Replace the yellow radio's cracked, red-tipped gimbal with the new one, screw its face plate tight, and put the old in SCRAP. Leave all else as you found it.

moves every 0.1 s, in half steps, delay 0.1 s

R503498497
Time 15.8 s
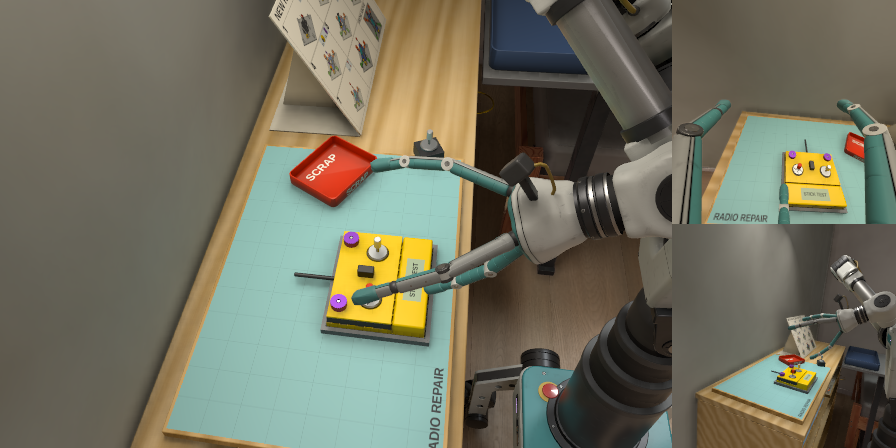C550 R507634353414548518537534586175t500404700i583548700m417548700e537561417

B495500500
B482500500
B465500500
B452500500
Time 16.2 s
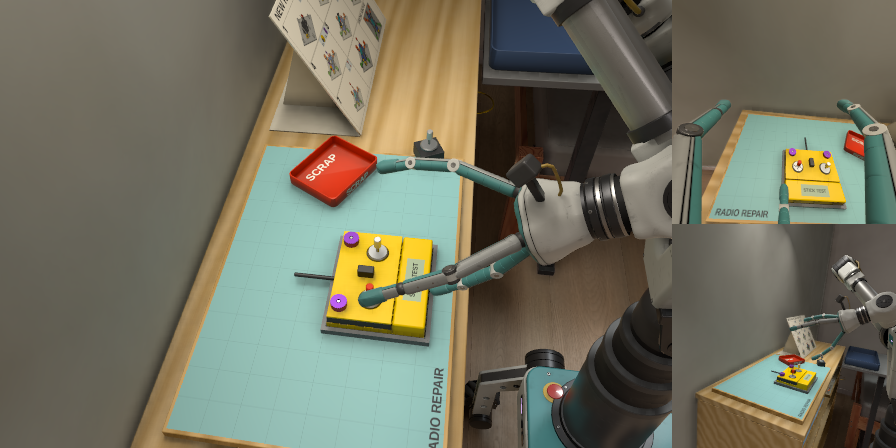C550 R510635352415549518537534586175t500404700i583548700m417548700e540561416

B446500500
B448501500
B457501500
B473500500
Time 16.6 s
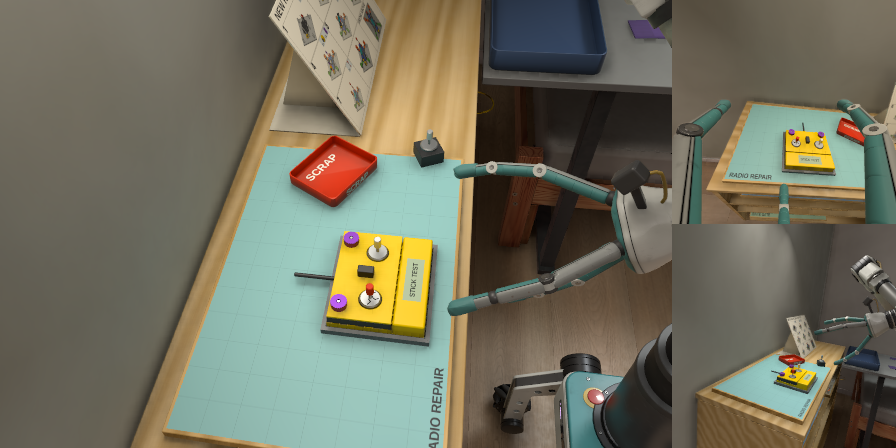C550 R532634348414548518537534586175t500404700i583548700m417548700e560561413

hold
hold
hold
hold
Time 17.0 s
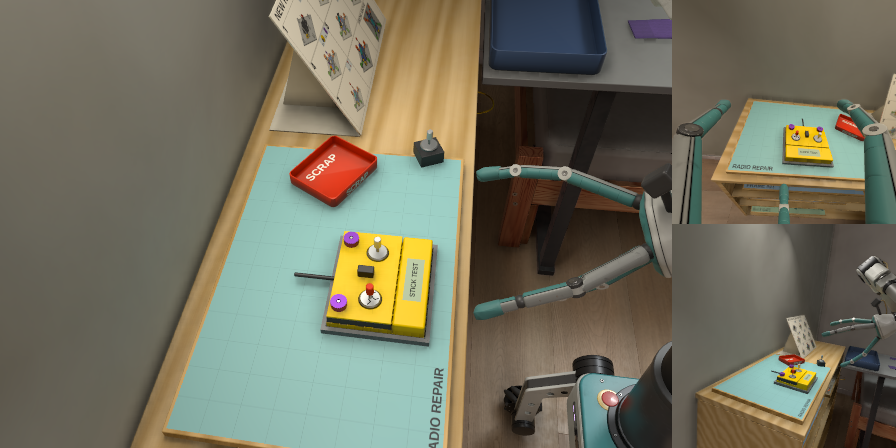C550 R536634348414549518537534586175t500404700i583548700m417548700e567561412

hold
hold
hold
R489504506496502499500t500504500i496498500m504498500e508490515
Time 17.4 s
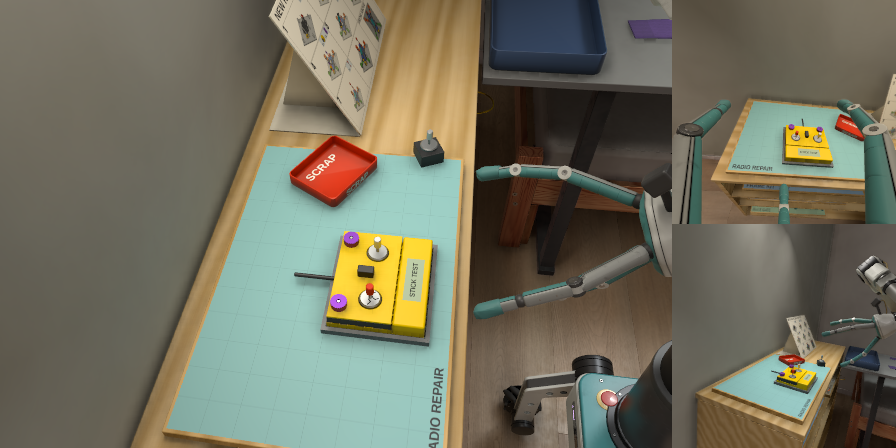C550 R536634348414548518537534586175t500404700i583548700m417548700e566561412

R474512517490504499500t500510500i492495500m509495500e513484530
R456518528477512496500t500512500i490494500m510494500e504494556
R448520535463518494500t500511500i490495500m509495500
R448518535450526490500t500511500i490495500m509495500
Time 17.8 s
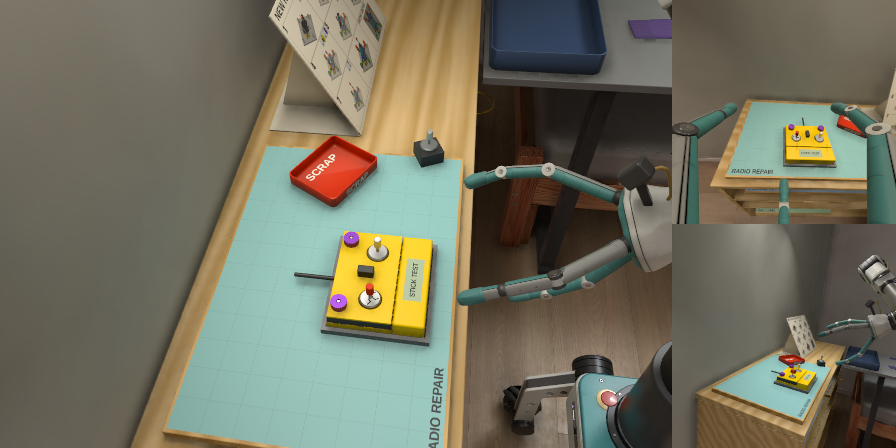C550 R532636351415551517541540582156t500416700i573542700m427542700e568559415

R450518533444530488500t500511500i491495500m509495500
R456514528442534487500t500511500i491494500m509495500
R459514528442536487500t500511500i491494500m509494500
R462512525442538487500t500511500i491494500m510494500
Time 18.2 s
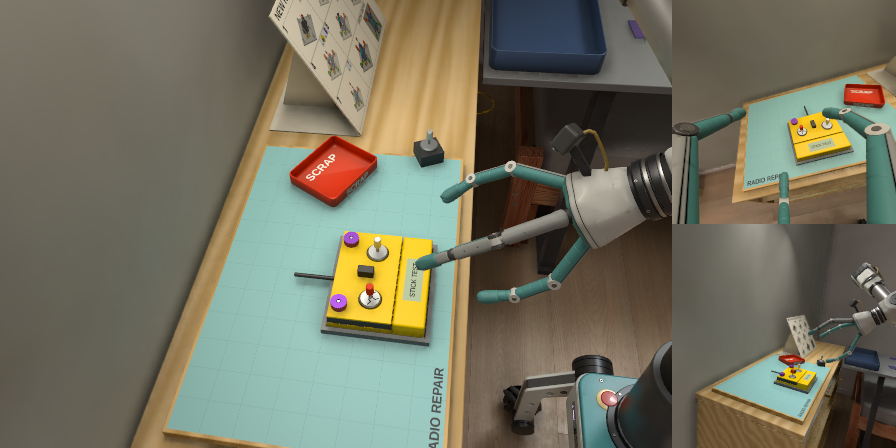C550 R524640356422561514556559558128t500431700i561535700m439535700e563565429

R463512524444540485500t500499500i500500499m501500500
R465510522444542485500t500511500i486492500m514492500
R465512522445542484500t500502500i498499500m502499500
R465512522448544484500t500504500i497499500m503498500
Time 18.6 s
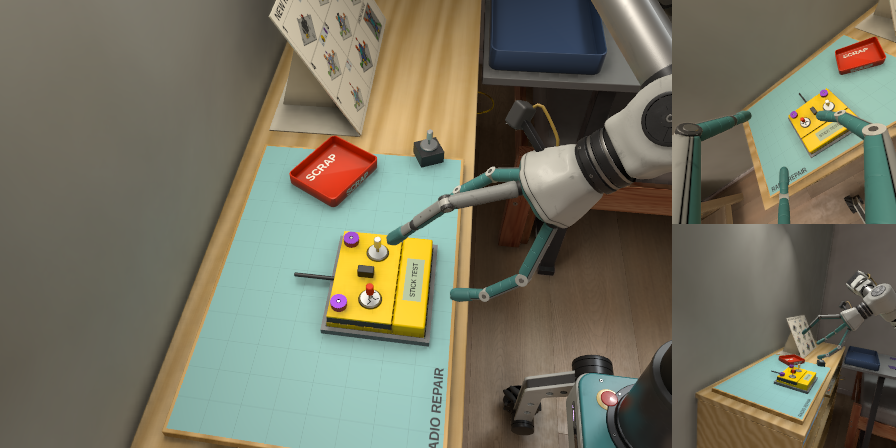C550 R518643360430571509571567523103t500441700i550528700m450529700e560573441

R465512522449546482500
R465510522451548481500
R466510521451548481500e489560555
R465510522453550480500
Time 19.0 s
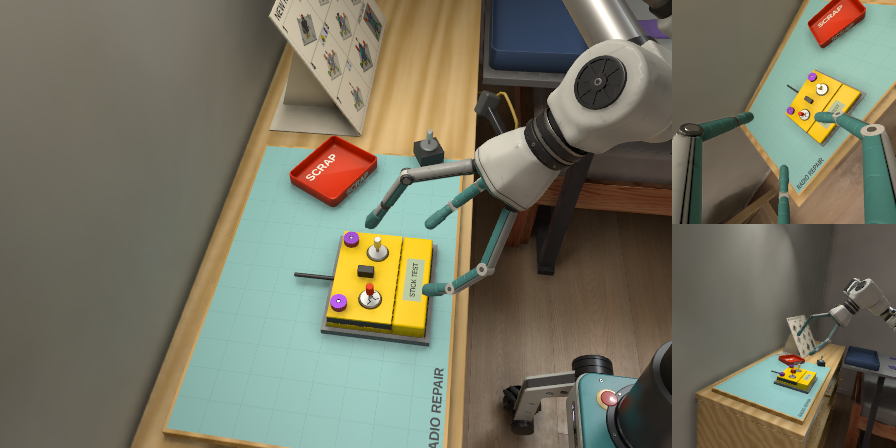C550 R513646363440580504579560485105t500441700i551530700m449529700e558580451

R463512524455552479500
R460512524458552479500
R460514524459552477500
R458516527462552477500
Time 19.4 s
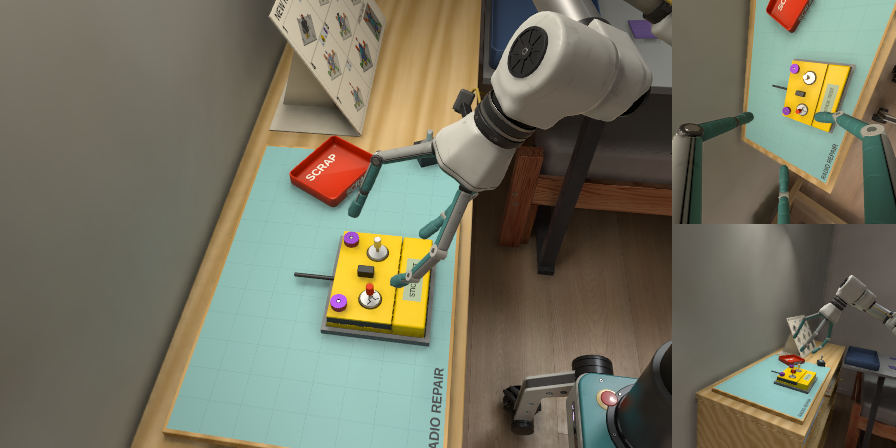C550 R507648367451587498575541449105t500441700i551530700m449529700e557589458

R455516530464554477500
R451520532467552477500
R448522535472546478500
R451522532479534484500
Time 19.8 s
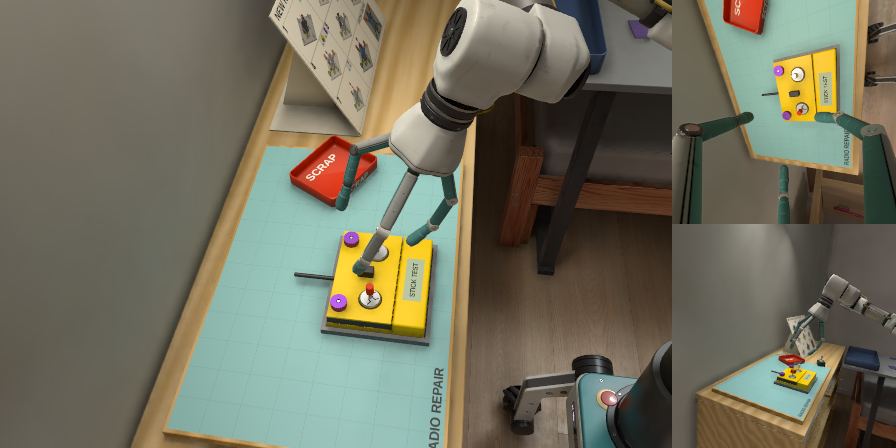C550 R500652372462592493560519422105t500441700i551530700m449529700e557595463

R459518528488522489500
R473510519494512495500
R485504508e503504508
hold
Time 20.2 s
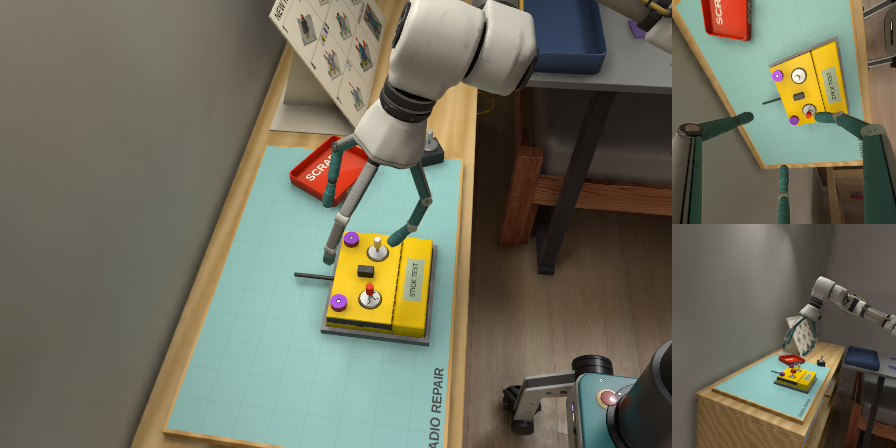C550 R494655377467594490550509414105t500441700i551530700m449529700e556600465

hold
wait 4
R504496495
hold
hold
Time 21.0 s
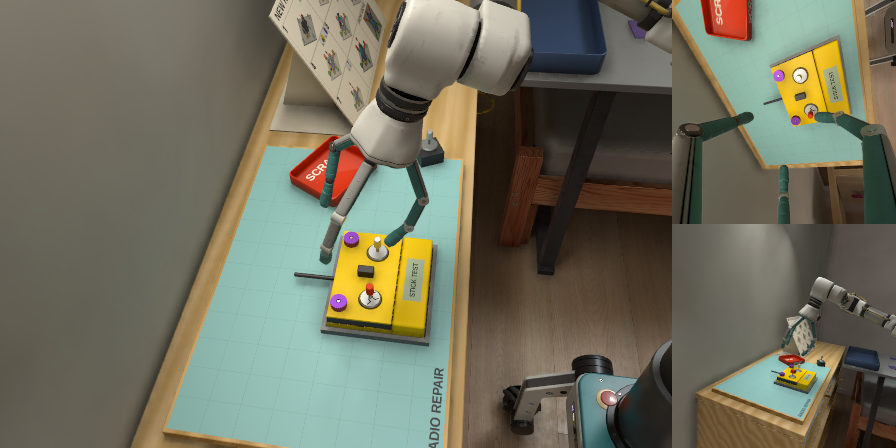C550 R493655377467594490550509414105t500441700i551530700m449529700e557599465

hold
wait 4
R501494496497512497500t500505500i495497500m504498500
R500488494492526493500t500510500i490494500m509495500
R497486492485550490500t500511500i490494500m510494500
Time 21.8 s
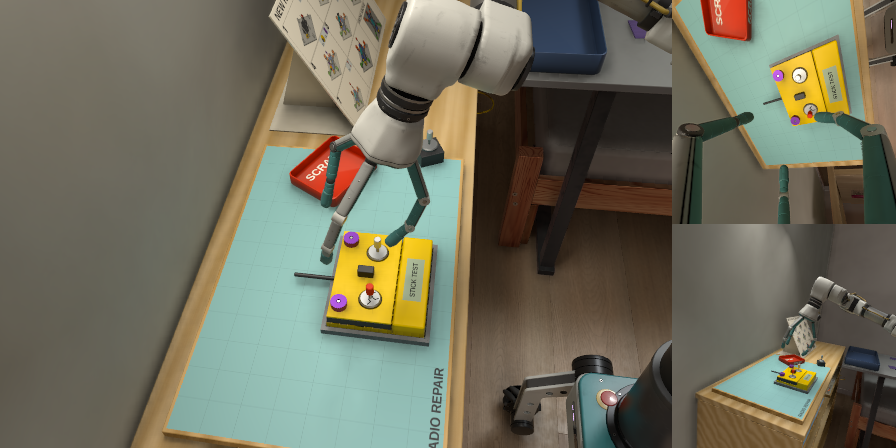C550 R493655377467594490549508413103t500442700i550529699m450529700e557599465

R494490489481568486500t500511500i490494500m510494500
R492494488478582483500t500512500i490494500m510494500
R492498488477590480500t500512500i490494500m511494500
R493498486477594480500t500513500i490494500m511494500e490488472
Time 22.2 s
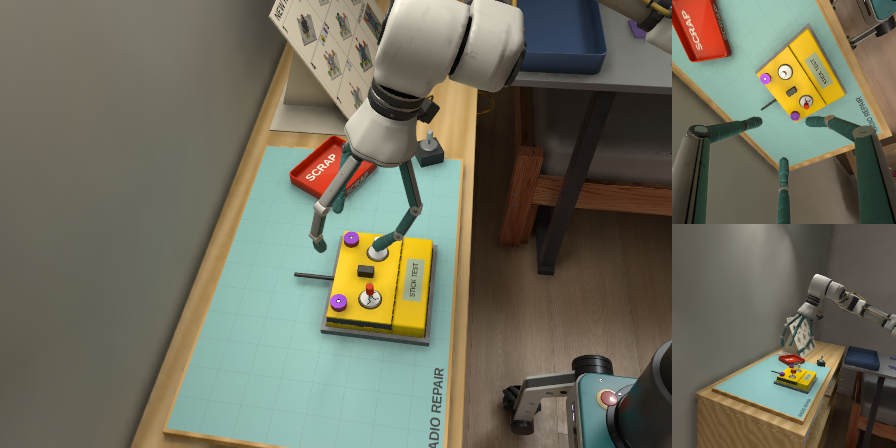C550 R492654376471595492518497402072t500458700i536521700m463521700e555598462

R493500486479596482500t500513500i490494500m511494500e491484471
R493502486482596481500t500512500i489494500m511494500
R495506488482596481500t500506500i495497500m505497500
R492506488485596481500t500503500i496497500m504498500
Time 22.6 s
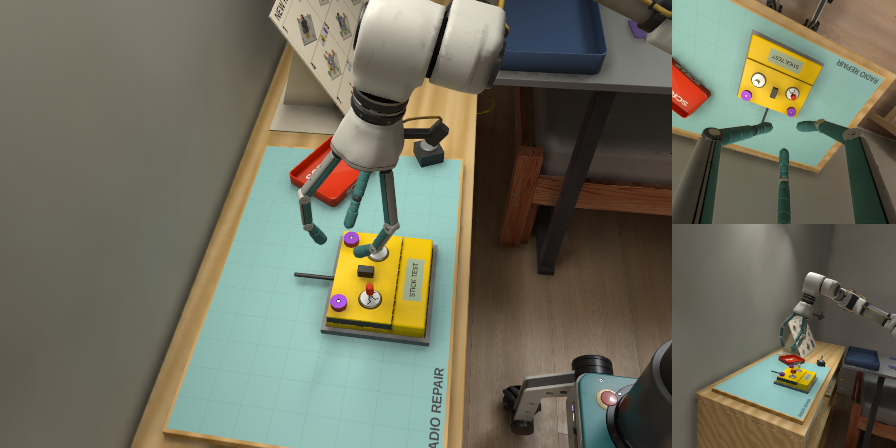C550 R492654374478597494465486407039t500475700i523513700m477513700e554596457

R492506488486596482500i498499500e488494471
R493506486488596484500e489490467
R493508486489596485500e491488468
R494510489492596485500e491492468
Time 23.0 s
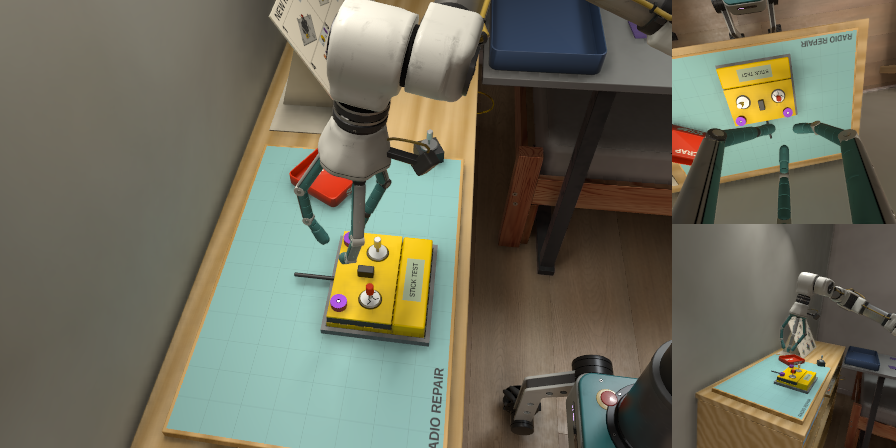C550 R491655372485599495421485440032t500478700i519511700m481511700e552595452

R492508488492598485500e489494467
R492510488495598485500e491496465
R493512486496598486500e492492464
R492514488499598486500
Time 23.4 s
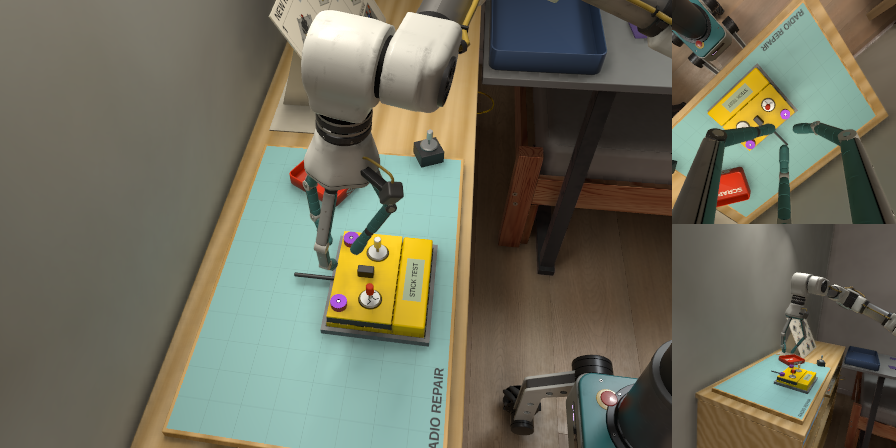C550 R490657371492600497401492491032t500478700i519511700m481511700e550593446

R492514488501598487500
R495514488501598487500
R493518486503596487500
R492522488505596488500e489500455
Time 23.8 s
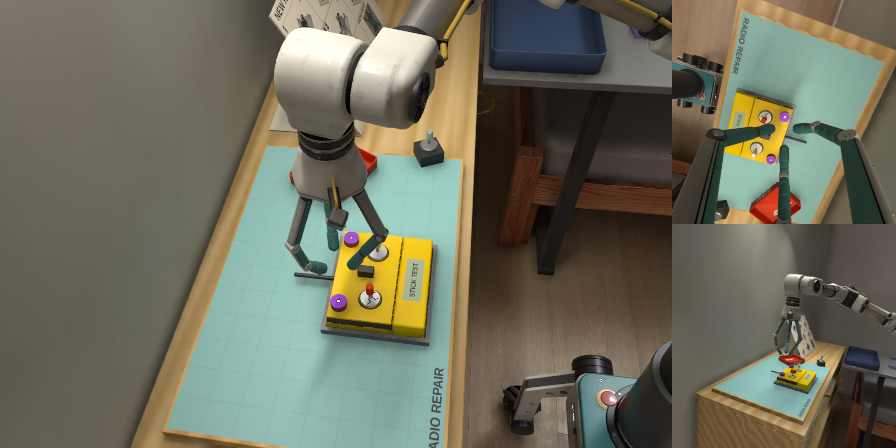C550 R489660369499600499410500544031t500478700i519511700m481511700e549592440

R492524488508596488500e488502453
R494530489509592489500e490504457
R495534490508586491500e487506460
R498536490508566494500
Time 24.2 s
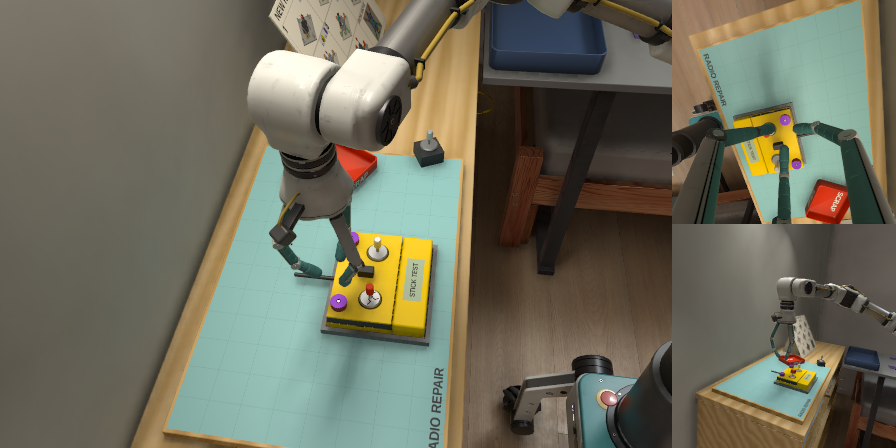C550 R488664368506600501446503584031t500478700i519511700m481511700e548592433

R498534493505546497500
R500522494504524498500
R500514497501512498500
hold
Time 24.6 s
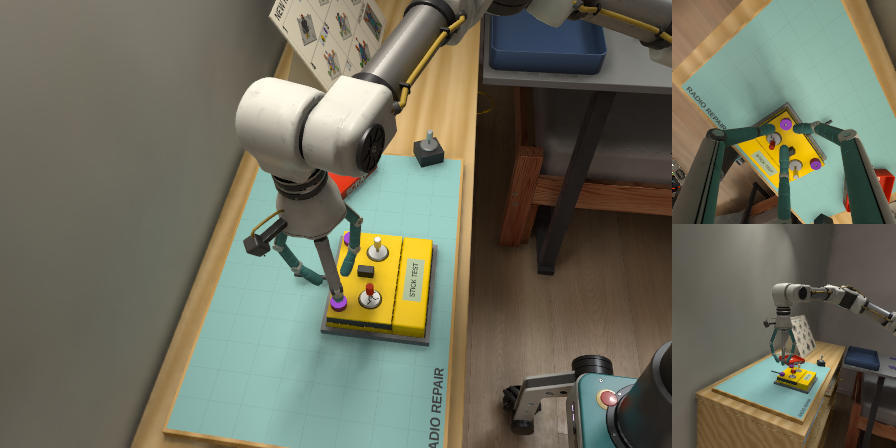C550 R487670367510599502475501597031t500478700i519511700m481511700e547593429

R503500497500502500500
R503498497
hold
hold
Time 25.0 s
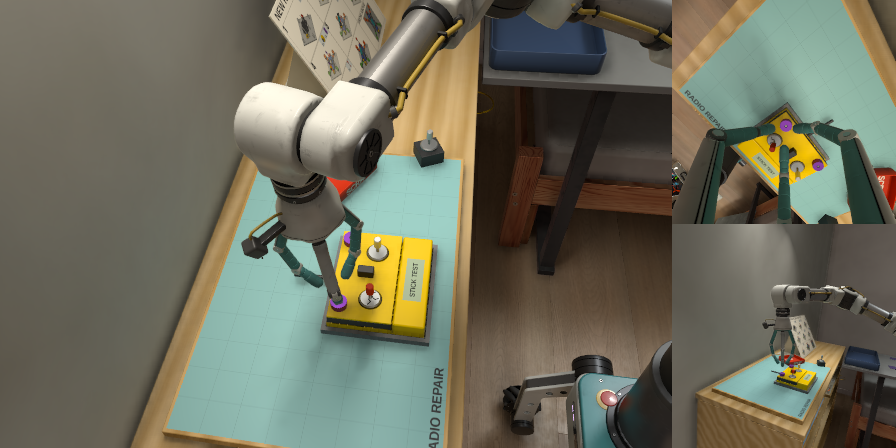C550 R487671366511599502477501597031t500478700i519511700m481511700e546593429

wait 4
R503508500502508501500
R504520501502518501500
R506532502504534501500
R506538505504544501500
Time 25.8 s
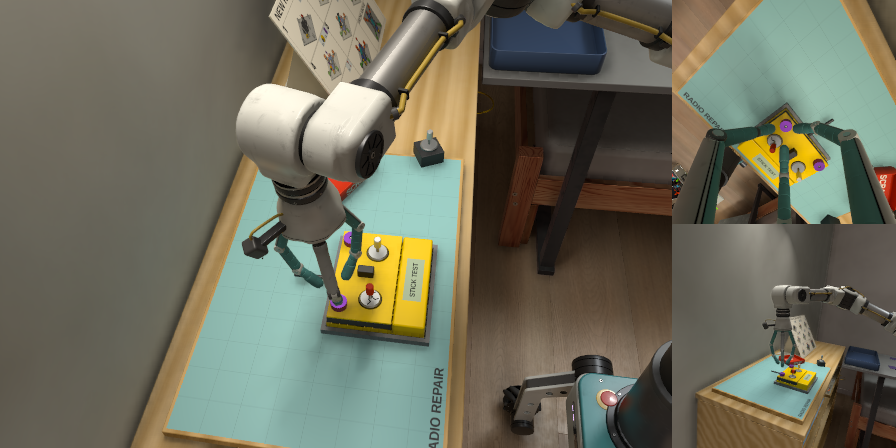C550 R487672367510599502480500598031t500478700i519511700m481511700e546593429

R507540504504542501500
R506538502503532500500
R504536501503518500500
R501532498t500504500i498498500m503498500
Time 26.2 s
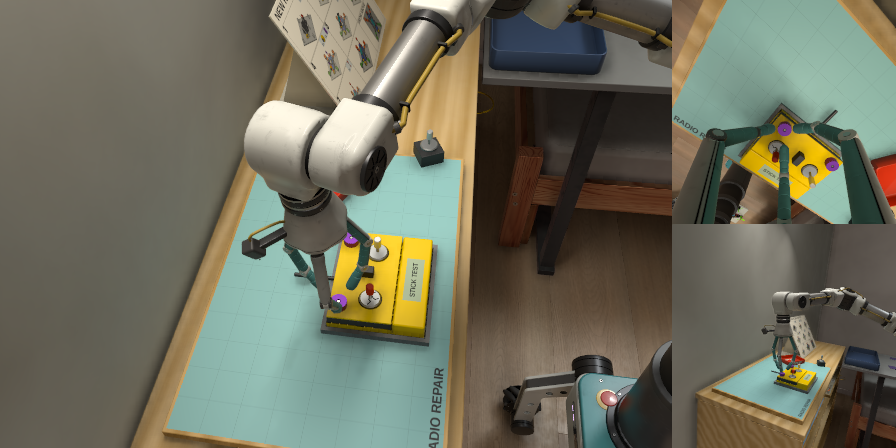C550 R488678368510599502502498600031t500478700i519511700m481511700e546595431

R503522497t500506500i496497500m505497500
R503512497500498500500t500506500i496497500m505497500
R503502497499494502500t500506500i495498500m505497500
R501500498497484500500t500501499i495498500m501499499e498504499
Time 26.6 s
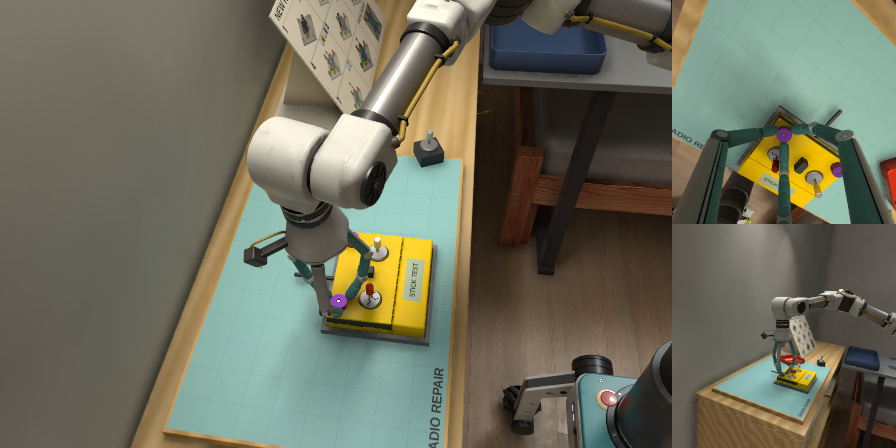C550 R488683368511599502506497600022t500483700i516509700m485509700e545597431

R501500498494448500500t500506498i494497498m506496497
R501500498491408498500t500513495i486491494m516491493
R503500497489378498500t500519493i481487491m523488490e492532509
R501498498487364497500t500515495i485489493m519491493
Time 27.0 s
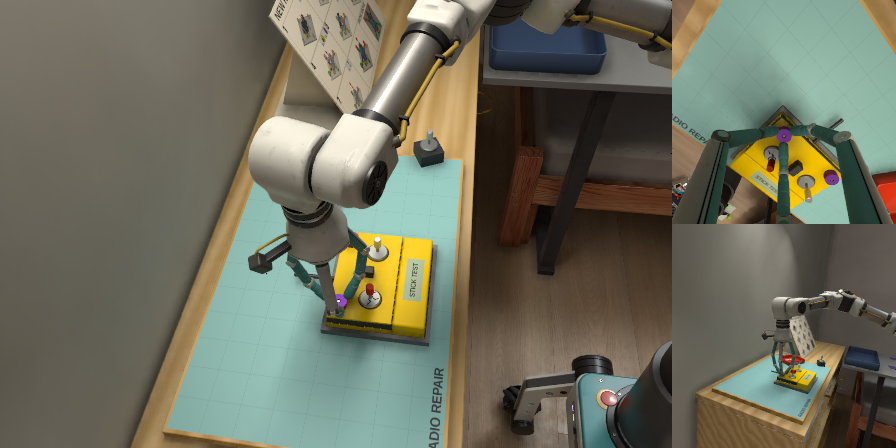C550 R488683368510599502483500598019t500485699i513509699m486507699e545598431

R501498498486360498500i484489493m520490493
R501498498486360498500t500517494i482487492m522489492e492532509
R501498498484360497500t500519493i479486490m524487490
R501498498484360497500t500520493i478485490m525487490
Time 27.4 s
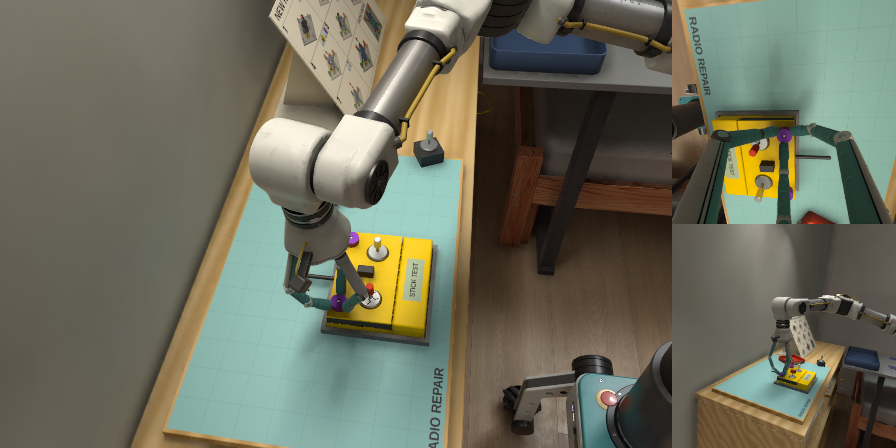C550 R488683368510599502419507559018t500485699i513508699m487508699e544603433

R501498498486358498500e493530505
R501500498486358498500t500519493
R503500497486358498500e494524500
R503500497486360498500
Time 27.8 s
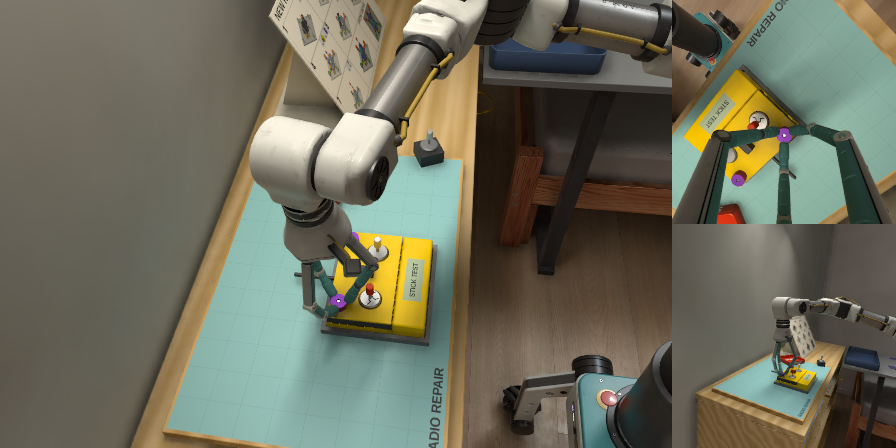C550 R488683368510599502402510483017t500486699i514507699m487508699e543607435

R503502497487360497500i477487490m524487490
R503502497486358498500e494526500
R503502497486358495500
R503502497484358497500
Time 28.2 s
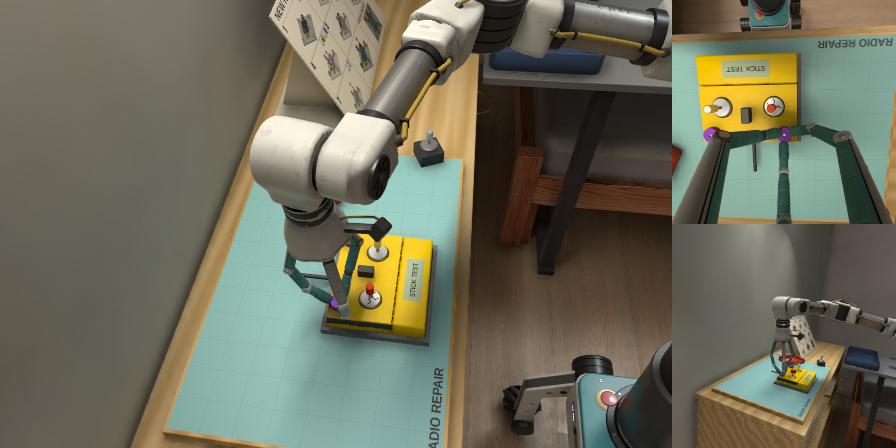C550 R488682368510599502443507418014t500490697i513508699m488507699e542611435

R503504497486360495500e499524502
R503504497486360498500
R503504497486360498500
R503504497487358497500e497520497
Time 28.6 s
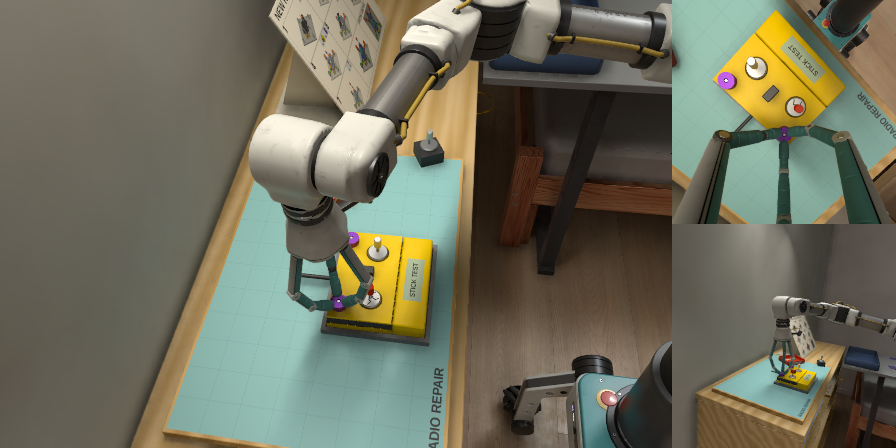C550 R488682368510599501518500402011t500490697i511506698m489507698e542614435

R504506498487358497500
R504506498487358497500e497516497
R504506498486358495500
R504506498486358495500
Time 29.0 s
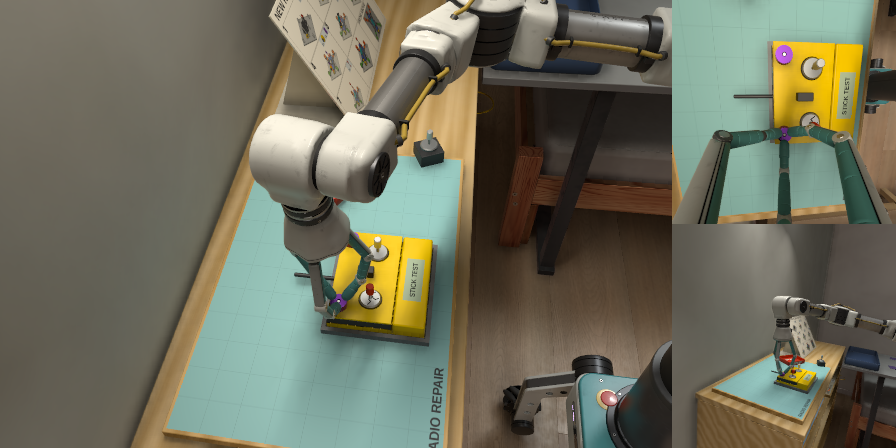C550 R488682368510600502583493444011t500490697i511506698m490507698e541617435

R504506498486360495500e498518499
R504506498487360497500
R504506498487360497500
R504506498487366497500i480488491m521487490e500514500
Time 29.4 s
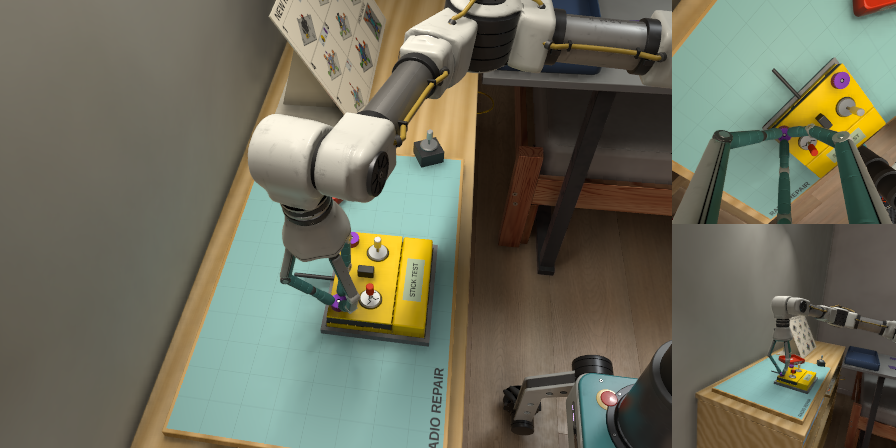C550 R488682368510599502598490520010t500490697i511507698m490506699e541619435

R504502498490404496500t500509497i486492494m515491493
R503500500494456498500t500498500i498498499m503498498
R503498500503528500500t500491502i506503501m494503500
R501496498509584502500t500490503i507504502m492505501
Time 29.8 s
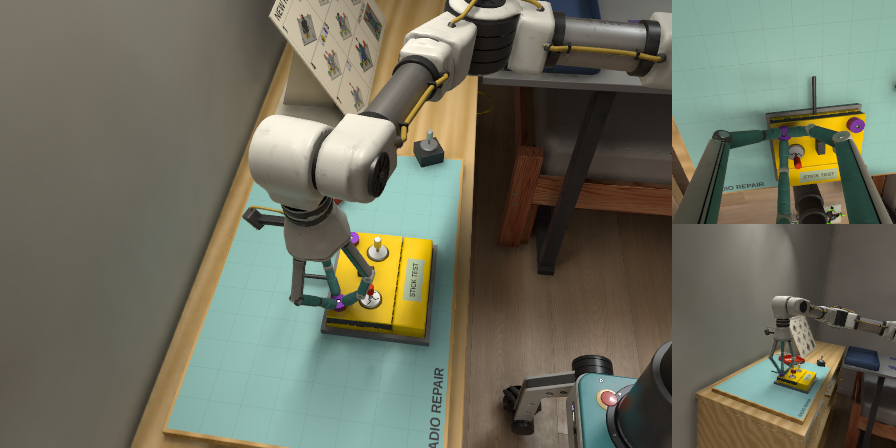C550 R488682368510599502570491571011t500489697i511506698m489506699e541620435

R503496497513622503500t500489503i509505502e501488498
R503496497514638502500t500492502i503502501m497502501
R503494497514642502500t500499500
R503494497514642502500t500502499e500486494
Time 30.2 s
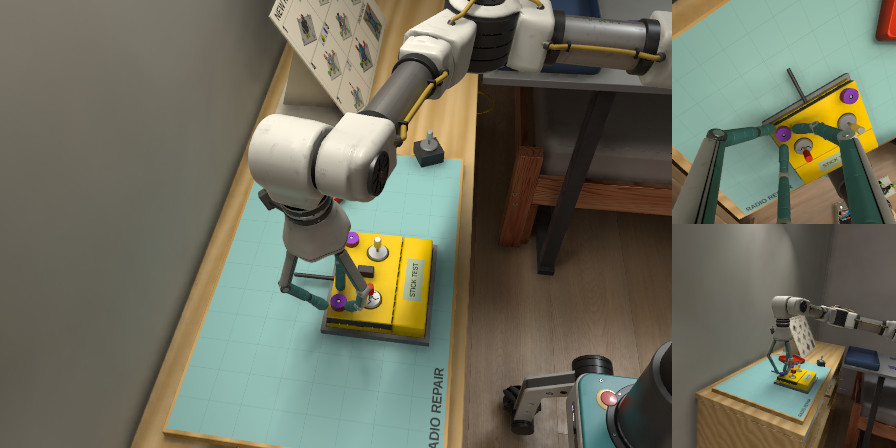C550 R488682368510599502596490525030t500478700i518510700m482510700e541619435

R501498498514640502500
R503498497516640503500e503484500
R503498497516642503500
R503496497516642503500e501482496
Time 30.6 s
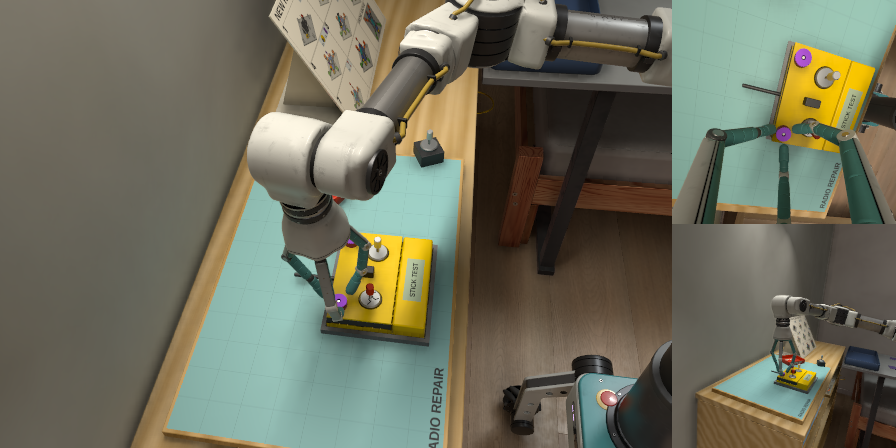C550 R488681368511599502585492448029t500479699i518510700m482510700e542617435

R501498498514642502500
R501498498514642502500e503480497
R501498498514642502500
R501498498516642503500
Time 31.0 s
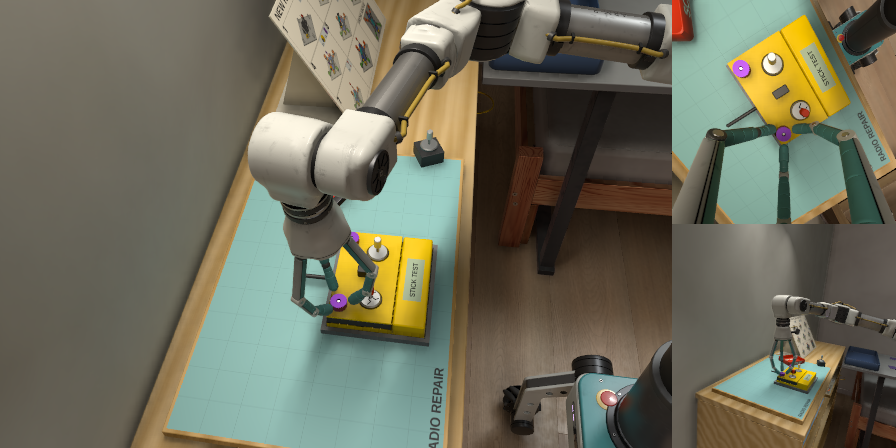C550 R488681368510599502522499403029t500480699i518510700m482510700e542614435

R503498497516642503500e502482494
R503498497516642503500
R503498497514642502500e504478495
R503498497514640502500
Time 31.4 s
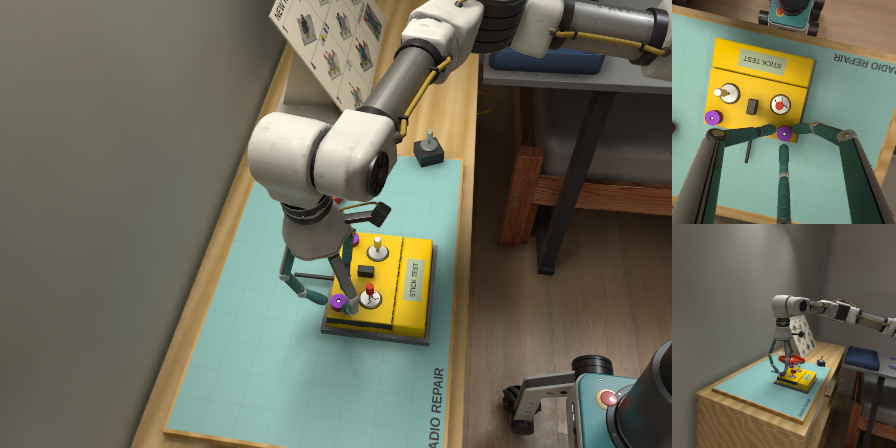C550 R488681368510599502446507416029t500480699i518510700m482510700e542610435

R501498498514640502500
R501498498516642503500e505476494
R501500498516642503500
R501500498516642503500
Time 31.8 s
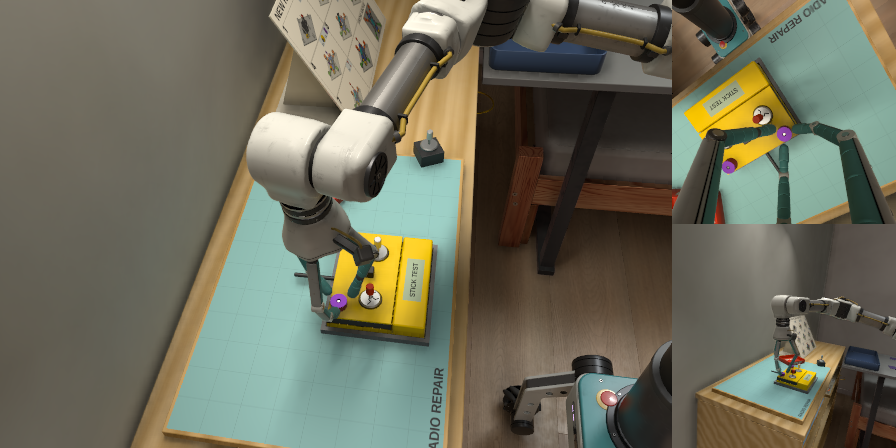C550 R488681368511599502403511480029t500480699i518510700m482510700e543607434

R503502497516642503500e506474490
R501502498514642505500
R501502498514642505500
R503504497514642505500e503478487
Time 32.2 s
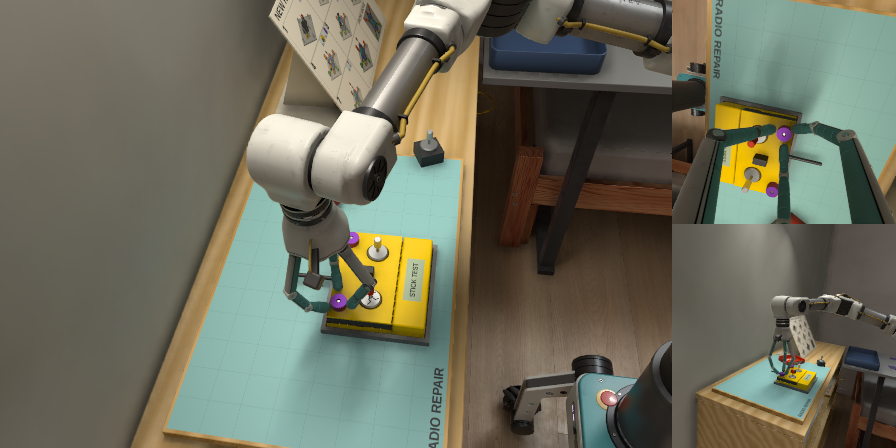C550 R488682368511599502418507557029t500480699i518510700m482510700e544602433

R501504498514642502500
R501504498514634502500e507470483
R501500498510596501500
R501500498506554502500
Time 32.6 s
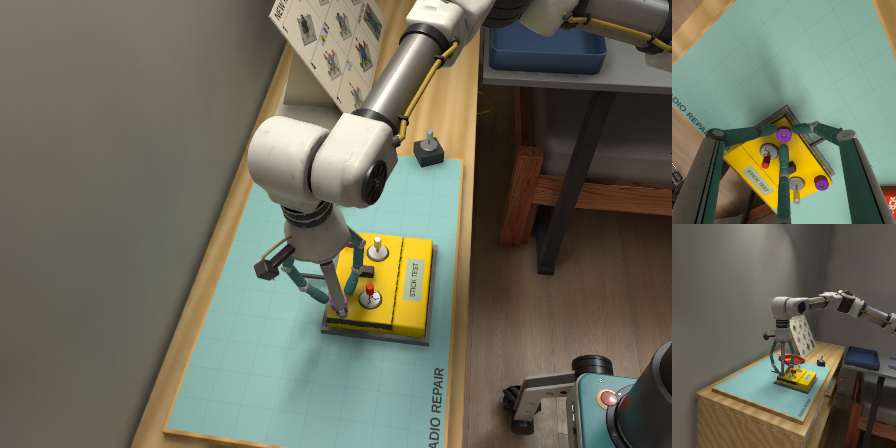C550 R488683368511599502482500598029t500480699i518510700m482510700e545598431

hold
hold
hold
hold
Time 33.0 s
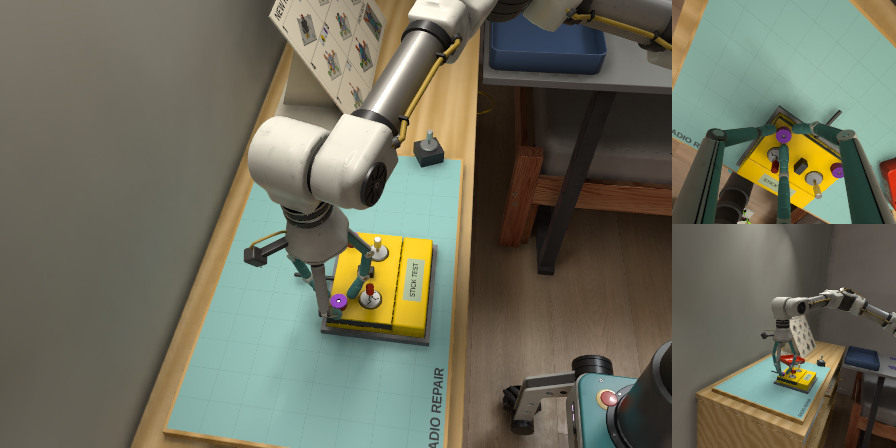C550 R488683368510599502506498600029t500480699i518510700m482510700e546595430

R503500497500498500500t500504500i495497500m505497500
hold
R504502498500494500500t500504500i495497500m505497500
R503500497498484499500t500501500i498499499m502499499
R503500497494448498500t500505498i492496497m508495497
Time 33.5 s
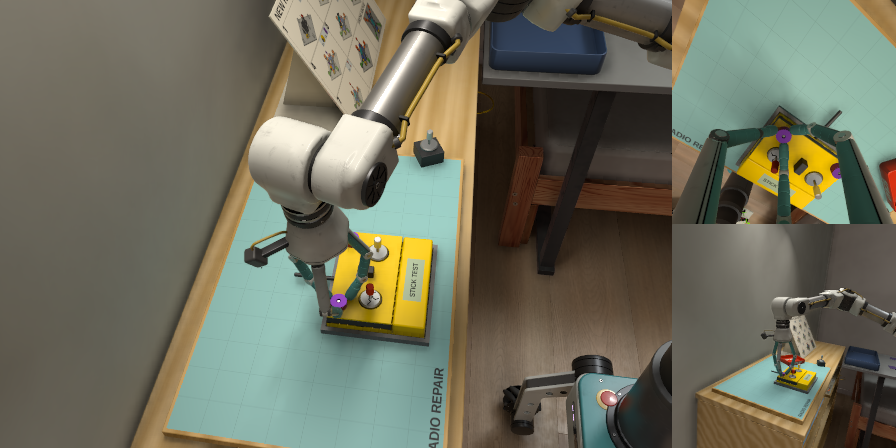C550 R488683368510599502505498600022t500483699i515508700m485509700e546595430

R503500497491408498500t500510496i485492494m514492494
R503500497489378498500t500509497i487492495m513493495e491534511
R504498498486364498500i488491495m514494495
R504498498486362498500e492530509
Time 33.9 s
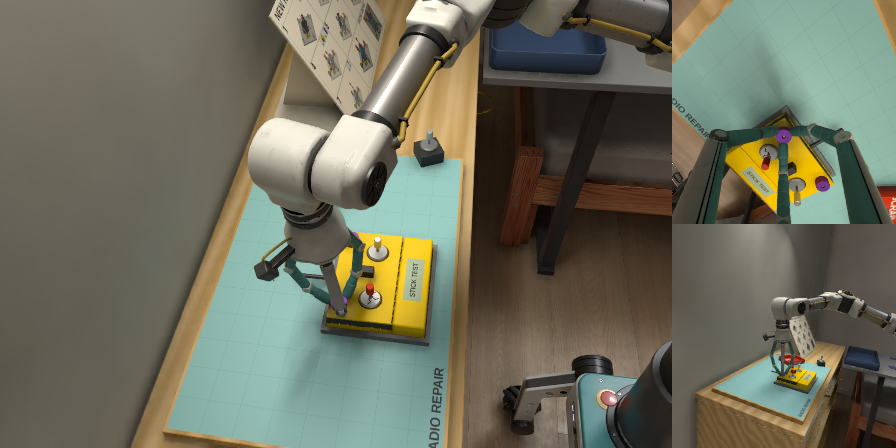C550 R488683368510599502465502594019t500484698i513509699m486507699e545599432

R501498498484360497500t500510497i486489494m516493494
R503498497486360498500t500511497i485489494m517492494
R503498497487360497500t500510497i486490495m515493495e495532506
R503498497486360498500t500511496i485489493m517492494
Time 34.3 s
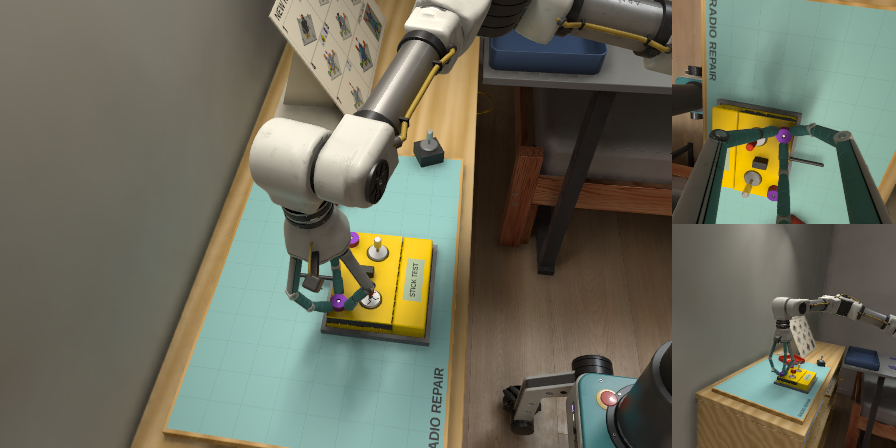C550 R488683368510599502410508542019t500484699i513508699m486507699e544604434

R503498497487360497500t500512496i484489493m518492494
R501498498486358495500e496526502
R501498498487358497500
R501498498484360497500
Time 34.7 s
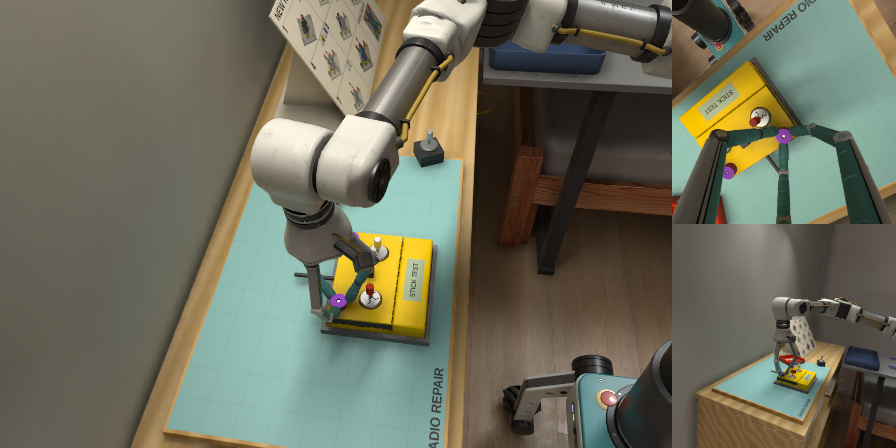C550 R488683368510599502407510465018t500484699i513508699m487507699e543608435

R504498498486360498500e495526503
R503498500484360497500
R503498497487360497500e497520497
R501498498487360497500
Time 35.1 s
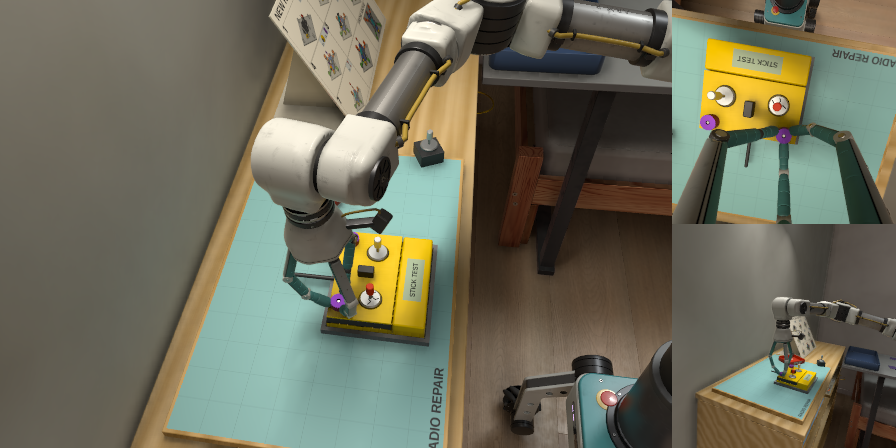C550 R488683368510600502460505409018t500484699i513508699m487507699e542612436

R501498498487360497500
R501498498486360498500e497520500
R501498498484360497500
R501498498486358498500i483488492m516492494
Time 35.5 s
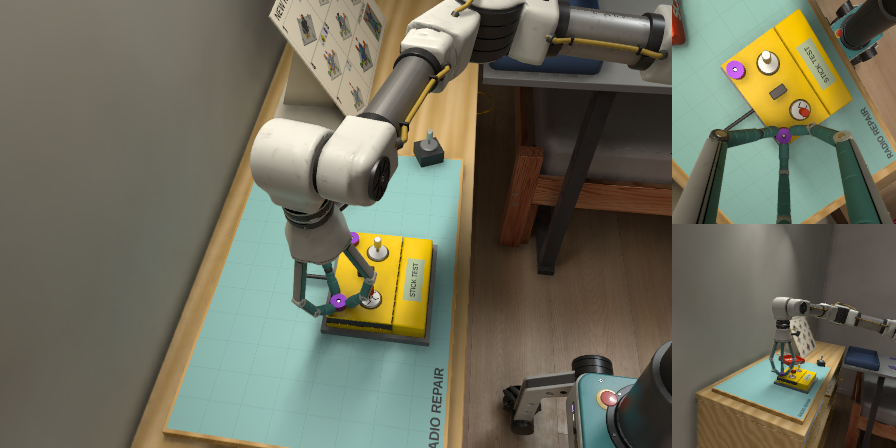C550 R488683368510599502536498407018t500484698i514508699m487508699e542615436

R503498497487358497500e498518496
R503498497487360497500
R503498497487360497500
R501498498487360497500e500514497
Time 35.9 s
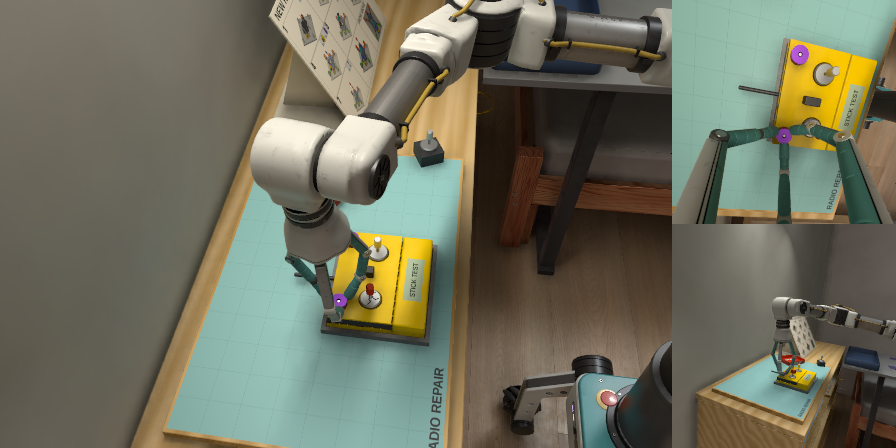C550 R488683368510599502591491460018t500485698i514507699m487508699e541618436

R501498498484360497500
R503498500486360498500
R501498498487366497500t500508498i486491495m512493496e498510493
R501494498491404498500t500503499i495497498m504498498
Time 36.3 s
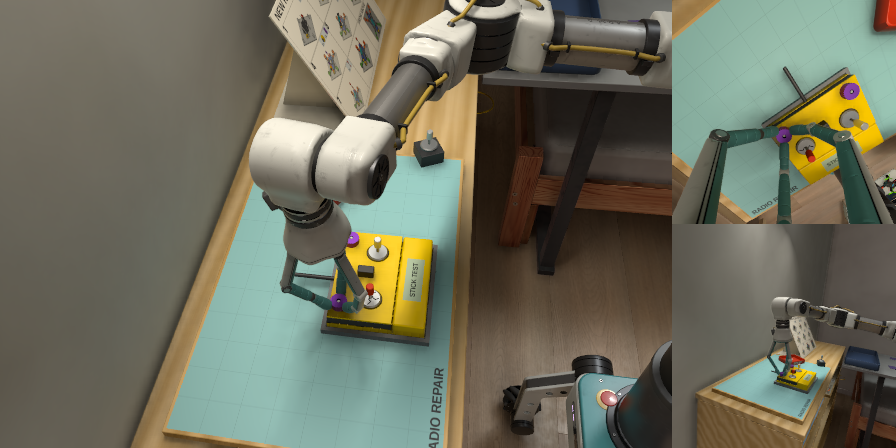C550 R488683368510599501592490537018t500485698i514507699m487508699e541620436

R503492497496456499500t500499500i501500500m500501500
R503490497503528500500t500499500i502500500m500501500
R503490497509584502500t500498500i502500500m499501500
R503490497513620503500e501486498
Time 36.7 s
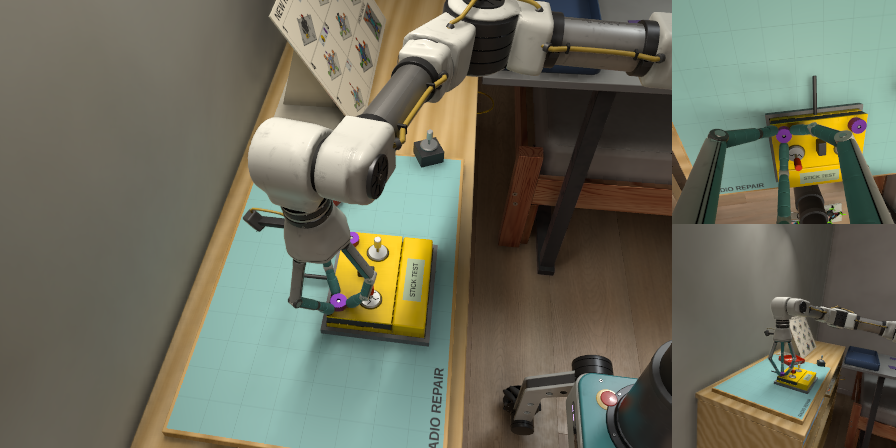C550 R488683368511599502573491567022t500483699i515508700m485509700e541620435

R503492497516636503500e503484500
R501494498516640503500i502501500m499501500e503482500
R501496498514642502500t500499501m499501500
R501498498514640502500i501501500m499501500
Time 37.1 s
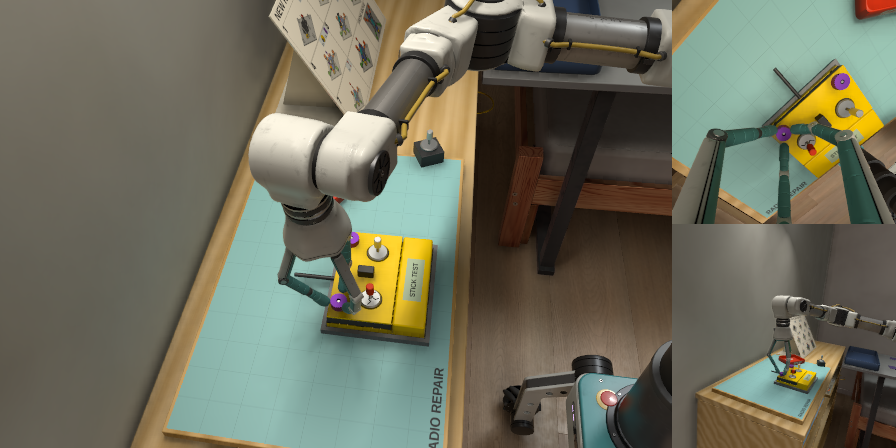C550 R488681368510599502599490503024t500482698i517509700m484510699e541618435

R501496498514640502500t500499501i500501500m499500500e501486498
R503498497516640503500t500499500
R503498497516642503500
R504498498516642503500e501484496
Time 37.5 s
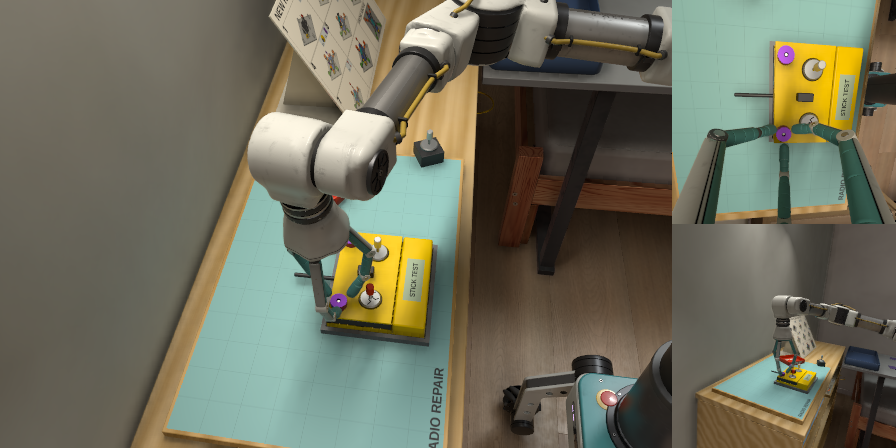C550 R488681368510599501572493431027t500480700i517510700m483510699e542615435

R501496498516642503500
R501496498516642503500e504478495
R503500497514640502500
R501500498513640503500e501480496
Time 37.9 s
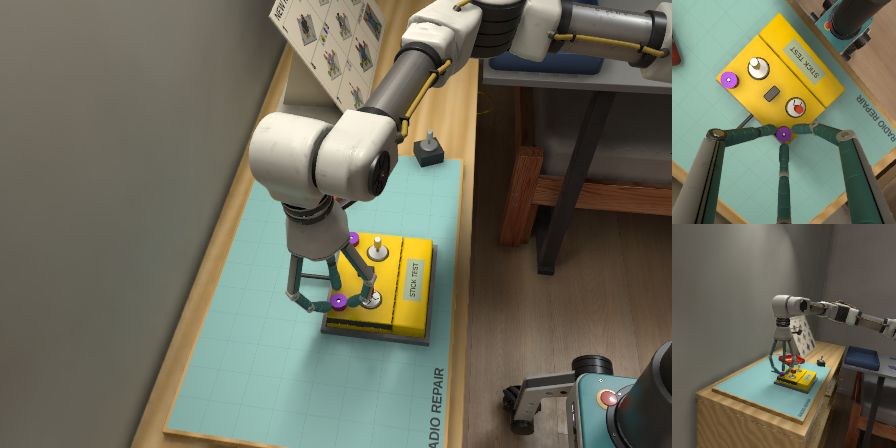C550 R488681368510599502501502400027t500480699i517510700m483510699e542612435

R501498498513640503500
R501496498516642503500
R503498497516642503500e504478493
R503498497516642503500
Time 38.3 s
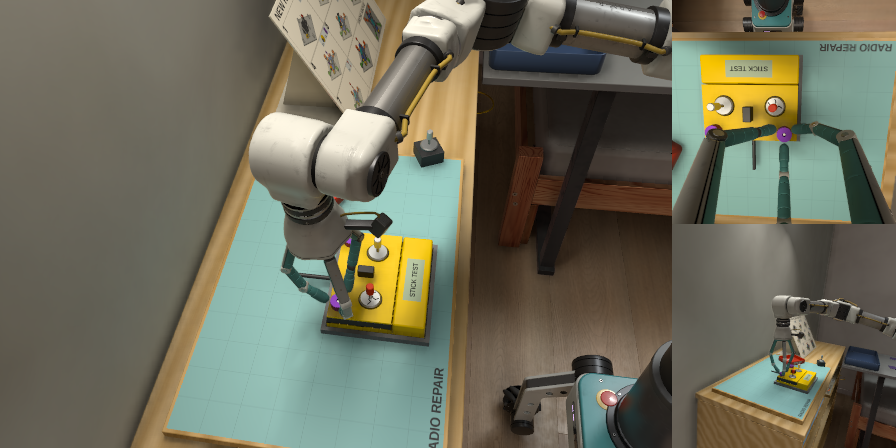C550 R488681368510599502430508429027t500480699i517510700m483510699e543609435

R503498497514640502500e505472491
R501498498513640503500
R501500498513642503500
R501502498516642503500e503478487
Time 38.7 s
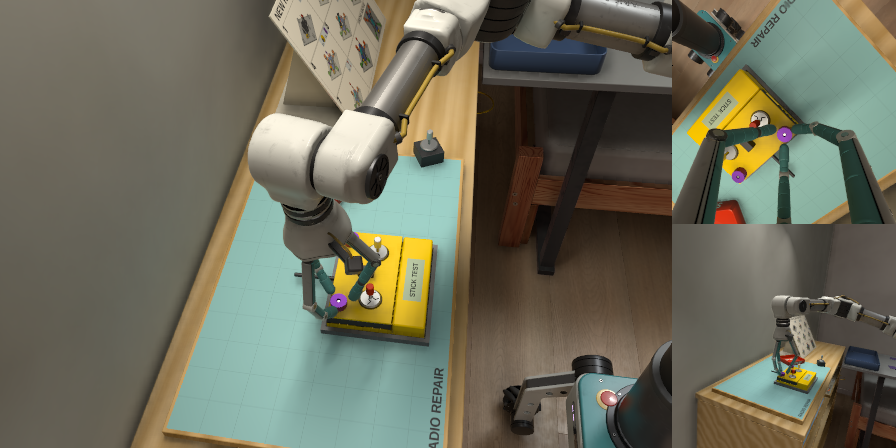C550 R488681368510599502401510500027t500480699i517510700m483510699e543604434

R501504498516642503500
R501504498516640503500
R503502497516640503500e508474488
R501502498514640502500
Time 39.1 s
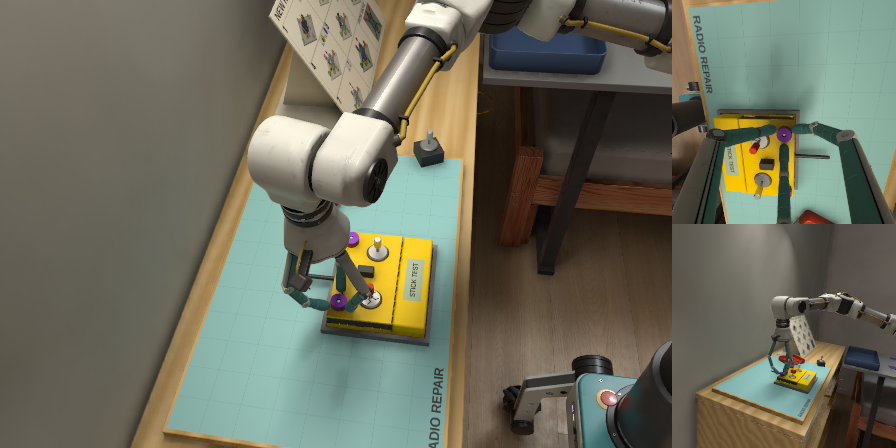C550 R488682368510599502431506572027t500480699i517510700m483510699e544601432

R501502498513634503500e508470485
R503502497510598504500
R503502497506556502500
R501498498
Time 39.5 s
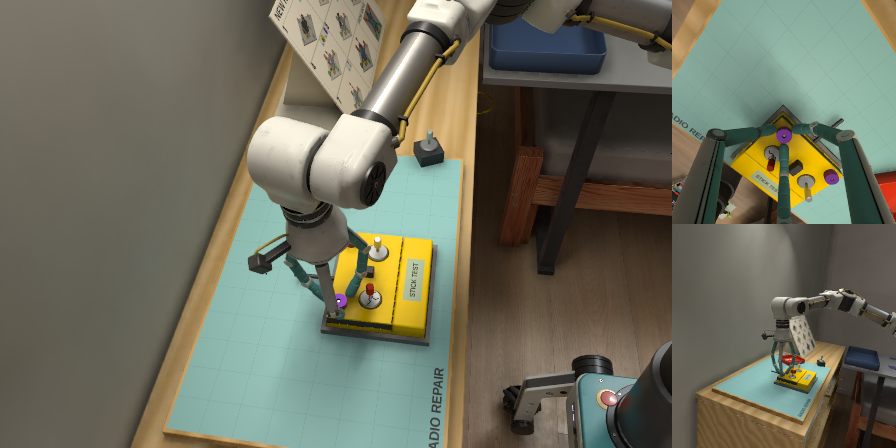C550 R488683368511599502497498600027t500480699i517510700m483510699e546596430

hold
hold
hold
hold
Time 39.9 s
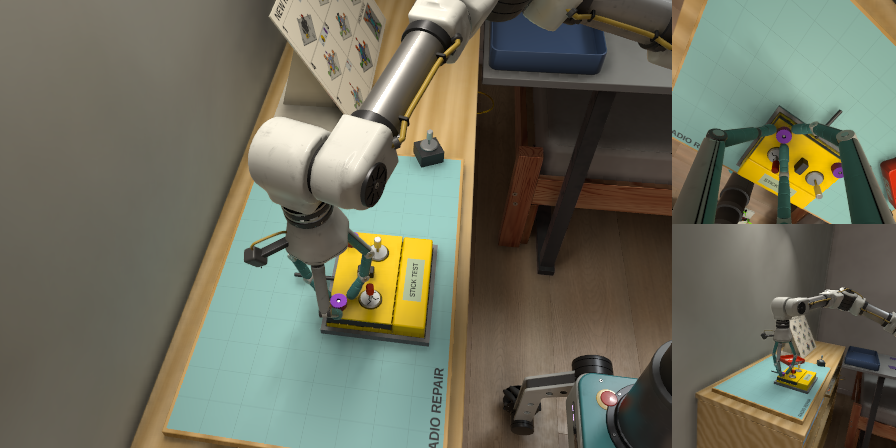C550 R488683368510599502506497600027t500480699i517510700m483510699e546595430

R503498497500496500500t500502500i497498500m502498500
R503500497500488500500t500504500i495497500m504497500
R503500497496452499500t500504500m504498500
R503500497491412498500t500504500i499500500m505498500e490528505
R503500497487378497500t500502499i495497498m504498498
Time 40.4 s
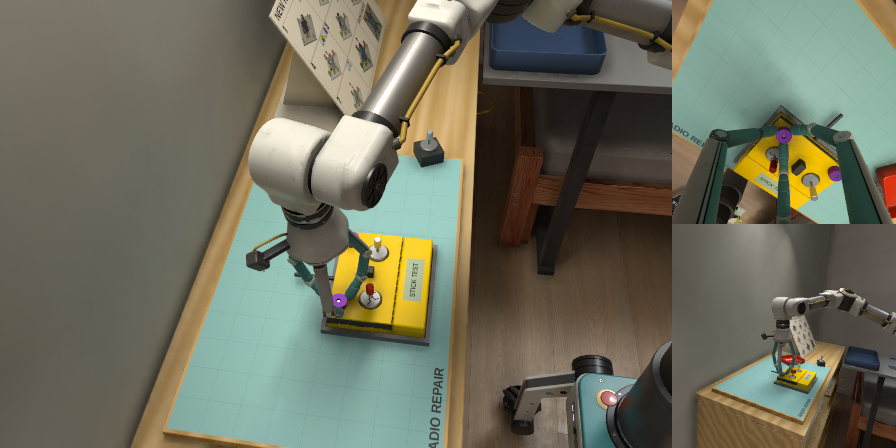C550 R488683368510599502493499600021t500483699i514509700m485508700e546596430

R501498498486364498500t500507498i488492496m511494496e489534509
R501498498486360498500t500512496i483489493m517491493
R503498497486360498500t500513496i482489493m518491493
R504498498486360498500i483489493e491534508
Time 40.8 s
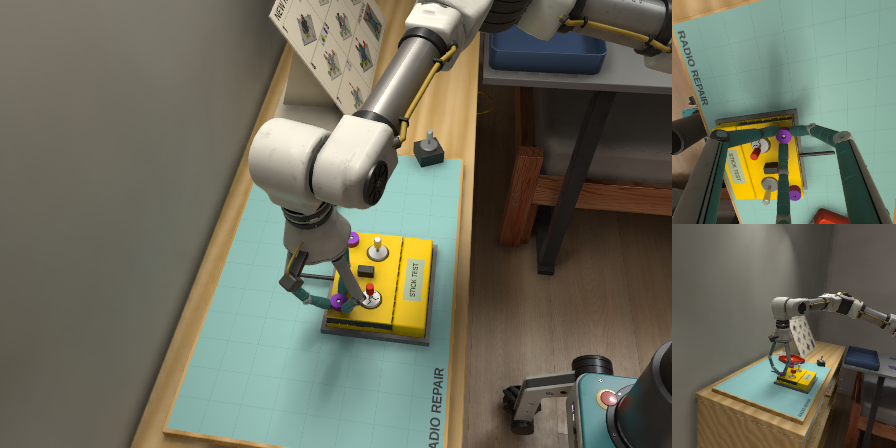C550 R488683368510599502427506568018t500484699i513508699m486507699e544601432

R501498498486358495500
R501498498486358495500e495528503
R503498497486358498500
R503498497486360498500
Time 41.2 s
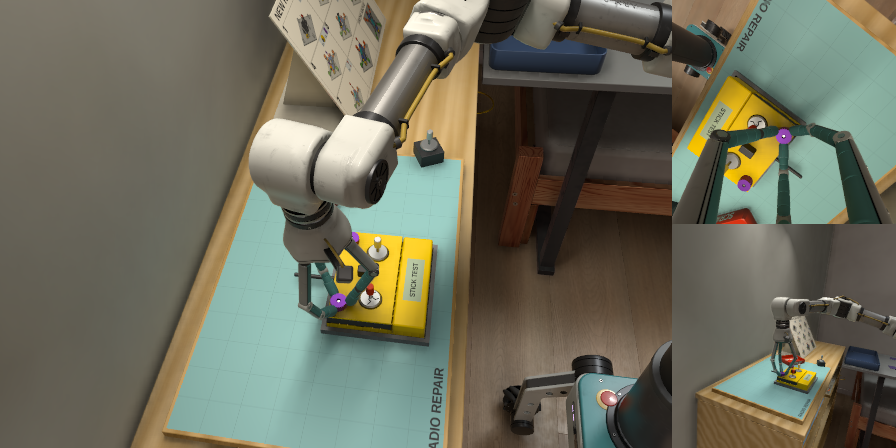C550 R488683368510599502401510496018t500484699i513508699m487507699e543606434

R504498498486360498500e496528507
R501498498487360497500
R503498497486358495500e497522500
R501498498486358495500
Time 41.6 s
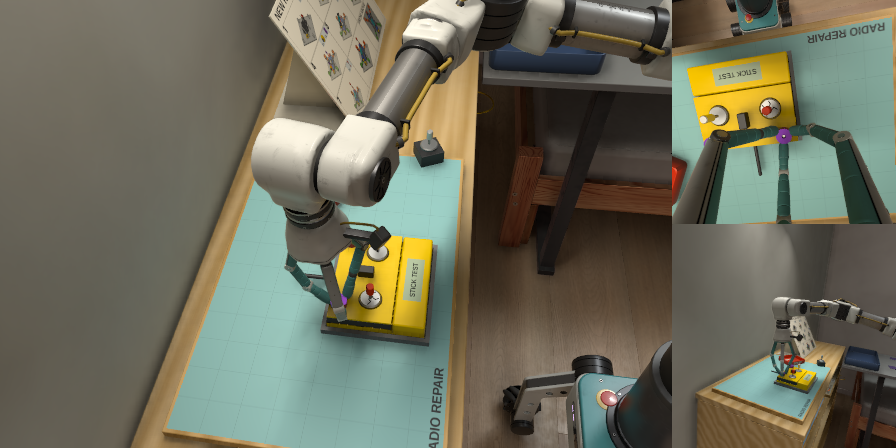C550 R488683368510600502433508426018t500484699i513508699m487507699e543610435

R503498497484358497500
R503498497486358498500e496522499
R504498498486360498500
R504498498487360497500
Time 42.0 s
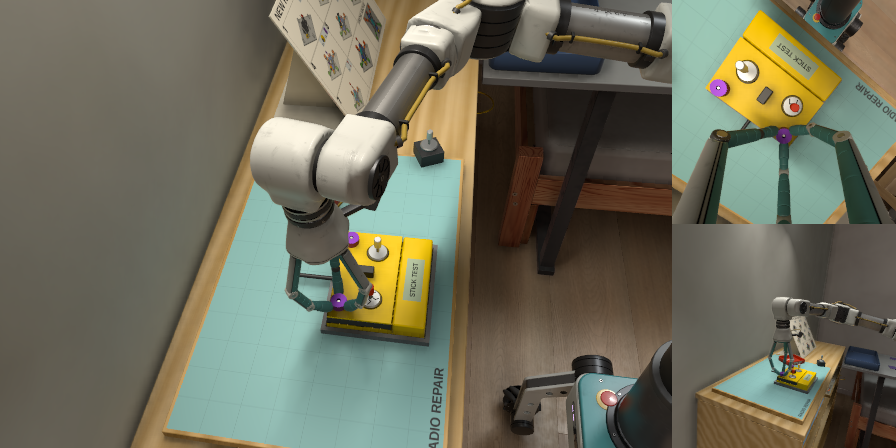C550 R488683368510600501506501400018t500484699i514507700m487507698e542613436

R501498498487360497500e498520499
R501498498487358497500
R501498498486358498500
R503498497484358497500t500512496i481489492m515491495e497516497
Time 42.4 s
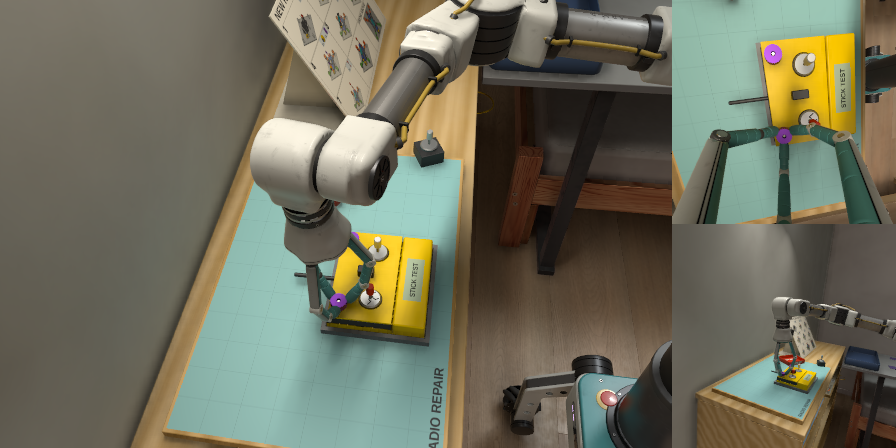C550 R488683368510599502575494434018t500485699i514508700m487508699e542616436

R503498500484358497500
R503496497487358497500
R503498497487360497500e498514493
R503498497487360497500
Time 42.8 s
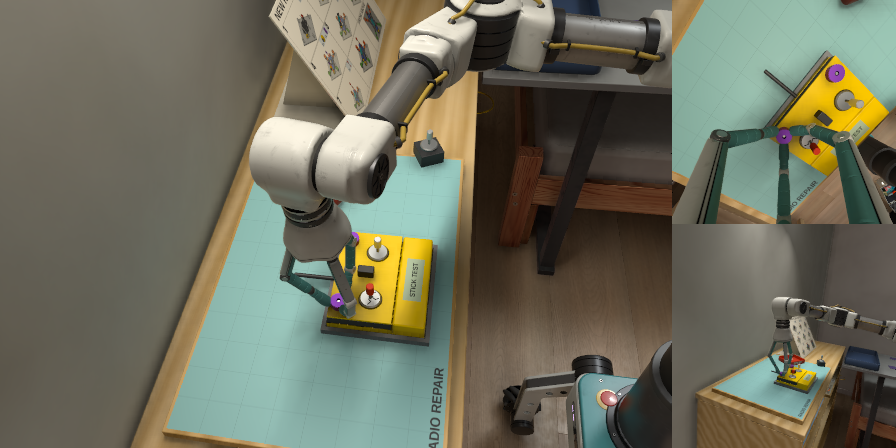C550 R488683368510599502599490508018t500485699i513508700m486508699e541619436

R503498497487366497500
R503498497490402499500
hold
R504498498497480500500t500511496m517491493
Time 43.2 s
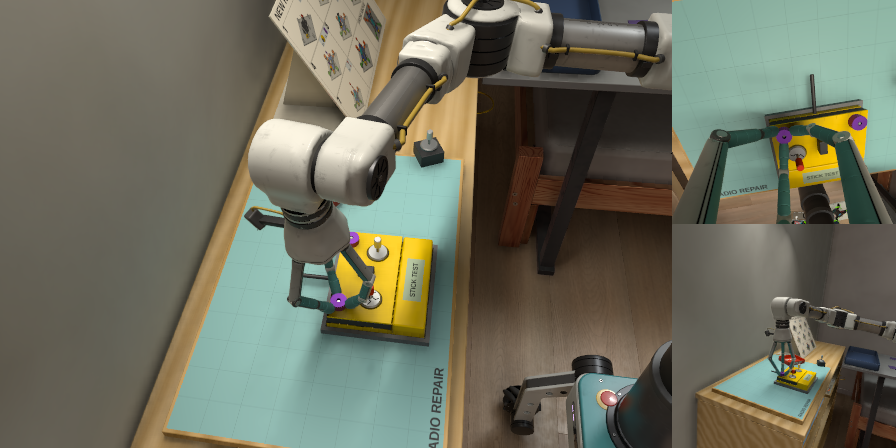C550 R488683368510599502572491569018t500485698i513508700m486508699e541621435

hold
hold
hold
R501494498501502498500t500506498i490494496m508495497
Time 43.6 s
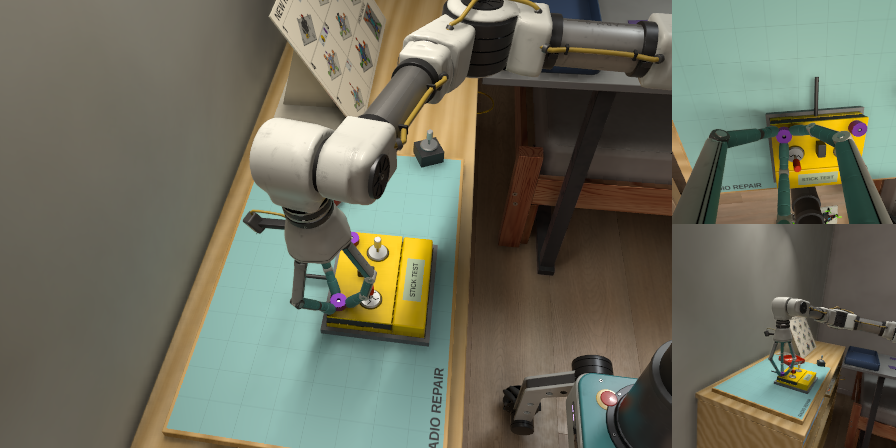C550 R488683368510599502568492572018t500485698i513508700m487508699e541621436

R501492498503512500500t500501500i500501500m500500501
R501490498506548500500t500499500i501501500m499501500e501488496
R503490497509588502500t500499500i501501500m499501500e501484498
R501490498513622503500t500498500i501501500m498501499e503482500
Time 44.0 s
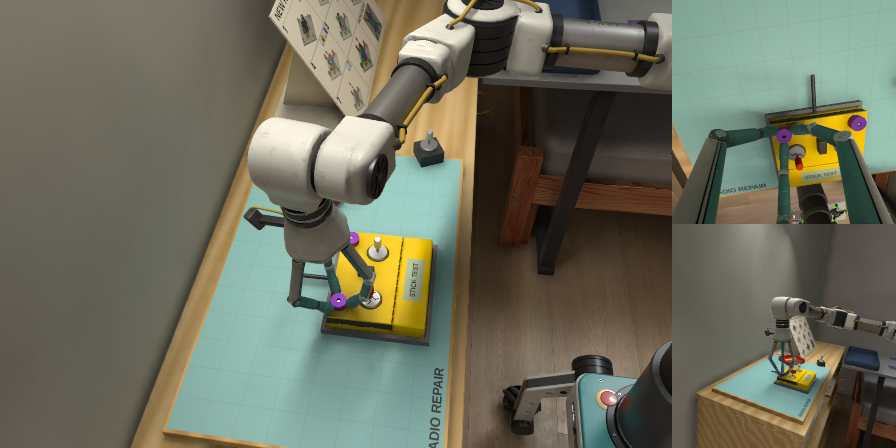C550 R488682368511599502577490563022t500483699i515509700m485509700e541621435

R501492498516636503500e503486500
R501494498516640503500e501486498
R503496497514640502500i502501499m499500500
R503496497514640502500t500499500m499500500
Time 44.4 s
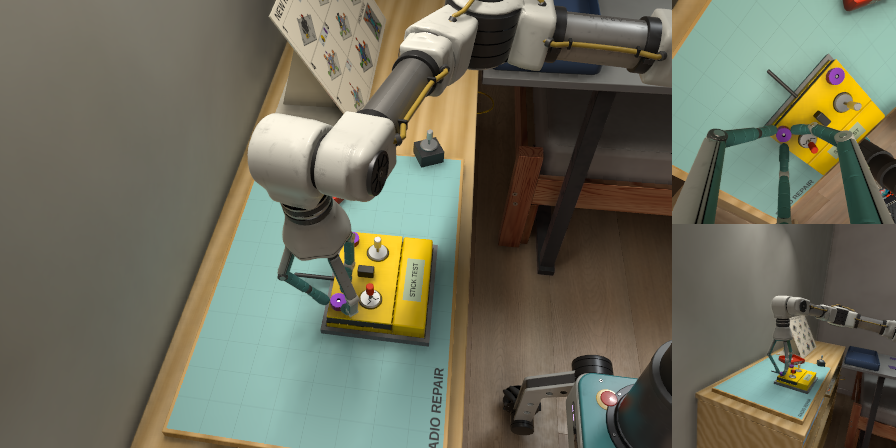C550 R488682368511599502599490493025t500482699i516509700m484510699e541618435

R503496497514642502500e501486498
R501498498516642503500t500499501
R501498498516642503500
R501498498516642503500e503482497
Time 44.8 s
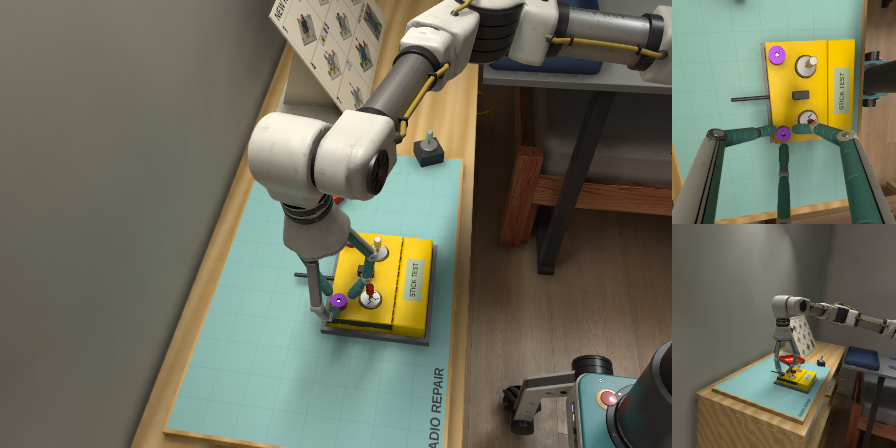C550 R488681368510599502565494424027t500480699i518510699m483510699e542615436

R501496498516642503500
R501498498514642502500
R504498498514640502500e503482497
R503498497514640502500
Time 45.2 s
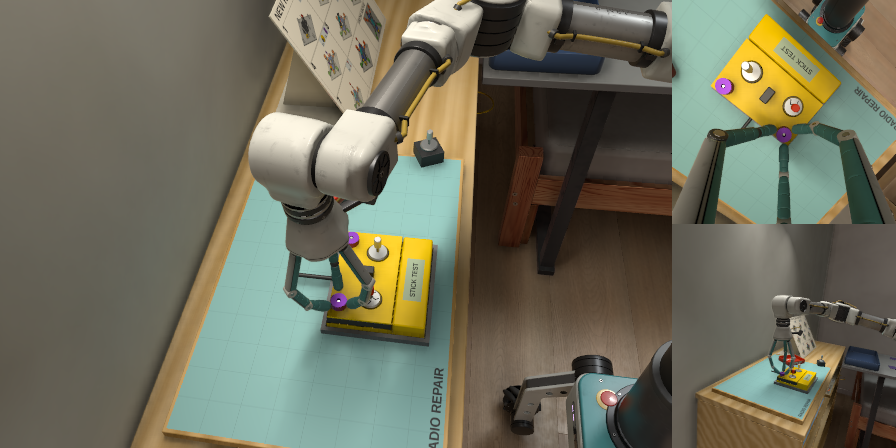C550 R488681368510599502491503400027t500480700i518510699m483510699e542612435

R501496498516640503500e504474493
R503498497516642503500
R501498498516642503500
R503498497514642505500e502478491
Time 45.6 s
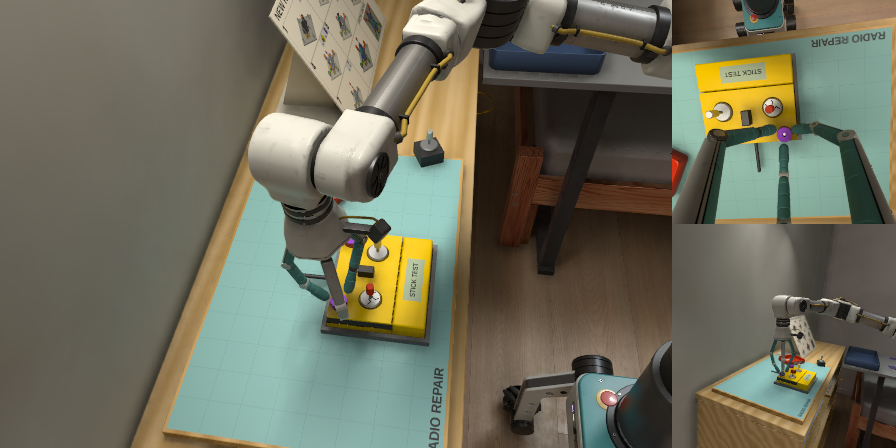C550 R488681368510599502423509437027t500480700i518510699m483510699e543608435

R501498498516642503500
R503498497514640505500e505472491
R503502497514640502500
R501504498513640503500e505472488
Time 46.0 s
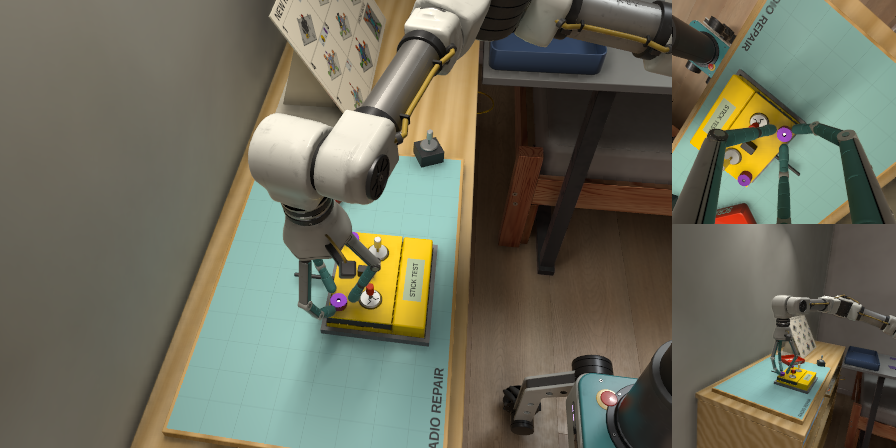C550 R488681368510599503401510511027t500480700i518510699m483510699e543604434

R501502498513642503500
R501502498516642503500
R501502498516642503500
R501504498516642503500e506474484
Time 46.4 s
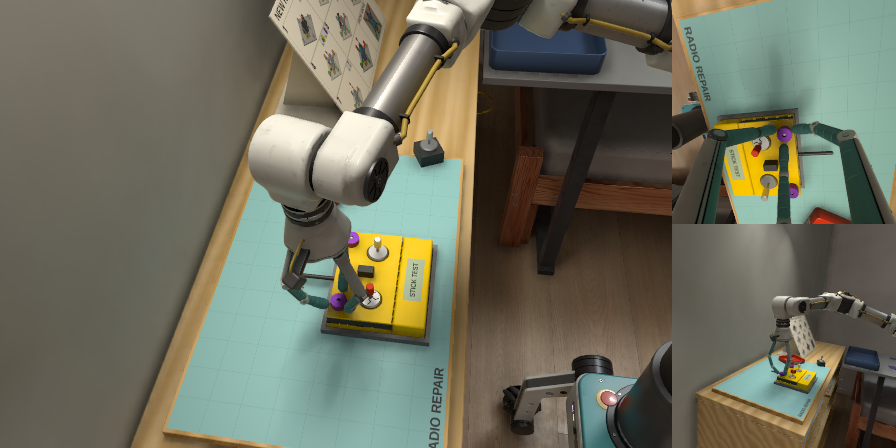C550 R488682368511599502439505579027t500480700i518510699m483510699e545600432

R501504498513634503500t500503500i498499500m502499500
R503500497510596504500t500505500i496498500m504498500
R503500497504544501500t500505500i496498500
R503500497497472500500t500501500i496498500m504498500
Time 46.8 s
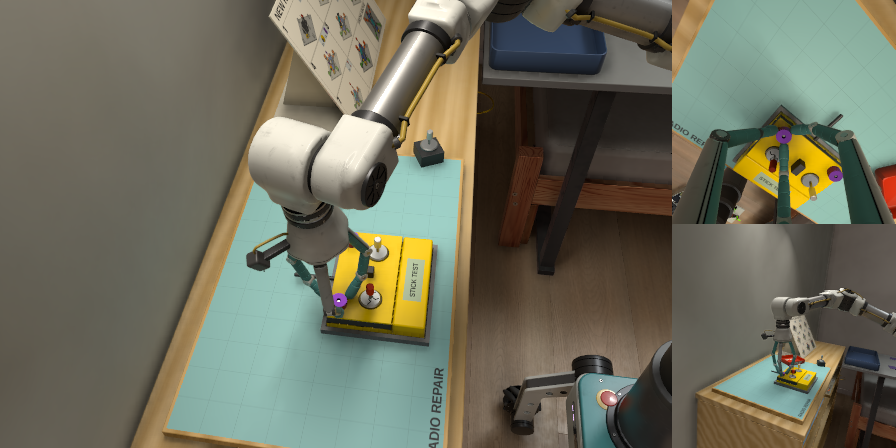C550 R488683368510599502502498600022t500483700i515509699m485509699e546595430

R501500498491414498500t500503499i496498499m503497499e493524508
R501500498487376497500t500509497i490494496m510494496
R501498498487360497500t500514495i485489493m517491493
R501498498486356498500t500515495i485489493m518492493e489536509
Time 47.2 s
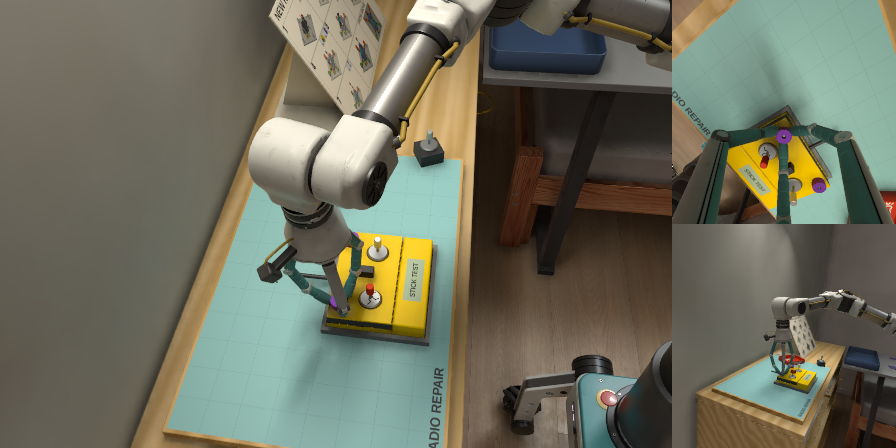C550 R488683368511599502459502591019t500485699i513509699m486507699e545598431

R501498498486356498500
R501498498484356497500i486489494
R501498498484356497500e492532506
R501498498484356497500
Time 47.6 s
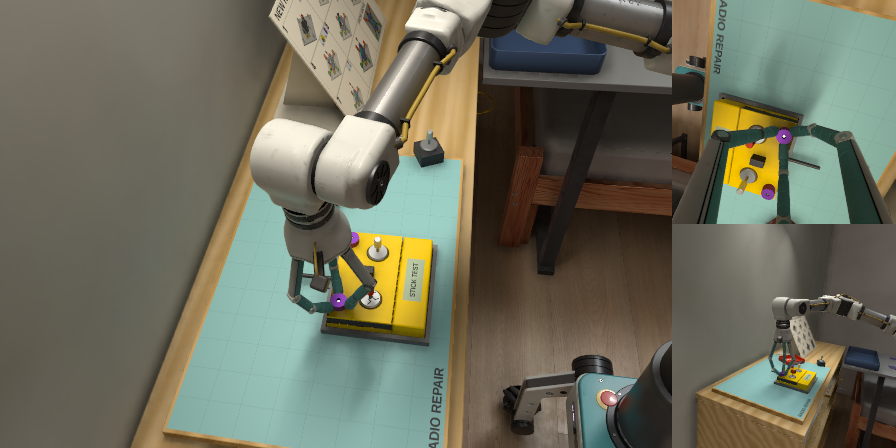C550 R488683368510599502406509533018t500485699i513509699m486507699e544603433

R501496498486356498500
R503498497486356498500e493528502
R503498497486356498500
R503498497484356497500
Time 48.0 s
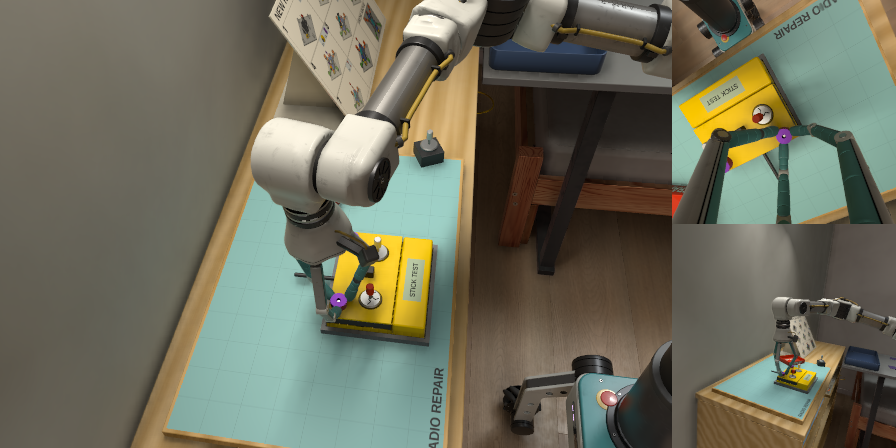C550 R488683368510600502412510454018t500485699i513508699m487507698e543608435

R503498497484356497500e494526500
R503498497486356495500
R503496497487356497500
R503498497486356498500i485488493m516493494e496522499
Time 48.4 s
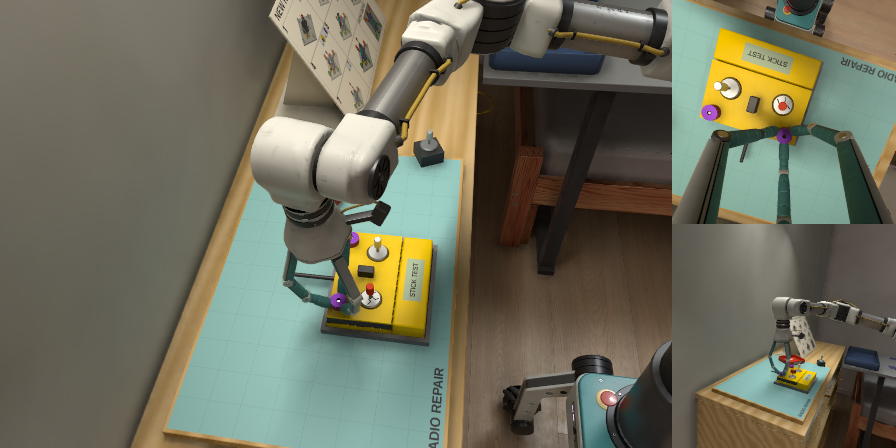C550 R488683368510599501472504404018t500485699i514508699m487507698e542611436

R503498497486356498500
R503498497484356497500
R503498497486356495500e497518495
R503496497486356495500
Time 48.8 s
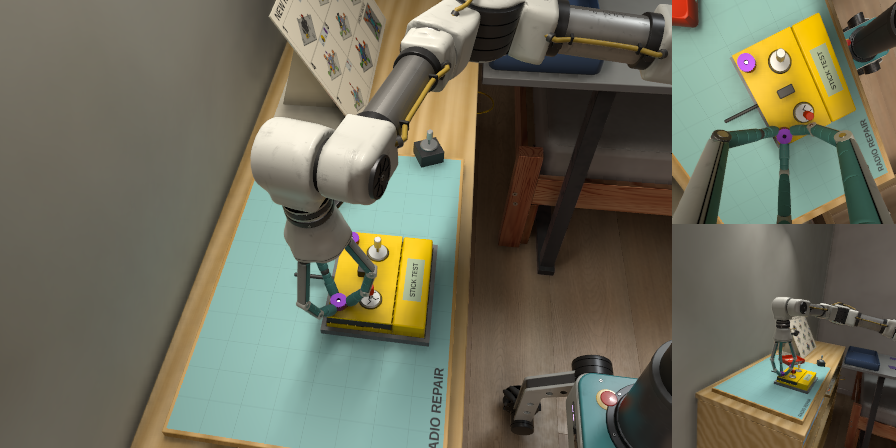C550 R488683368510600501550496413018t500485699i514508699m488508698e542615436

R504496498486356498500
R504498498486356498500e497518497
R504498498486354498500i483489493m514492495
R504498498487354497500
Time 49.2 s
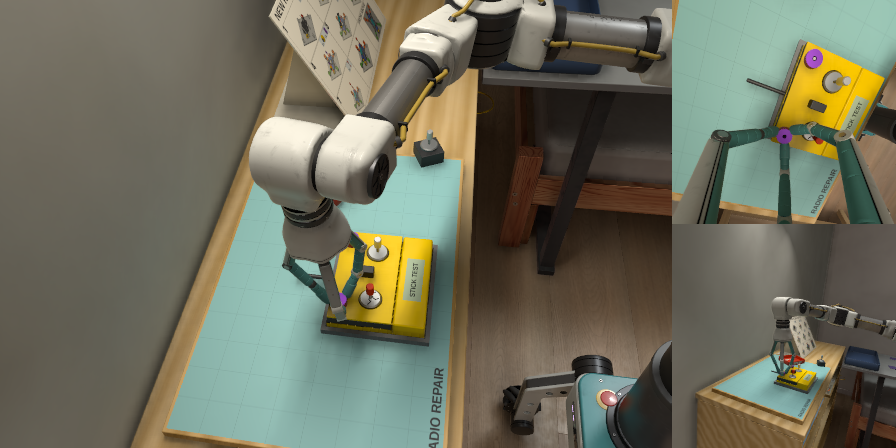C550 R488683368510599501597490477018t500485699i515507699m488508698e541618436

R503498500487356497500e498514496
R503498500484356497500
R503498500486364498500
R503498500489400498500
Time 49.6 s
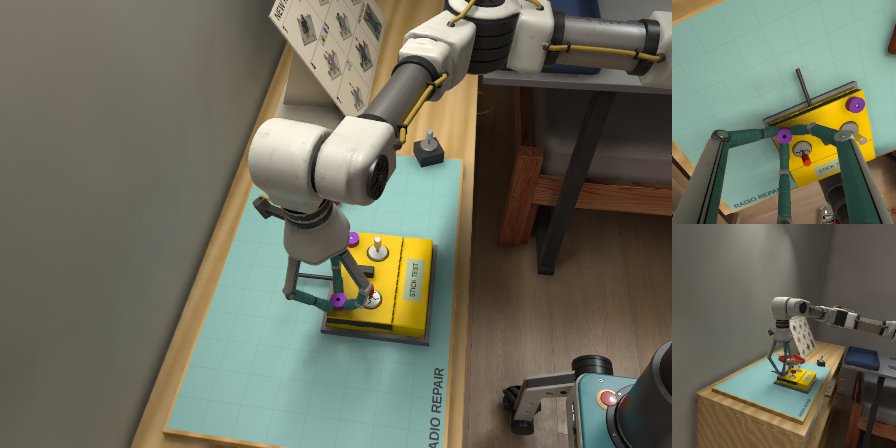C550 R488683367511599502583490555018t500485699i514508699m488508698e541620435

R503498500496444499500
hold
hold
Ri483490493m514491495
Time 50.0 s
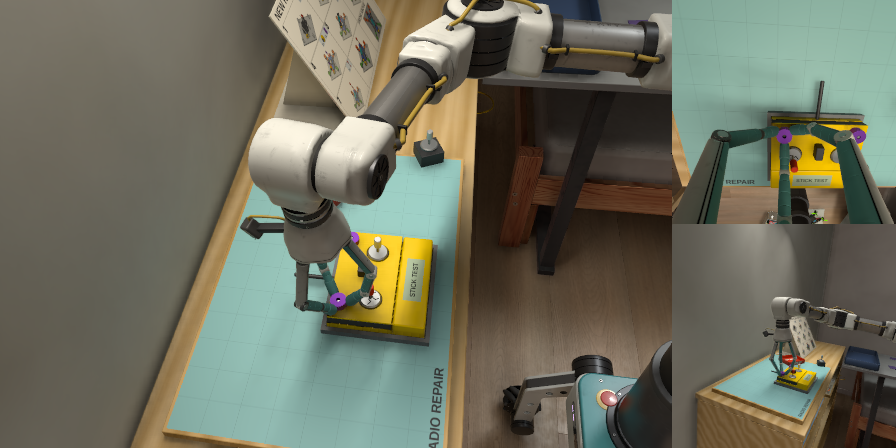C550 R488683368511599502560492580018t500485699i514508699m487508698e541621435

hold
R501490498500502500500
R501474498500504500500
R498464493502520501500e501476490
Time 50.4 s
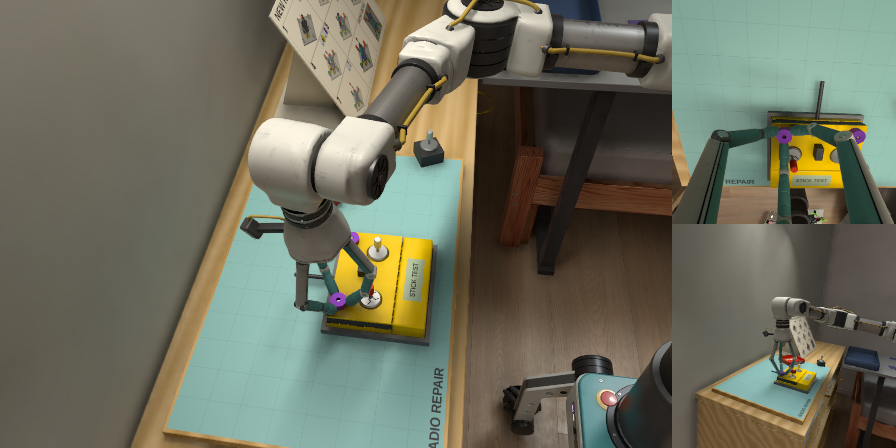C550 R488682368511599502560492580018t500485699i514508699m487508699e541621435

R496466486505546504500e499474483
R491476476507572504500e500476476
R488488471509590505500
R487496470509598505500
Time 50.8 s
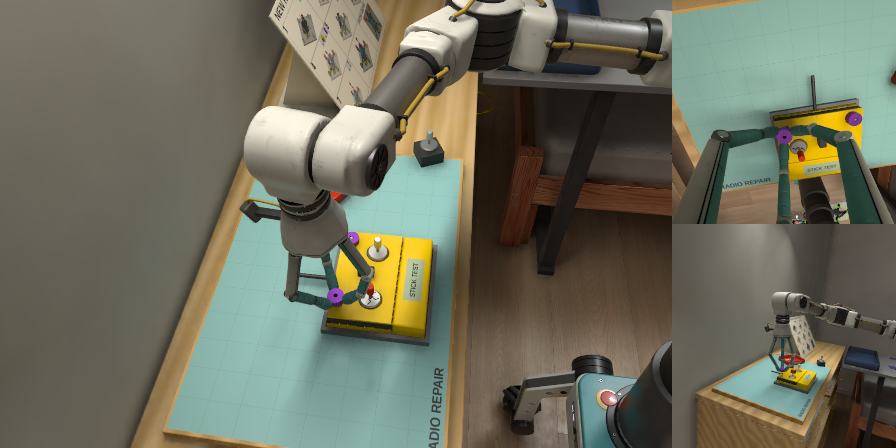C550 R487678366510600501578491561018t500486699i514509699m487508699e541617434

R487500470508600507500
R487502470508600507500e498492472
R485504471506600508500
R487506470505600507500t500513496m516491494
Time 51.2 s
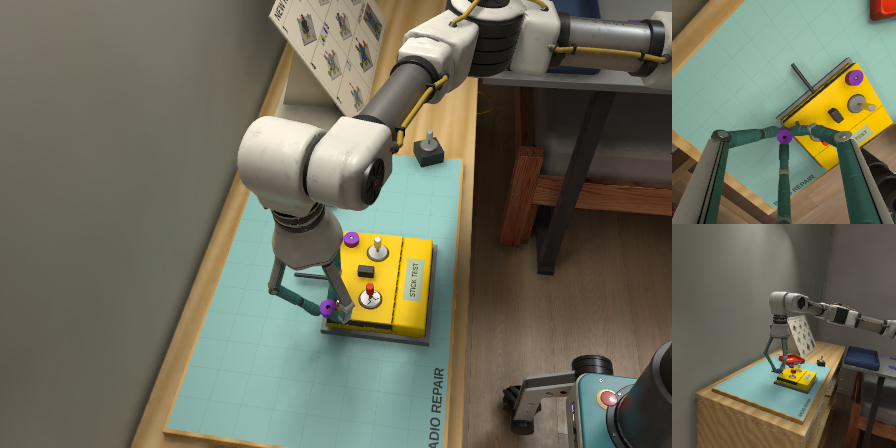C550 R484678361507600501599493510018t500486699i514509699m487508699e541616429

R487510470505602507500
R487512470503602505500e497500470
R487512470503602505500
R487514470503600505500
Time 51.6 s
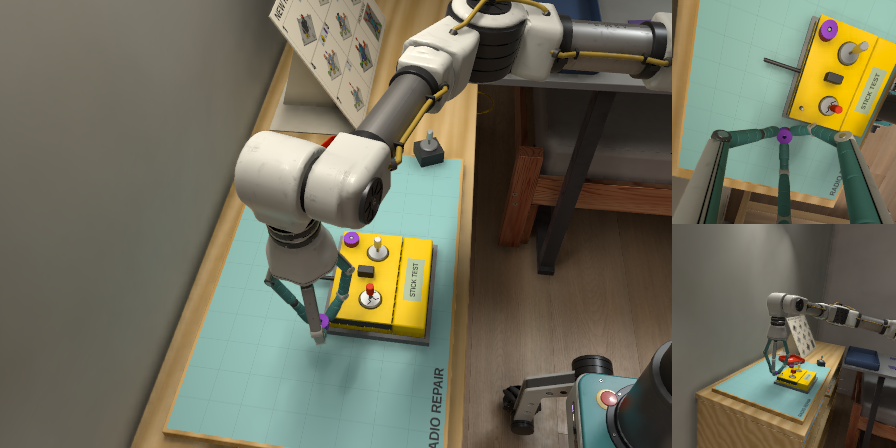C550 R481680356504600500589496455018t500486699i514509699m487508699e540616425

R487516473503600505500
R485522471502600504500e498508469
R488526471502600504500e498508469
R488532474500590506500e497512473
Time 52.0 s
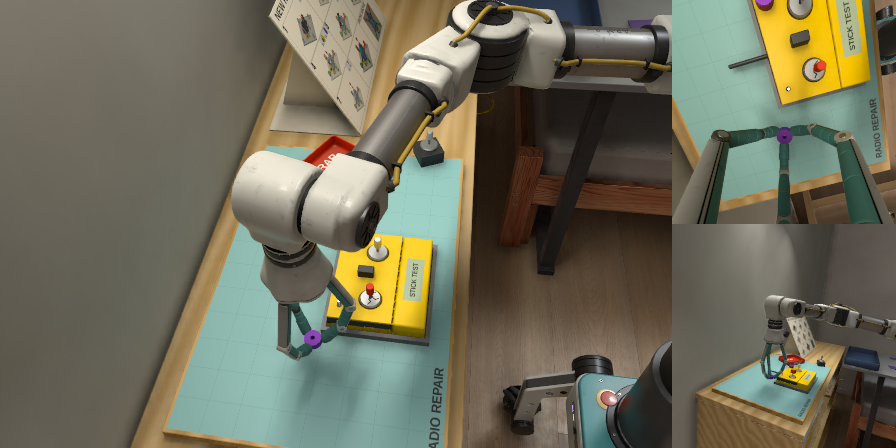C550 R479683352502600500551499414018t500486699i514509699m487508699e540616420

R491538476499576504500e496518478
R495540485500554503500
R498540490
R501530496
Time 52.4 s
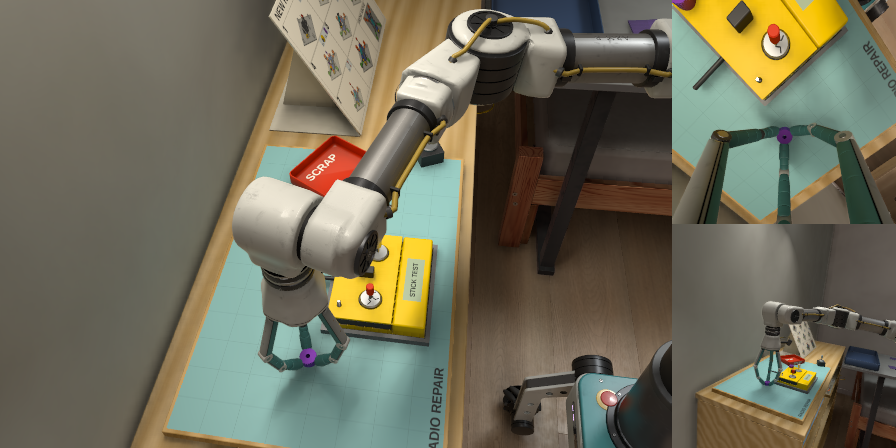C550 R477689349500600500512500401018t500486699i514509699m487508699e540618417

hold
R503506497
hold
hold
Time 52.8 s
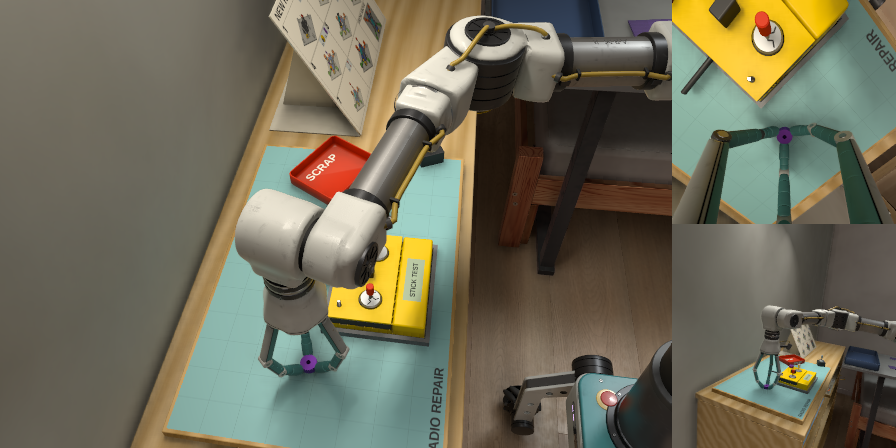C550 R477693348500600500510500400018t500486699i514509699m487508699e540620417

hold
Rt500509497i487491495m512494496
Rt500503499i496497499m504498499
R501496498t500499500i501500500m499500500
Rt500499500i501501500m499501500
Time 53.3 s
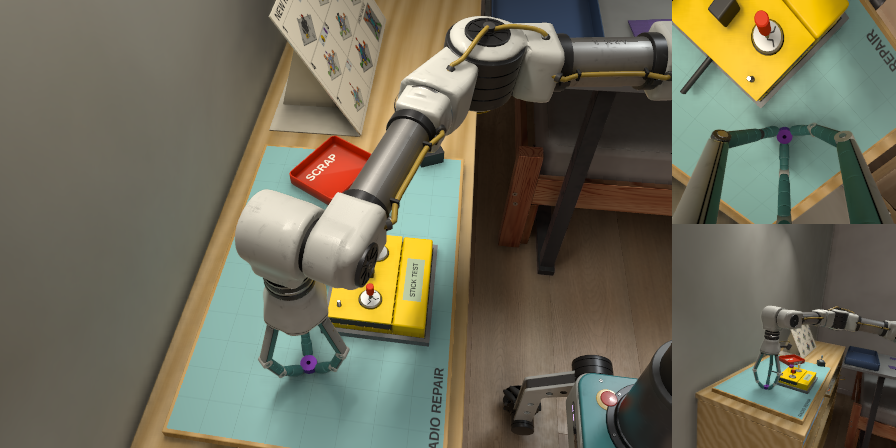C550 R477693348500600500510500400020t500485699i514509699m486508699e540620417

Rt500498500i501501500m498501500
Rt500498500i502501500m498501500
Rt500495500i504502500m496502500
Rt500495500i503501500
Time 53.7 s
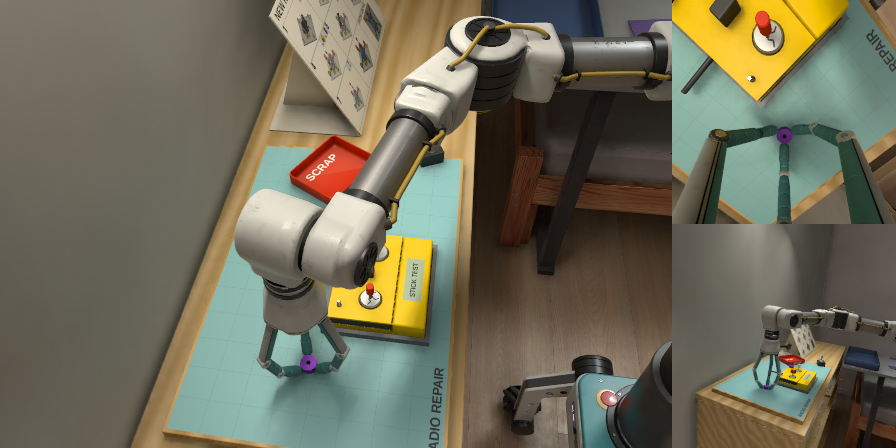C550 R477692348500600500510500400025t500482699i517510700m484510699e540620417

hold
Ri501500500
R503488500t500501500i500499500
R503472500t500501500
R506454505500514500500
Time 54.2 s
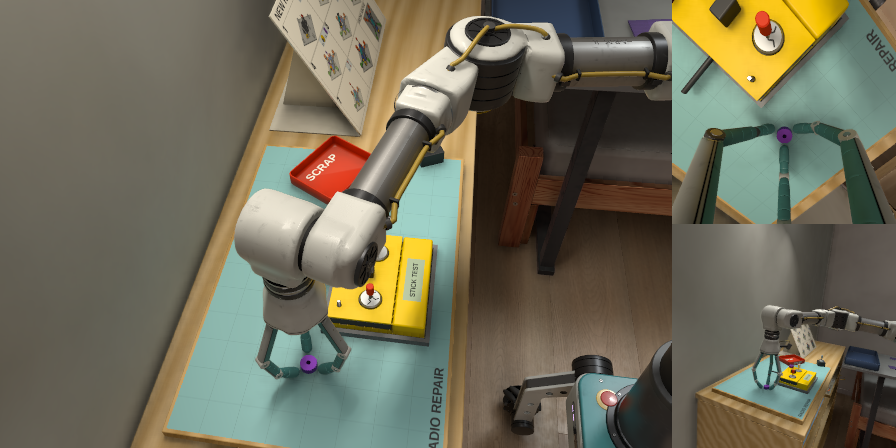C550 R477692348500600500510500400032t500478699i519511700m481511699e540620417

R508444515498534499500
R512444529498558499500
R515450540500574497500e505468539
R517458544500584497500e507472546
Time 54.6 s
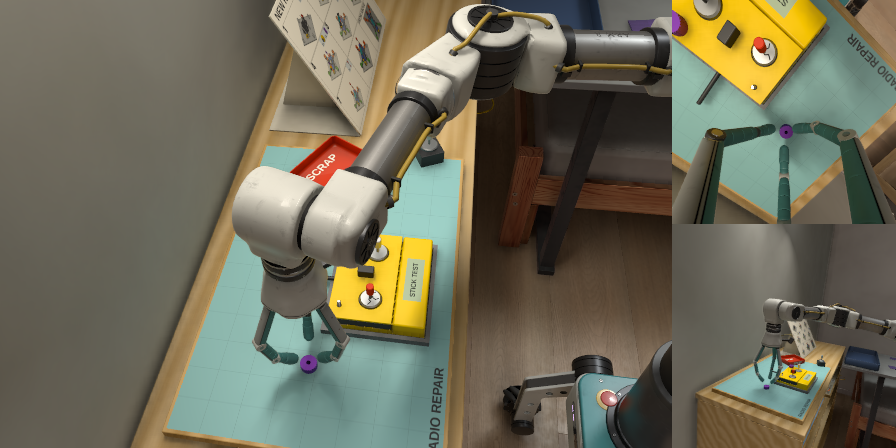C550 R478685350500600499495499400031t500478699i519510700m481511699e540616419

R519464546500590497500e507472546
R519470546500592497500i500501500e507478546
R519474548501592496500e510482549
R519476548501592496500e510480546
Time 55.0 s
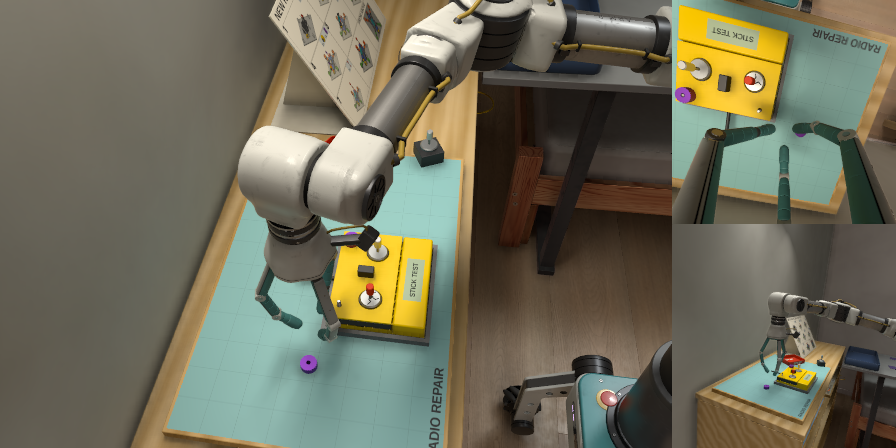C550 R480679358501600499449499414031t500478699i519511700m481511699e541611428

R519480548501592496500e510480543
R517480547501594496500
R517482547502594494500
R519484546502594494500
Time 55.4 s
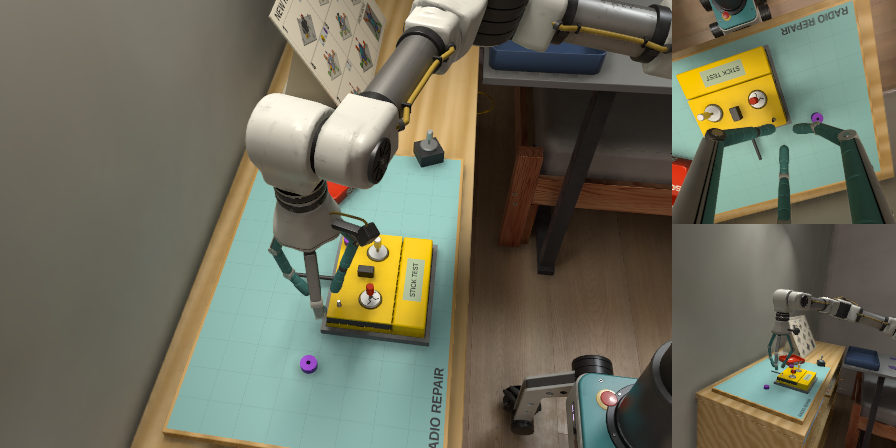C550 R483675366502600498413501451031t500478699i519511700m481511699e543607436

R517484547502594494500e516484543
R519484548502594494500e519480546
R519484548502594494500e518478543
R520488547502592494500e518478540
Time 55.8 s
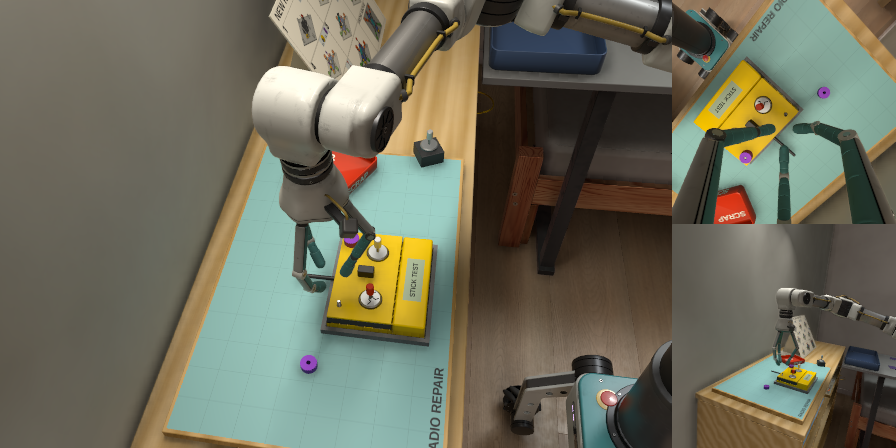C550 R485673374504600497400504502031t500478699i519511700m481511699e546604443

R517488547505592494500
R519490546505592494500
R517490547505594494500
R519492548505594494500
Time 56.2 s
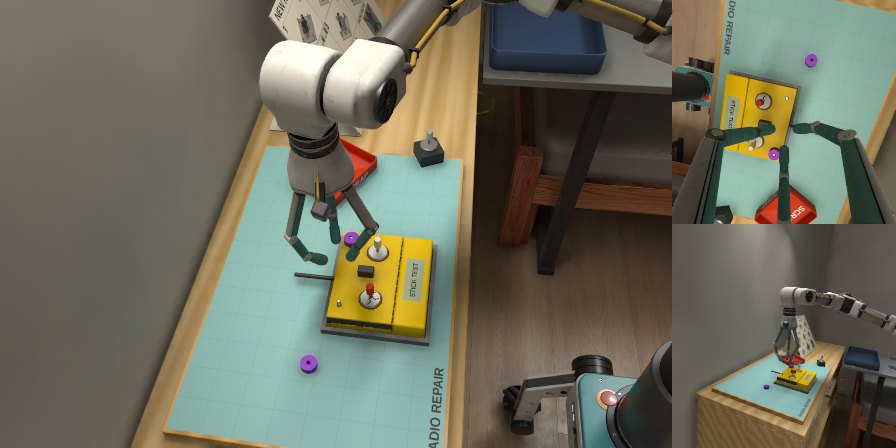C550 R488671382506600497414507551031t500478699i519511700m481511699e549600450

R519494548505594494500e521484537
R519496548507592492500e524480537
R517498544507590492500e520482531
R515500540505578494500e517484529
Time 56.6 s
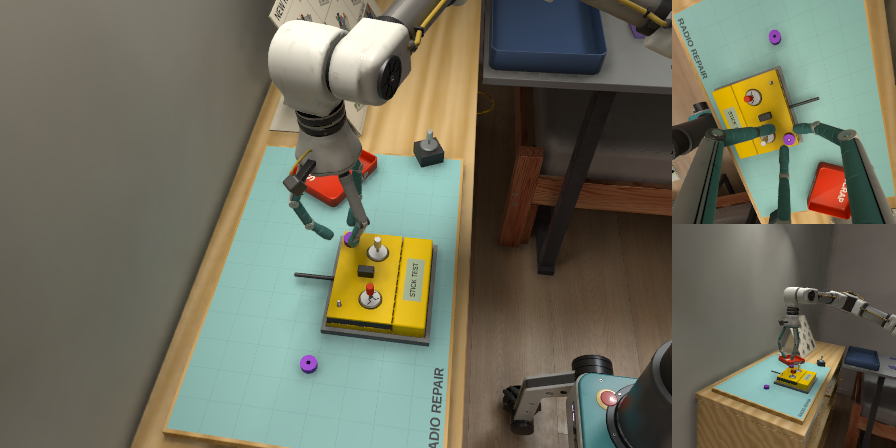C550 R491671390507600496452507587031t500478699i519511700m481511699e553598457

R513504527504560495500
R508508518503540497500
R506504508503522497500
R505502504501510498500
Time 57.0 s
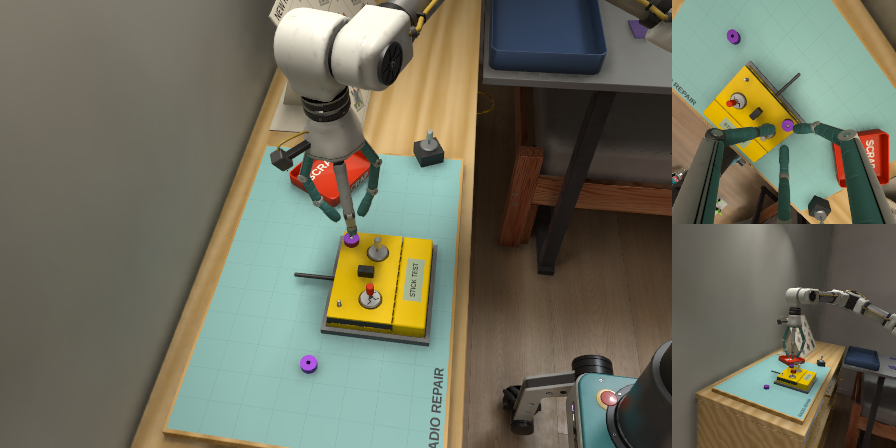C550 R493671396509599495488506599031t500478699i519511700m481511699e556595461

hold
hold
hold
hold
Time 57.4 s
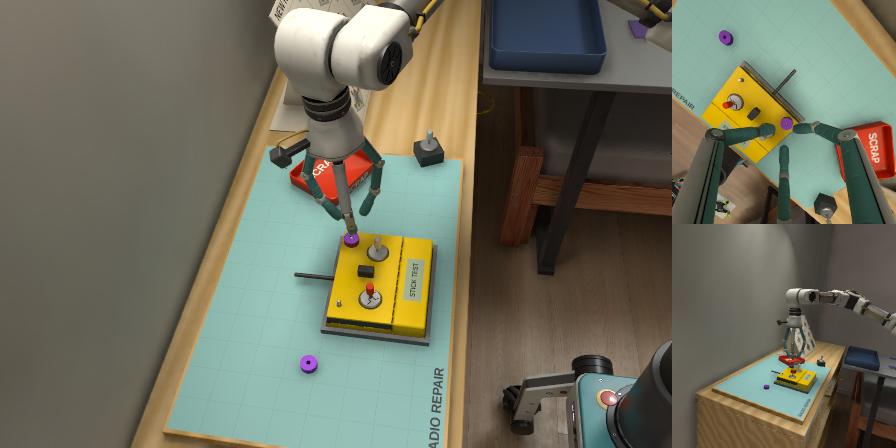C550 R493672397509599495493506600031t500478699i519511700m481511699e556595461

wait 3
R501506496501512498500
R500516497503526500500
R500526497504546498500
R500532497505560497500
R500534497505558497500
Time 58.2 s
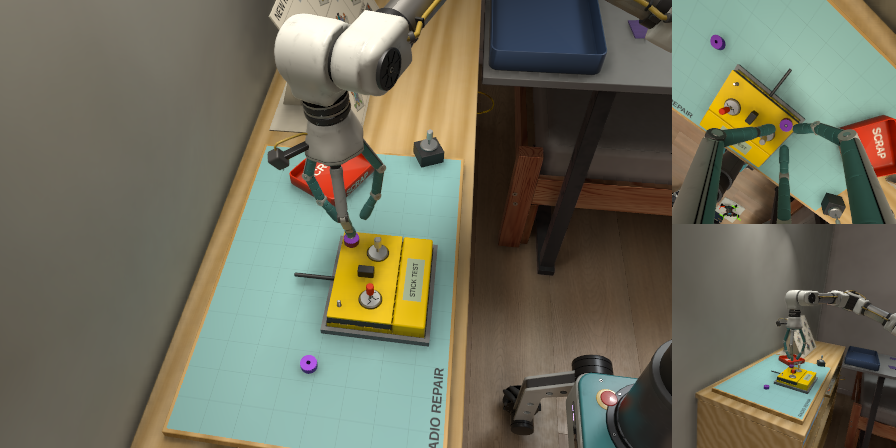C550 R493674397509599495504505600031t500478699i519511700m481511699e556596461

R501534496504548498500
R501534496503530500500e495506496
R503532497t500502500i498498500m502499500
R501524498500504500500t500504500i496497500m504498500
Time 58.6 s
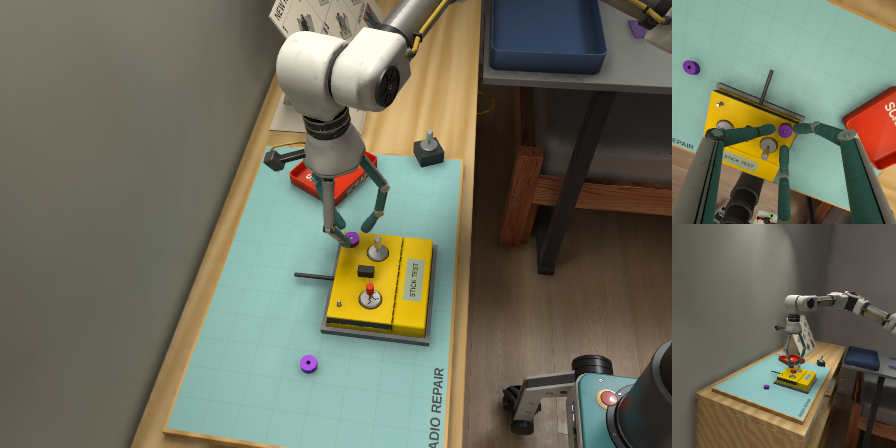C550 R493680397509599495532502595031t500478699i519511700m481511699e555597461

R501512498500498500500t500504500i496497500m504498500
R501502498500494500500t500504500i495498500m504497500
R503500497499484502500t500504500i495498500m504497500
R503498497495446503500t500499500i499500500
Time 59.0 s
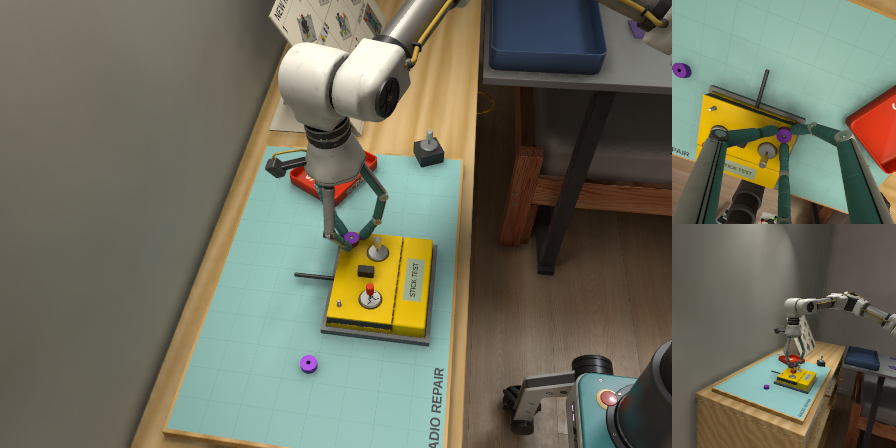C550 R493683397509599495533502594022t500483699i515508700m485509699e555597461

R503498497492406506500t500504499i494496498m506497498
R503498497489376506500t500511496i485489493m515492494e495530509
R500498497488362508500t500519493i476483489m523489490
R500498497488358508500t500513496i483487493m517493494
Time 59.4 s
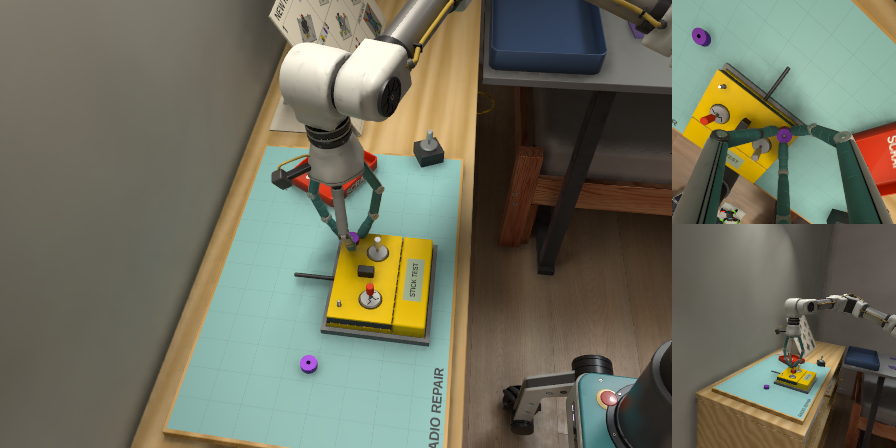C550 R493683397509599495493506600019t500484699i514509700m486507699e554601462

R501498498488356508500t500512496i484487493e496534510
R501498498488358508500t500514495i482486492m520491492
R503498497486358507500t500513496i483487493m518492493
R501498496486356507500t500514495i481487492m519492493e496528505
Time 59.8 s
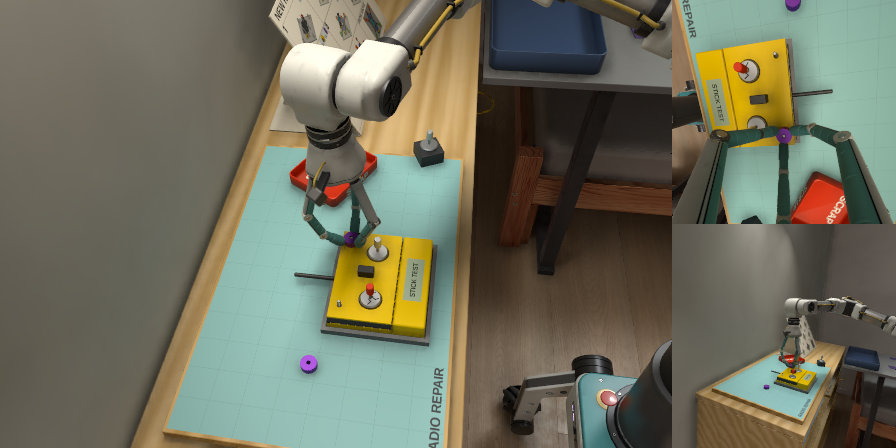C550 R493683397509599495424510564018t500485699i514508699m487507699e554605463

R501498496486356507500t500515495i480487491m520491492
R501496496488356508500t500517494i477485489m521489491
R501498496488356508500t500518494i476485489m522488491e498530506
R501498496486356507500
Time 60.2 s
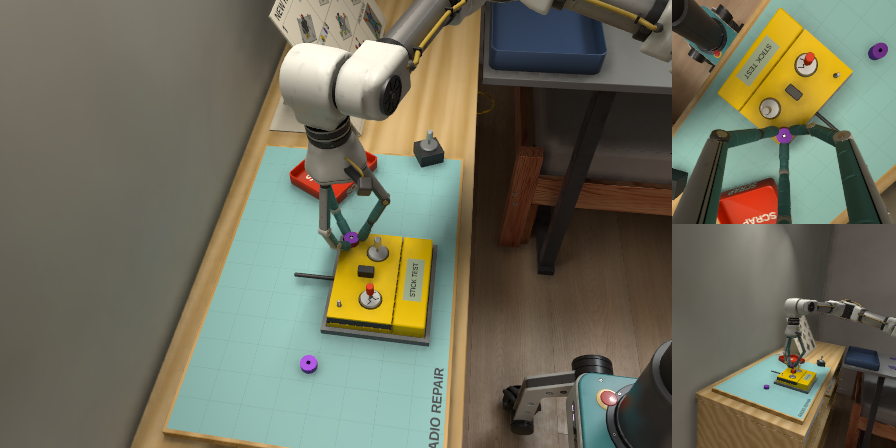C550 R493683397509599495401508489018t500485699i514507699m488508698e553610464

R501496496486356507500e497524503
R503496497486358507500
R504496495486358507500e497520500
R504498495486356507500
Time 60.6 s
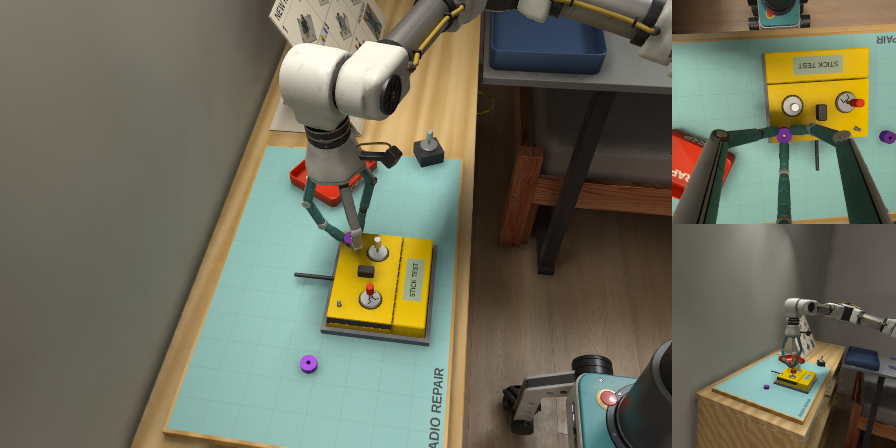C550 R493683397509599495439501421018t500485699i514507700m488507698e552614465

R503498497488356508500
R503498497488356508500e499520502
R503496497486356507500
R503496497486356507500
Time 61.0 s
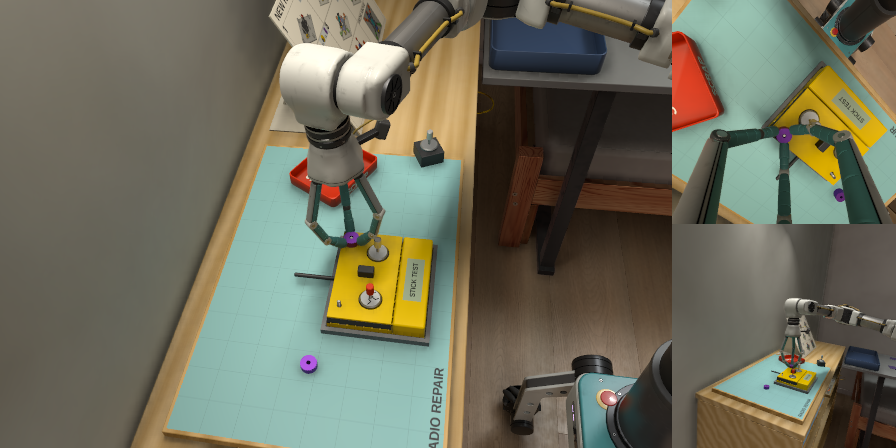C550 R493683397509599495515494401017t500485699i514507700m488508698e552617465

R503496497486356507500t500517494i474485488e497518500
R503496497486358507500
R504496498488358508500
R503498497488356508500e498516499
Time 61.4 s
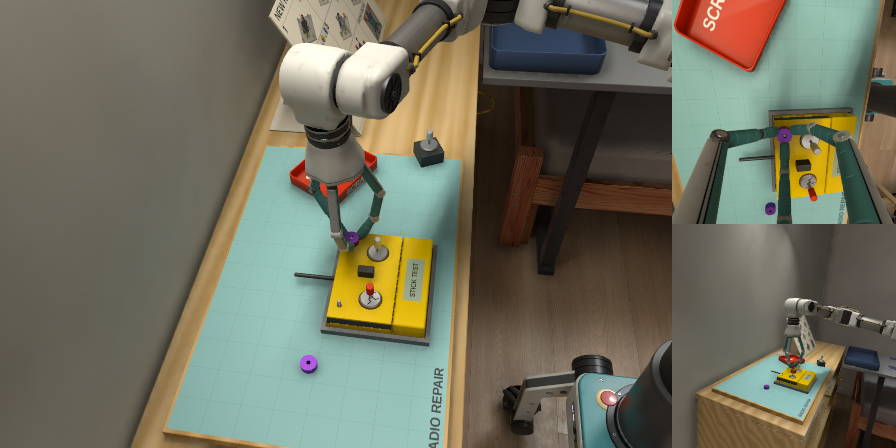C550 R493683397509599494582489443017t500486698i514508700m488508699e552620465

R503496497488364508500t500512496i481488491m517490493
R503494497490402505500t500504499i493496498m506497498
R503492497496456502500t500499500i501500500m500501500
R501490498503528497500t500499500i501500500m499501500
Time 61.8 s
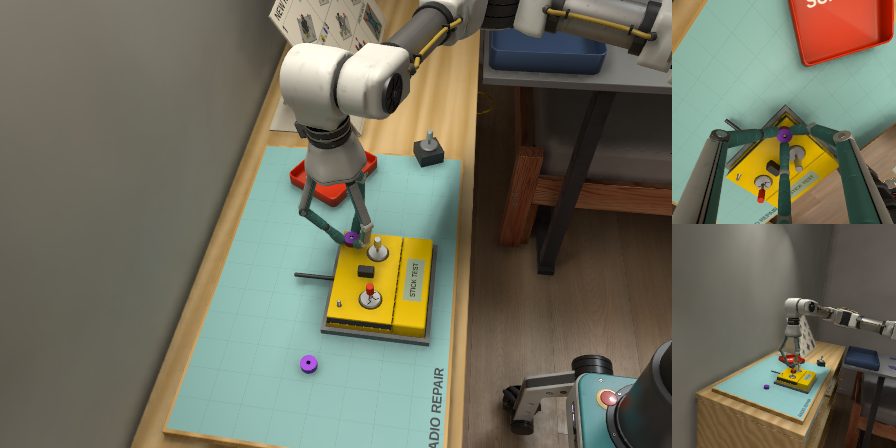C550 R493683397509599495599492514018t500485698i514508700m487508699e552622465

R503490500507586495500t500498500i501501500m499501500e500488500
R503490500511624494500i501501500m499501500e502482501
R503492500514638493500e503480503
R501494498514642493500e502482501
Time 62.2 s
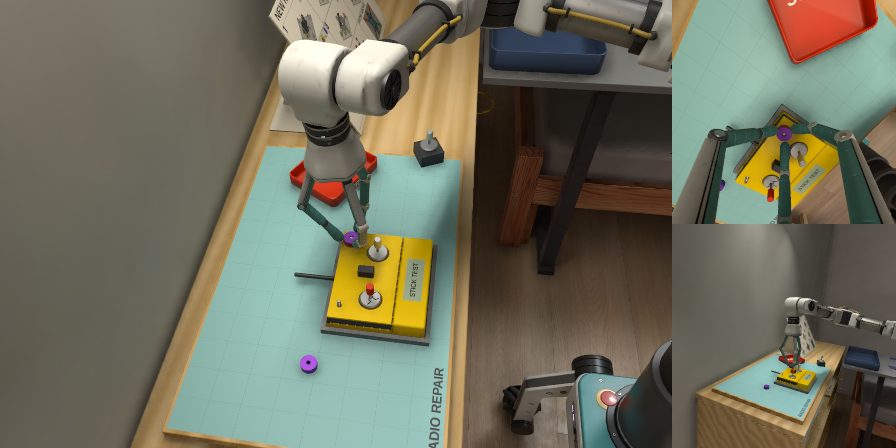C550 R493682397509599494598490484023t500482698i516509700m486510699e552620465

R501496496514644493500i501501499m498500500
R503496497512644492500t500499500
R501496498512644492500t500498501m498500500e501484498
R501496498512644492500t500498501
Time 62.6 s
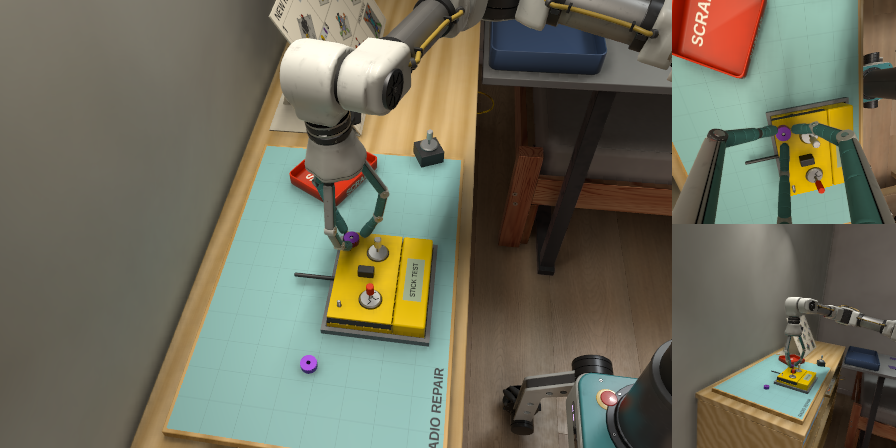C550 R493682397509599495556491418025t500482698i518510699m484510699e552618465

R501498498514644491500m499500500e503478497
R503500497514644491500
R503498497514644493500
R503498497514644493500e501478496
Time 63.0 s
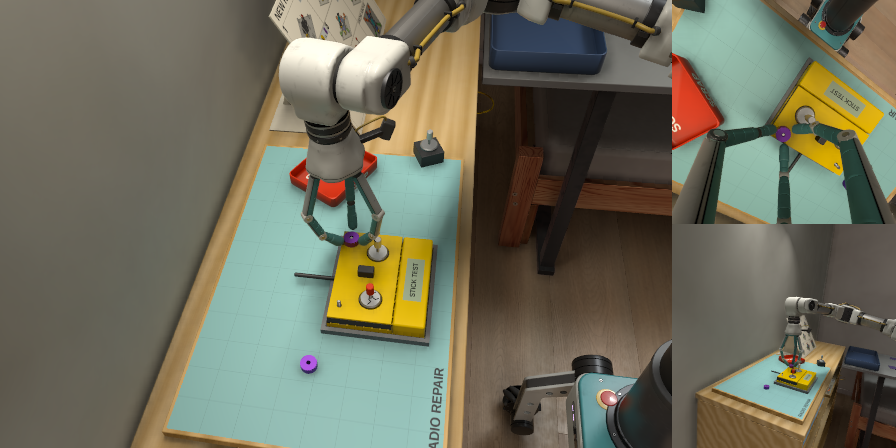C550 R493681397509599494479496402028t500480699i518510699m483510699e553614465

R503496497514644493500
R501496498512644492500
R500498497512644492500e504478498
R501500498512644492500
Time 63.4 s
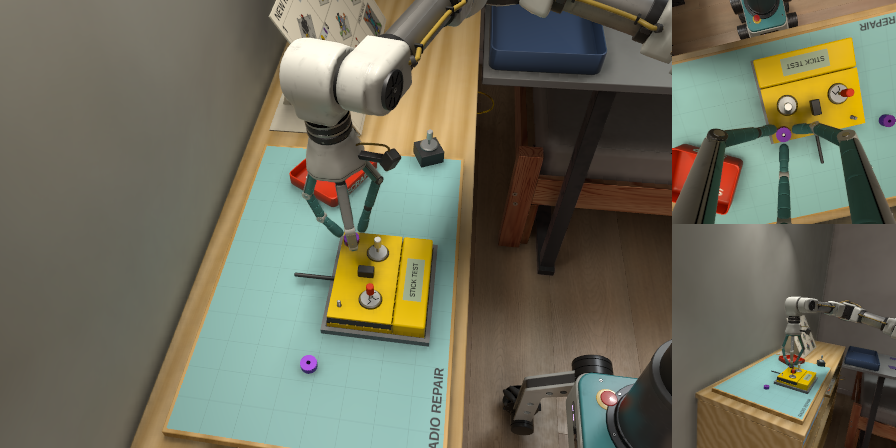C550 R493681397509599495415505447028t500480699i518510699m483510699e553610464

R501498498514644493500
R503498497514644493500e502476494
R503498497514644493500
R503502497512646492500e504472493
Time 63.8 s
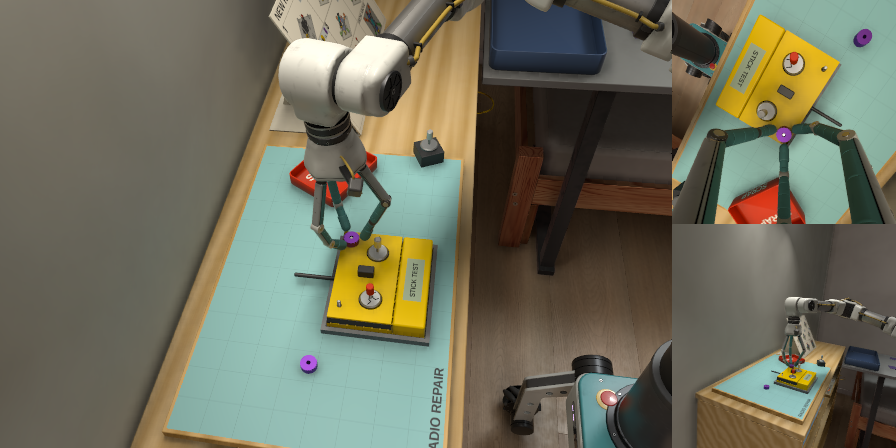C550 R493681397509599495404510525028t500480699i518510699m483510699e553607464

R501502498512646492500
R501502498512644492500
R501502498514644493500e501474487
R501504498514644493500
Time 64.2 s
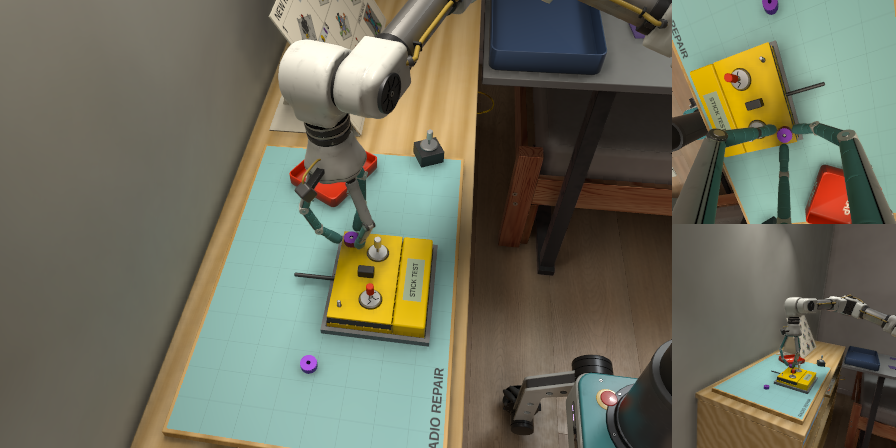C550 R493682397509599495453509588028t500480699i518510699m483510699e554602462

R503504497514636493500
R503500497510600495500
hold
hold
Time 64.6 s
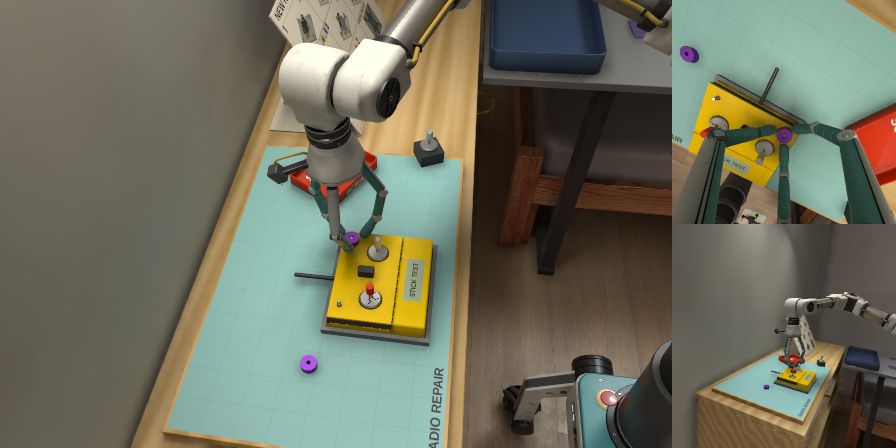C550 R493683397509599495526502597028t500480699i518510699m483510699e555598461

hold
hold
R501498498500500500500
Rt500505500i496498500m504498500
R501500498500498500500
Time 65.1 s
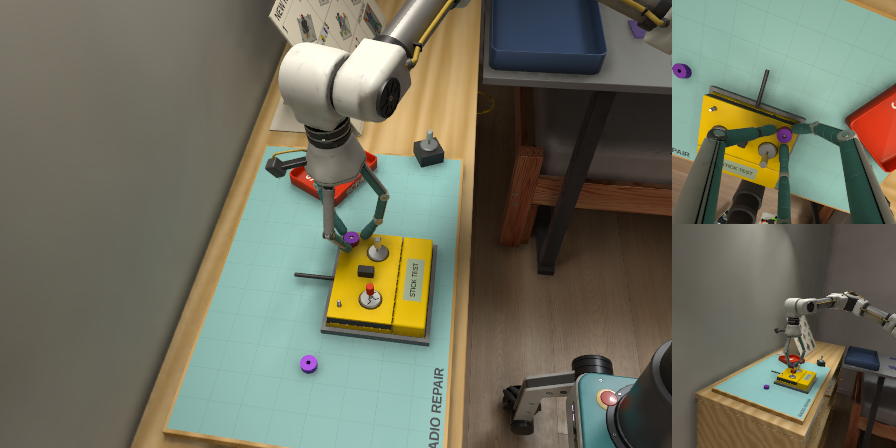C550 R493683397509599495534502594027t500480699i518510699m483510699e555597461

R501500498496472502500t500505500i496498500m504498500e499506502
R501500498493430505500t500499500i500499500m500499500
R501500498489390506500t500505498i494496498m507496498
R503500497488366508500t500511496i488492495m514493495e492536509
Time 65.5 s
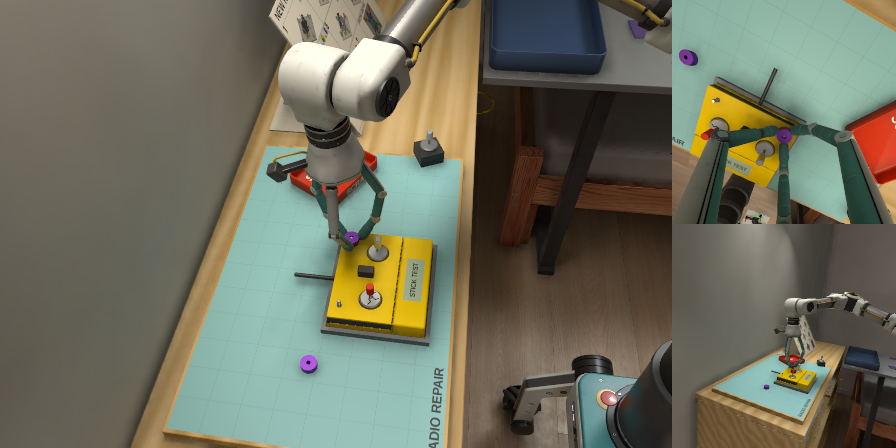C550 R493683397509599495514504599022t500483700i515509700m485508700e555598461

R501498498488358508500t500515495i483489493m519491493
R501498498488356508500m518491493
R501498498488356508500i485490494e493530505
R501498498488356508500
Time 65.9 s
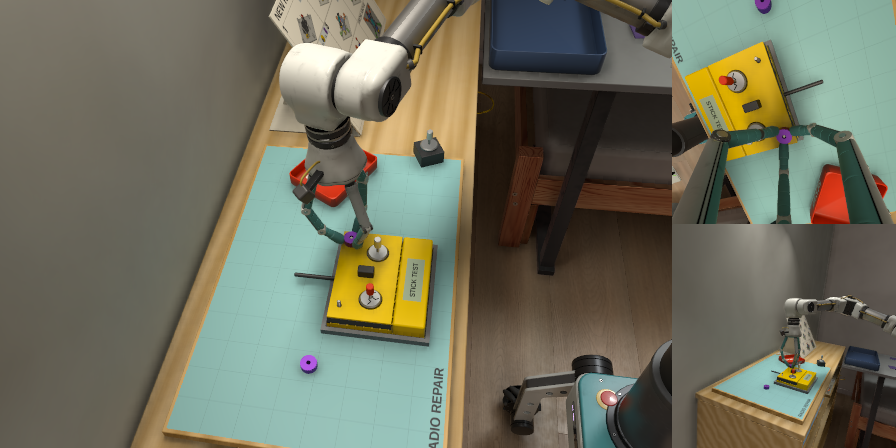C550 R493683397509599495440510580018t500485699i513508699m486507699e554603463

R501498498488356508500
R501498498486356507500
R501498498486356507500e496528505
R501496496486356507500
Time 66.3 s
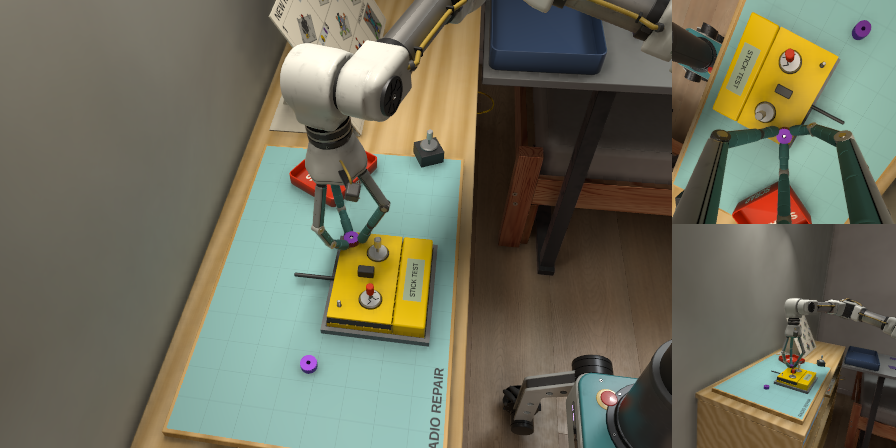C550 R493683397509599495401510511018t500485699i514508699m487508699e553608464

R501496496488356508500
R501498496488356508500i483491493m515491494e497526503
R501498496486356507500
R503498497486356507500
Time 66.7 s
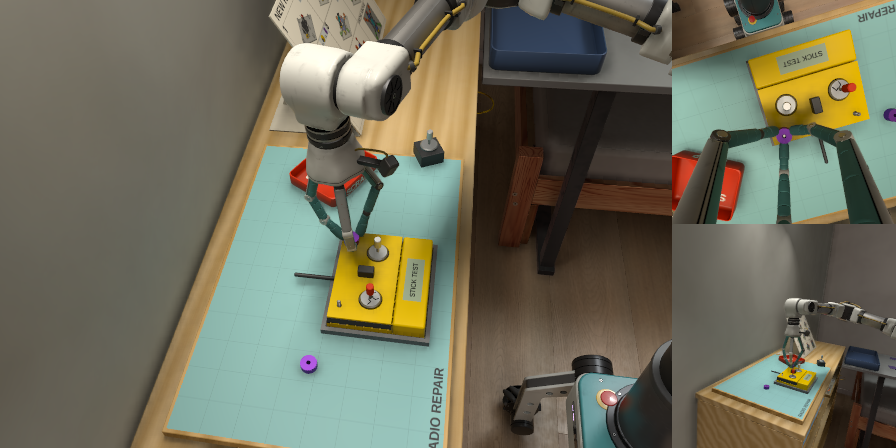C550 R493683397509600495424504436018t500485699i514508699m487507698e553612464

R503498497486356507500e497524503
R503498497485354508500
R503496497488354508500
R501496496486356507500e499522502
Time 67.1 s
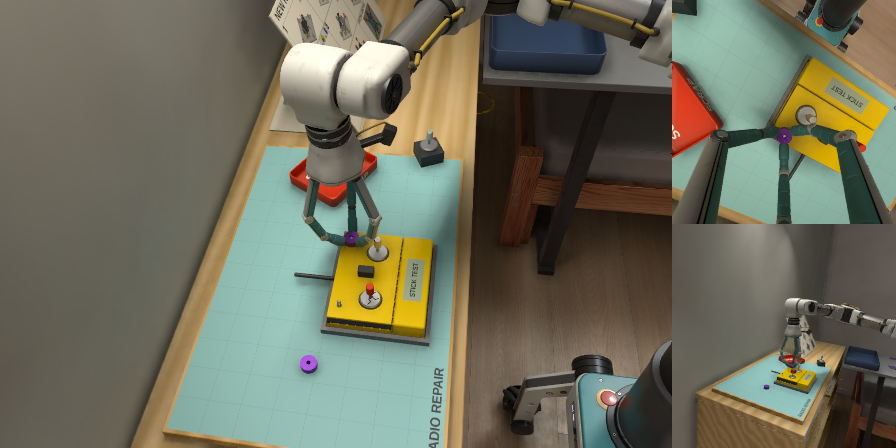C550 R493683397509599495494495400018t500485699i514508699m487508699e552615465

R501498496488356508500
R503498497486356507500e497514497
R503498497488356508500
R503496497486356507500
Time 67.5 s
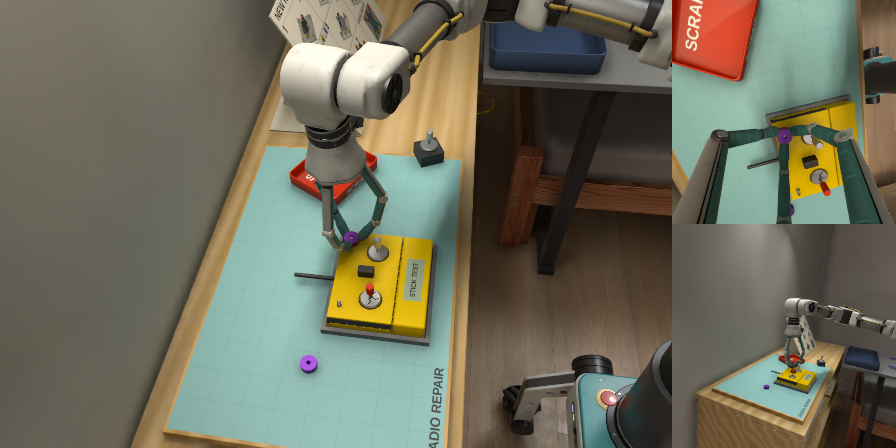C550 R493683397509599495568490427018t500486698i514508699m487508699e552619465

R503498497486356507500
R503498497486354507500e497518497
R503496497489380506500t500506498i492494497m508495497
R504492498t500499500i500499500m501500500
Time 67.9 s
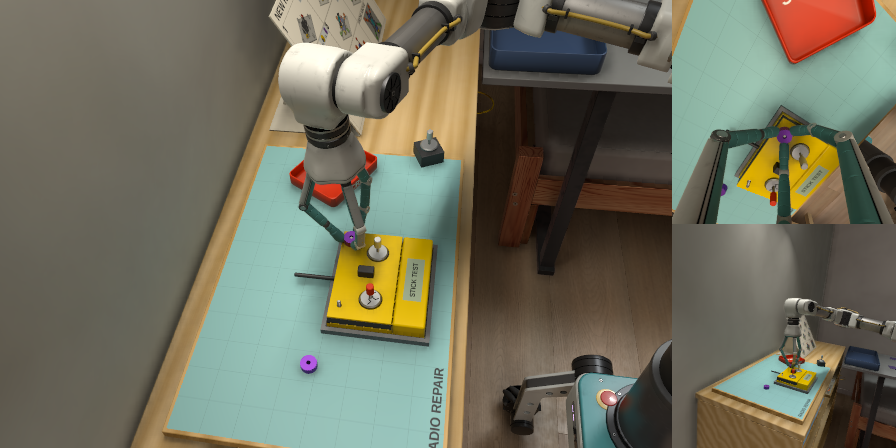C550 R493683397509599494600491500018t500486698i514508699m487508699e552622465

R504490498500492500500t500499500i501500500m499500500
R503490497505560497500t500499500i501501500m499501500
R503490497510608495500t500499500i501501500m499501500e502484501
R501492498512634492500m499501500e502480501
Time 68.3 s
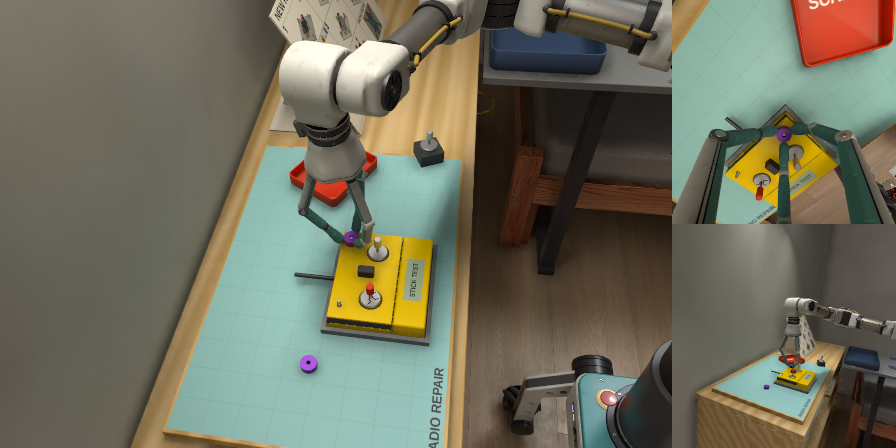C550 R493682397509599494600491503022t500483699i516509700m485509699e552622465

R501492498514642493500e503480503
R501494498514644493500e503482503
R501496498514644493500t500499500i501501500m499500500
R501496498512644492500
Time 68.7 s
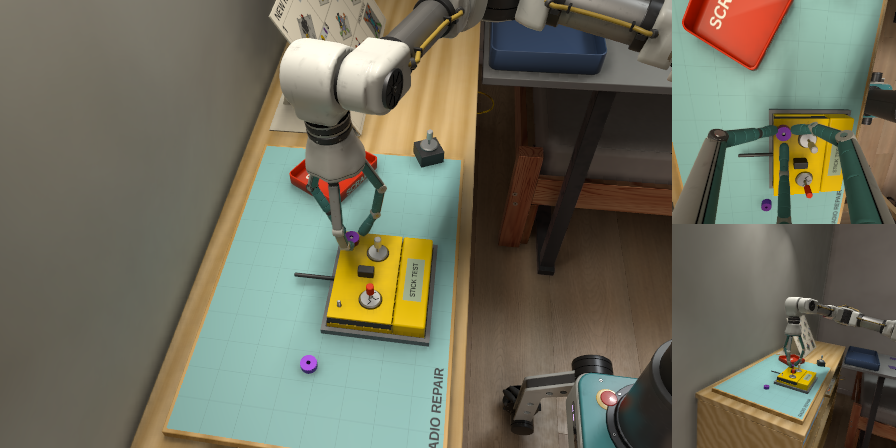C550 R493682397509599495572490431024t500482699i516509700m484509699e552618465

R501496498512644492500e501484498
R501498498512644492500t500499501m499501500
R503498497514644491500e503478497
R503498497512646492500t500499500
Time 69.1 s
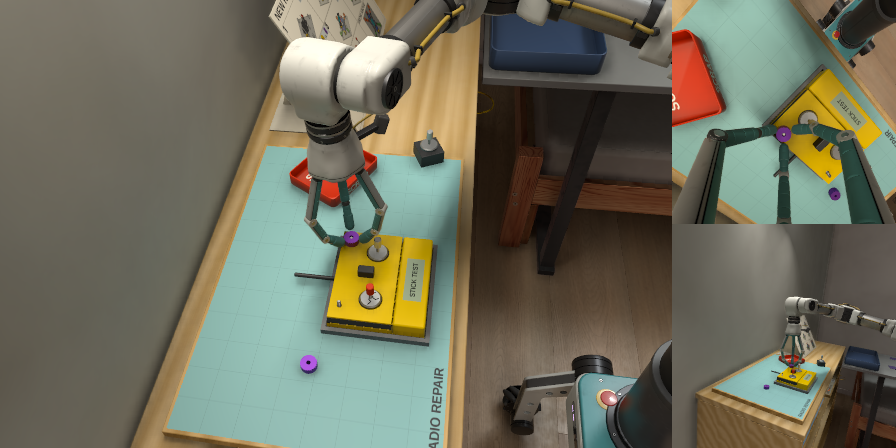C550 R493681397509599495499495400027t500481699i517510700m483510699e552615465

R503498497512646492500
R503498497514646493500e503478497
R501496498515644492500
R500498497515644492500
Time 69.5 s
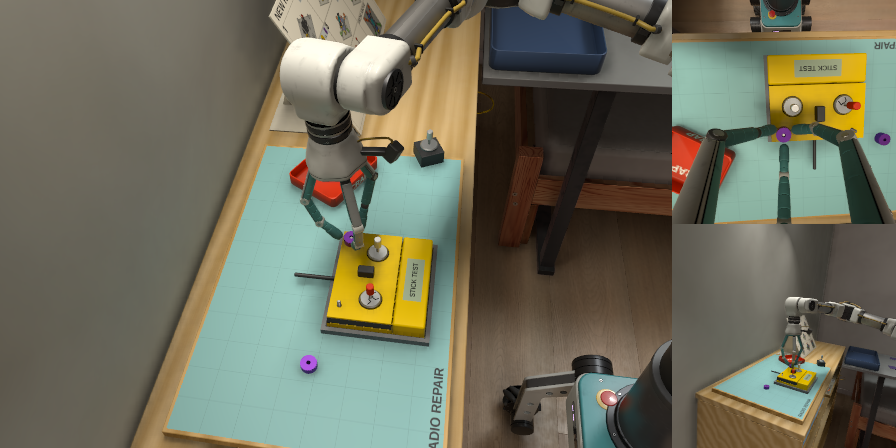C550 R493681397509599495427503432027t500480699i517510700m483510699e553612465

R501498498512644492500e501474493
R501498498512644492500
R501498498514644493500
R503498497514644493500e502478494
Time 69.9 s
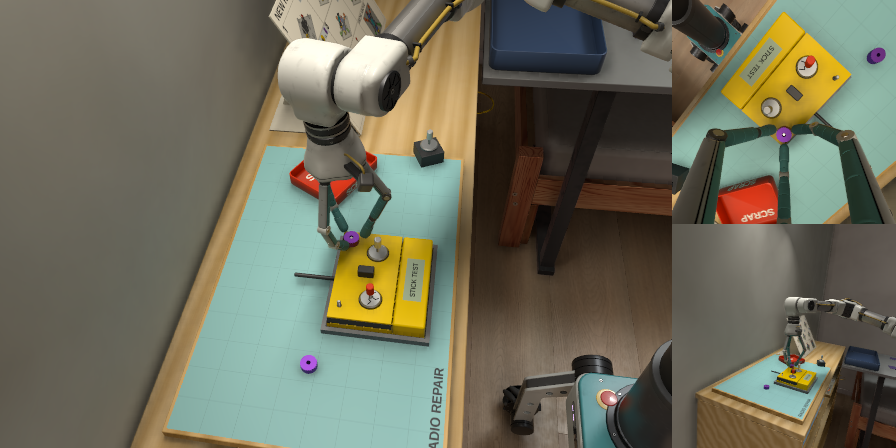C550 R493681397509599495401510506027t500480699i517510700m483510699e553607464

R503502497514646493500
R503502497514646493500e505472494
R503502497512646492500
R501502498512644492500
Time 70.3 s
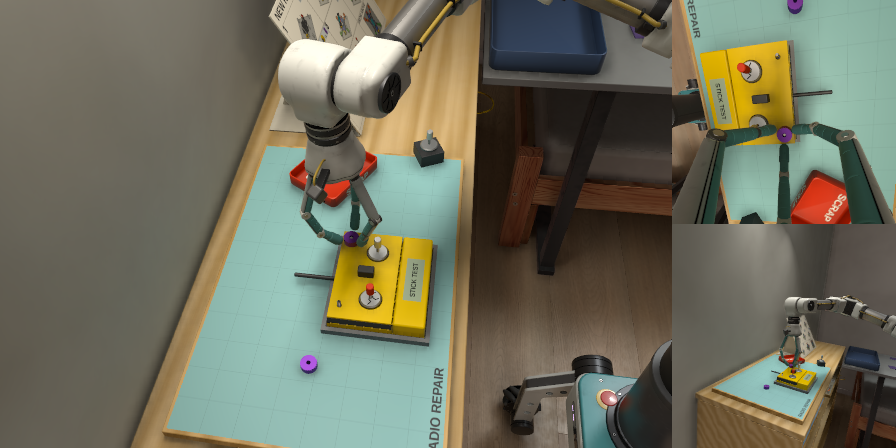C550 R493682397509599495437510577027t500480699i517510700m483510699e554603463

R501502498512644492500e502474489
R501504498514644493500
R501502498512620495500
R501500498508578497500
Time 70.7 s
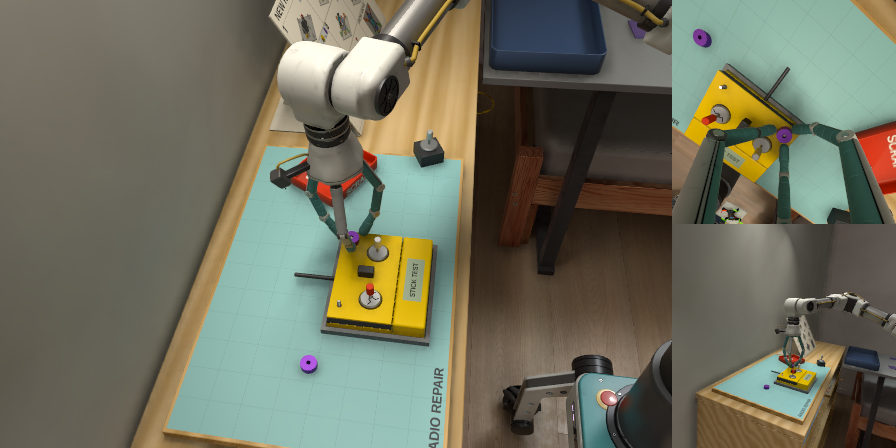C550 R493683397510599494513504599027t500480699i517510700m483510699e555598461

hold
hold
hold
hold
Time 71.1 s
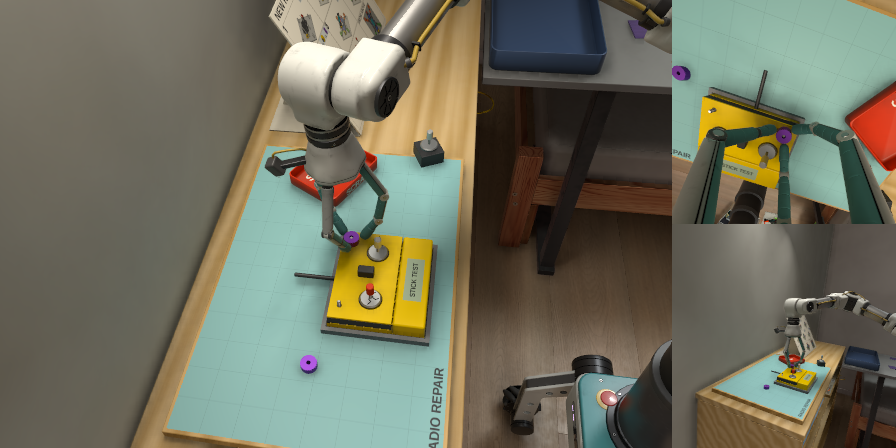C550 R493683397509599495536502593027t500480699i517510700m483510699e555596460

R503498497500498500500t500502500i498498500m502498500
R503500497499488502500t500504500i496497500m504497500
R503500497496450502500i496497500e497512503
R503500497492408506500t500504500i495497500m504498500
R503498497489376506500t500501500i498498499m502499499
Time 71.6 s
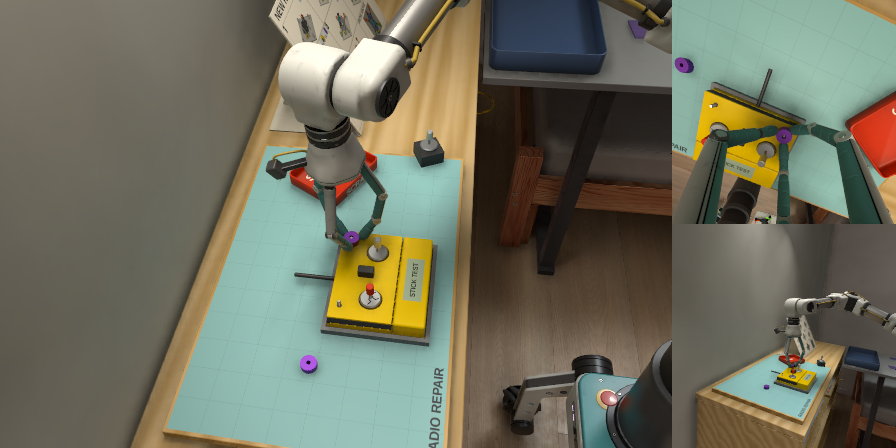C550 R493683397509599495523503597021t500483699i515509700m485508700e555597461

R503500497488362508500t500505498i491494496m509496497e492536509
R503500497488356508500t500510496i485490493m515492494
R503498497488356508500t500513495i482488492m518491493
R503498497488354508500i483489493e495534509
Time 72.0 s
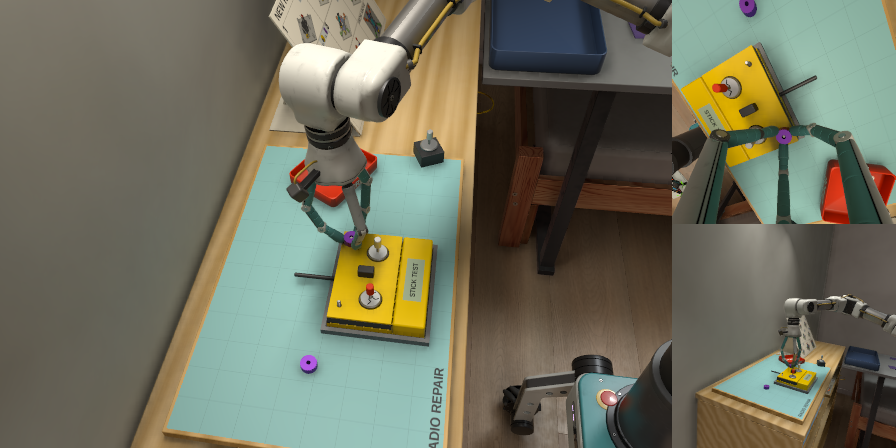C550 R493683397509599495450509586018t500485699i513508699m486507699e554602462

R501496498486356507500
R501496498486356507500t500507498i488492496m512494496e498530509
R501496498486356507500t500509498i486491495m514493496
R503498497488354508500t500511497i485490494m516493495e496528505
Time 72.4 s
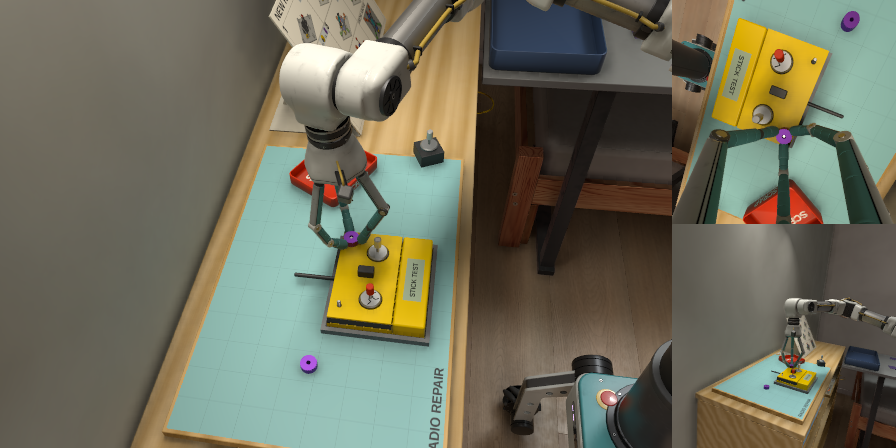C550 R493683397509599495403510522018t500484699i513508699m486507699e553607464

R503498497488354508500t500510497i486491495m514494496
R503498497488354508500t500511496i485490493m516493494e497522503
R503498497486356507500t500512496i483489493m517491494
R503496497486356507500
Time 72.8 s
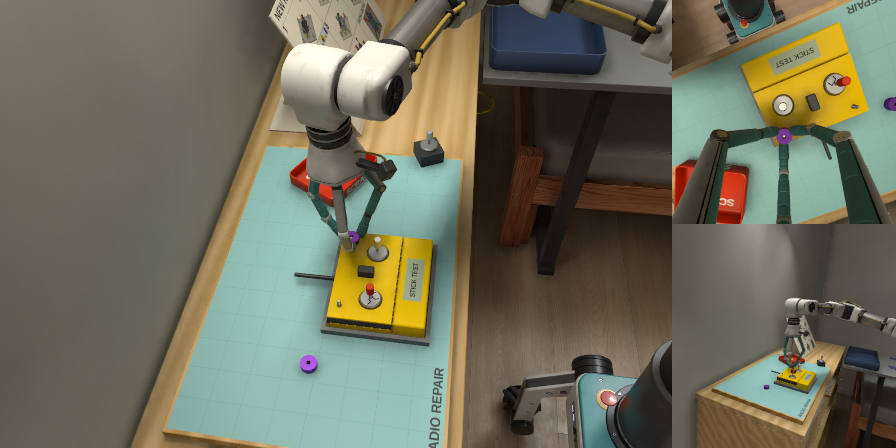C550 R493683397509600495417504444018t500485699i514508700m487507699e553611464

R503498497486356507500e497526503
R503498497486356507500m517492494
R503498497486354507500
R503498497486354507500e497522500
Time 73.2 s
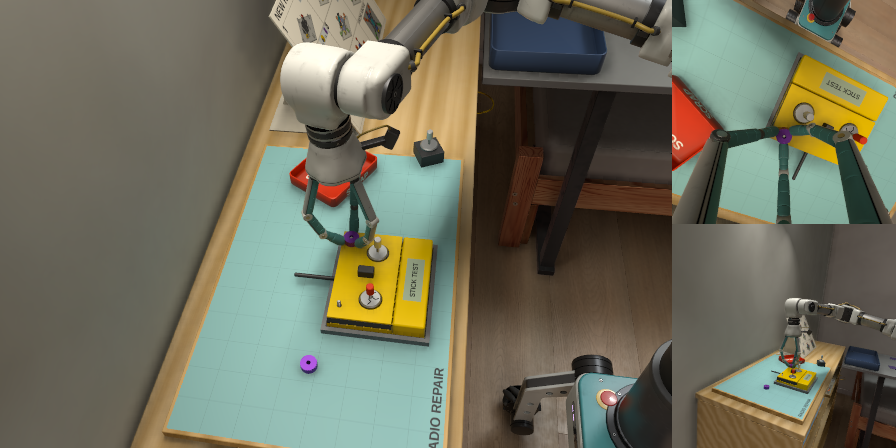C550 R493683397509599495483496401018t500485699i513508700m486507699e553614465

R501498496486354507500
R503496497488356508500
R503498497488356508500e499522502
R503496497488356508500
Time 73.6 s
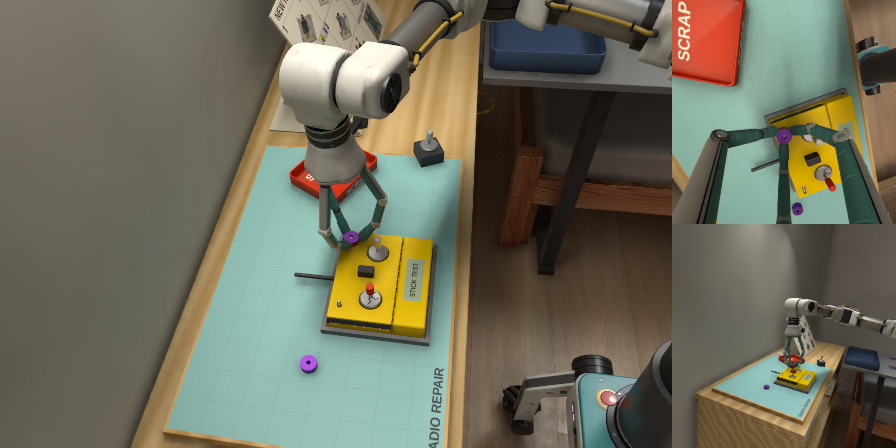C550 R493683397509599495560490421018t500485698i514508700m487508699e552618465

R503496497486356507500e497516497
R503498497486354507500
R503498497486362507500i482489492
R503498497490400505500e500510500
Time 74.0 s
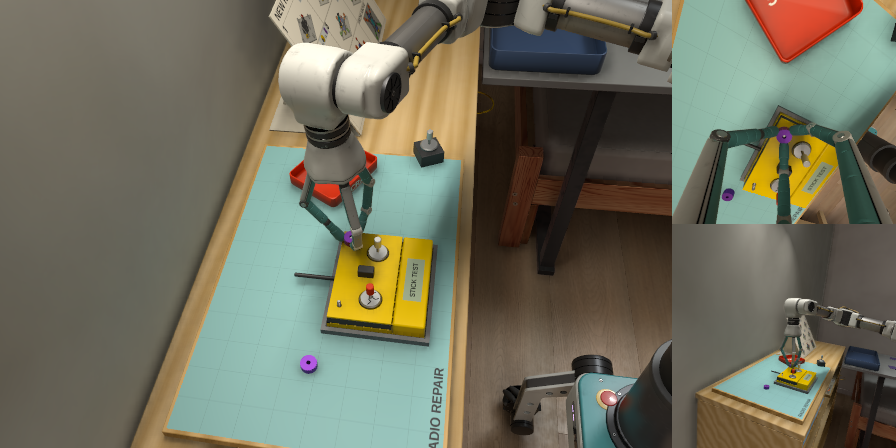C550 R493683397509599495599490490018t500485698i514508700m487508699e552621465

R503498497495444503500
hold
hold
hold
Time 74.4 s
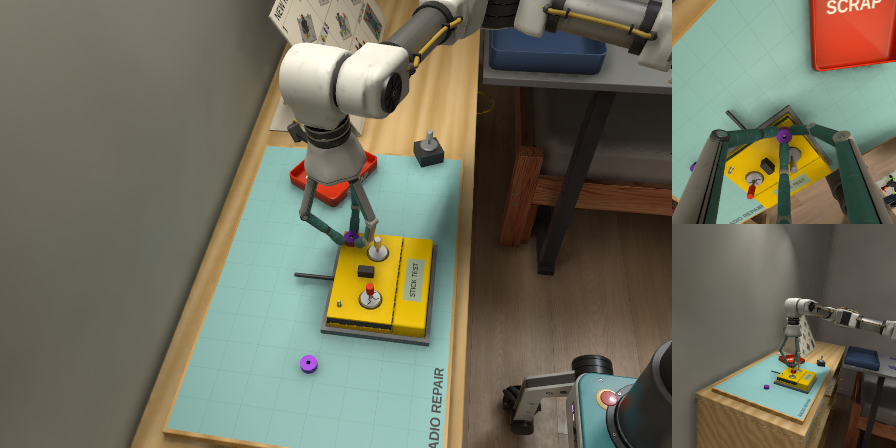C550 R493683397509599494597492524018t500485698i514507700m487508699e552621465

hold
R503494497500502500500t500506498i490495496m508495497
R503492497501512498500t500501500i499500500m500500501
R503490497505548497500t500499500i501500500m499500500
R503490497510590495500t500499500i501501500m499501500
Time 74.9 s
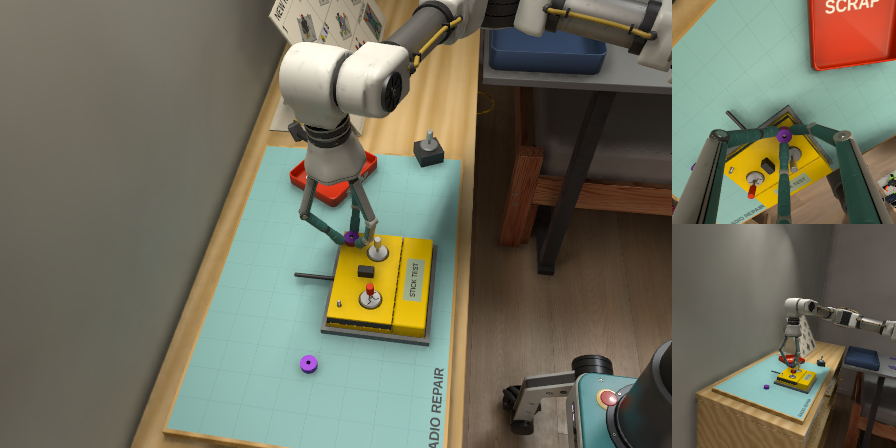C550 R493683397509599494597492521020t500484699i515508700m486508700e552621465

R503490497511622494500t500498499i501501499m498501499e502486501
R503490500512636492500t500499500e503482503
R503492500512640492500t500499500i500501500e503480503
R501494498514642493500e503484503
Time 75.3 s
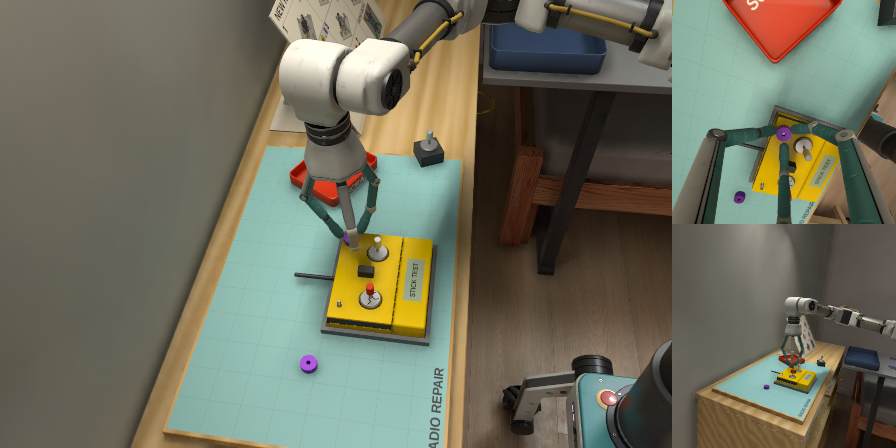C550 R493681397509599494590489457024t500482699i517509699m484509699e552619465

R501498498514642493500i501501500m499501500
R500498497514642493500e501482498
R501498498512642492500
R503496497512644492500t500499501m499500500
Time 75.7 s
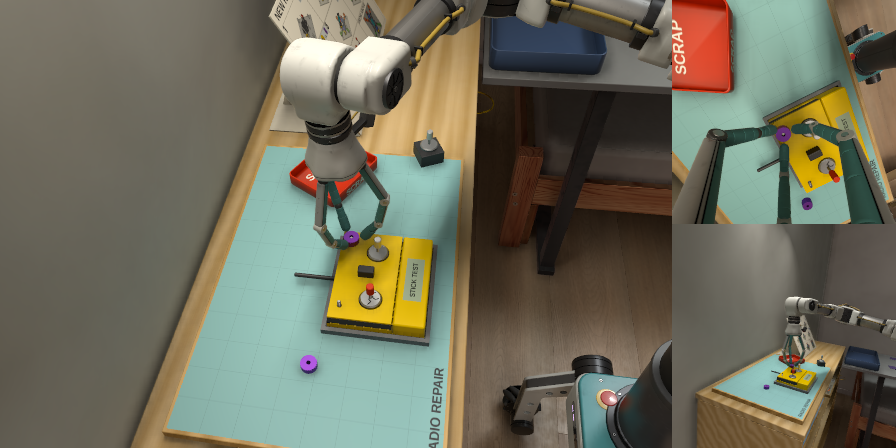C550 R493681397509599494532492406026t500481699i517510700m483510699e552616465

R503496497512644492500e501478496
R501498498512642492500
R501498498512642492500
R501498498512642492500e501478496
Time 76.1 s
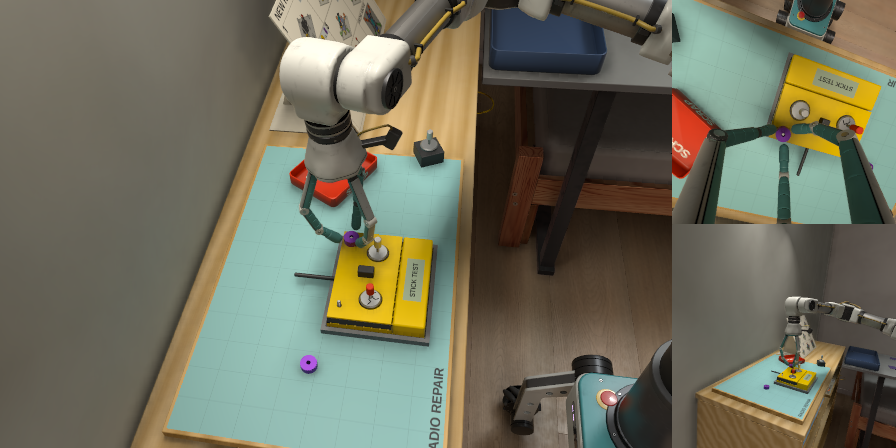C550 R493681397509599494454499411028t500480700i518510699m482510699e553612465

R501498498514642493500
R501498498515642492500
R503496497512642492500e501476493
R503498497512642492500
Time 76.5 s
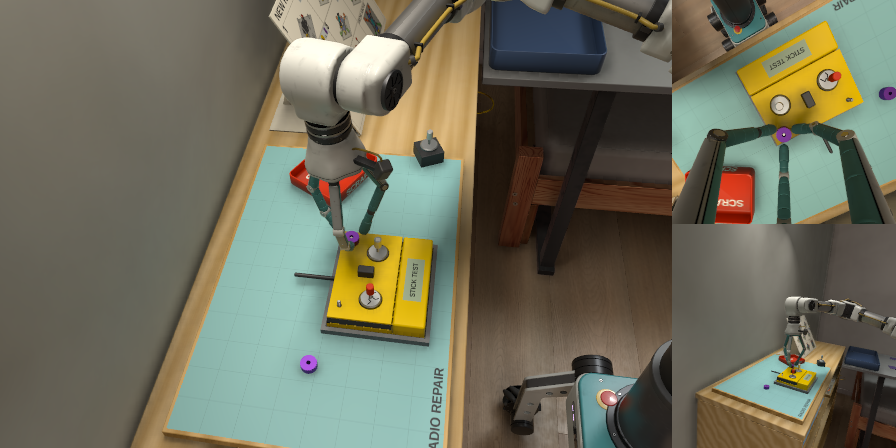C550 R493681397509599495405507471028t500480700i518510699m482510699e553609464

R501498498512642492500
R503502497514642493500e504478495
R500502497514642493500
R503502497514642493500e504474493
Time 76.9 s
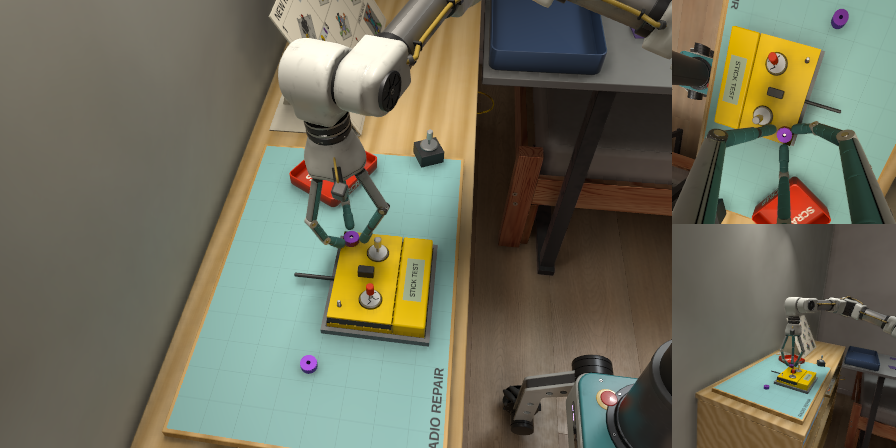C550 R493682397509599495413510548028t500480700i518510699m482510699e554605463

R503502497512642492500
R501502498512642492500e504472490
R501504498512642492500
R501502498514636493500t500503500i497499500m502499500
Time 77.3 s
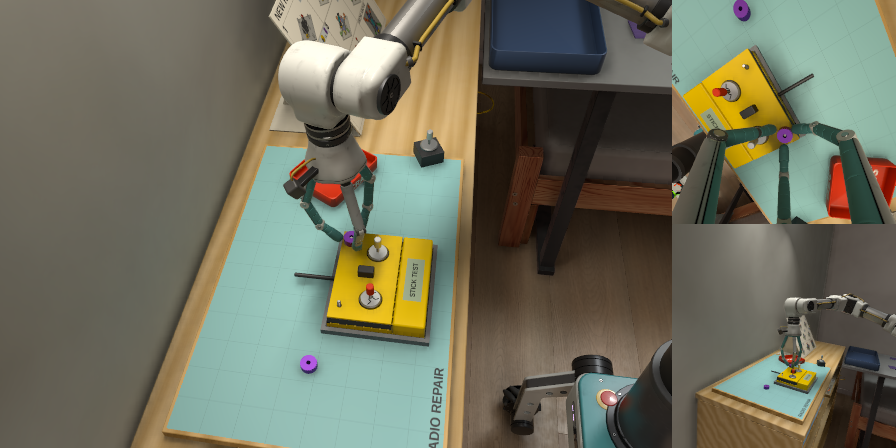C550 R493683397510599495474508596028t500480700i518510699m482510699e554600462

R503502497510596495500t500505500i496498500m504498500
R501500498504544498500t500505500i496498500
R501500498499474502500t500506500i499500500m504498500e497508500
R501500498493418505500t500502499i498499499m501499499
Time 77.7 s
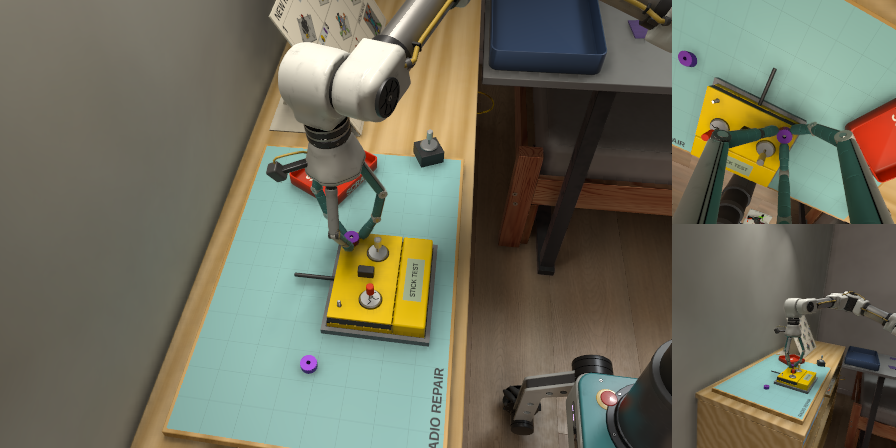C550 R493683397509599495523503597021t500484700i516509700m485509699e555597460

R503500497489382506500t500507497i491495497m508495497e495528509
R501498498488368508500t500512495i485490494m515492494
R503498500488364508500m516492495
R503498500488362508500t500509497i488493496m513495496e493532508
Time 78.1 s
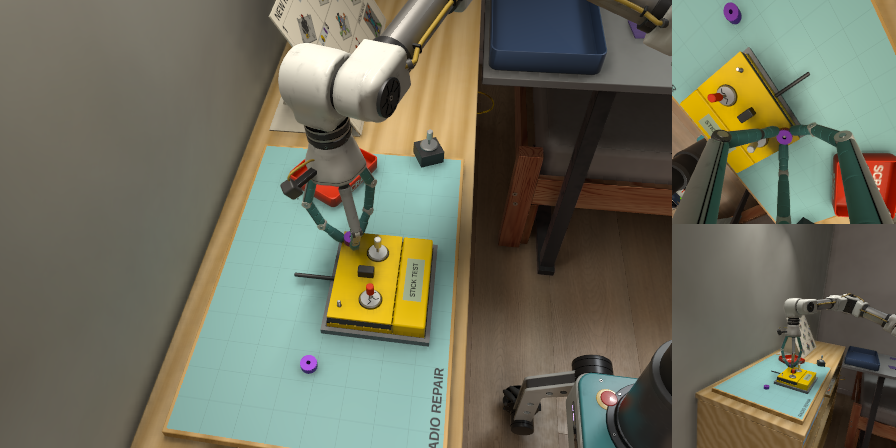C550 R493683396509599495463508592019t500486699i514508699m485508699e554600462

R501498498488362508500
R501498498488362508500t500511496i486493495m514494495
R501498498488362508500t500510497m513494496e495530506
R501498498488362508500t500512496i485492494m515493495
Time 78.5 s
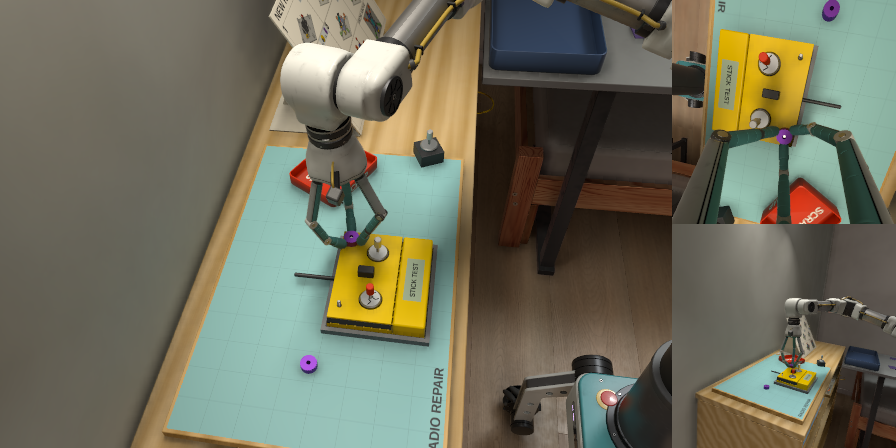C550 R493683397509599495409510539019t500485699i514508699m486508699e554605463

R500498497488362508500t500510497i487493495m513494496
R500498497489362506500t500512496i485492494m514494495e496524502
R500498497488362505500t500510497i487493495m513495496
R501496496488362505500t500512496i485492494m514494495
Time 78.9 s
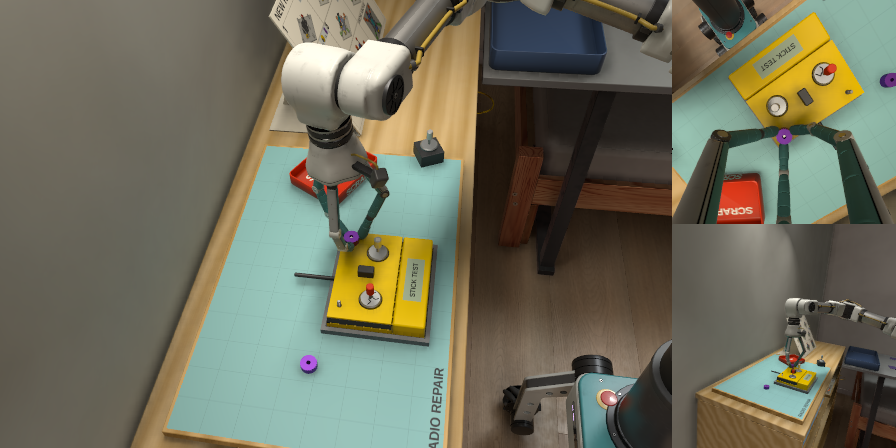C550 R493683397508600495407506464018t500485699i514508699m487508698e553609464

R501498496486364507500t500513496i483491494m515492495e496524502
R501496496488364508500t500514495i482491493m516492494
R503496497488362508500
R502498494488362508500i482490493
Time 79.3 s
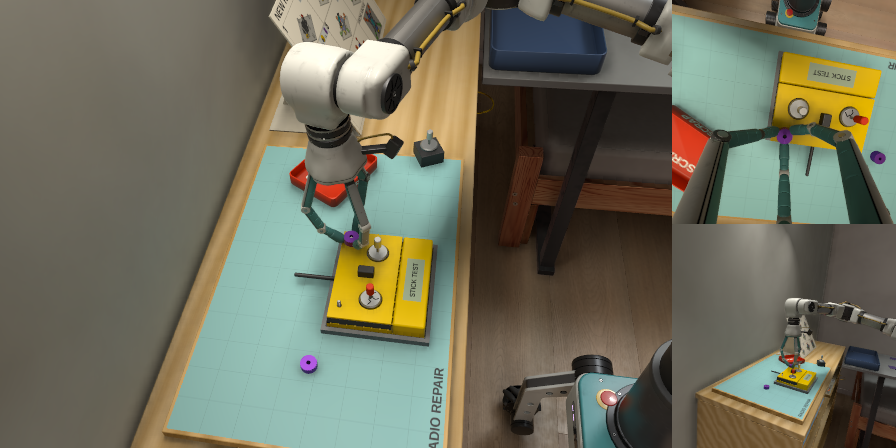C550 R493683397509599495458499409018t500486699i514508700m487508698e553613465

R501498496486362507500e496520499
R502496494486362507500
R502496494486362507500
R504496495488362508500
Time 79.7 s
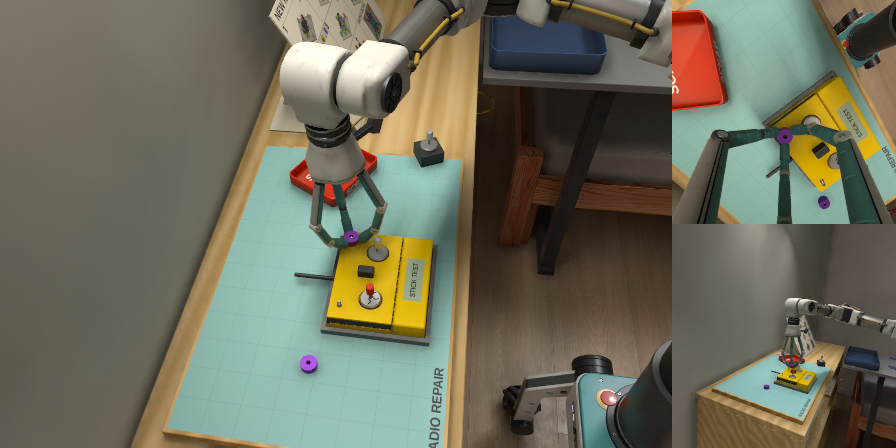C550 R493683397509599494534492406018t500486698i515508700m487509698e552616465

R504496495488362508500e497518500
R504496495488362508500
R504496495489362506500
R504498495488362505500t500512496i481490492m516490494e498516499
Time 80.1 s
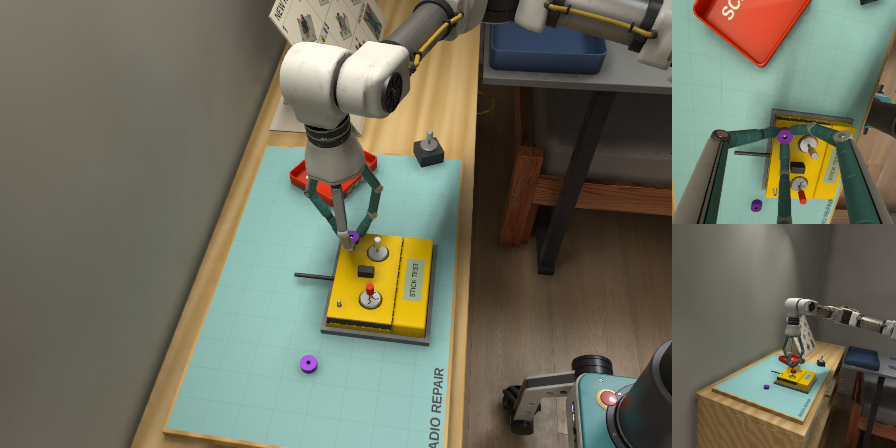C550 R493683397509599494590490457018t500486698i515508700m487509699e552619465

R505498497489362506500
R504498495486362507500
R504498498488362508500e498516499
R504498498489368506500
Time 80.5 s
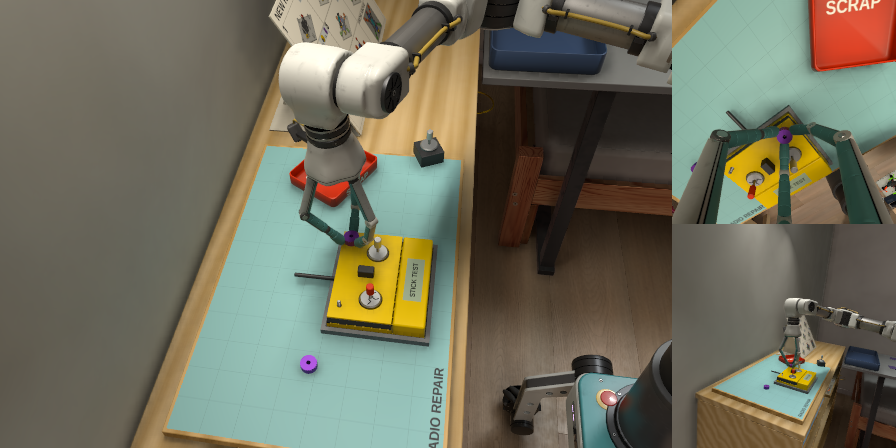C550 R493683397509599495594493532018t500486698i514507699m487508699e551622465

R504496498492404506500
R503498497
R503498497497480500500
Rt500510497i483493493m513492495
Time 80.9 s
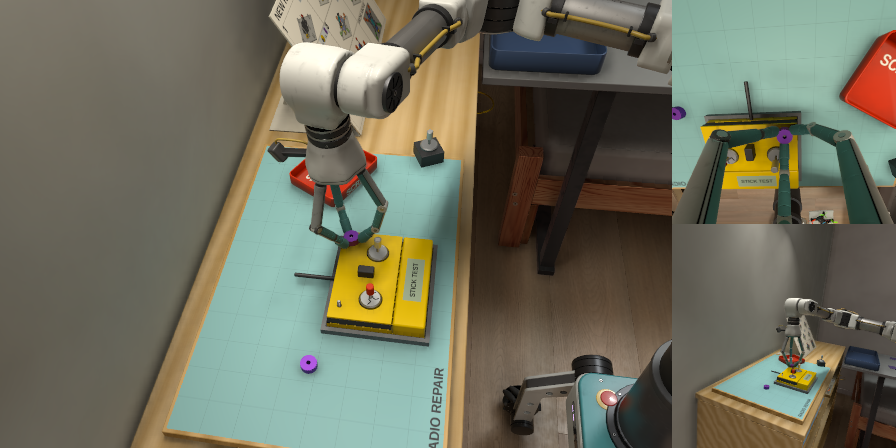C550 R493683397509599495567498575018t500486698i514507699m487508699e551623464

Rt500508498i486495495m510493496
Rt500509498i485494494m511493496
R501488498t500508498i486494495m510493496
R501472498t500510498i485493495m511493496
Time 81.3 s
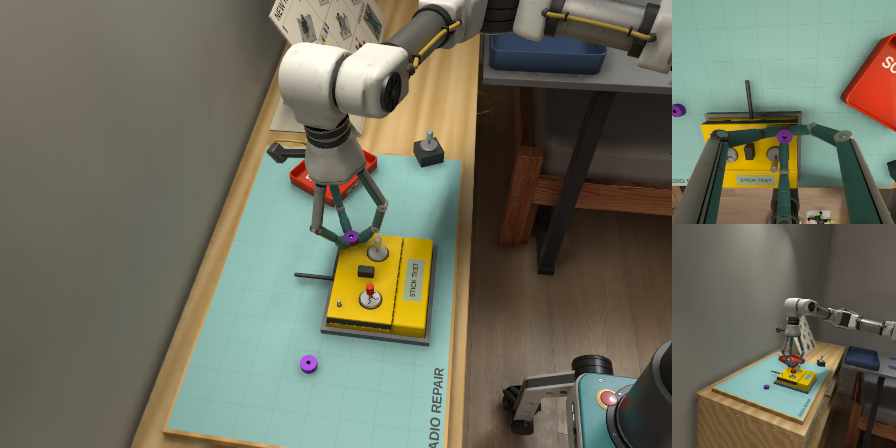C550 R493683397509599494566498575019t500485699i514508699m487508699e551624464

R493464508502506501500t500511497i484493494m513493495
R477466523505514504500t500509497i487494495m511494496
R460484537508524507500i487493495
R448504547508530509500m512494496e500494500
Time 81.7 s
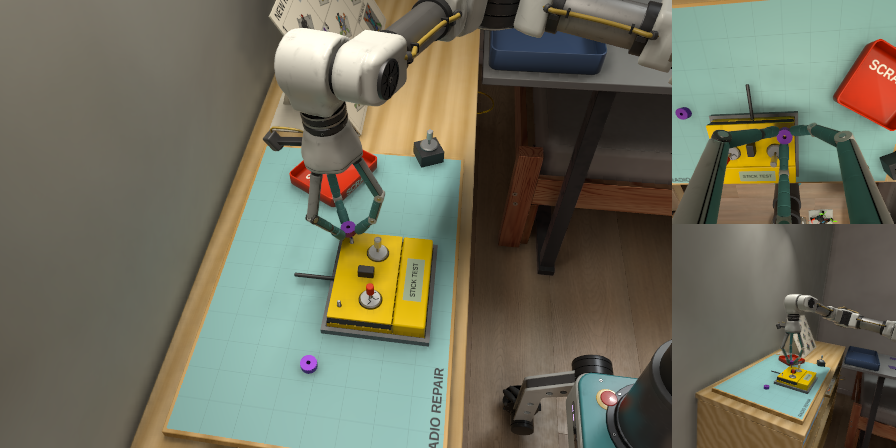C550 R491678399508600495569498573019t500486699i514509699m486508699e551621464

R445522550508532509500t500508498e500502503
R444538552508530509500
R452550546506526508500
R464558532505520507500
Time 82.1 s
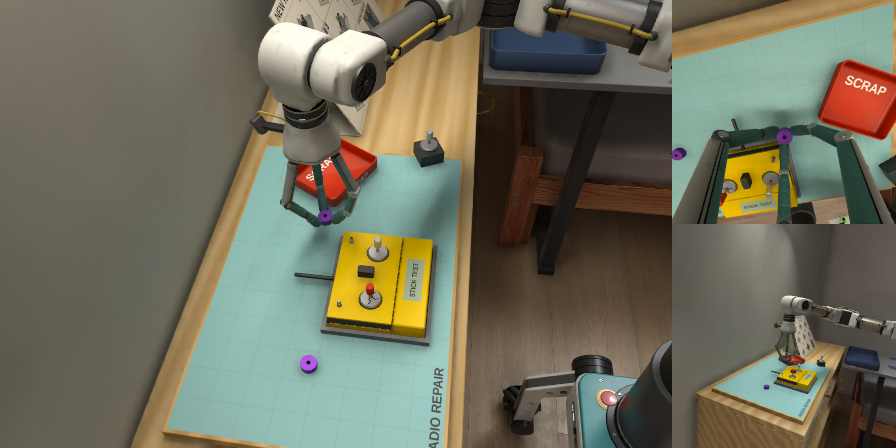C550 R481682407503600498580499560019t500485699i514508699m486508699e552621464

R480554520503512505500
R492544509
R497530503
R501518498
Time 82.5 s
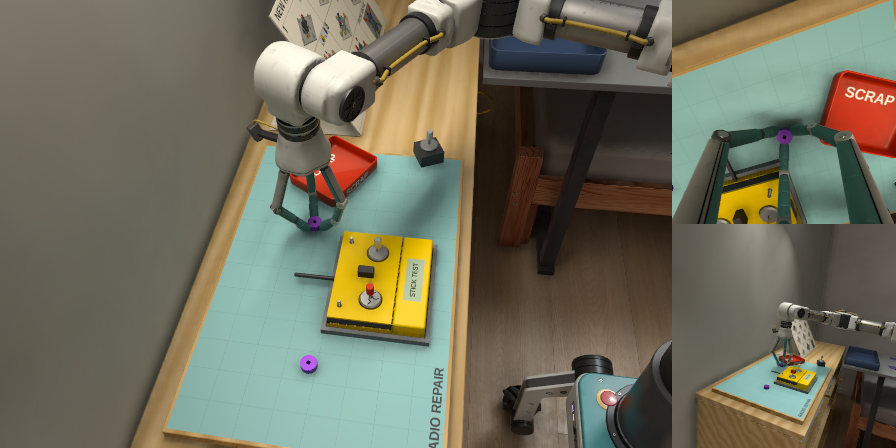C550 R477691411501600500584500554019t500485699i514508699m486508699e552626465

hold
R503500497
hold
hold
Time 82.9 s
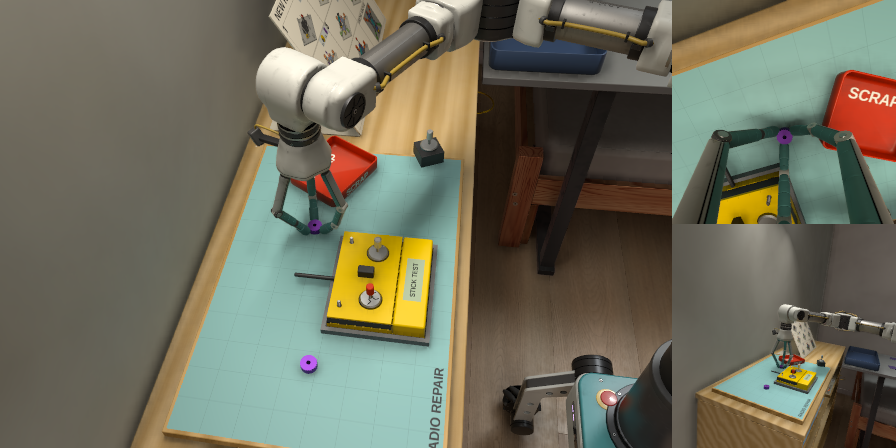C550 R477693411500600500584500554019t500485699i514508699m486508699e552627465

Rt500504499i493496498m506497498
Rt500499500i500500501m500500501
R501496498i501501500m499500500
Rt500498500i501501499m499501500
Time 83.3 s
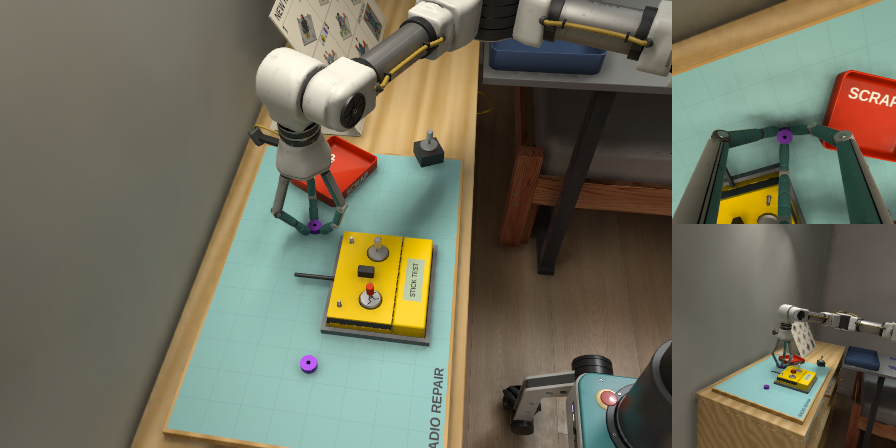C550 R477693411500600500584500554021t500484699i515509700m485509700e552627465

Rt500498500i501501499m498501499
Rt500497500i502501500m498501500
R503496497t500495500i504502500m496502500
Ri503501500
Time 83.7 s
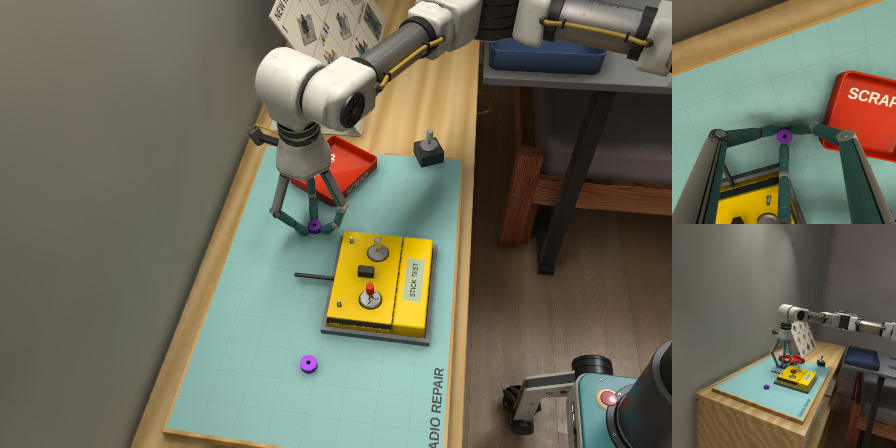C550 R477693411500600500584500554026t500481699i517510699m483510699e552627465

Rt500497500i502501500
hold
R501488498t500501500i499500500
R501474498t500506499i494497499m506496499
R506452490502498501500t500502500i499499500m501499500
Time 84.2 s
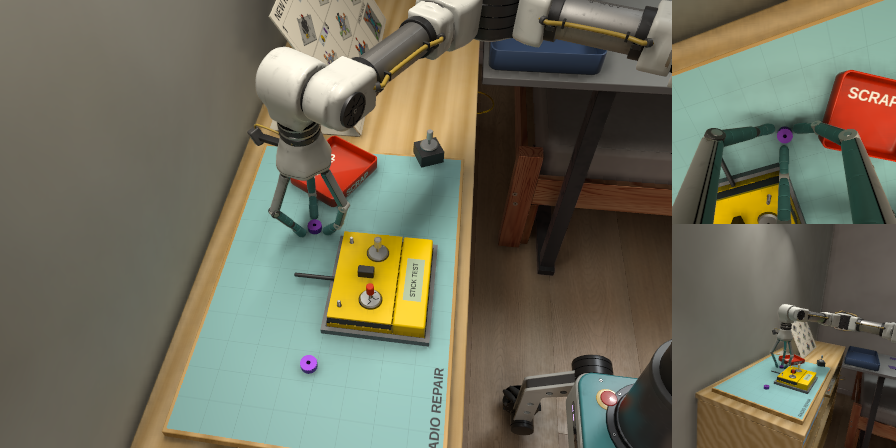C550 R477692411500600500584500554032t500478699i519511699m481512699e552627465

R518434476502494504500t500502500i498499500m502499500e503466500
R531426458502490510500t500507498i492495498m508496498
R546428442502484513500t500502500i498499500m502499500
R555438431504482514500t500498501i502501501m498501501
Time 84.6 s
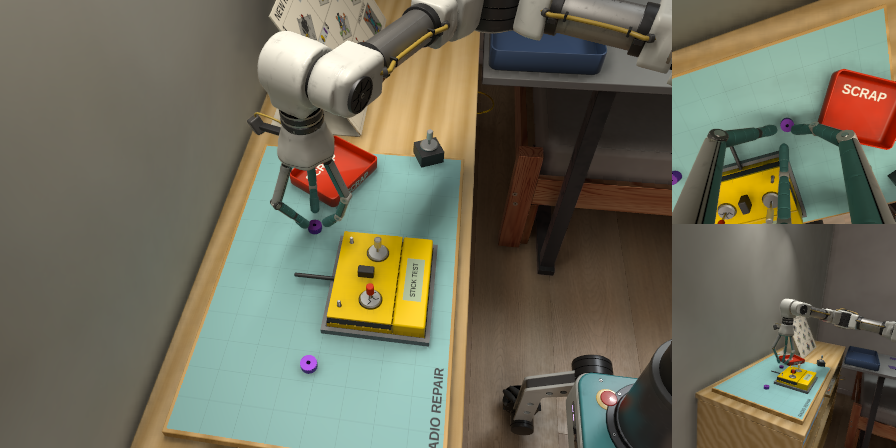C550 R479684408498600500583501556021t500483699i515508699m485509698e552622465

R560448422505478515500
R561458418507478517500m498501501
R563466417505478518500
R564474418507478517500
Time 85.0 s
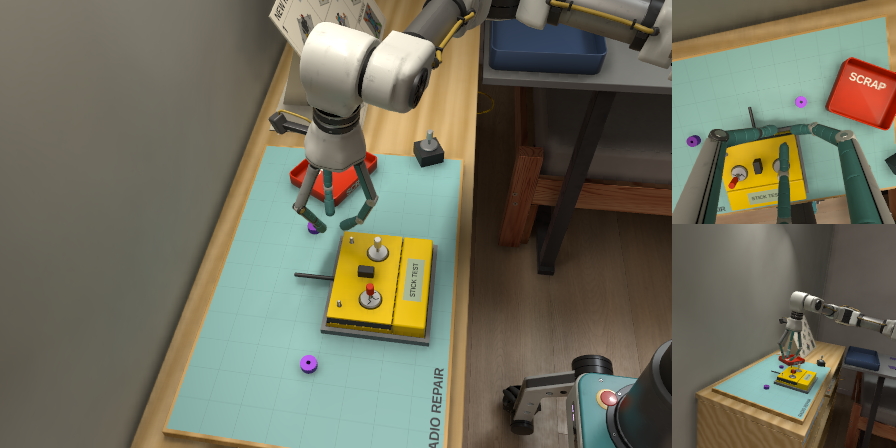C550 R487675397489599502576507565025t500481700i516509699m484510699e553618466

R562480421505478515500e492484482
R555490431505480512500e492486482
R542502446505486510500
R528508466503490505500
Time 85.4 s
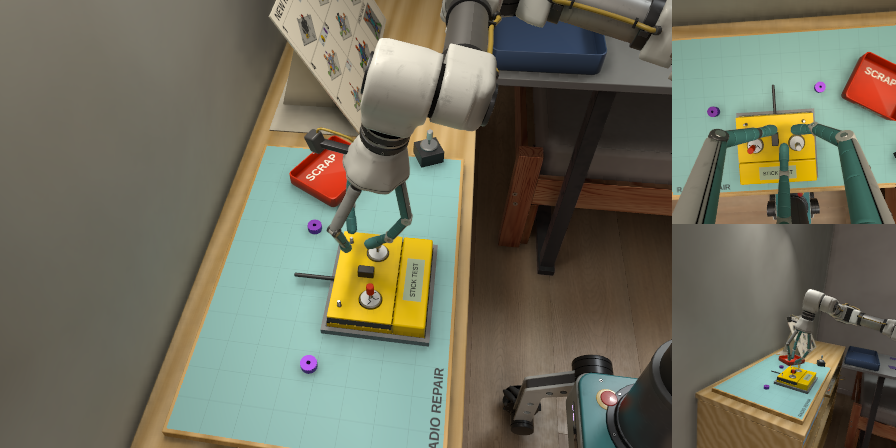C550 R496671385479598504566511574025t500481700i516509699m484510700e551615463

R514506481
hold
R504500495
hold
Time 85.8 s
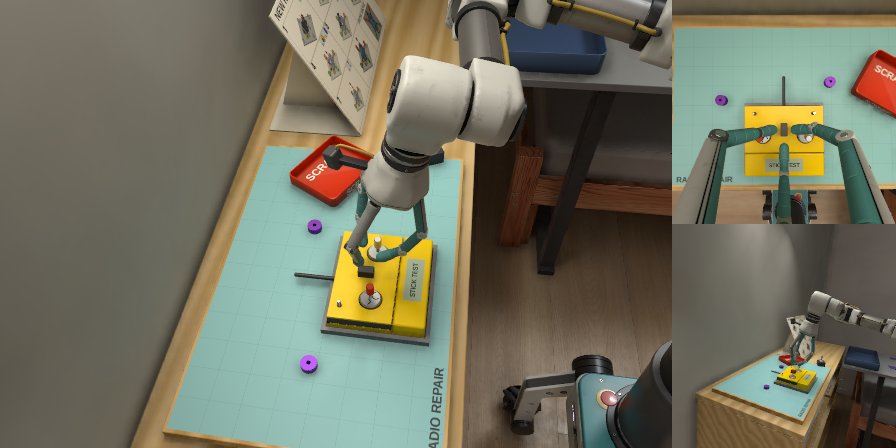C550 R500672380477597504563512577025t500481700i516509699m484510700e551615461

hold
R503514497
R503530497500498503500
R504546495
R504548495
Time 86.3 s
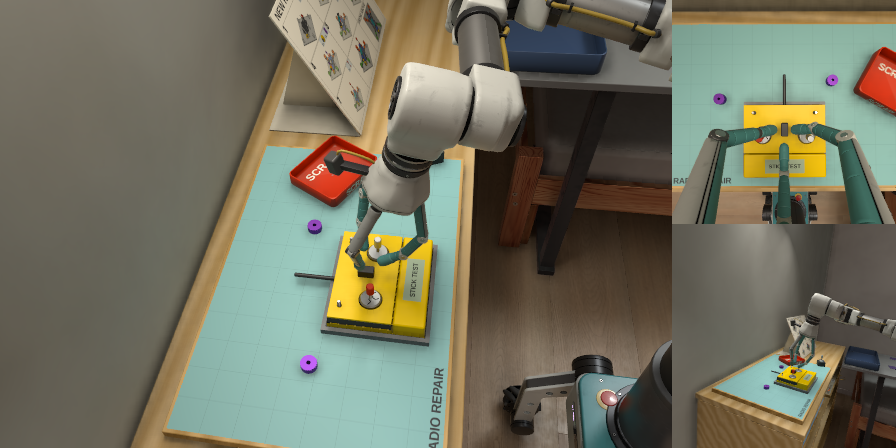C550 R500675380476597504562512577025t500481700i516509699m484510700e551616462

R505544497
R503534497t500503500i498499500m503498500
R501522498t500505500i496498500m505497500
Rt500505500i496497500
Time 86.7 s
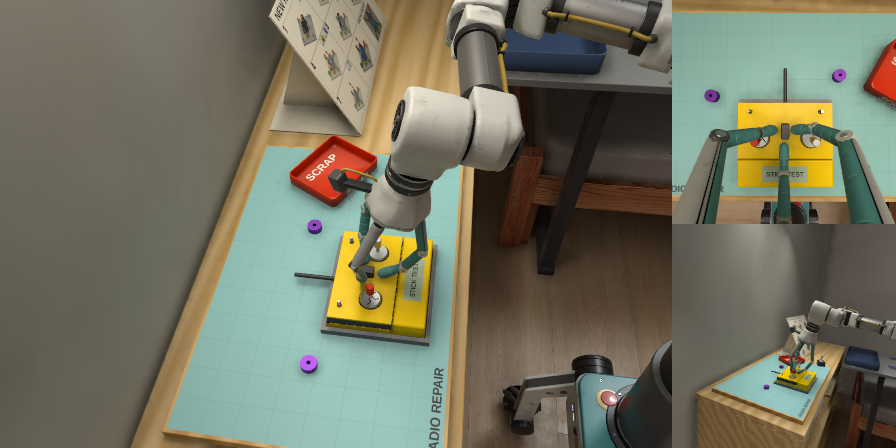C550 R500682380476597504562512578022t500483700i515509700m485509700e550621462

Rt500505500i496497500m505497500
Rt500505500i501500500m504497500
Rt500501500i501501500m501500500
Rt500506498i491495497m507496497
Rt500511495i483490493m513492494
Rt500510496i486492495
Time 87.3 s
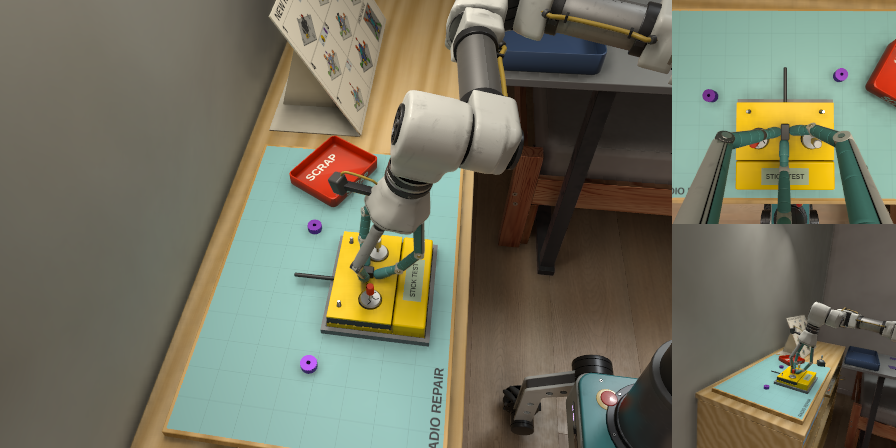C550 R500683380476597504562512578011t500489699i512507699m491505699e550621462

Rt500511496i486491495m514492494
hold
R503492497
R503482497
R503470497
R503458497
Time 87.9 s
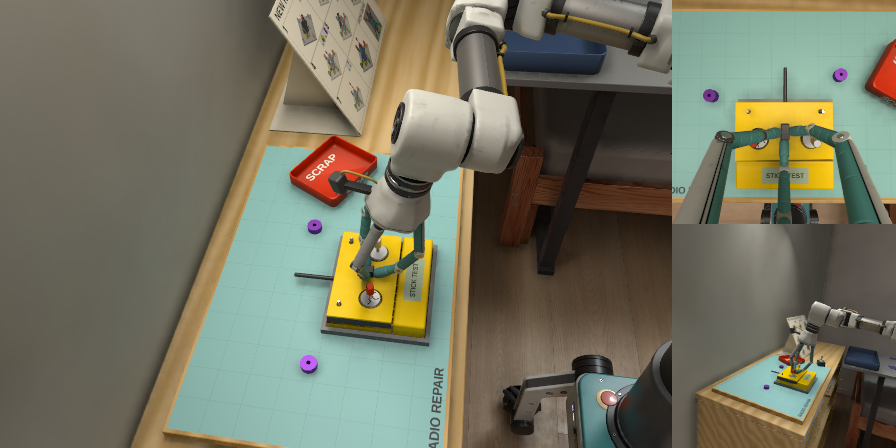C550 R500682380476597504562512578010t500490699i512507699m491505699e550621462

R501446498
R501430498t500511496i485490493m514491494
R501428498t500513495i483489492m515490493
R503434497t500514494i481487491m517489492
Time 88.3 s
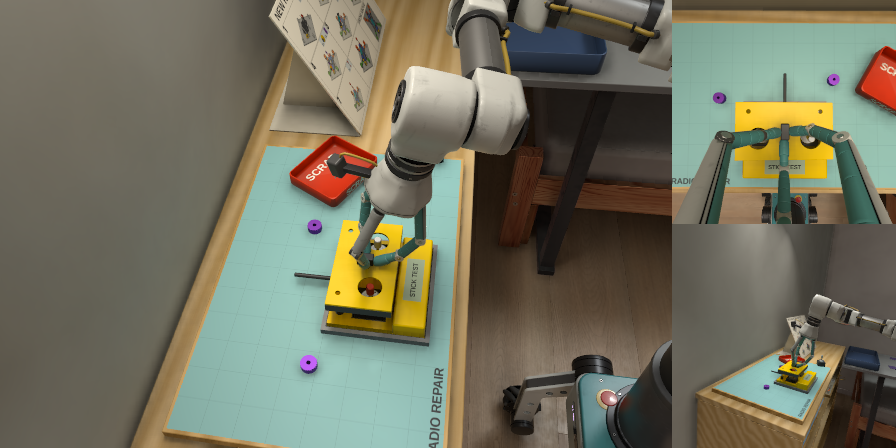C550 R500674380476597504562512577010t500490699i512507699m491505699e551617462

R503454497t500515494i480487491m519488491
R503472497
R500486497m518489492
hold
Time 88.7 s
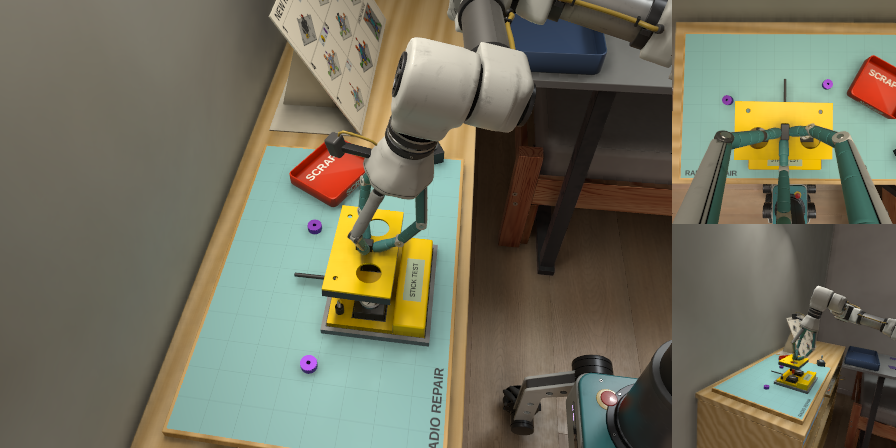C550 R500667380476597504562512578009t500490698i511507699m492504699e551613461

hold
hold
R503490479i481486491
R504482456501500498500e486482464
R505478419
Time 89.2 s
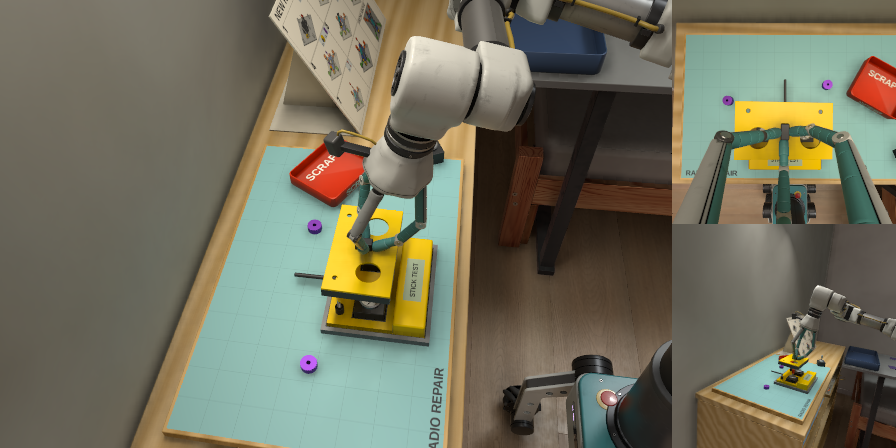C550 R500666380476597504562512577009t500490698i512507699m492505699e551612461

R506480388504500498500
R506490366504500498500
R506504356506500500500
R506522356
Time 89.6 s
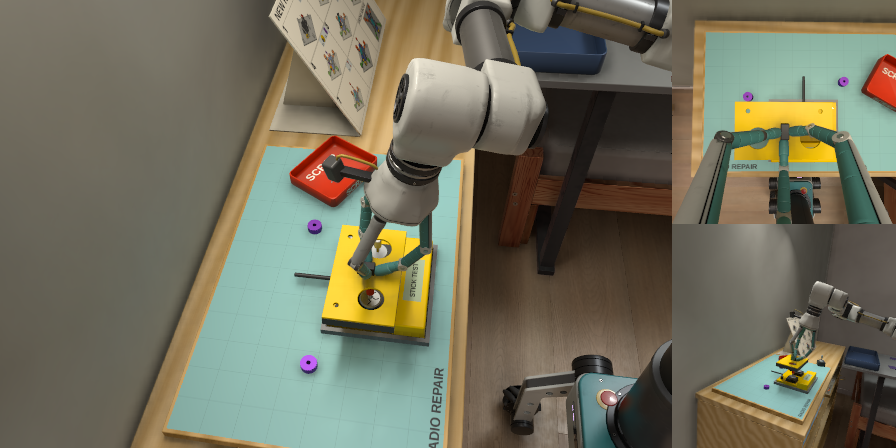C550 R501663365477597505562510578009t500490698i512507699m492505699e546609446

R507542362503500500500e476510373
R506568381503500500500
R505590403
R504598435
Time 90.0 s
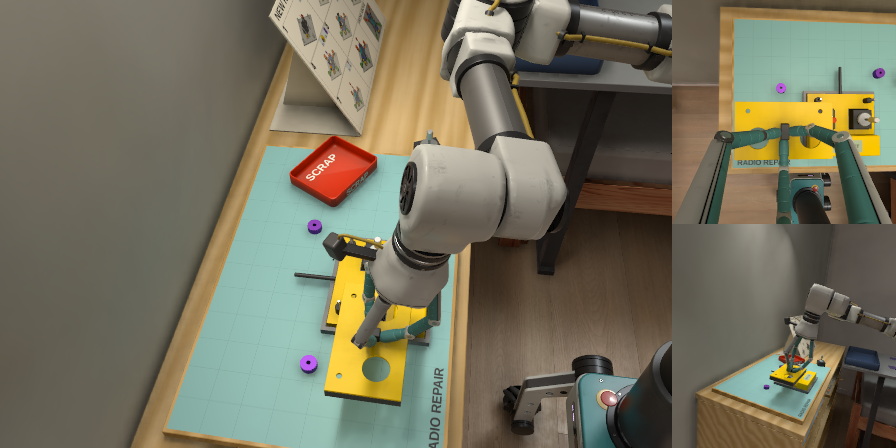C550 R501669343478597508562508578009t500490698i512507699m492504699e541609425

R503590460500500500500i481485491
R503572481
R504550493
R503528497
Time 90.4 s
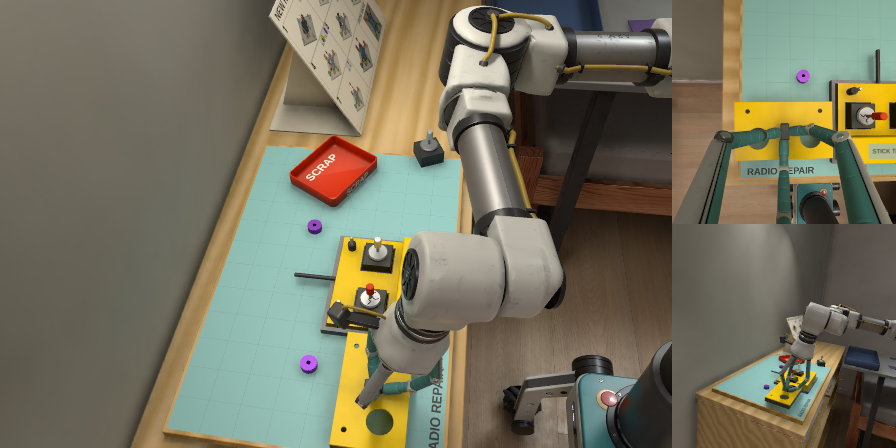C550 R502685334478597509562507578009t500490698i512506699m492504699e540617417

hold
hold
R503500500
hold
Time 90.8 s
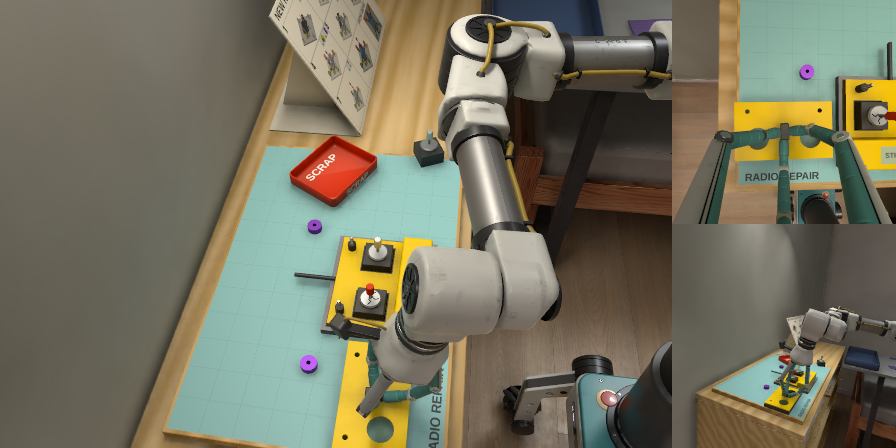C550 R502688334478597508562507578009t500490698i512506699m492504698e540619417

Rm517488492
Rt500508498i490493496m508494497
Rt500501500i499500500m500501500
R501498498500498500500t500499500i501501500m499501500
Rt500499500i501501500m499501500
Rt500498500i501500500m498500500
Rt500498500i502501500m498501500
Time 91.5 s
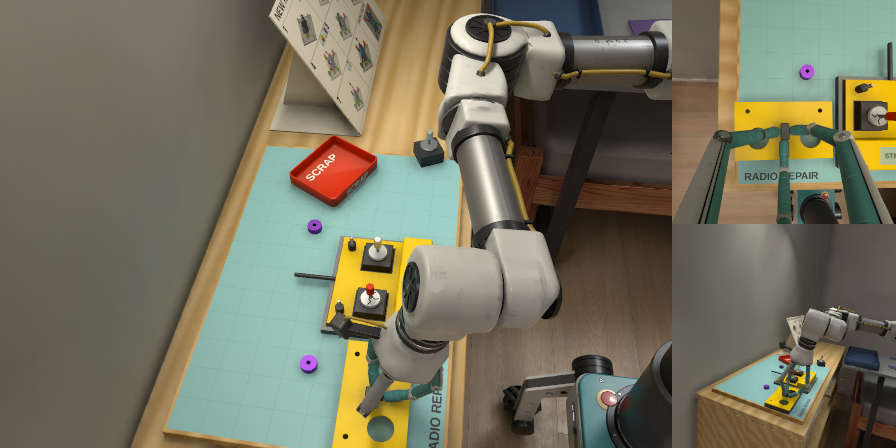C550 R502688334478597508562507578014t500487699i514508700m490506699e540619417

Rt500495500i503502500m493504500
Rm493504501
Rt500497500i501500500m493504501
Rm494504502
R501496498m496502501
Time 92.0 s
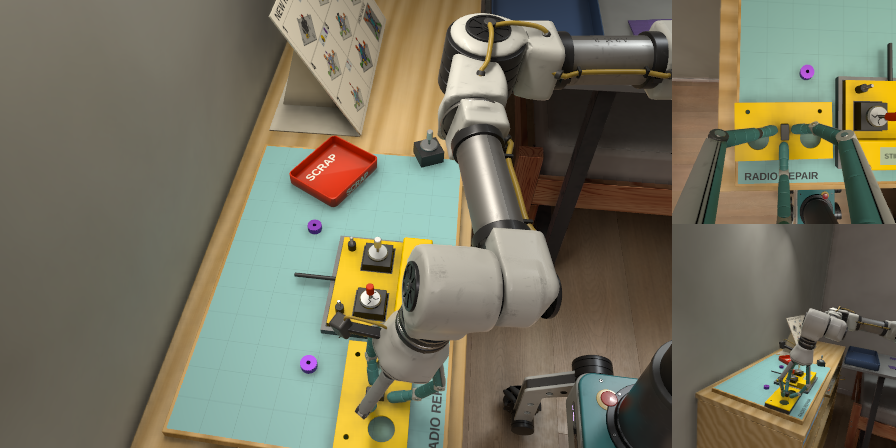C550 R502688334478597508562507578023t500482699i517509700m486508698e540619417

R501484498t500504499i493497498m504498499
R502466501500502500500t500510497i486493495m512493496
R502446513497506503500t500515495i480489492m520489493
R505432528495512503500t500496502i504502502m496503502
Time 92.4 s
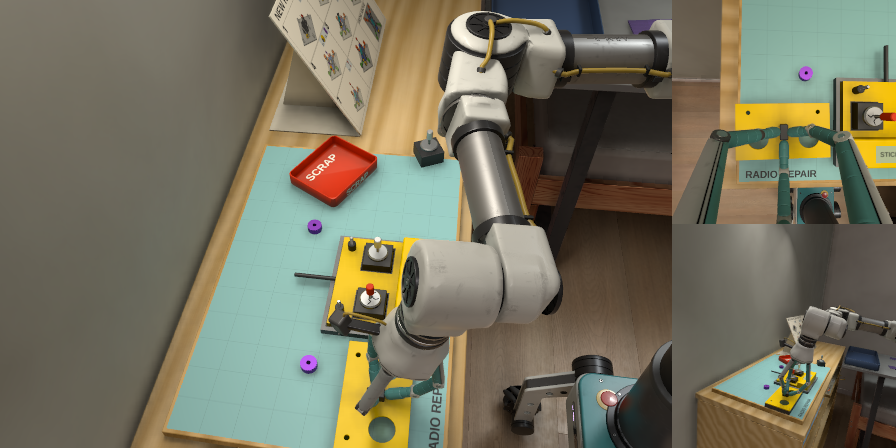C550 R502686334478597508562507578006t500490697i507504696m492504696e540619417

R507432549488518505500e507468565
R508440563485524505500
R509450575482528505500
R509458577482528505500
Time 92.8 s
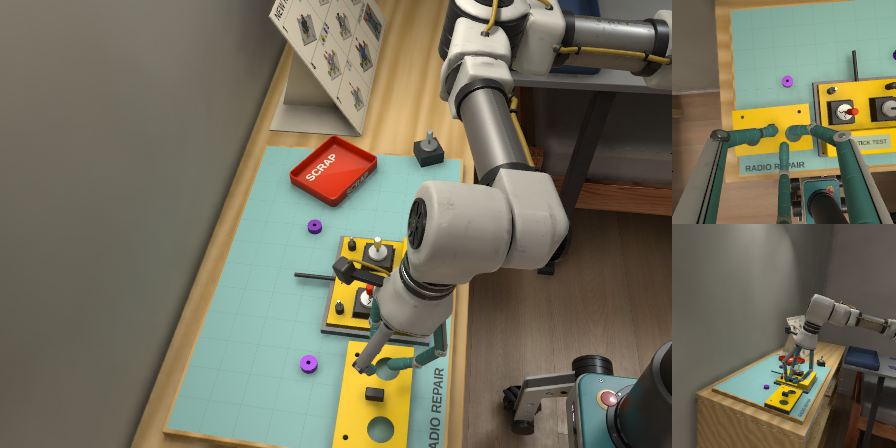C550 R502675342476597504569514571021t500483700i514508700m486509699e541614426

R508466579482530505500
R508470579482530505500
R508476579480530504500
R508480579480530504500
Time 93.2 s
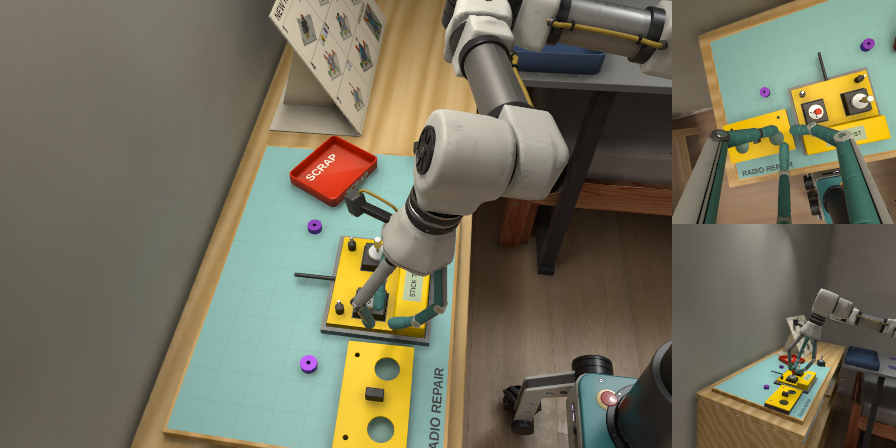C550 R503670355473596498579524556021t500483700i514508700m485509699e544613442

R506486578480530504500
R506492572482528503500
R504500556485522502500
R500506540489516501500
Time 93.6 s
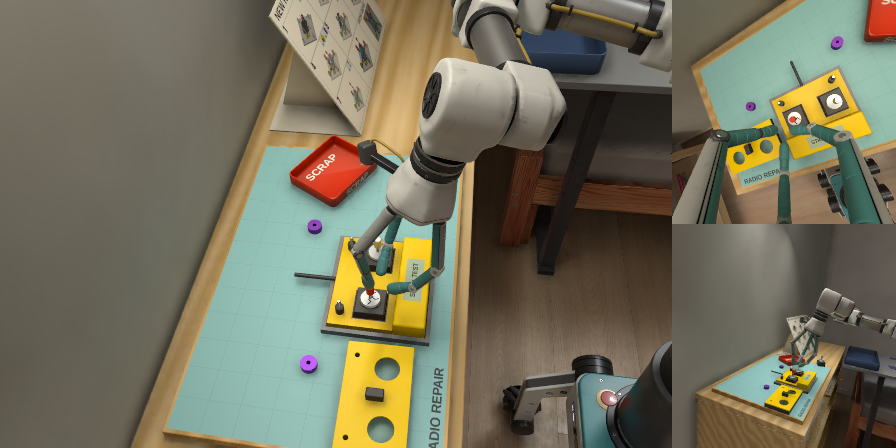C550 R504668367470595491587531539021t500483700i514508700m485509699e549616458

R498506520
R499504507
hold
R501500498
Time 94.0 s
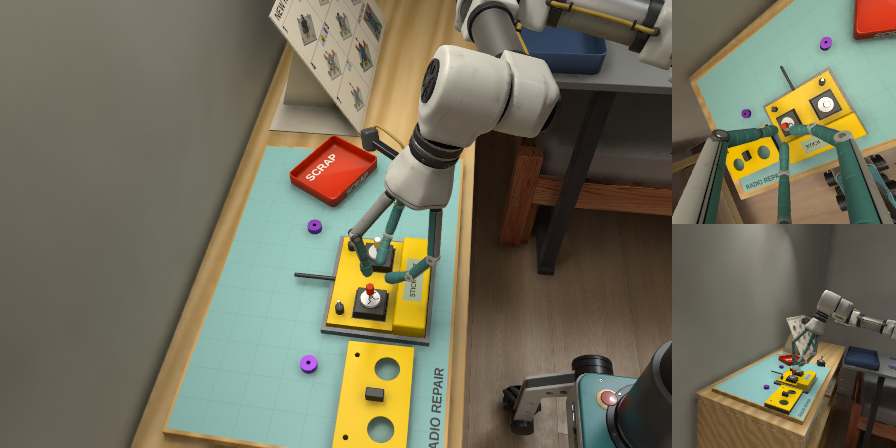C550 R503669371469595489588533533021t500483700i514508700m485509699e552618464

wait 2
R497516497
R491532495
R487546494
R485546492
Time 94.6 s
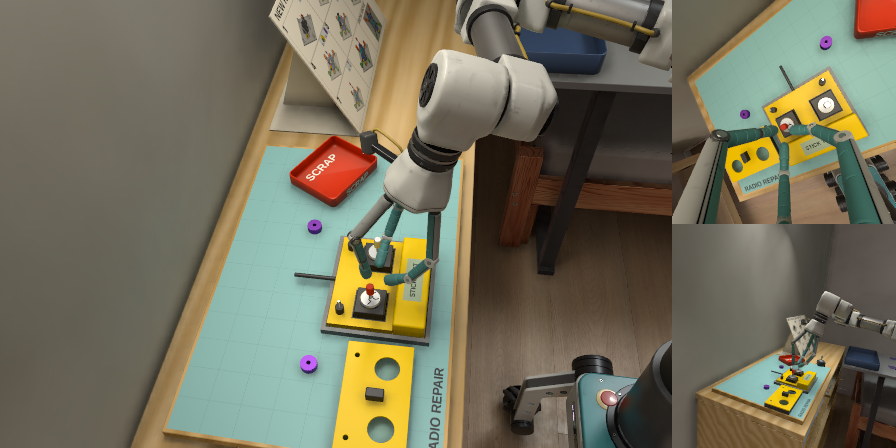C550 R503671371470595489589532534021t500483700i514508700m485509699e551620464

R488540492
R491532495t500503500i497499500m502498500
R494520495t500505500i495497500m504497500
Rt500505500
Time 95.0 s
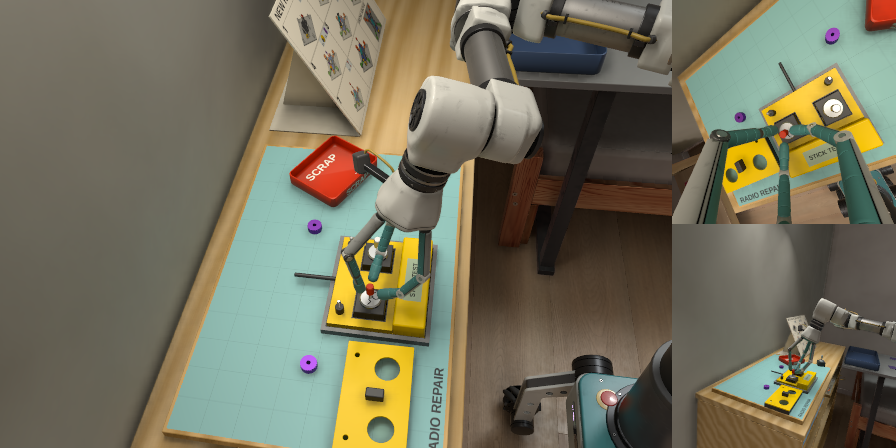C550 R500678370470595489588532534020t500484700i514508700m486509699e551624463

Rt500505500i495497500m504498500
Rt500505500i495497500m504498500
R501498498t500501500i499500500m504498500
Rt500504498i495497497m504498498
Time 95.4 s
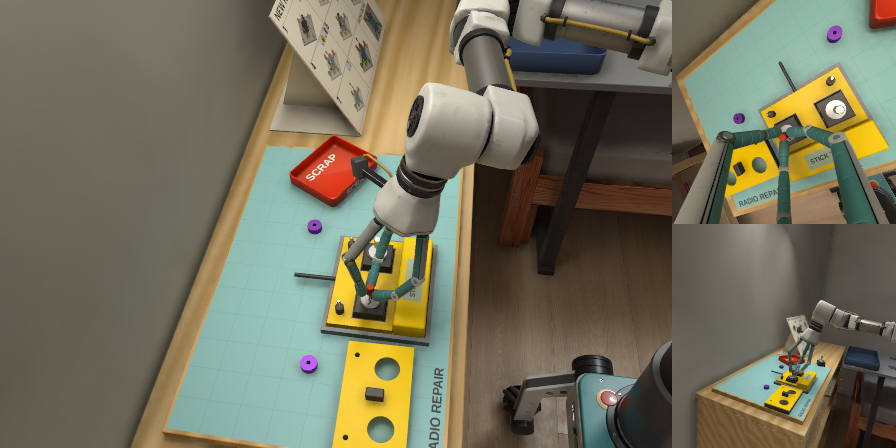C550 R500679370469595489588532534009t500489700i509505700m490506700e551625463

Rt500509496i488493494m510494495
Rt500511496i486492494m512493495
hold
Rt500509497
R501488498
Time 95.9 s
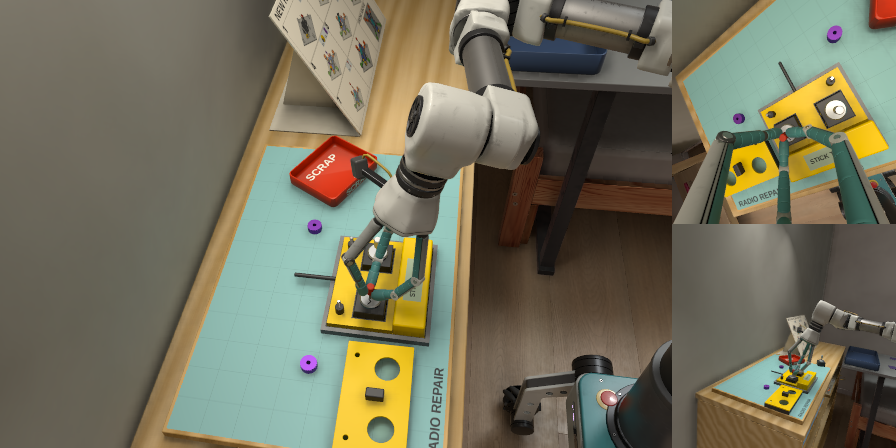C550 R500680370469595489588532534007t500491699i508505699m491505699e551625463

R501470498
R500442506500502500500e505464504
R498414517500504500500
R494402540500510500500
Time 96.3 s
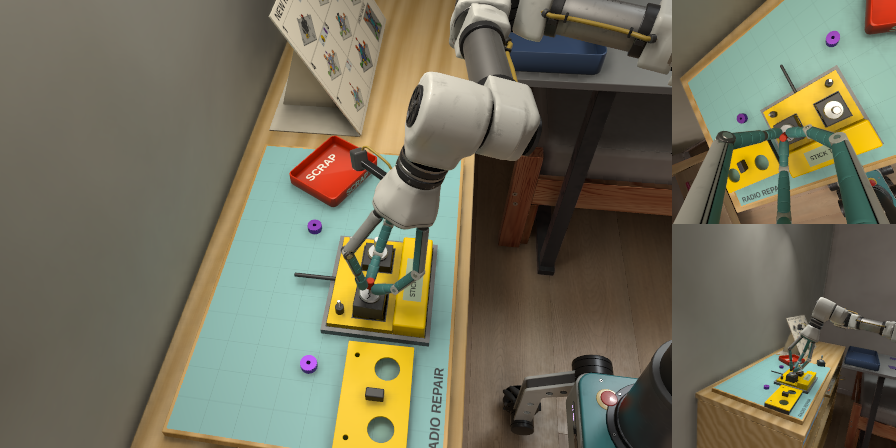C550 R500675371470595489589532533007t500491699i508505699m491505699e551623463

R489408567500514497500
R483426592501518496500
R479446609500522494500
R478462616501524493500
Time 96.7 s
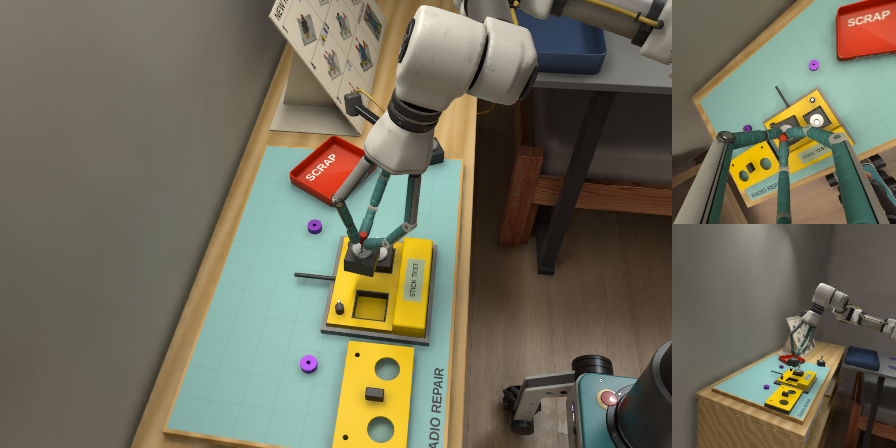C550 R497661382470595492591531526007t500491699i508505699m491505699e554615468

R476474618500524494500
R476484618501524496500e542496553
R478494619503524497500i488493495m513494495
R478502619503524497500
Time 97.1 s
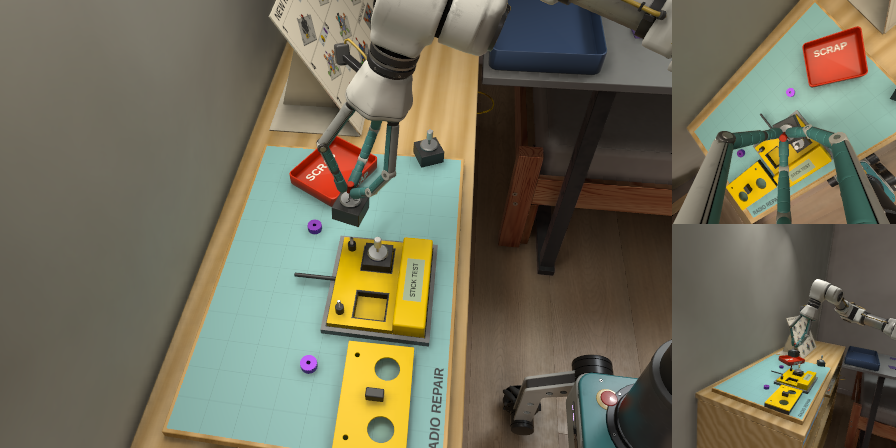C550 R493657402472596495595528514007t500491699i508505699m491505699e561614477

R478508619503524497500
R478516619501524496500
R476522618503526497500
R479532612503524497500e536520537
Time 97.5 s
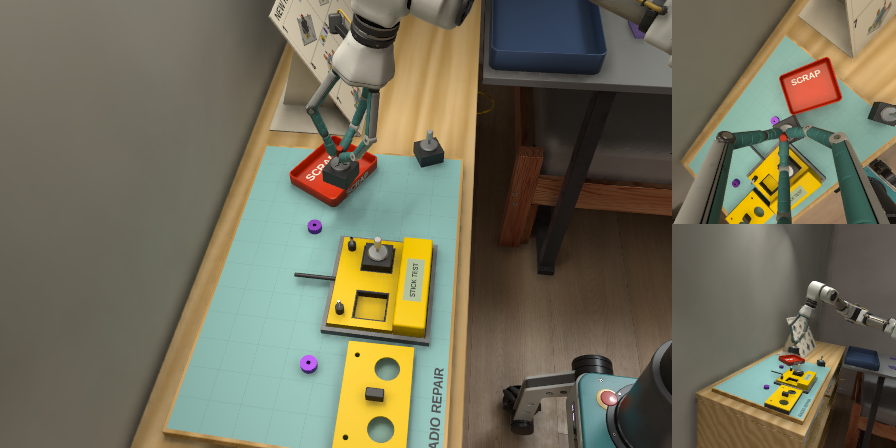C550 R490659422474597499597526501007t500491699i508505699m491505699e568615485

R481544606503522497500e536520535
R484552587503518497500e530524529
R490552560501514498500
R495542533
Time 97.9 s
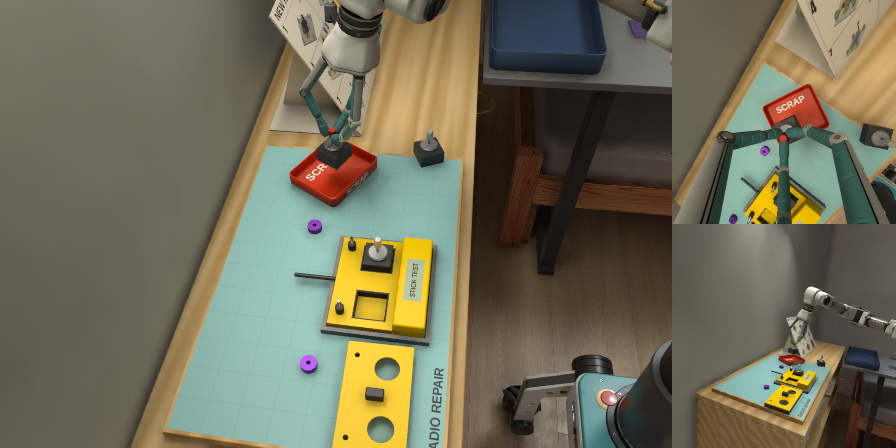C550 R486666439476597503596524489007t500491699i508505699m491505699e573618491

R497524513502504501500
R500510503
hold
hold
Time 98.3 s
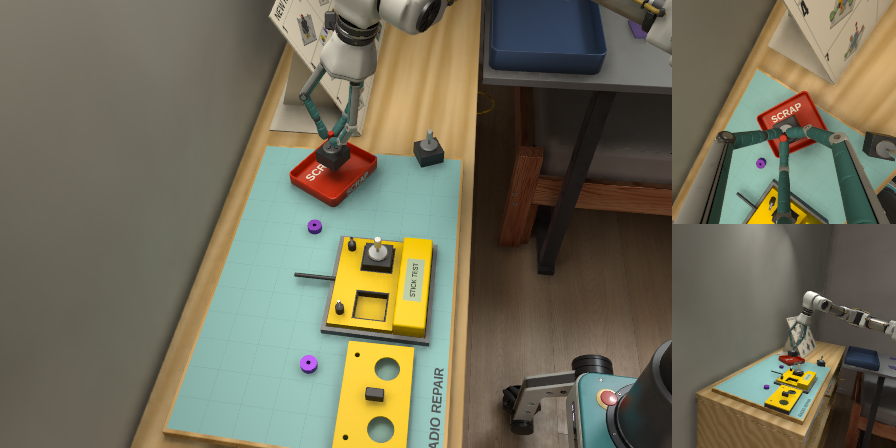C550 R486671442476597504596524487007t500491699i508505699m491505699e575621492

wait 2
R501510498
R501524498497500500500
R501538498
R501540498
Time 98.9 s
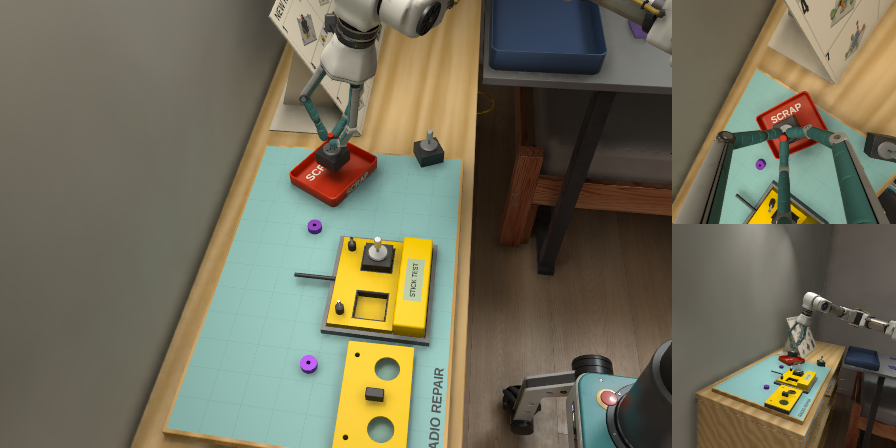C550 R485673442476597504596524487007t500491699i508505699m491505699e575622493

R503536497
R503528497
R503518497
hold
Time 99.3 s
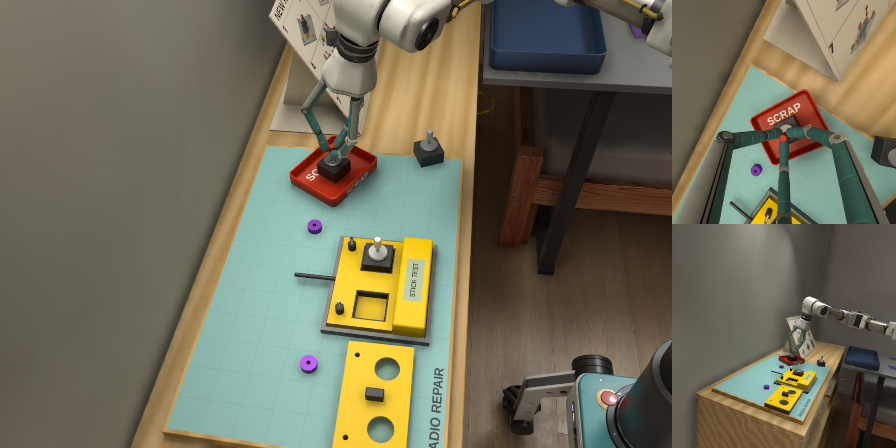C550 R485679442476597503596524486007t500491699i508505699m491505699e576625493

hold
Ri487493495m514493494
hold
Rt500510497i486493495m515493494
Rt500505498i493496497m508497497
Rt500499500i499500500m500500501
Ri501500500m499500500
R501498498t500499500i501501500m499501500
Rt500498500i502501500m498501500
Rt500497500i502502500m498502500
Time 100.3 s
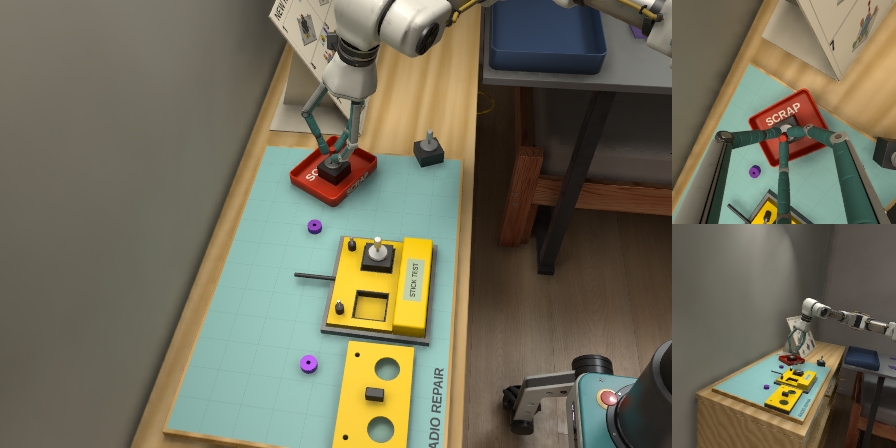C550 R485680442476597503596524486011t500489699i510506699m489506699e576626493

Rt500494500i505503500m495503500
Rt500495500
hold
hold
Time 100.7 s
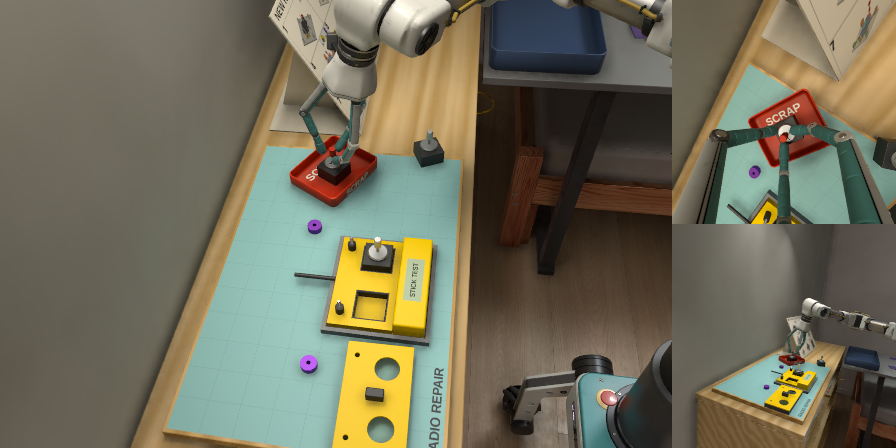C550 R485680442476597503596524486023t500483699i515509699m484509699e576626493

R501482496t500499500i501500500
R505466497t500500501i499499500m501499500
R523448501i499500500
R547442507499498502500t500501500i499500500
R579446513
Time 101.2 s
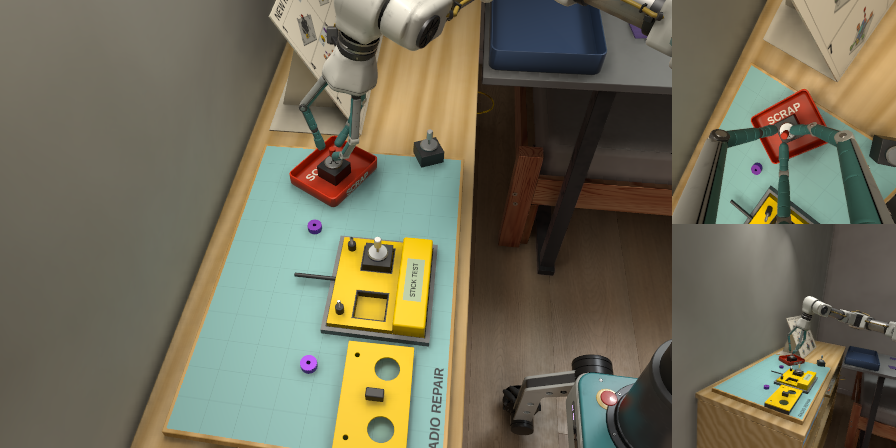C550 R486676442476597503596524486022t500482700i515508699m485509699e576624494

R603458519499500504500i501500500e580486552
R618470521e596488558
R623480523499500504500e601498554
R626486523e608502553
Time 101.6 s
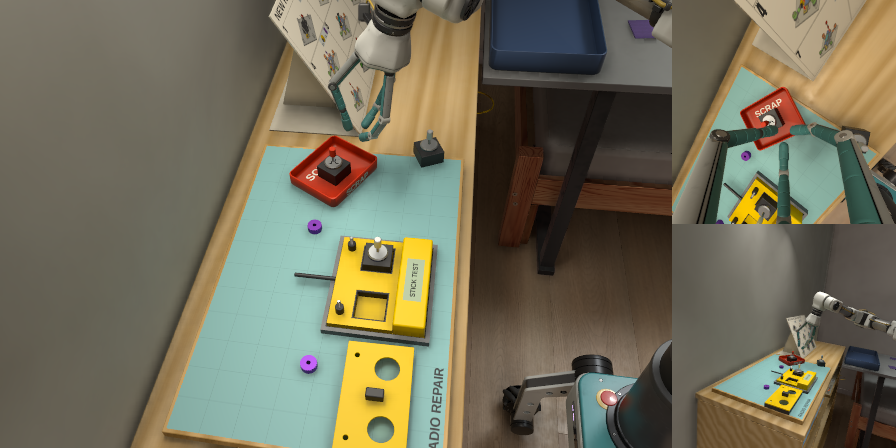C550 R500669445474596503596526487022t500483700i515509699m485508699e587622501

R626492523499500502500e611506547
R622498522499500502500e613506541
R612502518499500502500e613504535
R587510516e594508527
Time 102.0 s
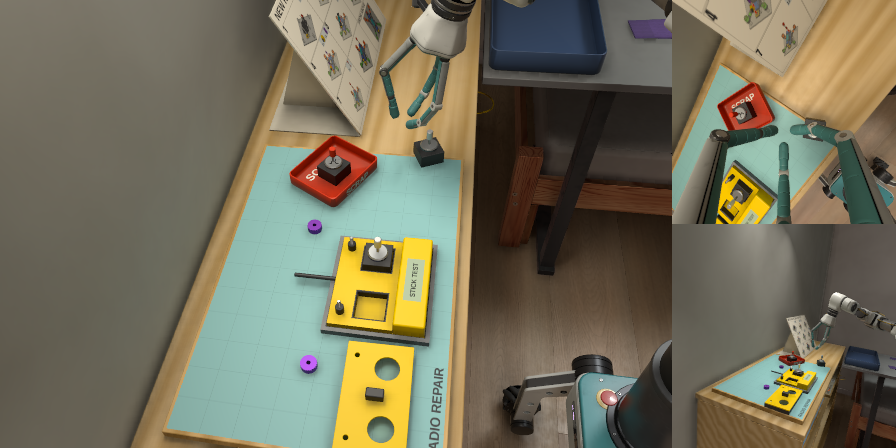C550 R520668450471596502595528486022t500483700i515509699m485508699e605622509

R560512510
R533510505498500499500
R516506500
hold
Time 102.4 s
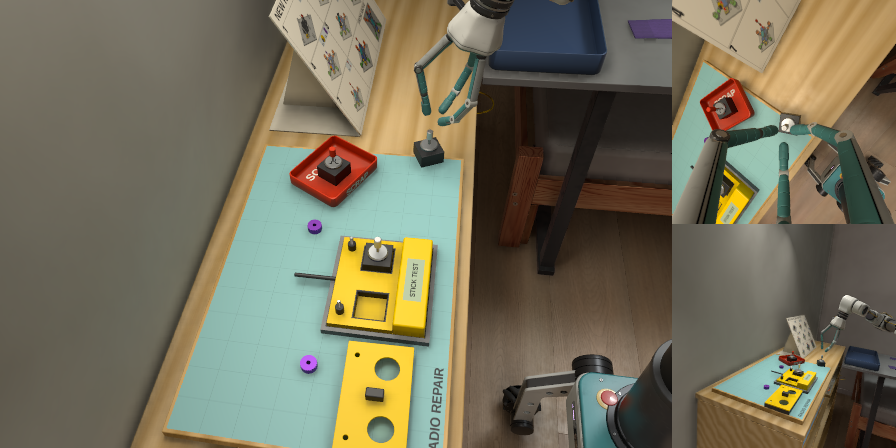C550 R532670452471596501595529486022t500483700i515509699m485508699e617623512

hold
hold
R497516497
R493532496502498501500
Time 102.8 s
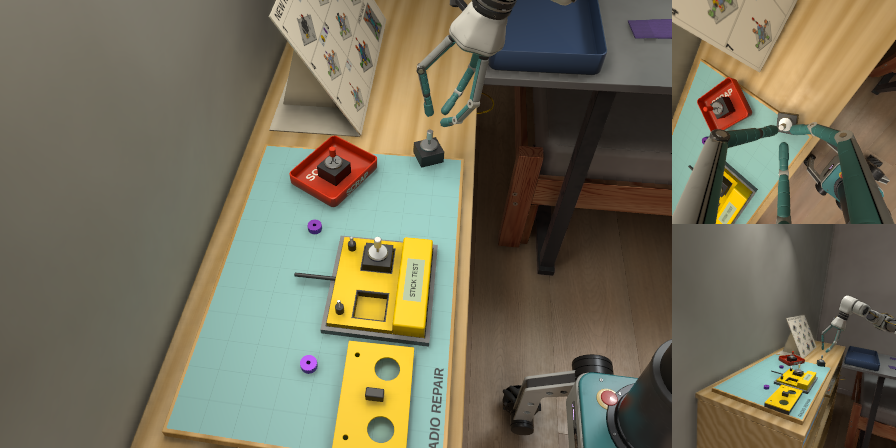C550 R533670452471596501595529486022t500483700i515509699m485508699e618623512

R490546494
R488546492
R490540494
R493532496t500503500i498499500m502499500
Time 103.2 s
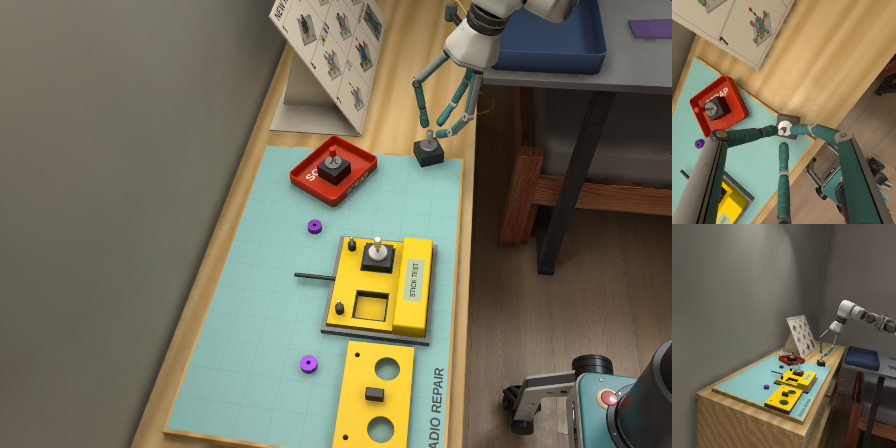C550 R531677452471596501595529487022t500483700i515509699m485508699e617625512

R494520498t500505500i496498500m504498500
Rt500505500i496498500m504498500
Rt500499500i496498500m504498500
Ri496498500m504498500
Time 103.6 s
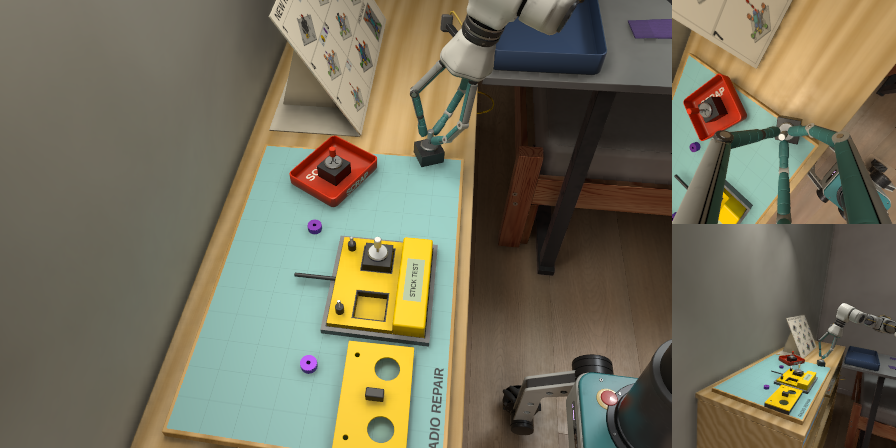C550 R530681452471596501595529487013t500487700i512507699m489506699e617627512

Ri496498500m504498500
Ri496497500m504498500
Ri499500500m501500500
Rt500505498i494497497m505497497
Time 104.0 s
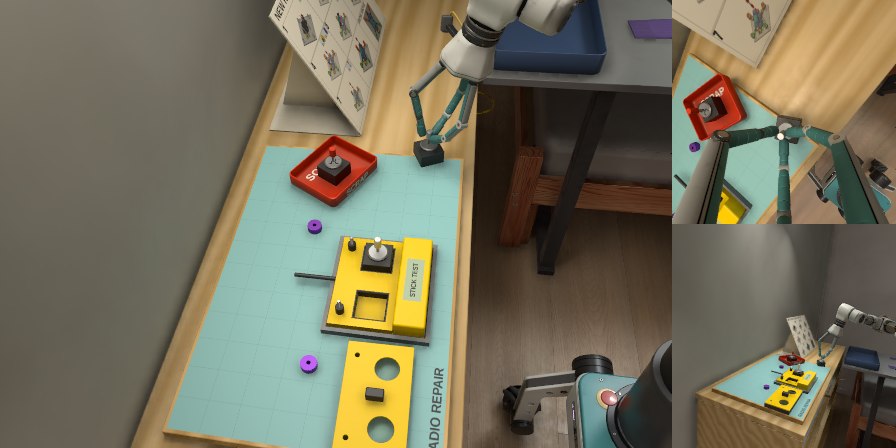C550 R530681452471596501595529487010t500484700i508504700m492504700e617627512

Rt500511496i488493494m512493494
Rt500514495i483490492m517490492
R501488498
R501472496
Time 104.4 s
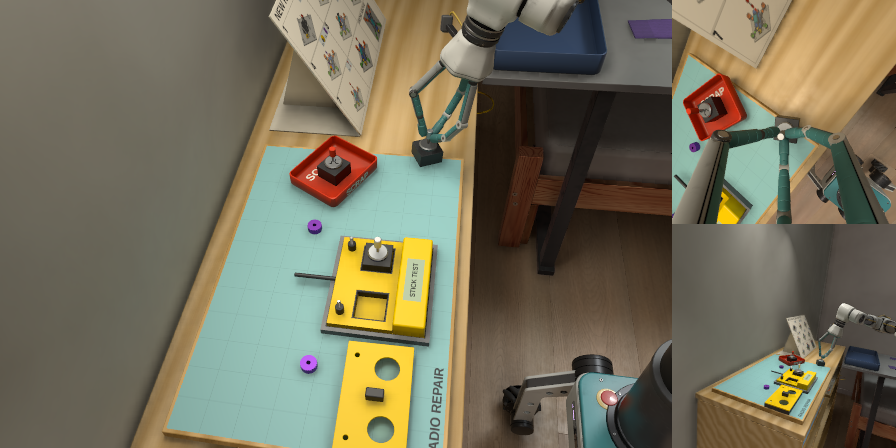C550 R530681452471596501595529487006t500487698i506504699m494504698e617627512

R495454482500504500500
R484442454500508500500
R474438424500512497500e409474476
R465440403498514496500e386466461
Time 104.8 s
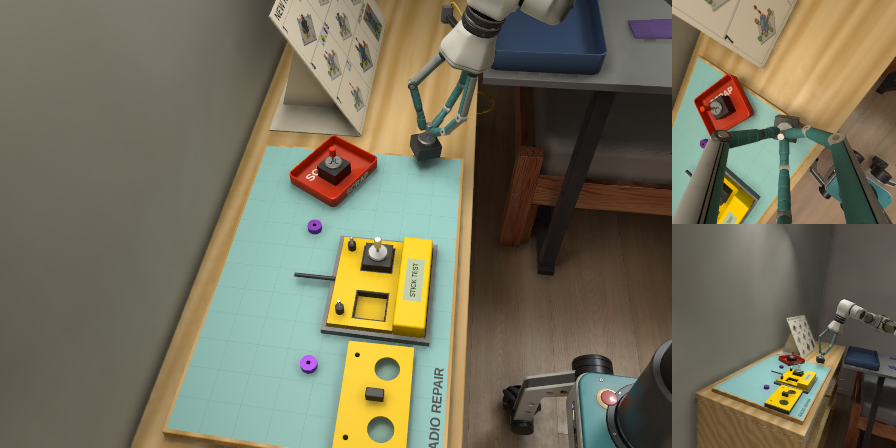C550 R528674448471596502594529485006t500487698i506504699m494504698e613625512

R462446389498514496500e376464450
R460450385498516496500e376466441
R461458381500516497500e378468433
R458460381500518497500e382464423
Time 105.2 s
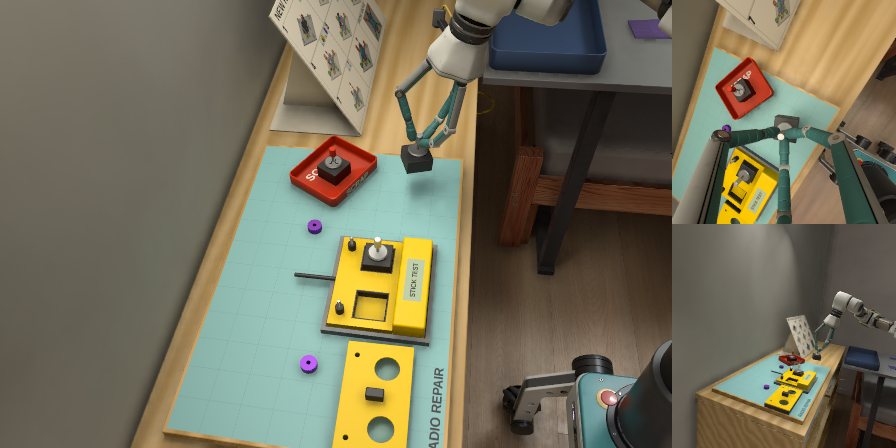C550 R522666431473596503593527476006t500487698i506504699m494504698e593619504

R457466379500518497500e388464415
R458468378498518499500
R458474378498518499500
R458476378498518499500e417454403
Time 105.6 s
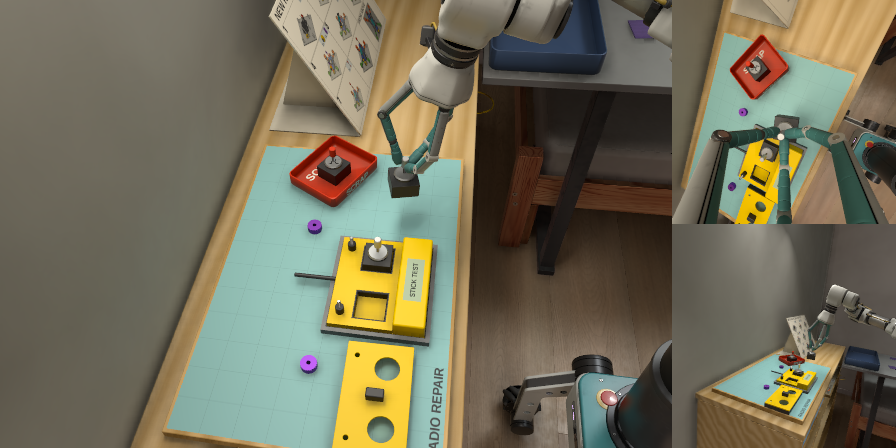C550 R515661412476597506591525467006t500487698i506504699m494504698e573613490

R458482378500518497500e427444398
R458486378500518497500m514490493e432448392
R458496378498518499500e435468389
R458506378498518499500e439484391
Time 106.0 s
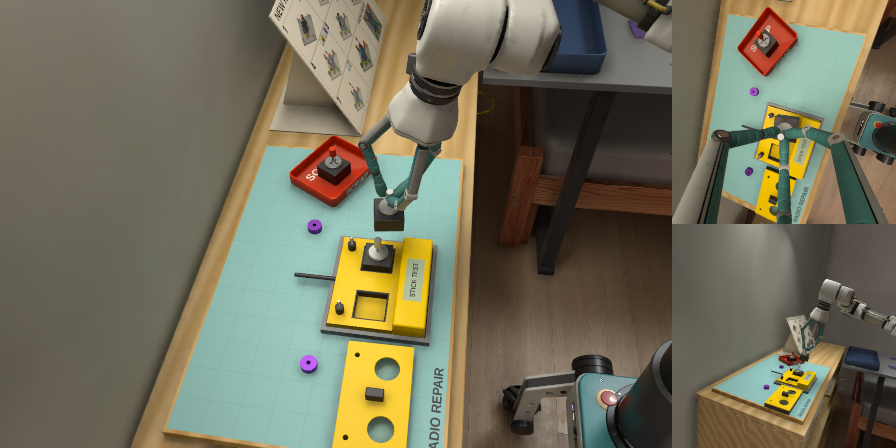C550 R508658393478597508588523458006t500487698i506504699m494504698e559605472

R460522385498516499500
R464542396498514499500
R472556417498512499500
R482556447
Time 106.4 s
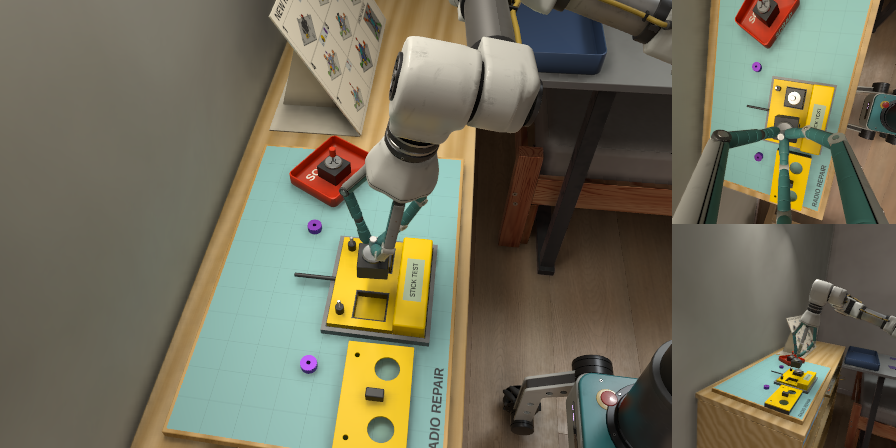C550 R502663374481598509584521450006t500487698i506504699m494504698e550603454

R493544472
R499526489
R501512496
hold
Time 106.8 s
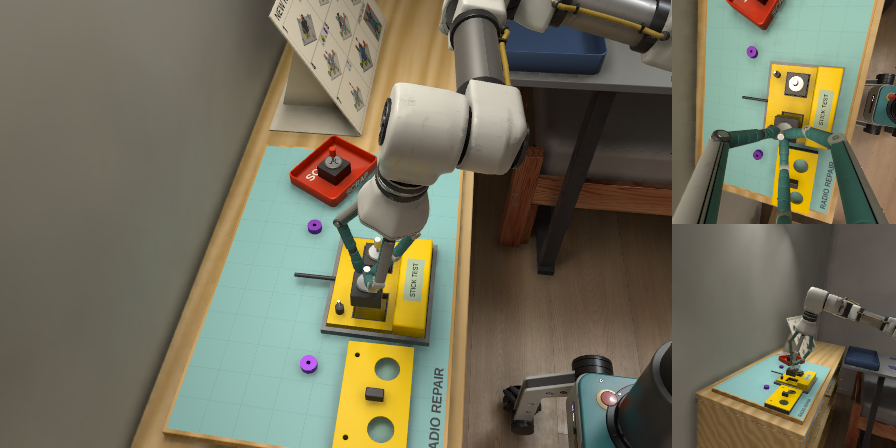C550 R500670369481598509583521448006t500487698i506504699m494504698e546607448

hold
hold
R504508495501504498500
R505520494501506498500
R505528494503506497500
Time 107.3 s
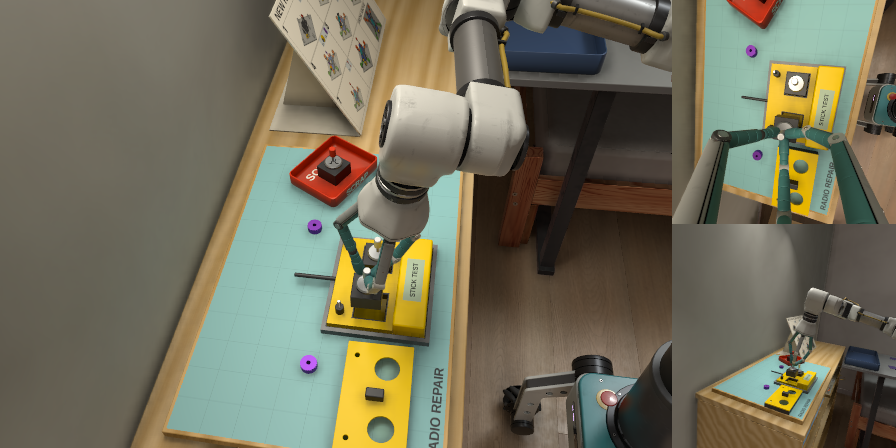C550 R500671370481598509582521447006t500487698i506504699m494504698e546608448

R504528495
R503526497
R503526497
R503526497
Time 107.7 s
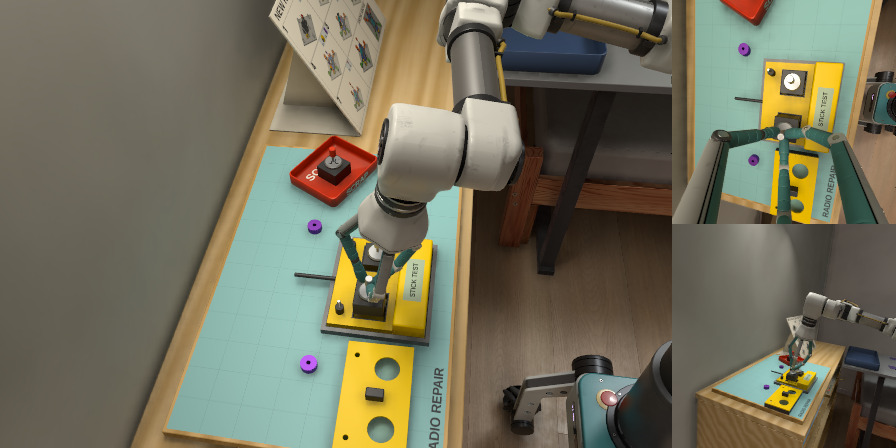C550 R500675369483598511581521445006t500487698i506504699m494504698e545610447

R503524497
R501516498i486490494m514489494
hold
hold
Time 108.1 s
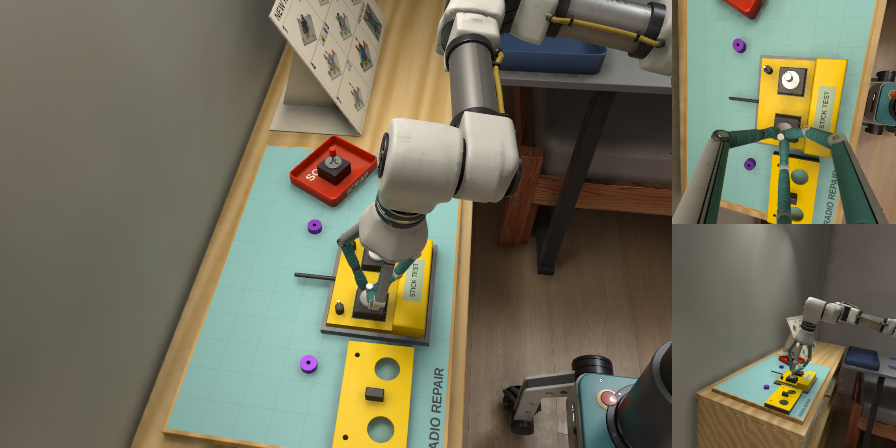C550 R500680369483598511581520445006t500487698i506504699m494504698e545613447

hold
Rt500507498i493495497m507495497
Rt500501500i500500501m501500500
Rt500499500i501501500m499500500
R501498498t500498500i501501500m499501500
Rt500498499i501501499m498501499
Rt500497500i502501500m498501500
Ri503502500m497502500
Ri505503500m495503500
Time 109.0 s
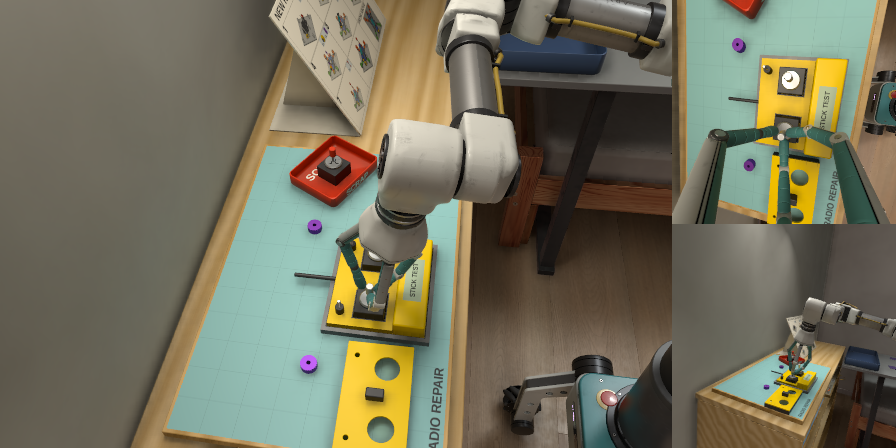C550 R500680369483598511581520445012t500483698i509505699m491505699e545613447

Rt500500501i506503500m494503500
R503498497m496502501
R503490497
R503474497
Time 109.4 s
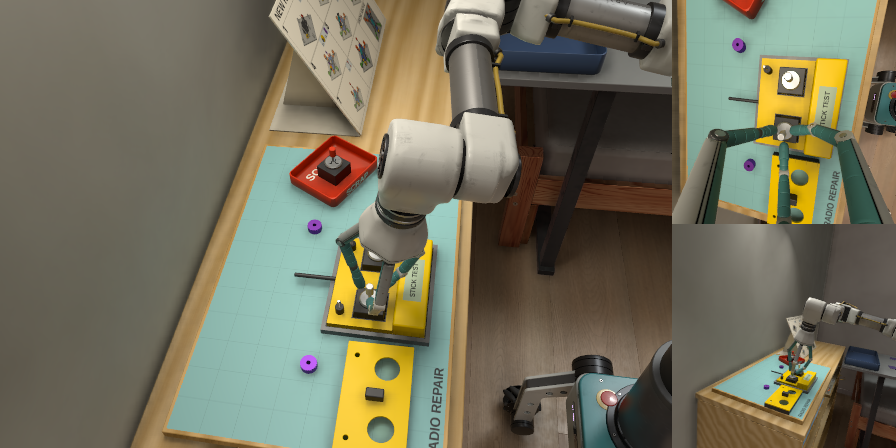C550 R500680369483598511581520445022t500482699i515509699m485508699e545613447

R502460489499504502500t500499500m499501500e501478490
R503454473497512503500e499474480
R501462456495522506500i501500500e495474466
R505474440492530506500
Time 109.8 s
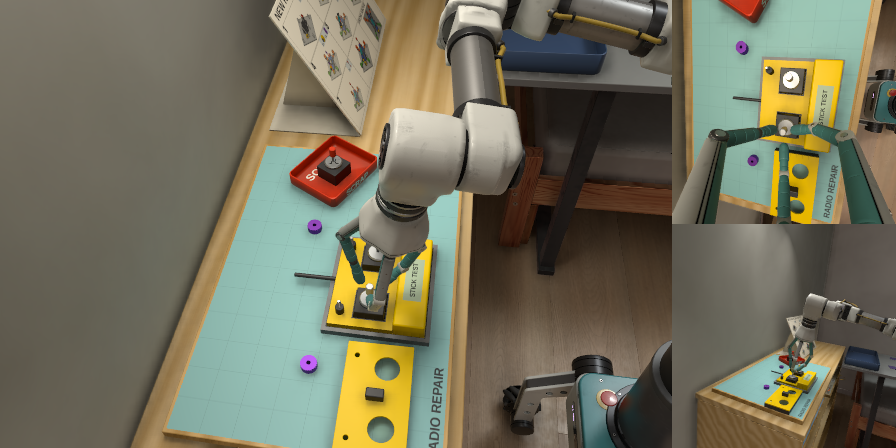C550 R500675368482598510580521444024t500481700i516509699m484509700e545610446

R503484433491534508500
R505492427489536506500
R504496426489536506500
R504500426489536506500
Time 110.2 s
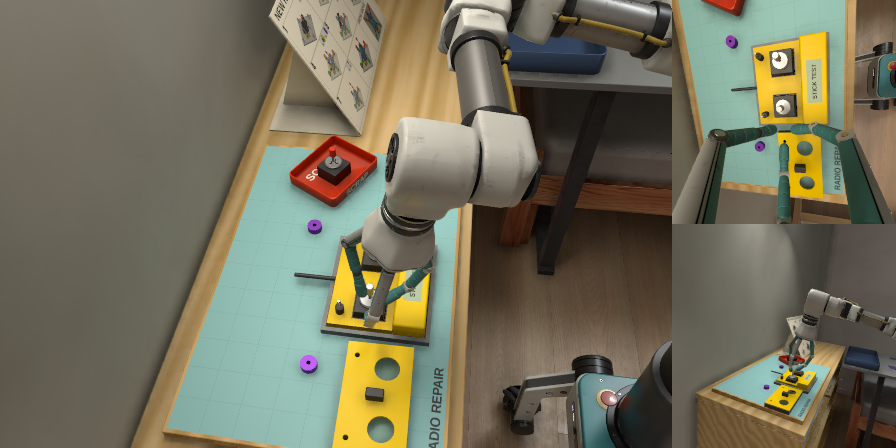C550 R501672358480598509568520430025t500481700i517509699m484510700e544608438

R504504426488536508500
R504508426488536508500
R504512429486536507500
R503516433488534505500
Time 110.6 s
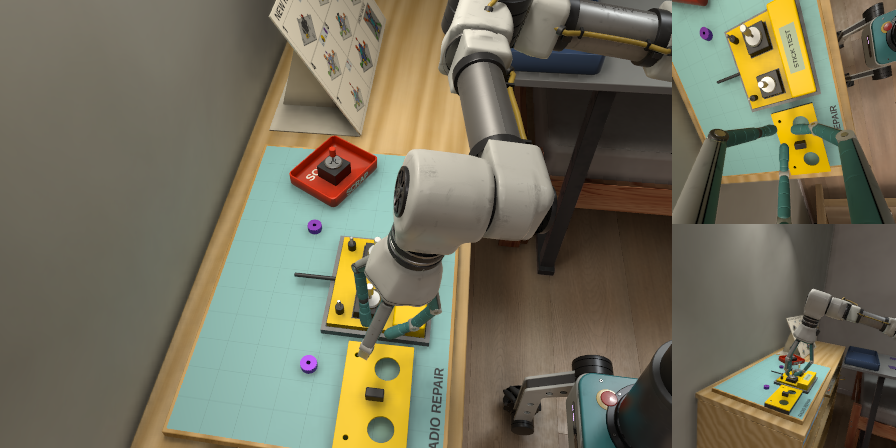C550 R501673346479597507551517416025t500481700i517509699m484510700e542608429

R503520442490528505500
R504522456493522505500e496510468
R504520471
R503512484496508502500
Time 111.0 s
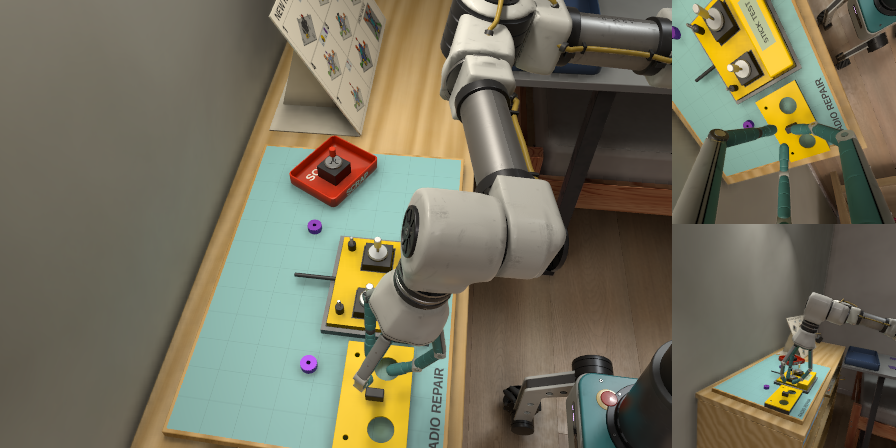C550 R501676337477597505536513408025t500481700i517509699m484510700e541610422

hold
hold
R501500498500500500500
hold
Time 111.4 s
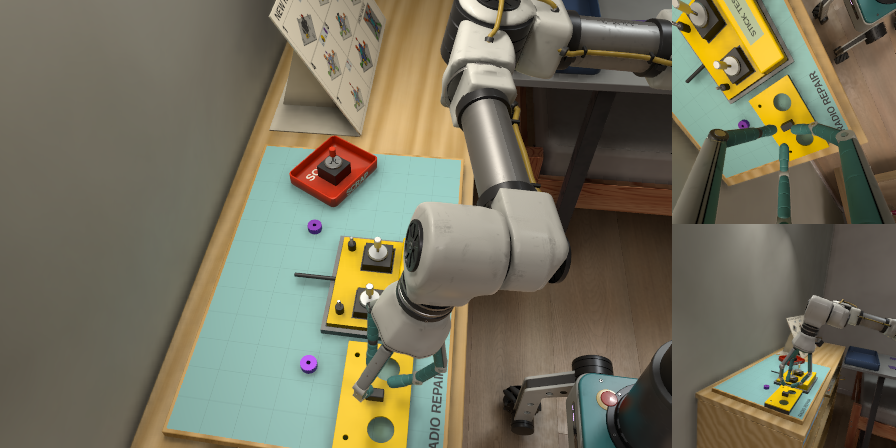C550 R501677335477597504532512406025t500481700i517509699m484510700e541611421

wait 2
R503514497500498500500
R501528496500496500500
R501542496500494500500
R501544496
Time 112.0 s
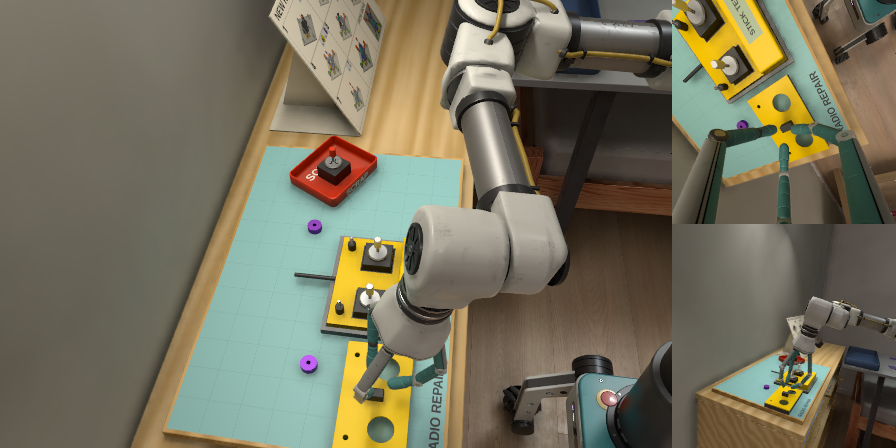C550 R501680335477597504533512406025t500481700i517509699m484510700e541612421

R503542497502496501500
R504534498t500503500i498499500m502498500
R503522497t500505500i496498500m504497500
Rt500505500m504497500
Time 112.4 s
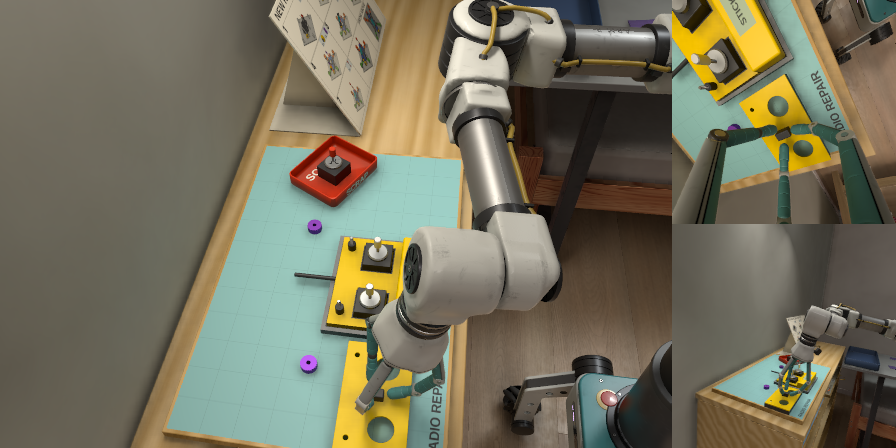C550 R501687334476597504535513407024t500482700i516509699m484509700e540616421

Rt500505500i496498500m505498500
Rt500505500i496498500m505498500
Rt500500499m501500500
Rt500504498i496498498m506497497
Rt500511496i489493495m513492494
Rt500517494i482489492m520488491
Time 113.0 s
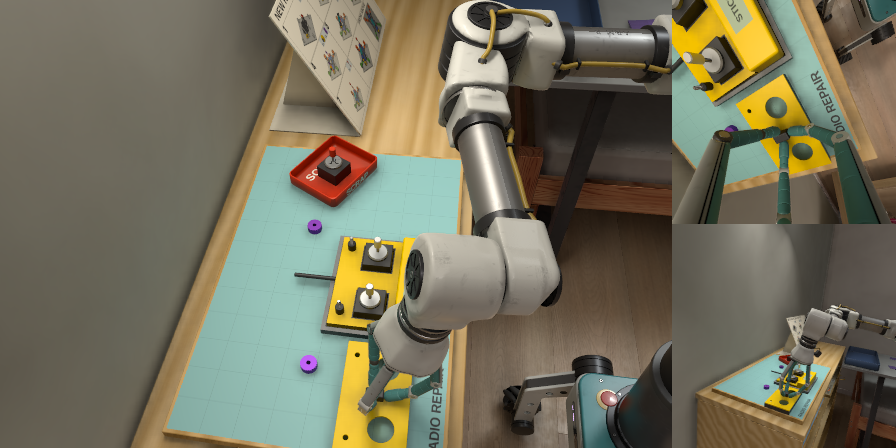C550 R501688334476597504536513407013t500487699i511506699m489507699e540617421

Rt500517494i481489492m521487491
hold
R501488498
R501474498
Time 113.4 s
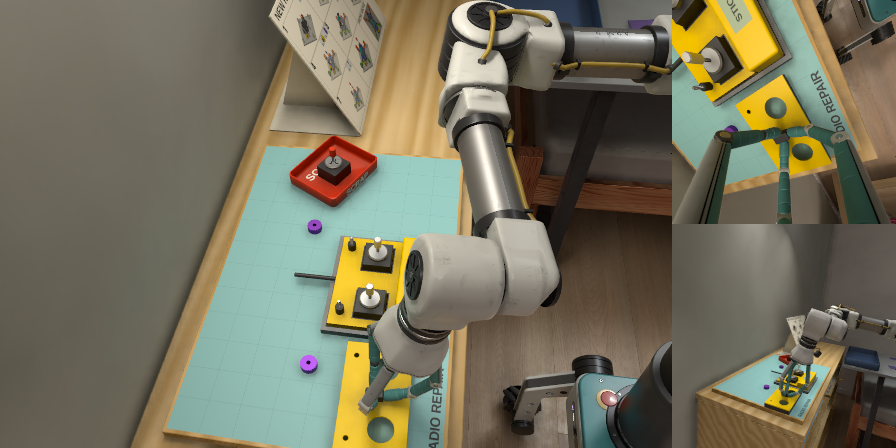C550 R501688334476597504535513407011t500489699i510506698m490507699e540617421

R500450506
R501424514e507458517
R500408537
R500404564m519486491
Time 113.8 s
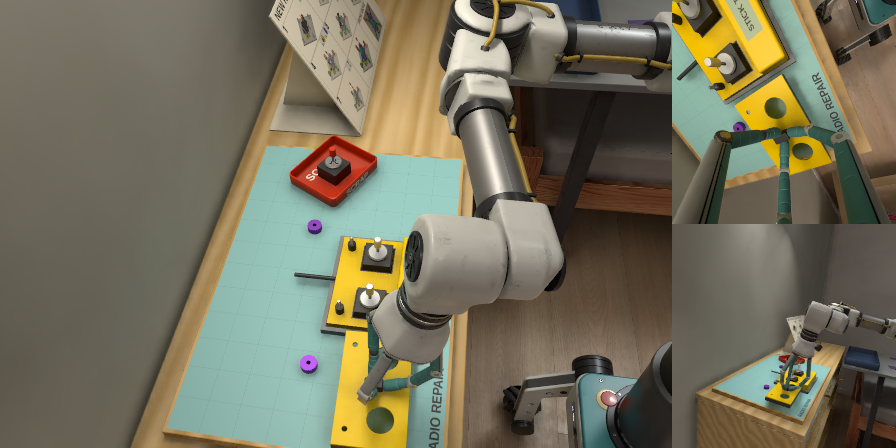C550 R501680336476597504535513407011t500489699i510506698m490507699e540614422

R500418591500502500500
R499436611
R498456623
R497472628500502500500e530496614
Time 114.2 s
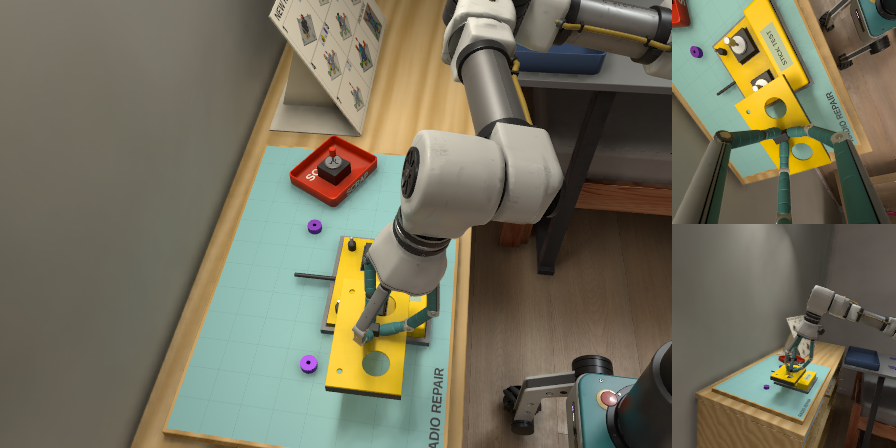C550 R501668350476597504535512407011t500489699i510506698m490507699e543607433

R498486629e534502613
R498496623501502498500e538502605
R501504605e534510588
R499510579503502500500
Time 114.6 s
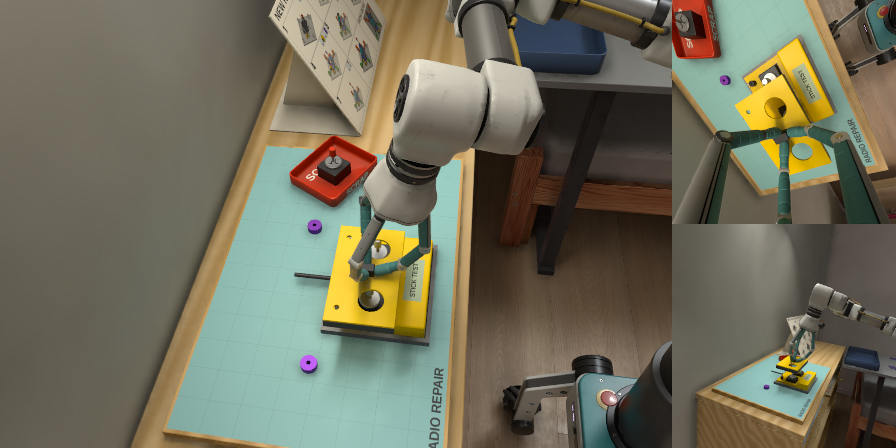C550 R500665371476597504534512407011t500489699i510506698m490507699e548606452

R502512549m519485491
R502508525
R502502510
R502498501
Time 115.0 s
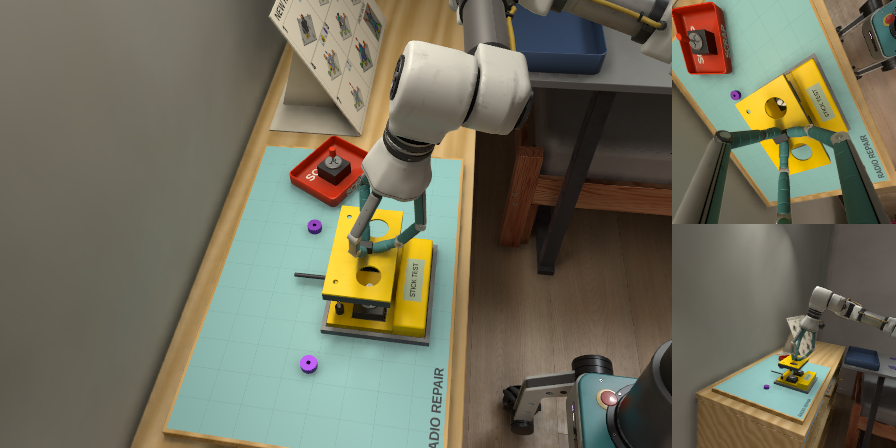C550 R500667380476597505534513407011t500489699i510505698m489506699e552608461

hold
hold
R500518497
R501538498498500499500
R501554498
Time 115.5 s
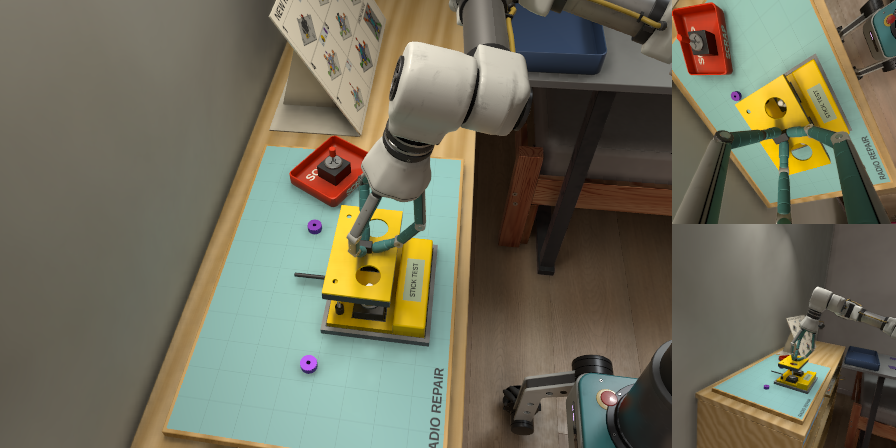C550 R500669381476597505533513407011t500489699i510505698m489506699e552608461

R501552498497500497500
R501538498
R503522497
hold
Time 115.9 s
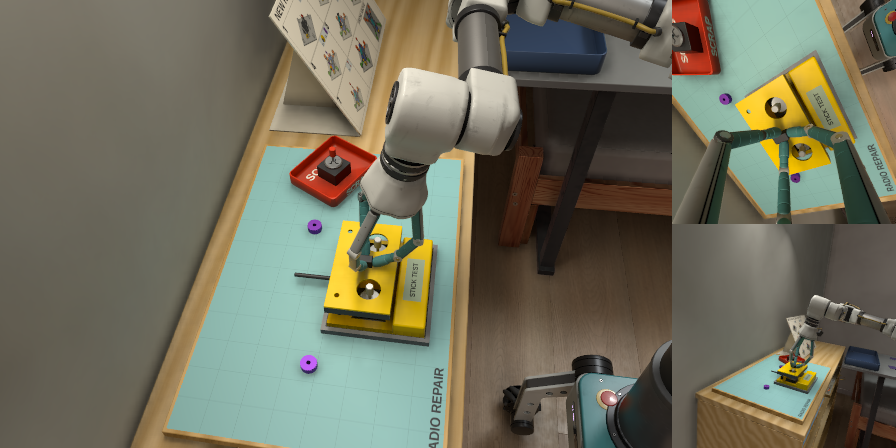C550 R499677381477597504534511406011t500489699i510505698m489506699e551614462

Rm519484491
hold
hold
R501504498
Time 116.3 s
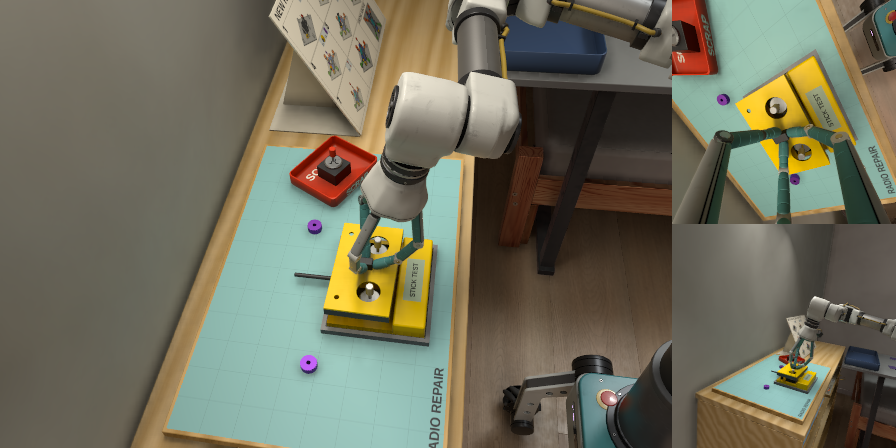C550 R500678381477597504534511406010t500489699i509505698m489506699e551615462

R501510498
R501516498503502500500
R503520497
R503522497
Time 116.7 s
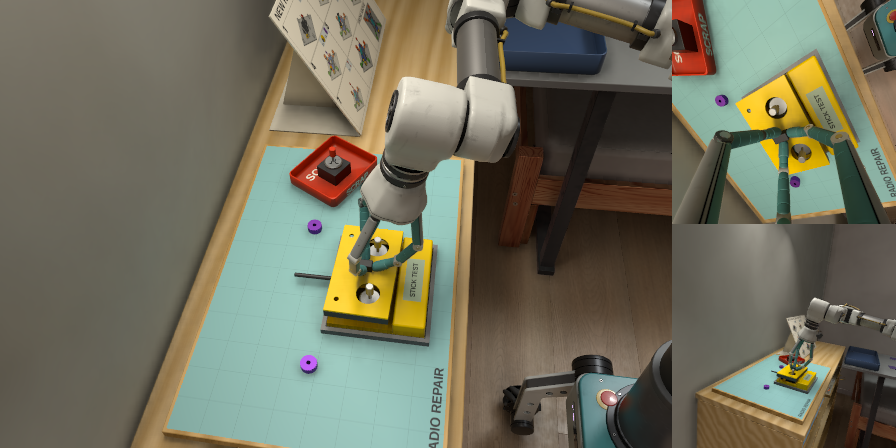C550 R500680381477597504533512406010t500489699i509506698m489506699e551615463

R503522497500500500500
R501516498
hold
Ri485491493m520486491
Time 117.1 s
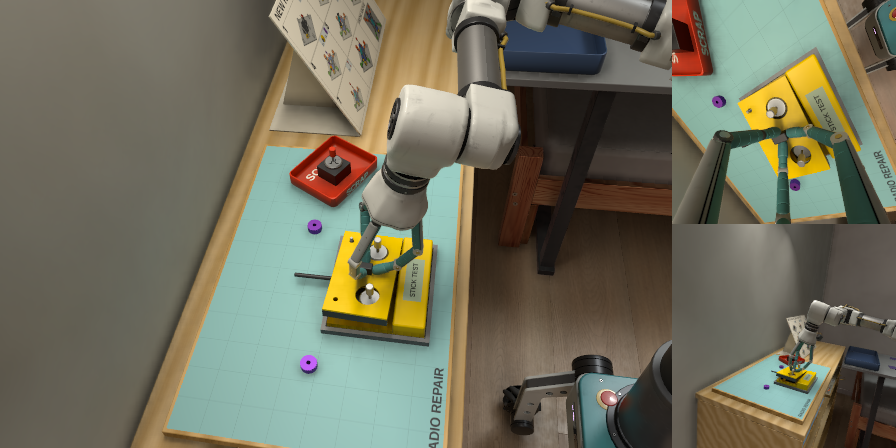C550 R500682381477597504533512406010t500488699i509505698m489505699e551617462

hold
hold
R501500498
R501488498
R501480498
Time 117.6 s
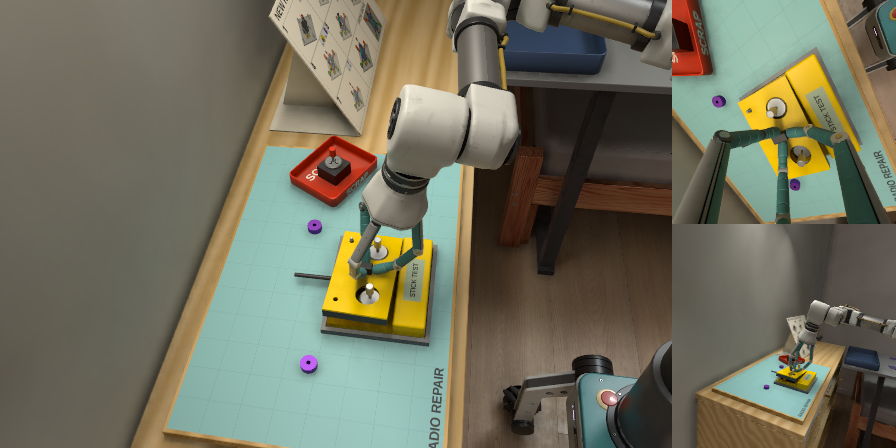C550 R500682381477597504533512406010t500488699i509505698m489505699e551617462

R503472497
R503474497
R503482497t499517494i485490493
R501490498
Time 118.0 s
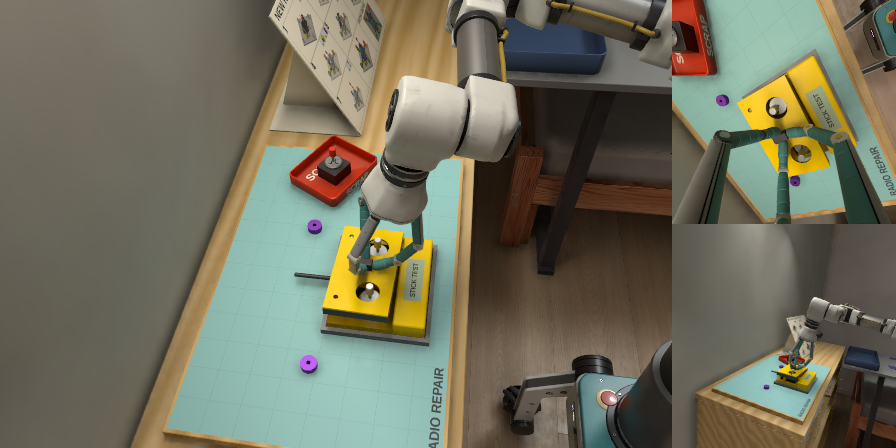C550 R500678381478597504533512406010t500488699i509505698m489505699e551615462

hold
hold
hold
hold
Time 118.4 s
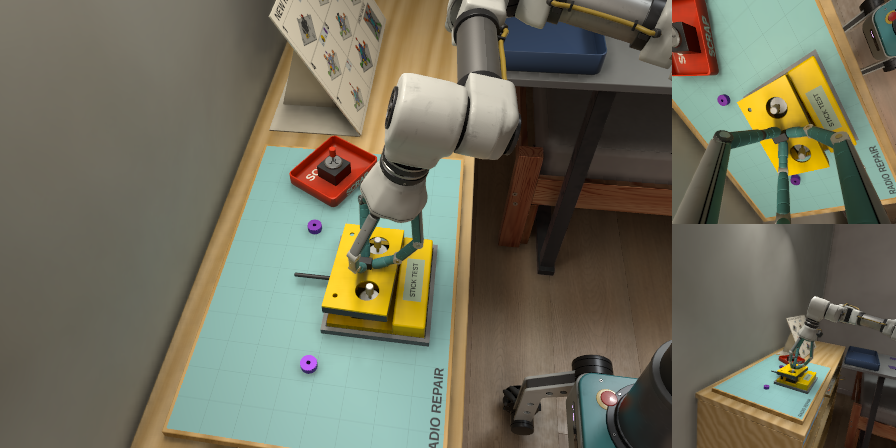C550 R500678381478597504533512406010t500488699i509505698m489505699e551615462

R503498497503498503500e502494501
R504500495506494502500
R507502495507492504500t499517494i486489494
R507504495509492502500
R505508497506494502500
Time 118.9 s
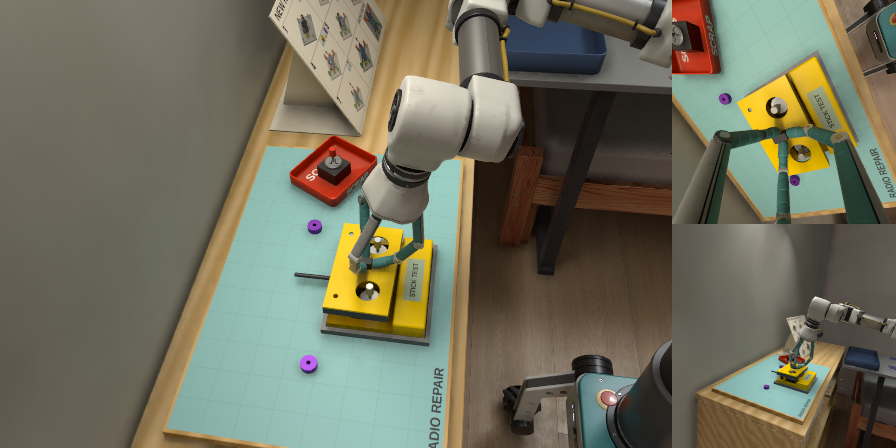C550 R500678381476597506535514407010t500488699i509505698m489505699e551614461

R503512497
R503516497
R503518497
R503518497
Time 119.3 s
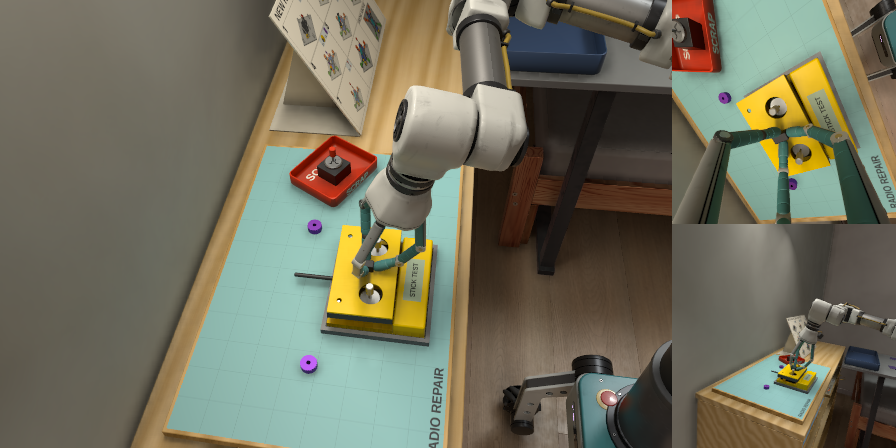C550 R500680381475597508537517409010t500488699i509505698m489505699e550614461

R503518497
R501512498
R501506498
hold
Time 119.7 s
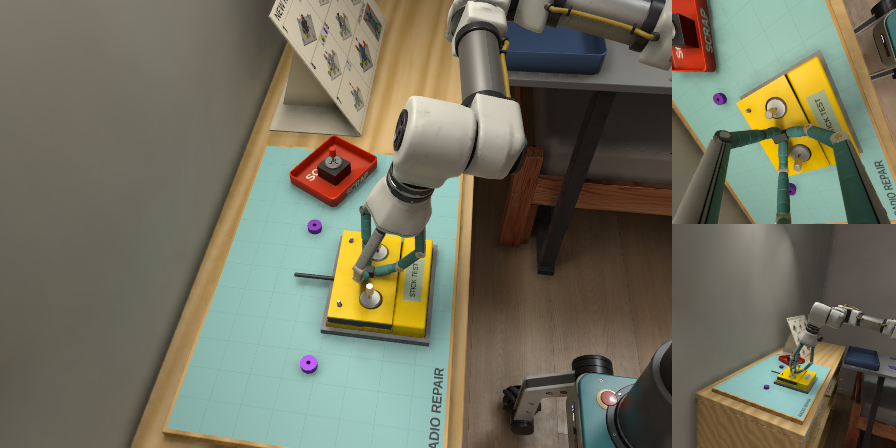C550 R500683381475597508537517409010t500488699i509505698m489505699e550616461

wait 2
Rt499513495i490492495m515489493
Rt500504499i496497499m505496498
Rt500499500i501500500m499500500
Rt500499500i501501500m499501500
R501498498t500499500i502501500m499501500
Rt500498500i502501500m499501500
Rt500496500i505503500m497502500
Rt500496500i506504501m497502500
Ri507504501
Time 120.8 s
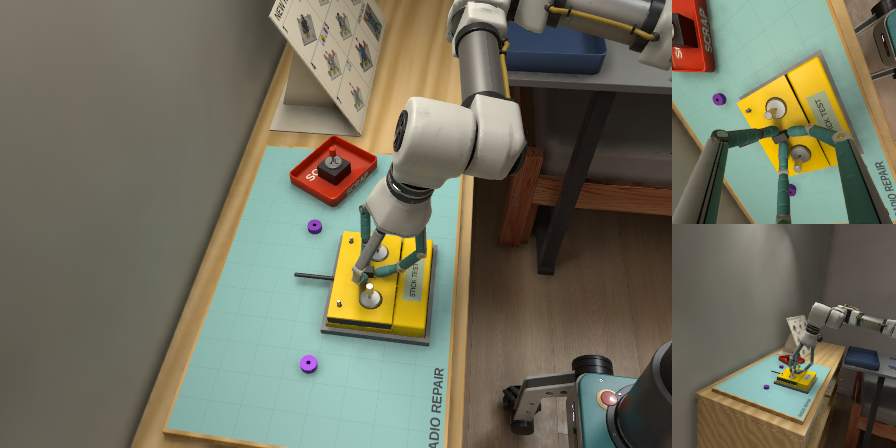C550 R500683381475597508537517409018t500483699i512506698m486507699e550616461

Ri506504502m499501500
R503490497t500496500i510506502m496503500
R503474497i510507502
R498456490501494498500t500497500i510507502
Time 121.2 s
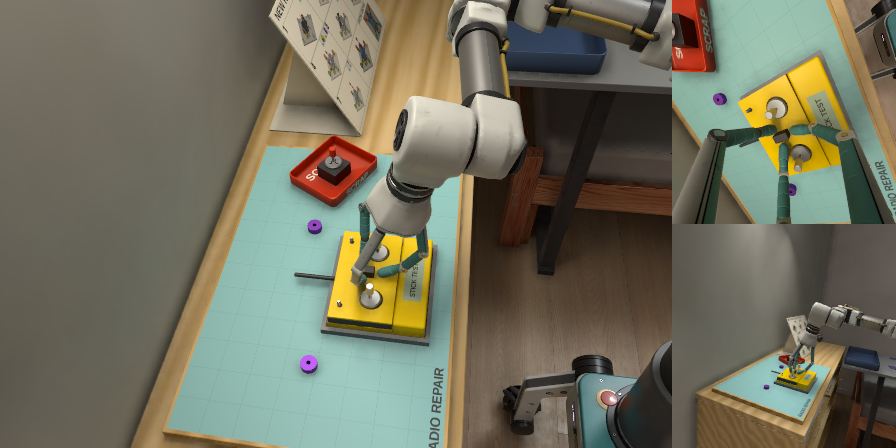C550 R500683381475597507537517409026t500480699i516509698m483509699e550616461

R487444481504484495500i503502500
R478446467505472491500i497498499
R469458457505464488500i495497499
R466472451506458487500
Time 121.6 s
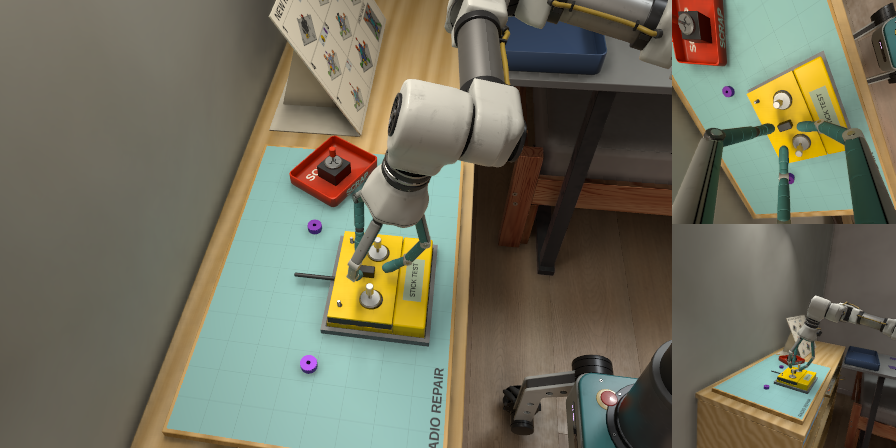C550 R499676379477597507544517412037t500477699i524514700m480511699e549612458

R463482449506456487500
R463490449506454487500e479494439
R463494449503454487500
R463500449503454487500
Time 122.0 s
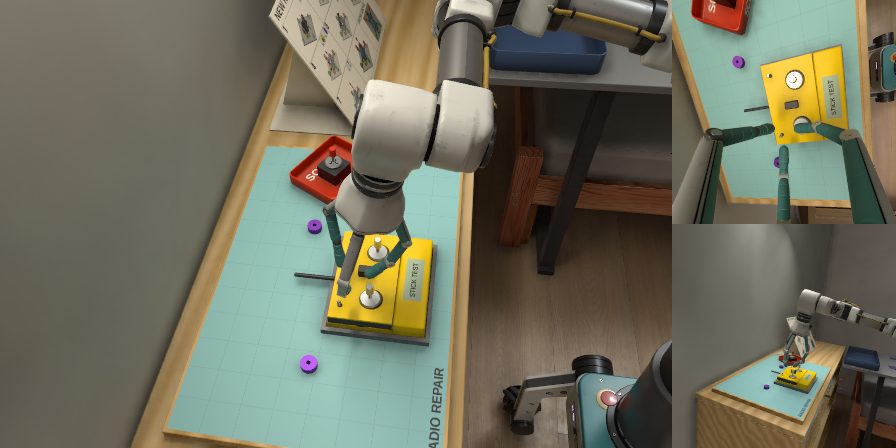C550 R493672371483598506565515425034t500477699i521512699m480511699e546611448

R463502449502454489500
R463508449502452489500
R463510449501452490500
R463514449501452490500
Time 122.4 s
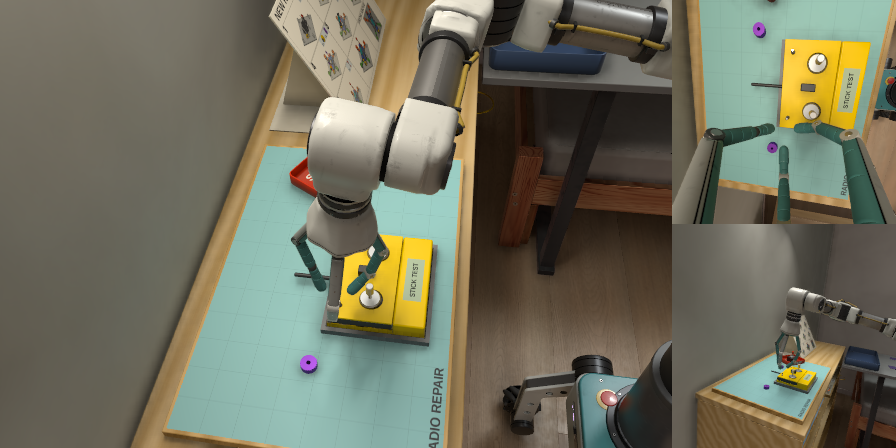C550 R487673362489599504583511445034t500477699i521512699m480511699e543611438

R463516449499454489500
R464522450499456489500
R466530454498458490500
R471534461498464493500
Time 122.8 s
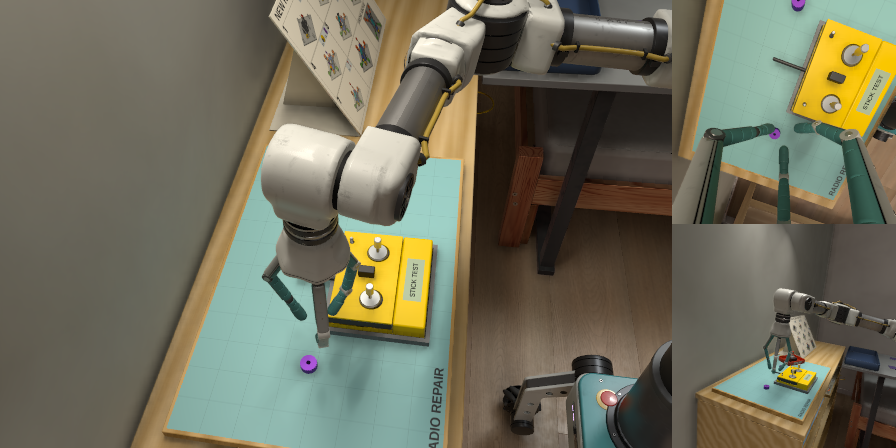C550 R481676354496600501595504469034t500477699i521512699m480511699e540614425

R480534472498472496500
R489528482
R495518490500492500500
R500508494500496500500
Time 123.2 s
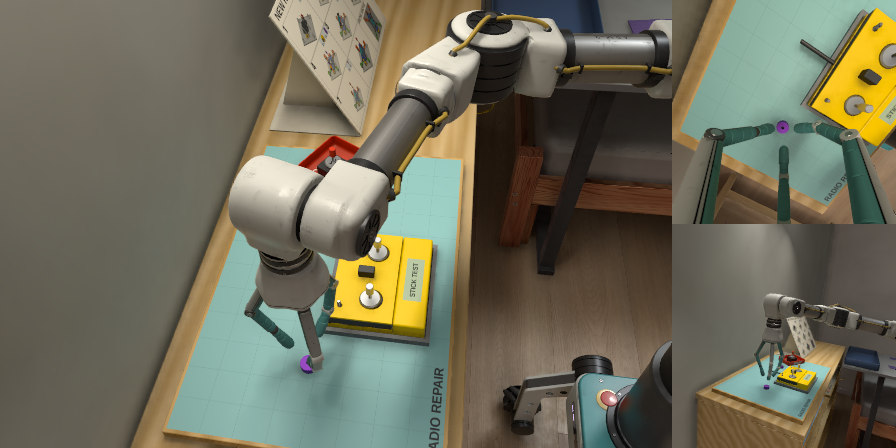C550 R477682349500600500599500486034t500477699i521512699m480511699e540618417

R501504496
hold
hold
hold
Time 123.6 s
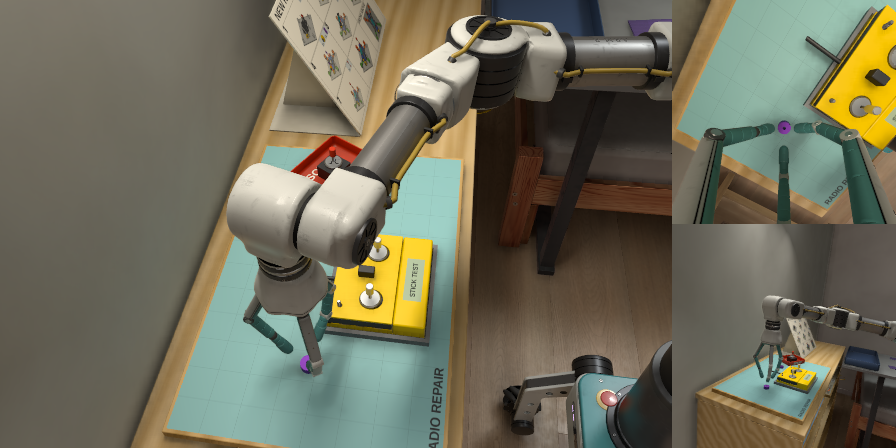C550 R477683348500600500599500488034t500477699i521512699m480511699e540619416

R503512497e500502497
R503528497
R503540497
R504542498
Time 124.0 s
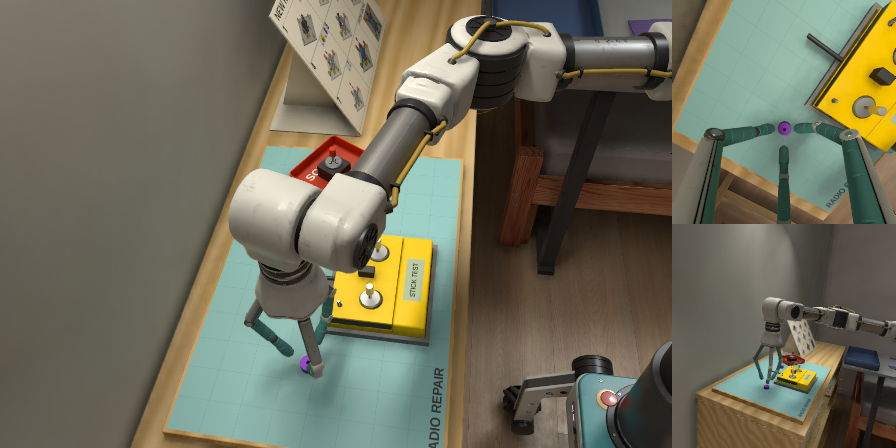C550 R477686348500600500599500488034t500477699i521512699m480511699e540619416

R504536498
R503528500t500503500i498499500m502499500
R501518498t500505500i496497500m504498500
R501510498t500505500m504498500
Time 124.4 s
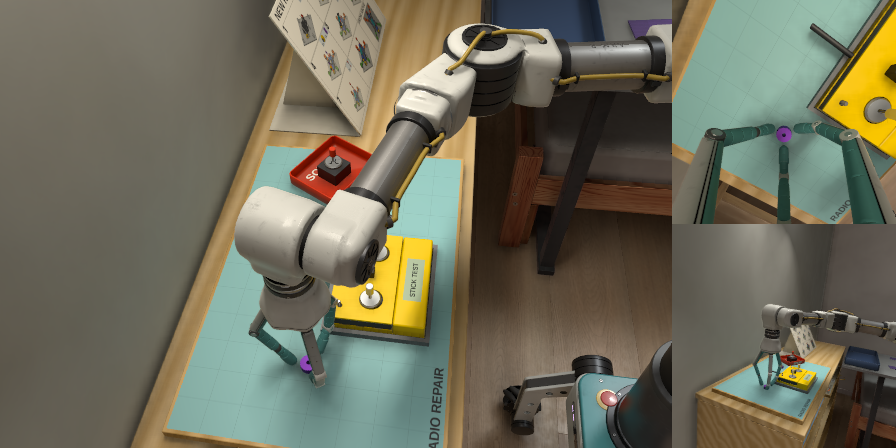C550 R477692348500600500599500488031t500479699i519512699m481511699e539622417

Rt500505500i496498500m504498500
Rt500505500i496498500m504498500
Rt500505500i496498500m504498500
Rt500502499i498498499m503498499
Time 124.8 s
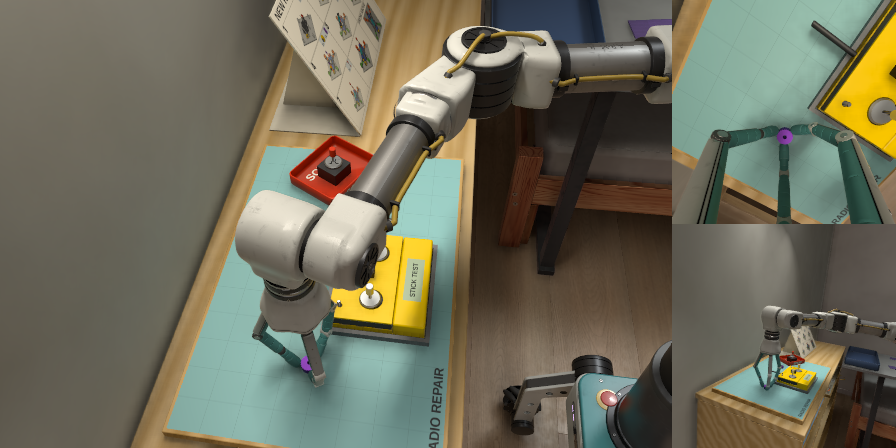C550 R477693348500600500599500488021t500485700i515509700m485509700e539623417

Rt500506497i491495496m509494496
Rt500511496i485491494m515491494
Rt500513495i483491493m517490493
hold
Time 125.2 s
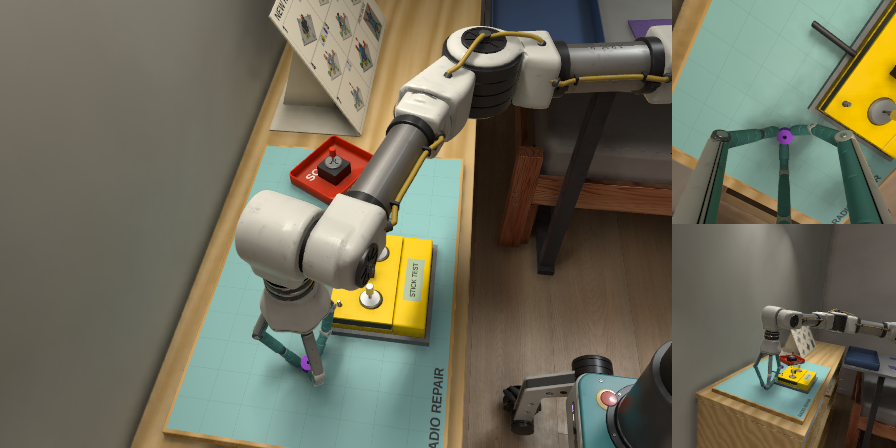C550 R477693348500600500599500488019t500486699i514508699m486508699e539623417

R503490497t500512496
R503474497
R504454501500494500500
R509438508500486500500
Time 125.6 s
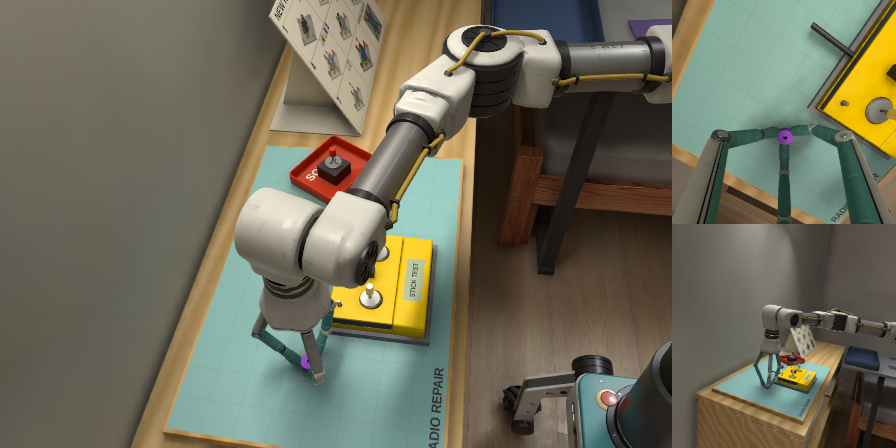C550 R477691348500600500599500488018t500486698i514509699m486508699e539623417

R514432518500474500500
R516434524500464500500e503464524
R519442530500456500500
R520450531501452498500
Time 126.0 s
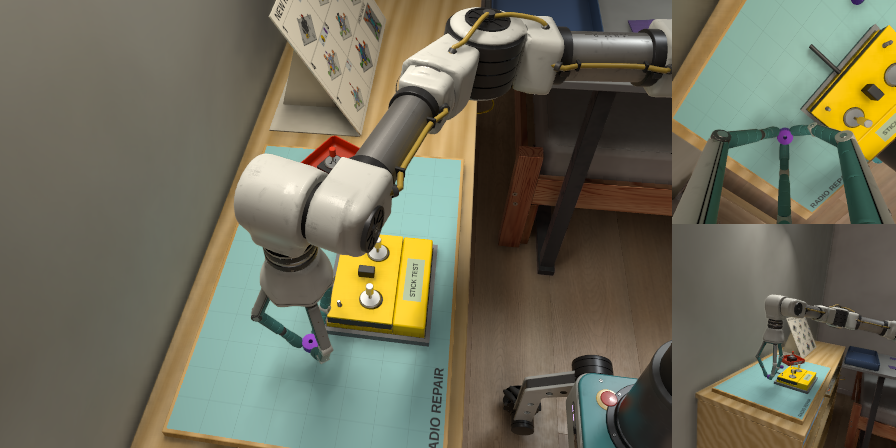C550 R479681351500600500600500502018t500486698i514509699m486508699e540618420

R522456533501450498500
R522462533501450498500
R522466533500450500500
R522470533500450500500
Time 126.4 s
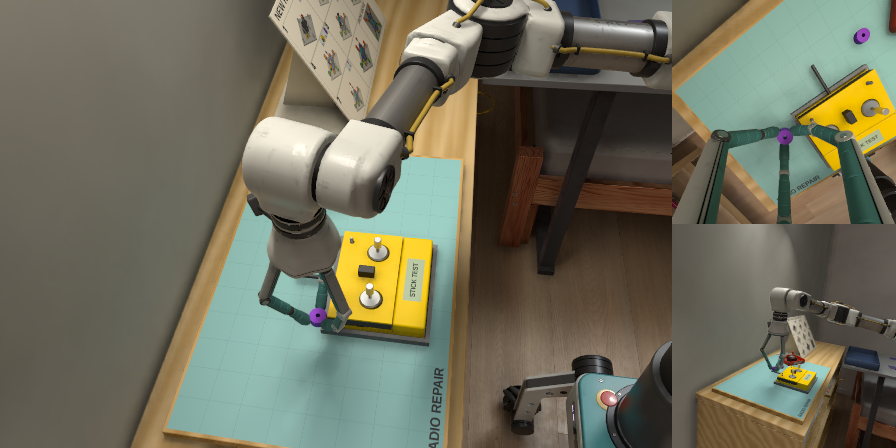C550 R482674357500600500595500530018t500486698i514509699m486509699e541614426

R523474534500450500500
R522478533501450498500e510494540
R522482533500450500500e507494538
R520488531501452498500
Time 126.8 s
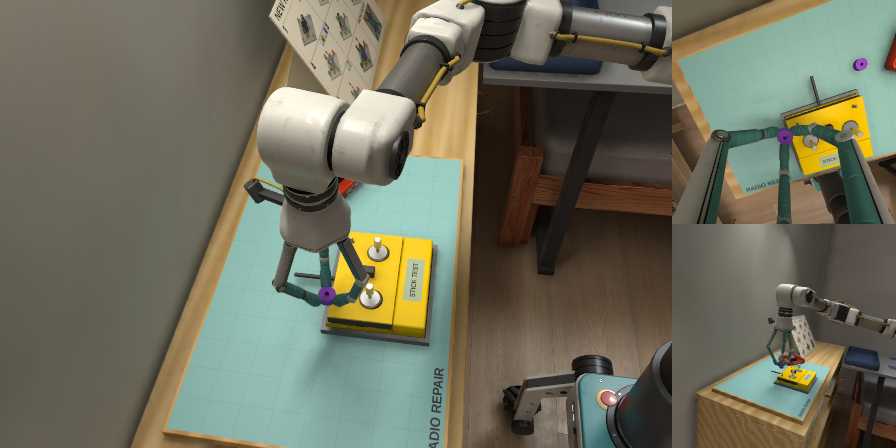C550 R485670362500600500583500555018t500486698i514509699m486509699e542613433

R519496527500458500500
R515502519501468498500
R511506512500478500500
hold
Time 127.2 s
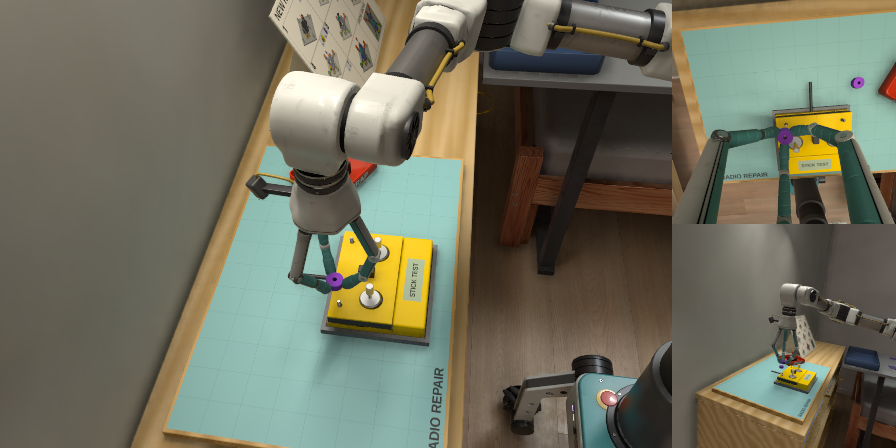C550 R488669367500600500568500573018t500486698i514509699m486509699e543613439

R504502501500494500500
R503500500
hold
hold
hold
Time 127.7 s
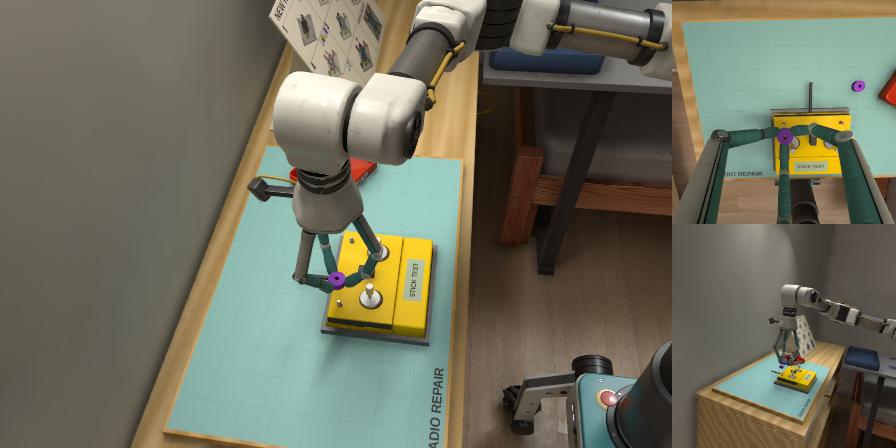C550 R488670368500600500565500576018t500486698i514509699m486509699e543614440

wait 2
R501514496
R501530496
R500548494t500510497i483491494m517489493
R500554494
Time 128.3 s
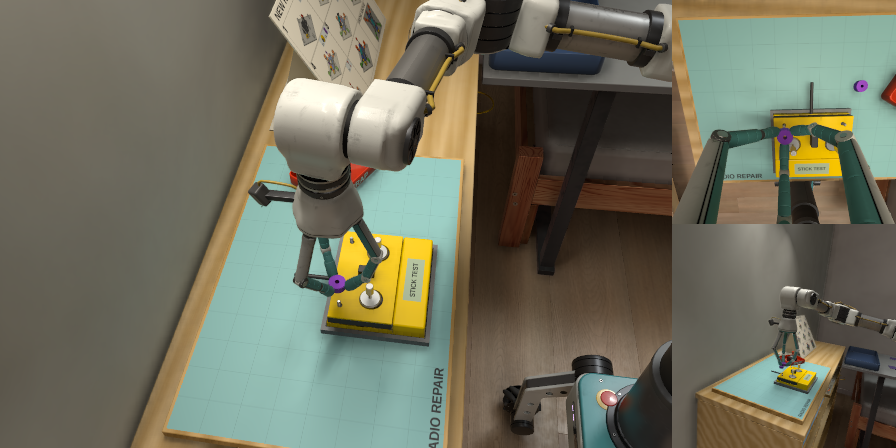C550 R488673368500600500566500576018t500486698i514509699m486508699e543615440

R501548496
R501536496
R501526498
R501520498e500508503
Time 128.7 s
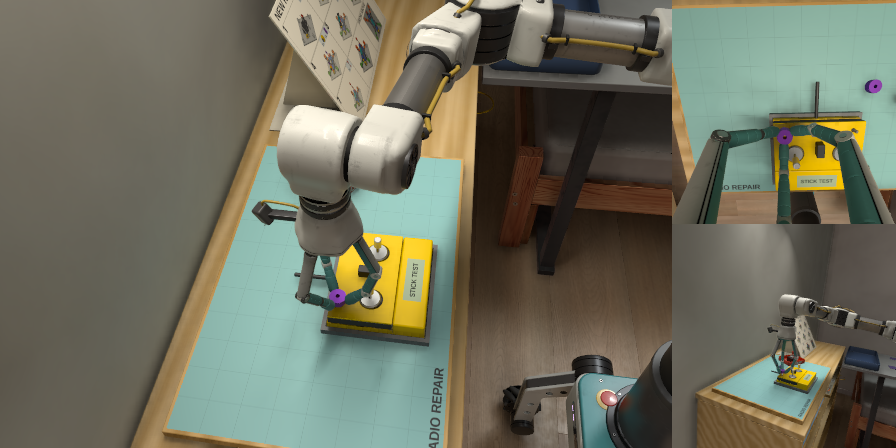C550 R488681367500600500566500576018t500486699i514509699m486508699e542620440

R501514498
hold
hold
hold
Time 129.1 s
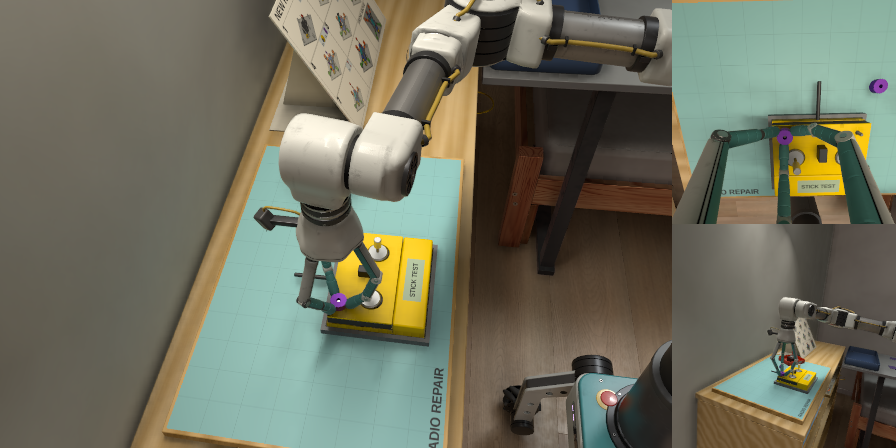C550 R488683367500600500566500576018t500486698i514509699m486508699e542621441

R500498497500512500500
R500498497501528498500
R500498497502564494500
R500500497504600493500e496496483
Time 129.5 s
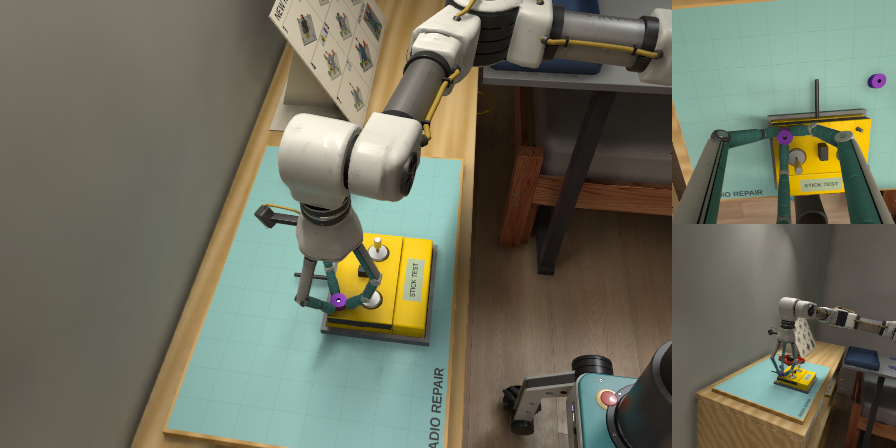C550 R488683367501600500572499570018t500486698i514509699m486508699e542621441

R501500498505626491500
R501498498508636491500
R501500498511640491500e496490478
R501500498514640491500
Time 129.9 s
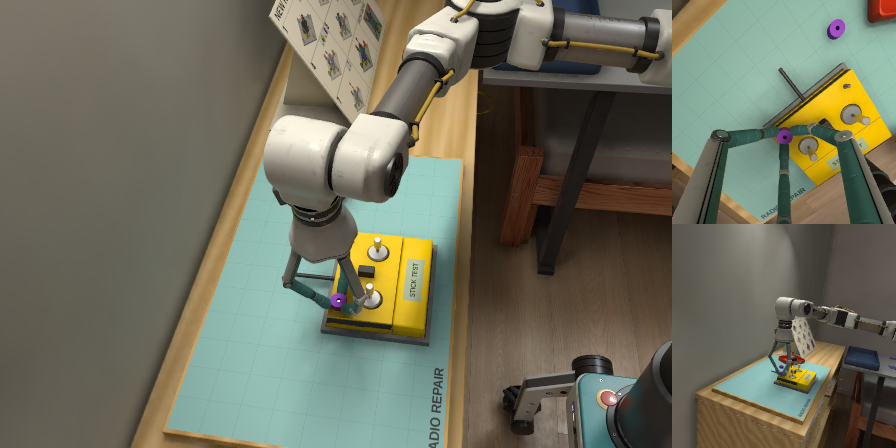C550 R488683368506600501599494510018t500486699i514508699m487508699e542620438

R503500497515640495500
R503500497514640499500e498486487
R503498497514640502500
R504498498514640502500
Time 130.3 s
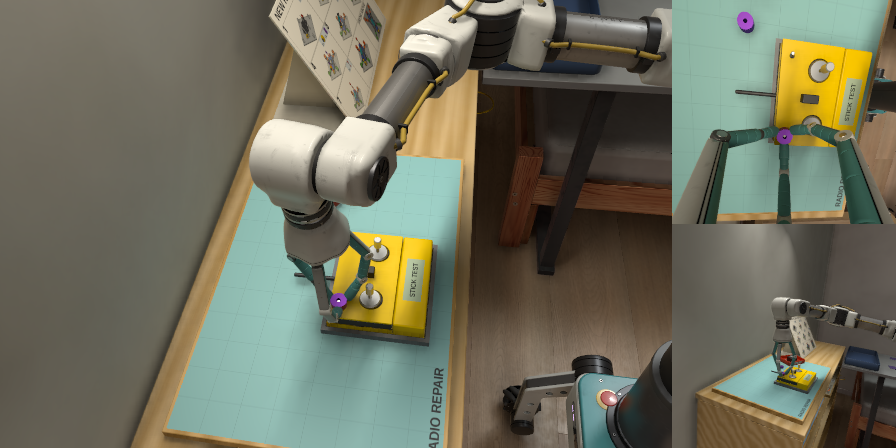C550 R488683368510599502577493436018t500485699i515507699m487508698e541618435

R504500498514640502500e501488498
R503500497514640502500
R503498497514640502500
R503498497514640502500e501484496
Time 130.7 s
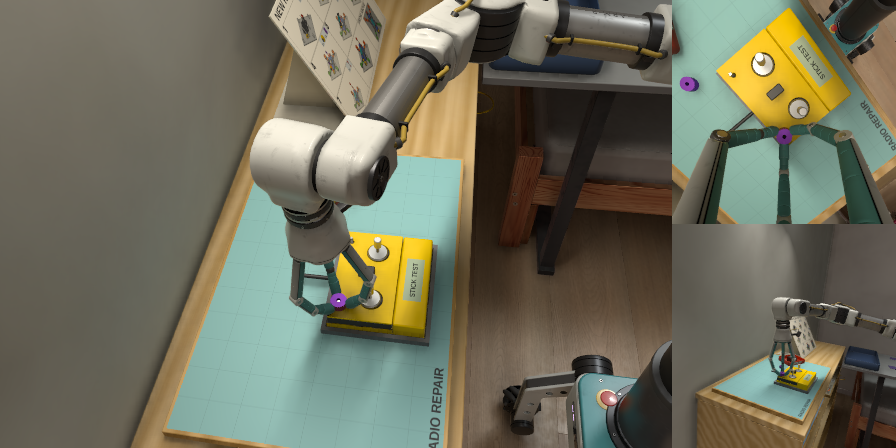C550 R488683368510599502509501400018t500485699i514507699m487508698e542615436

R503498497514640502500
R503500497514640502500t500512497i483493494m515490494e501478493
R503500497514640502500
R503500497516640503500
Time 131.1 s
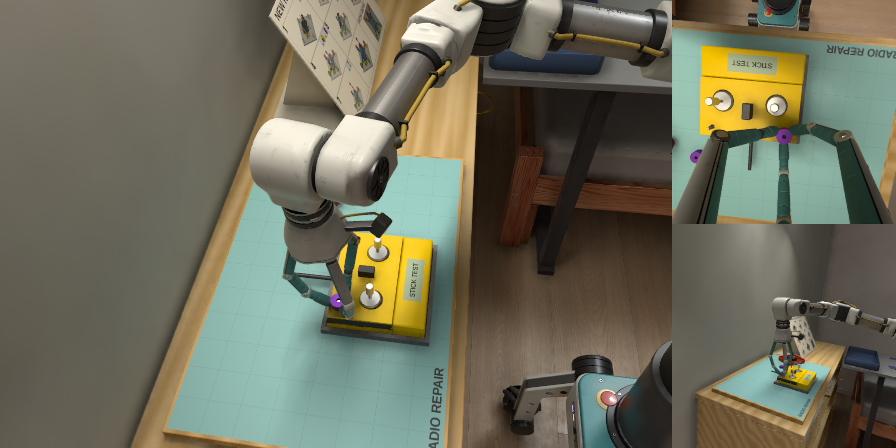C550 R488683368510599502436508423018t500485699i514507699m487507698e542612435

R503500497516640503500e504482495
R503500497516640503500
R503500497514642502500e504476493
R503500497514642502500
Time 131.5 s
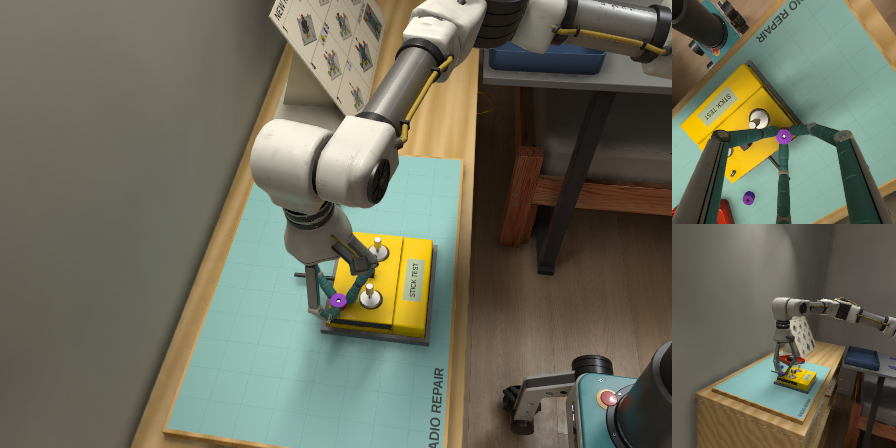C550 R488683368510599502401510492018t500485699i514507699m486507699e543608435

R501500498514640502500
R501500498516640503500e505474488
R501498498516640503500
R501498498516640503500
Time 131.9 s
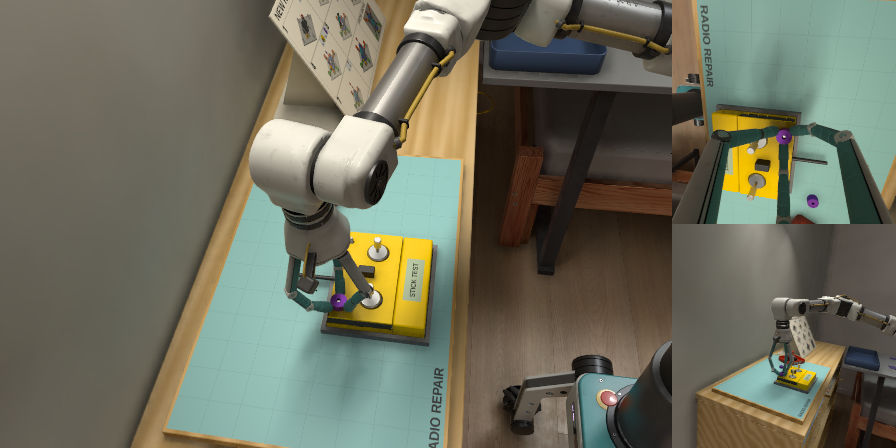C550 R488683368510599502424507565018t500485699i514508698m486507699e543604433

R501500498514640502500e505474486
R501498498513632503500t500509497i488494496m512492495
R501496498510596504500t500503499i496498499m504497499
R503492497504544501500t500499500i501500500m500501500
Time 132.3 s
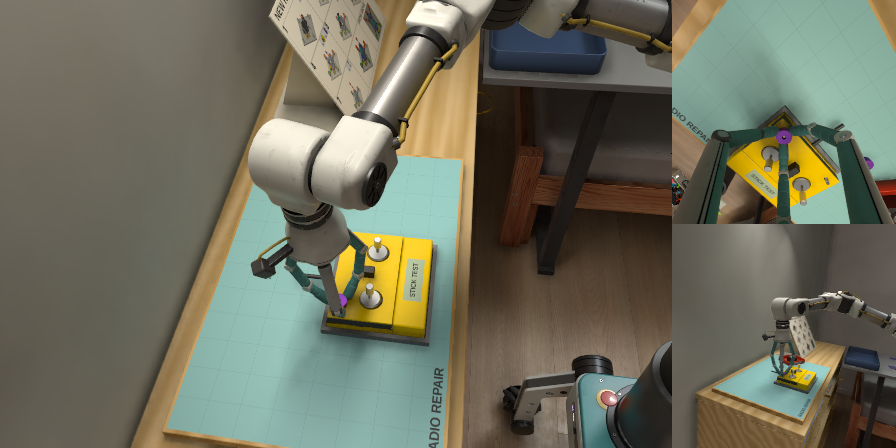C550 R488683367510599502491499600019t500485699i514508699m486507699e545599431

R501492498498472499500t500499500i501501500m499501500
R501490498491414498500t500498500i501501500m499501499e493520502
R501492498489376498500t500498500i501501500m498501500e495526509
R503492500486362498500t500498500m498501500e494528510
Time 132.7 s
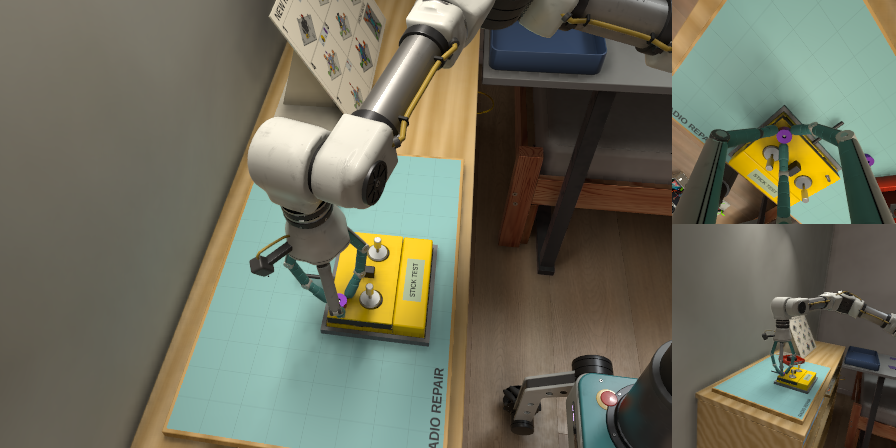C550 R488683368510599502477501597023t500482700i516509699m484509699e545599431

R504492498486358498500t500498500m499500500e492532509
R503496497484358497500e492534509
R501496498486356498500t500499500i501500500m500501500
R501498498486356498500
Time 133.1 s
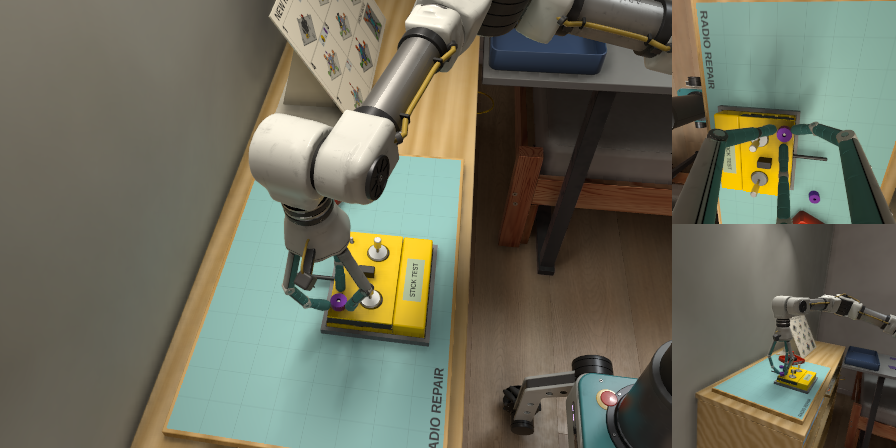C550 R488682367510599502415508551026t500480700i516510699m483509699e544603433

R501496498486356498500e493528502
R503498497487356497500
R503498497487356497500i500501500
R503498497484356497500e494528500
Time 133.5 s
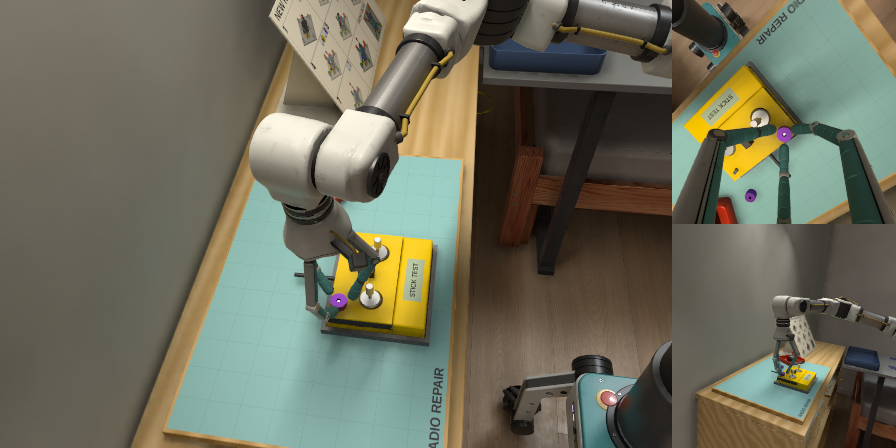C550 R488681368510599502404510473027t500480700i517510699m483510699e543607435

R501500498484356497500
R501498498484356497500
R503498497486356498500e496524499
R503498497486356498500
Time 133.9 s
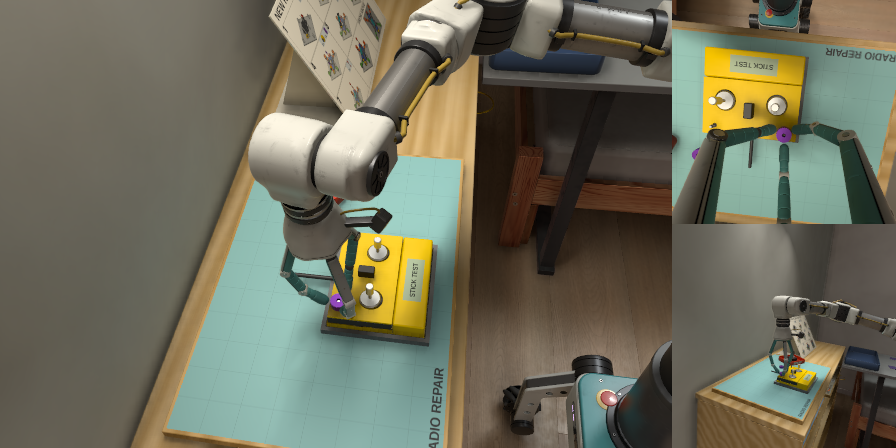C550 R488682368511599501454506412027t500480700i517510699m483510699e542612435

R501498498486356498500
R501498498486356498500e497518497
R501498498486356498500
R503498497486356498500
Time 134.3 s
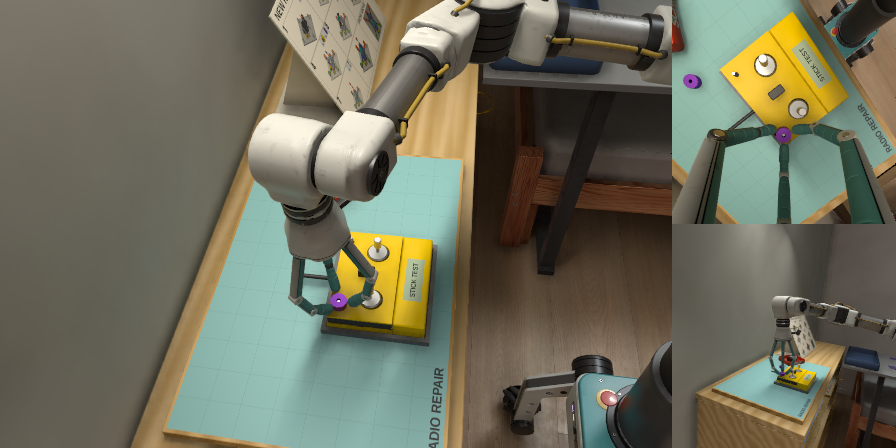C550 R488682368510599501532498405027t500480700i517510699m483510699e542615436

R503500497486356498500e498518499
R503502497486356498500
R501502498486358498500
R503502497486358498500e497516495
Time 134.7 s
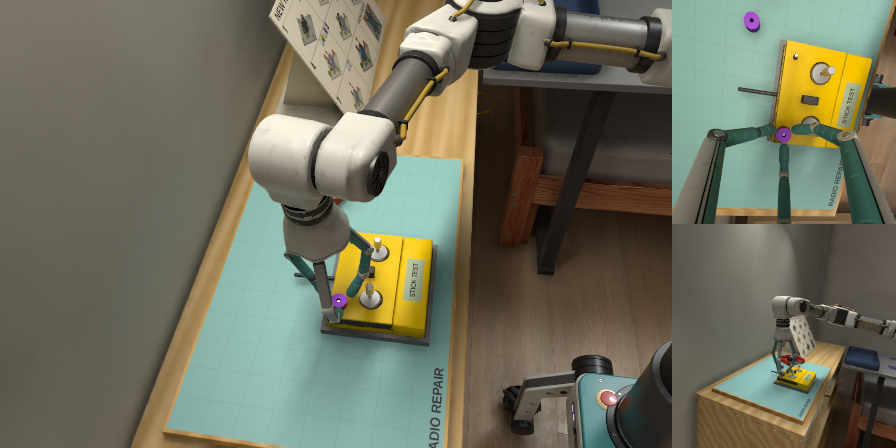C550 R488682368510599502590491458028t500480700i517510699m483510699e541618435

R503504497486356498500
R501504498486356498500
R501504498486356498500e497514495
R501504498487364497500
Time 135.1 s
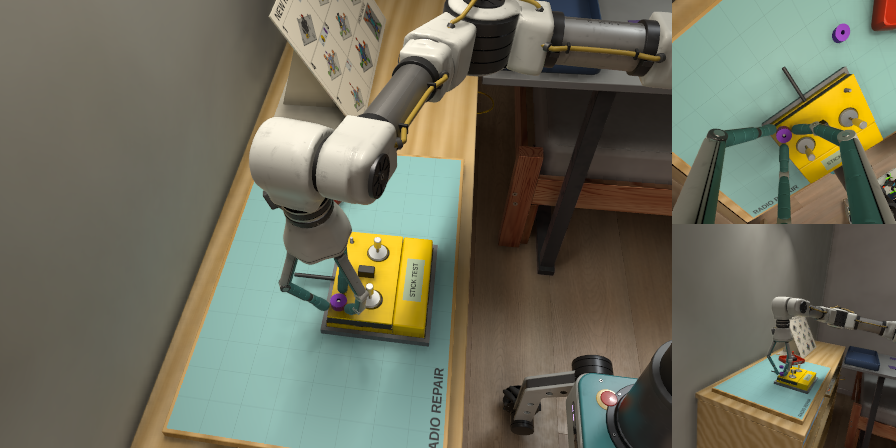C550 R488683368510599502593490536028t500480700i517510699m483510699e541620435

R503502497491400498500
R503500497
R503498497497480500500
hold
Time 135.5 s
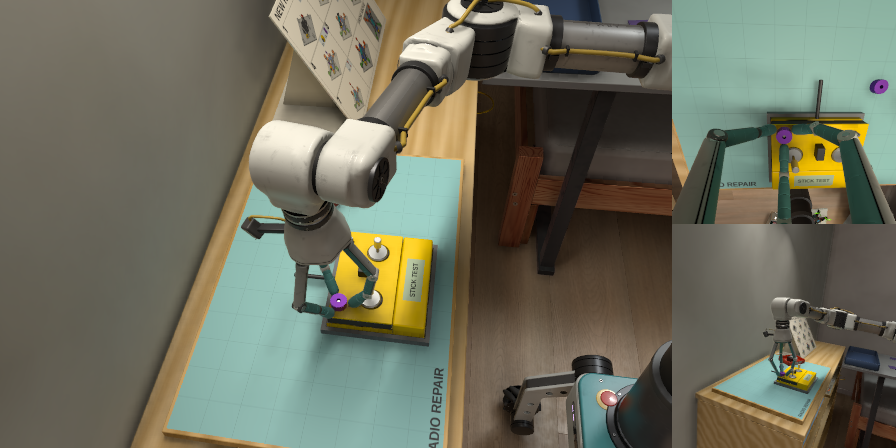C550 R488683368510599502561492578027t500480700i517510699m483510699e541622435

hold
R501498498500500500500
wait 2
R501498498500502500500t500505500i497498500m504498500
R503496500502512501500
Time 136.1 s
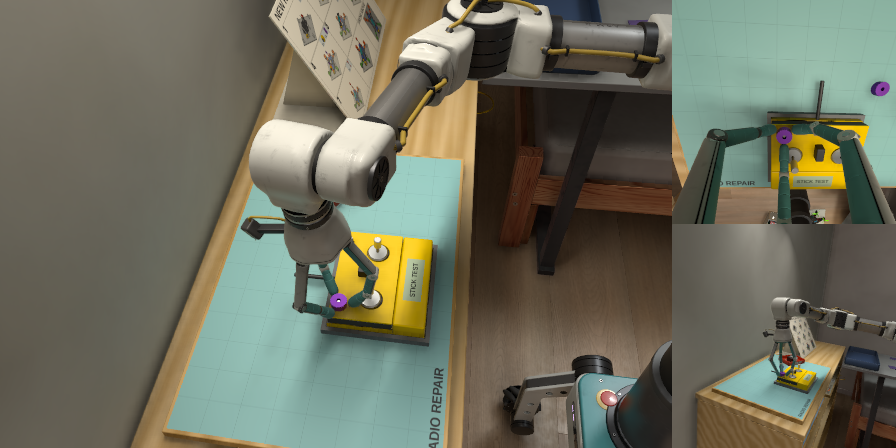C550 R488683368511599502561492579027t500480700i517510699m483510699e541622435

R503496500506548502500t500505500i497498500m504498500
R503498500510590501500t500501500i497498500m499500500e500492500
R501498498514624502500t500503499i498499499m502498499
R501498498514638502500t500509497i491496497m509494497
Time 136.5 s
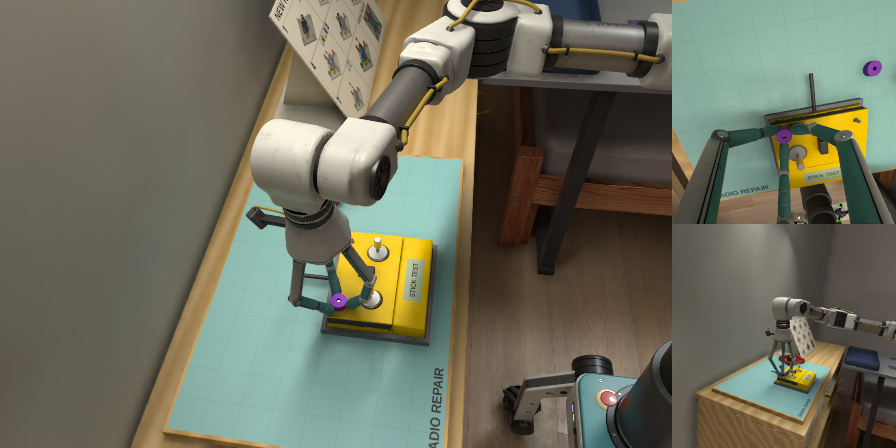C550 R488683368510599502581490558021t500483700i515508699m485509699e541622435

R503498497516642503500t500513496i486493495m515491495e501488498
R503498497516644503500t500515495i484491494m517490494
R503498500516644503500
R503498500516644503500e501488498
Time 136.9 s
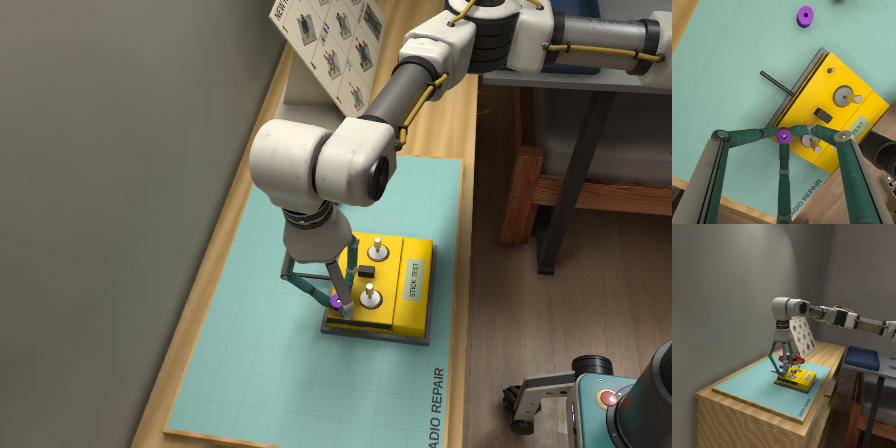C550 R488683368510599502598490482018t500485699i514508699m487508699e541620435

R503498500514644502500m515490494
R504498498514644502500
R503498497514644502500e500486494
R503498497516644503500
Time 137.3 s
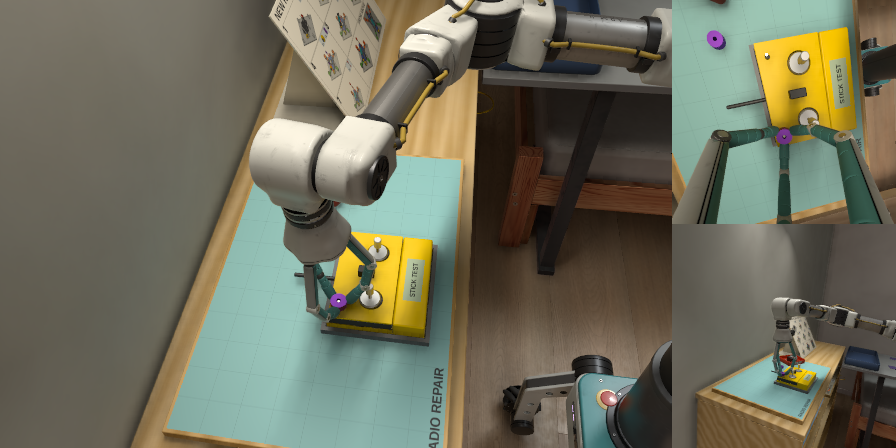C550 R488683368510599501554495416018t500485699i514508699m487508699e541618436

R503496497516644503500
R503498497516644503500e503482497
R501498498514644502500
R503498497514644502500
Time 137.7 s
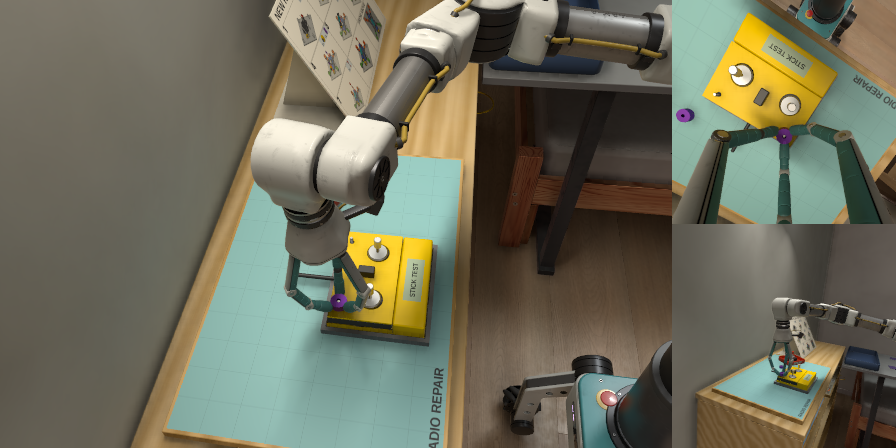C550 R488684368510600501477504403018t500485699i514507699m488508699e542615436

R503498497514644502500i483492493e501480493
R503498497514644502500
R503496497516644500500
R503498497514644502500e502476491
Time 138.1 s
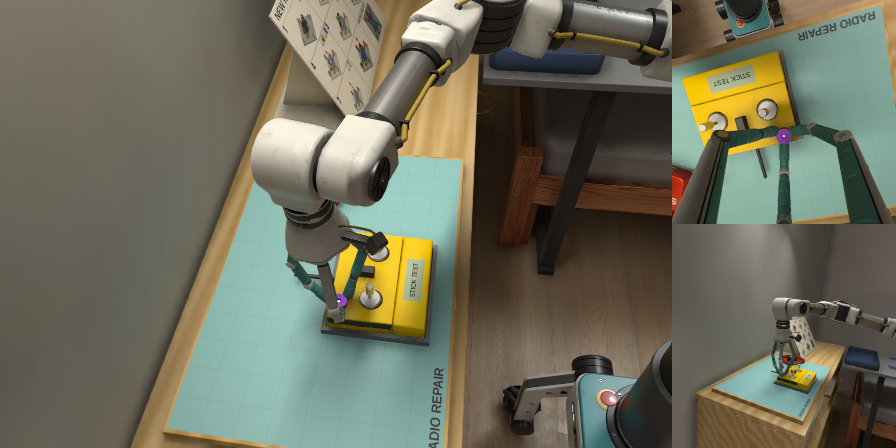C550 R488684368510600501414509450018t500485699i513507698m487508699e542611436

R501498498514644502500
R503496497516644503500
R503498497516644503500
R501498498514644502500e502474486
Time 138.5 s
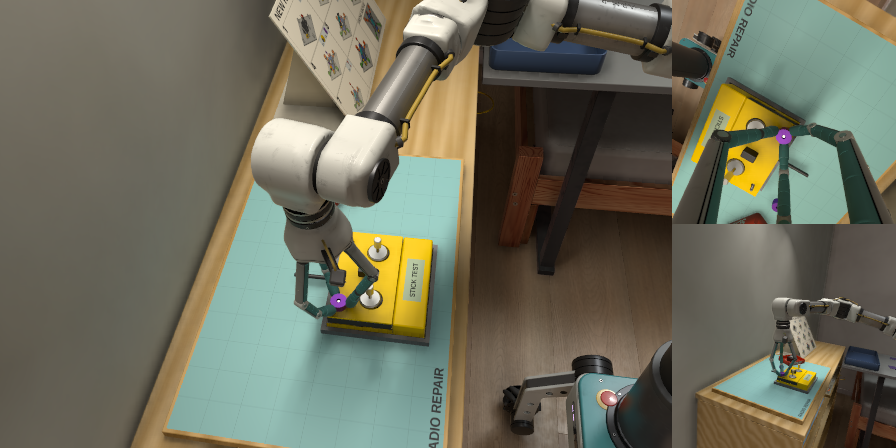C550 R488684368510600502404509528018t500485699i513508698m487508699e543607435

R501498498514644502500i485492495m515490494
R501498498514644502500
R501498498514644502500
R501496498514636502500t500511496i489493496m512493495e505474486
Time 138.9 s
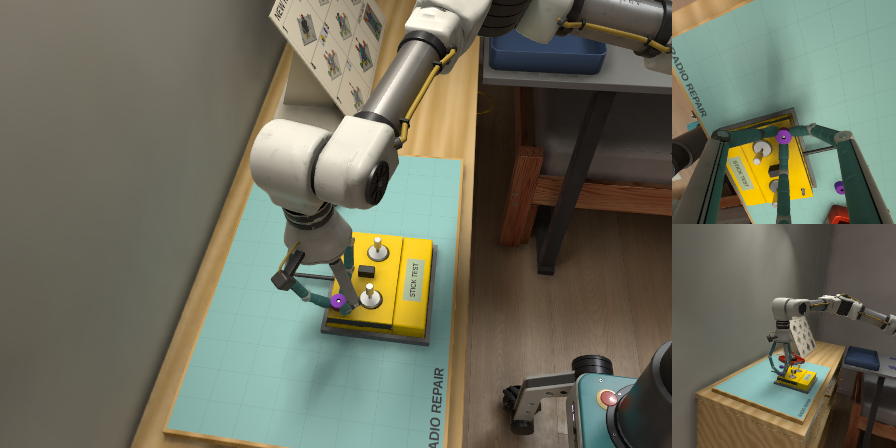C550 R488684368510599502454503589018t500485699i513508698m486507699e544603433

R501494498511596502500t500504499i496497499m504497499
R503492497506544500500t500499500i501500500m499500500
R503490497497472500500t500499500i501501500m499500500
R503490500491414498500t500498500i501501500m499501500
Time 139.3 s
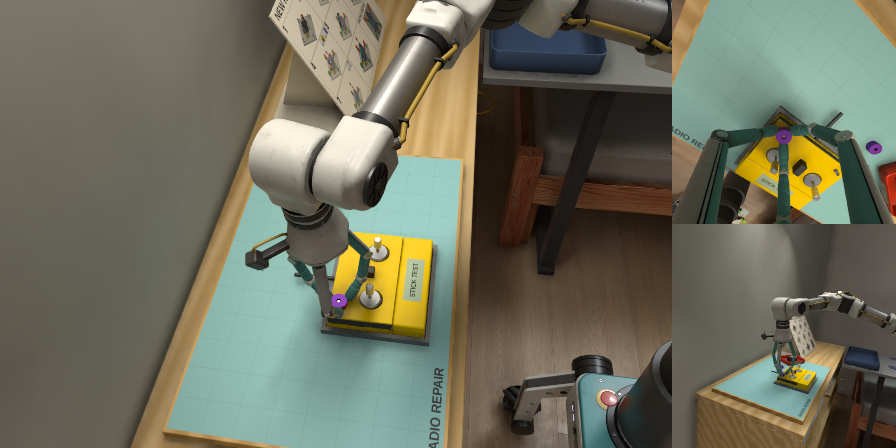C550 R488683368510599502502498600021t500483700i514508699m485508700e545599432

R503490500487376499500t500498500i501501500m499501500e494526510
R501492498486362498500i501500500e492530506
R503494497486358498500e493526505
R503496497486356498500t500499500i501500500m499501500
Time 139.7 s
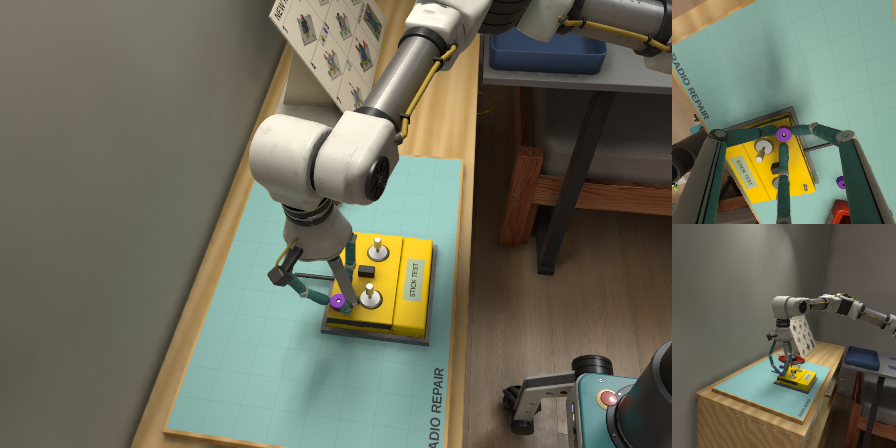C550 R488682368510599502441504581025t500481700i516510699m484509700e544602433

R501498498487356497500
R501496498486356495500t500499500i501500501e495532503
R501496498486356495500i501500501
R503498497484356497500
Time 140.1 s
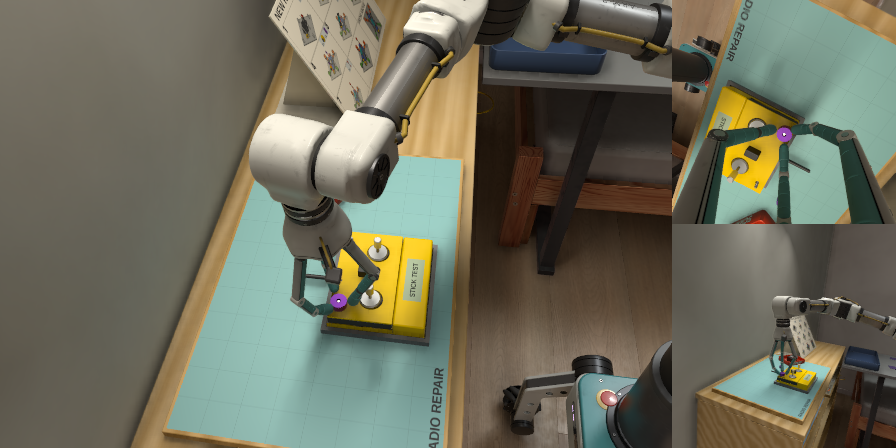C550 R488682368510599502401510513027t500480700i517510699m483510700e543607434

R503498497486356498500e496526502
R504500498486356498500
R501498498486356498500
R501498498486356498500e496522499
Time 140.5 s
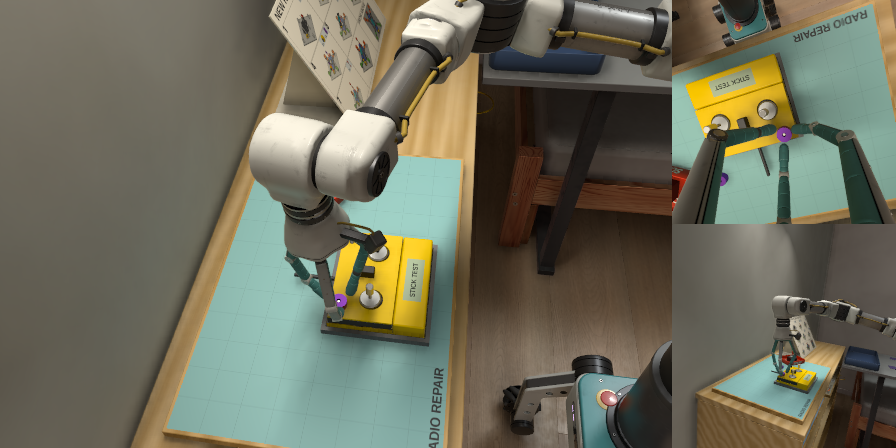C550 R488682368510599502423509437027t500480700i517510700m483510700e542611435

R501498498484358497500
R501498498486358498500
R503498497486356498500e495520496
R501498498486356498500
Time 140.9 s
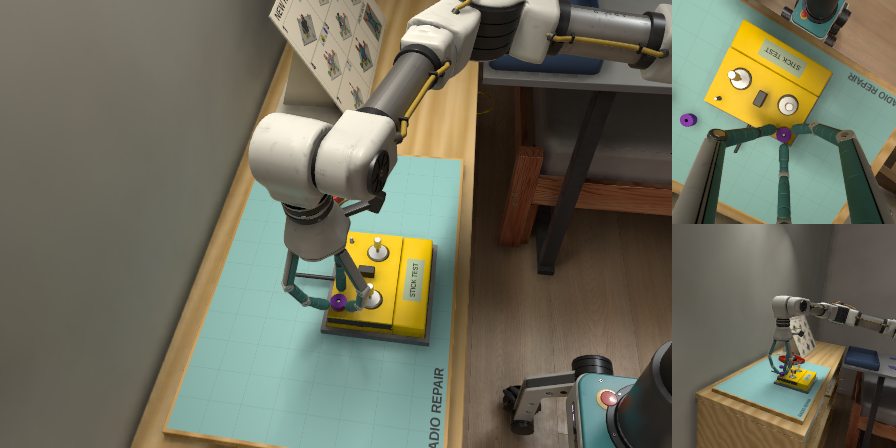C550 R488682368510599501492502400027t500480700i517510700m483510700e542614436

R503498497486356498500
R503498497487356497500e498518496
R503500497486356498500
R500500497486356498500e497512495
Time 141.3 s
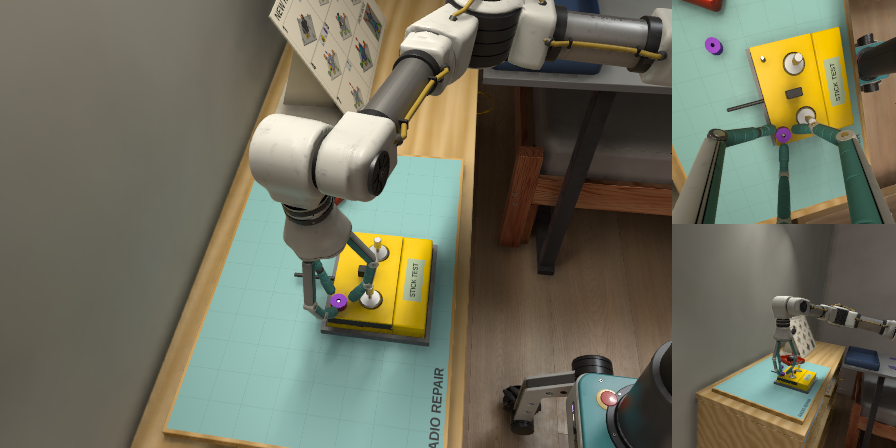C550 R488682368510599502566494425027t500480700i517510700m483510700e541617436

R503502497486356498500
R503504500486356498500
R503504497486356498500e498516496
R501504498486356498500
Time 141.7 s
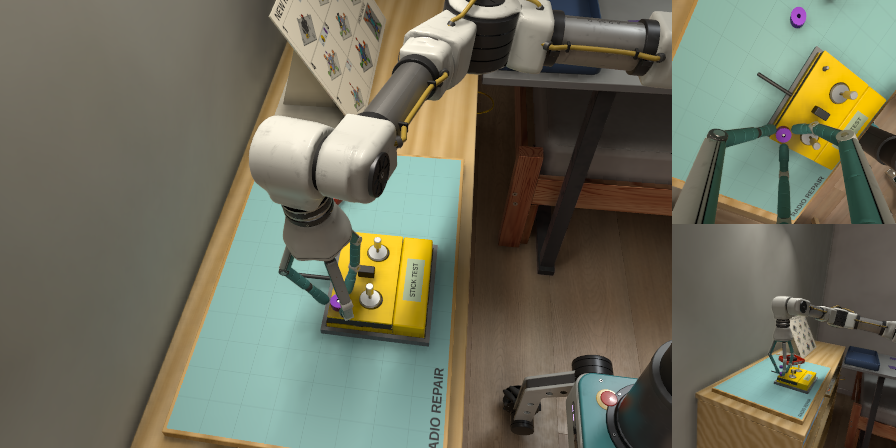C550 R488682368510599502599490497027t500480700i517510700m483510700e541620435

R501502498486356498500
R503504497487364497500e498512496
R501502498490400496500
hold
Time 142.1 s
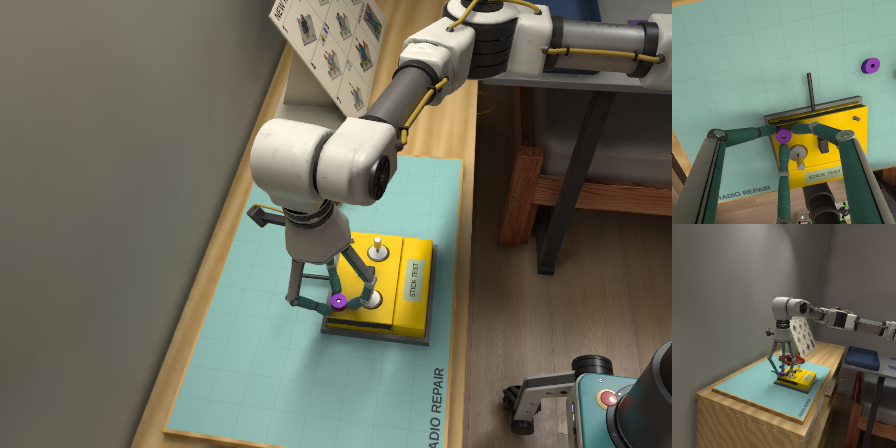C550 R488683368510599502572491569027t500480700i517510700m483510700e541622435

R503498497
Rt500499500
hold
hold
R501498498502502501500t500505500i495497500m505497500
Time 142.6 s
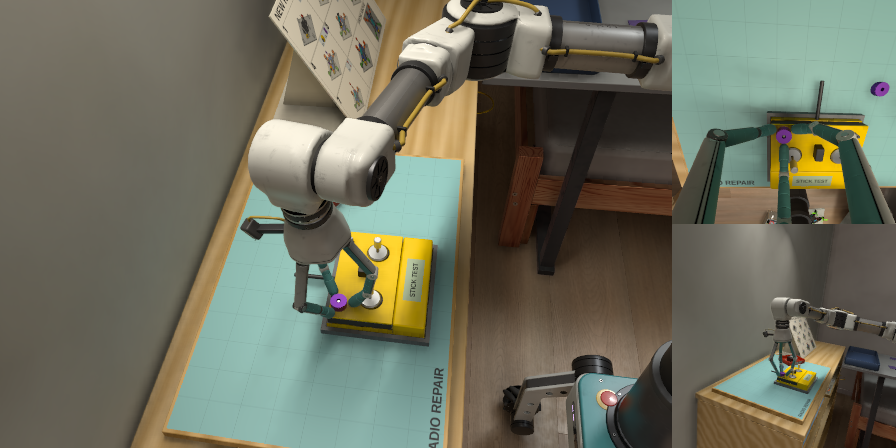C550 R488683368511599502560492579027t500480700i517510700m483510700e541622435

R501498498502512501500
R503498497506548502500t500505500i495497500m505497500
R503498497509590502500t500503499i496498498m504498498
R503498497513624503500t500508497i489494495m510494495e500492497
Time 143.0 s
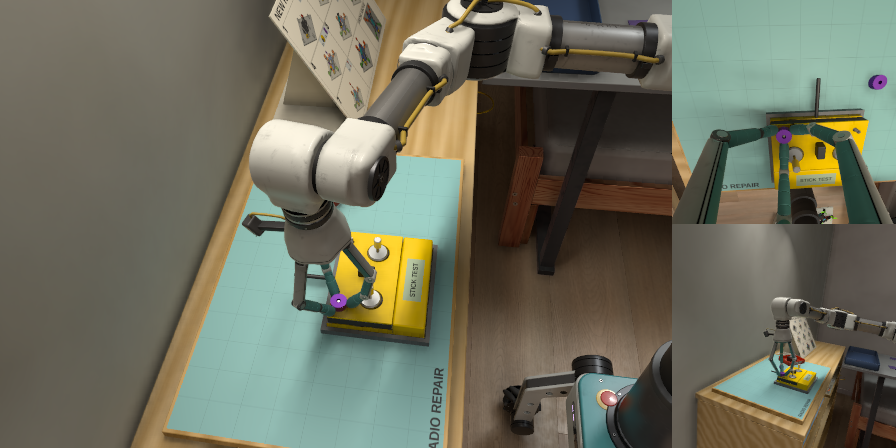C550 R488683368510599502570491571021t500483700i515508700m486509700e541622435

R501498498516638503500t500513495i482491492m516490493
R501496498516642503500t500513495i481490492m517489493
R501498498516644503500e501488498
R501496498516644503500
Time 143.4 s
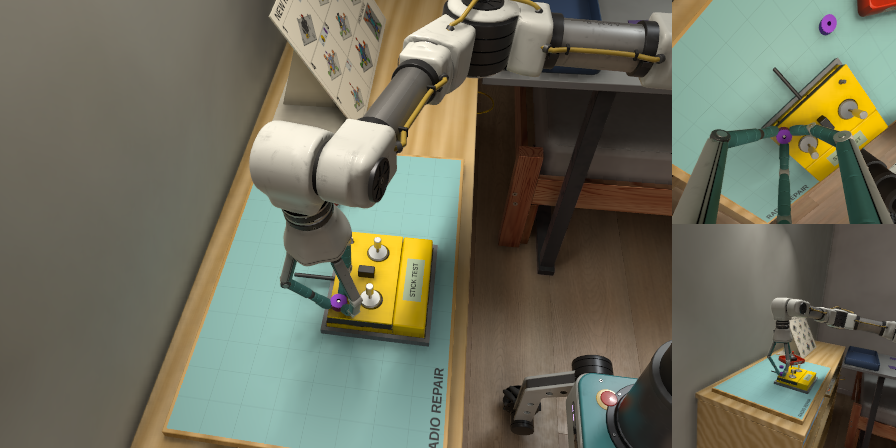C550 R488684368510599502599490503018t500485699i514508699m487508699e541621435

R501496498516644503500
R503496497516644503500e501488498
R503496497516644503500
R504496498516644503500e501484498
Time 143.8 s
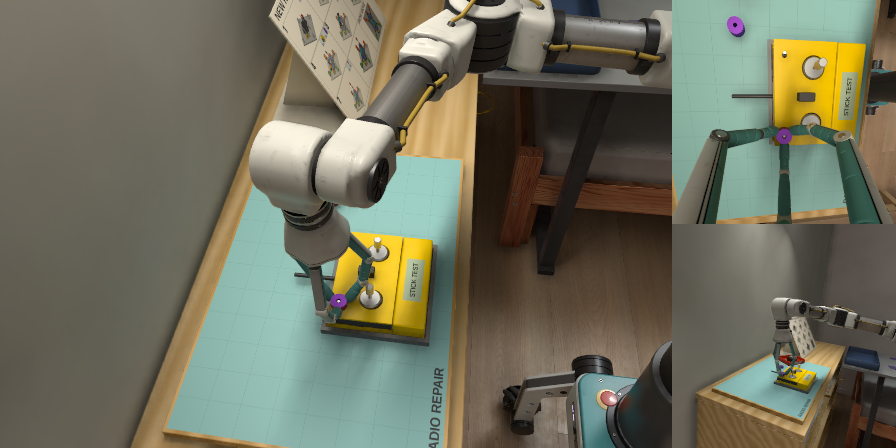C550 R488684368510599502570494429018t500485698i514508699m487508699e541619435

R501496498514644502500
R503496500514644502500e501484498
R503496500514644502500
R504496498516644503500
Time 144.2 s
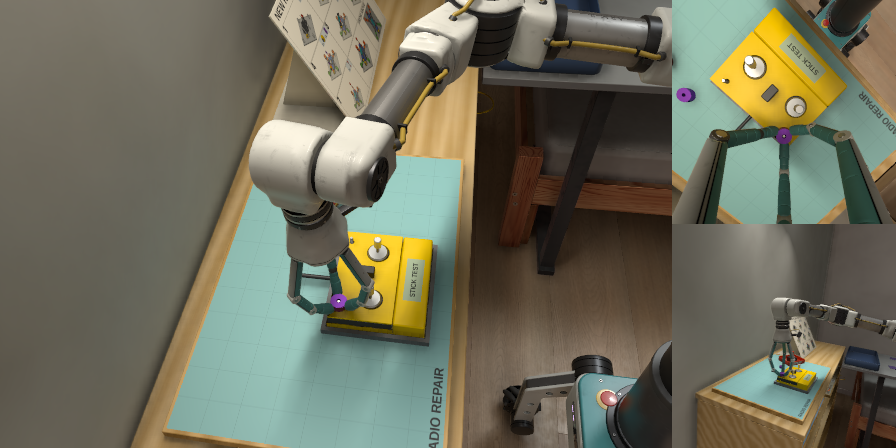C550 R488684368511599502498502400018t500484699i514507699m487508699e541617436

R503496497516644503500e501480493
R503496497516644503500
R503496497514644502500
R504498498514644502500e501480493
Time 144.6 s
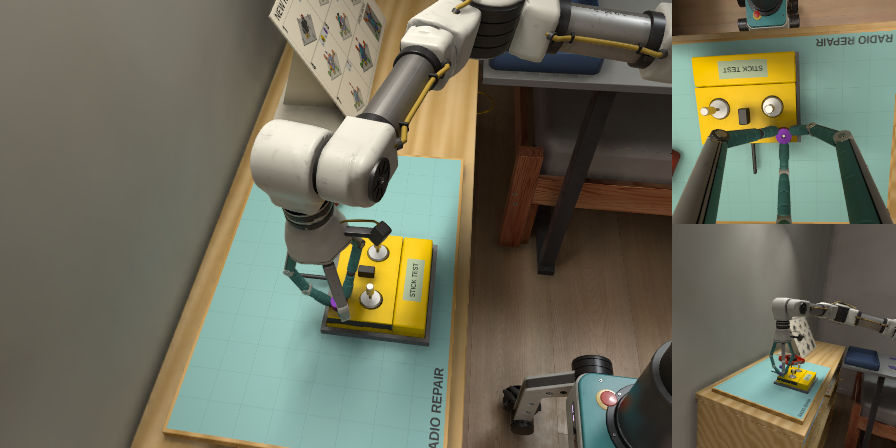C550 R488684368510599502426508433018t500484699i513507699m487507699e542613436

R501496498514644502500
R503496497514644502500
R503496497514644502500e502480491
R503496497514644502500
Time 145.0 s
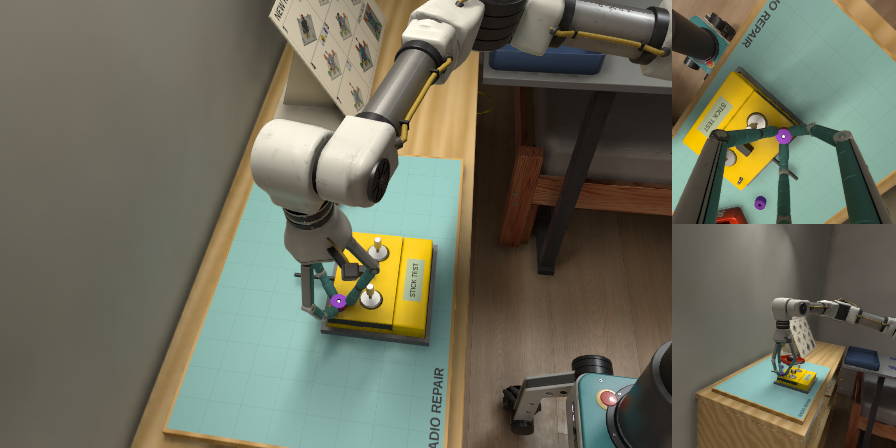C550 R488684368510599501401510508018t500484699i513507699m487507699e543610435

R503496497514644502500
R503498497516644503500e504478490
R501496498514644502500
R503496497514644502500e503470484
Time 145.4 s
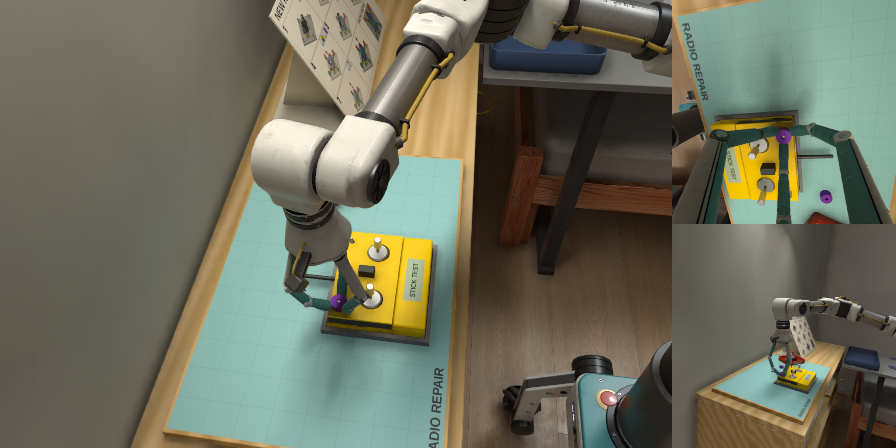C550 R488684368510600502437505577018t500484699i513507698m486507699e543606435

R503496497514636502500t500510497i487494496m513493496
R503494497510598501500t500503499i496498499m504497499
R501492498504546501500t500499500i501500500m500500499
R501490498497476500500t500498500i501500500m499500500
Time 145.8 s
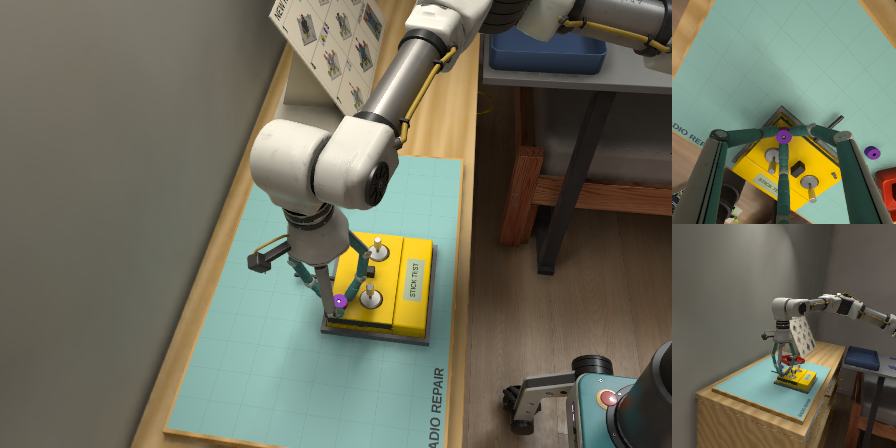C550 R488684368510599502500498600020t500484699i514508699m486508700e544601433

R501490498493420499500t500498500i501500500m499500500e497514503
R503490497489384498500m499500500e495522503
R501492498487368497500i501500499e495526503
R501494498487364497500e495530506
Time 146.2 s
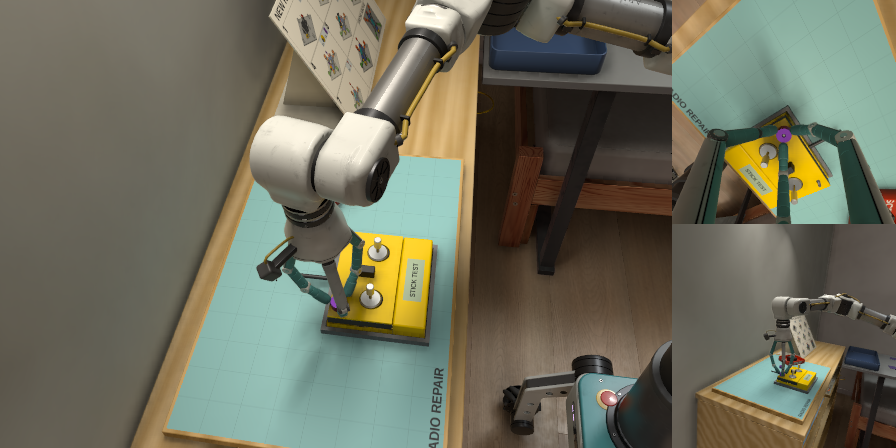C550 R488682367510599502461502592023t500482699i515509699m484508700e544602433

R503496500487364497500i501501500m499501500
R501496498486364498500t500499501i502501501
R503498497486364498500m499501500e493528502
R503498497486364498500
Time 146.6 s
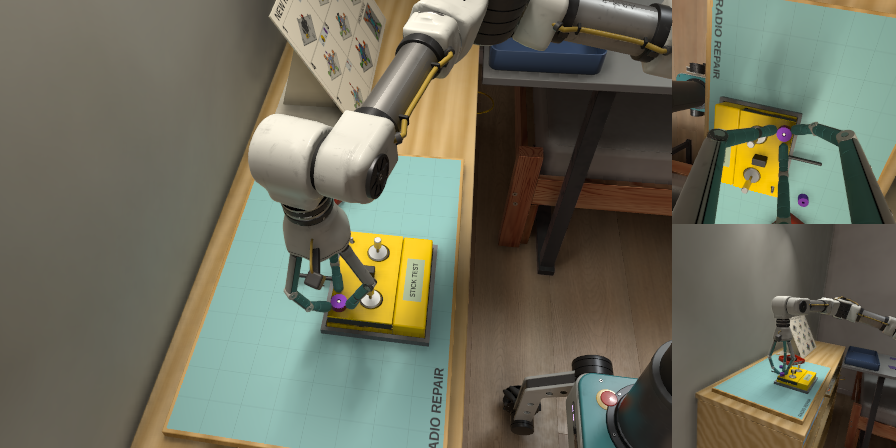C550 R488682368510599502408509539026t500481699i516510699m483509700e543607434

R503498497487364497500t500499500m500501500
R503498500487366497500e496524499
R501498498487366497500
R501498498486364498500
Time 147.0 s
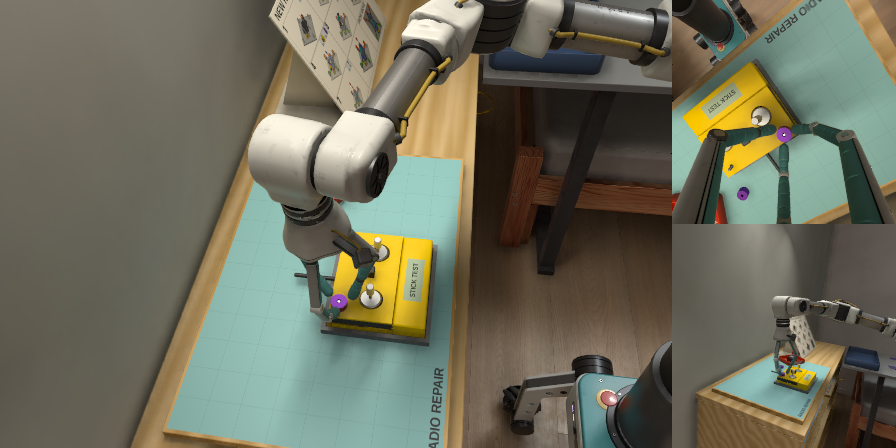C550 R488682368511599502407510465027t500480700i517510699m483510700e542611435

R503498497486364498500e497520500
R501498498486364498500
R503498497487364497500
R503498497487364497500e497518495
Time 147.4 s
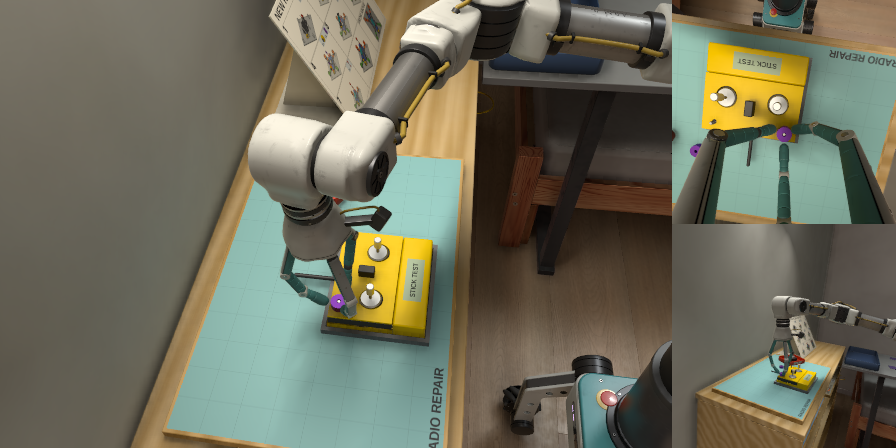C550 R488682368510599501457506410027t500480700i517510699m483510700e542614435

R503498497486364498500
R501498498486364498500
R503498500486364498500e497514497
R501500498486364498500
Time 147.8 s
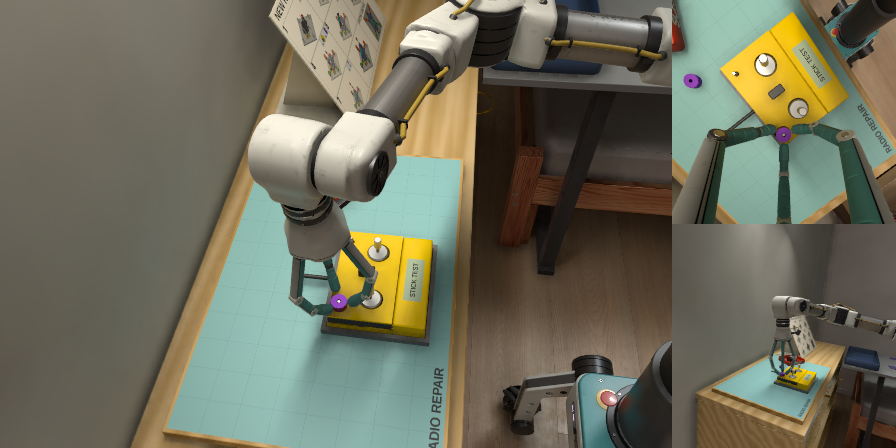C550 R488682368511599502532498405027t500480700i517510699m483510700e541617435

R501500496486364498500
R503502497486364498500e498516499
R503504497486364498500
R501504498487366499500
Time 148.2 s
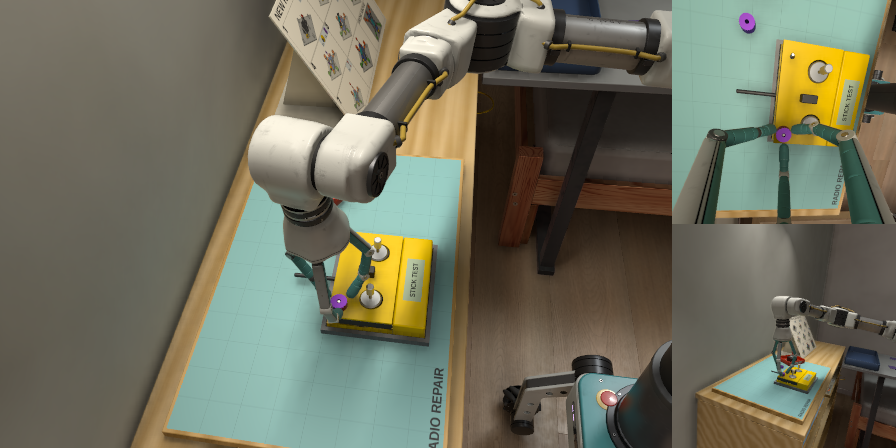C550 R488682368511599502588491454027t500480700i517510699m483510700e541619435

R501502498487366499500e497514495
R501502498486364498500
R503502497487370497500
R503502497491406498500
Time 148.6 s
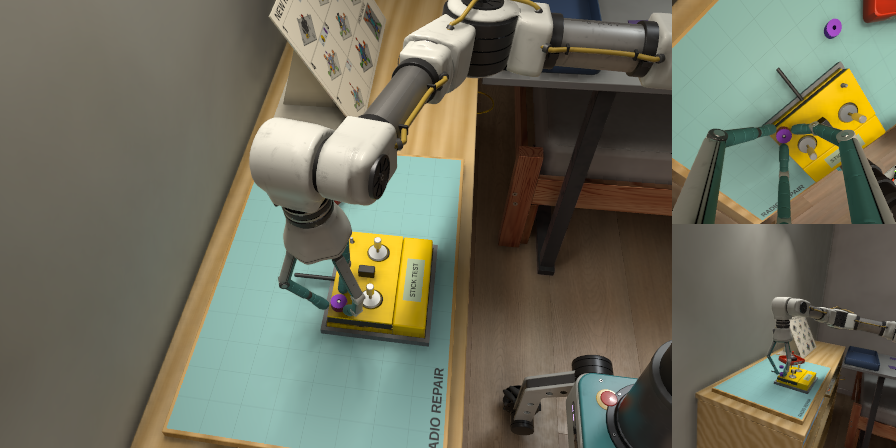C550 R488683368510599502596490528027t500480700i517510699m483510700e541621435

R503500497496448499500
hold
hold
hold
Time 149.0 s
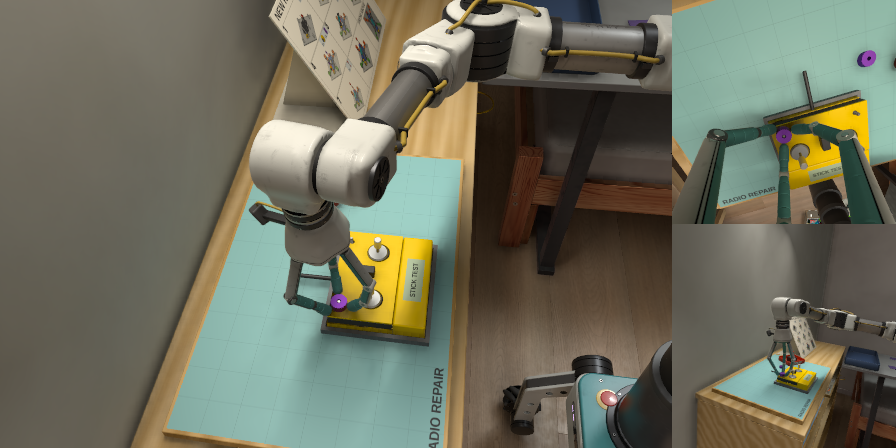C550 R488683368510599502582490556027t500480700i517510699m483510700e541623435

hold
R501498498500502500500t500505500i496498500m505497500
R501498498502512501500
R501498498504550501500t500505500i496498500m505497500e500492500
R501498498510592504500t500503499i497498499m505497498
R501498498513624503500t500510496i487493495m513492494
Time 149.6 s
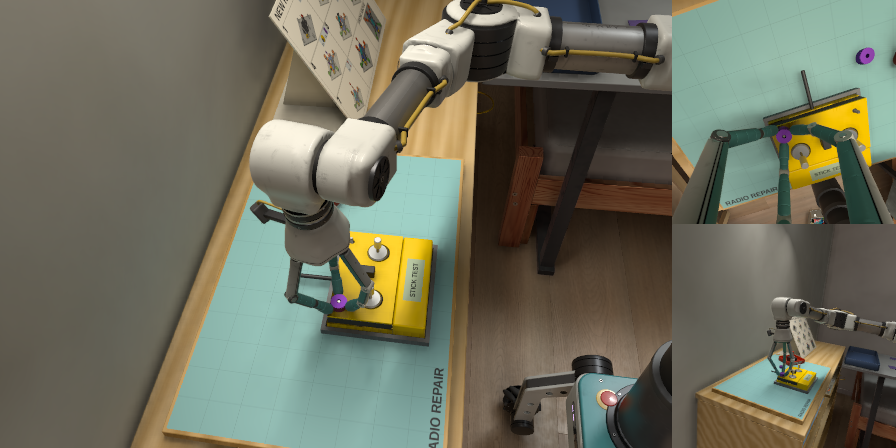C550 R488683367510599502586490550021t500483700i515508700m486509700e541623435

R501500498516638503500t500517493i478488491m522487490e501490498
R501498498516644503500t500519493i475487489m524485489
R503498500516646503500
R503498500516646503500e500488497
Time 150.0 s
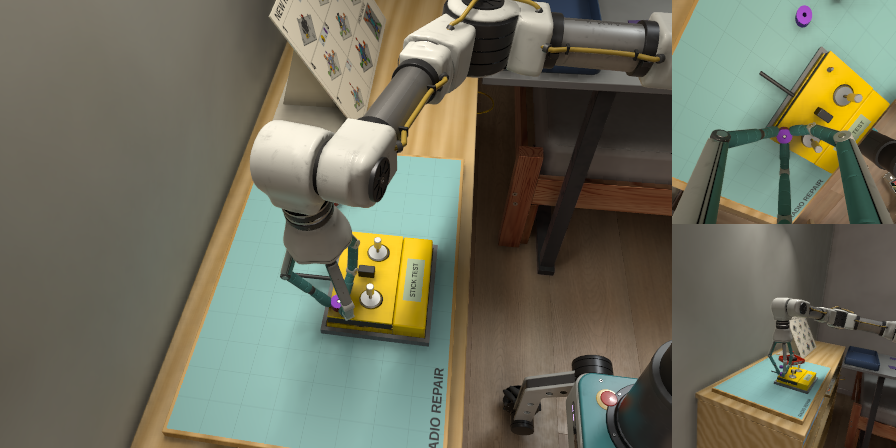C550 R488683367510599502598490480017t500486699i514508699m488508699e541620435

R503498500514646502500
R503498500514646502500
R501498498516646503500e500488494
R503498497516644503500
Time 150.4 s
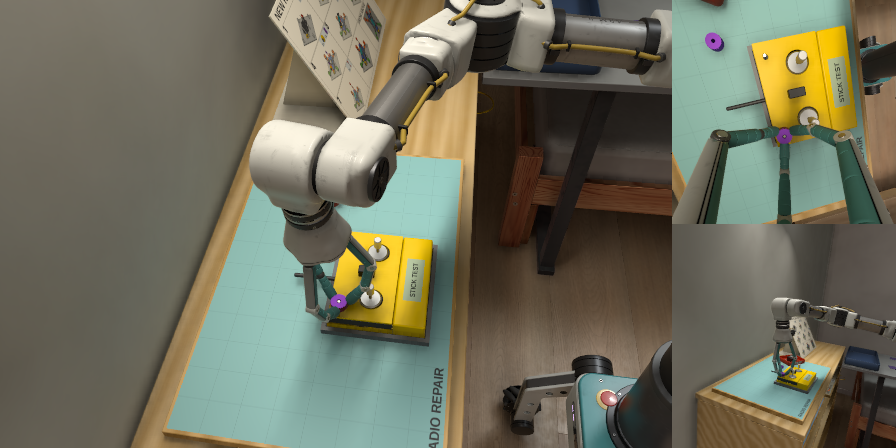C550 R488684368510599502552496415017t500486699i514508699m488508699e541619436

R503498497516644503500e501482496
R503498497516644503500
R501498498514646502500i475488489m521485490
R503498497514646502500e501484496
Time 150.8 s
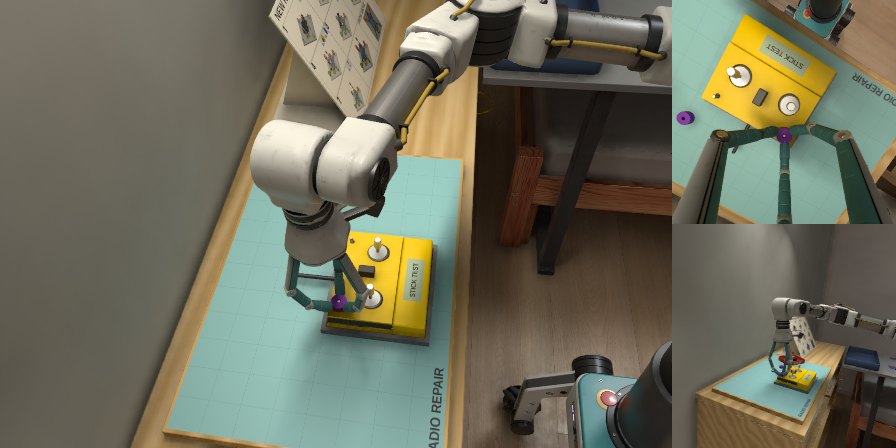C550 R488684368510599502474504403017t500485699i514507699m488508699e542616436

R501498498514646502500
R501498498517646502500
R503498497514644502500e501478493
R504498498512636505500
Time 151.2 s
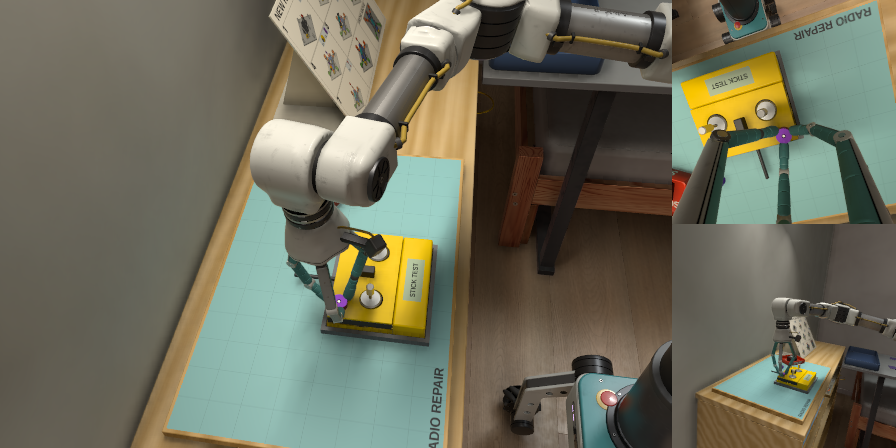C550 R488684368510599501412510453017t500485699i513507699m488507698e542613436

R506498500511626509500t500516494i479491492m518488493
R506498500506610511500t500513495i484494494m515490494
R506500500505594512500i484493494
R504500498502564510500
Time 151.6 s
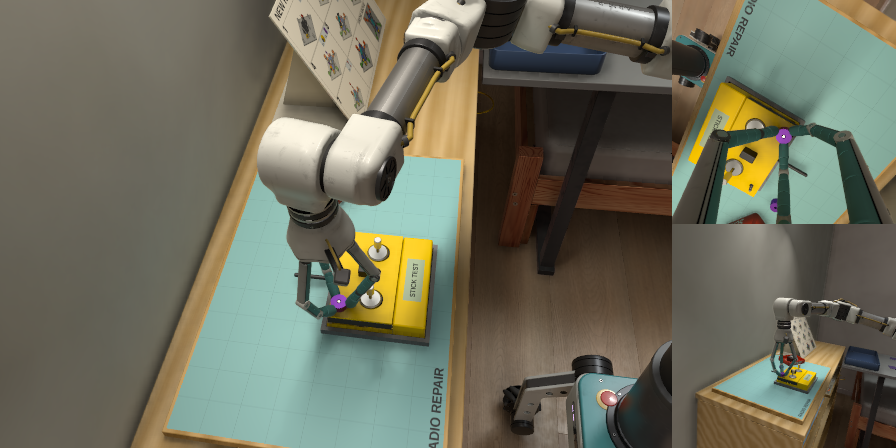C550 R488684368507600501403507524018t500485699i513507698m487507699e543609437

R504500498500542506500m515490494
R504500498500548506500e505490510
R504500498500570506500t500515495i480492493m517487493
R504500498500586506500t500517495i477491492m519485492
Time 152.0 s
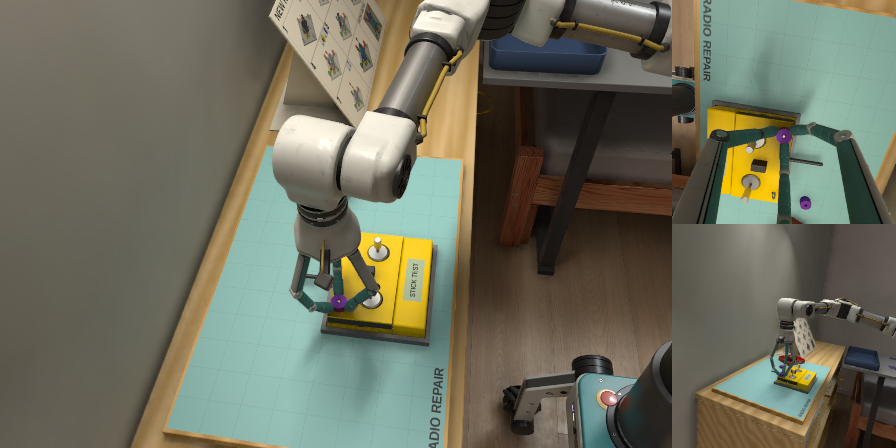C550 R488684368503600500416502554018t500485699i514507698m488508699e544608440

R501500498500590503500t500519494i474490490m521484491
R501500498499584502500m520483491e501488498
R500500497500574500500t500519493i473492490m519482491
R500500497500550500500i472493490m518481491
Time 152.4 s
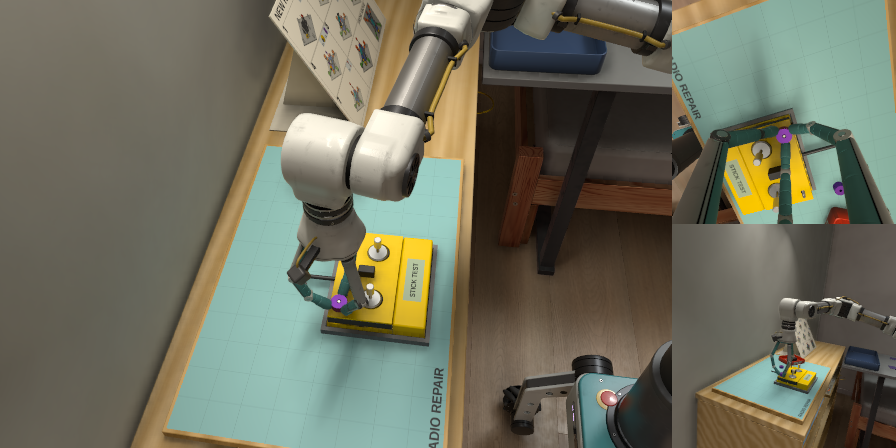C550 R488684368500600500450500586017t500485699i515505699m489509699e545605441

R500500497500528500500
Ri471496489m516478490
Rm516476490
Ri470498489m515476490
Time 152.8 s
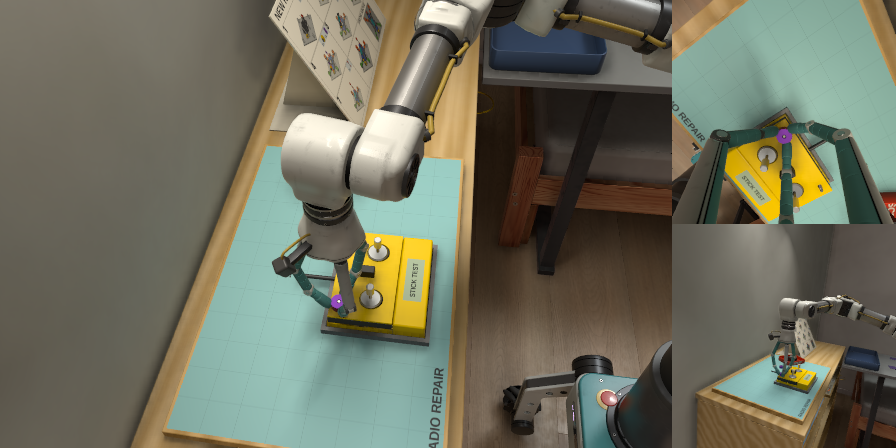C550 R488684368500600499470501595018t500485699i515504698m490511699e545604440

hold
R501500498500492500500t500510497i486498496m509489496
R501498498500478500500t500501500i500499500m501500500
R501498498500470500500t500499500i501500500m500501500
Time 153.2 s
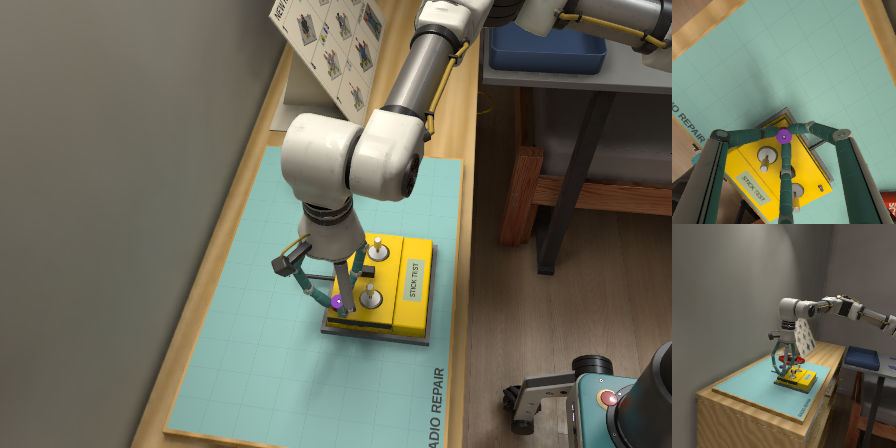C550 R488684368500600499470501595018t500485699i515504698m489511699e545604440

R501496498500470500500t500499500i501501500m499501500
R500496497500478500500t500499500i501501500m498501500
Rt500498500i502501500m498501500
Rt500496500i503502500m497501500
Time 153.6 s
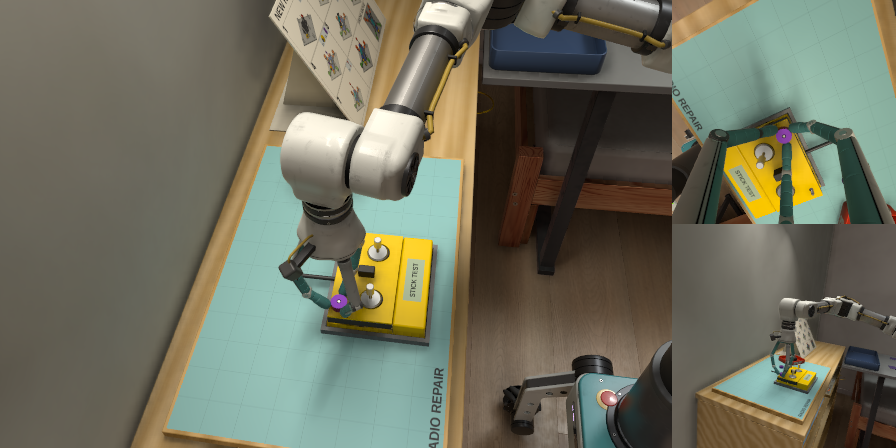C550 R488684368500600499456501590023t500482699i517505699m488512699e545605441

Rt500497499i502501500m498501500
Rt500498500i501503500m496500500
Ri500503500m496499500
R503496497t500498501i501504501m496499501
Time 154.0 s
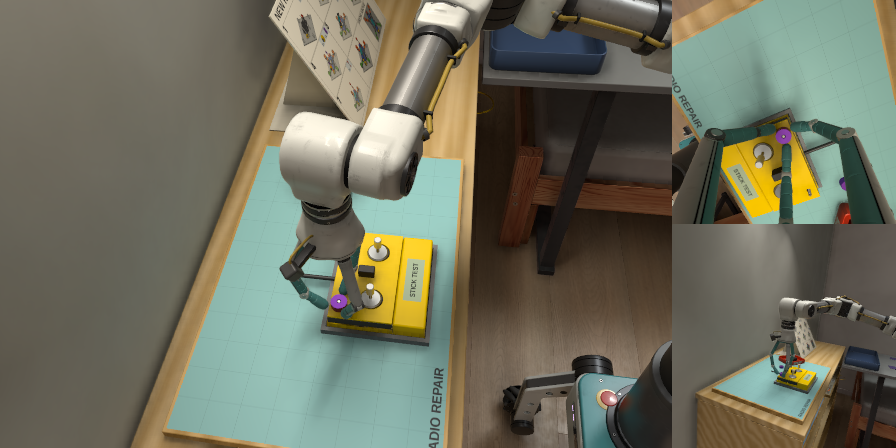C550 R488683368500600499454501589029t500479699i520507699m485513699e545605441

R501482498m497499500
R502466501502496501500t500499500
R498460514502478501500i500501500m499500500
R495466530500454500500e507490517
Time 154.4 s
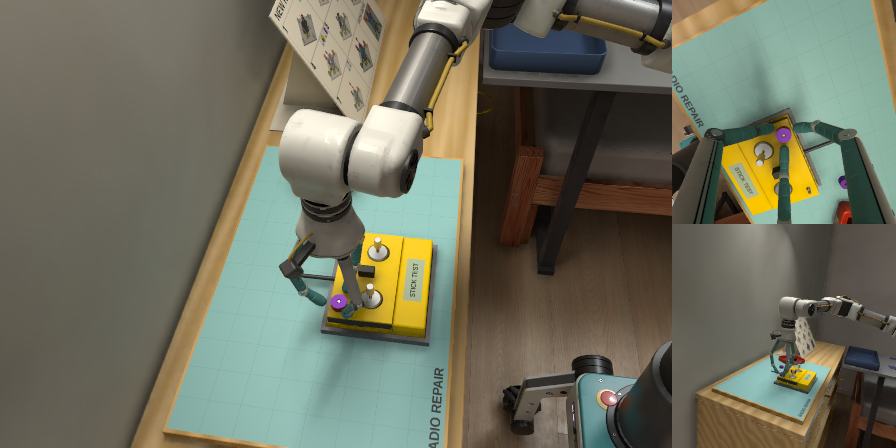C550 R488682368500600499453501588033t500477700i520511700m480512699e545604441

R490478545500434500500
R488486553500422500500
R488490556500416500500
R487494558500414500500
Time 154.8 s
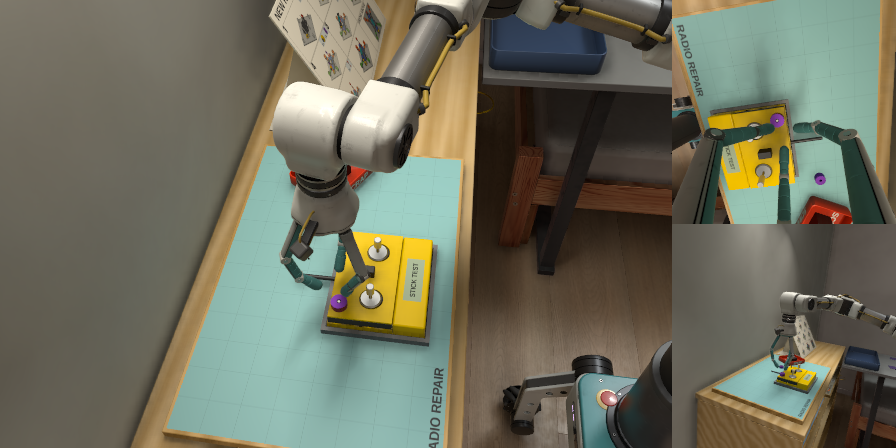C550 R487677374500600499429500570034t500477699i520511700m480512700e546603445

R487496558500412500500
R487498558500412500500e506514529
R487500558502412501500
R487500558502412501500
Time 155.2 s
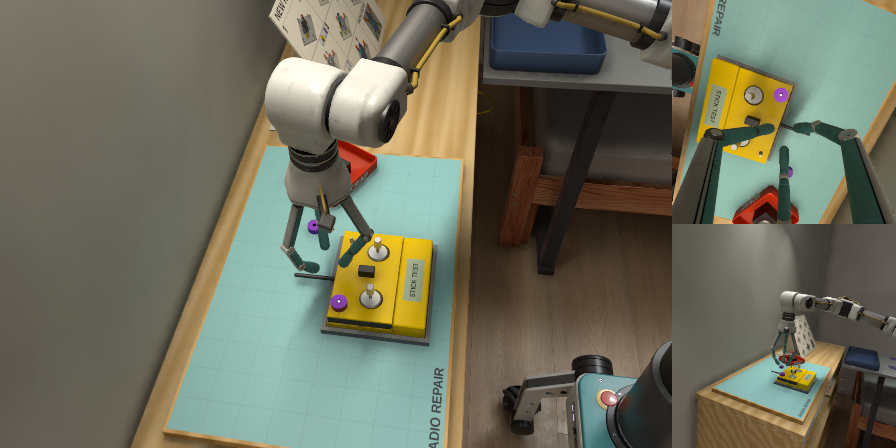C550 R484677384500600499404500529034t500477699i520511700m480512700e548606451

R488502556502412501500
R488504556501414498500
R488504556501414498500
R487506558500414500500e507518525
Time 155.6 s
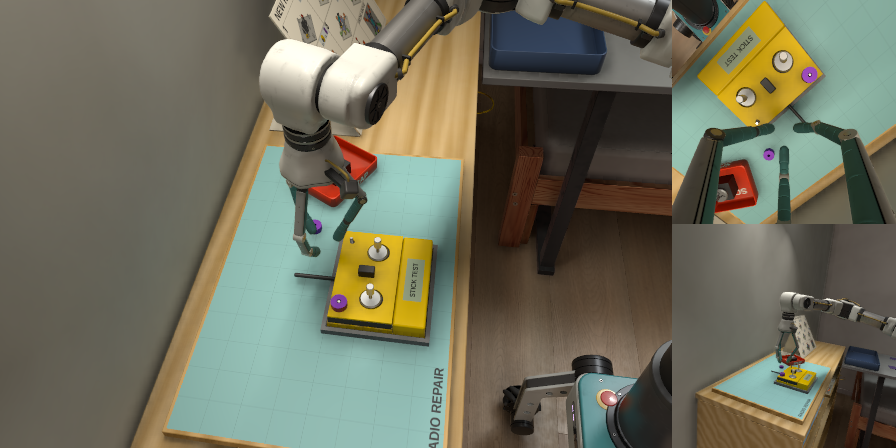C550 R482677393500600500402500480034t500477699i520511700m480512700e549609456

R487508558500412500500e510518528
R487508558500412500500e510514525
R488514553502416501500
R489516549502422501500
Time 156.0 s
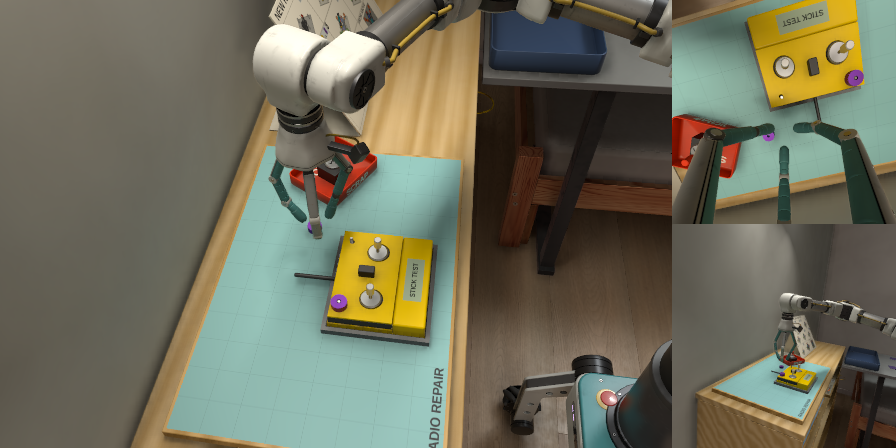C550 R479679403501600499423500436034t500477699i520511700m480512700e551611461

R493520539502438501500
R495518527500456500500
R498514514500474500500
R499508507
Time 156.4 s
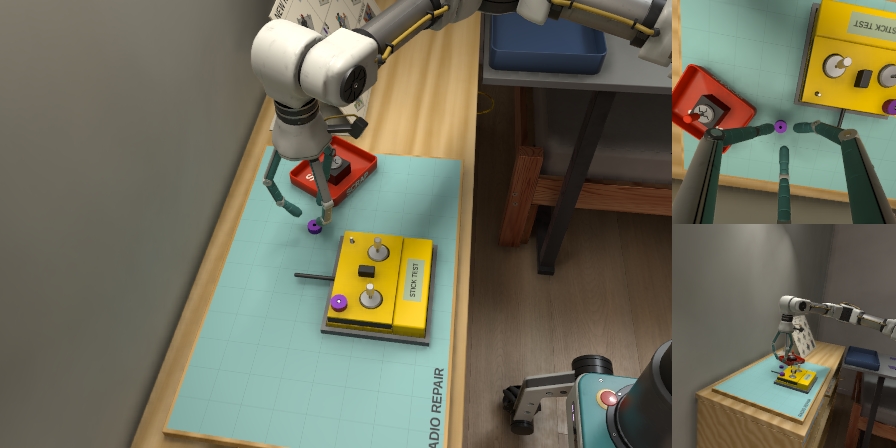C550 R477682410500600500452500412034t500477699i520511700m480512700e552614464

R502502501
hold
hold
R501512498
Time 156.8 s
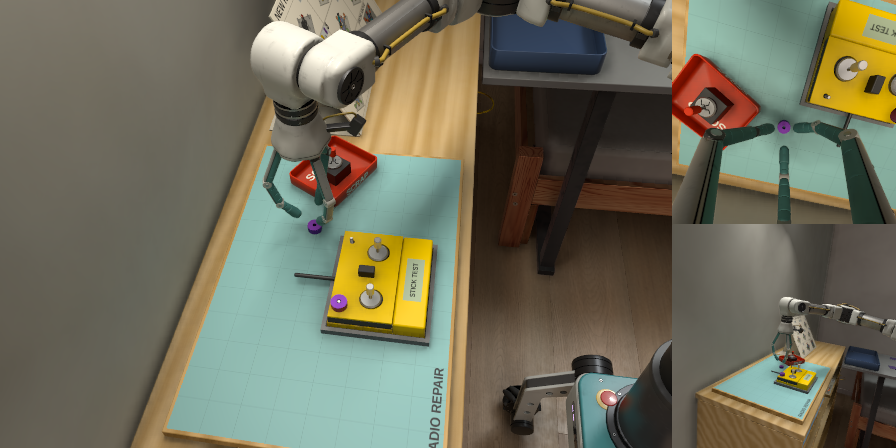C550 R477683411500600500457500410034t500477699i520511700m480512700e552615465

R503528500502498501500
R503540500
R503540500
R503536500500500500500e497518500
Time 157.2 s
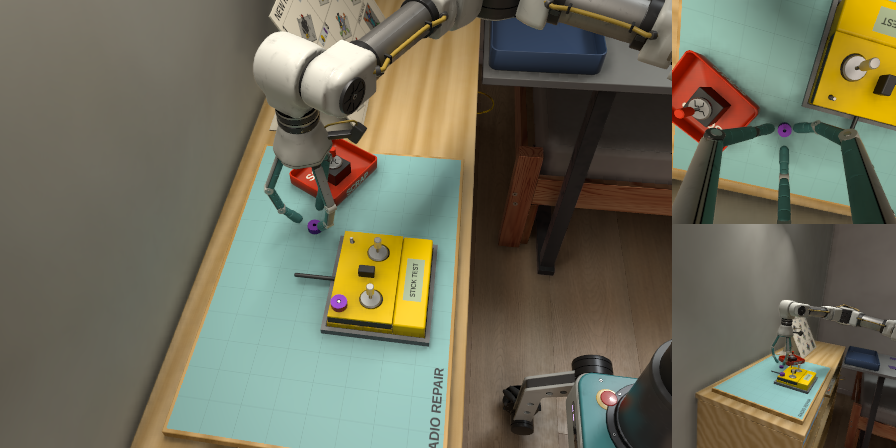C550 R477688412500600500458500409034t500477699i520511700m480512700e552617465

R504530498t500503500i497499500m502498500e498510499
R501518498t500505500i495498500m504497500e498506499
Rt500505500m504497500
Rt500505500i496497500m504498500
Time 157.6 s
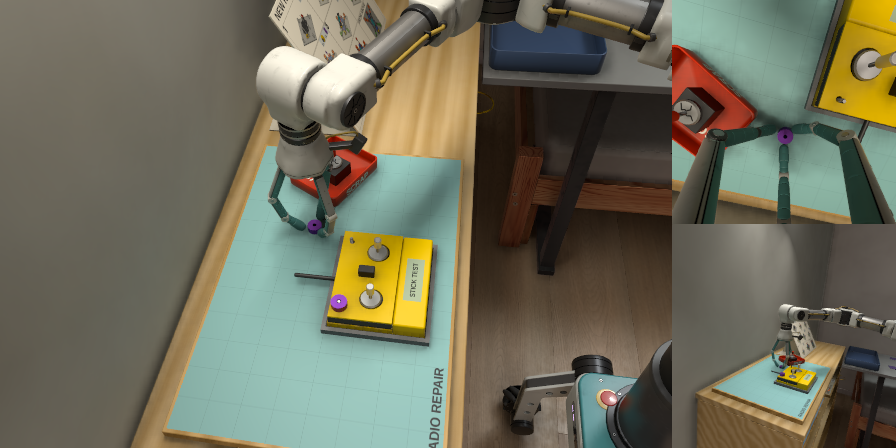C550 R477693412500600500457500409026t500481699i517510700m483510700e552619466

Rt500505500i496497500m504498500
Rt500505500i495497500m504498500
Rt500501499i497499499m502499499
Rt500506498i491495497m508495497
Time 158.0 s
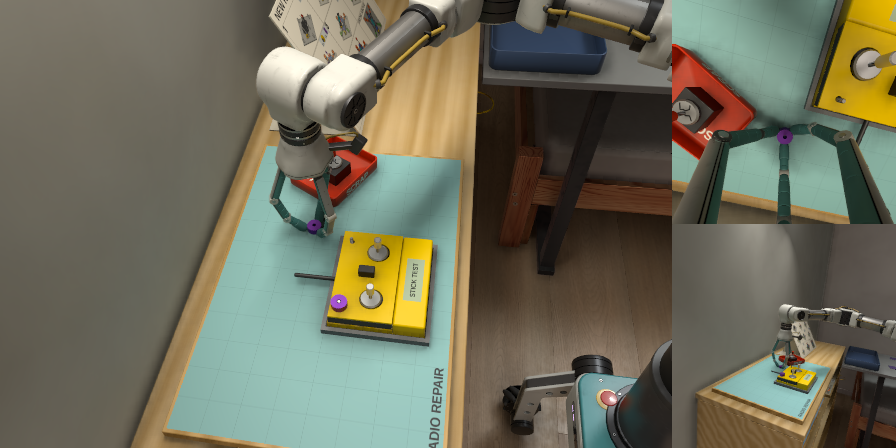C550 R477693412500600500458500409021t500485700i516509700m485509700e552619466

Rt500511496i484491494m515491494
Rt500514495i482489492m518489493
hold
R503490497t500512496
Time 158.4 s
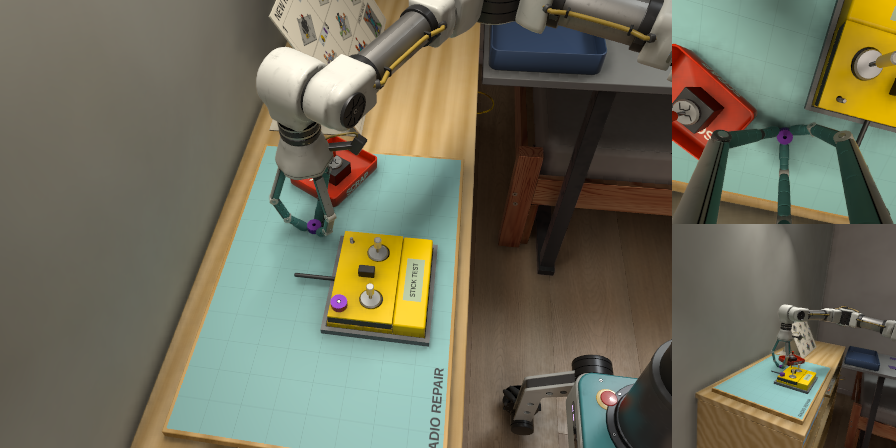C550 R477693412500600500458500409018t500486699i514508699m486508699e552619466

R503472497500498500500i483490493
R505452494500486500500
R512436489500464500500
R517432483500442500500
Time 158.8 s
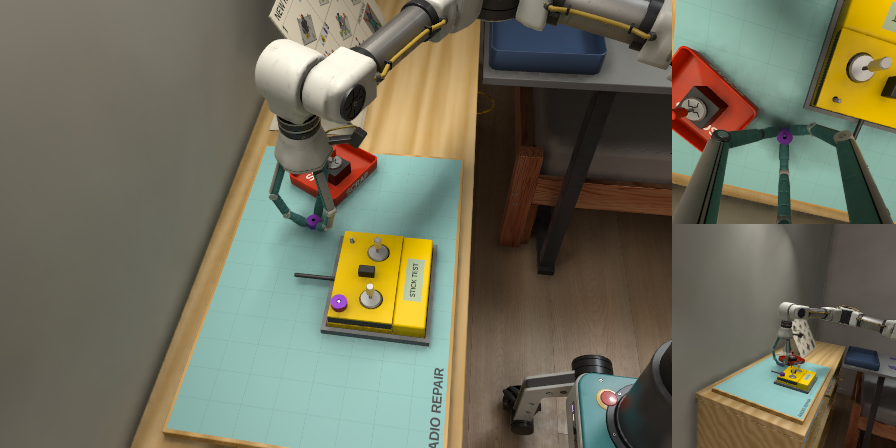C550 R477688412500600500461500408018t500486699i514508699m486508699e552618466

R521438479500424500500
R523446477500412500500e503478497
R524454476501406498500
R525460474500404500500
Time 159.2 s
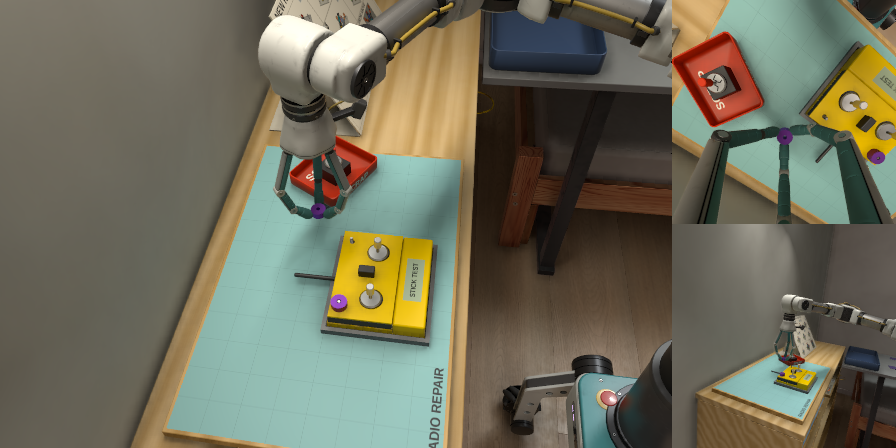C550 R480679409500600500502500400018t500486699i514508699m486508699e553614466

R525466474500404500500
R525470474500404500500
R527472476500402500500e502496501
R527474476500402500500e502496501
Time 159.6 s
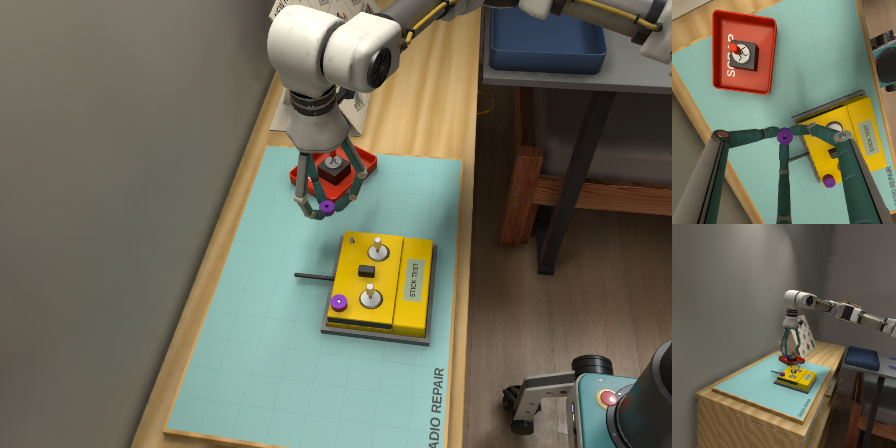C550 R484674405500600500553500415018t500486699i514508699m486508699e553613465

R527476476500402500500e502496501
R525480474500402500500
R525482474500402500500
R527488473500402500500e498504499
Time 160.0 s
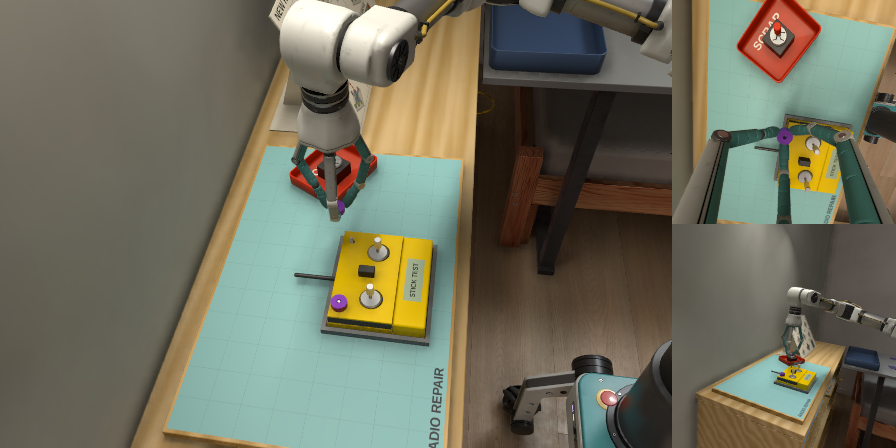C550 R488670401500600500590500456018t500486699i514508699m486508699e553612465

R525490474500404500500e498504499
R523496477500416500500e498504499
R517502483500436500500
R512506489500458500500i482491493m517489493
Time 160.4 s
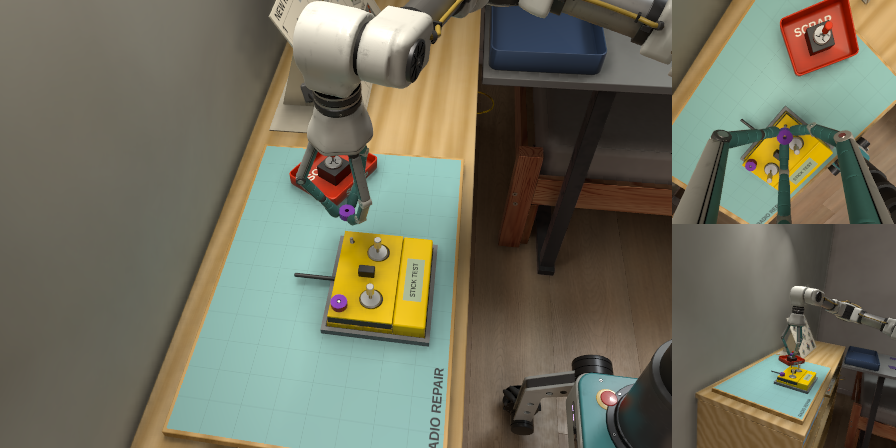C550 R492669398500600500600500506018t500486699i514508699m486508699e553612465

R507506492500476500500
R504502495
hold
R503498497
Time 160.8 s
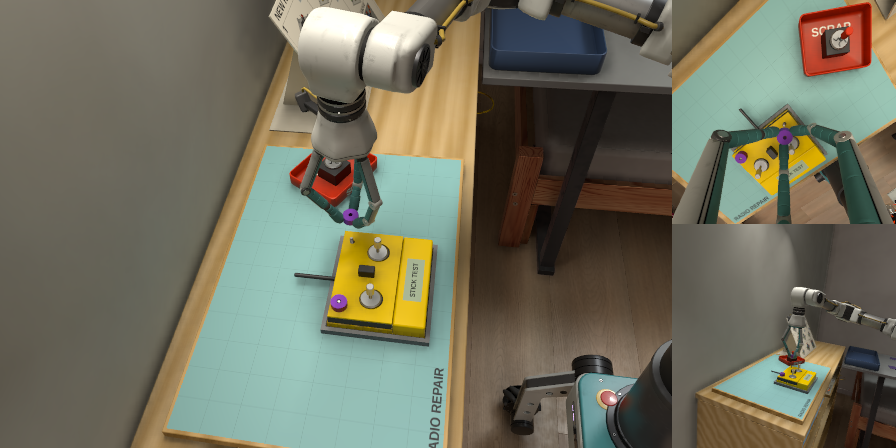C550 R493670397500600500598500521018t500486699i514509699m486508699e553613465

R503498497500500500500
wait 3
Ri484490493m518490492
hold
hold
R501514498
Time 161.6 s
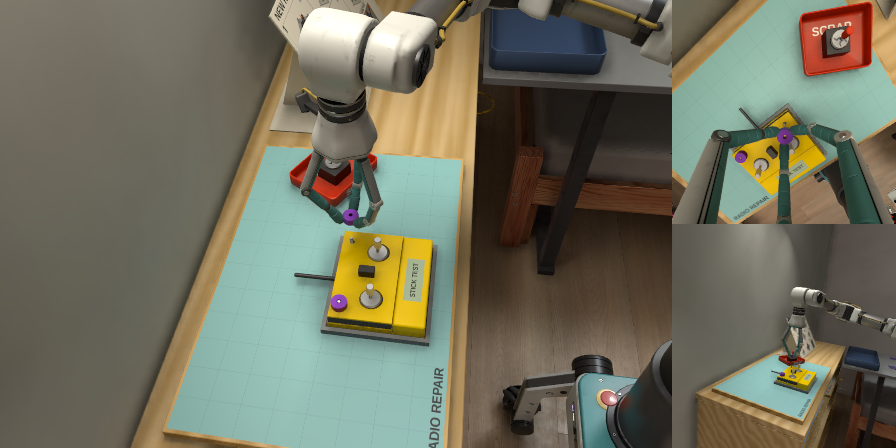C550 R493670397500600500598500521018t500486699i514508699m487508699e553613465

R500530497
R498548499
R498552499
R500546497
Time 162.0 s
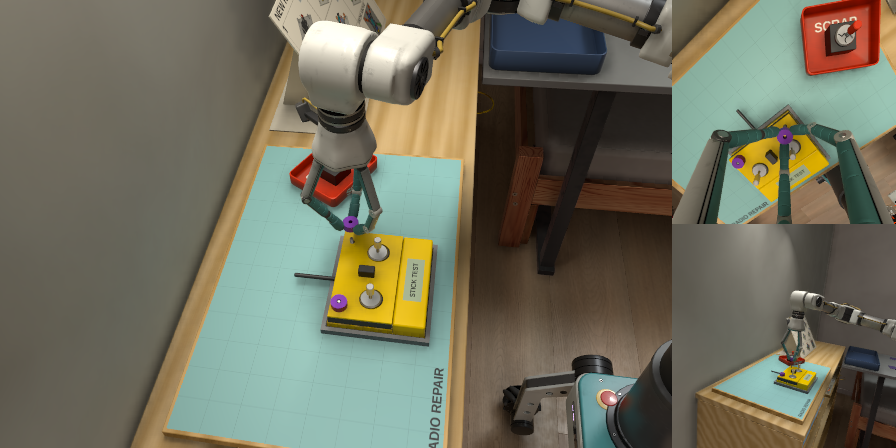C550 R493676397500600500598500521018t500486699i515508699m487508699e553615465

R503536497
R501526496i482491493m516489493
R501520498
R501514498
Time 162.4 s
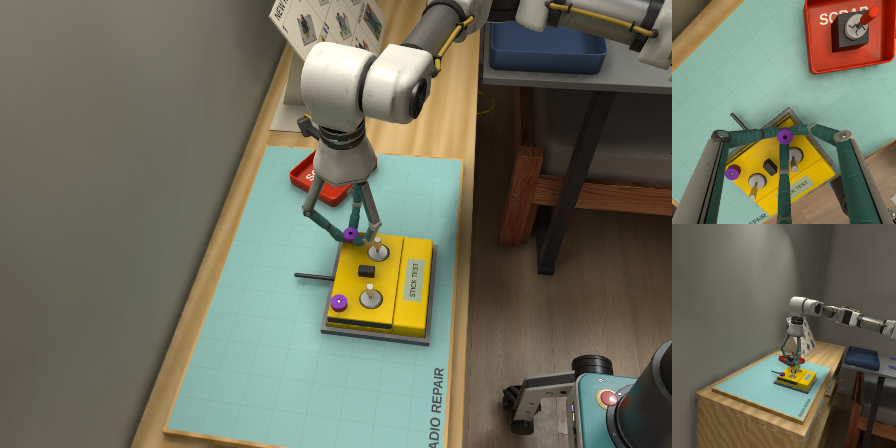C550 R493682397500600500598500521018t500486699i514508699m487508699e553619466

R501506498
hold
hold
R501498498501510498500
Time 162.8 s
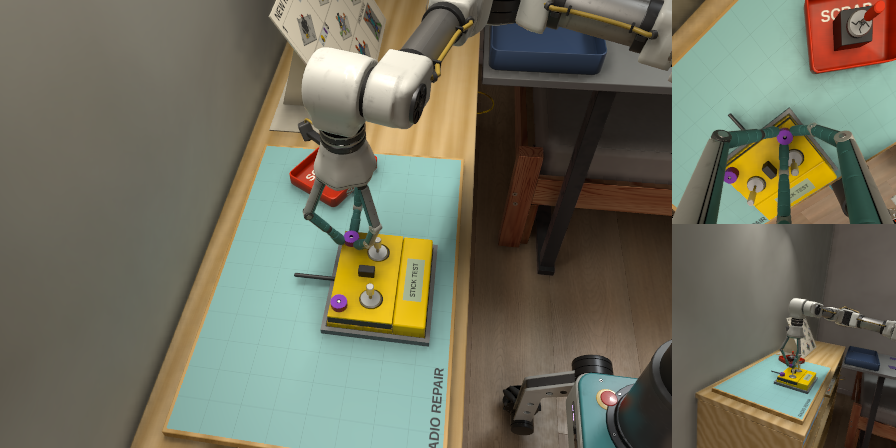C550 R493683397500600500598500521018t500486699i514508699m486508699e553620466

R501498498500528497500e500496500
R501498498500564494500
R500498500498598493500
R500498500499624489500e498494496
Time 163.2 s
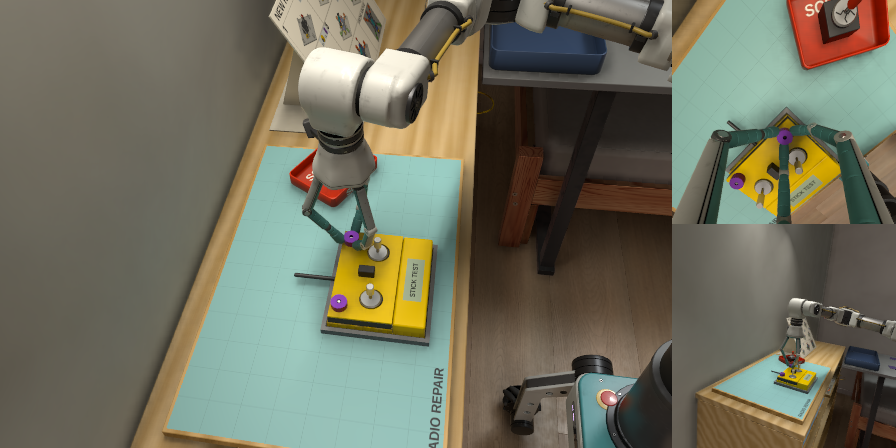C550 R493683397502600499600498501018t500486699i514508699m486508699e552620466

R500498500501634487500
R501498498502638486500
R501498498505640486500e500492497
R501498498508640488500
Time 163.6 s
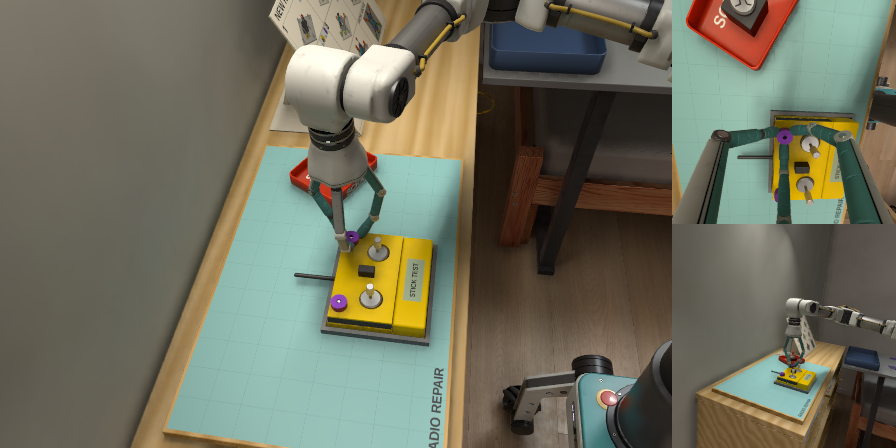C550 R493683397507600496574492433018t500486699i514508699m486508699e552619465

R503498497509640489500e503484500
R503498497512640492500
R503498497512640492500
R503498497512638492500e503484500
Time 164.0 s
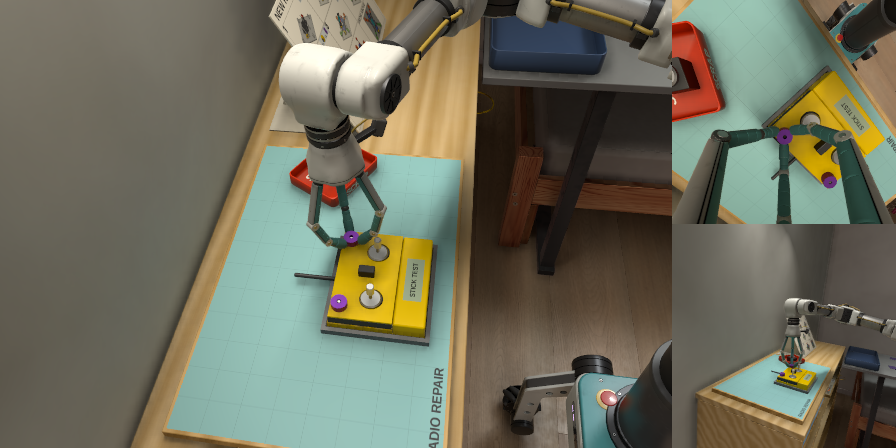C550 R493683397509599495504494400018t500486699i514508699m487508699e552616465

R503498497512638492500
R503498497512638492500e501476496
R503498497514640493500
R501498496514640493500
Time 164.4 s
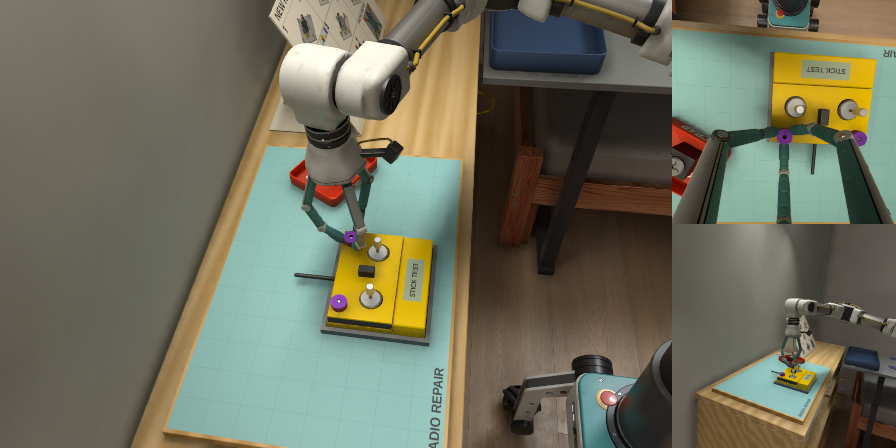C550 R493683397509599495433502426018t500485699i514507699m487508698e553613465

R503498497514640493500e501480496
R500498497512640492500
R500498497512640492500
R500498497512640492500e504476495
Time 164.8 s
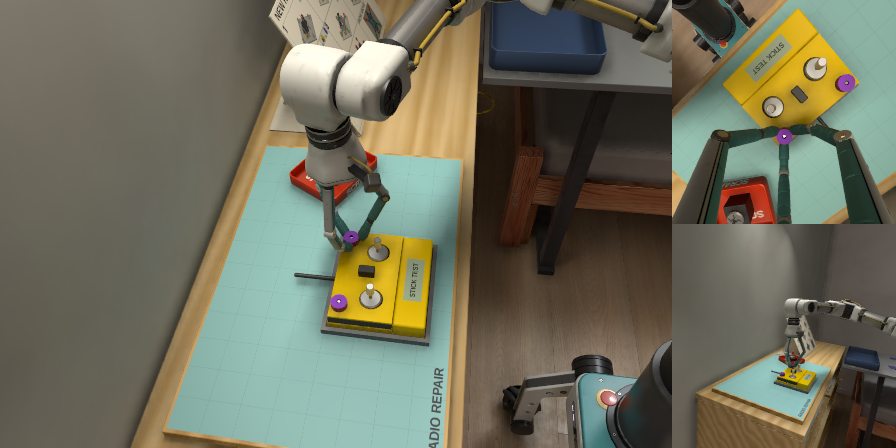C550 R493683397509599495401509495018t500485699i514507699m487507698e553609464

R501498498514638493500
R501498498514638493500
R501498498514638493500e505476497
R501498498512640495500
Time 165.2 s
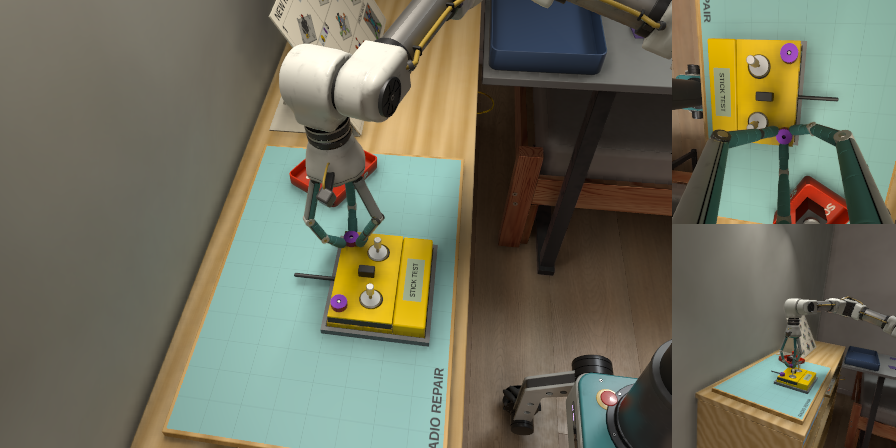C550 R493683397509599495426510567018t500485699i514507699m487507698e554605463

R501498498512640492500e504470490
R501498498512640492500
R501498498512632492500t500510497i487495496m512493496
R501494498510594495500t500503499i496498499m504497499
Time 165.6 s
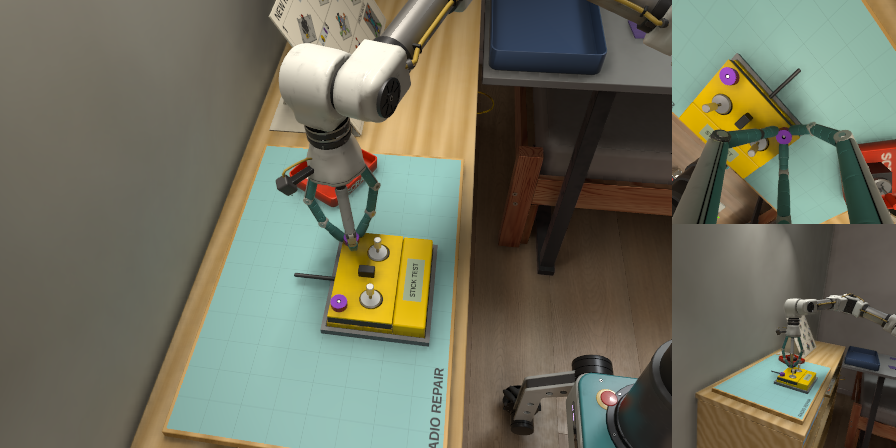C550 R493683397509599495495506600018t500485699i514507699m486507699e554600462

R501492498504544498500t500499500i501500500m500500499
R501490498499474502500t500499500i501500500m499500499
R501490498493418505500t500498500i501501500m499501499e498516506
R503490497489382506500t500498500i501501500m499501500e495524506
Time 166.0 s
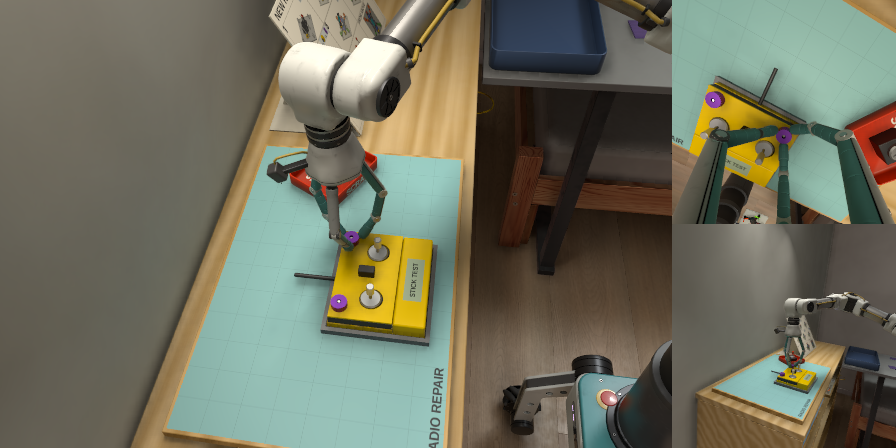C550 R493683397509599495515504599022t500483699i516508699m484508699e555598461

R503492497488368508500e495528509
R503494497486364507500t500499500e493532508
R503496500488362508500t500499500i501501500
R501496498488362508500t500499500m499501500
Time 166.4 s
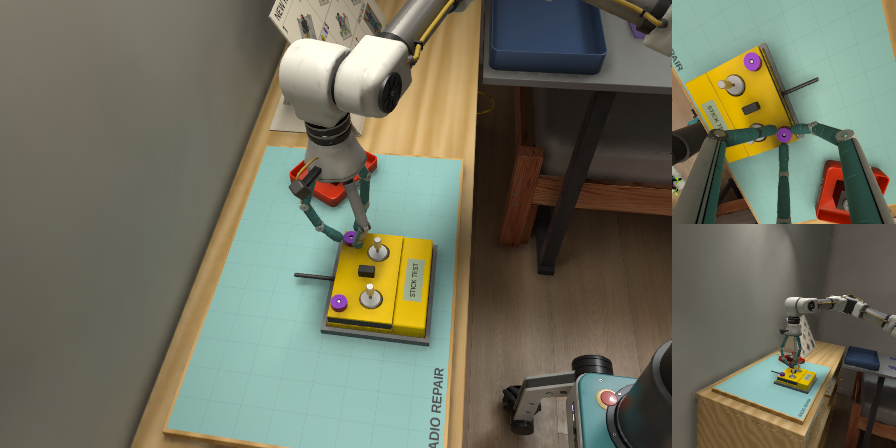C550 R493682397509599494446509584025t500481699i517508699m484509699e554602463

R501496498488362508500i501501500e495530506
R503496497488362508500m499501501
R501498498489362506500
R503498497488362508500i500501500e495528503
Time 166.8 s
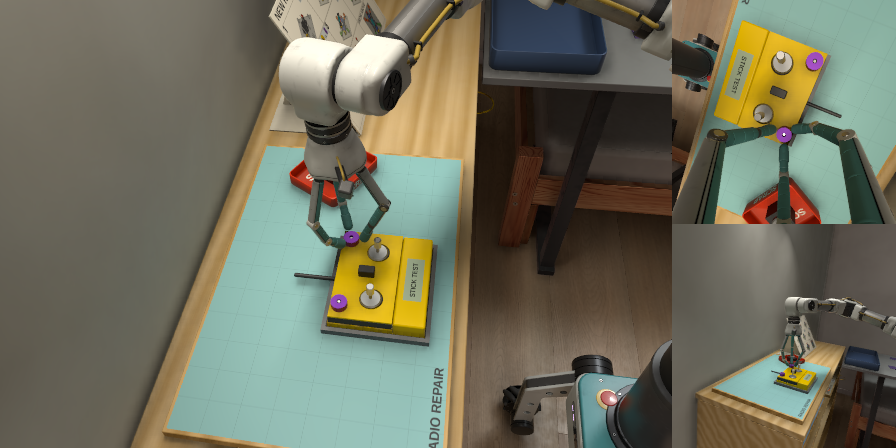C550 R493681397509599494403510521027t500480699i518509699m483510699e554606464

R503498497489362506500
R501498498488362508500
R501498498488362508500e496526502
R501498498486362507500
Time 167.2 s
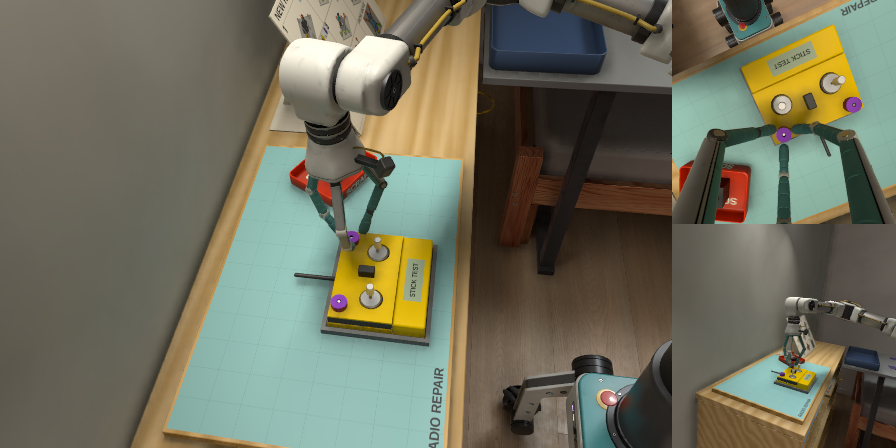C550 R493682397509599495416505446028t500480699i518510699m482510700e553611464

R501498498488364508500
R503498497489364506500e497522500
R503498497489362506500
R503498497488362508500e497516500
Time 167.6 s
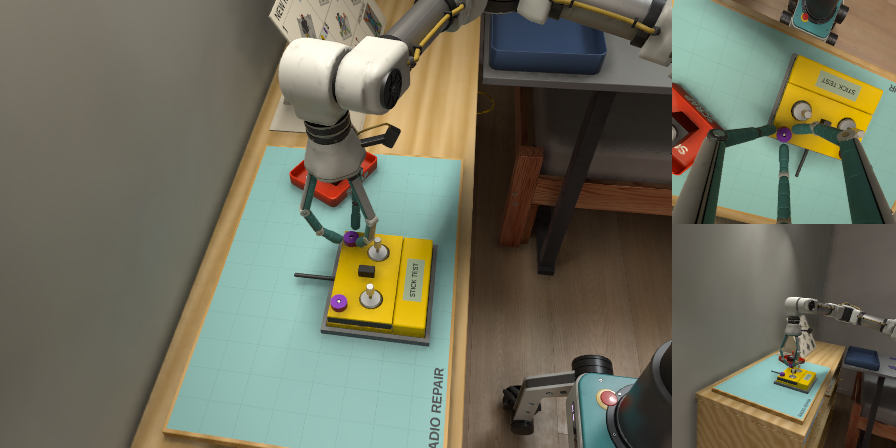C550 R493682397509599494476497403028t500480699i518510699m482510700e553615465

R503498497488362508500
R501498498488362508500
R501498498488362508500e495518496
R501500496488362508500
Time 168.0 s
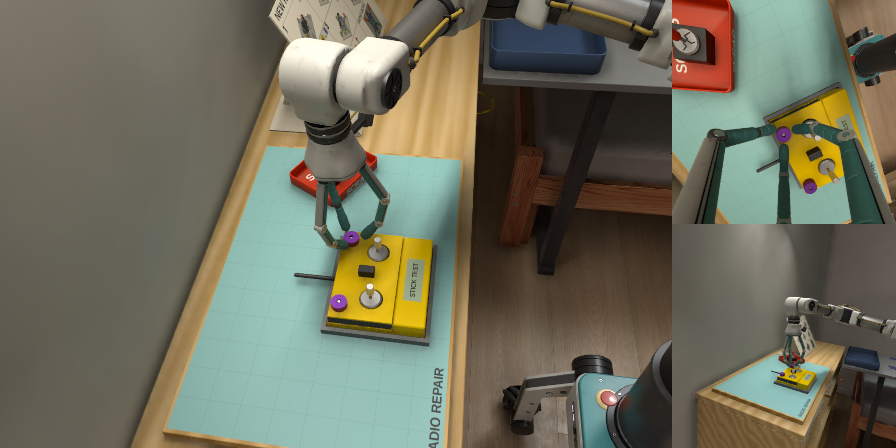C550 R493682397509599495551491415028t500480699i518510699m482510700e552617465

R501500498488362508500
R503502497488362508500e497520497
R503504497488362508500
R501502498488362508500
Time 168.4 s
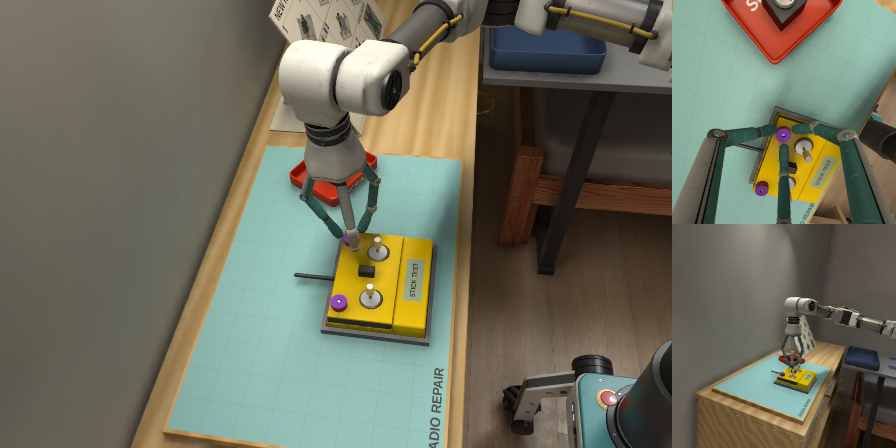C550 R493682397509599495596490476028t500480699i518510699m482510700e552620465

R503502497488364508500e499516502
R501504498488364508500
R501502498489370506500
R501500498492404506500
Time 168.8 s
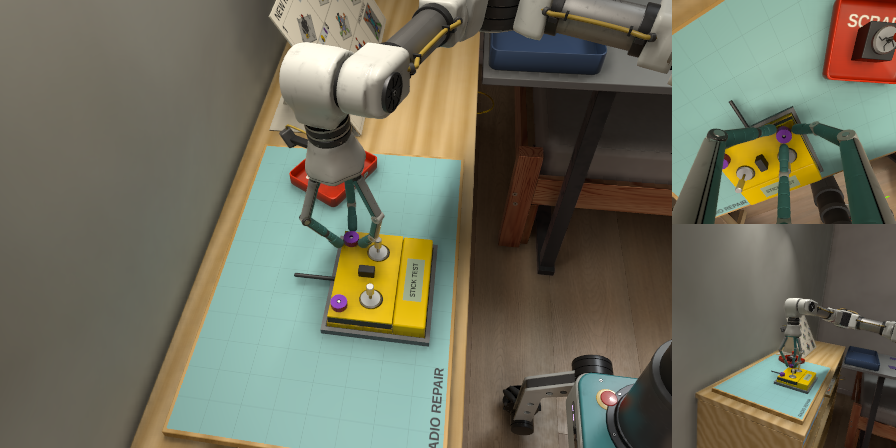C550 R493683397509599495587495550027t500480699i518510699m483510700e551623465

hold
R503498497499480502500
hold
hold
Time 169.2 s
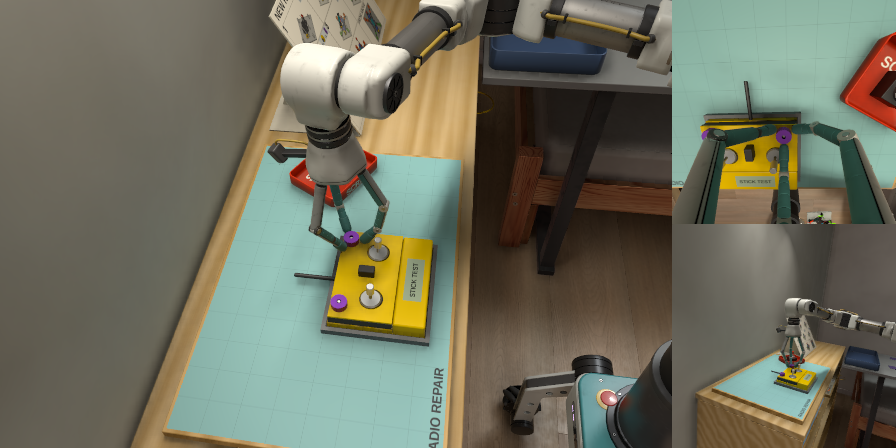C550 R493683397509599495566498575027t500480699i518510699m483510700e551625465

hold
R501498498500502500500t500505500i497498500m505497500
R501498498501512498500
R501498498503548497500t500505500i497498500m505497500e500494500
R501498498507588495500t500499500i496498501m501500500
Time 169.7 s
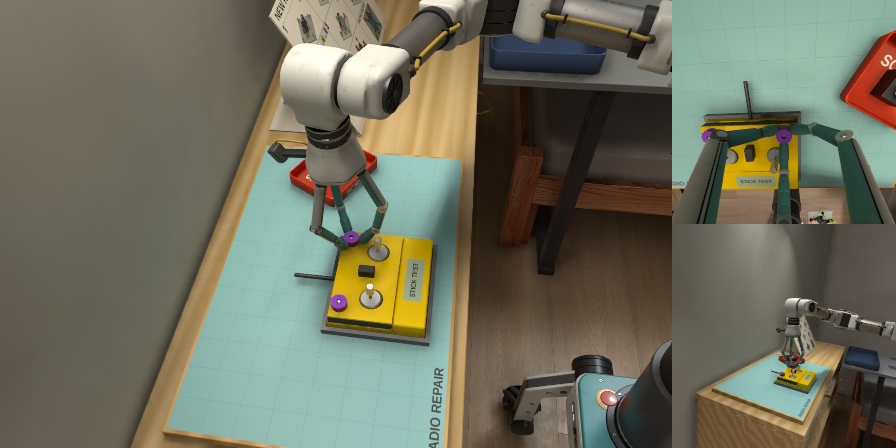C550 R493683397509599495568497573021t500483700i515509699m486508700e551625464

R501498498511618494500t500502499i499500500m502498499
R501500498514632493500t500507497i493497497m509494496e502488501
R501500496514636493500t500513496i488494495m515490494
R501498498514638493500t500513496i486492494m516489493
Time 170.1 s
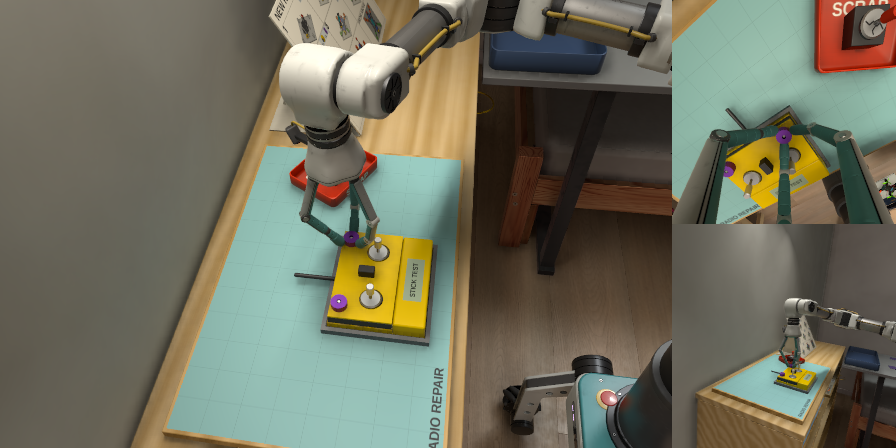C550 R493683397509599495598492519019t500484699i514508699m487509700e551623465

R501498498512638492500i485492494e503488503
R501498498512638492500
R501498498512638492500
R503498497514638493500e503484500
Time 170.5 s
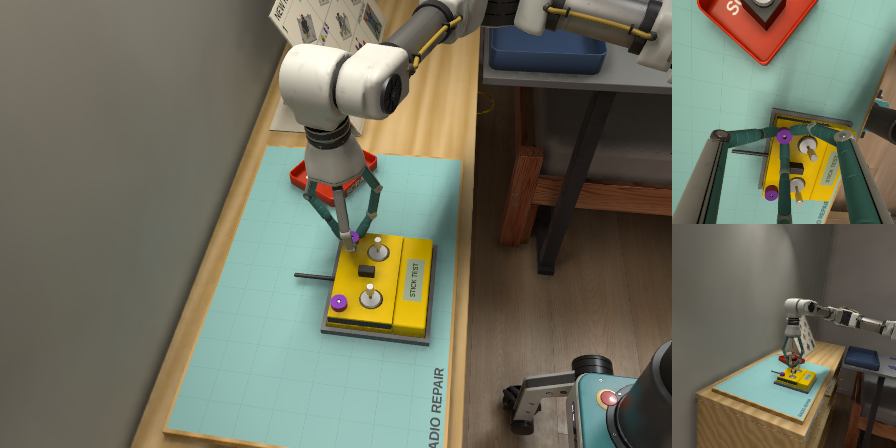C550 R493683397509599494582489444018t500485699i514508699m488508699e552621465

R503498497514636493500t500509498i488495496m512490496
R503498497512636492500m511490496
R503498497512638492500e501484498
R501498498512638492500t500510497
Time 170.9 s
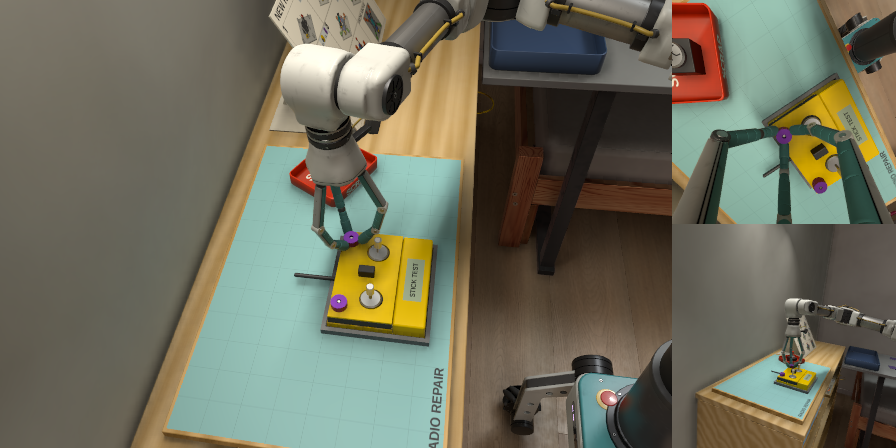C550 R493683397509599495520493402018t500484699i514508699m487508699e552618465

R501498498512638492500
R503498497512638492500e501482498
R503498497512638492500i487494495m512491495
R503498497512638492500
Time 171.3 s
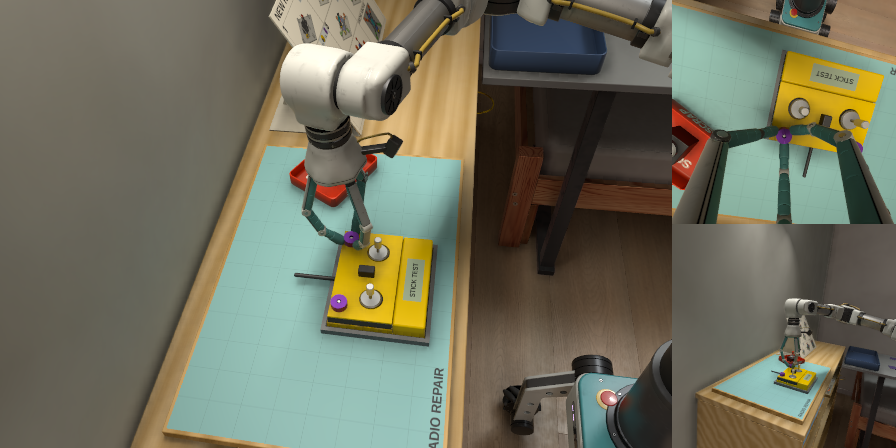C550 R493683397509599495446500416018t500484699i514508699m487508699e552615465

R503498497512638492500e501480496
R503498497512638492500t500512496i485493494m514489495
R503498497512638492500t500514495i483492493m516488494
R503498497512638492500e501480496
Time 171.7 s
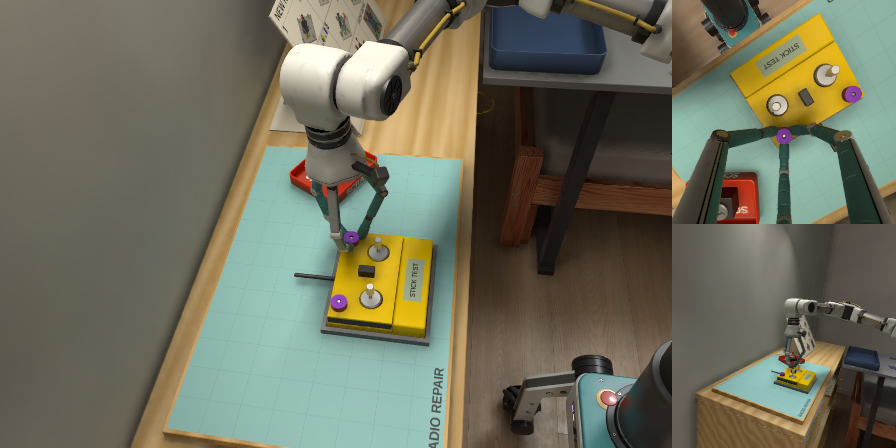C550 R493683397509599495403508478018t500485699i514508699m487508699e553611464

R503498497512636492500
R503498497512636492500
R503498497512638492500e502476494
R503498497514638493500
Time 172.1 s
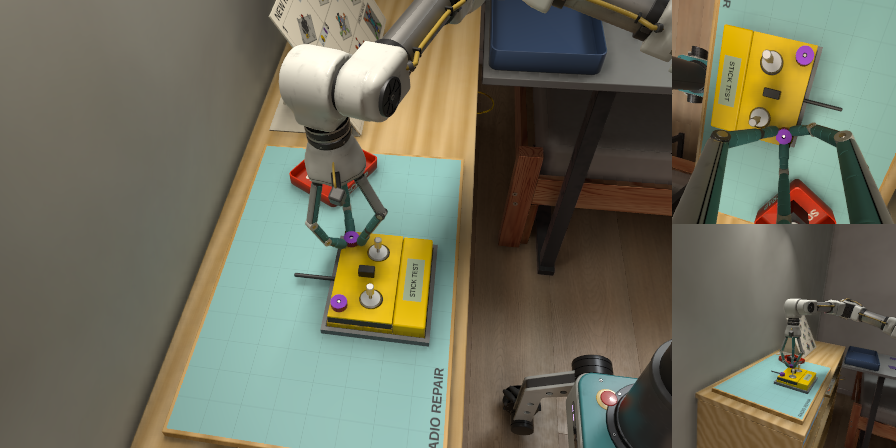C550 R493684397509599495415511552018t500485699i513508698m487507699e553608464

R503498497514638493500
R503498497514638493500e502476491
R501498498512638492500
R501498498511630494500t500510497i488493496m513491495e505470491
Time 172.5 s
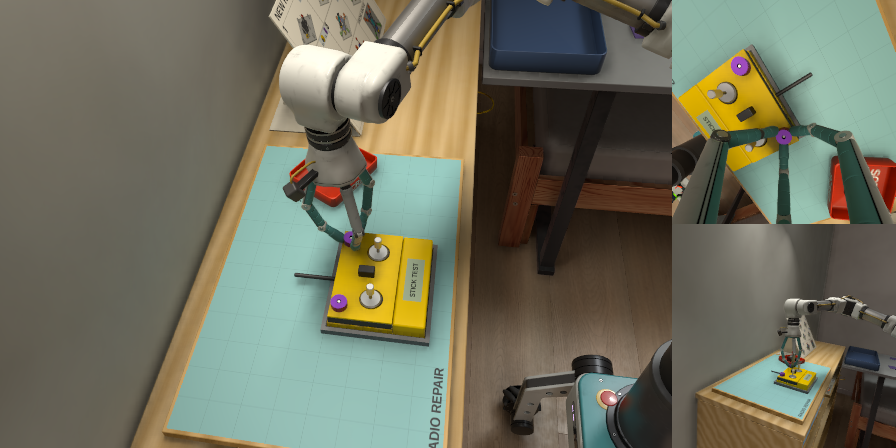C550 R493684397509599495476507597018t500485699i513508698m487507699e554603463

R501494498507592495500t500504499i496498499m504497499
R501492498504542498500t500499500i501500500m499500500
R503490497499474502500t500499500i501501500m499500500
R501490498493418505500t500498500i501501500m499500500
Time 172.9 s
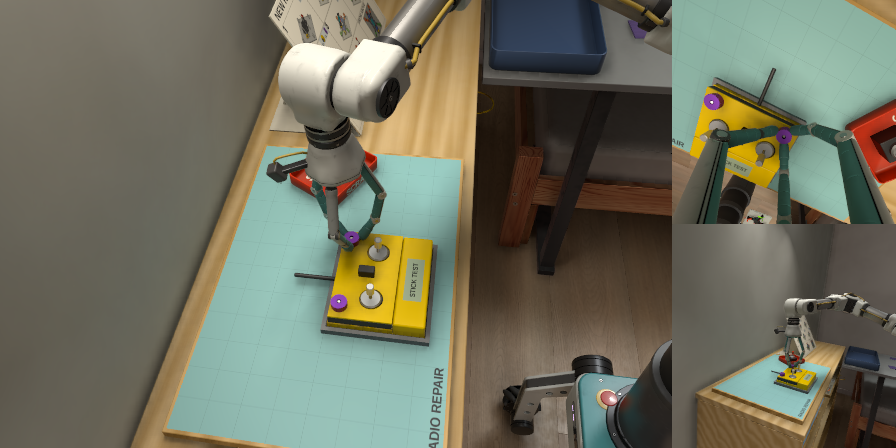C550 R493683397509599495523503597021t500483699i515508699m485509700e555599461

R501492498489382506500t500498500i501501500m498501500
R501492498488368508500e495530509
R503494497488364508500e495526506
R503494497488362508500t500499500i501500500m499501499
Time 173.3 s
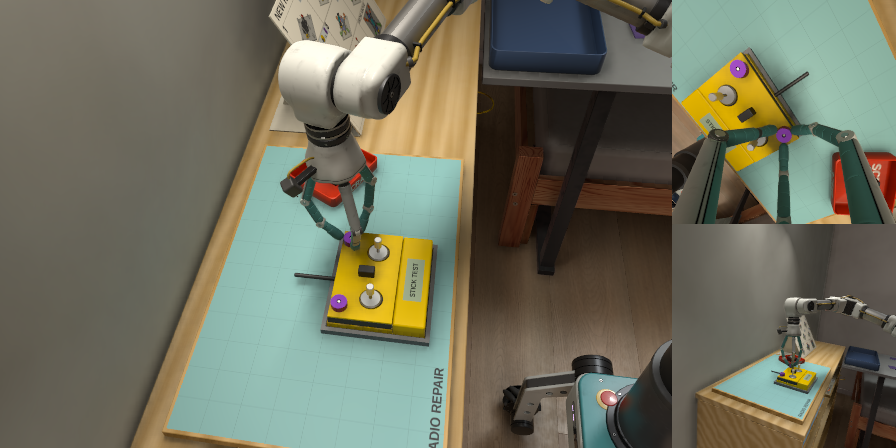C550 R493682397509599495462508592025t500481700i516510699m483509700e554603463

R503494497488362508500
R501498498488362505500t500499500i501500501e496528505
R501498498489362506500
R501498498488362508500i501500500
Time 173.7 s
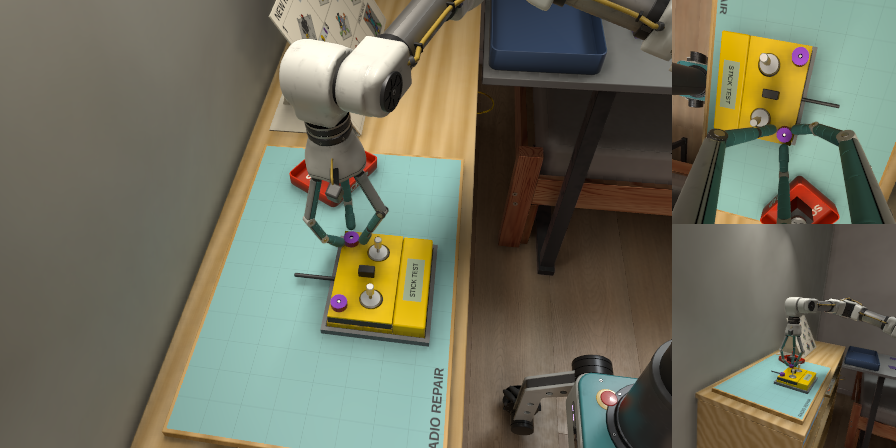C550 R493682397509599495408510539027t500480700i517510699m482510699e554607464

R503498497488362508500
R501498498486362507500e498528506
R501498498489362506500
R501498498489364506500
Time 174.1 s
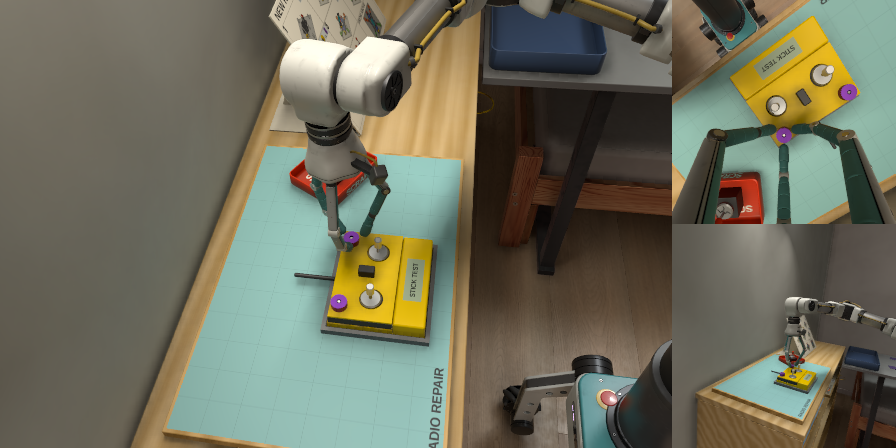C550 R493682397509599494407506463028t500480700i517510699m482510699e553611464

R503498497488364508500e496520499
R503498497488362508500
R501496498488362508500
R501498498488362508500
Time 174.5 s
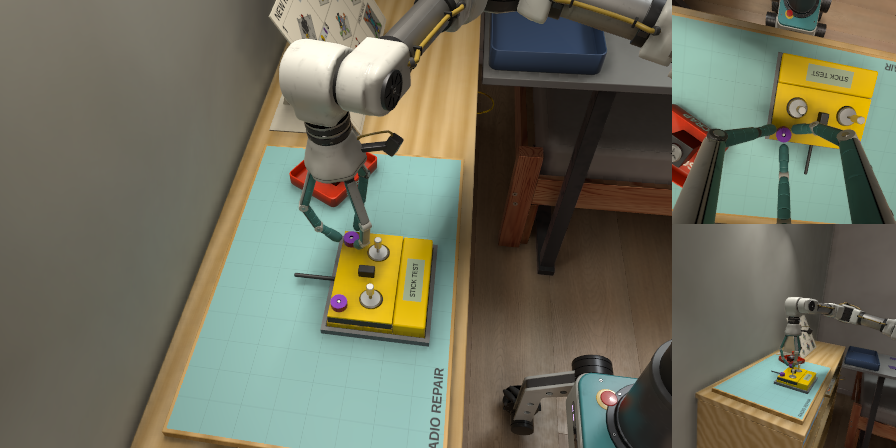C550 R493682397509599495459499409028t500480700i517510699m482510699e553614465

R501498498489362506500e497522500
R503498497489362506500
R503498497488362508500e495512496
R501498496488362508500
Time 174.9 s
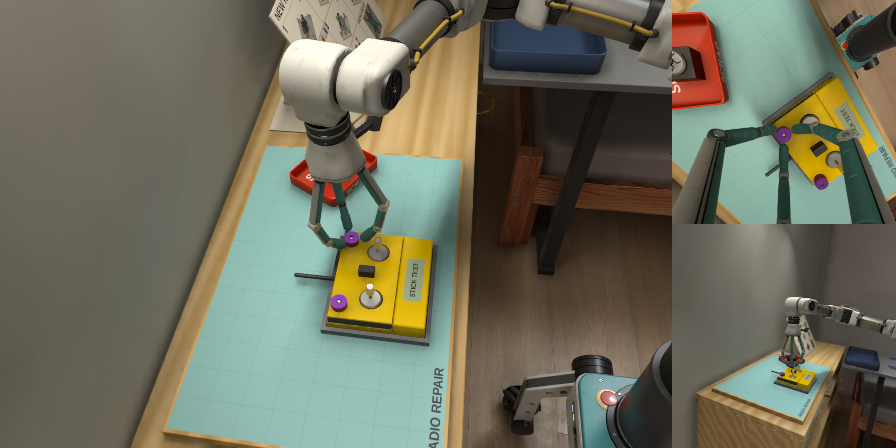C550 R493682397509599495534492406028t500480700i517510699m482510699e552618465

R501498498488362508500
R501502498488362508500
R501504498488362508500e497520500
R501502498488362508500
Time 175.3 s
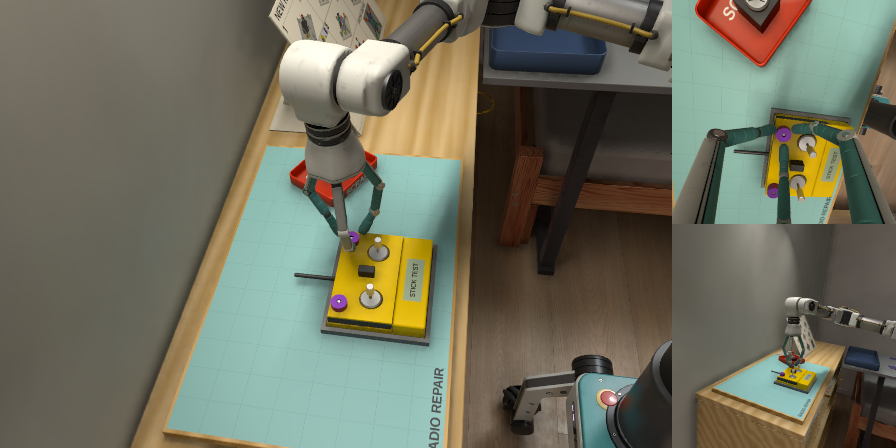C550 R493682397509599495590490458028t500480700i517510699m482510699e552620465

R503502497488364508500
R503502497488364508500e498516499
R503504497489362506500
R501502498489368506500
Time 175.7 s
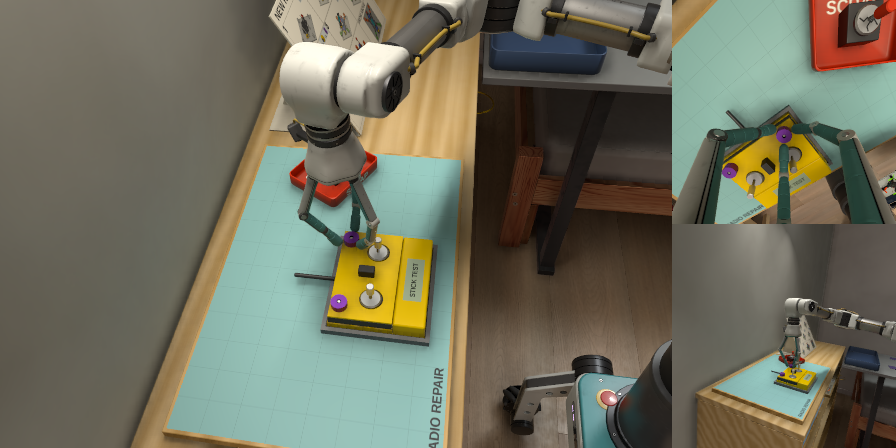C550 R493683397509599494594493533028t500480700i517510699m482510699e551623465

R503502497492404503500
hold
hold
hold
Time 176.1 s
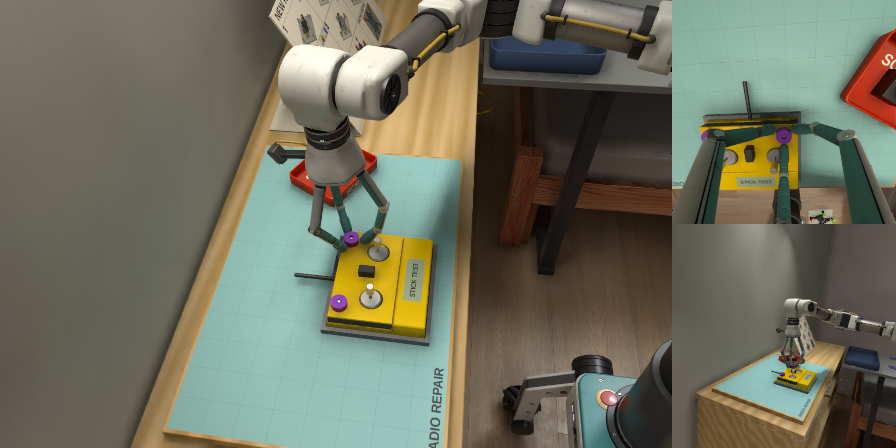C550 R493683397510599495566497575027t500480700i517510699m483510699e551625464

hold
R501498498
Rt500505500i497498501m503498501
R501496498500502503500
R501496498502526501500t500505500i496498500m504498500
R501496498507568498500t500500499i495497500m505497500e503490505
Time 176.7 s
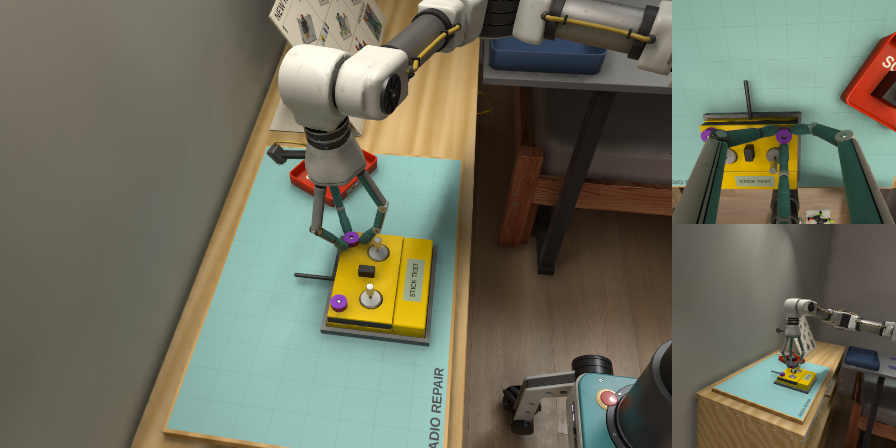C550 R493683397510599495566498575022t500483700i515509700m485509700e551625464

R501498498510606495500t500502499i497499499m503499499
R501498498512628492500t500508498i491496497m508495497
R501498498512634492500t500513496i485492494m514491494e502488501
R501498498512638492500t500515495i481490492m517489492
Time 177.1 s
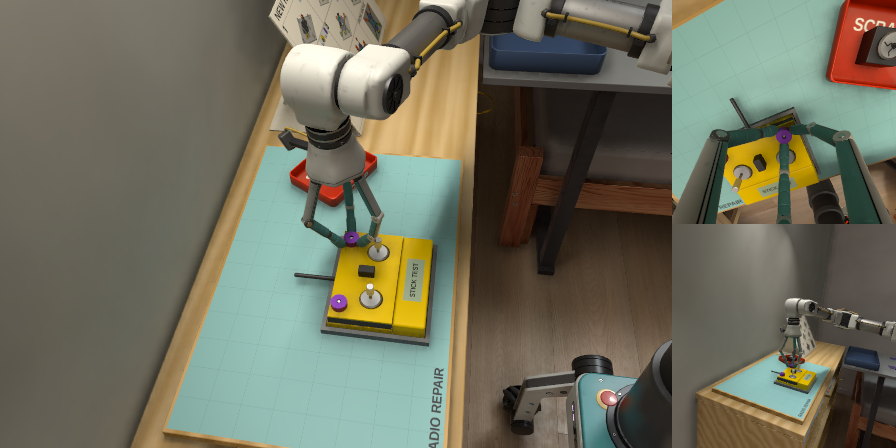C550 R493683397509599495592494537020t500484699i514508700m486508700e551624465

R503496497514638493500t500512496i485492494m515490494
R503496497514638493500t500509497i487493495m512491495e500486497
R503496497514638493500
R503496497512638492500
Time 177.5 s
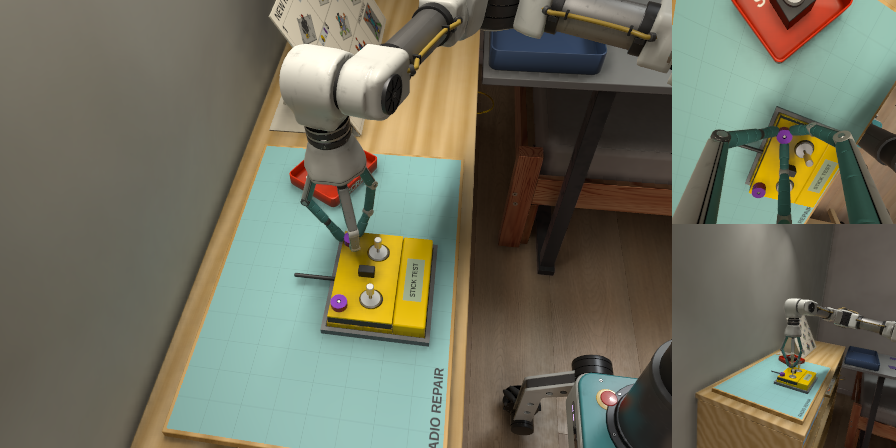C550 R493683397509599495592490462018t500485699i514508700m487508699e552622465

R501498498512638492500m511492495e502488501
R501498498512638492500
R501496498514638493500
R503496497514638493500e501482498
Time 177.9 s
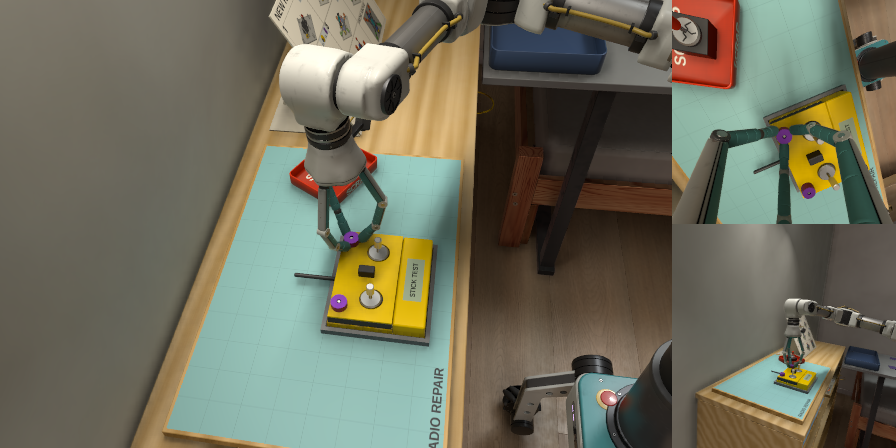C550 R493684397509599495539492408018t500485699i514507700m487508699e552619465

R501496498512638492500
R501496498512638492500
R501498498512638492500i486494495m510491497e503484500
R503498497512636492500
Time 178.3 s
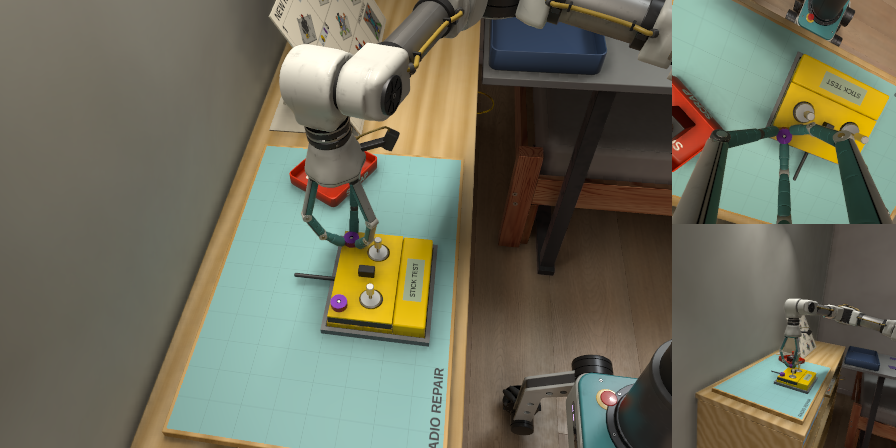C550 R493684397509599495463498407018t500485699i514507700m487508699e552617465

R503496497512636492500
R503496497512638492500e501478496
R501498498512638492500
R501498498512638492500
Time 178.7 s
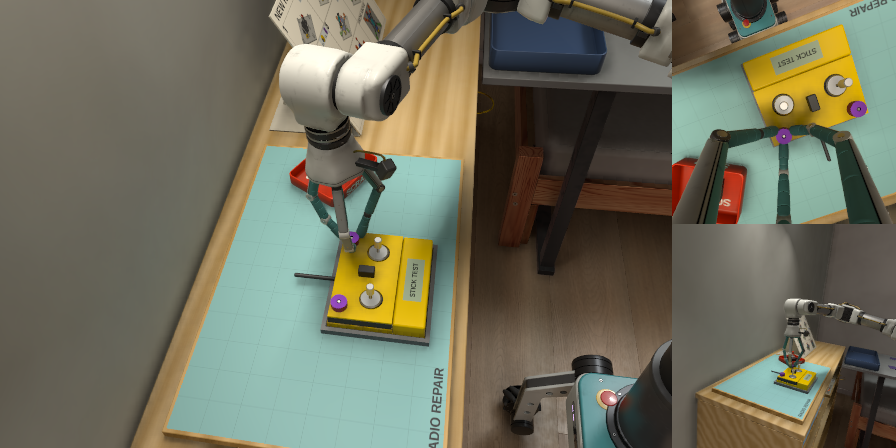C550 R493684397509599495409506458018t500484699i514508700m487507699e553614465

R501498498512638492500e501480496
R501498498512638492500
R503498497512638492500m510493496
R503498497514638493500i488494495m511493496e502476494
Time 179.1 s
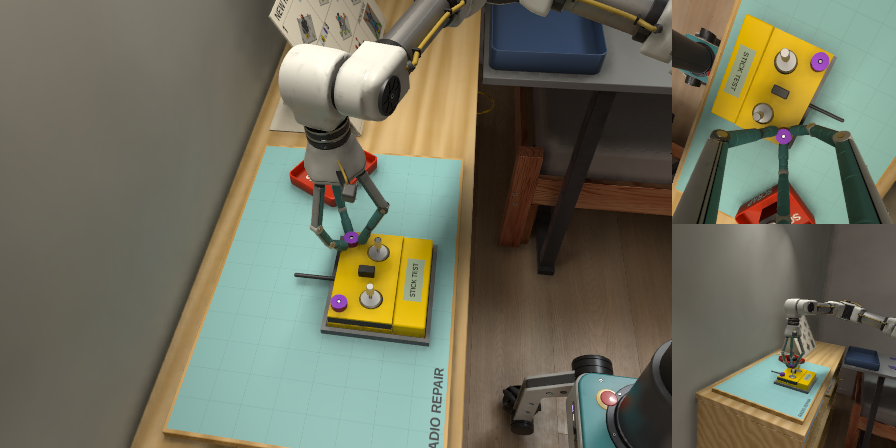C550 R493684397509599494407511534018t500484699i513507699m486507699e553609464

R503498497514638493500
R503498497512638492500
R501498498512638492500e502474491
R501498498512638492500
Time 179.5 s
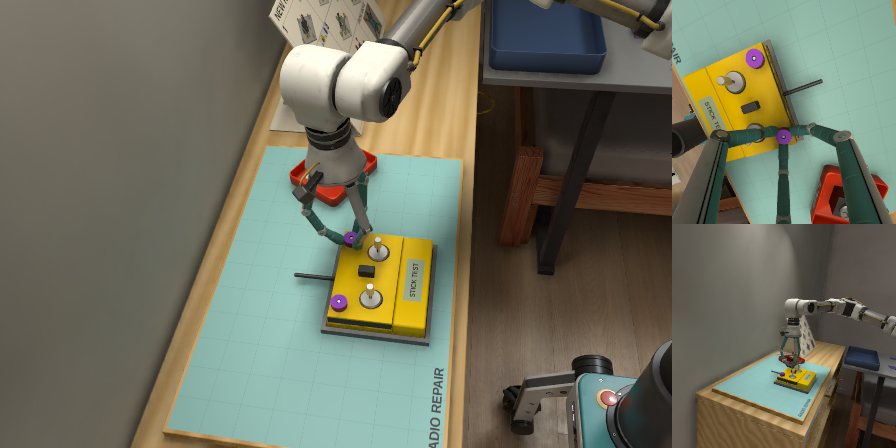C550 R493684397509599495458508590018t500484699i513507699m486507699e554605463

R503494497511614494500t500505499i494497498m506496498
R503492497t500501500i498502500m500499500
R503490500500508500500t500498500i498504500m499500500
R503490500495444503500t500497500i499505500
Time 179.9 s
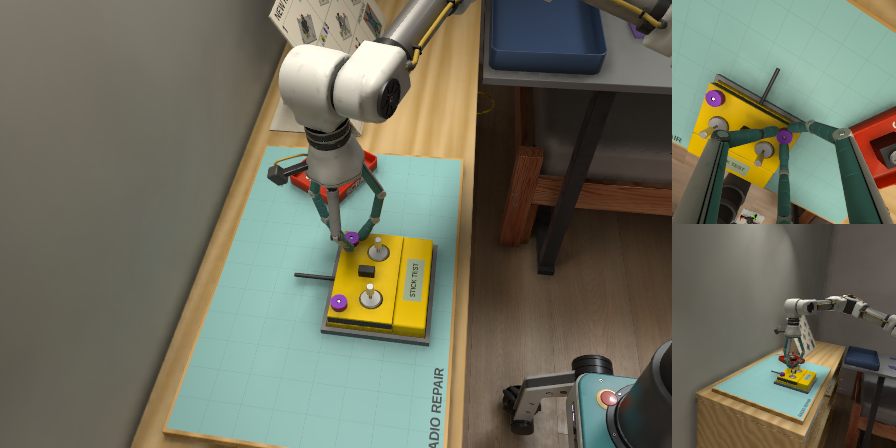C550 R493684396509599495522503598020t500485699i517503699m485509700e554601462

R501490498492398506500t500497500i500504500m499500500e498520506
R501492498489372506500t500498500e493526502
R500492497488364508500m499501500e493526502
R501494498488362508500e496530507
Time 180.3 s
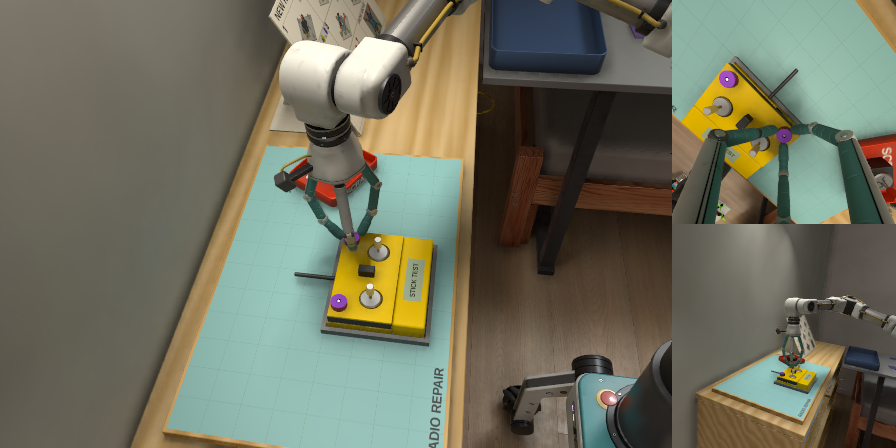C550 R493682397509599495480507598024t500481699i516509699m484509700e554603463

R503496497488362508500t500499500i501500500
R501496498488362508500i501501500
R503496497488362508500m499501500e495528503
R501498498489364506500
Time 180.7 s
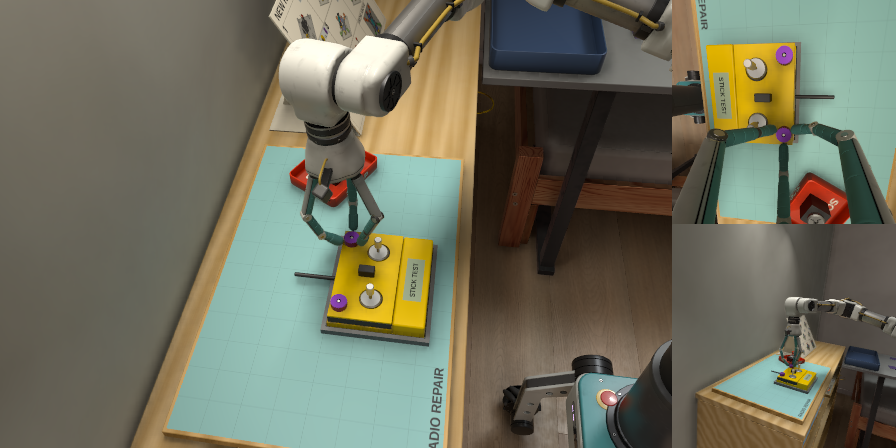C550 R493682397509599494417510556026t500480699i517510699m483509700e553608464

R501498498489364506500
R503498497488362505500e496522499
R503498497486362507500
R503498497486362507500
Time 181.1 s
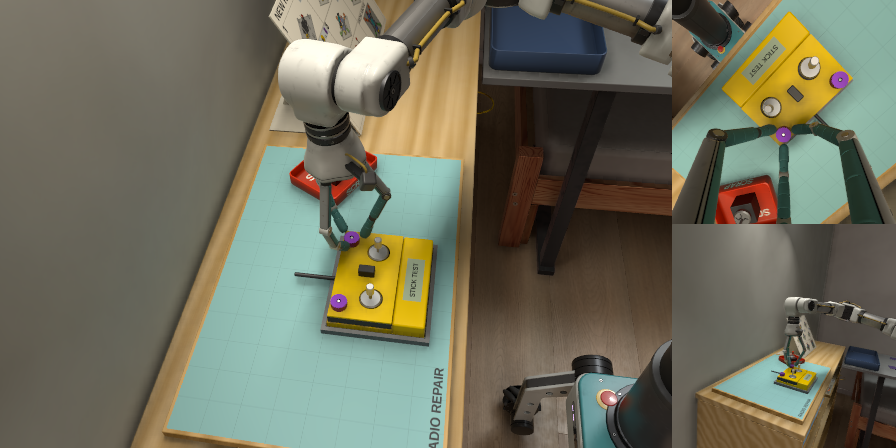C550 R493682397509599495402508482028t500480699i517510699m482510700e553612464

R501498498488362508500e496520499
R501498498488362508500
R501498498488362508500
R503498497488362508500
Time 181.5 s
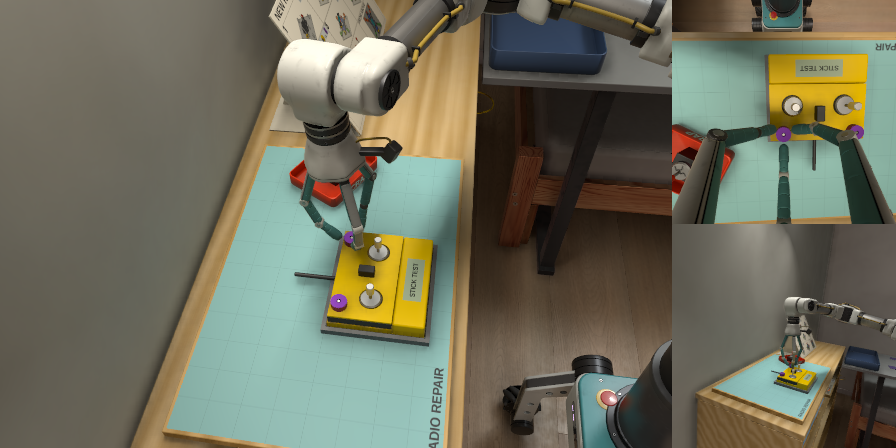C550 R493682397510599495443501418028t500480699i517510699m482510700e552615464

R501498498488362508500e497520500
R503498497488362508500
R503496497488362508500
R503496497488362508500e497514497
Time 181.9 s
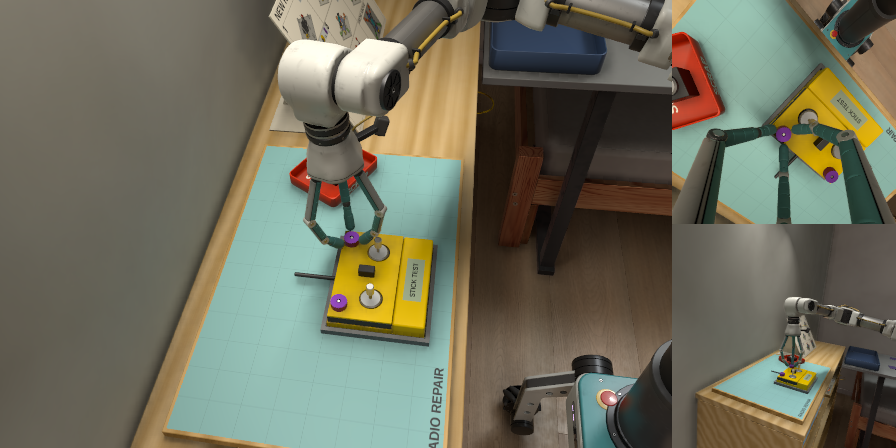C550 R493682397509599495516493402028t500480699i517510699m482510700e552618465

R501500498488364508500
R501500498488364508500
R503502497488362508500
R501502498488362508500e497516497
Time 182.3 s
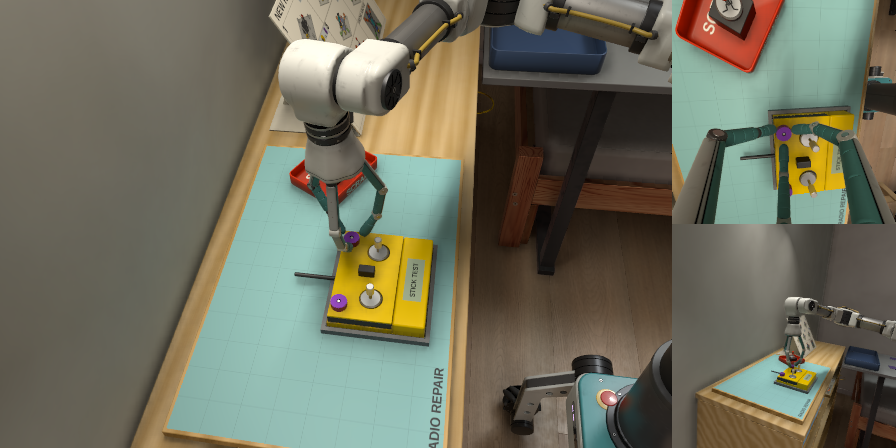C550 R493682397509599495580489441028t500480699i517510699m482510700e552621465

R503504497488362508500
R503502497488362508500
R503504497488362508500e498516499
R501502498488362508500
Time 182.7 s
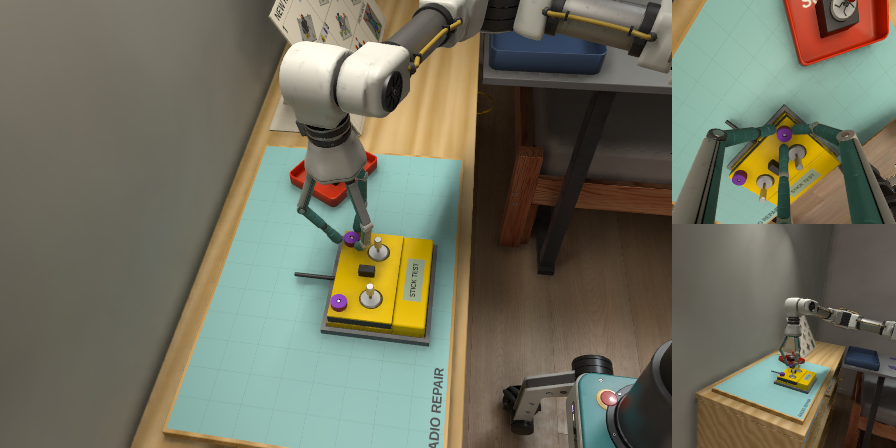C550 R493683397509599495599492515028t500480699i517510699m482510700e551623464

R501502498489386506500
R501500498493426505500m500501500
R501500498
hold
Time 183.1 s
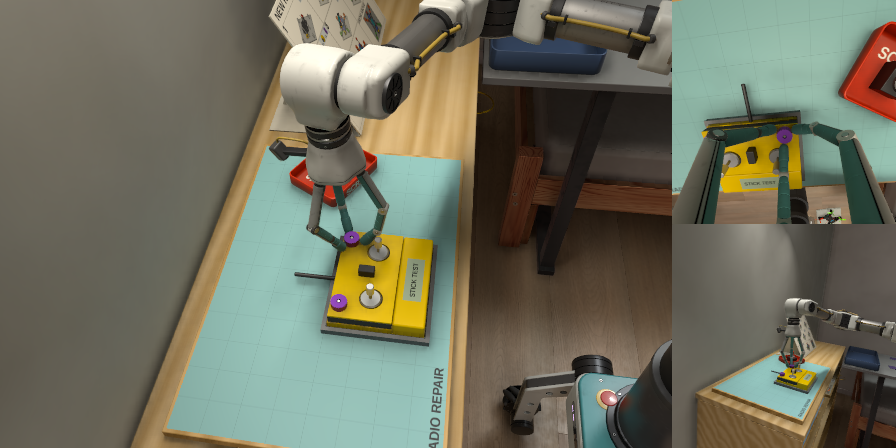C550 R493683397509599494569498573027t500480699i517510699m482510700e551626464

hold
Ri501500500
Rt500502500i498498500m503499500
R503498497501502498500t500504500i496497500m505497500
R503496497501512498500t500504500
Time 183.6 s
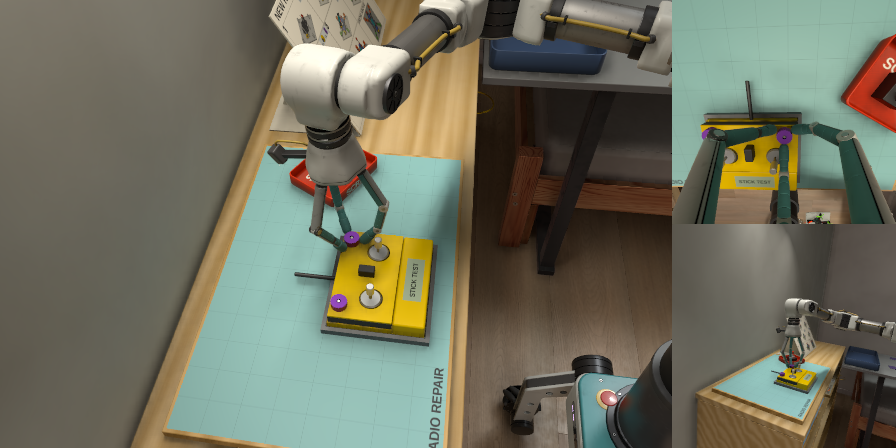C550 R493683397509599494565499576025t500481699i516509699m484509700e551626464

R503496497505544497500t500504500i496498500m501499500
R503498497507582495500t500501500i498500500m502499499e498490499
R503498497511612494500t500505498i492496497m509494497
R503498497511624494500t500510496i485493494m515491494
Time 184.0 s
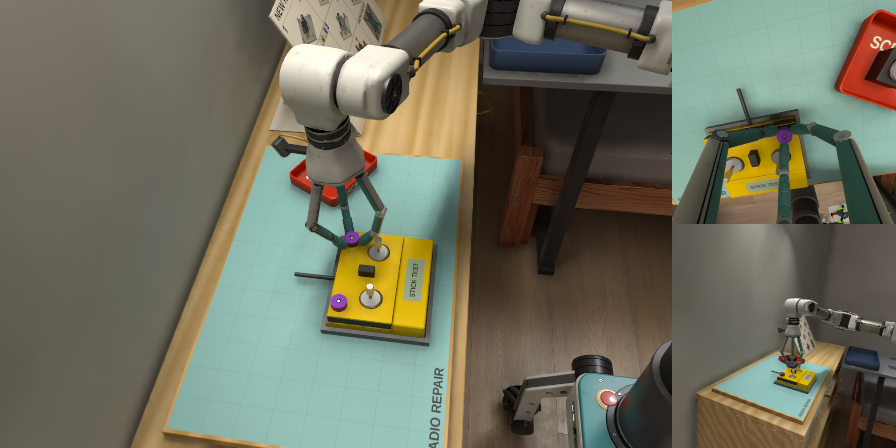C550 R493683397509599495583495555021t500484700i515508700m486509700e551625464

R501498498512628492500t500509497i486493495m513491495e502490501
R501498498511630494500i486494495
R501496498512630492500
R503496497514630493500i485494495e502488501
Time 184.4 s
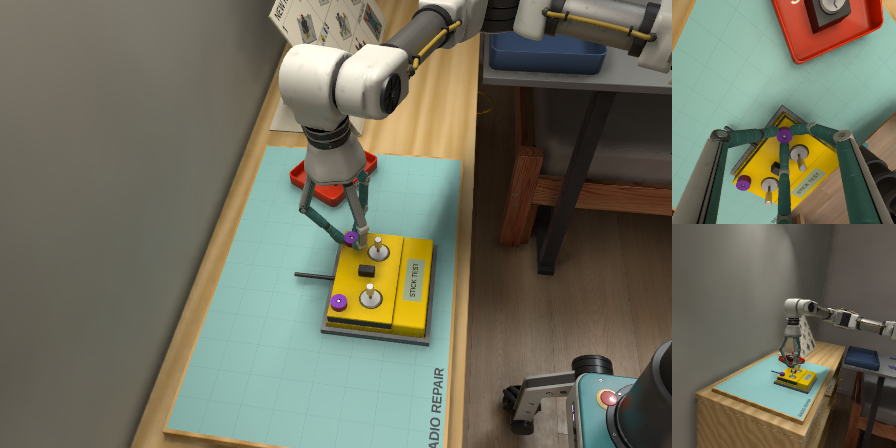C550 R493684397509599494599490487018t500485699i515507699m487508699e552623465

R503496497512630492500t500509497
R503496497514630493500m513491495
R503498497511630494500t500510497i484494494e502486501
R503498497512630492500i484494494m513491495
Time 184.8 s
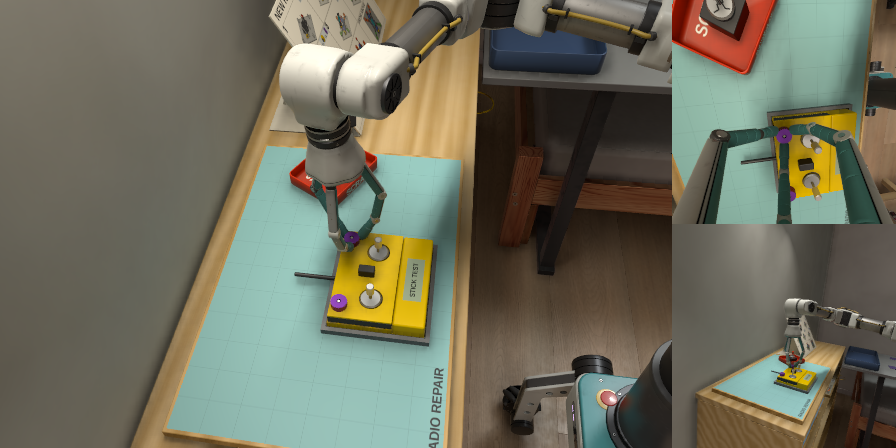C550 R493683397509599494564490424018t500485699i514507700m487508699e552621465

R503496497512630492500i483494494
R503498497512630492500t500511496i482493493m514490494e500484497
R503498497512628492500m515490494
R503496497511628494500t500512496
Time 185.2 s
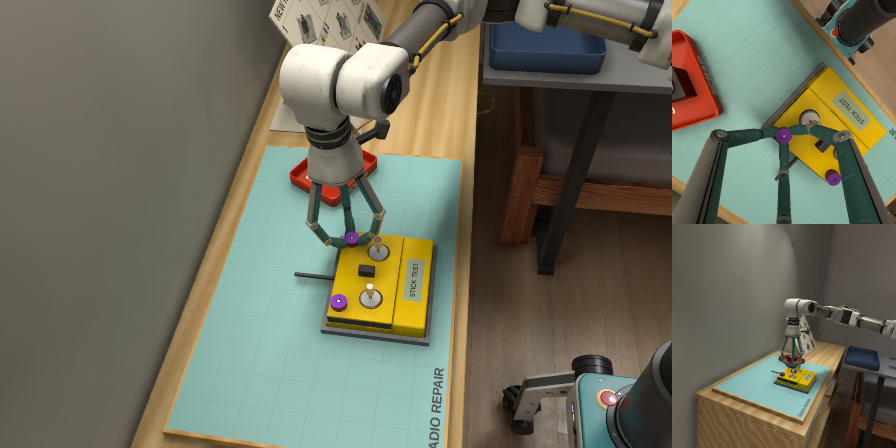C550 R493684397509599495497495400018t500485699i514507700m487507699e552619465

R503496497511630494500
R503496497511624494500t500510497i486494495m512492496e500482497
R503494497510588495500t500503499i495498498m504497499
R501492496505540497500t500499500i501500500m499500500
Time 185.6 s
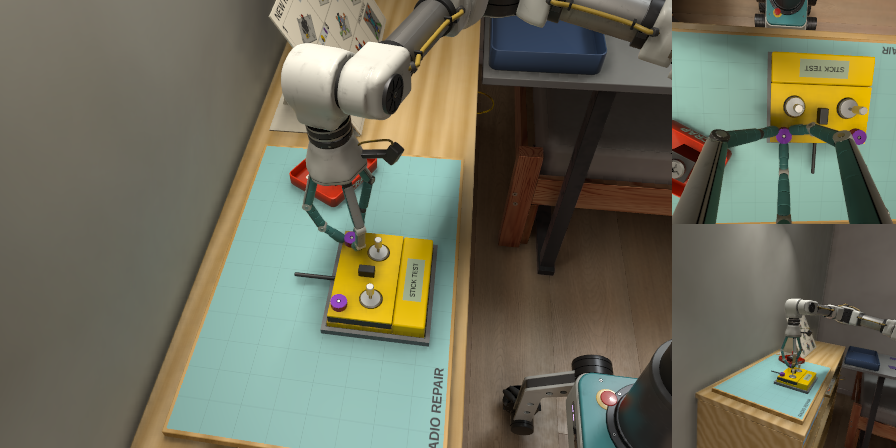C550 R493684397509599494433502426018t500484699i514507700m487507699e553616465

R501490496497474500500t500499500i501501500m499501500
R501490498492420503500t500498500i502501500m499501500
R501494498489386506500i502501500m499501500
R501498498489372506500e497520500
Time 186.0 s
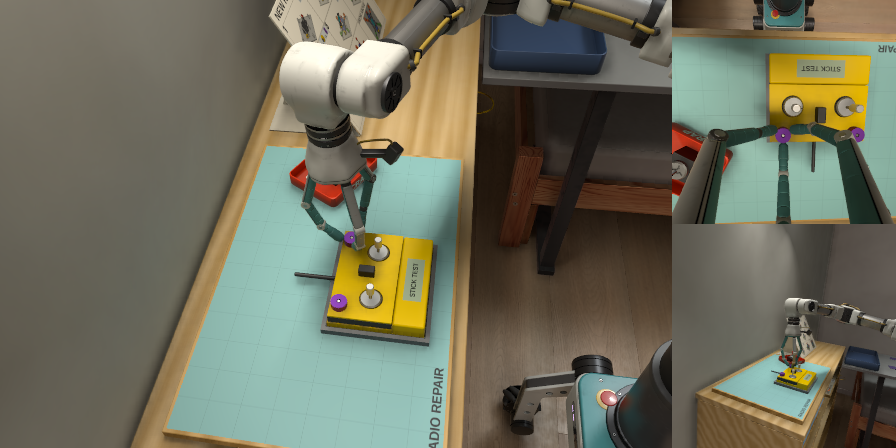C550 R493682397509599494443500418024t500481699i516508700m484508700e552615465

R501502498489368506500i502501500m499501500
R501502498489366506500i501502500m499501500
R501502498488366508500t500499500m499501500e499518502
R503502497488374508500
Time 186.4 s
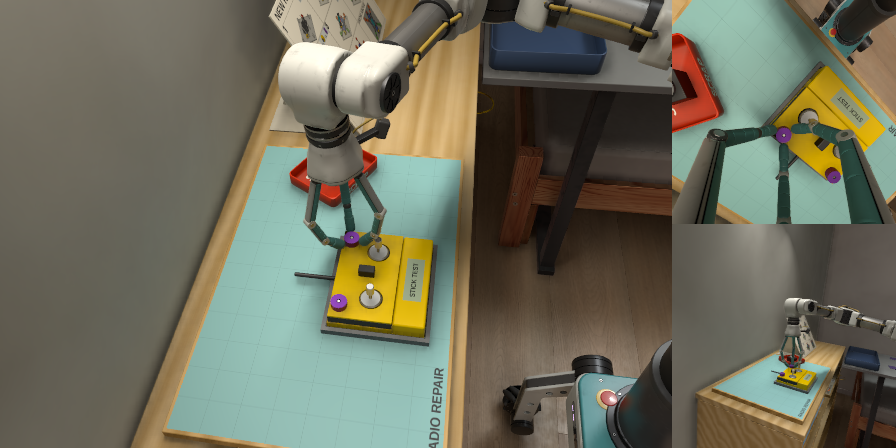C550 R493683397509599495514493401026t500481699i518510700m483509700e552619465

R504502498492408506500
hold
R501498498
R501496498500496500500t500499501
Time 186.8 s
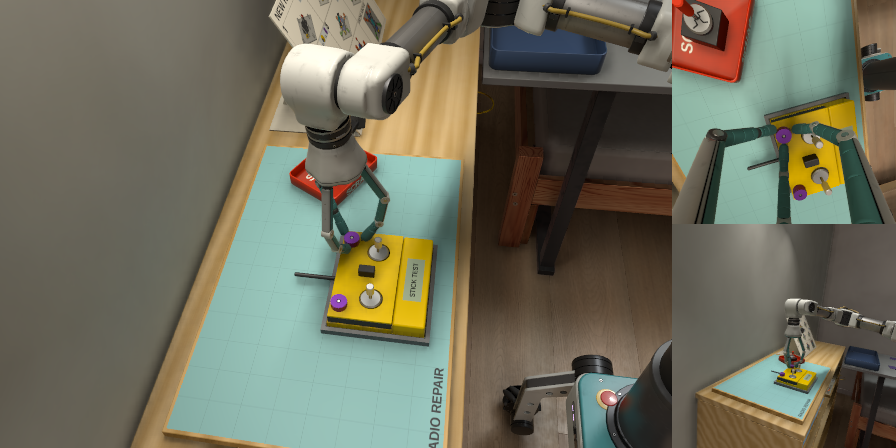C550 R493683397509599494559490420027t500480699i518510700m483510700e552621465

hold
hold
R500498497500502500500t500505500i495497500m504498500
R500498497501512498500
R501498496505550497500t500506500i495497500m504498500
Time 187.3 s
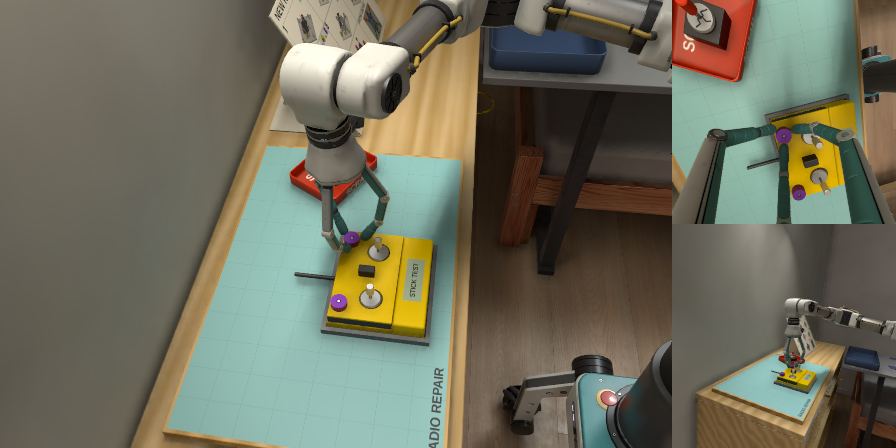C550 R493683397509599494559490420025t500481700i517510700m484509700e552621465

R503498497510592495500t500501500i499500500m501500500e500488497
R503498497511624494500t500508497i489495496m509494497
R503498497512636495500t500515494i480489491m517489492
R503498497513630498500t500521492i473486488m524485489e503484503
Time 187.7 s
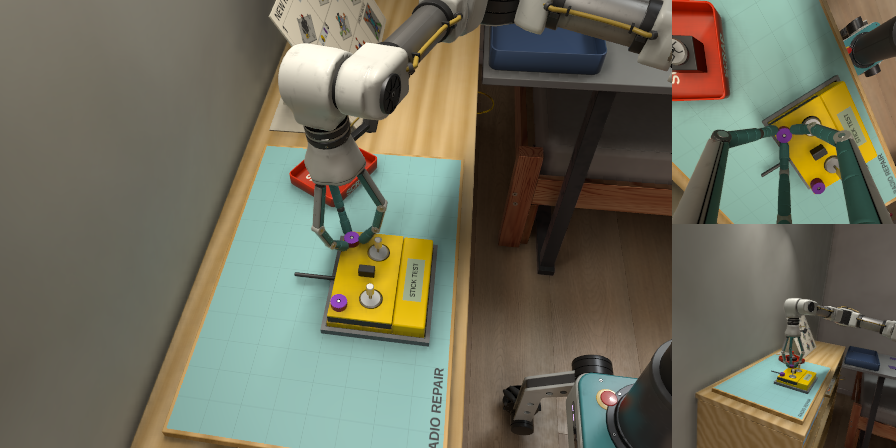C550 R493683397509599495523493403020t500484700i515508700m487508700e552619465

R504498495513616501500t500514495i482490493m516490493
R505498494512602505500
R505498494512586508500t500516495i479490492m517489493
R504498495508560507500t500514495i481492493m515490494
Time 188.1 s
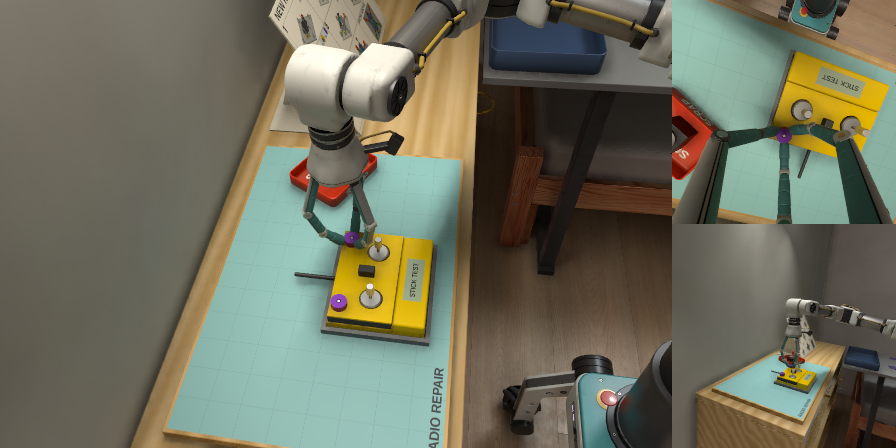C550 R493683397506600496457499410018t500485699i514507699m488508699e553617465

R504498495505540504500t500516495i479491492m517488493
R504498495505546504500t500518493i477489490m519486491
R504498495505568504500t500520492i474488489m522485490e503488503
R504498495505586504500
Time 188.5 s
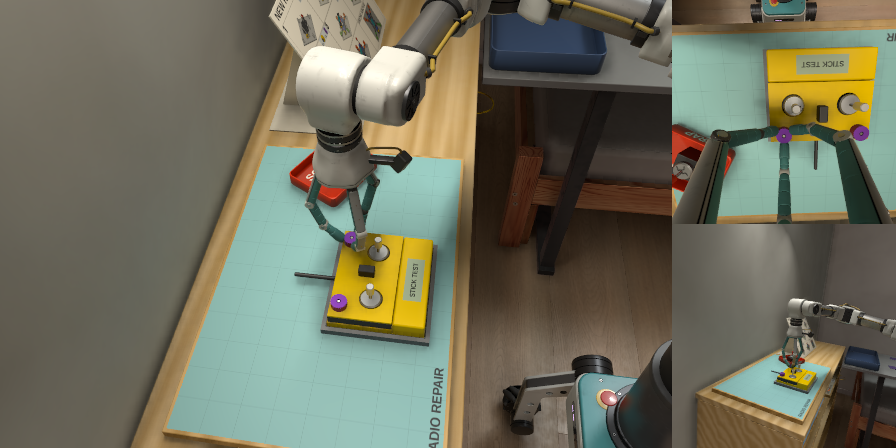C550 R493684397502600498431500427018t500485699i514507699m488508699e553616466

R501498496503590503500t500519493
R501498496502584501500i474490490m521483490
R501498496500574500500
R501498496500550500500i473494490m519479490
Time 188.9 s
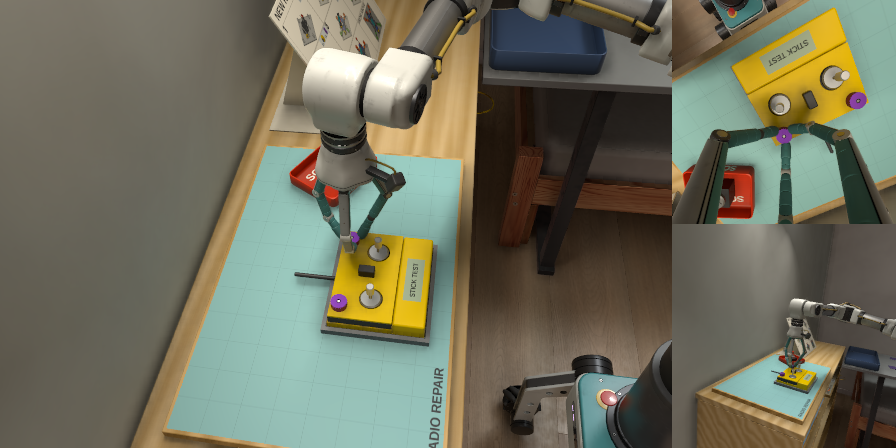C550 R493684397500600500406500466018t500485699i515504699m489510699e553614466

Ri471496490m517478490
R501498496500510500500i471497490m516477490
Rm516476490
Ri471498490m516475490
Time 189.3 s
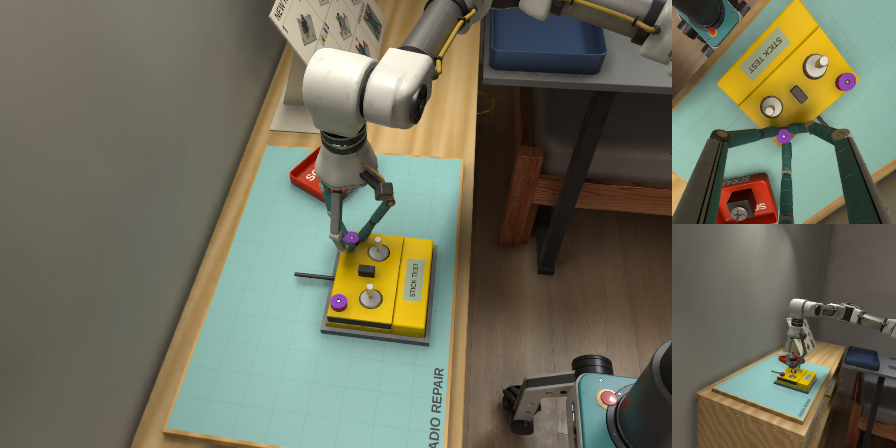C550 R493684397500600500401500487018t500485699i515503699m490511699e553613466

hold
R501498496500492500500t500510497i486498496m510489496
R501498496500478500500t500501500i501498500m502502500
R501496496500470500500t500499500m501502500e502500501
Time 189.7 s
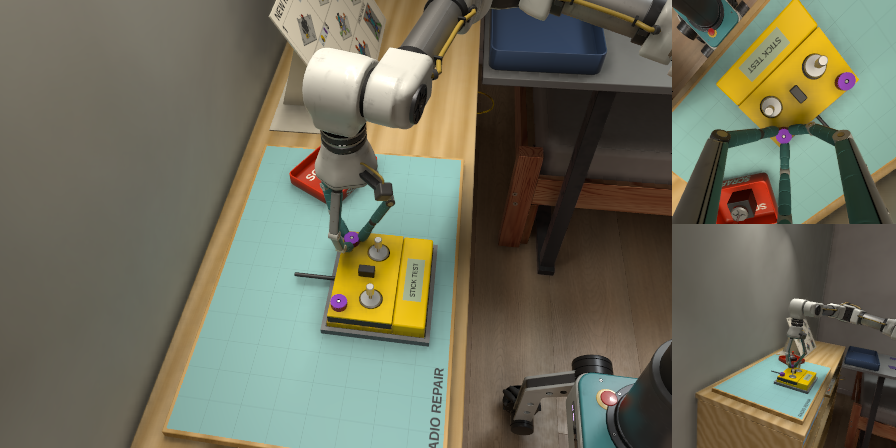C550 R493684397500600500401500487018t500485699i514505699m488509699e553613466

R501496496500472500500t500499500i501500500m500501500
R503496497500480500500t500499500i502501500m499501500
R503496497500488500500t500498499m498502499
Rt500495499i503504500m495502499
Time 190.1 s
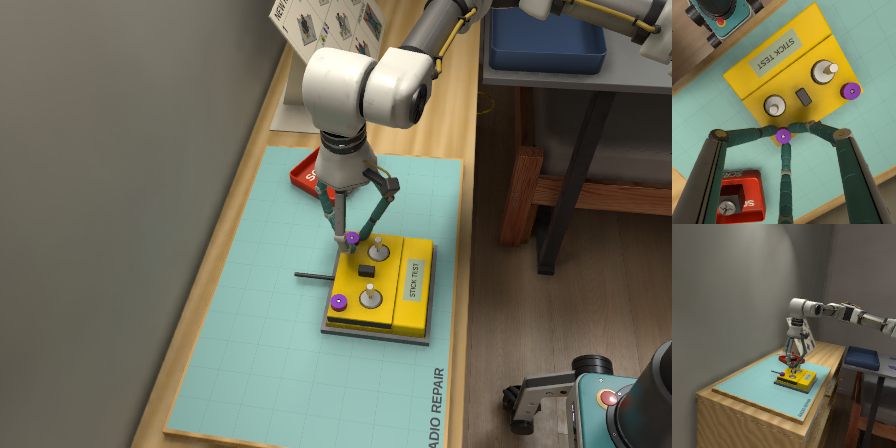C550 R493683396500600500404500473023t500482699i517504699m487512700e553613466

Rt500496500i502505500m495500500
hold
Ri500503501m498498501
R501494498i500502500m499499500
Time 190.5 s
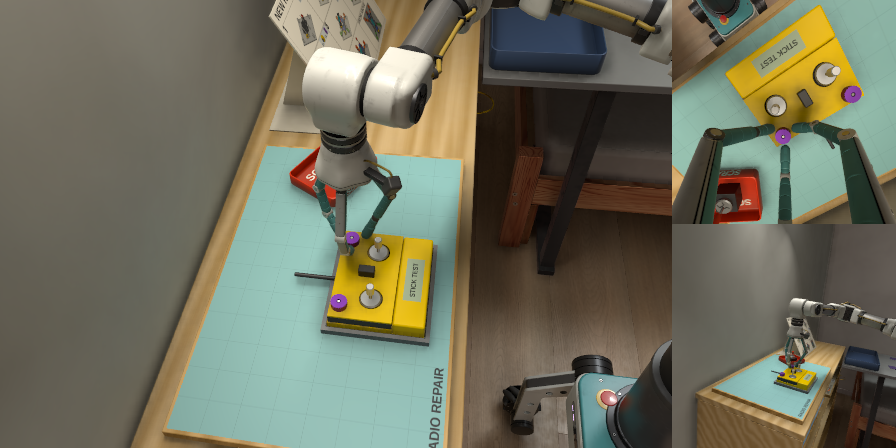C550 R493683396500600499405500470032t500477699i519510699m482512699e553613466

R501480498i500501500
R501458498t500497501i503502500m497501500
R505424497500500503500t500491500i508504500m492504500
R511398494500500506500t500487500i512507500m488507500
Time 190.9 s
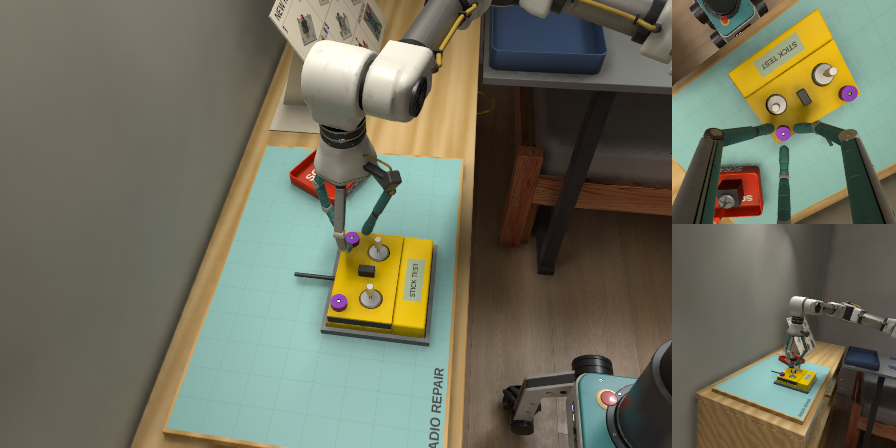C550 R493680397500600499404500470036t500476700i521512700m479512700e554612466

R522382490498500511500t500484500i514508500m486508500e519444509
R534378485497500519500t500484500i515509500m485508500e531440522
R547388480494500524500t500483500i515509500m485509500e541444536
R558400476493500529500t500484500i515509500m485509500
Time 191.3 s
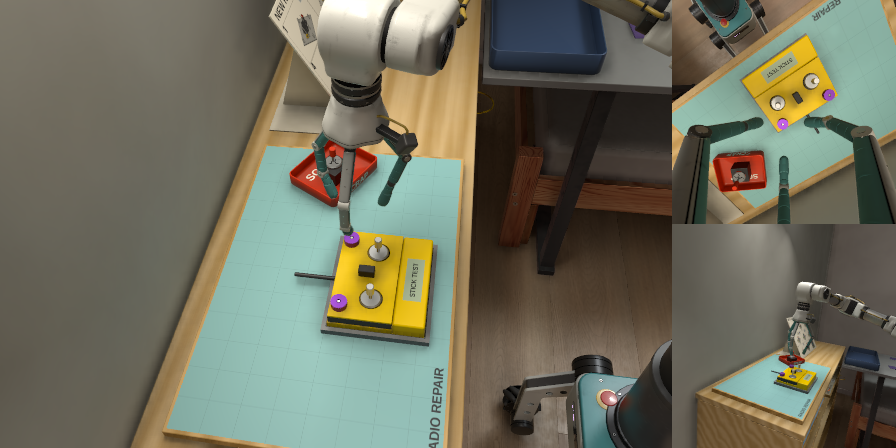C550 R496662395493600498405493470077t500455700i539522700m461522700e556604467

R563422473494500532500t500487500i512507500m488507500
R562442472492500533500
R554474475495500527500
R540498482496500520500
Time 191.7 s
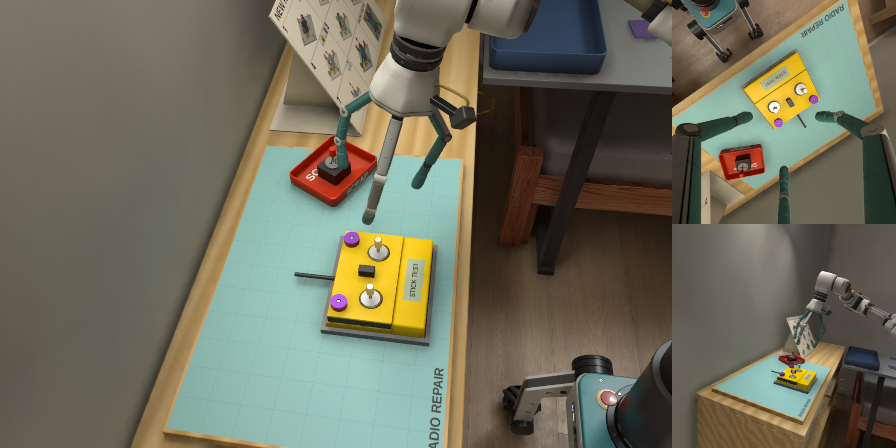C550 R504649391475597494408474471109t500439700i553530700m448530700e563597474

R522510490
R511508494499500504500
R504502495499500502500
hold
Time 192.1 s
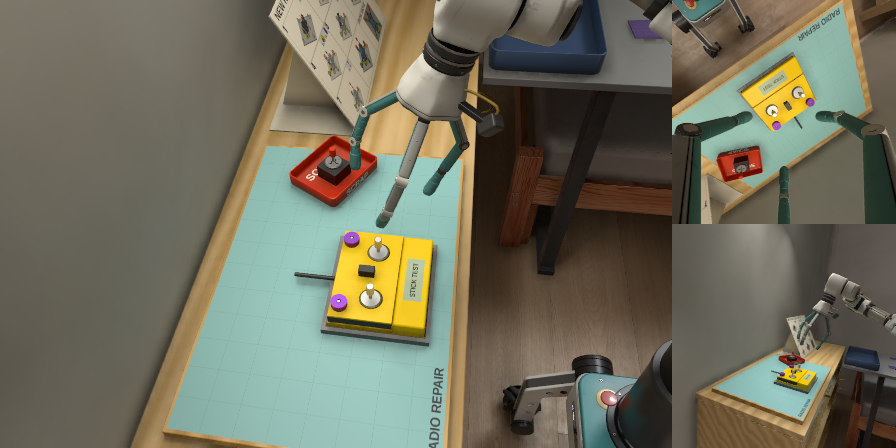C550 R508650390469595493410468472109t500439700i553531700m447530700e566597477

hold
hold
hold
hold
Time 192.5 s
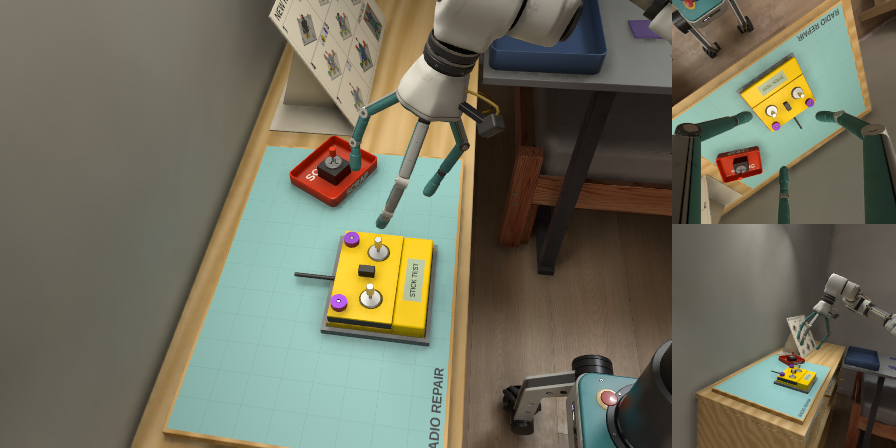C550 R508650389468595493410468472109t500439700i553531700m447530700e566597477

hold
hold
hold
hold
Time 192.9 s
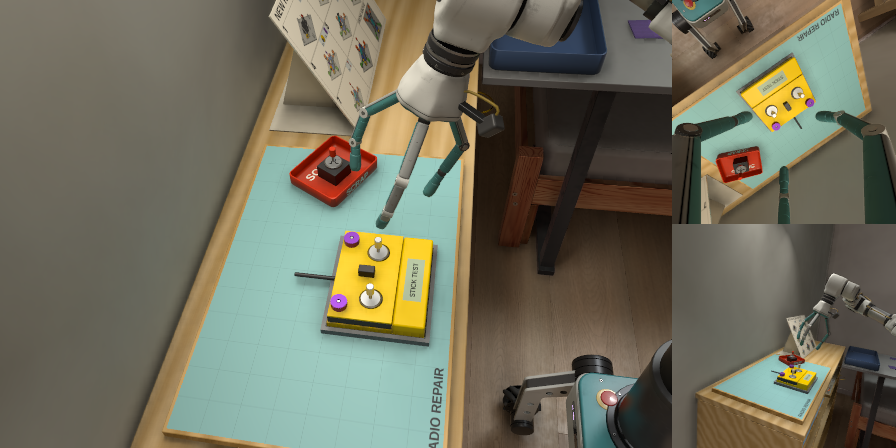C550 R508650389469595493410468472109t500439700i553531700m447530700e566597477

done
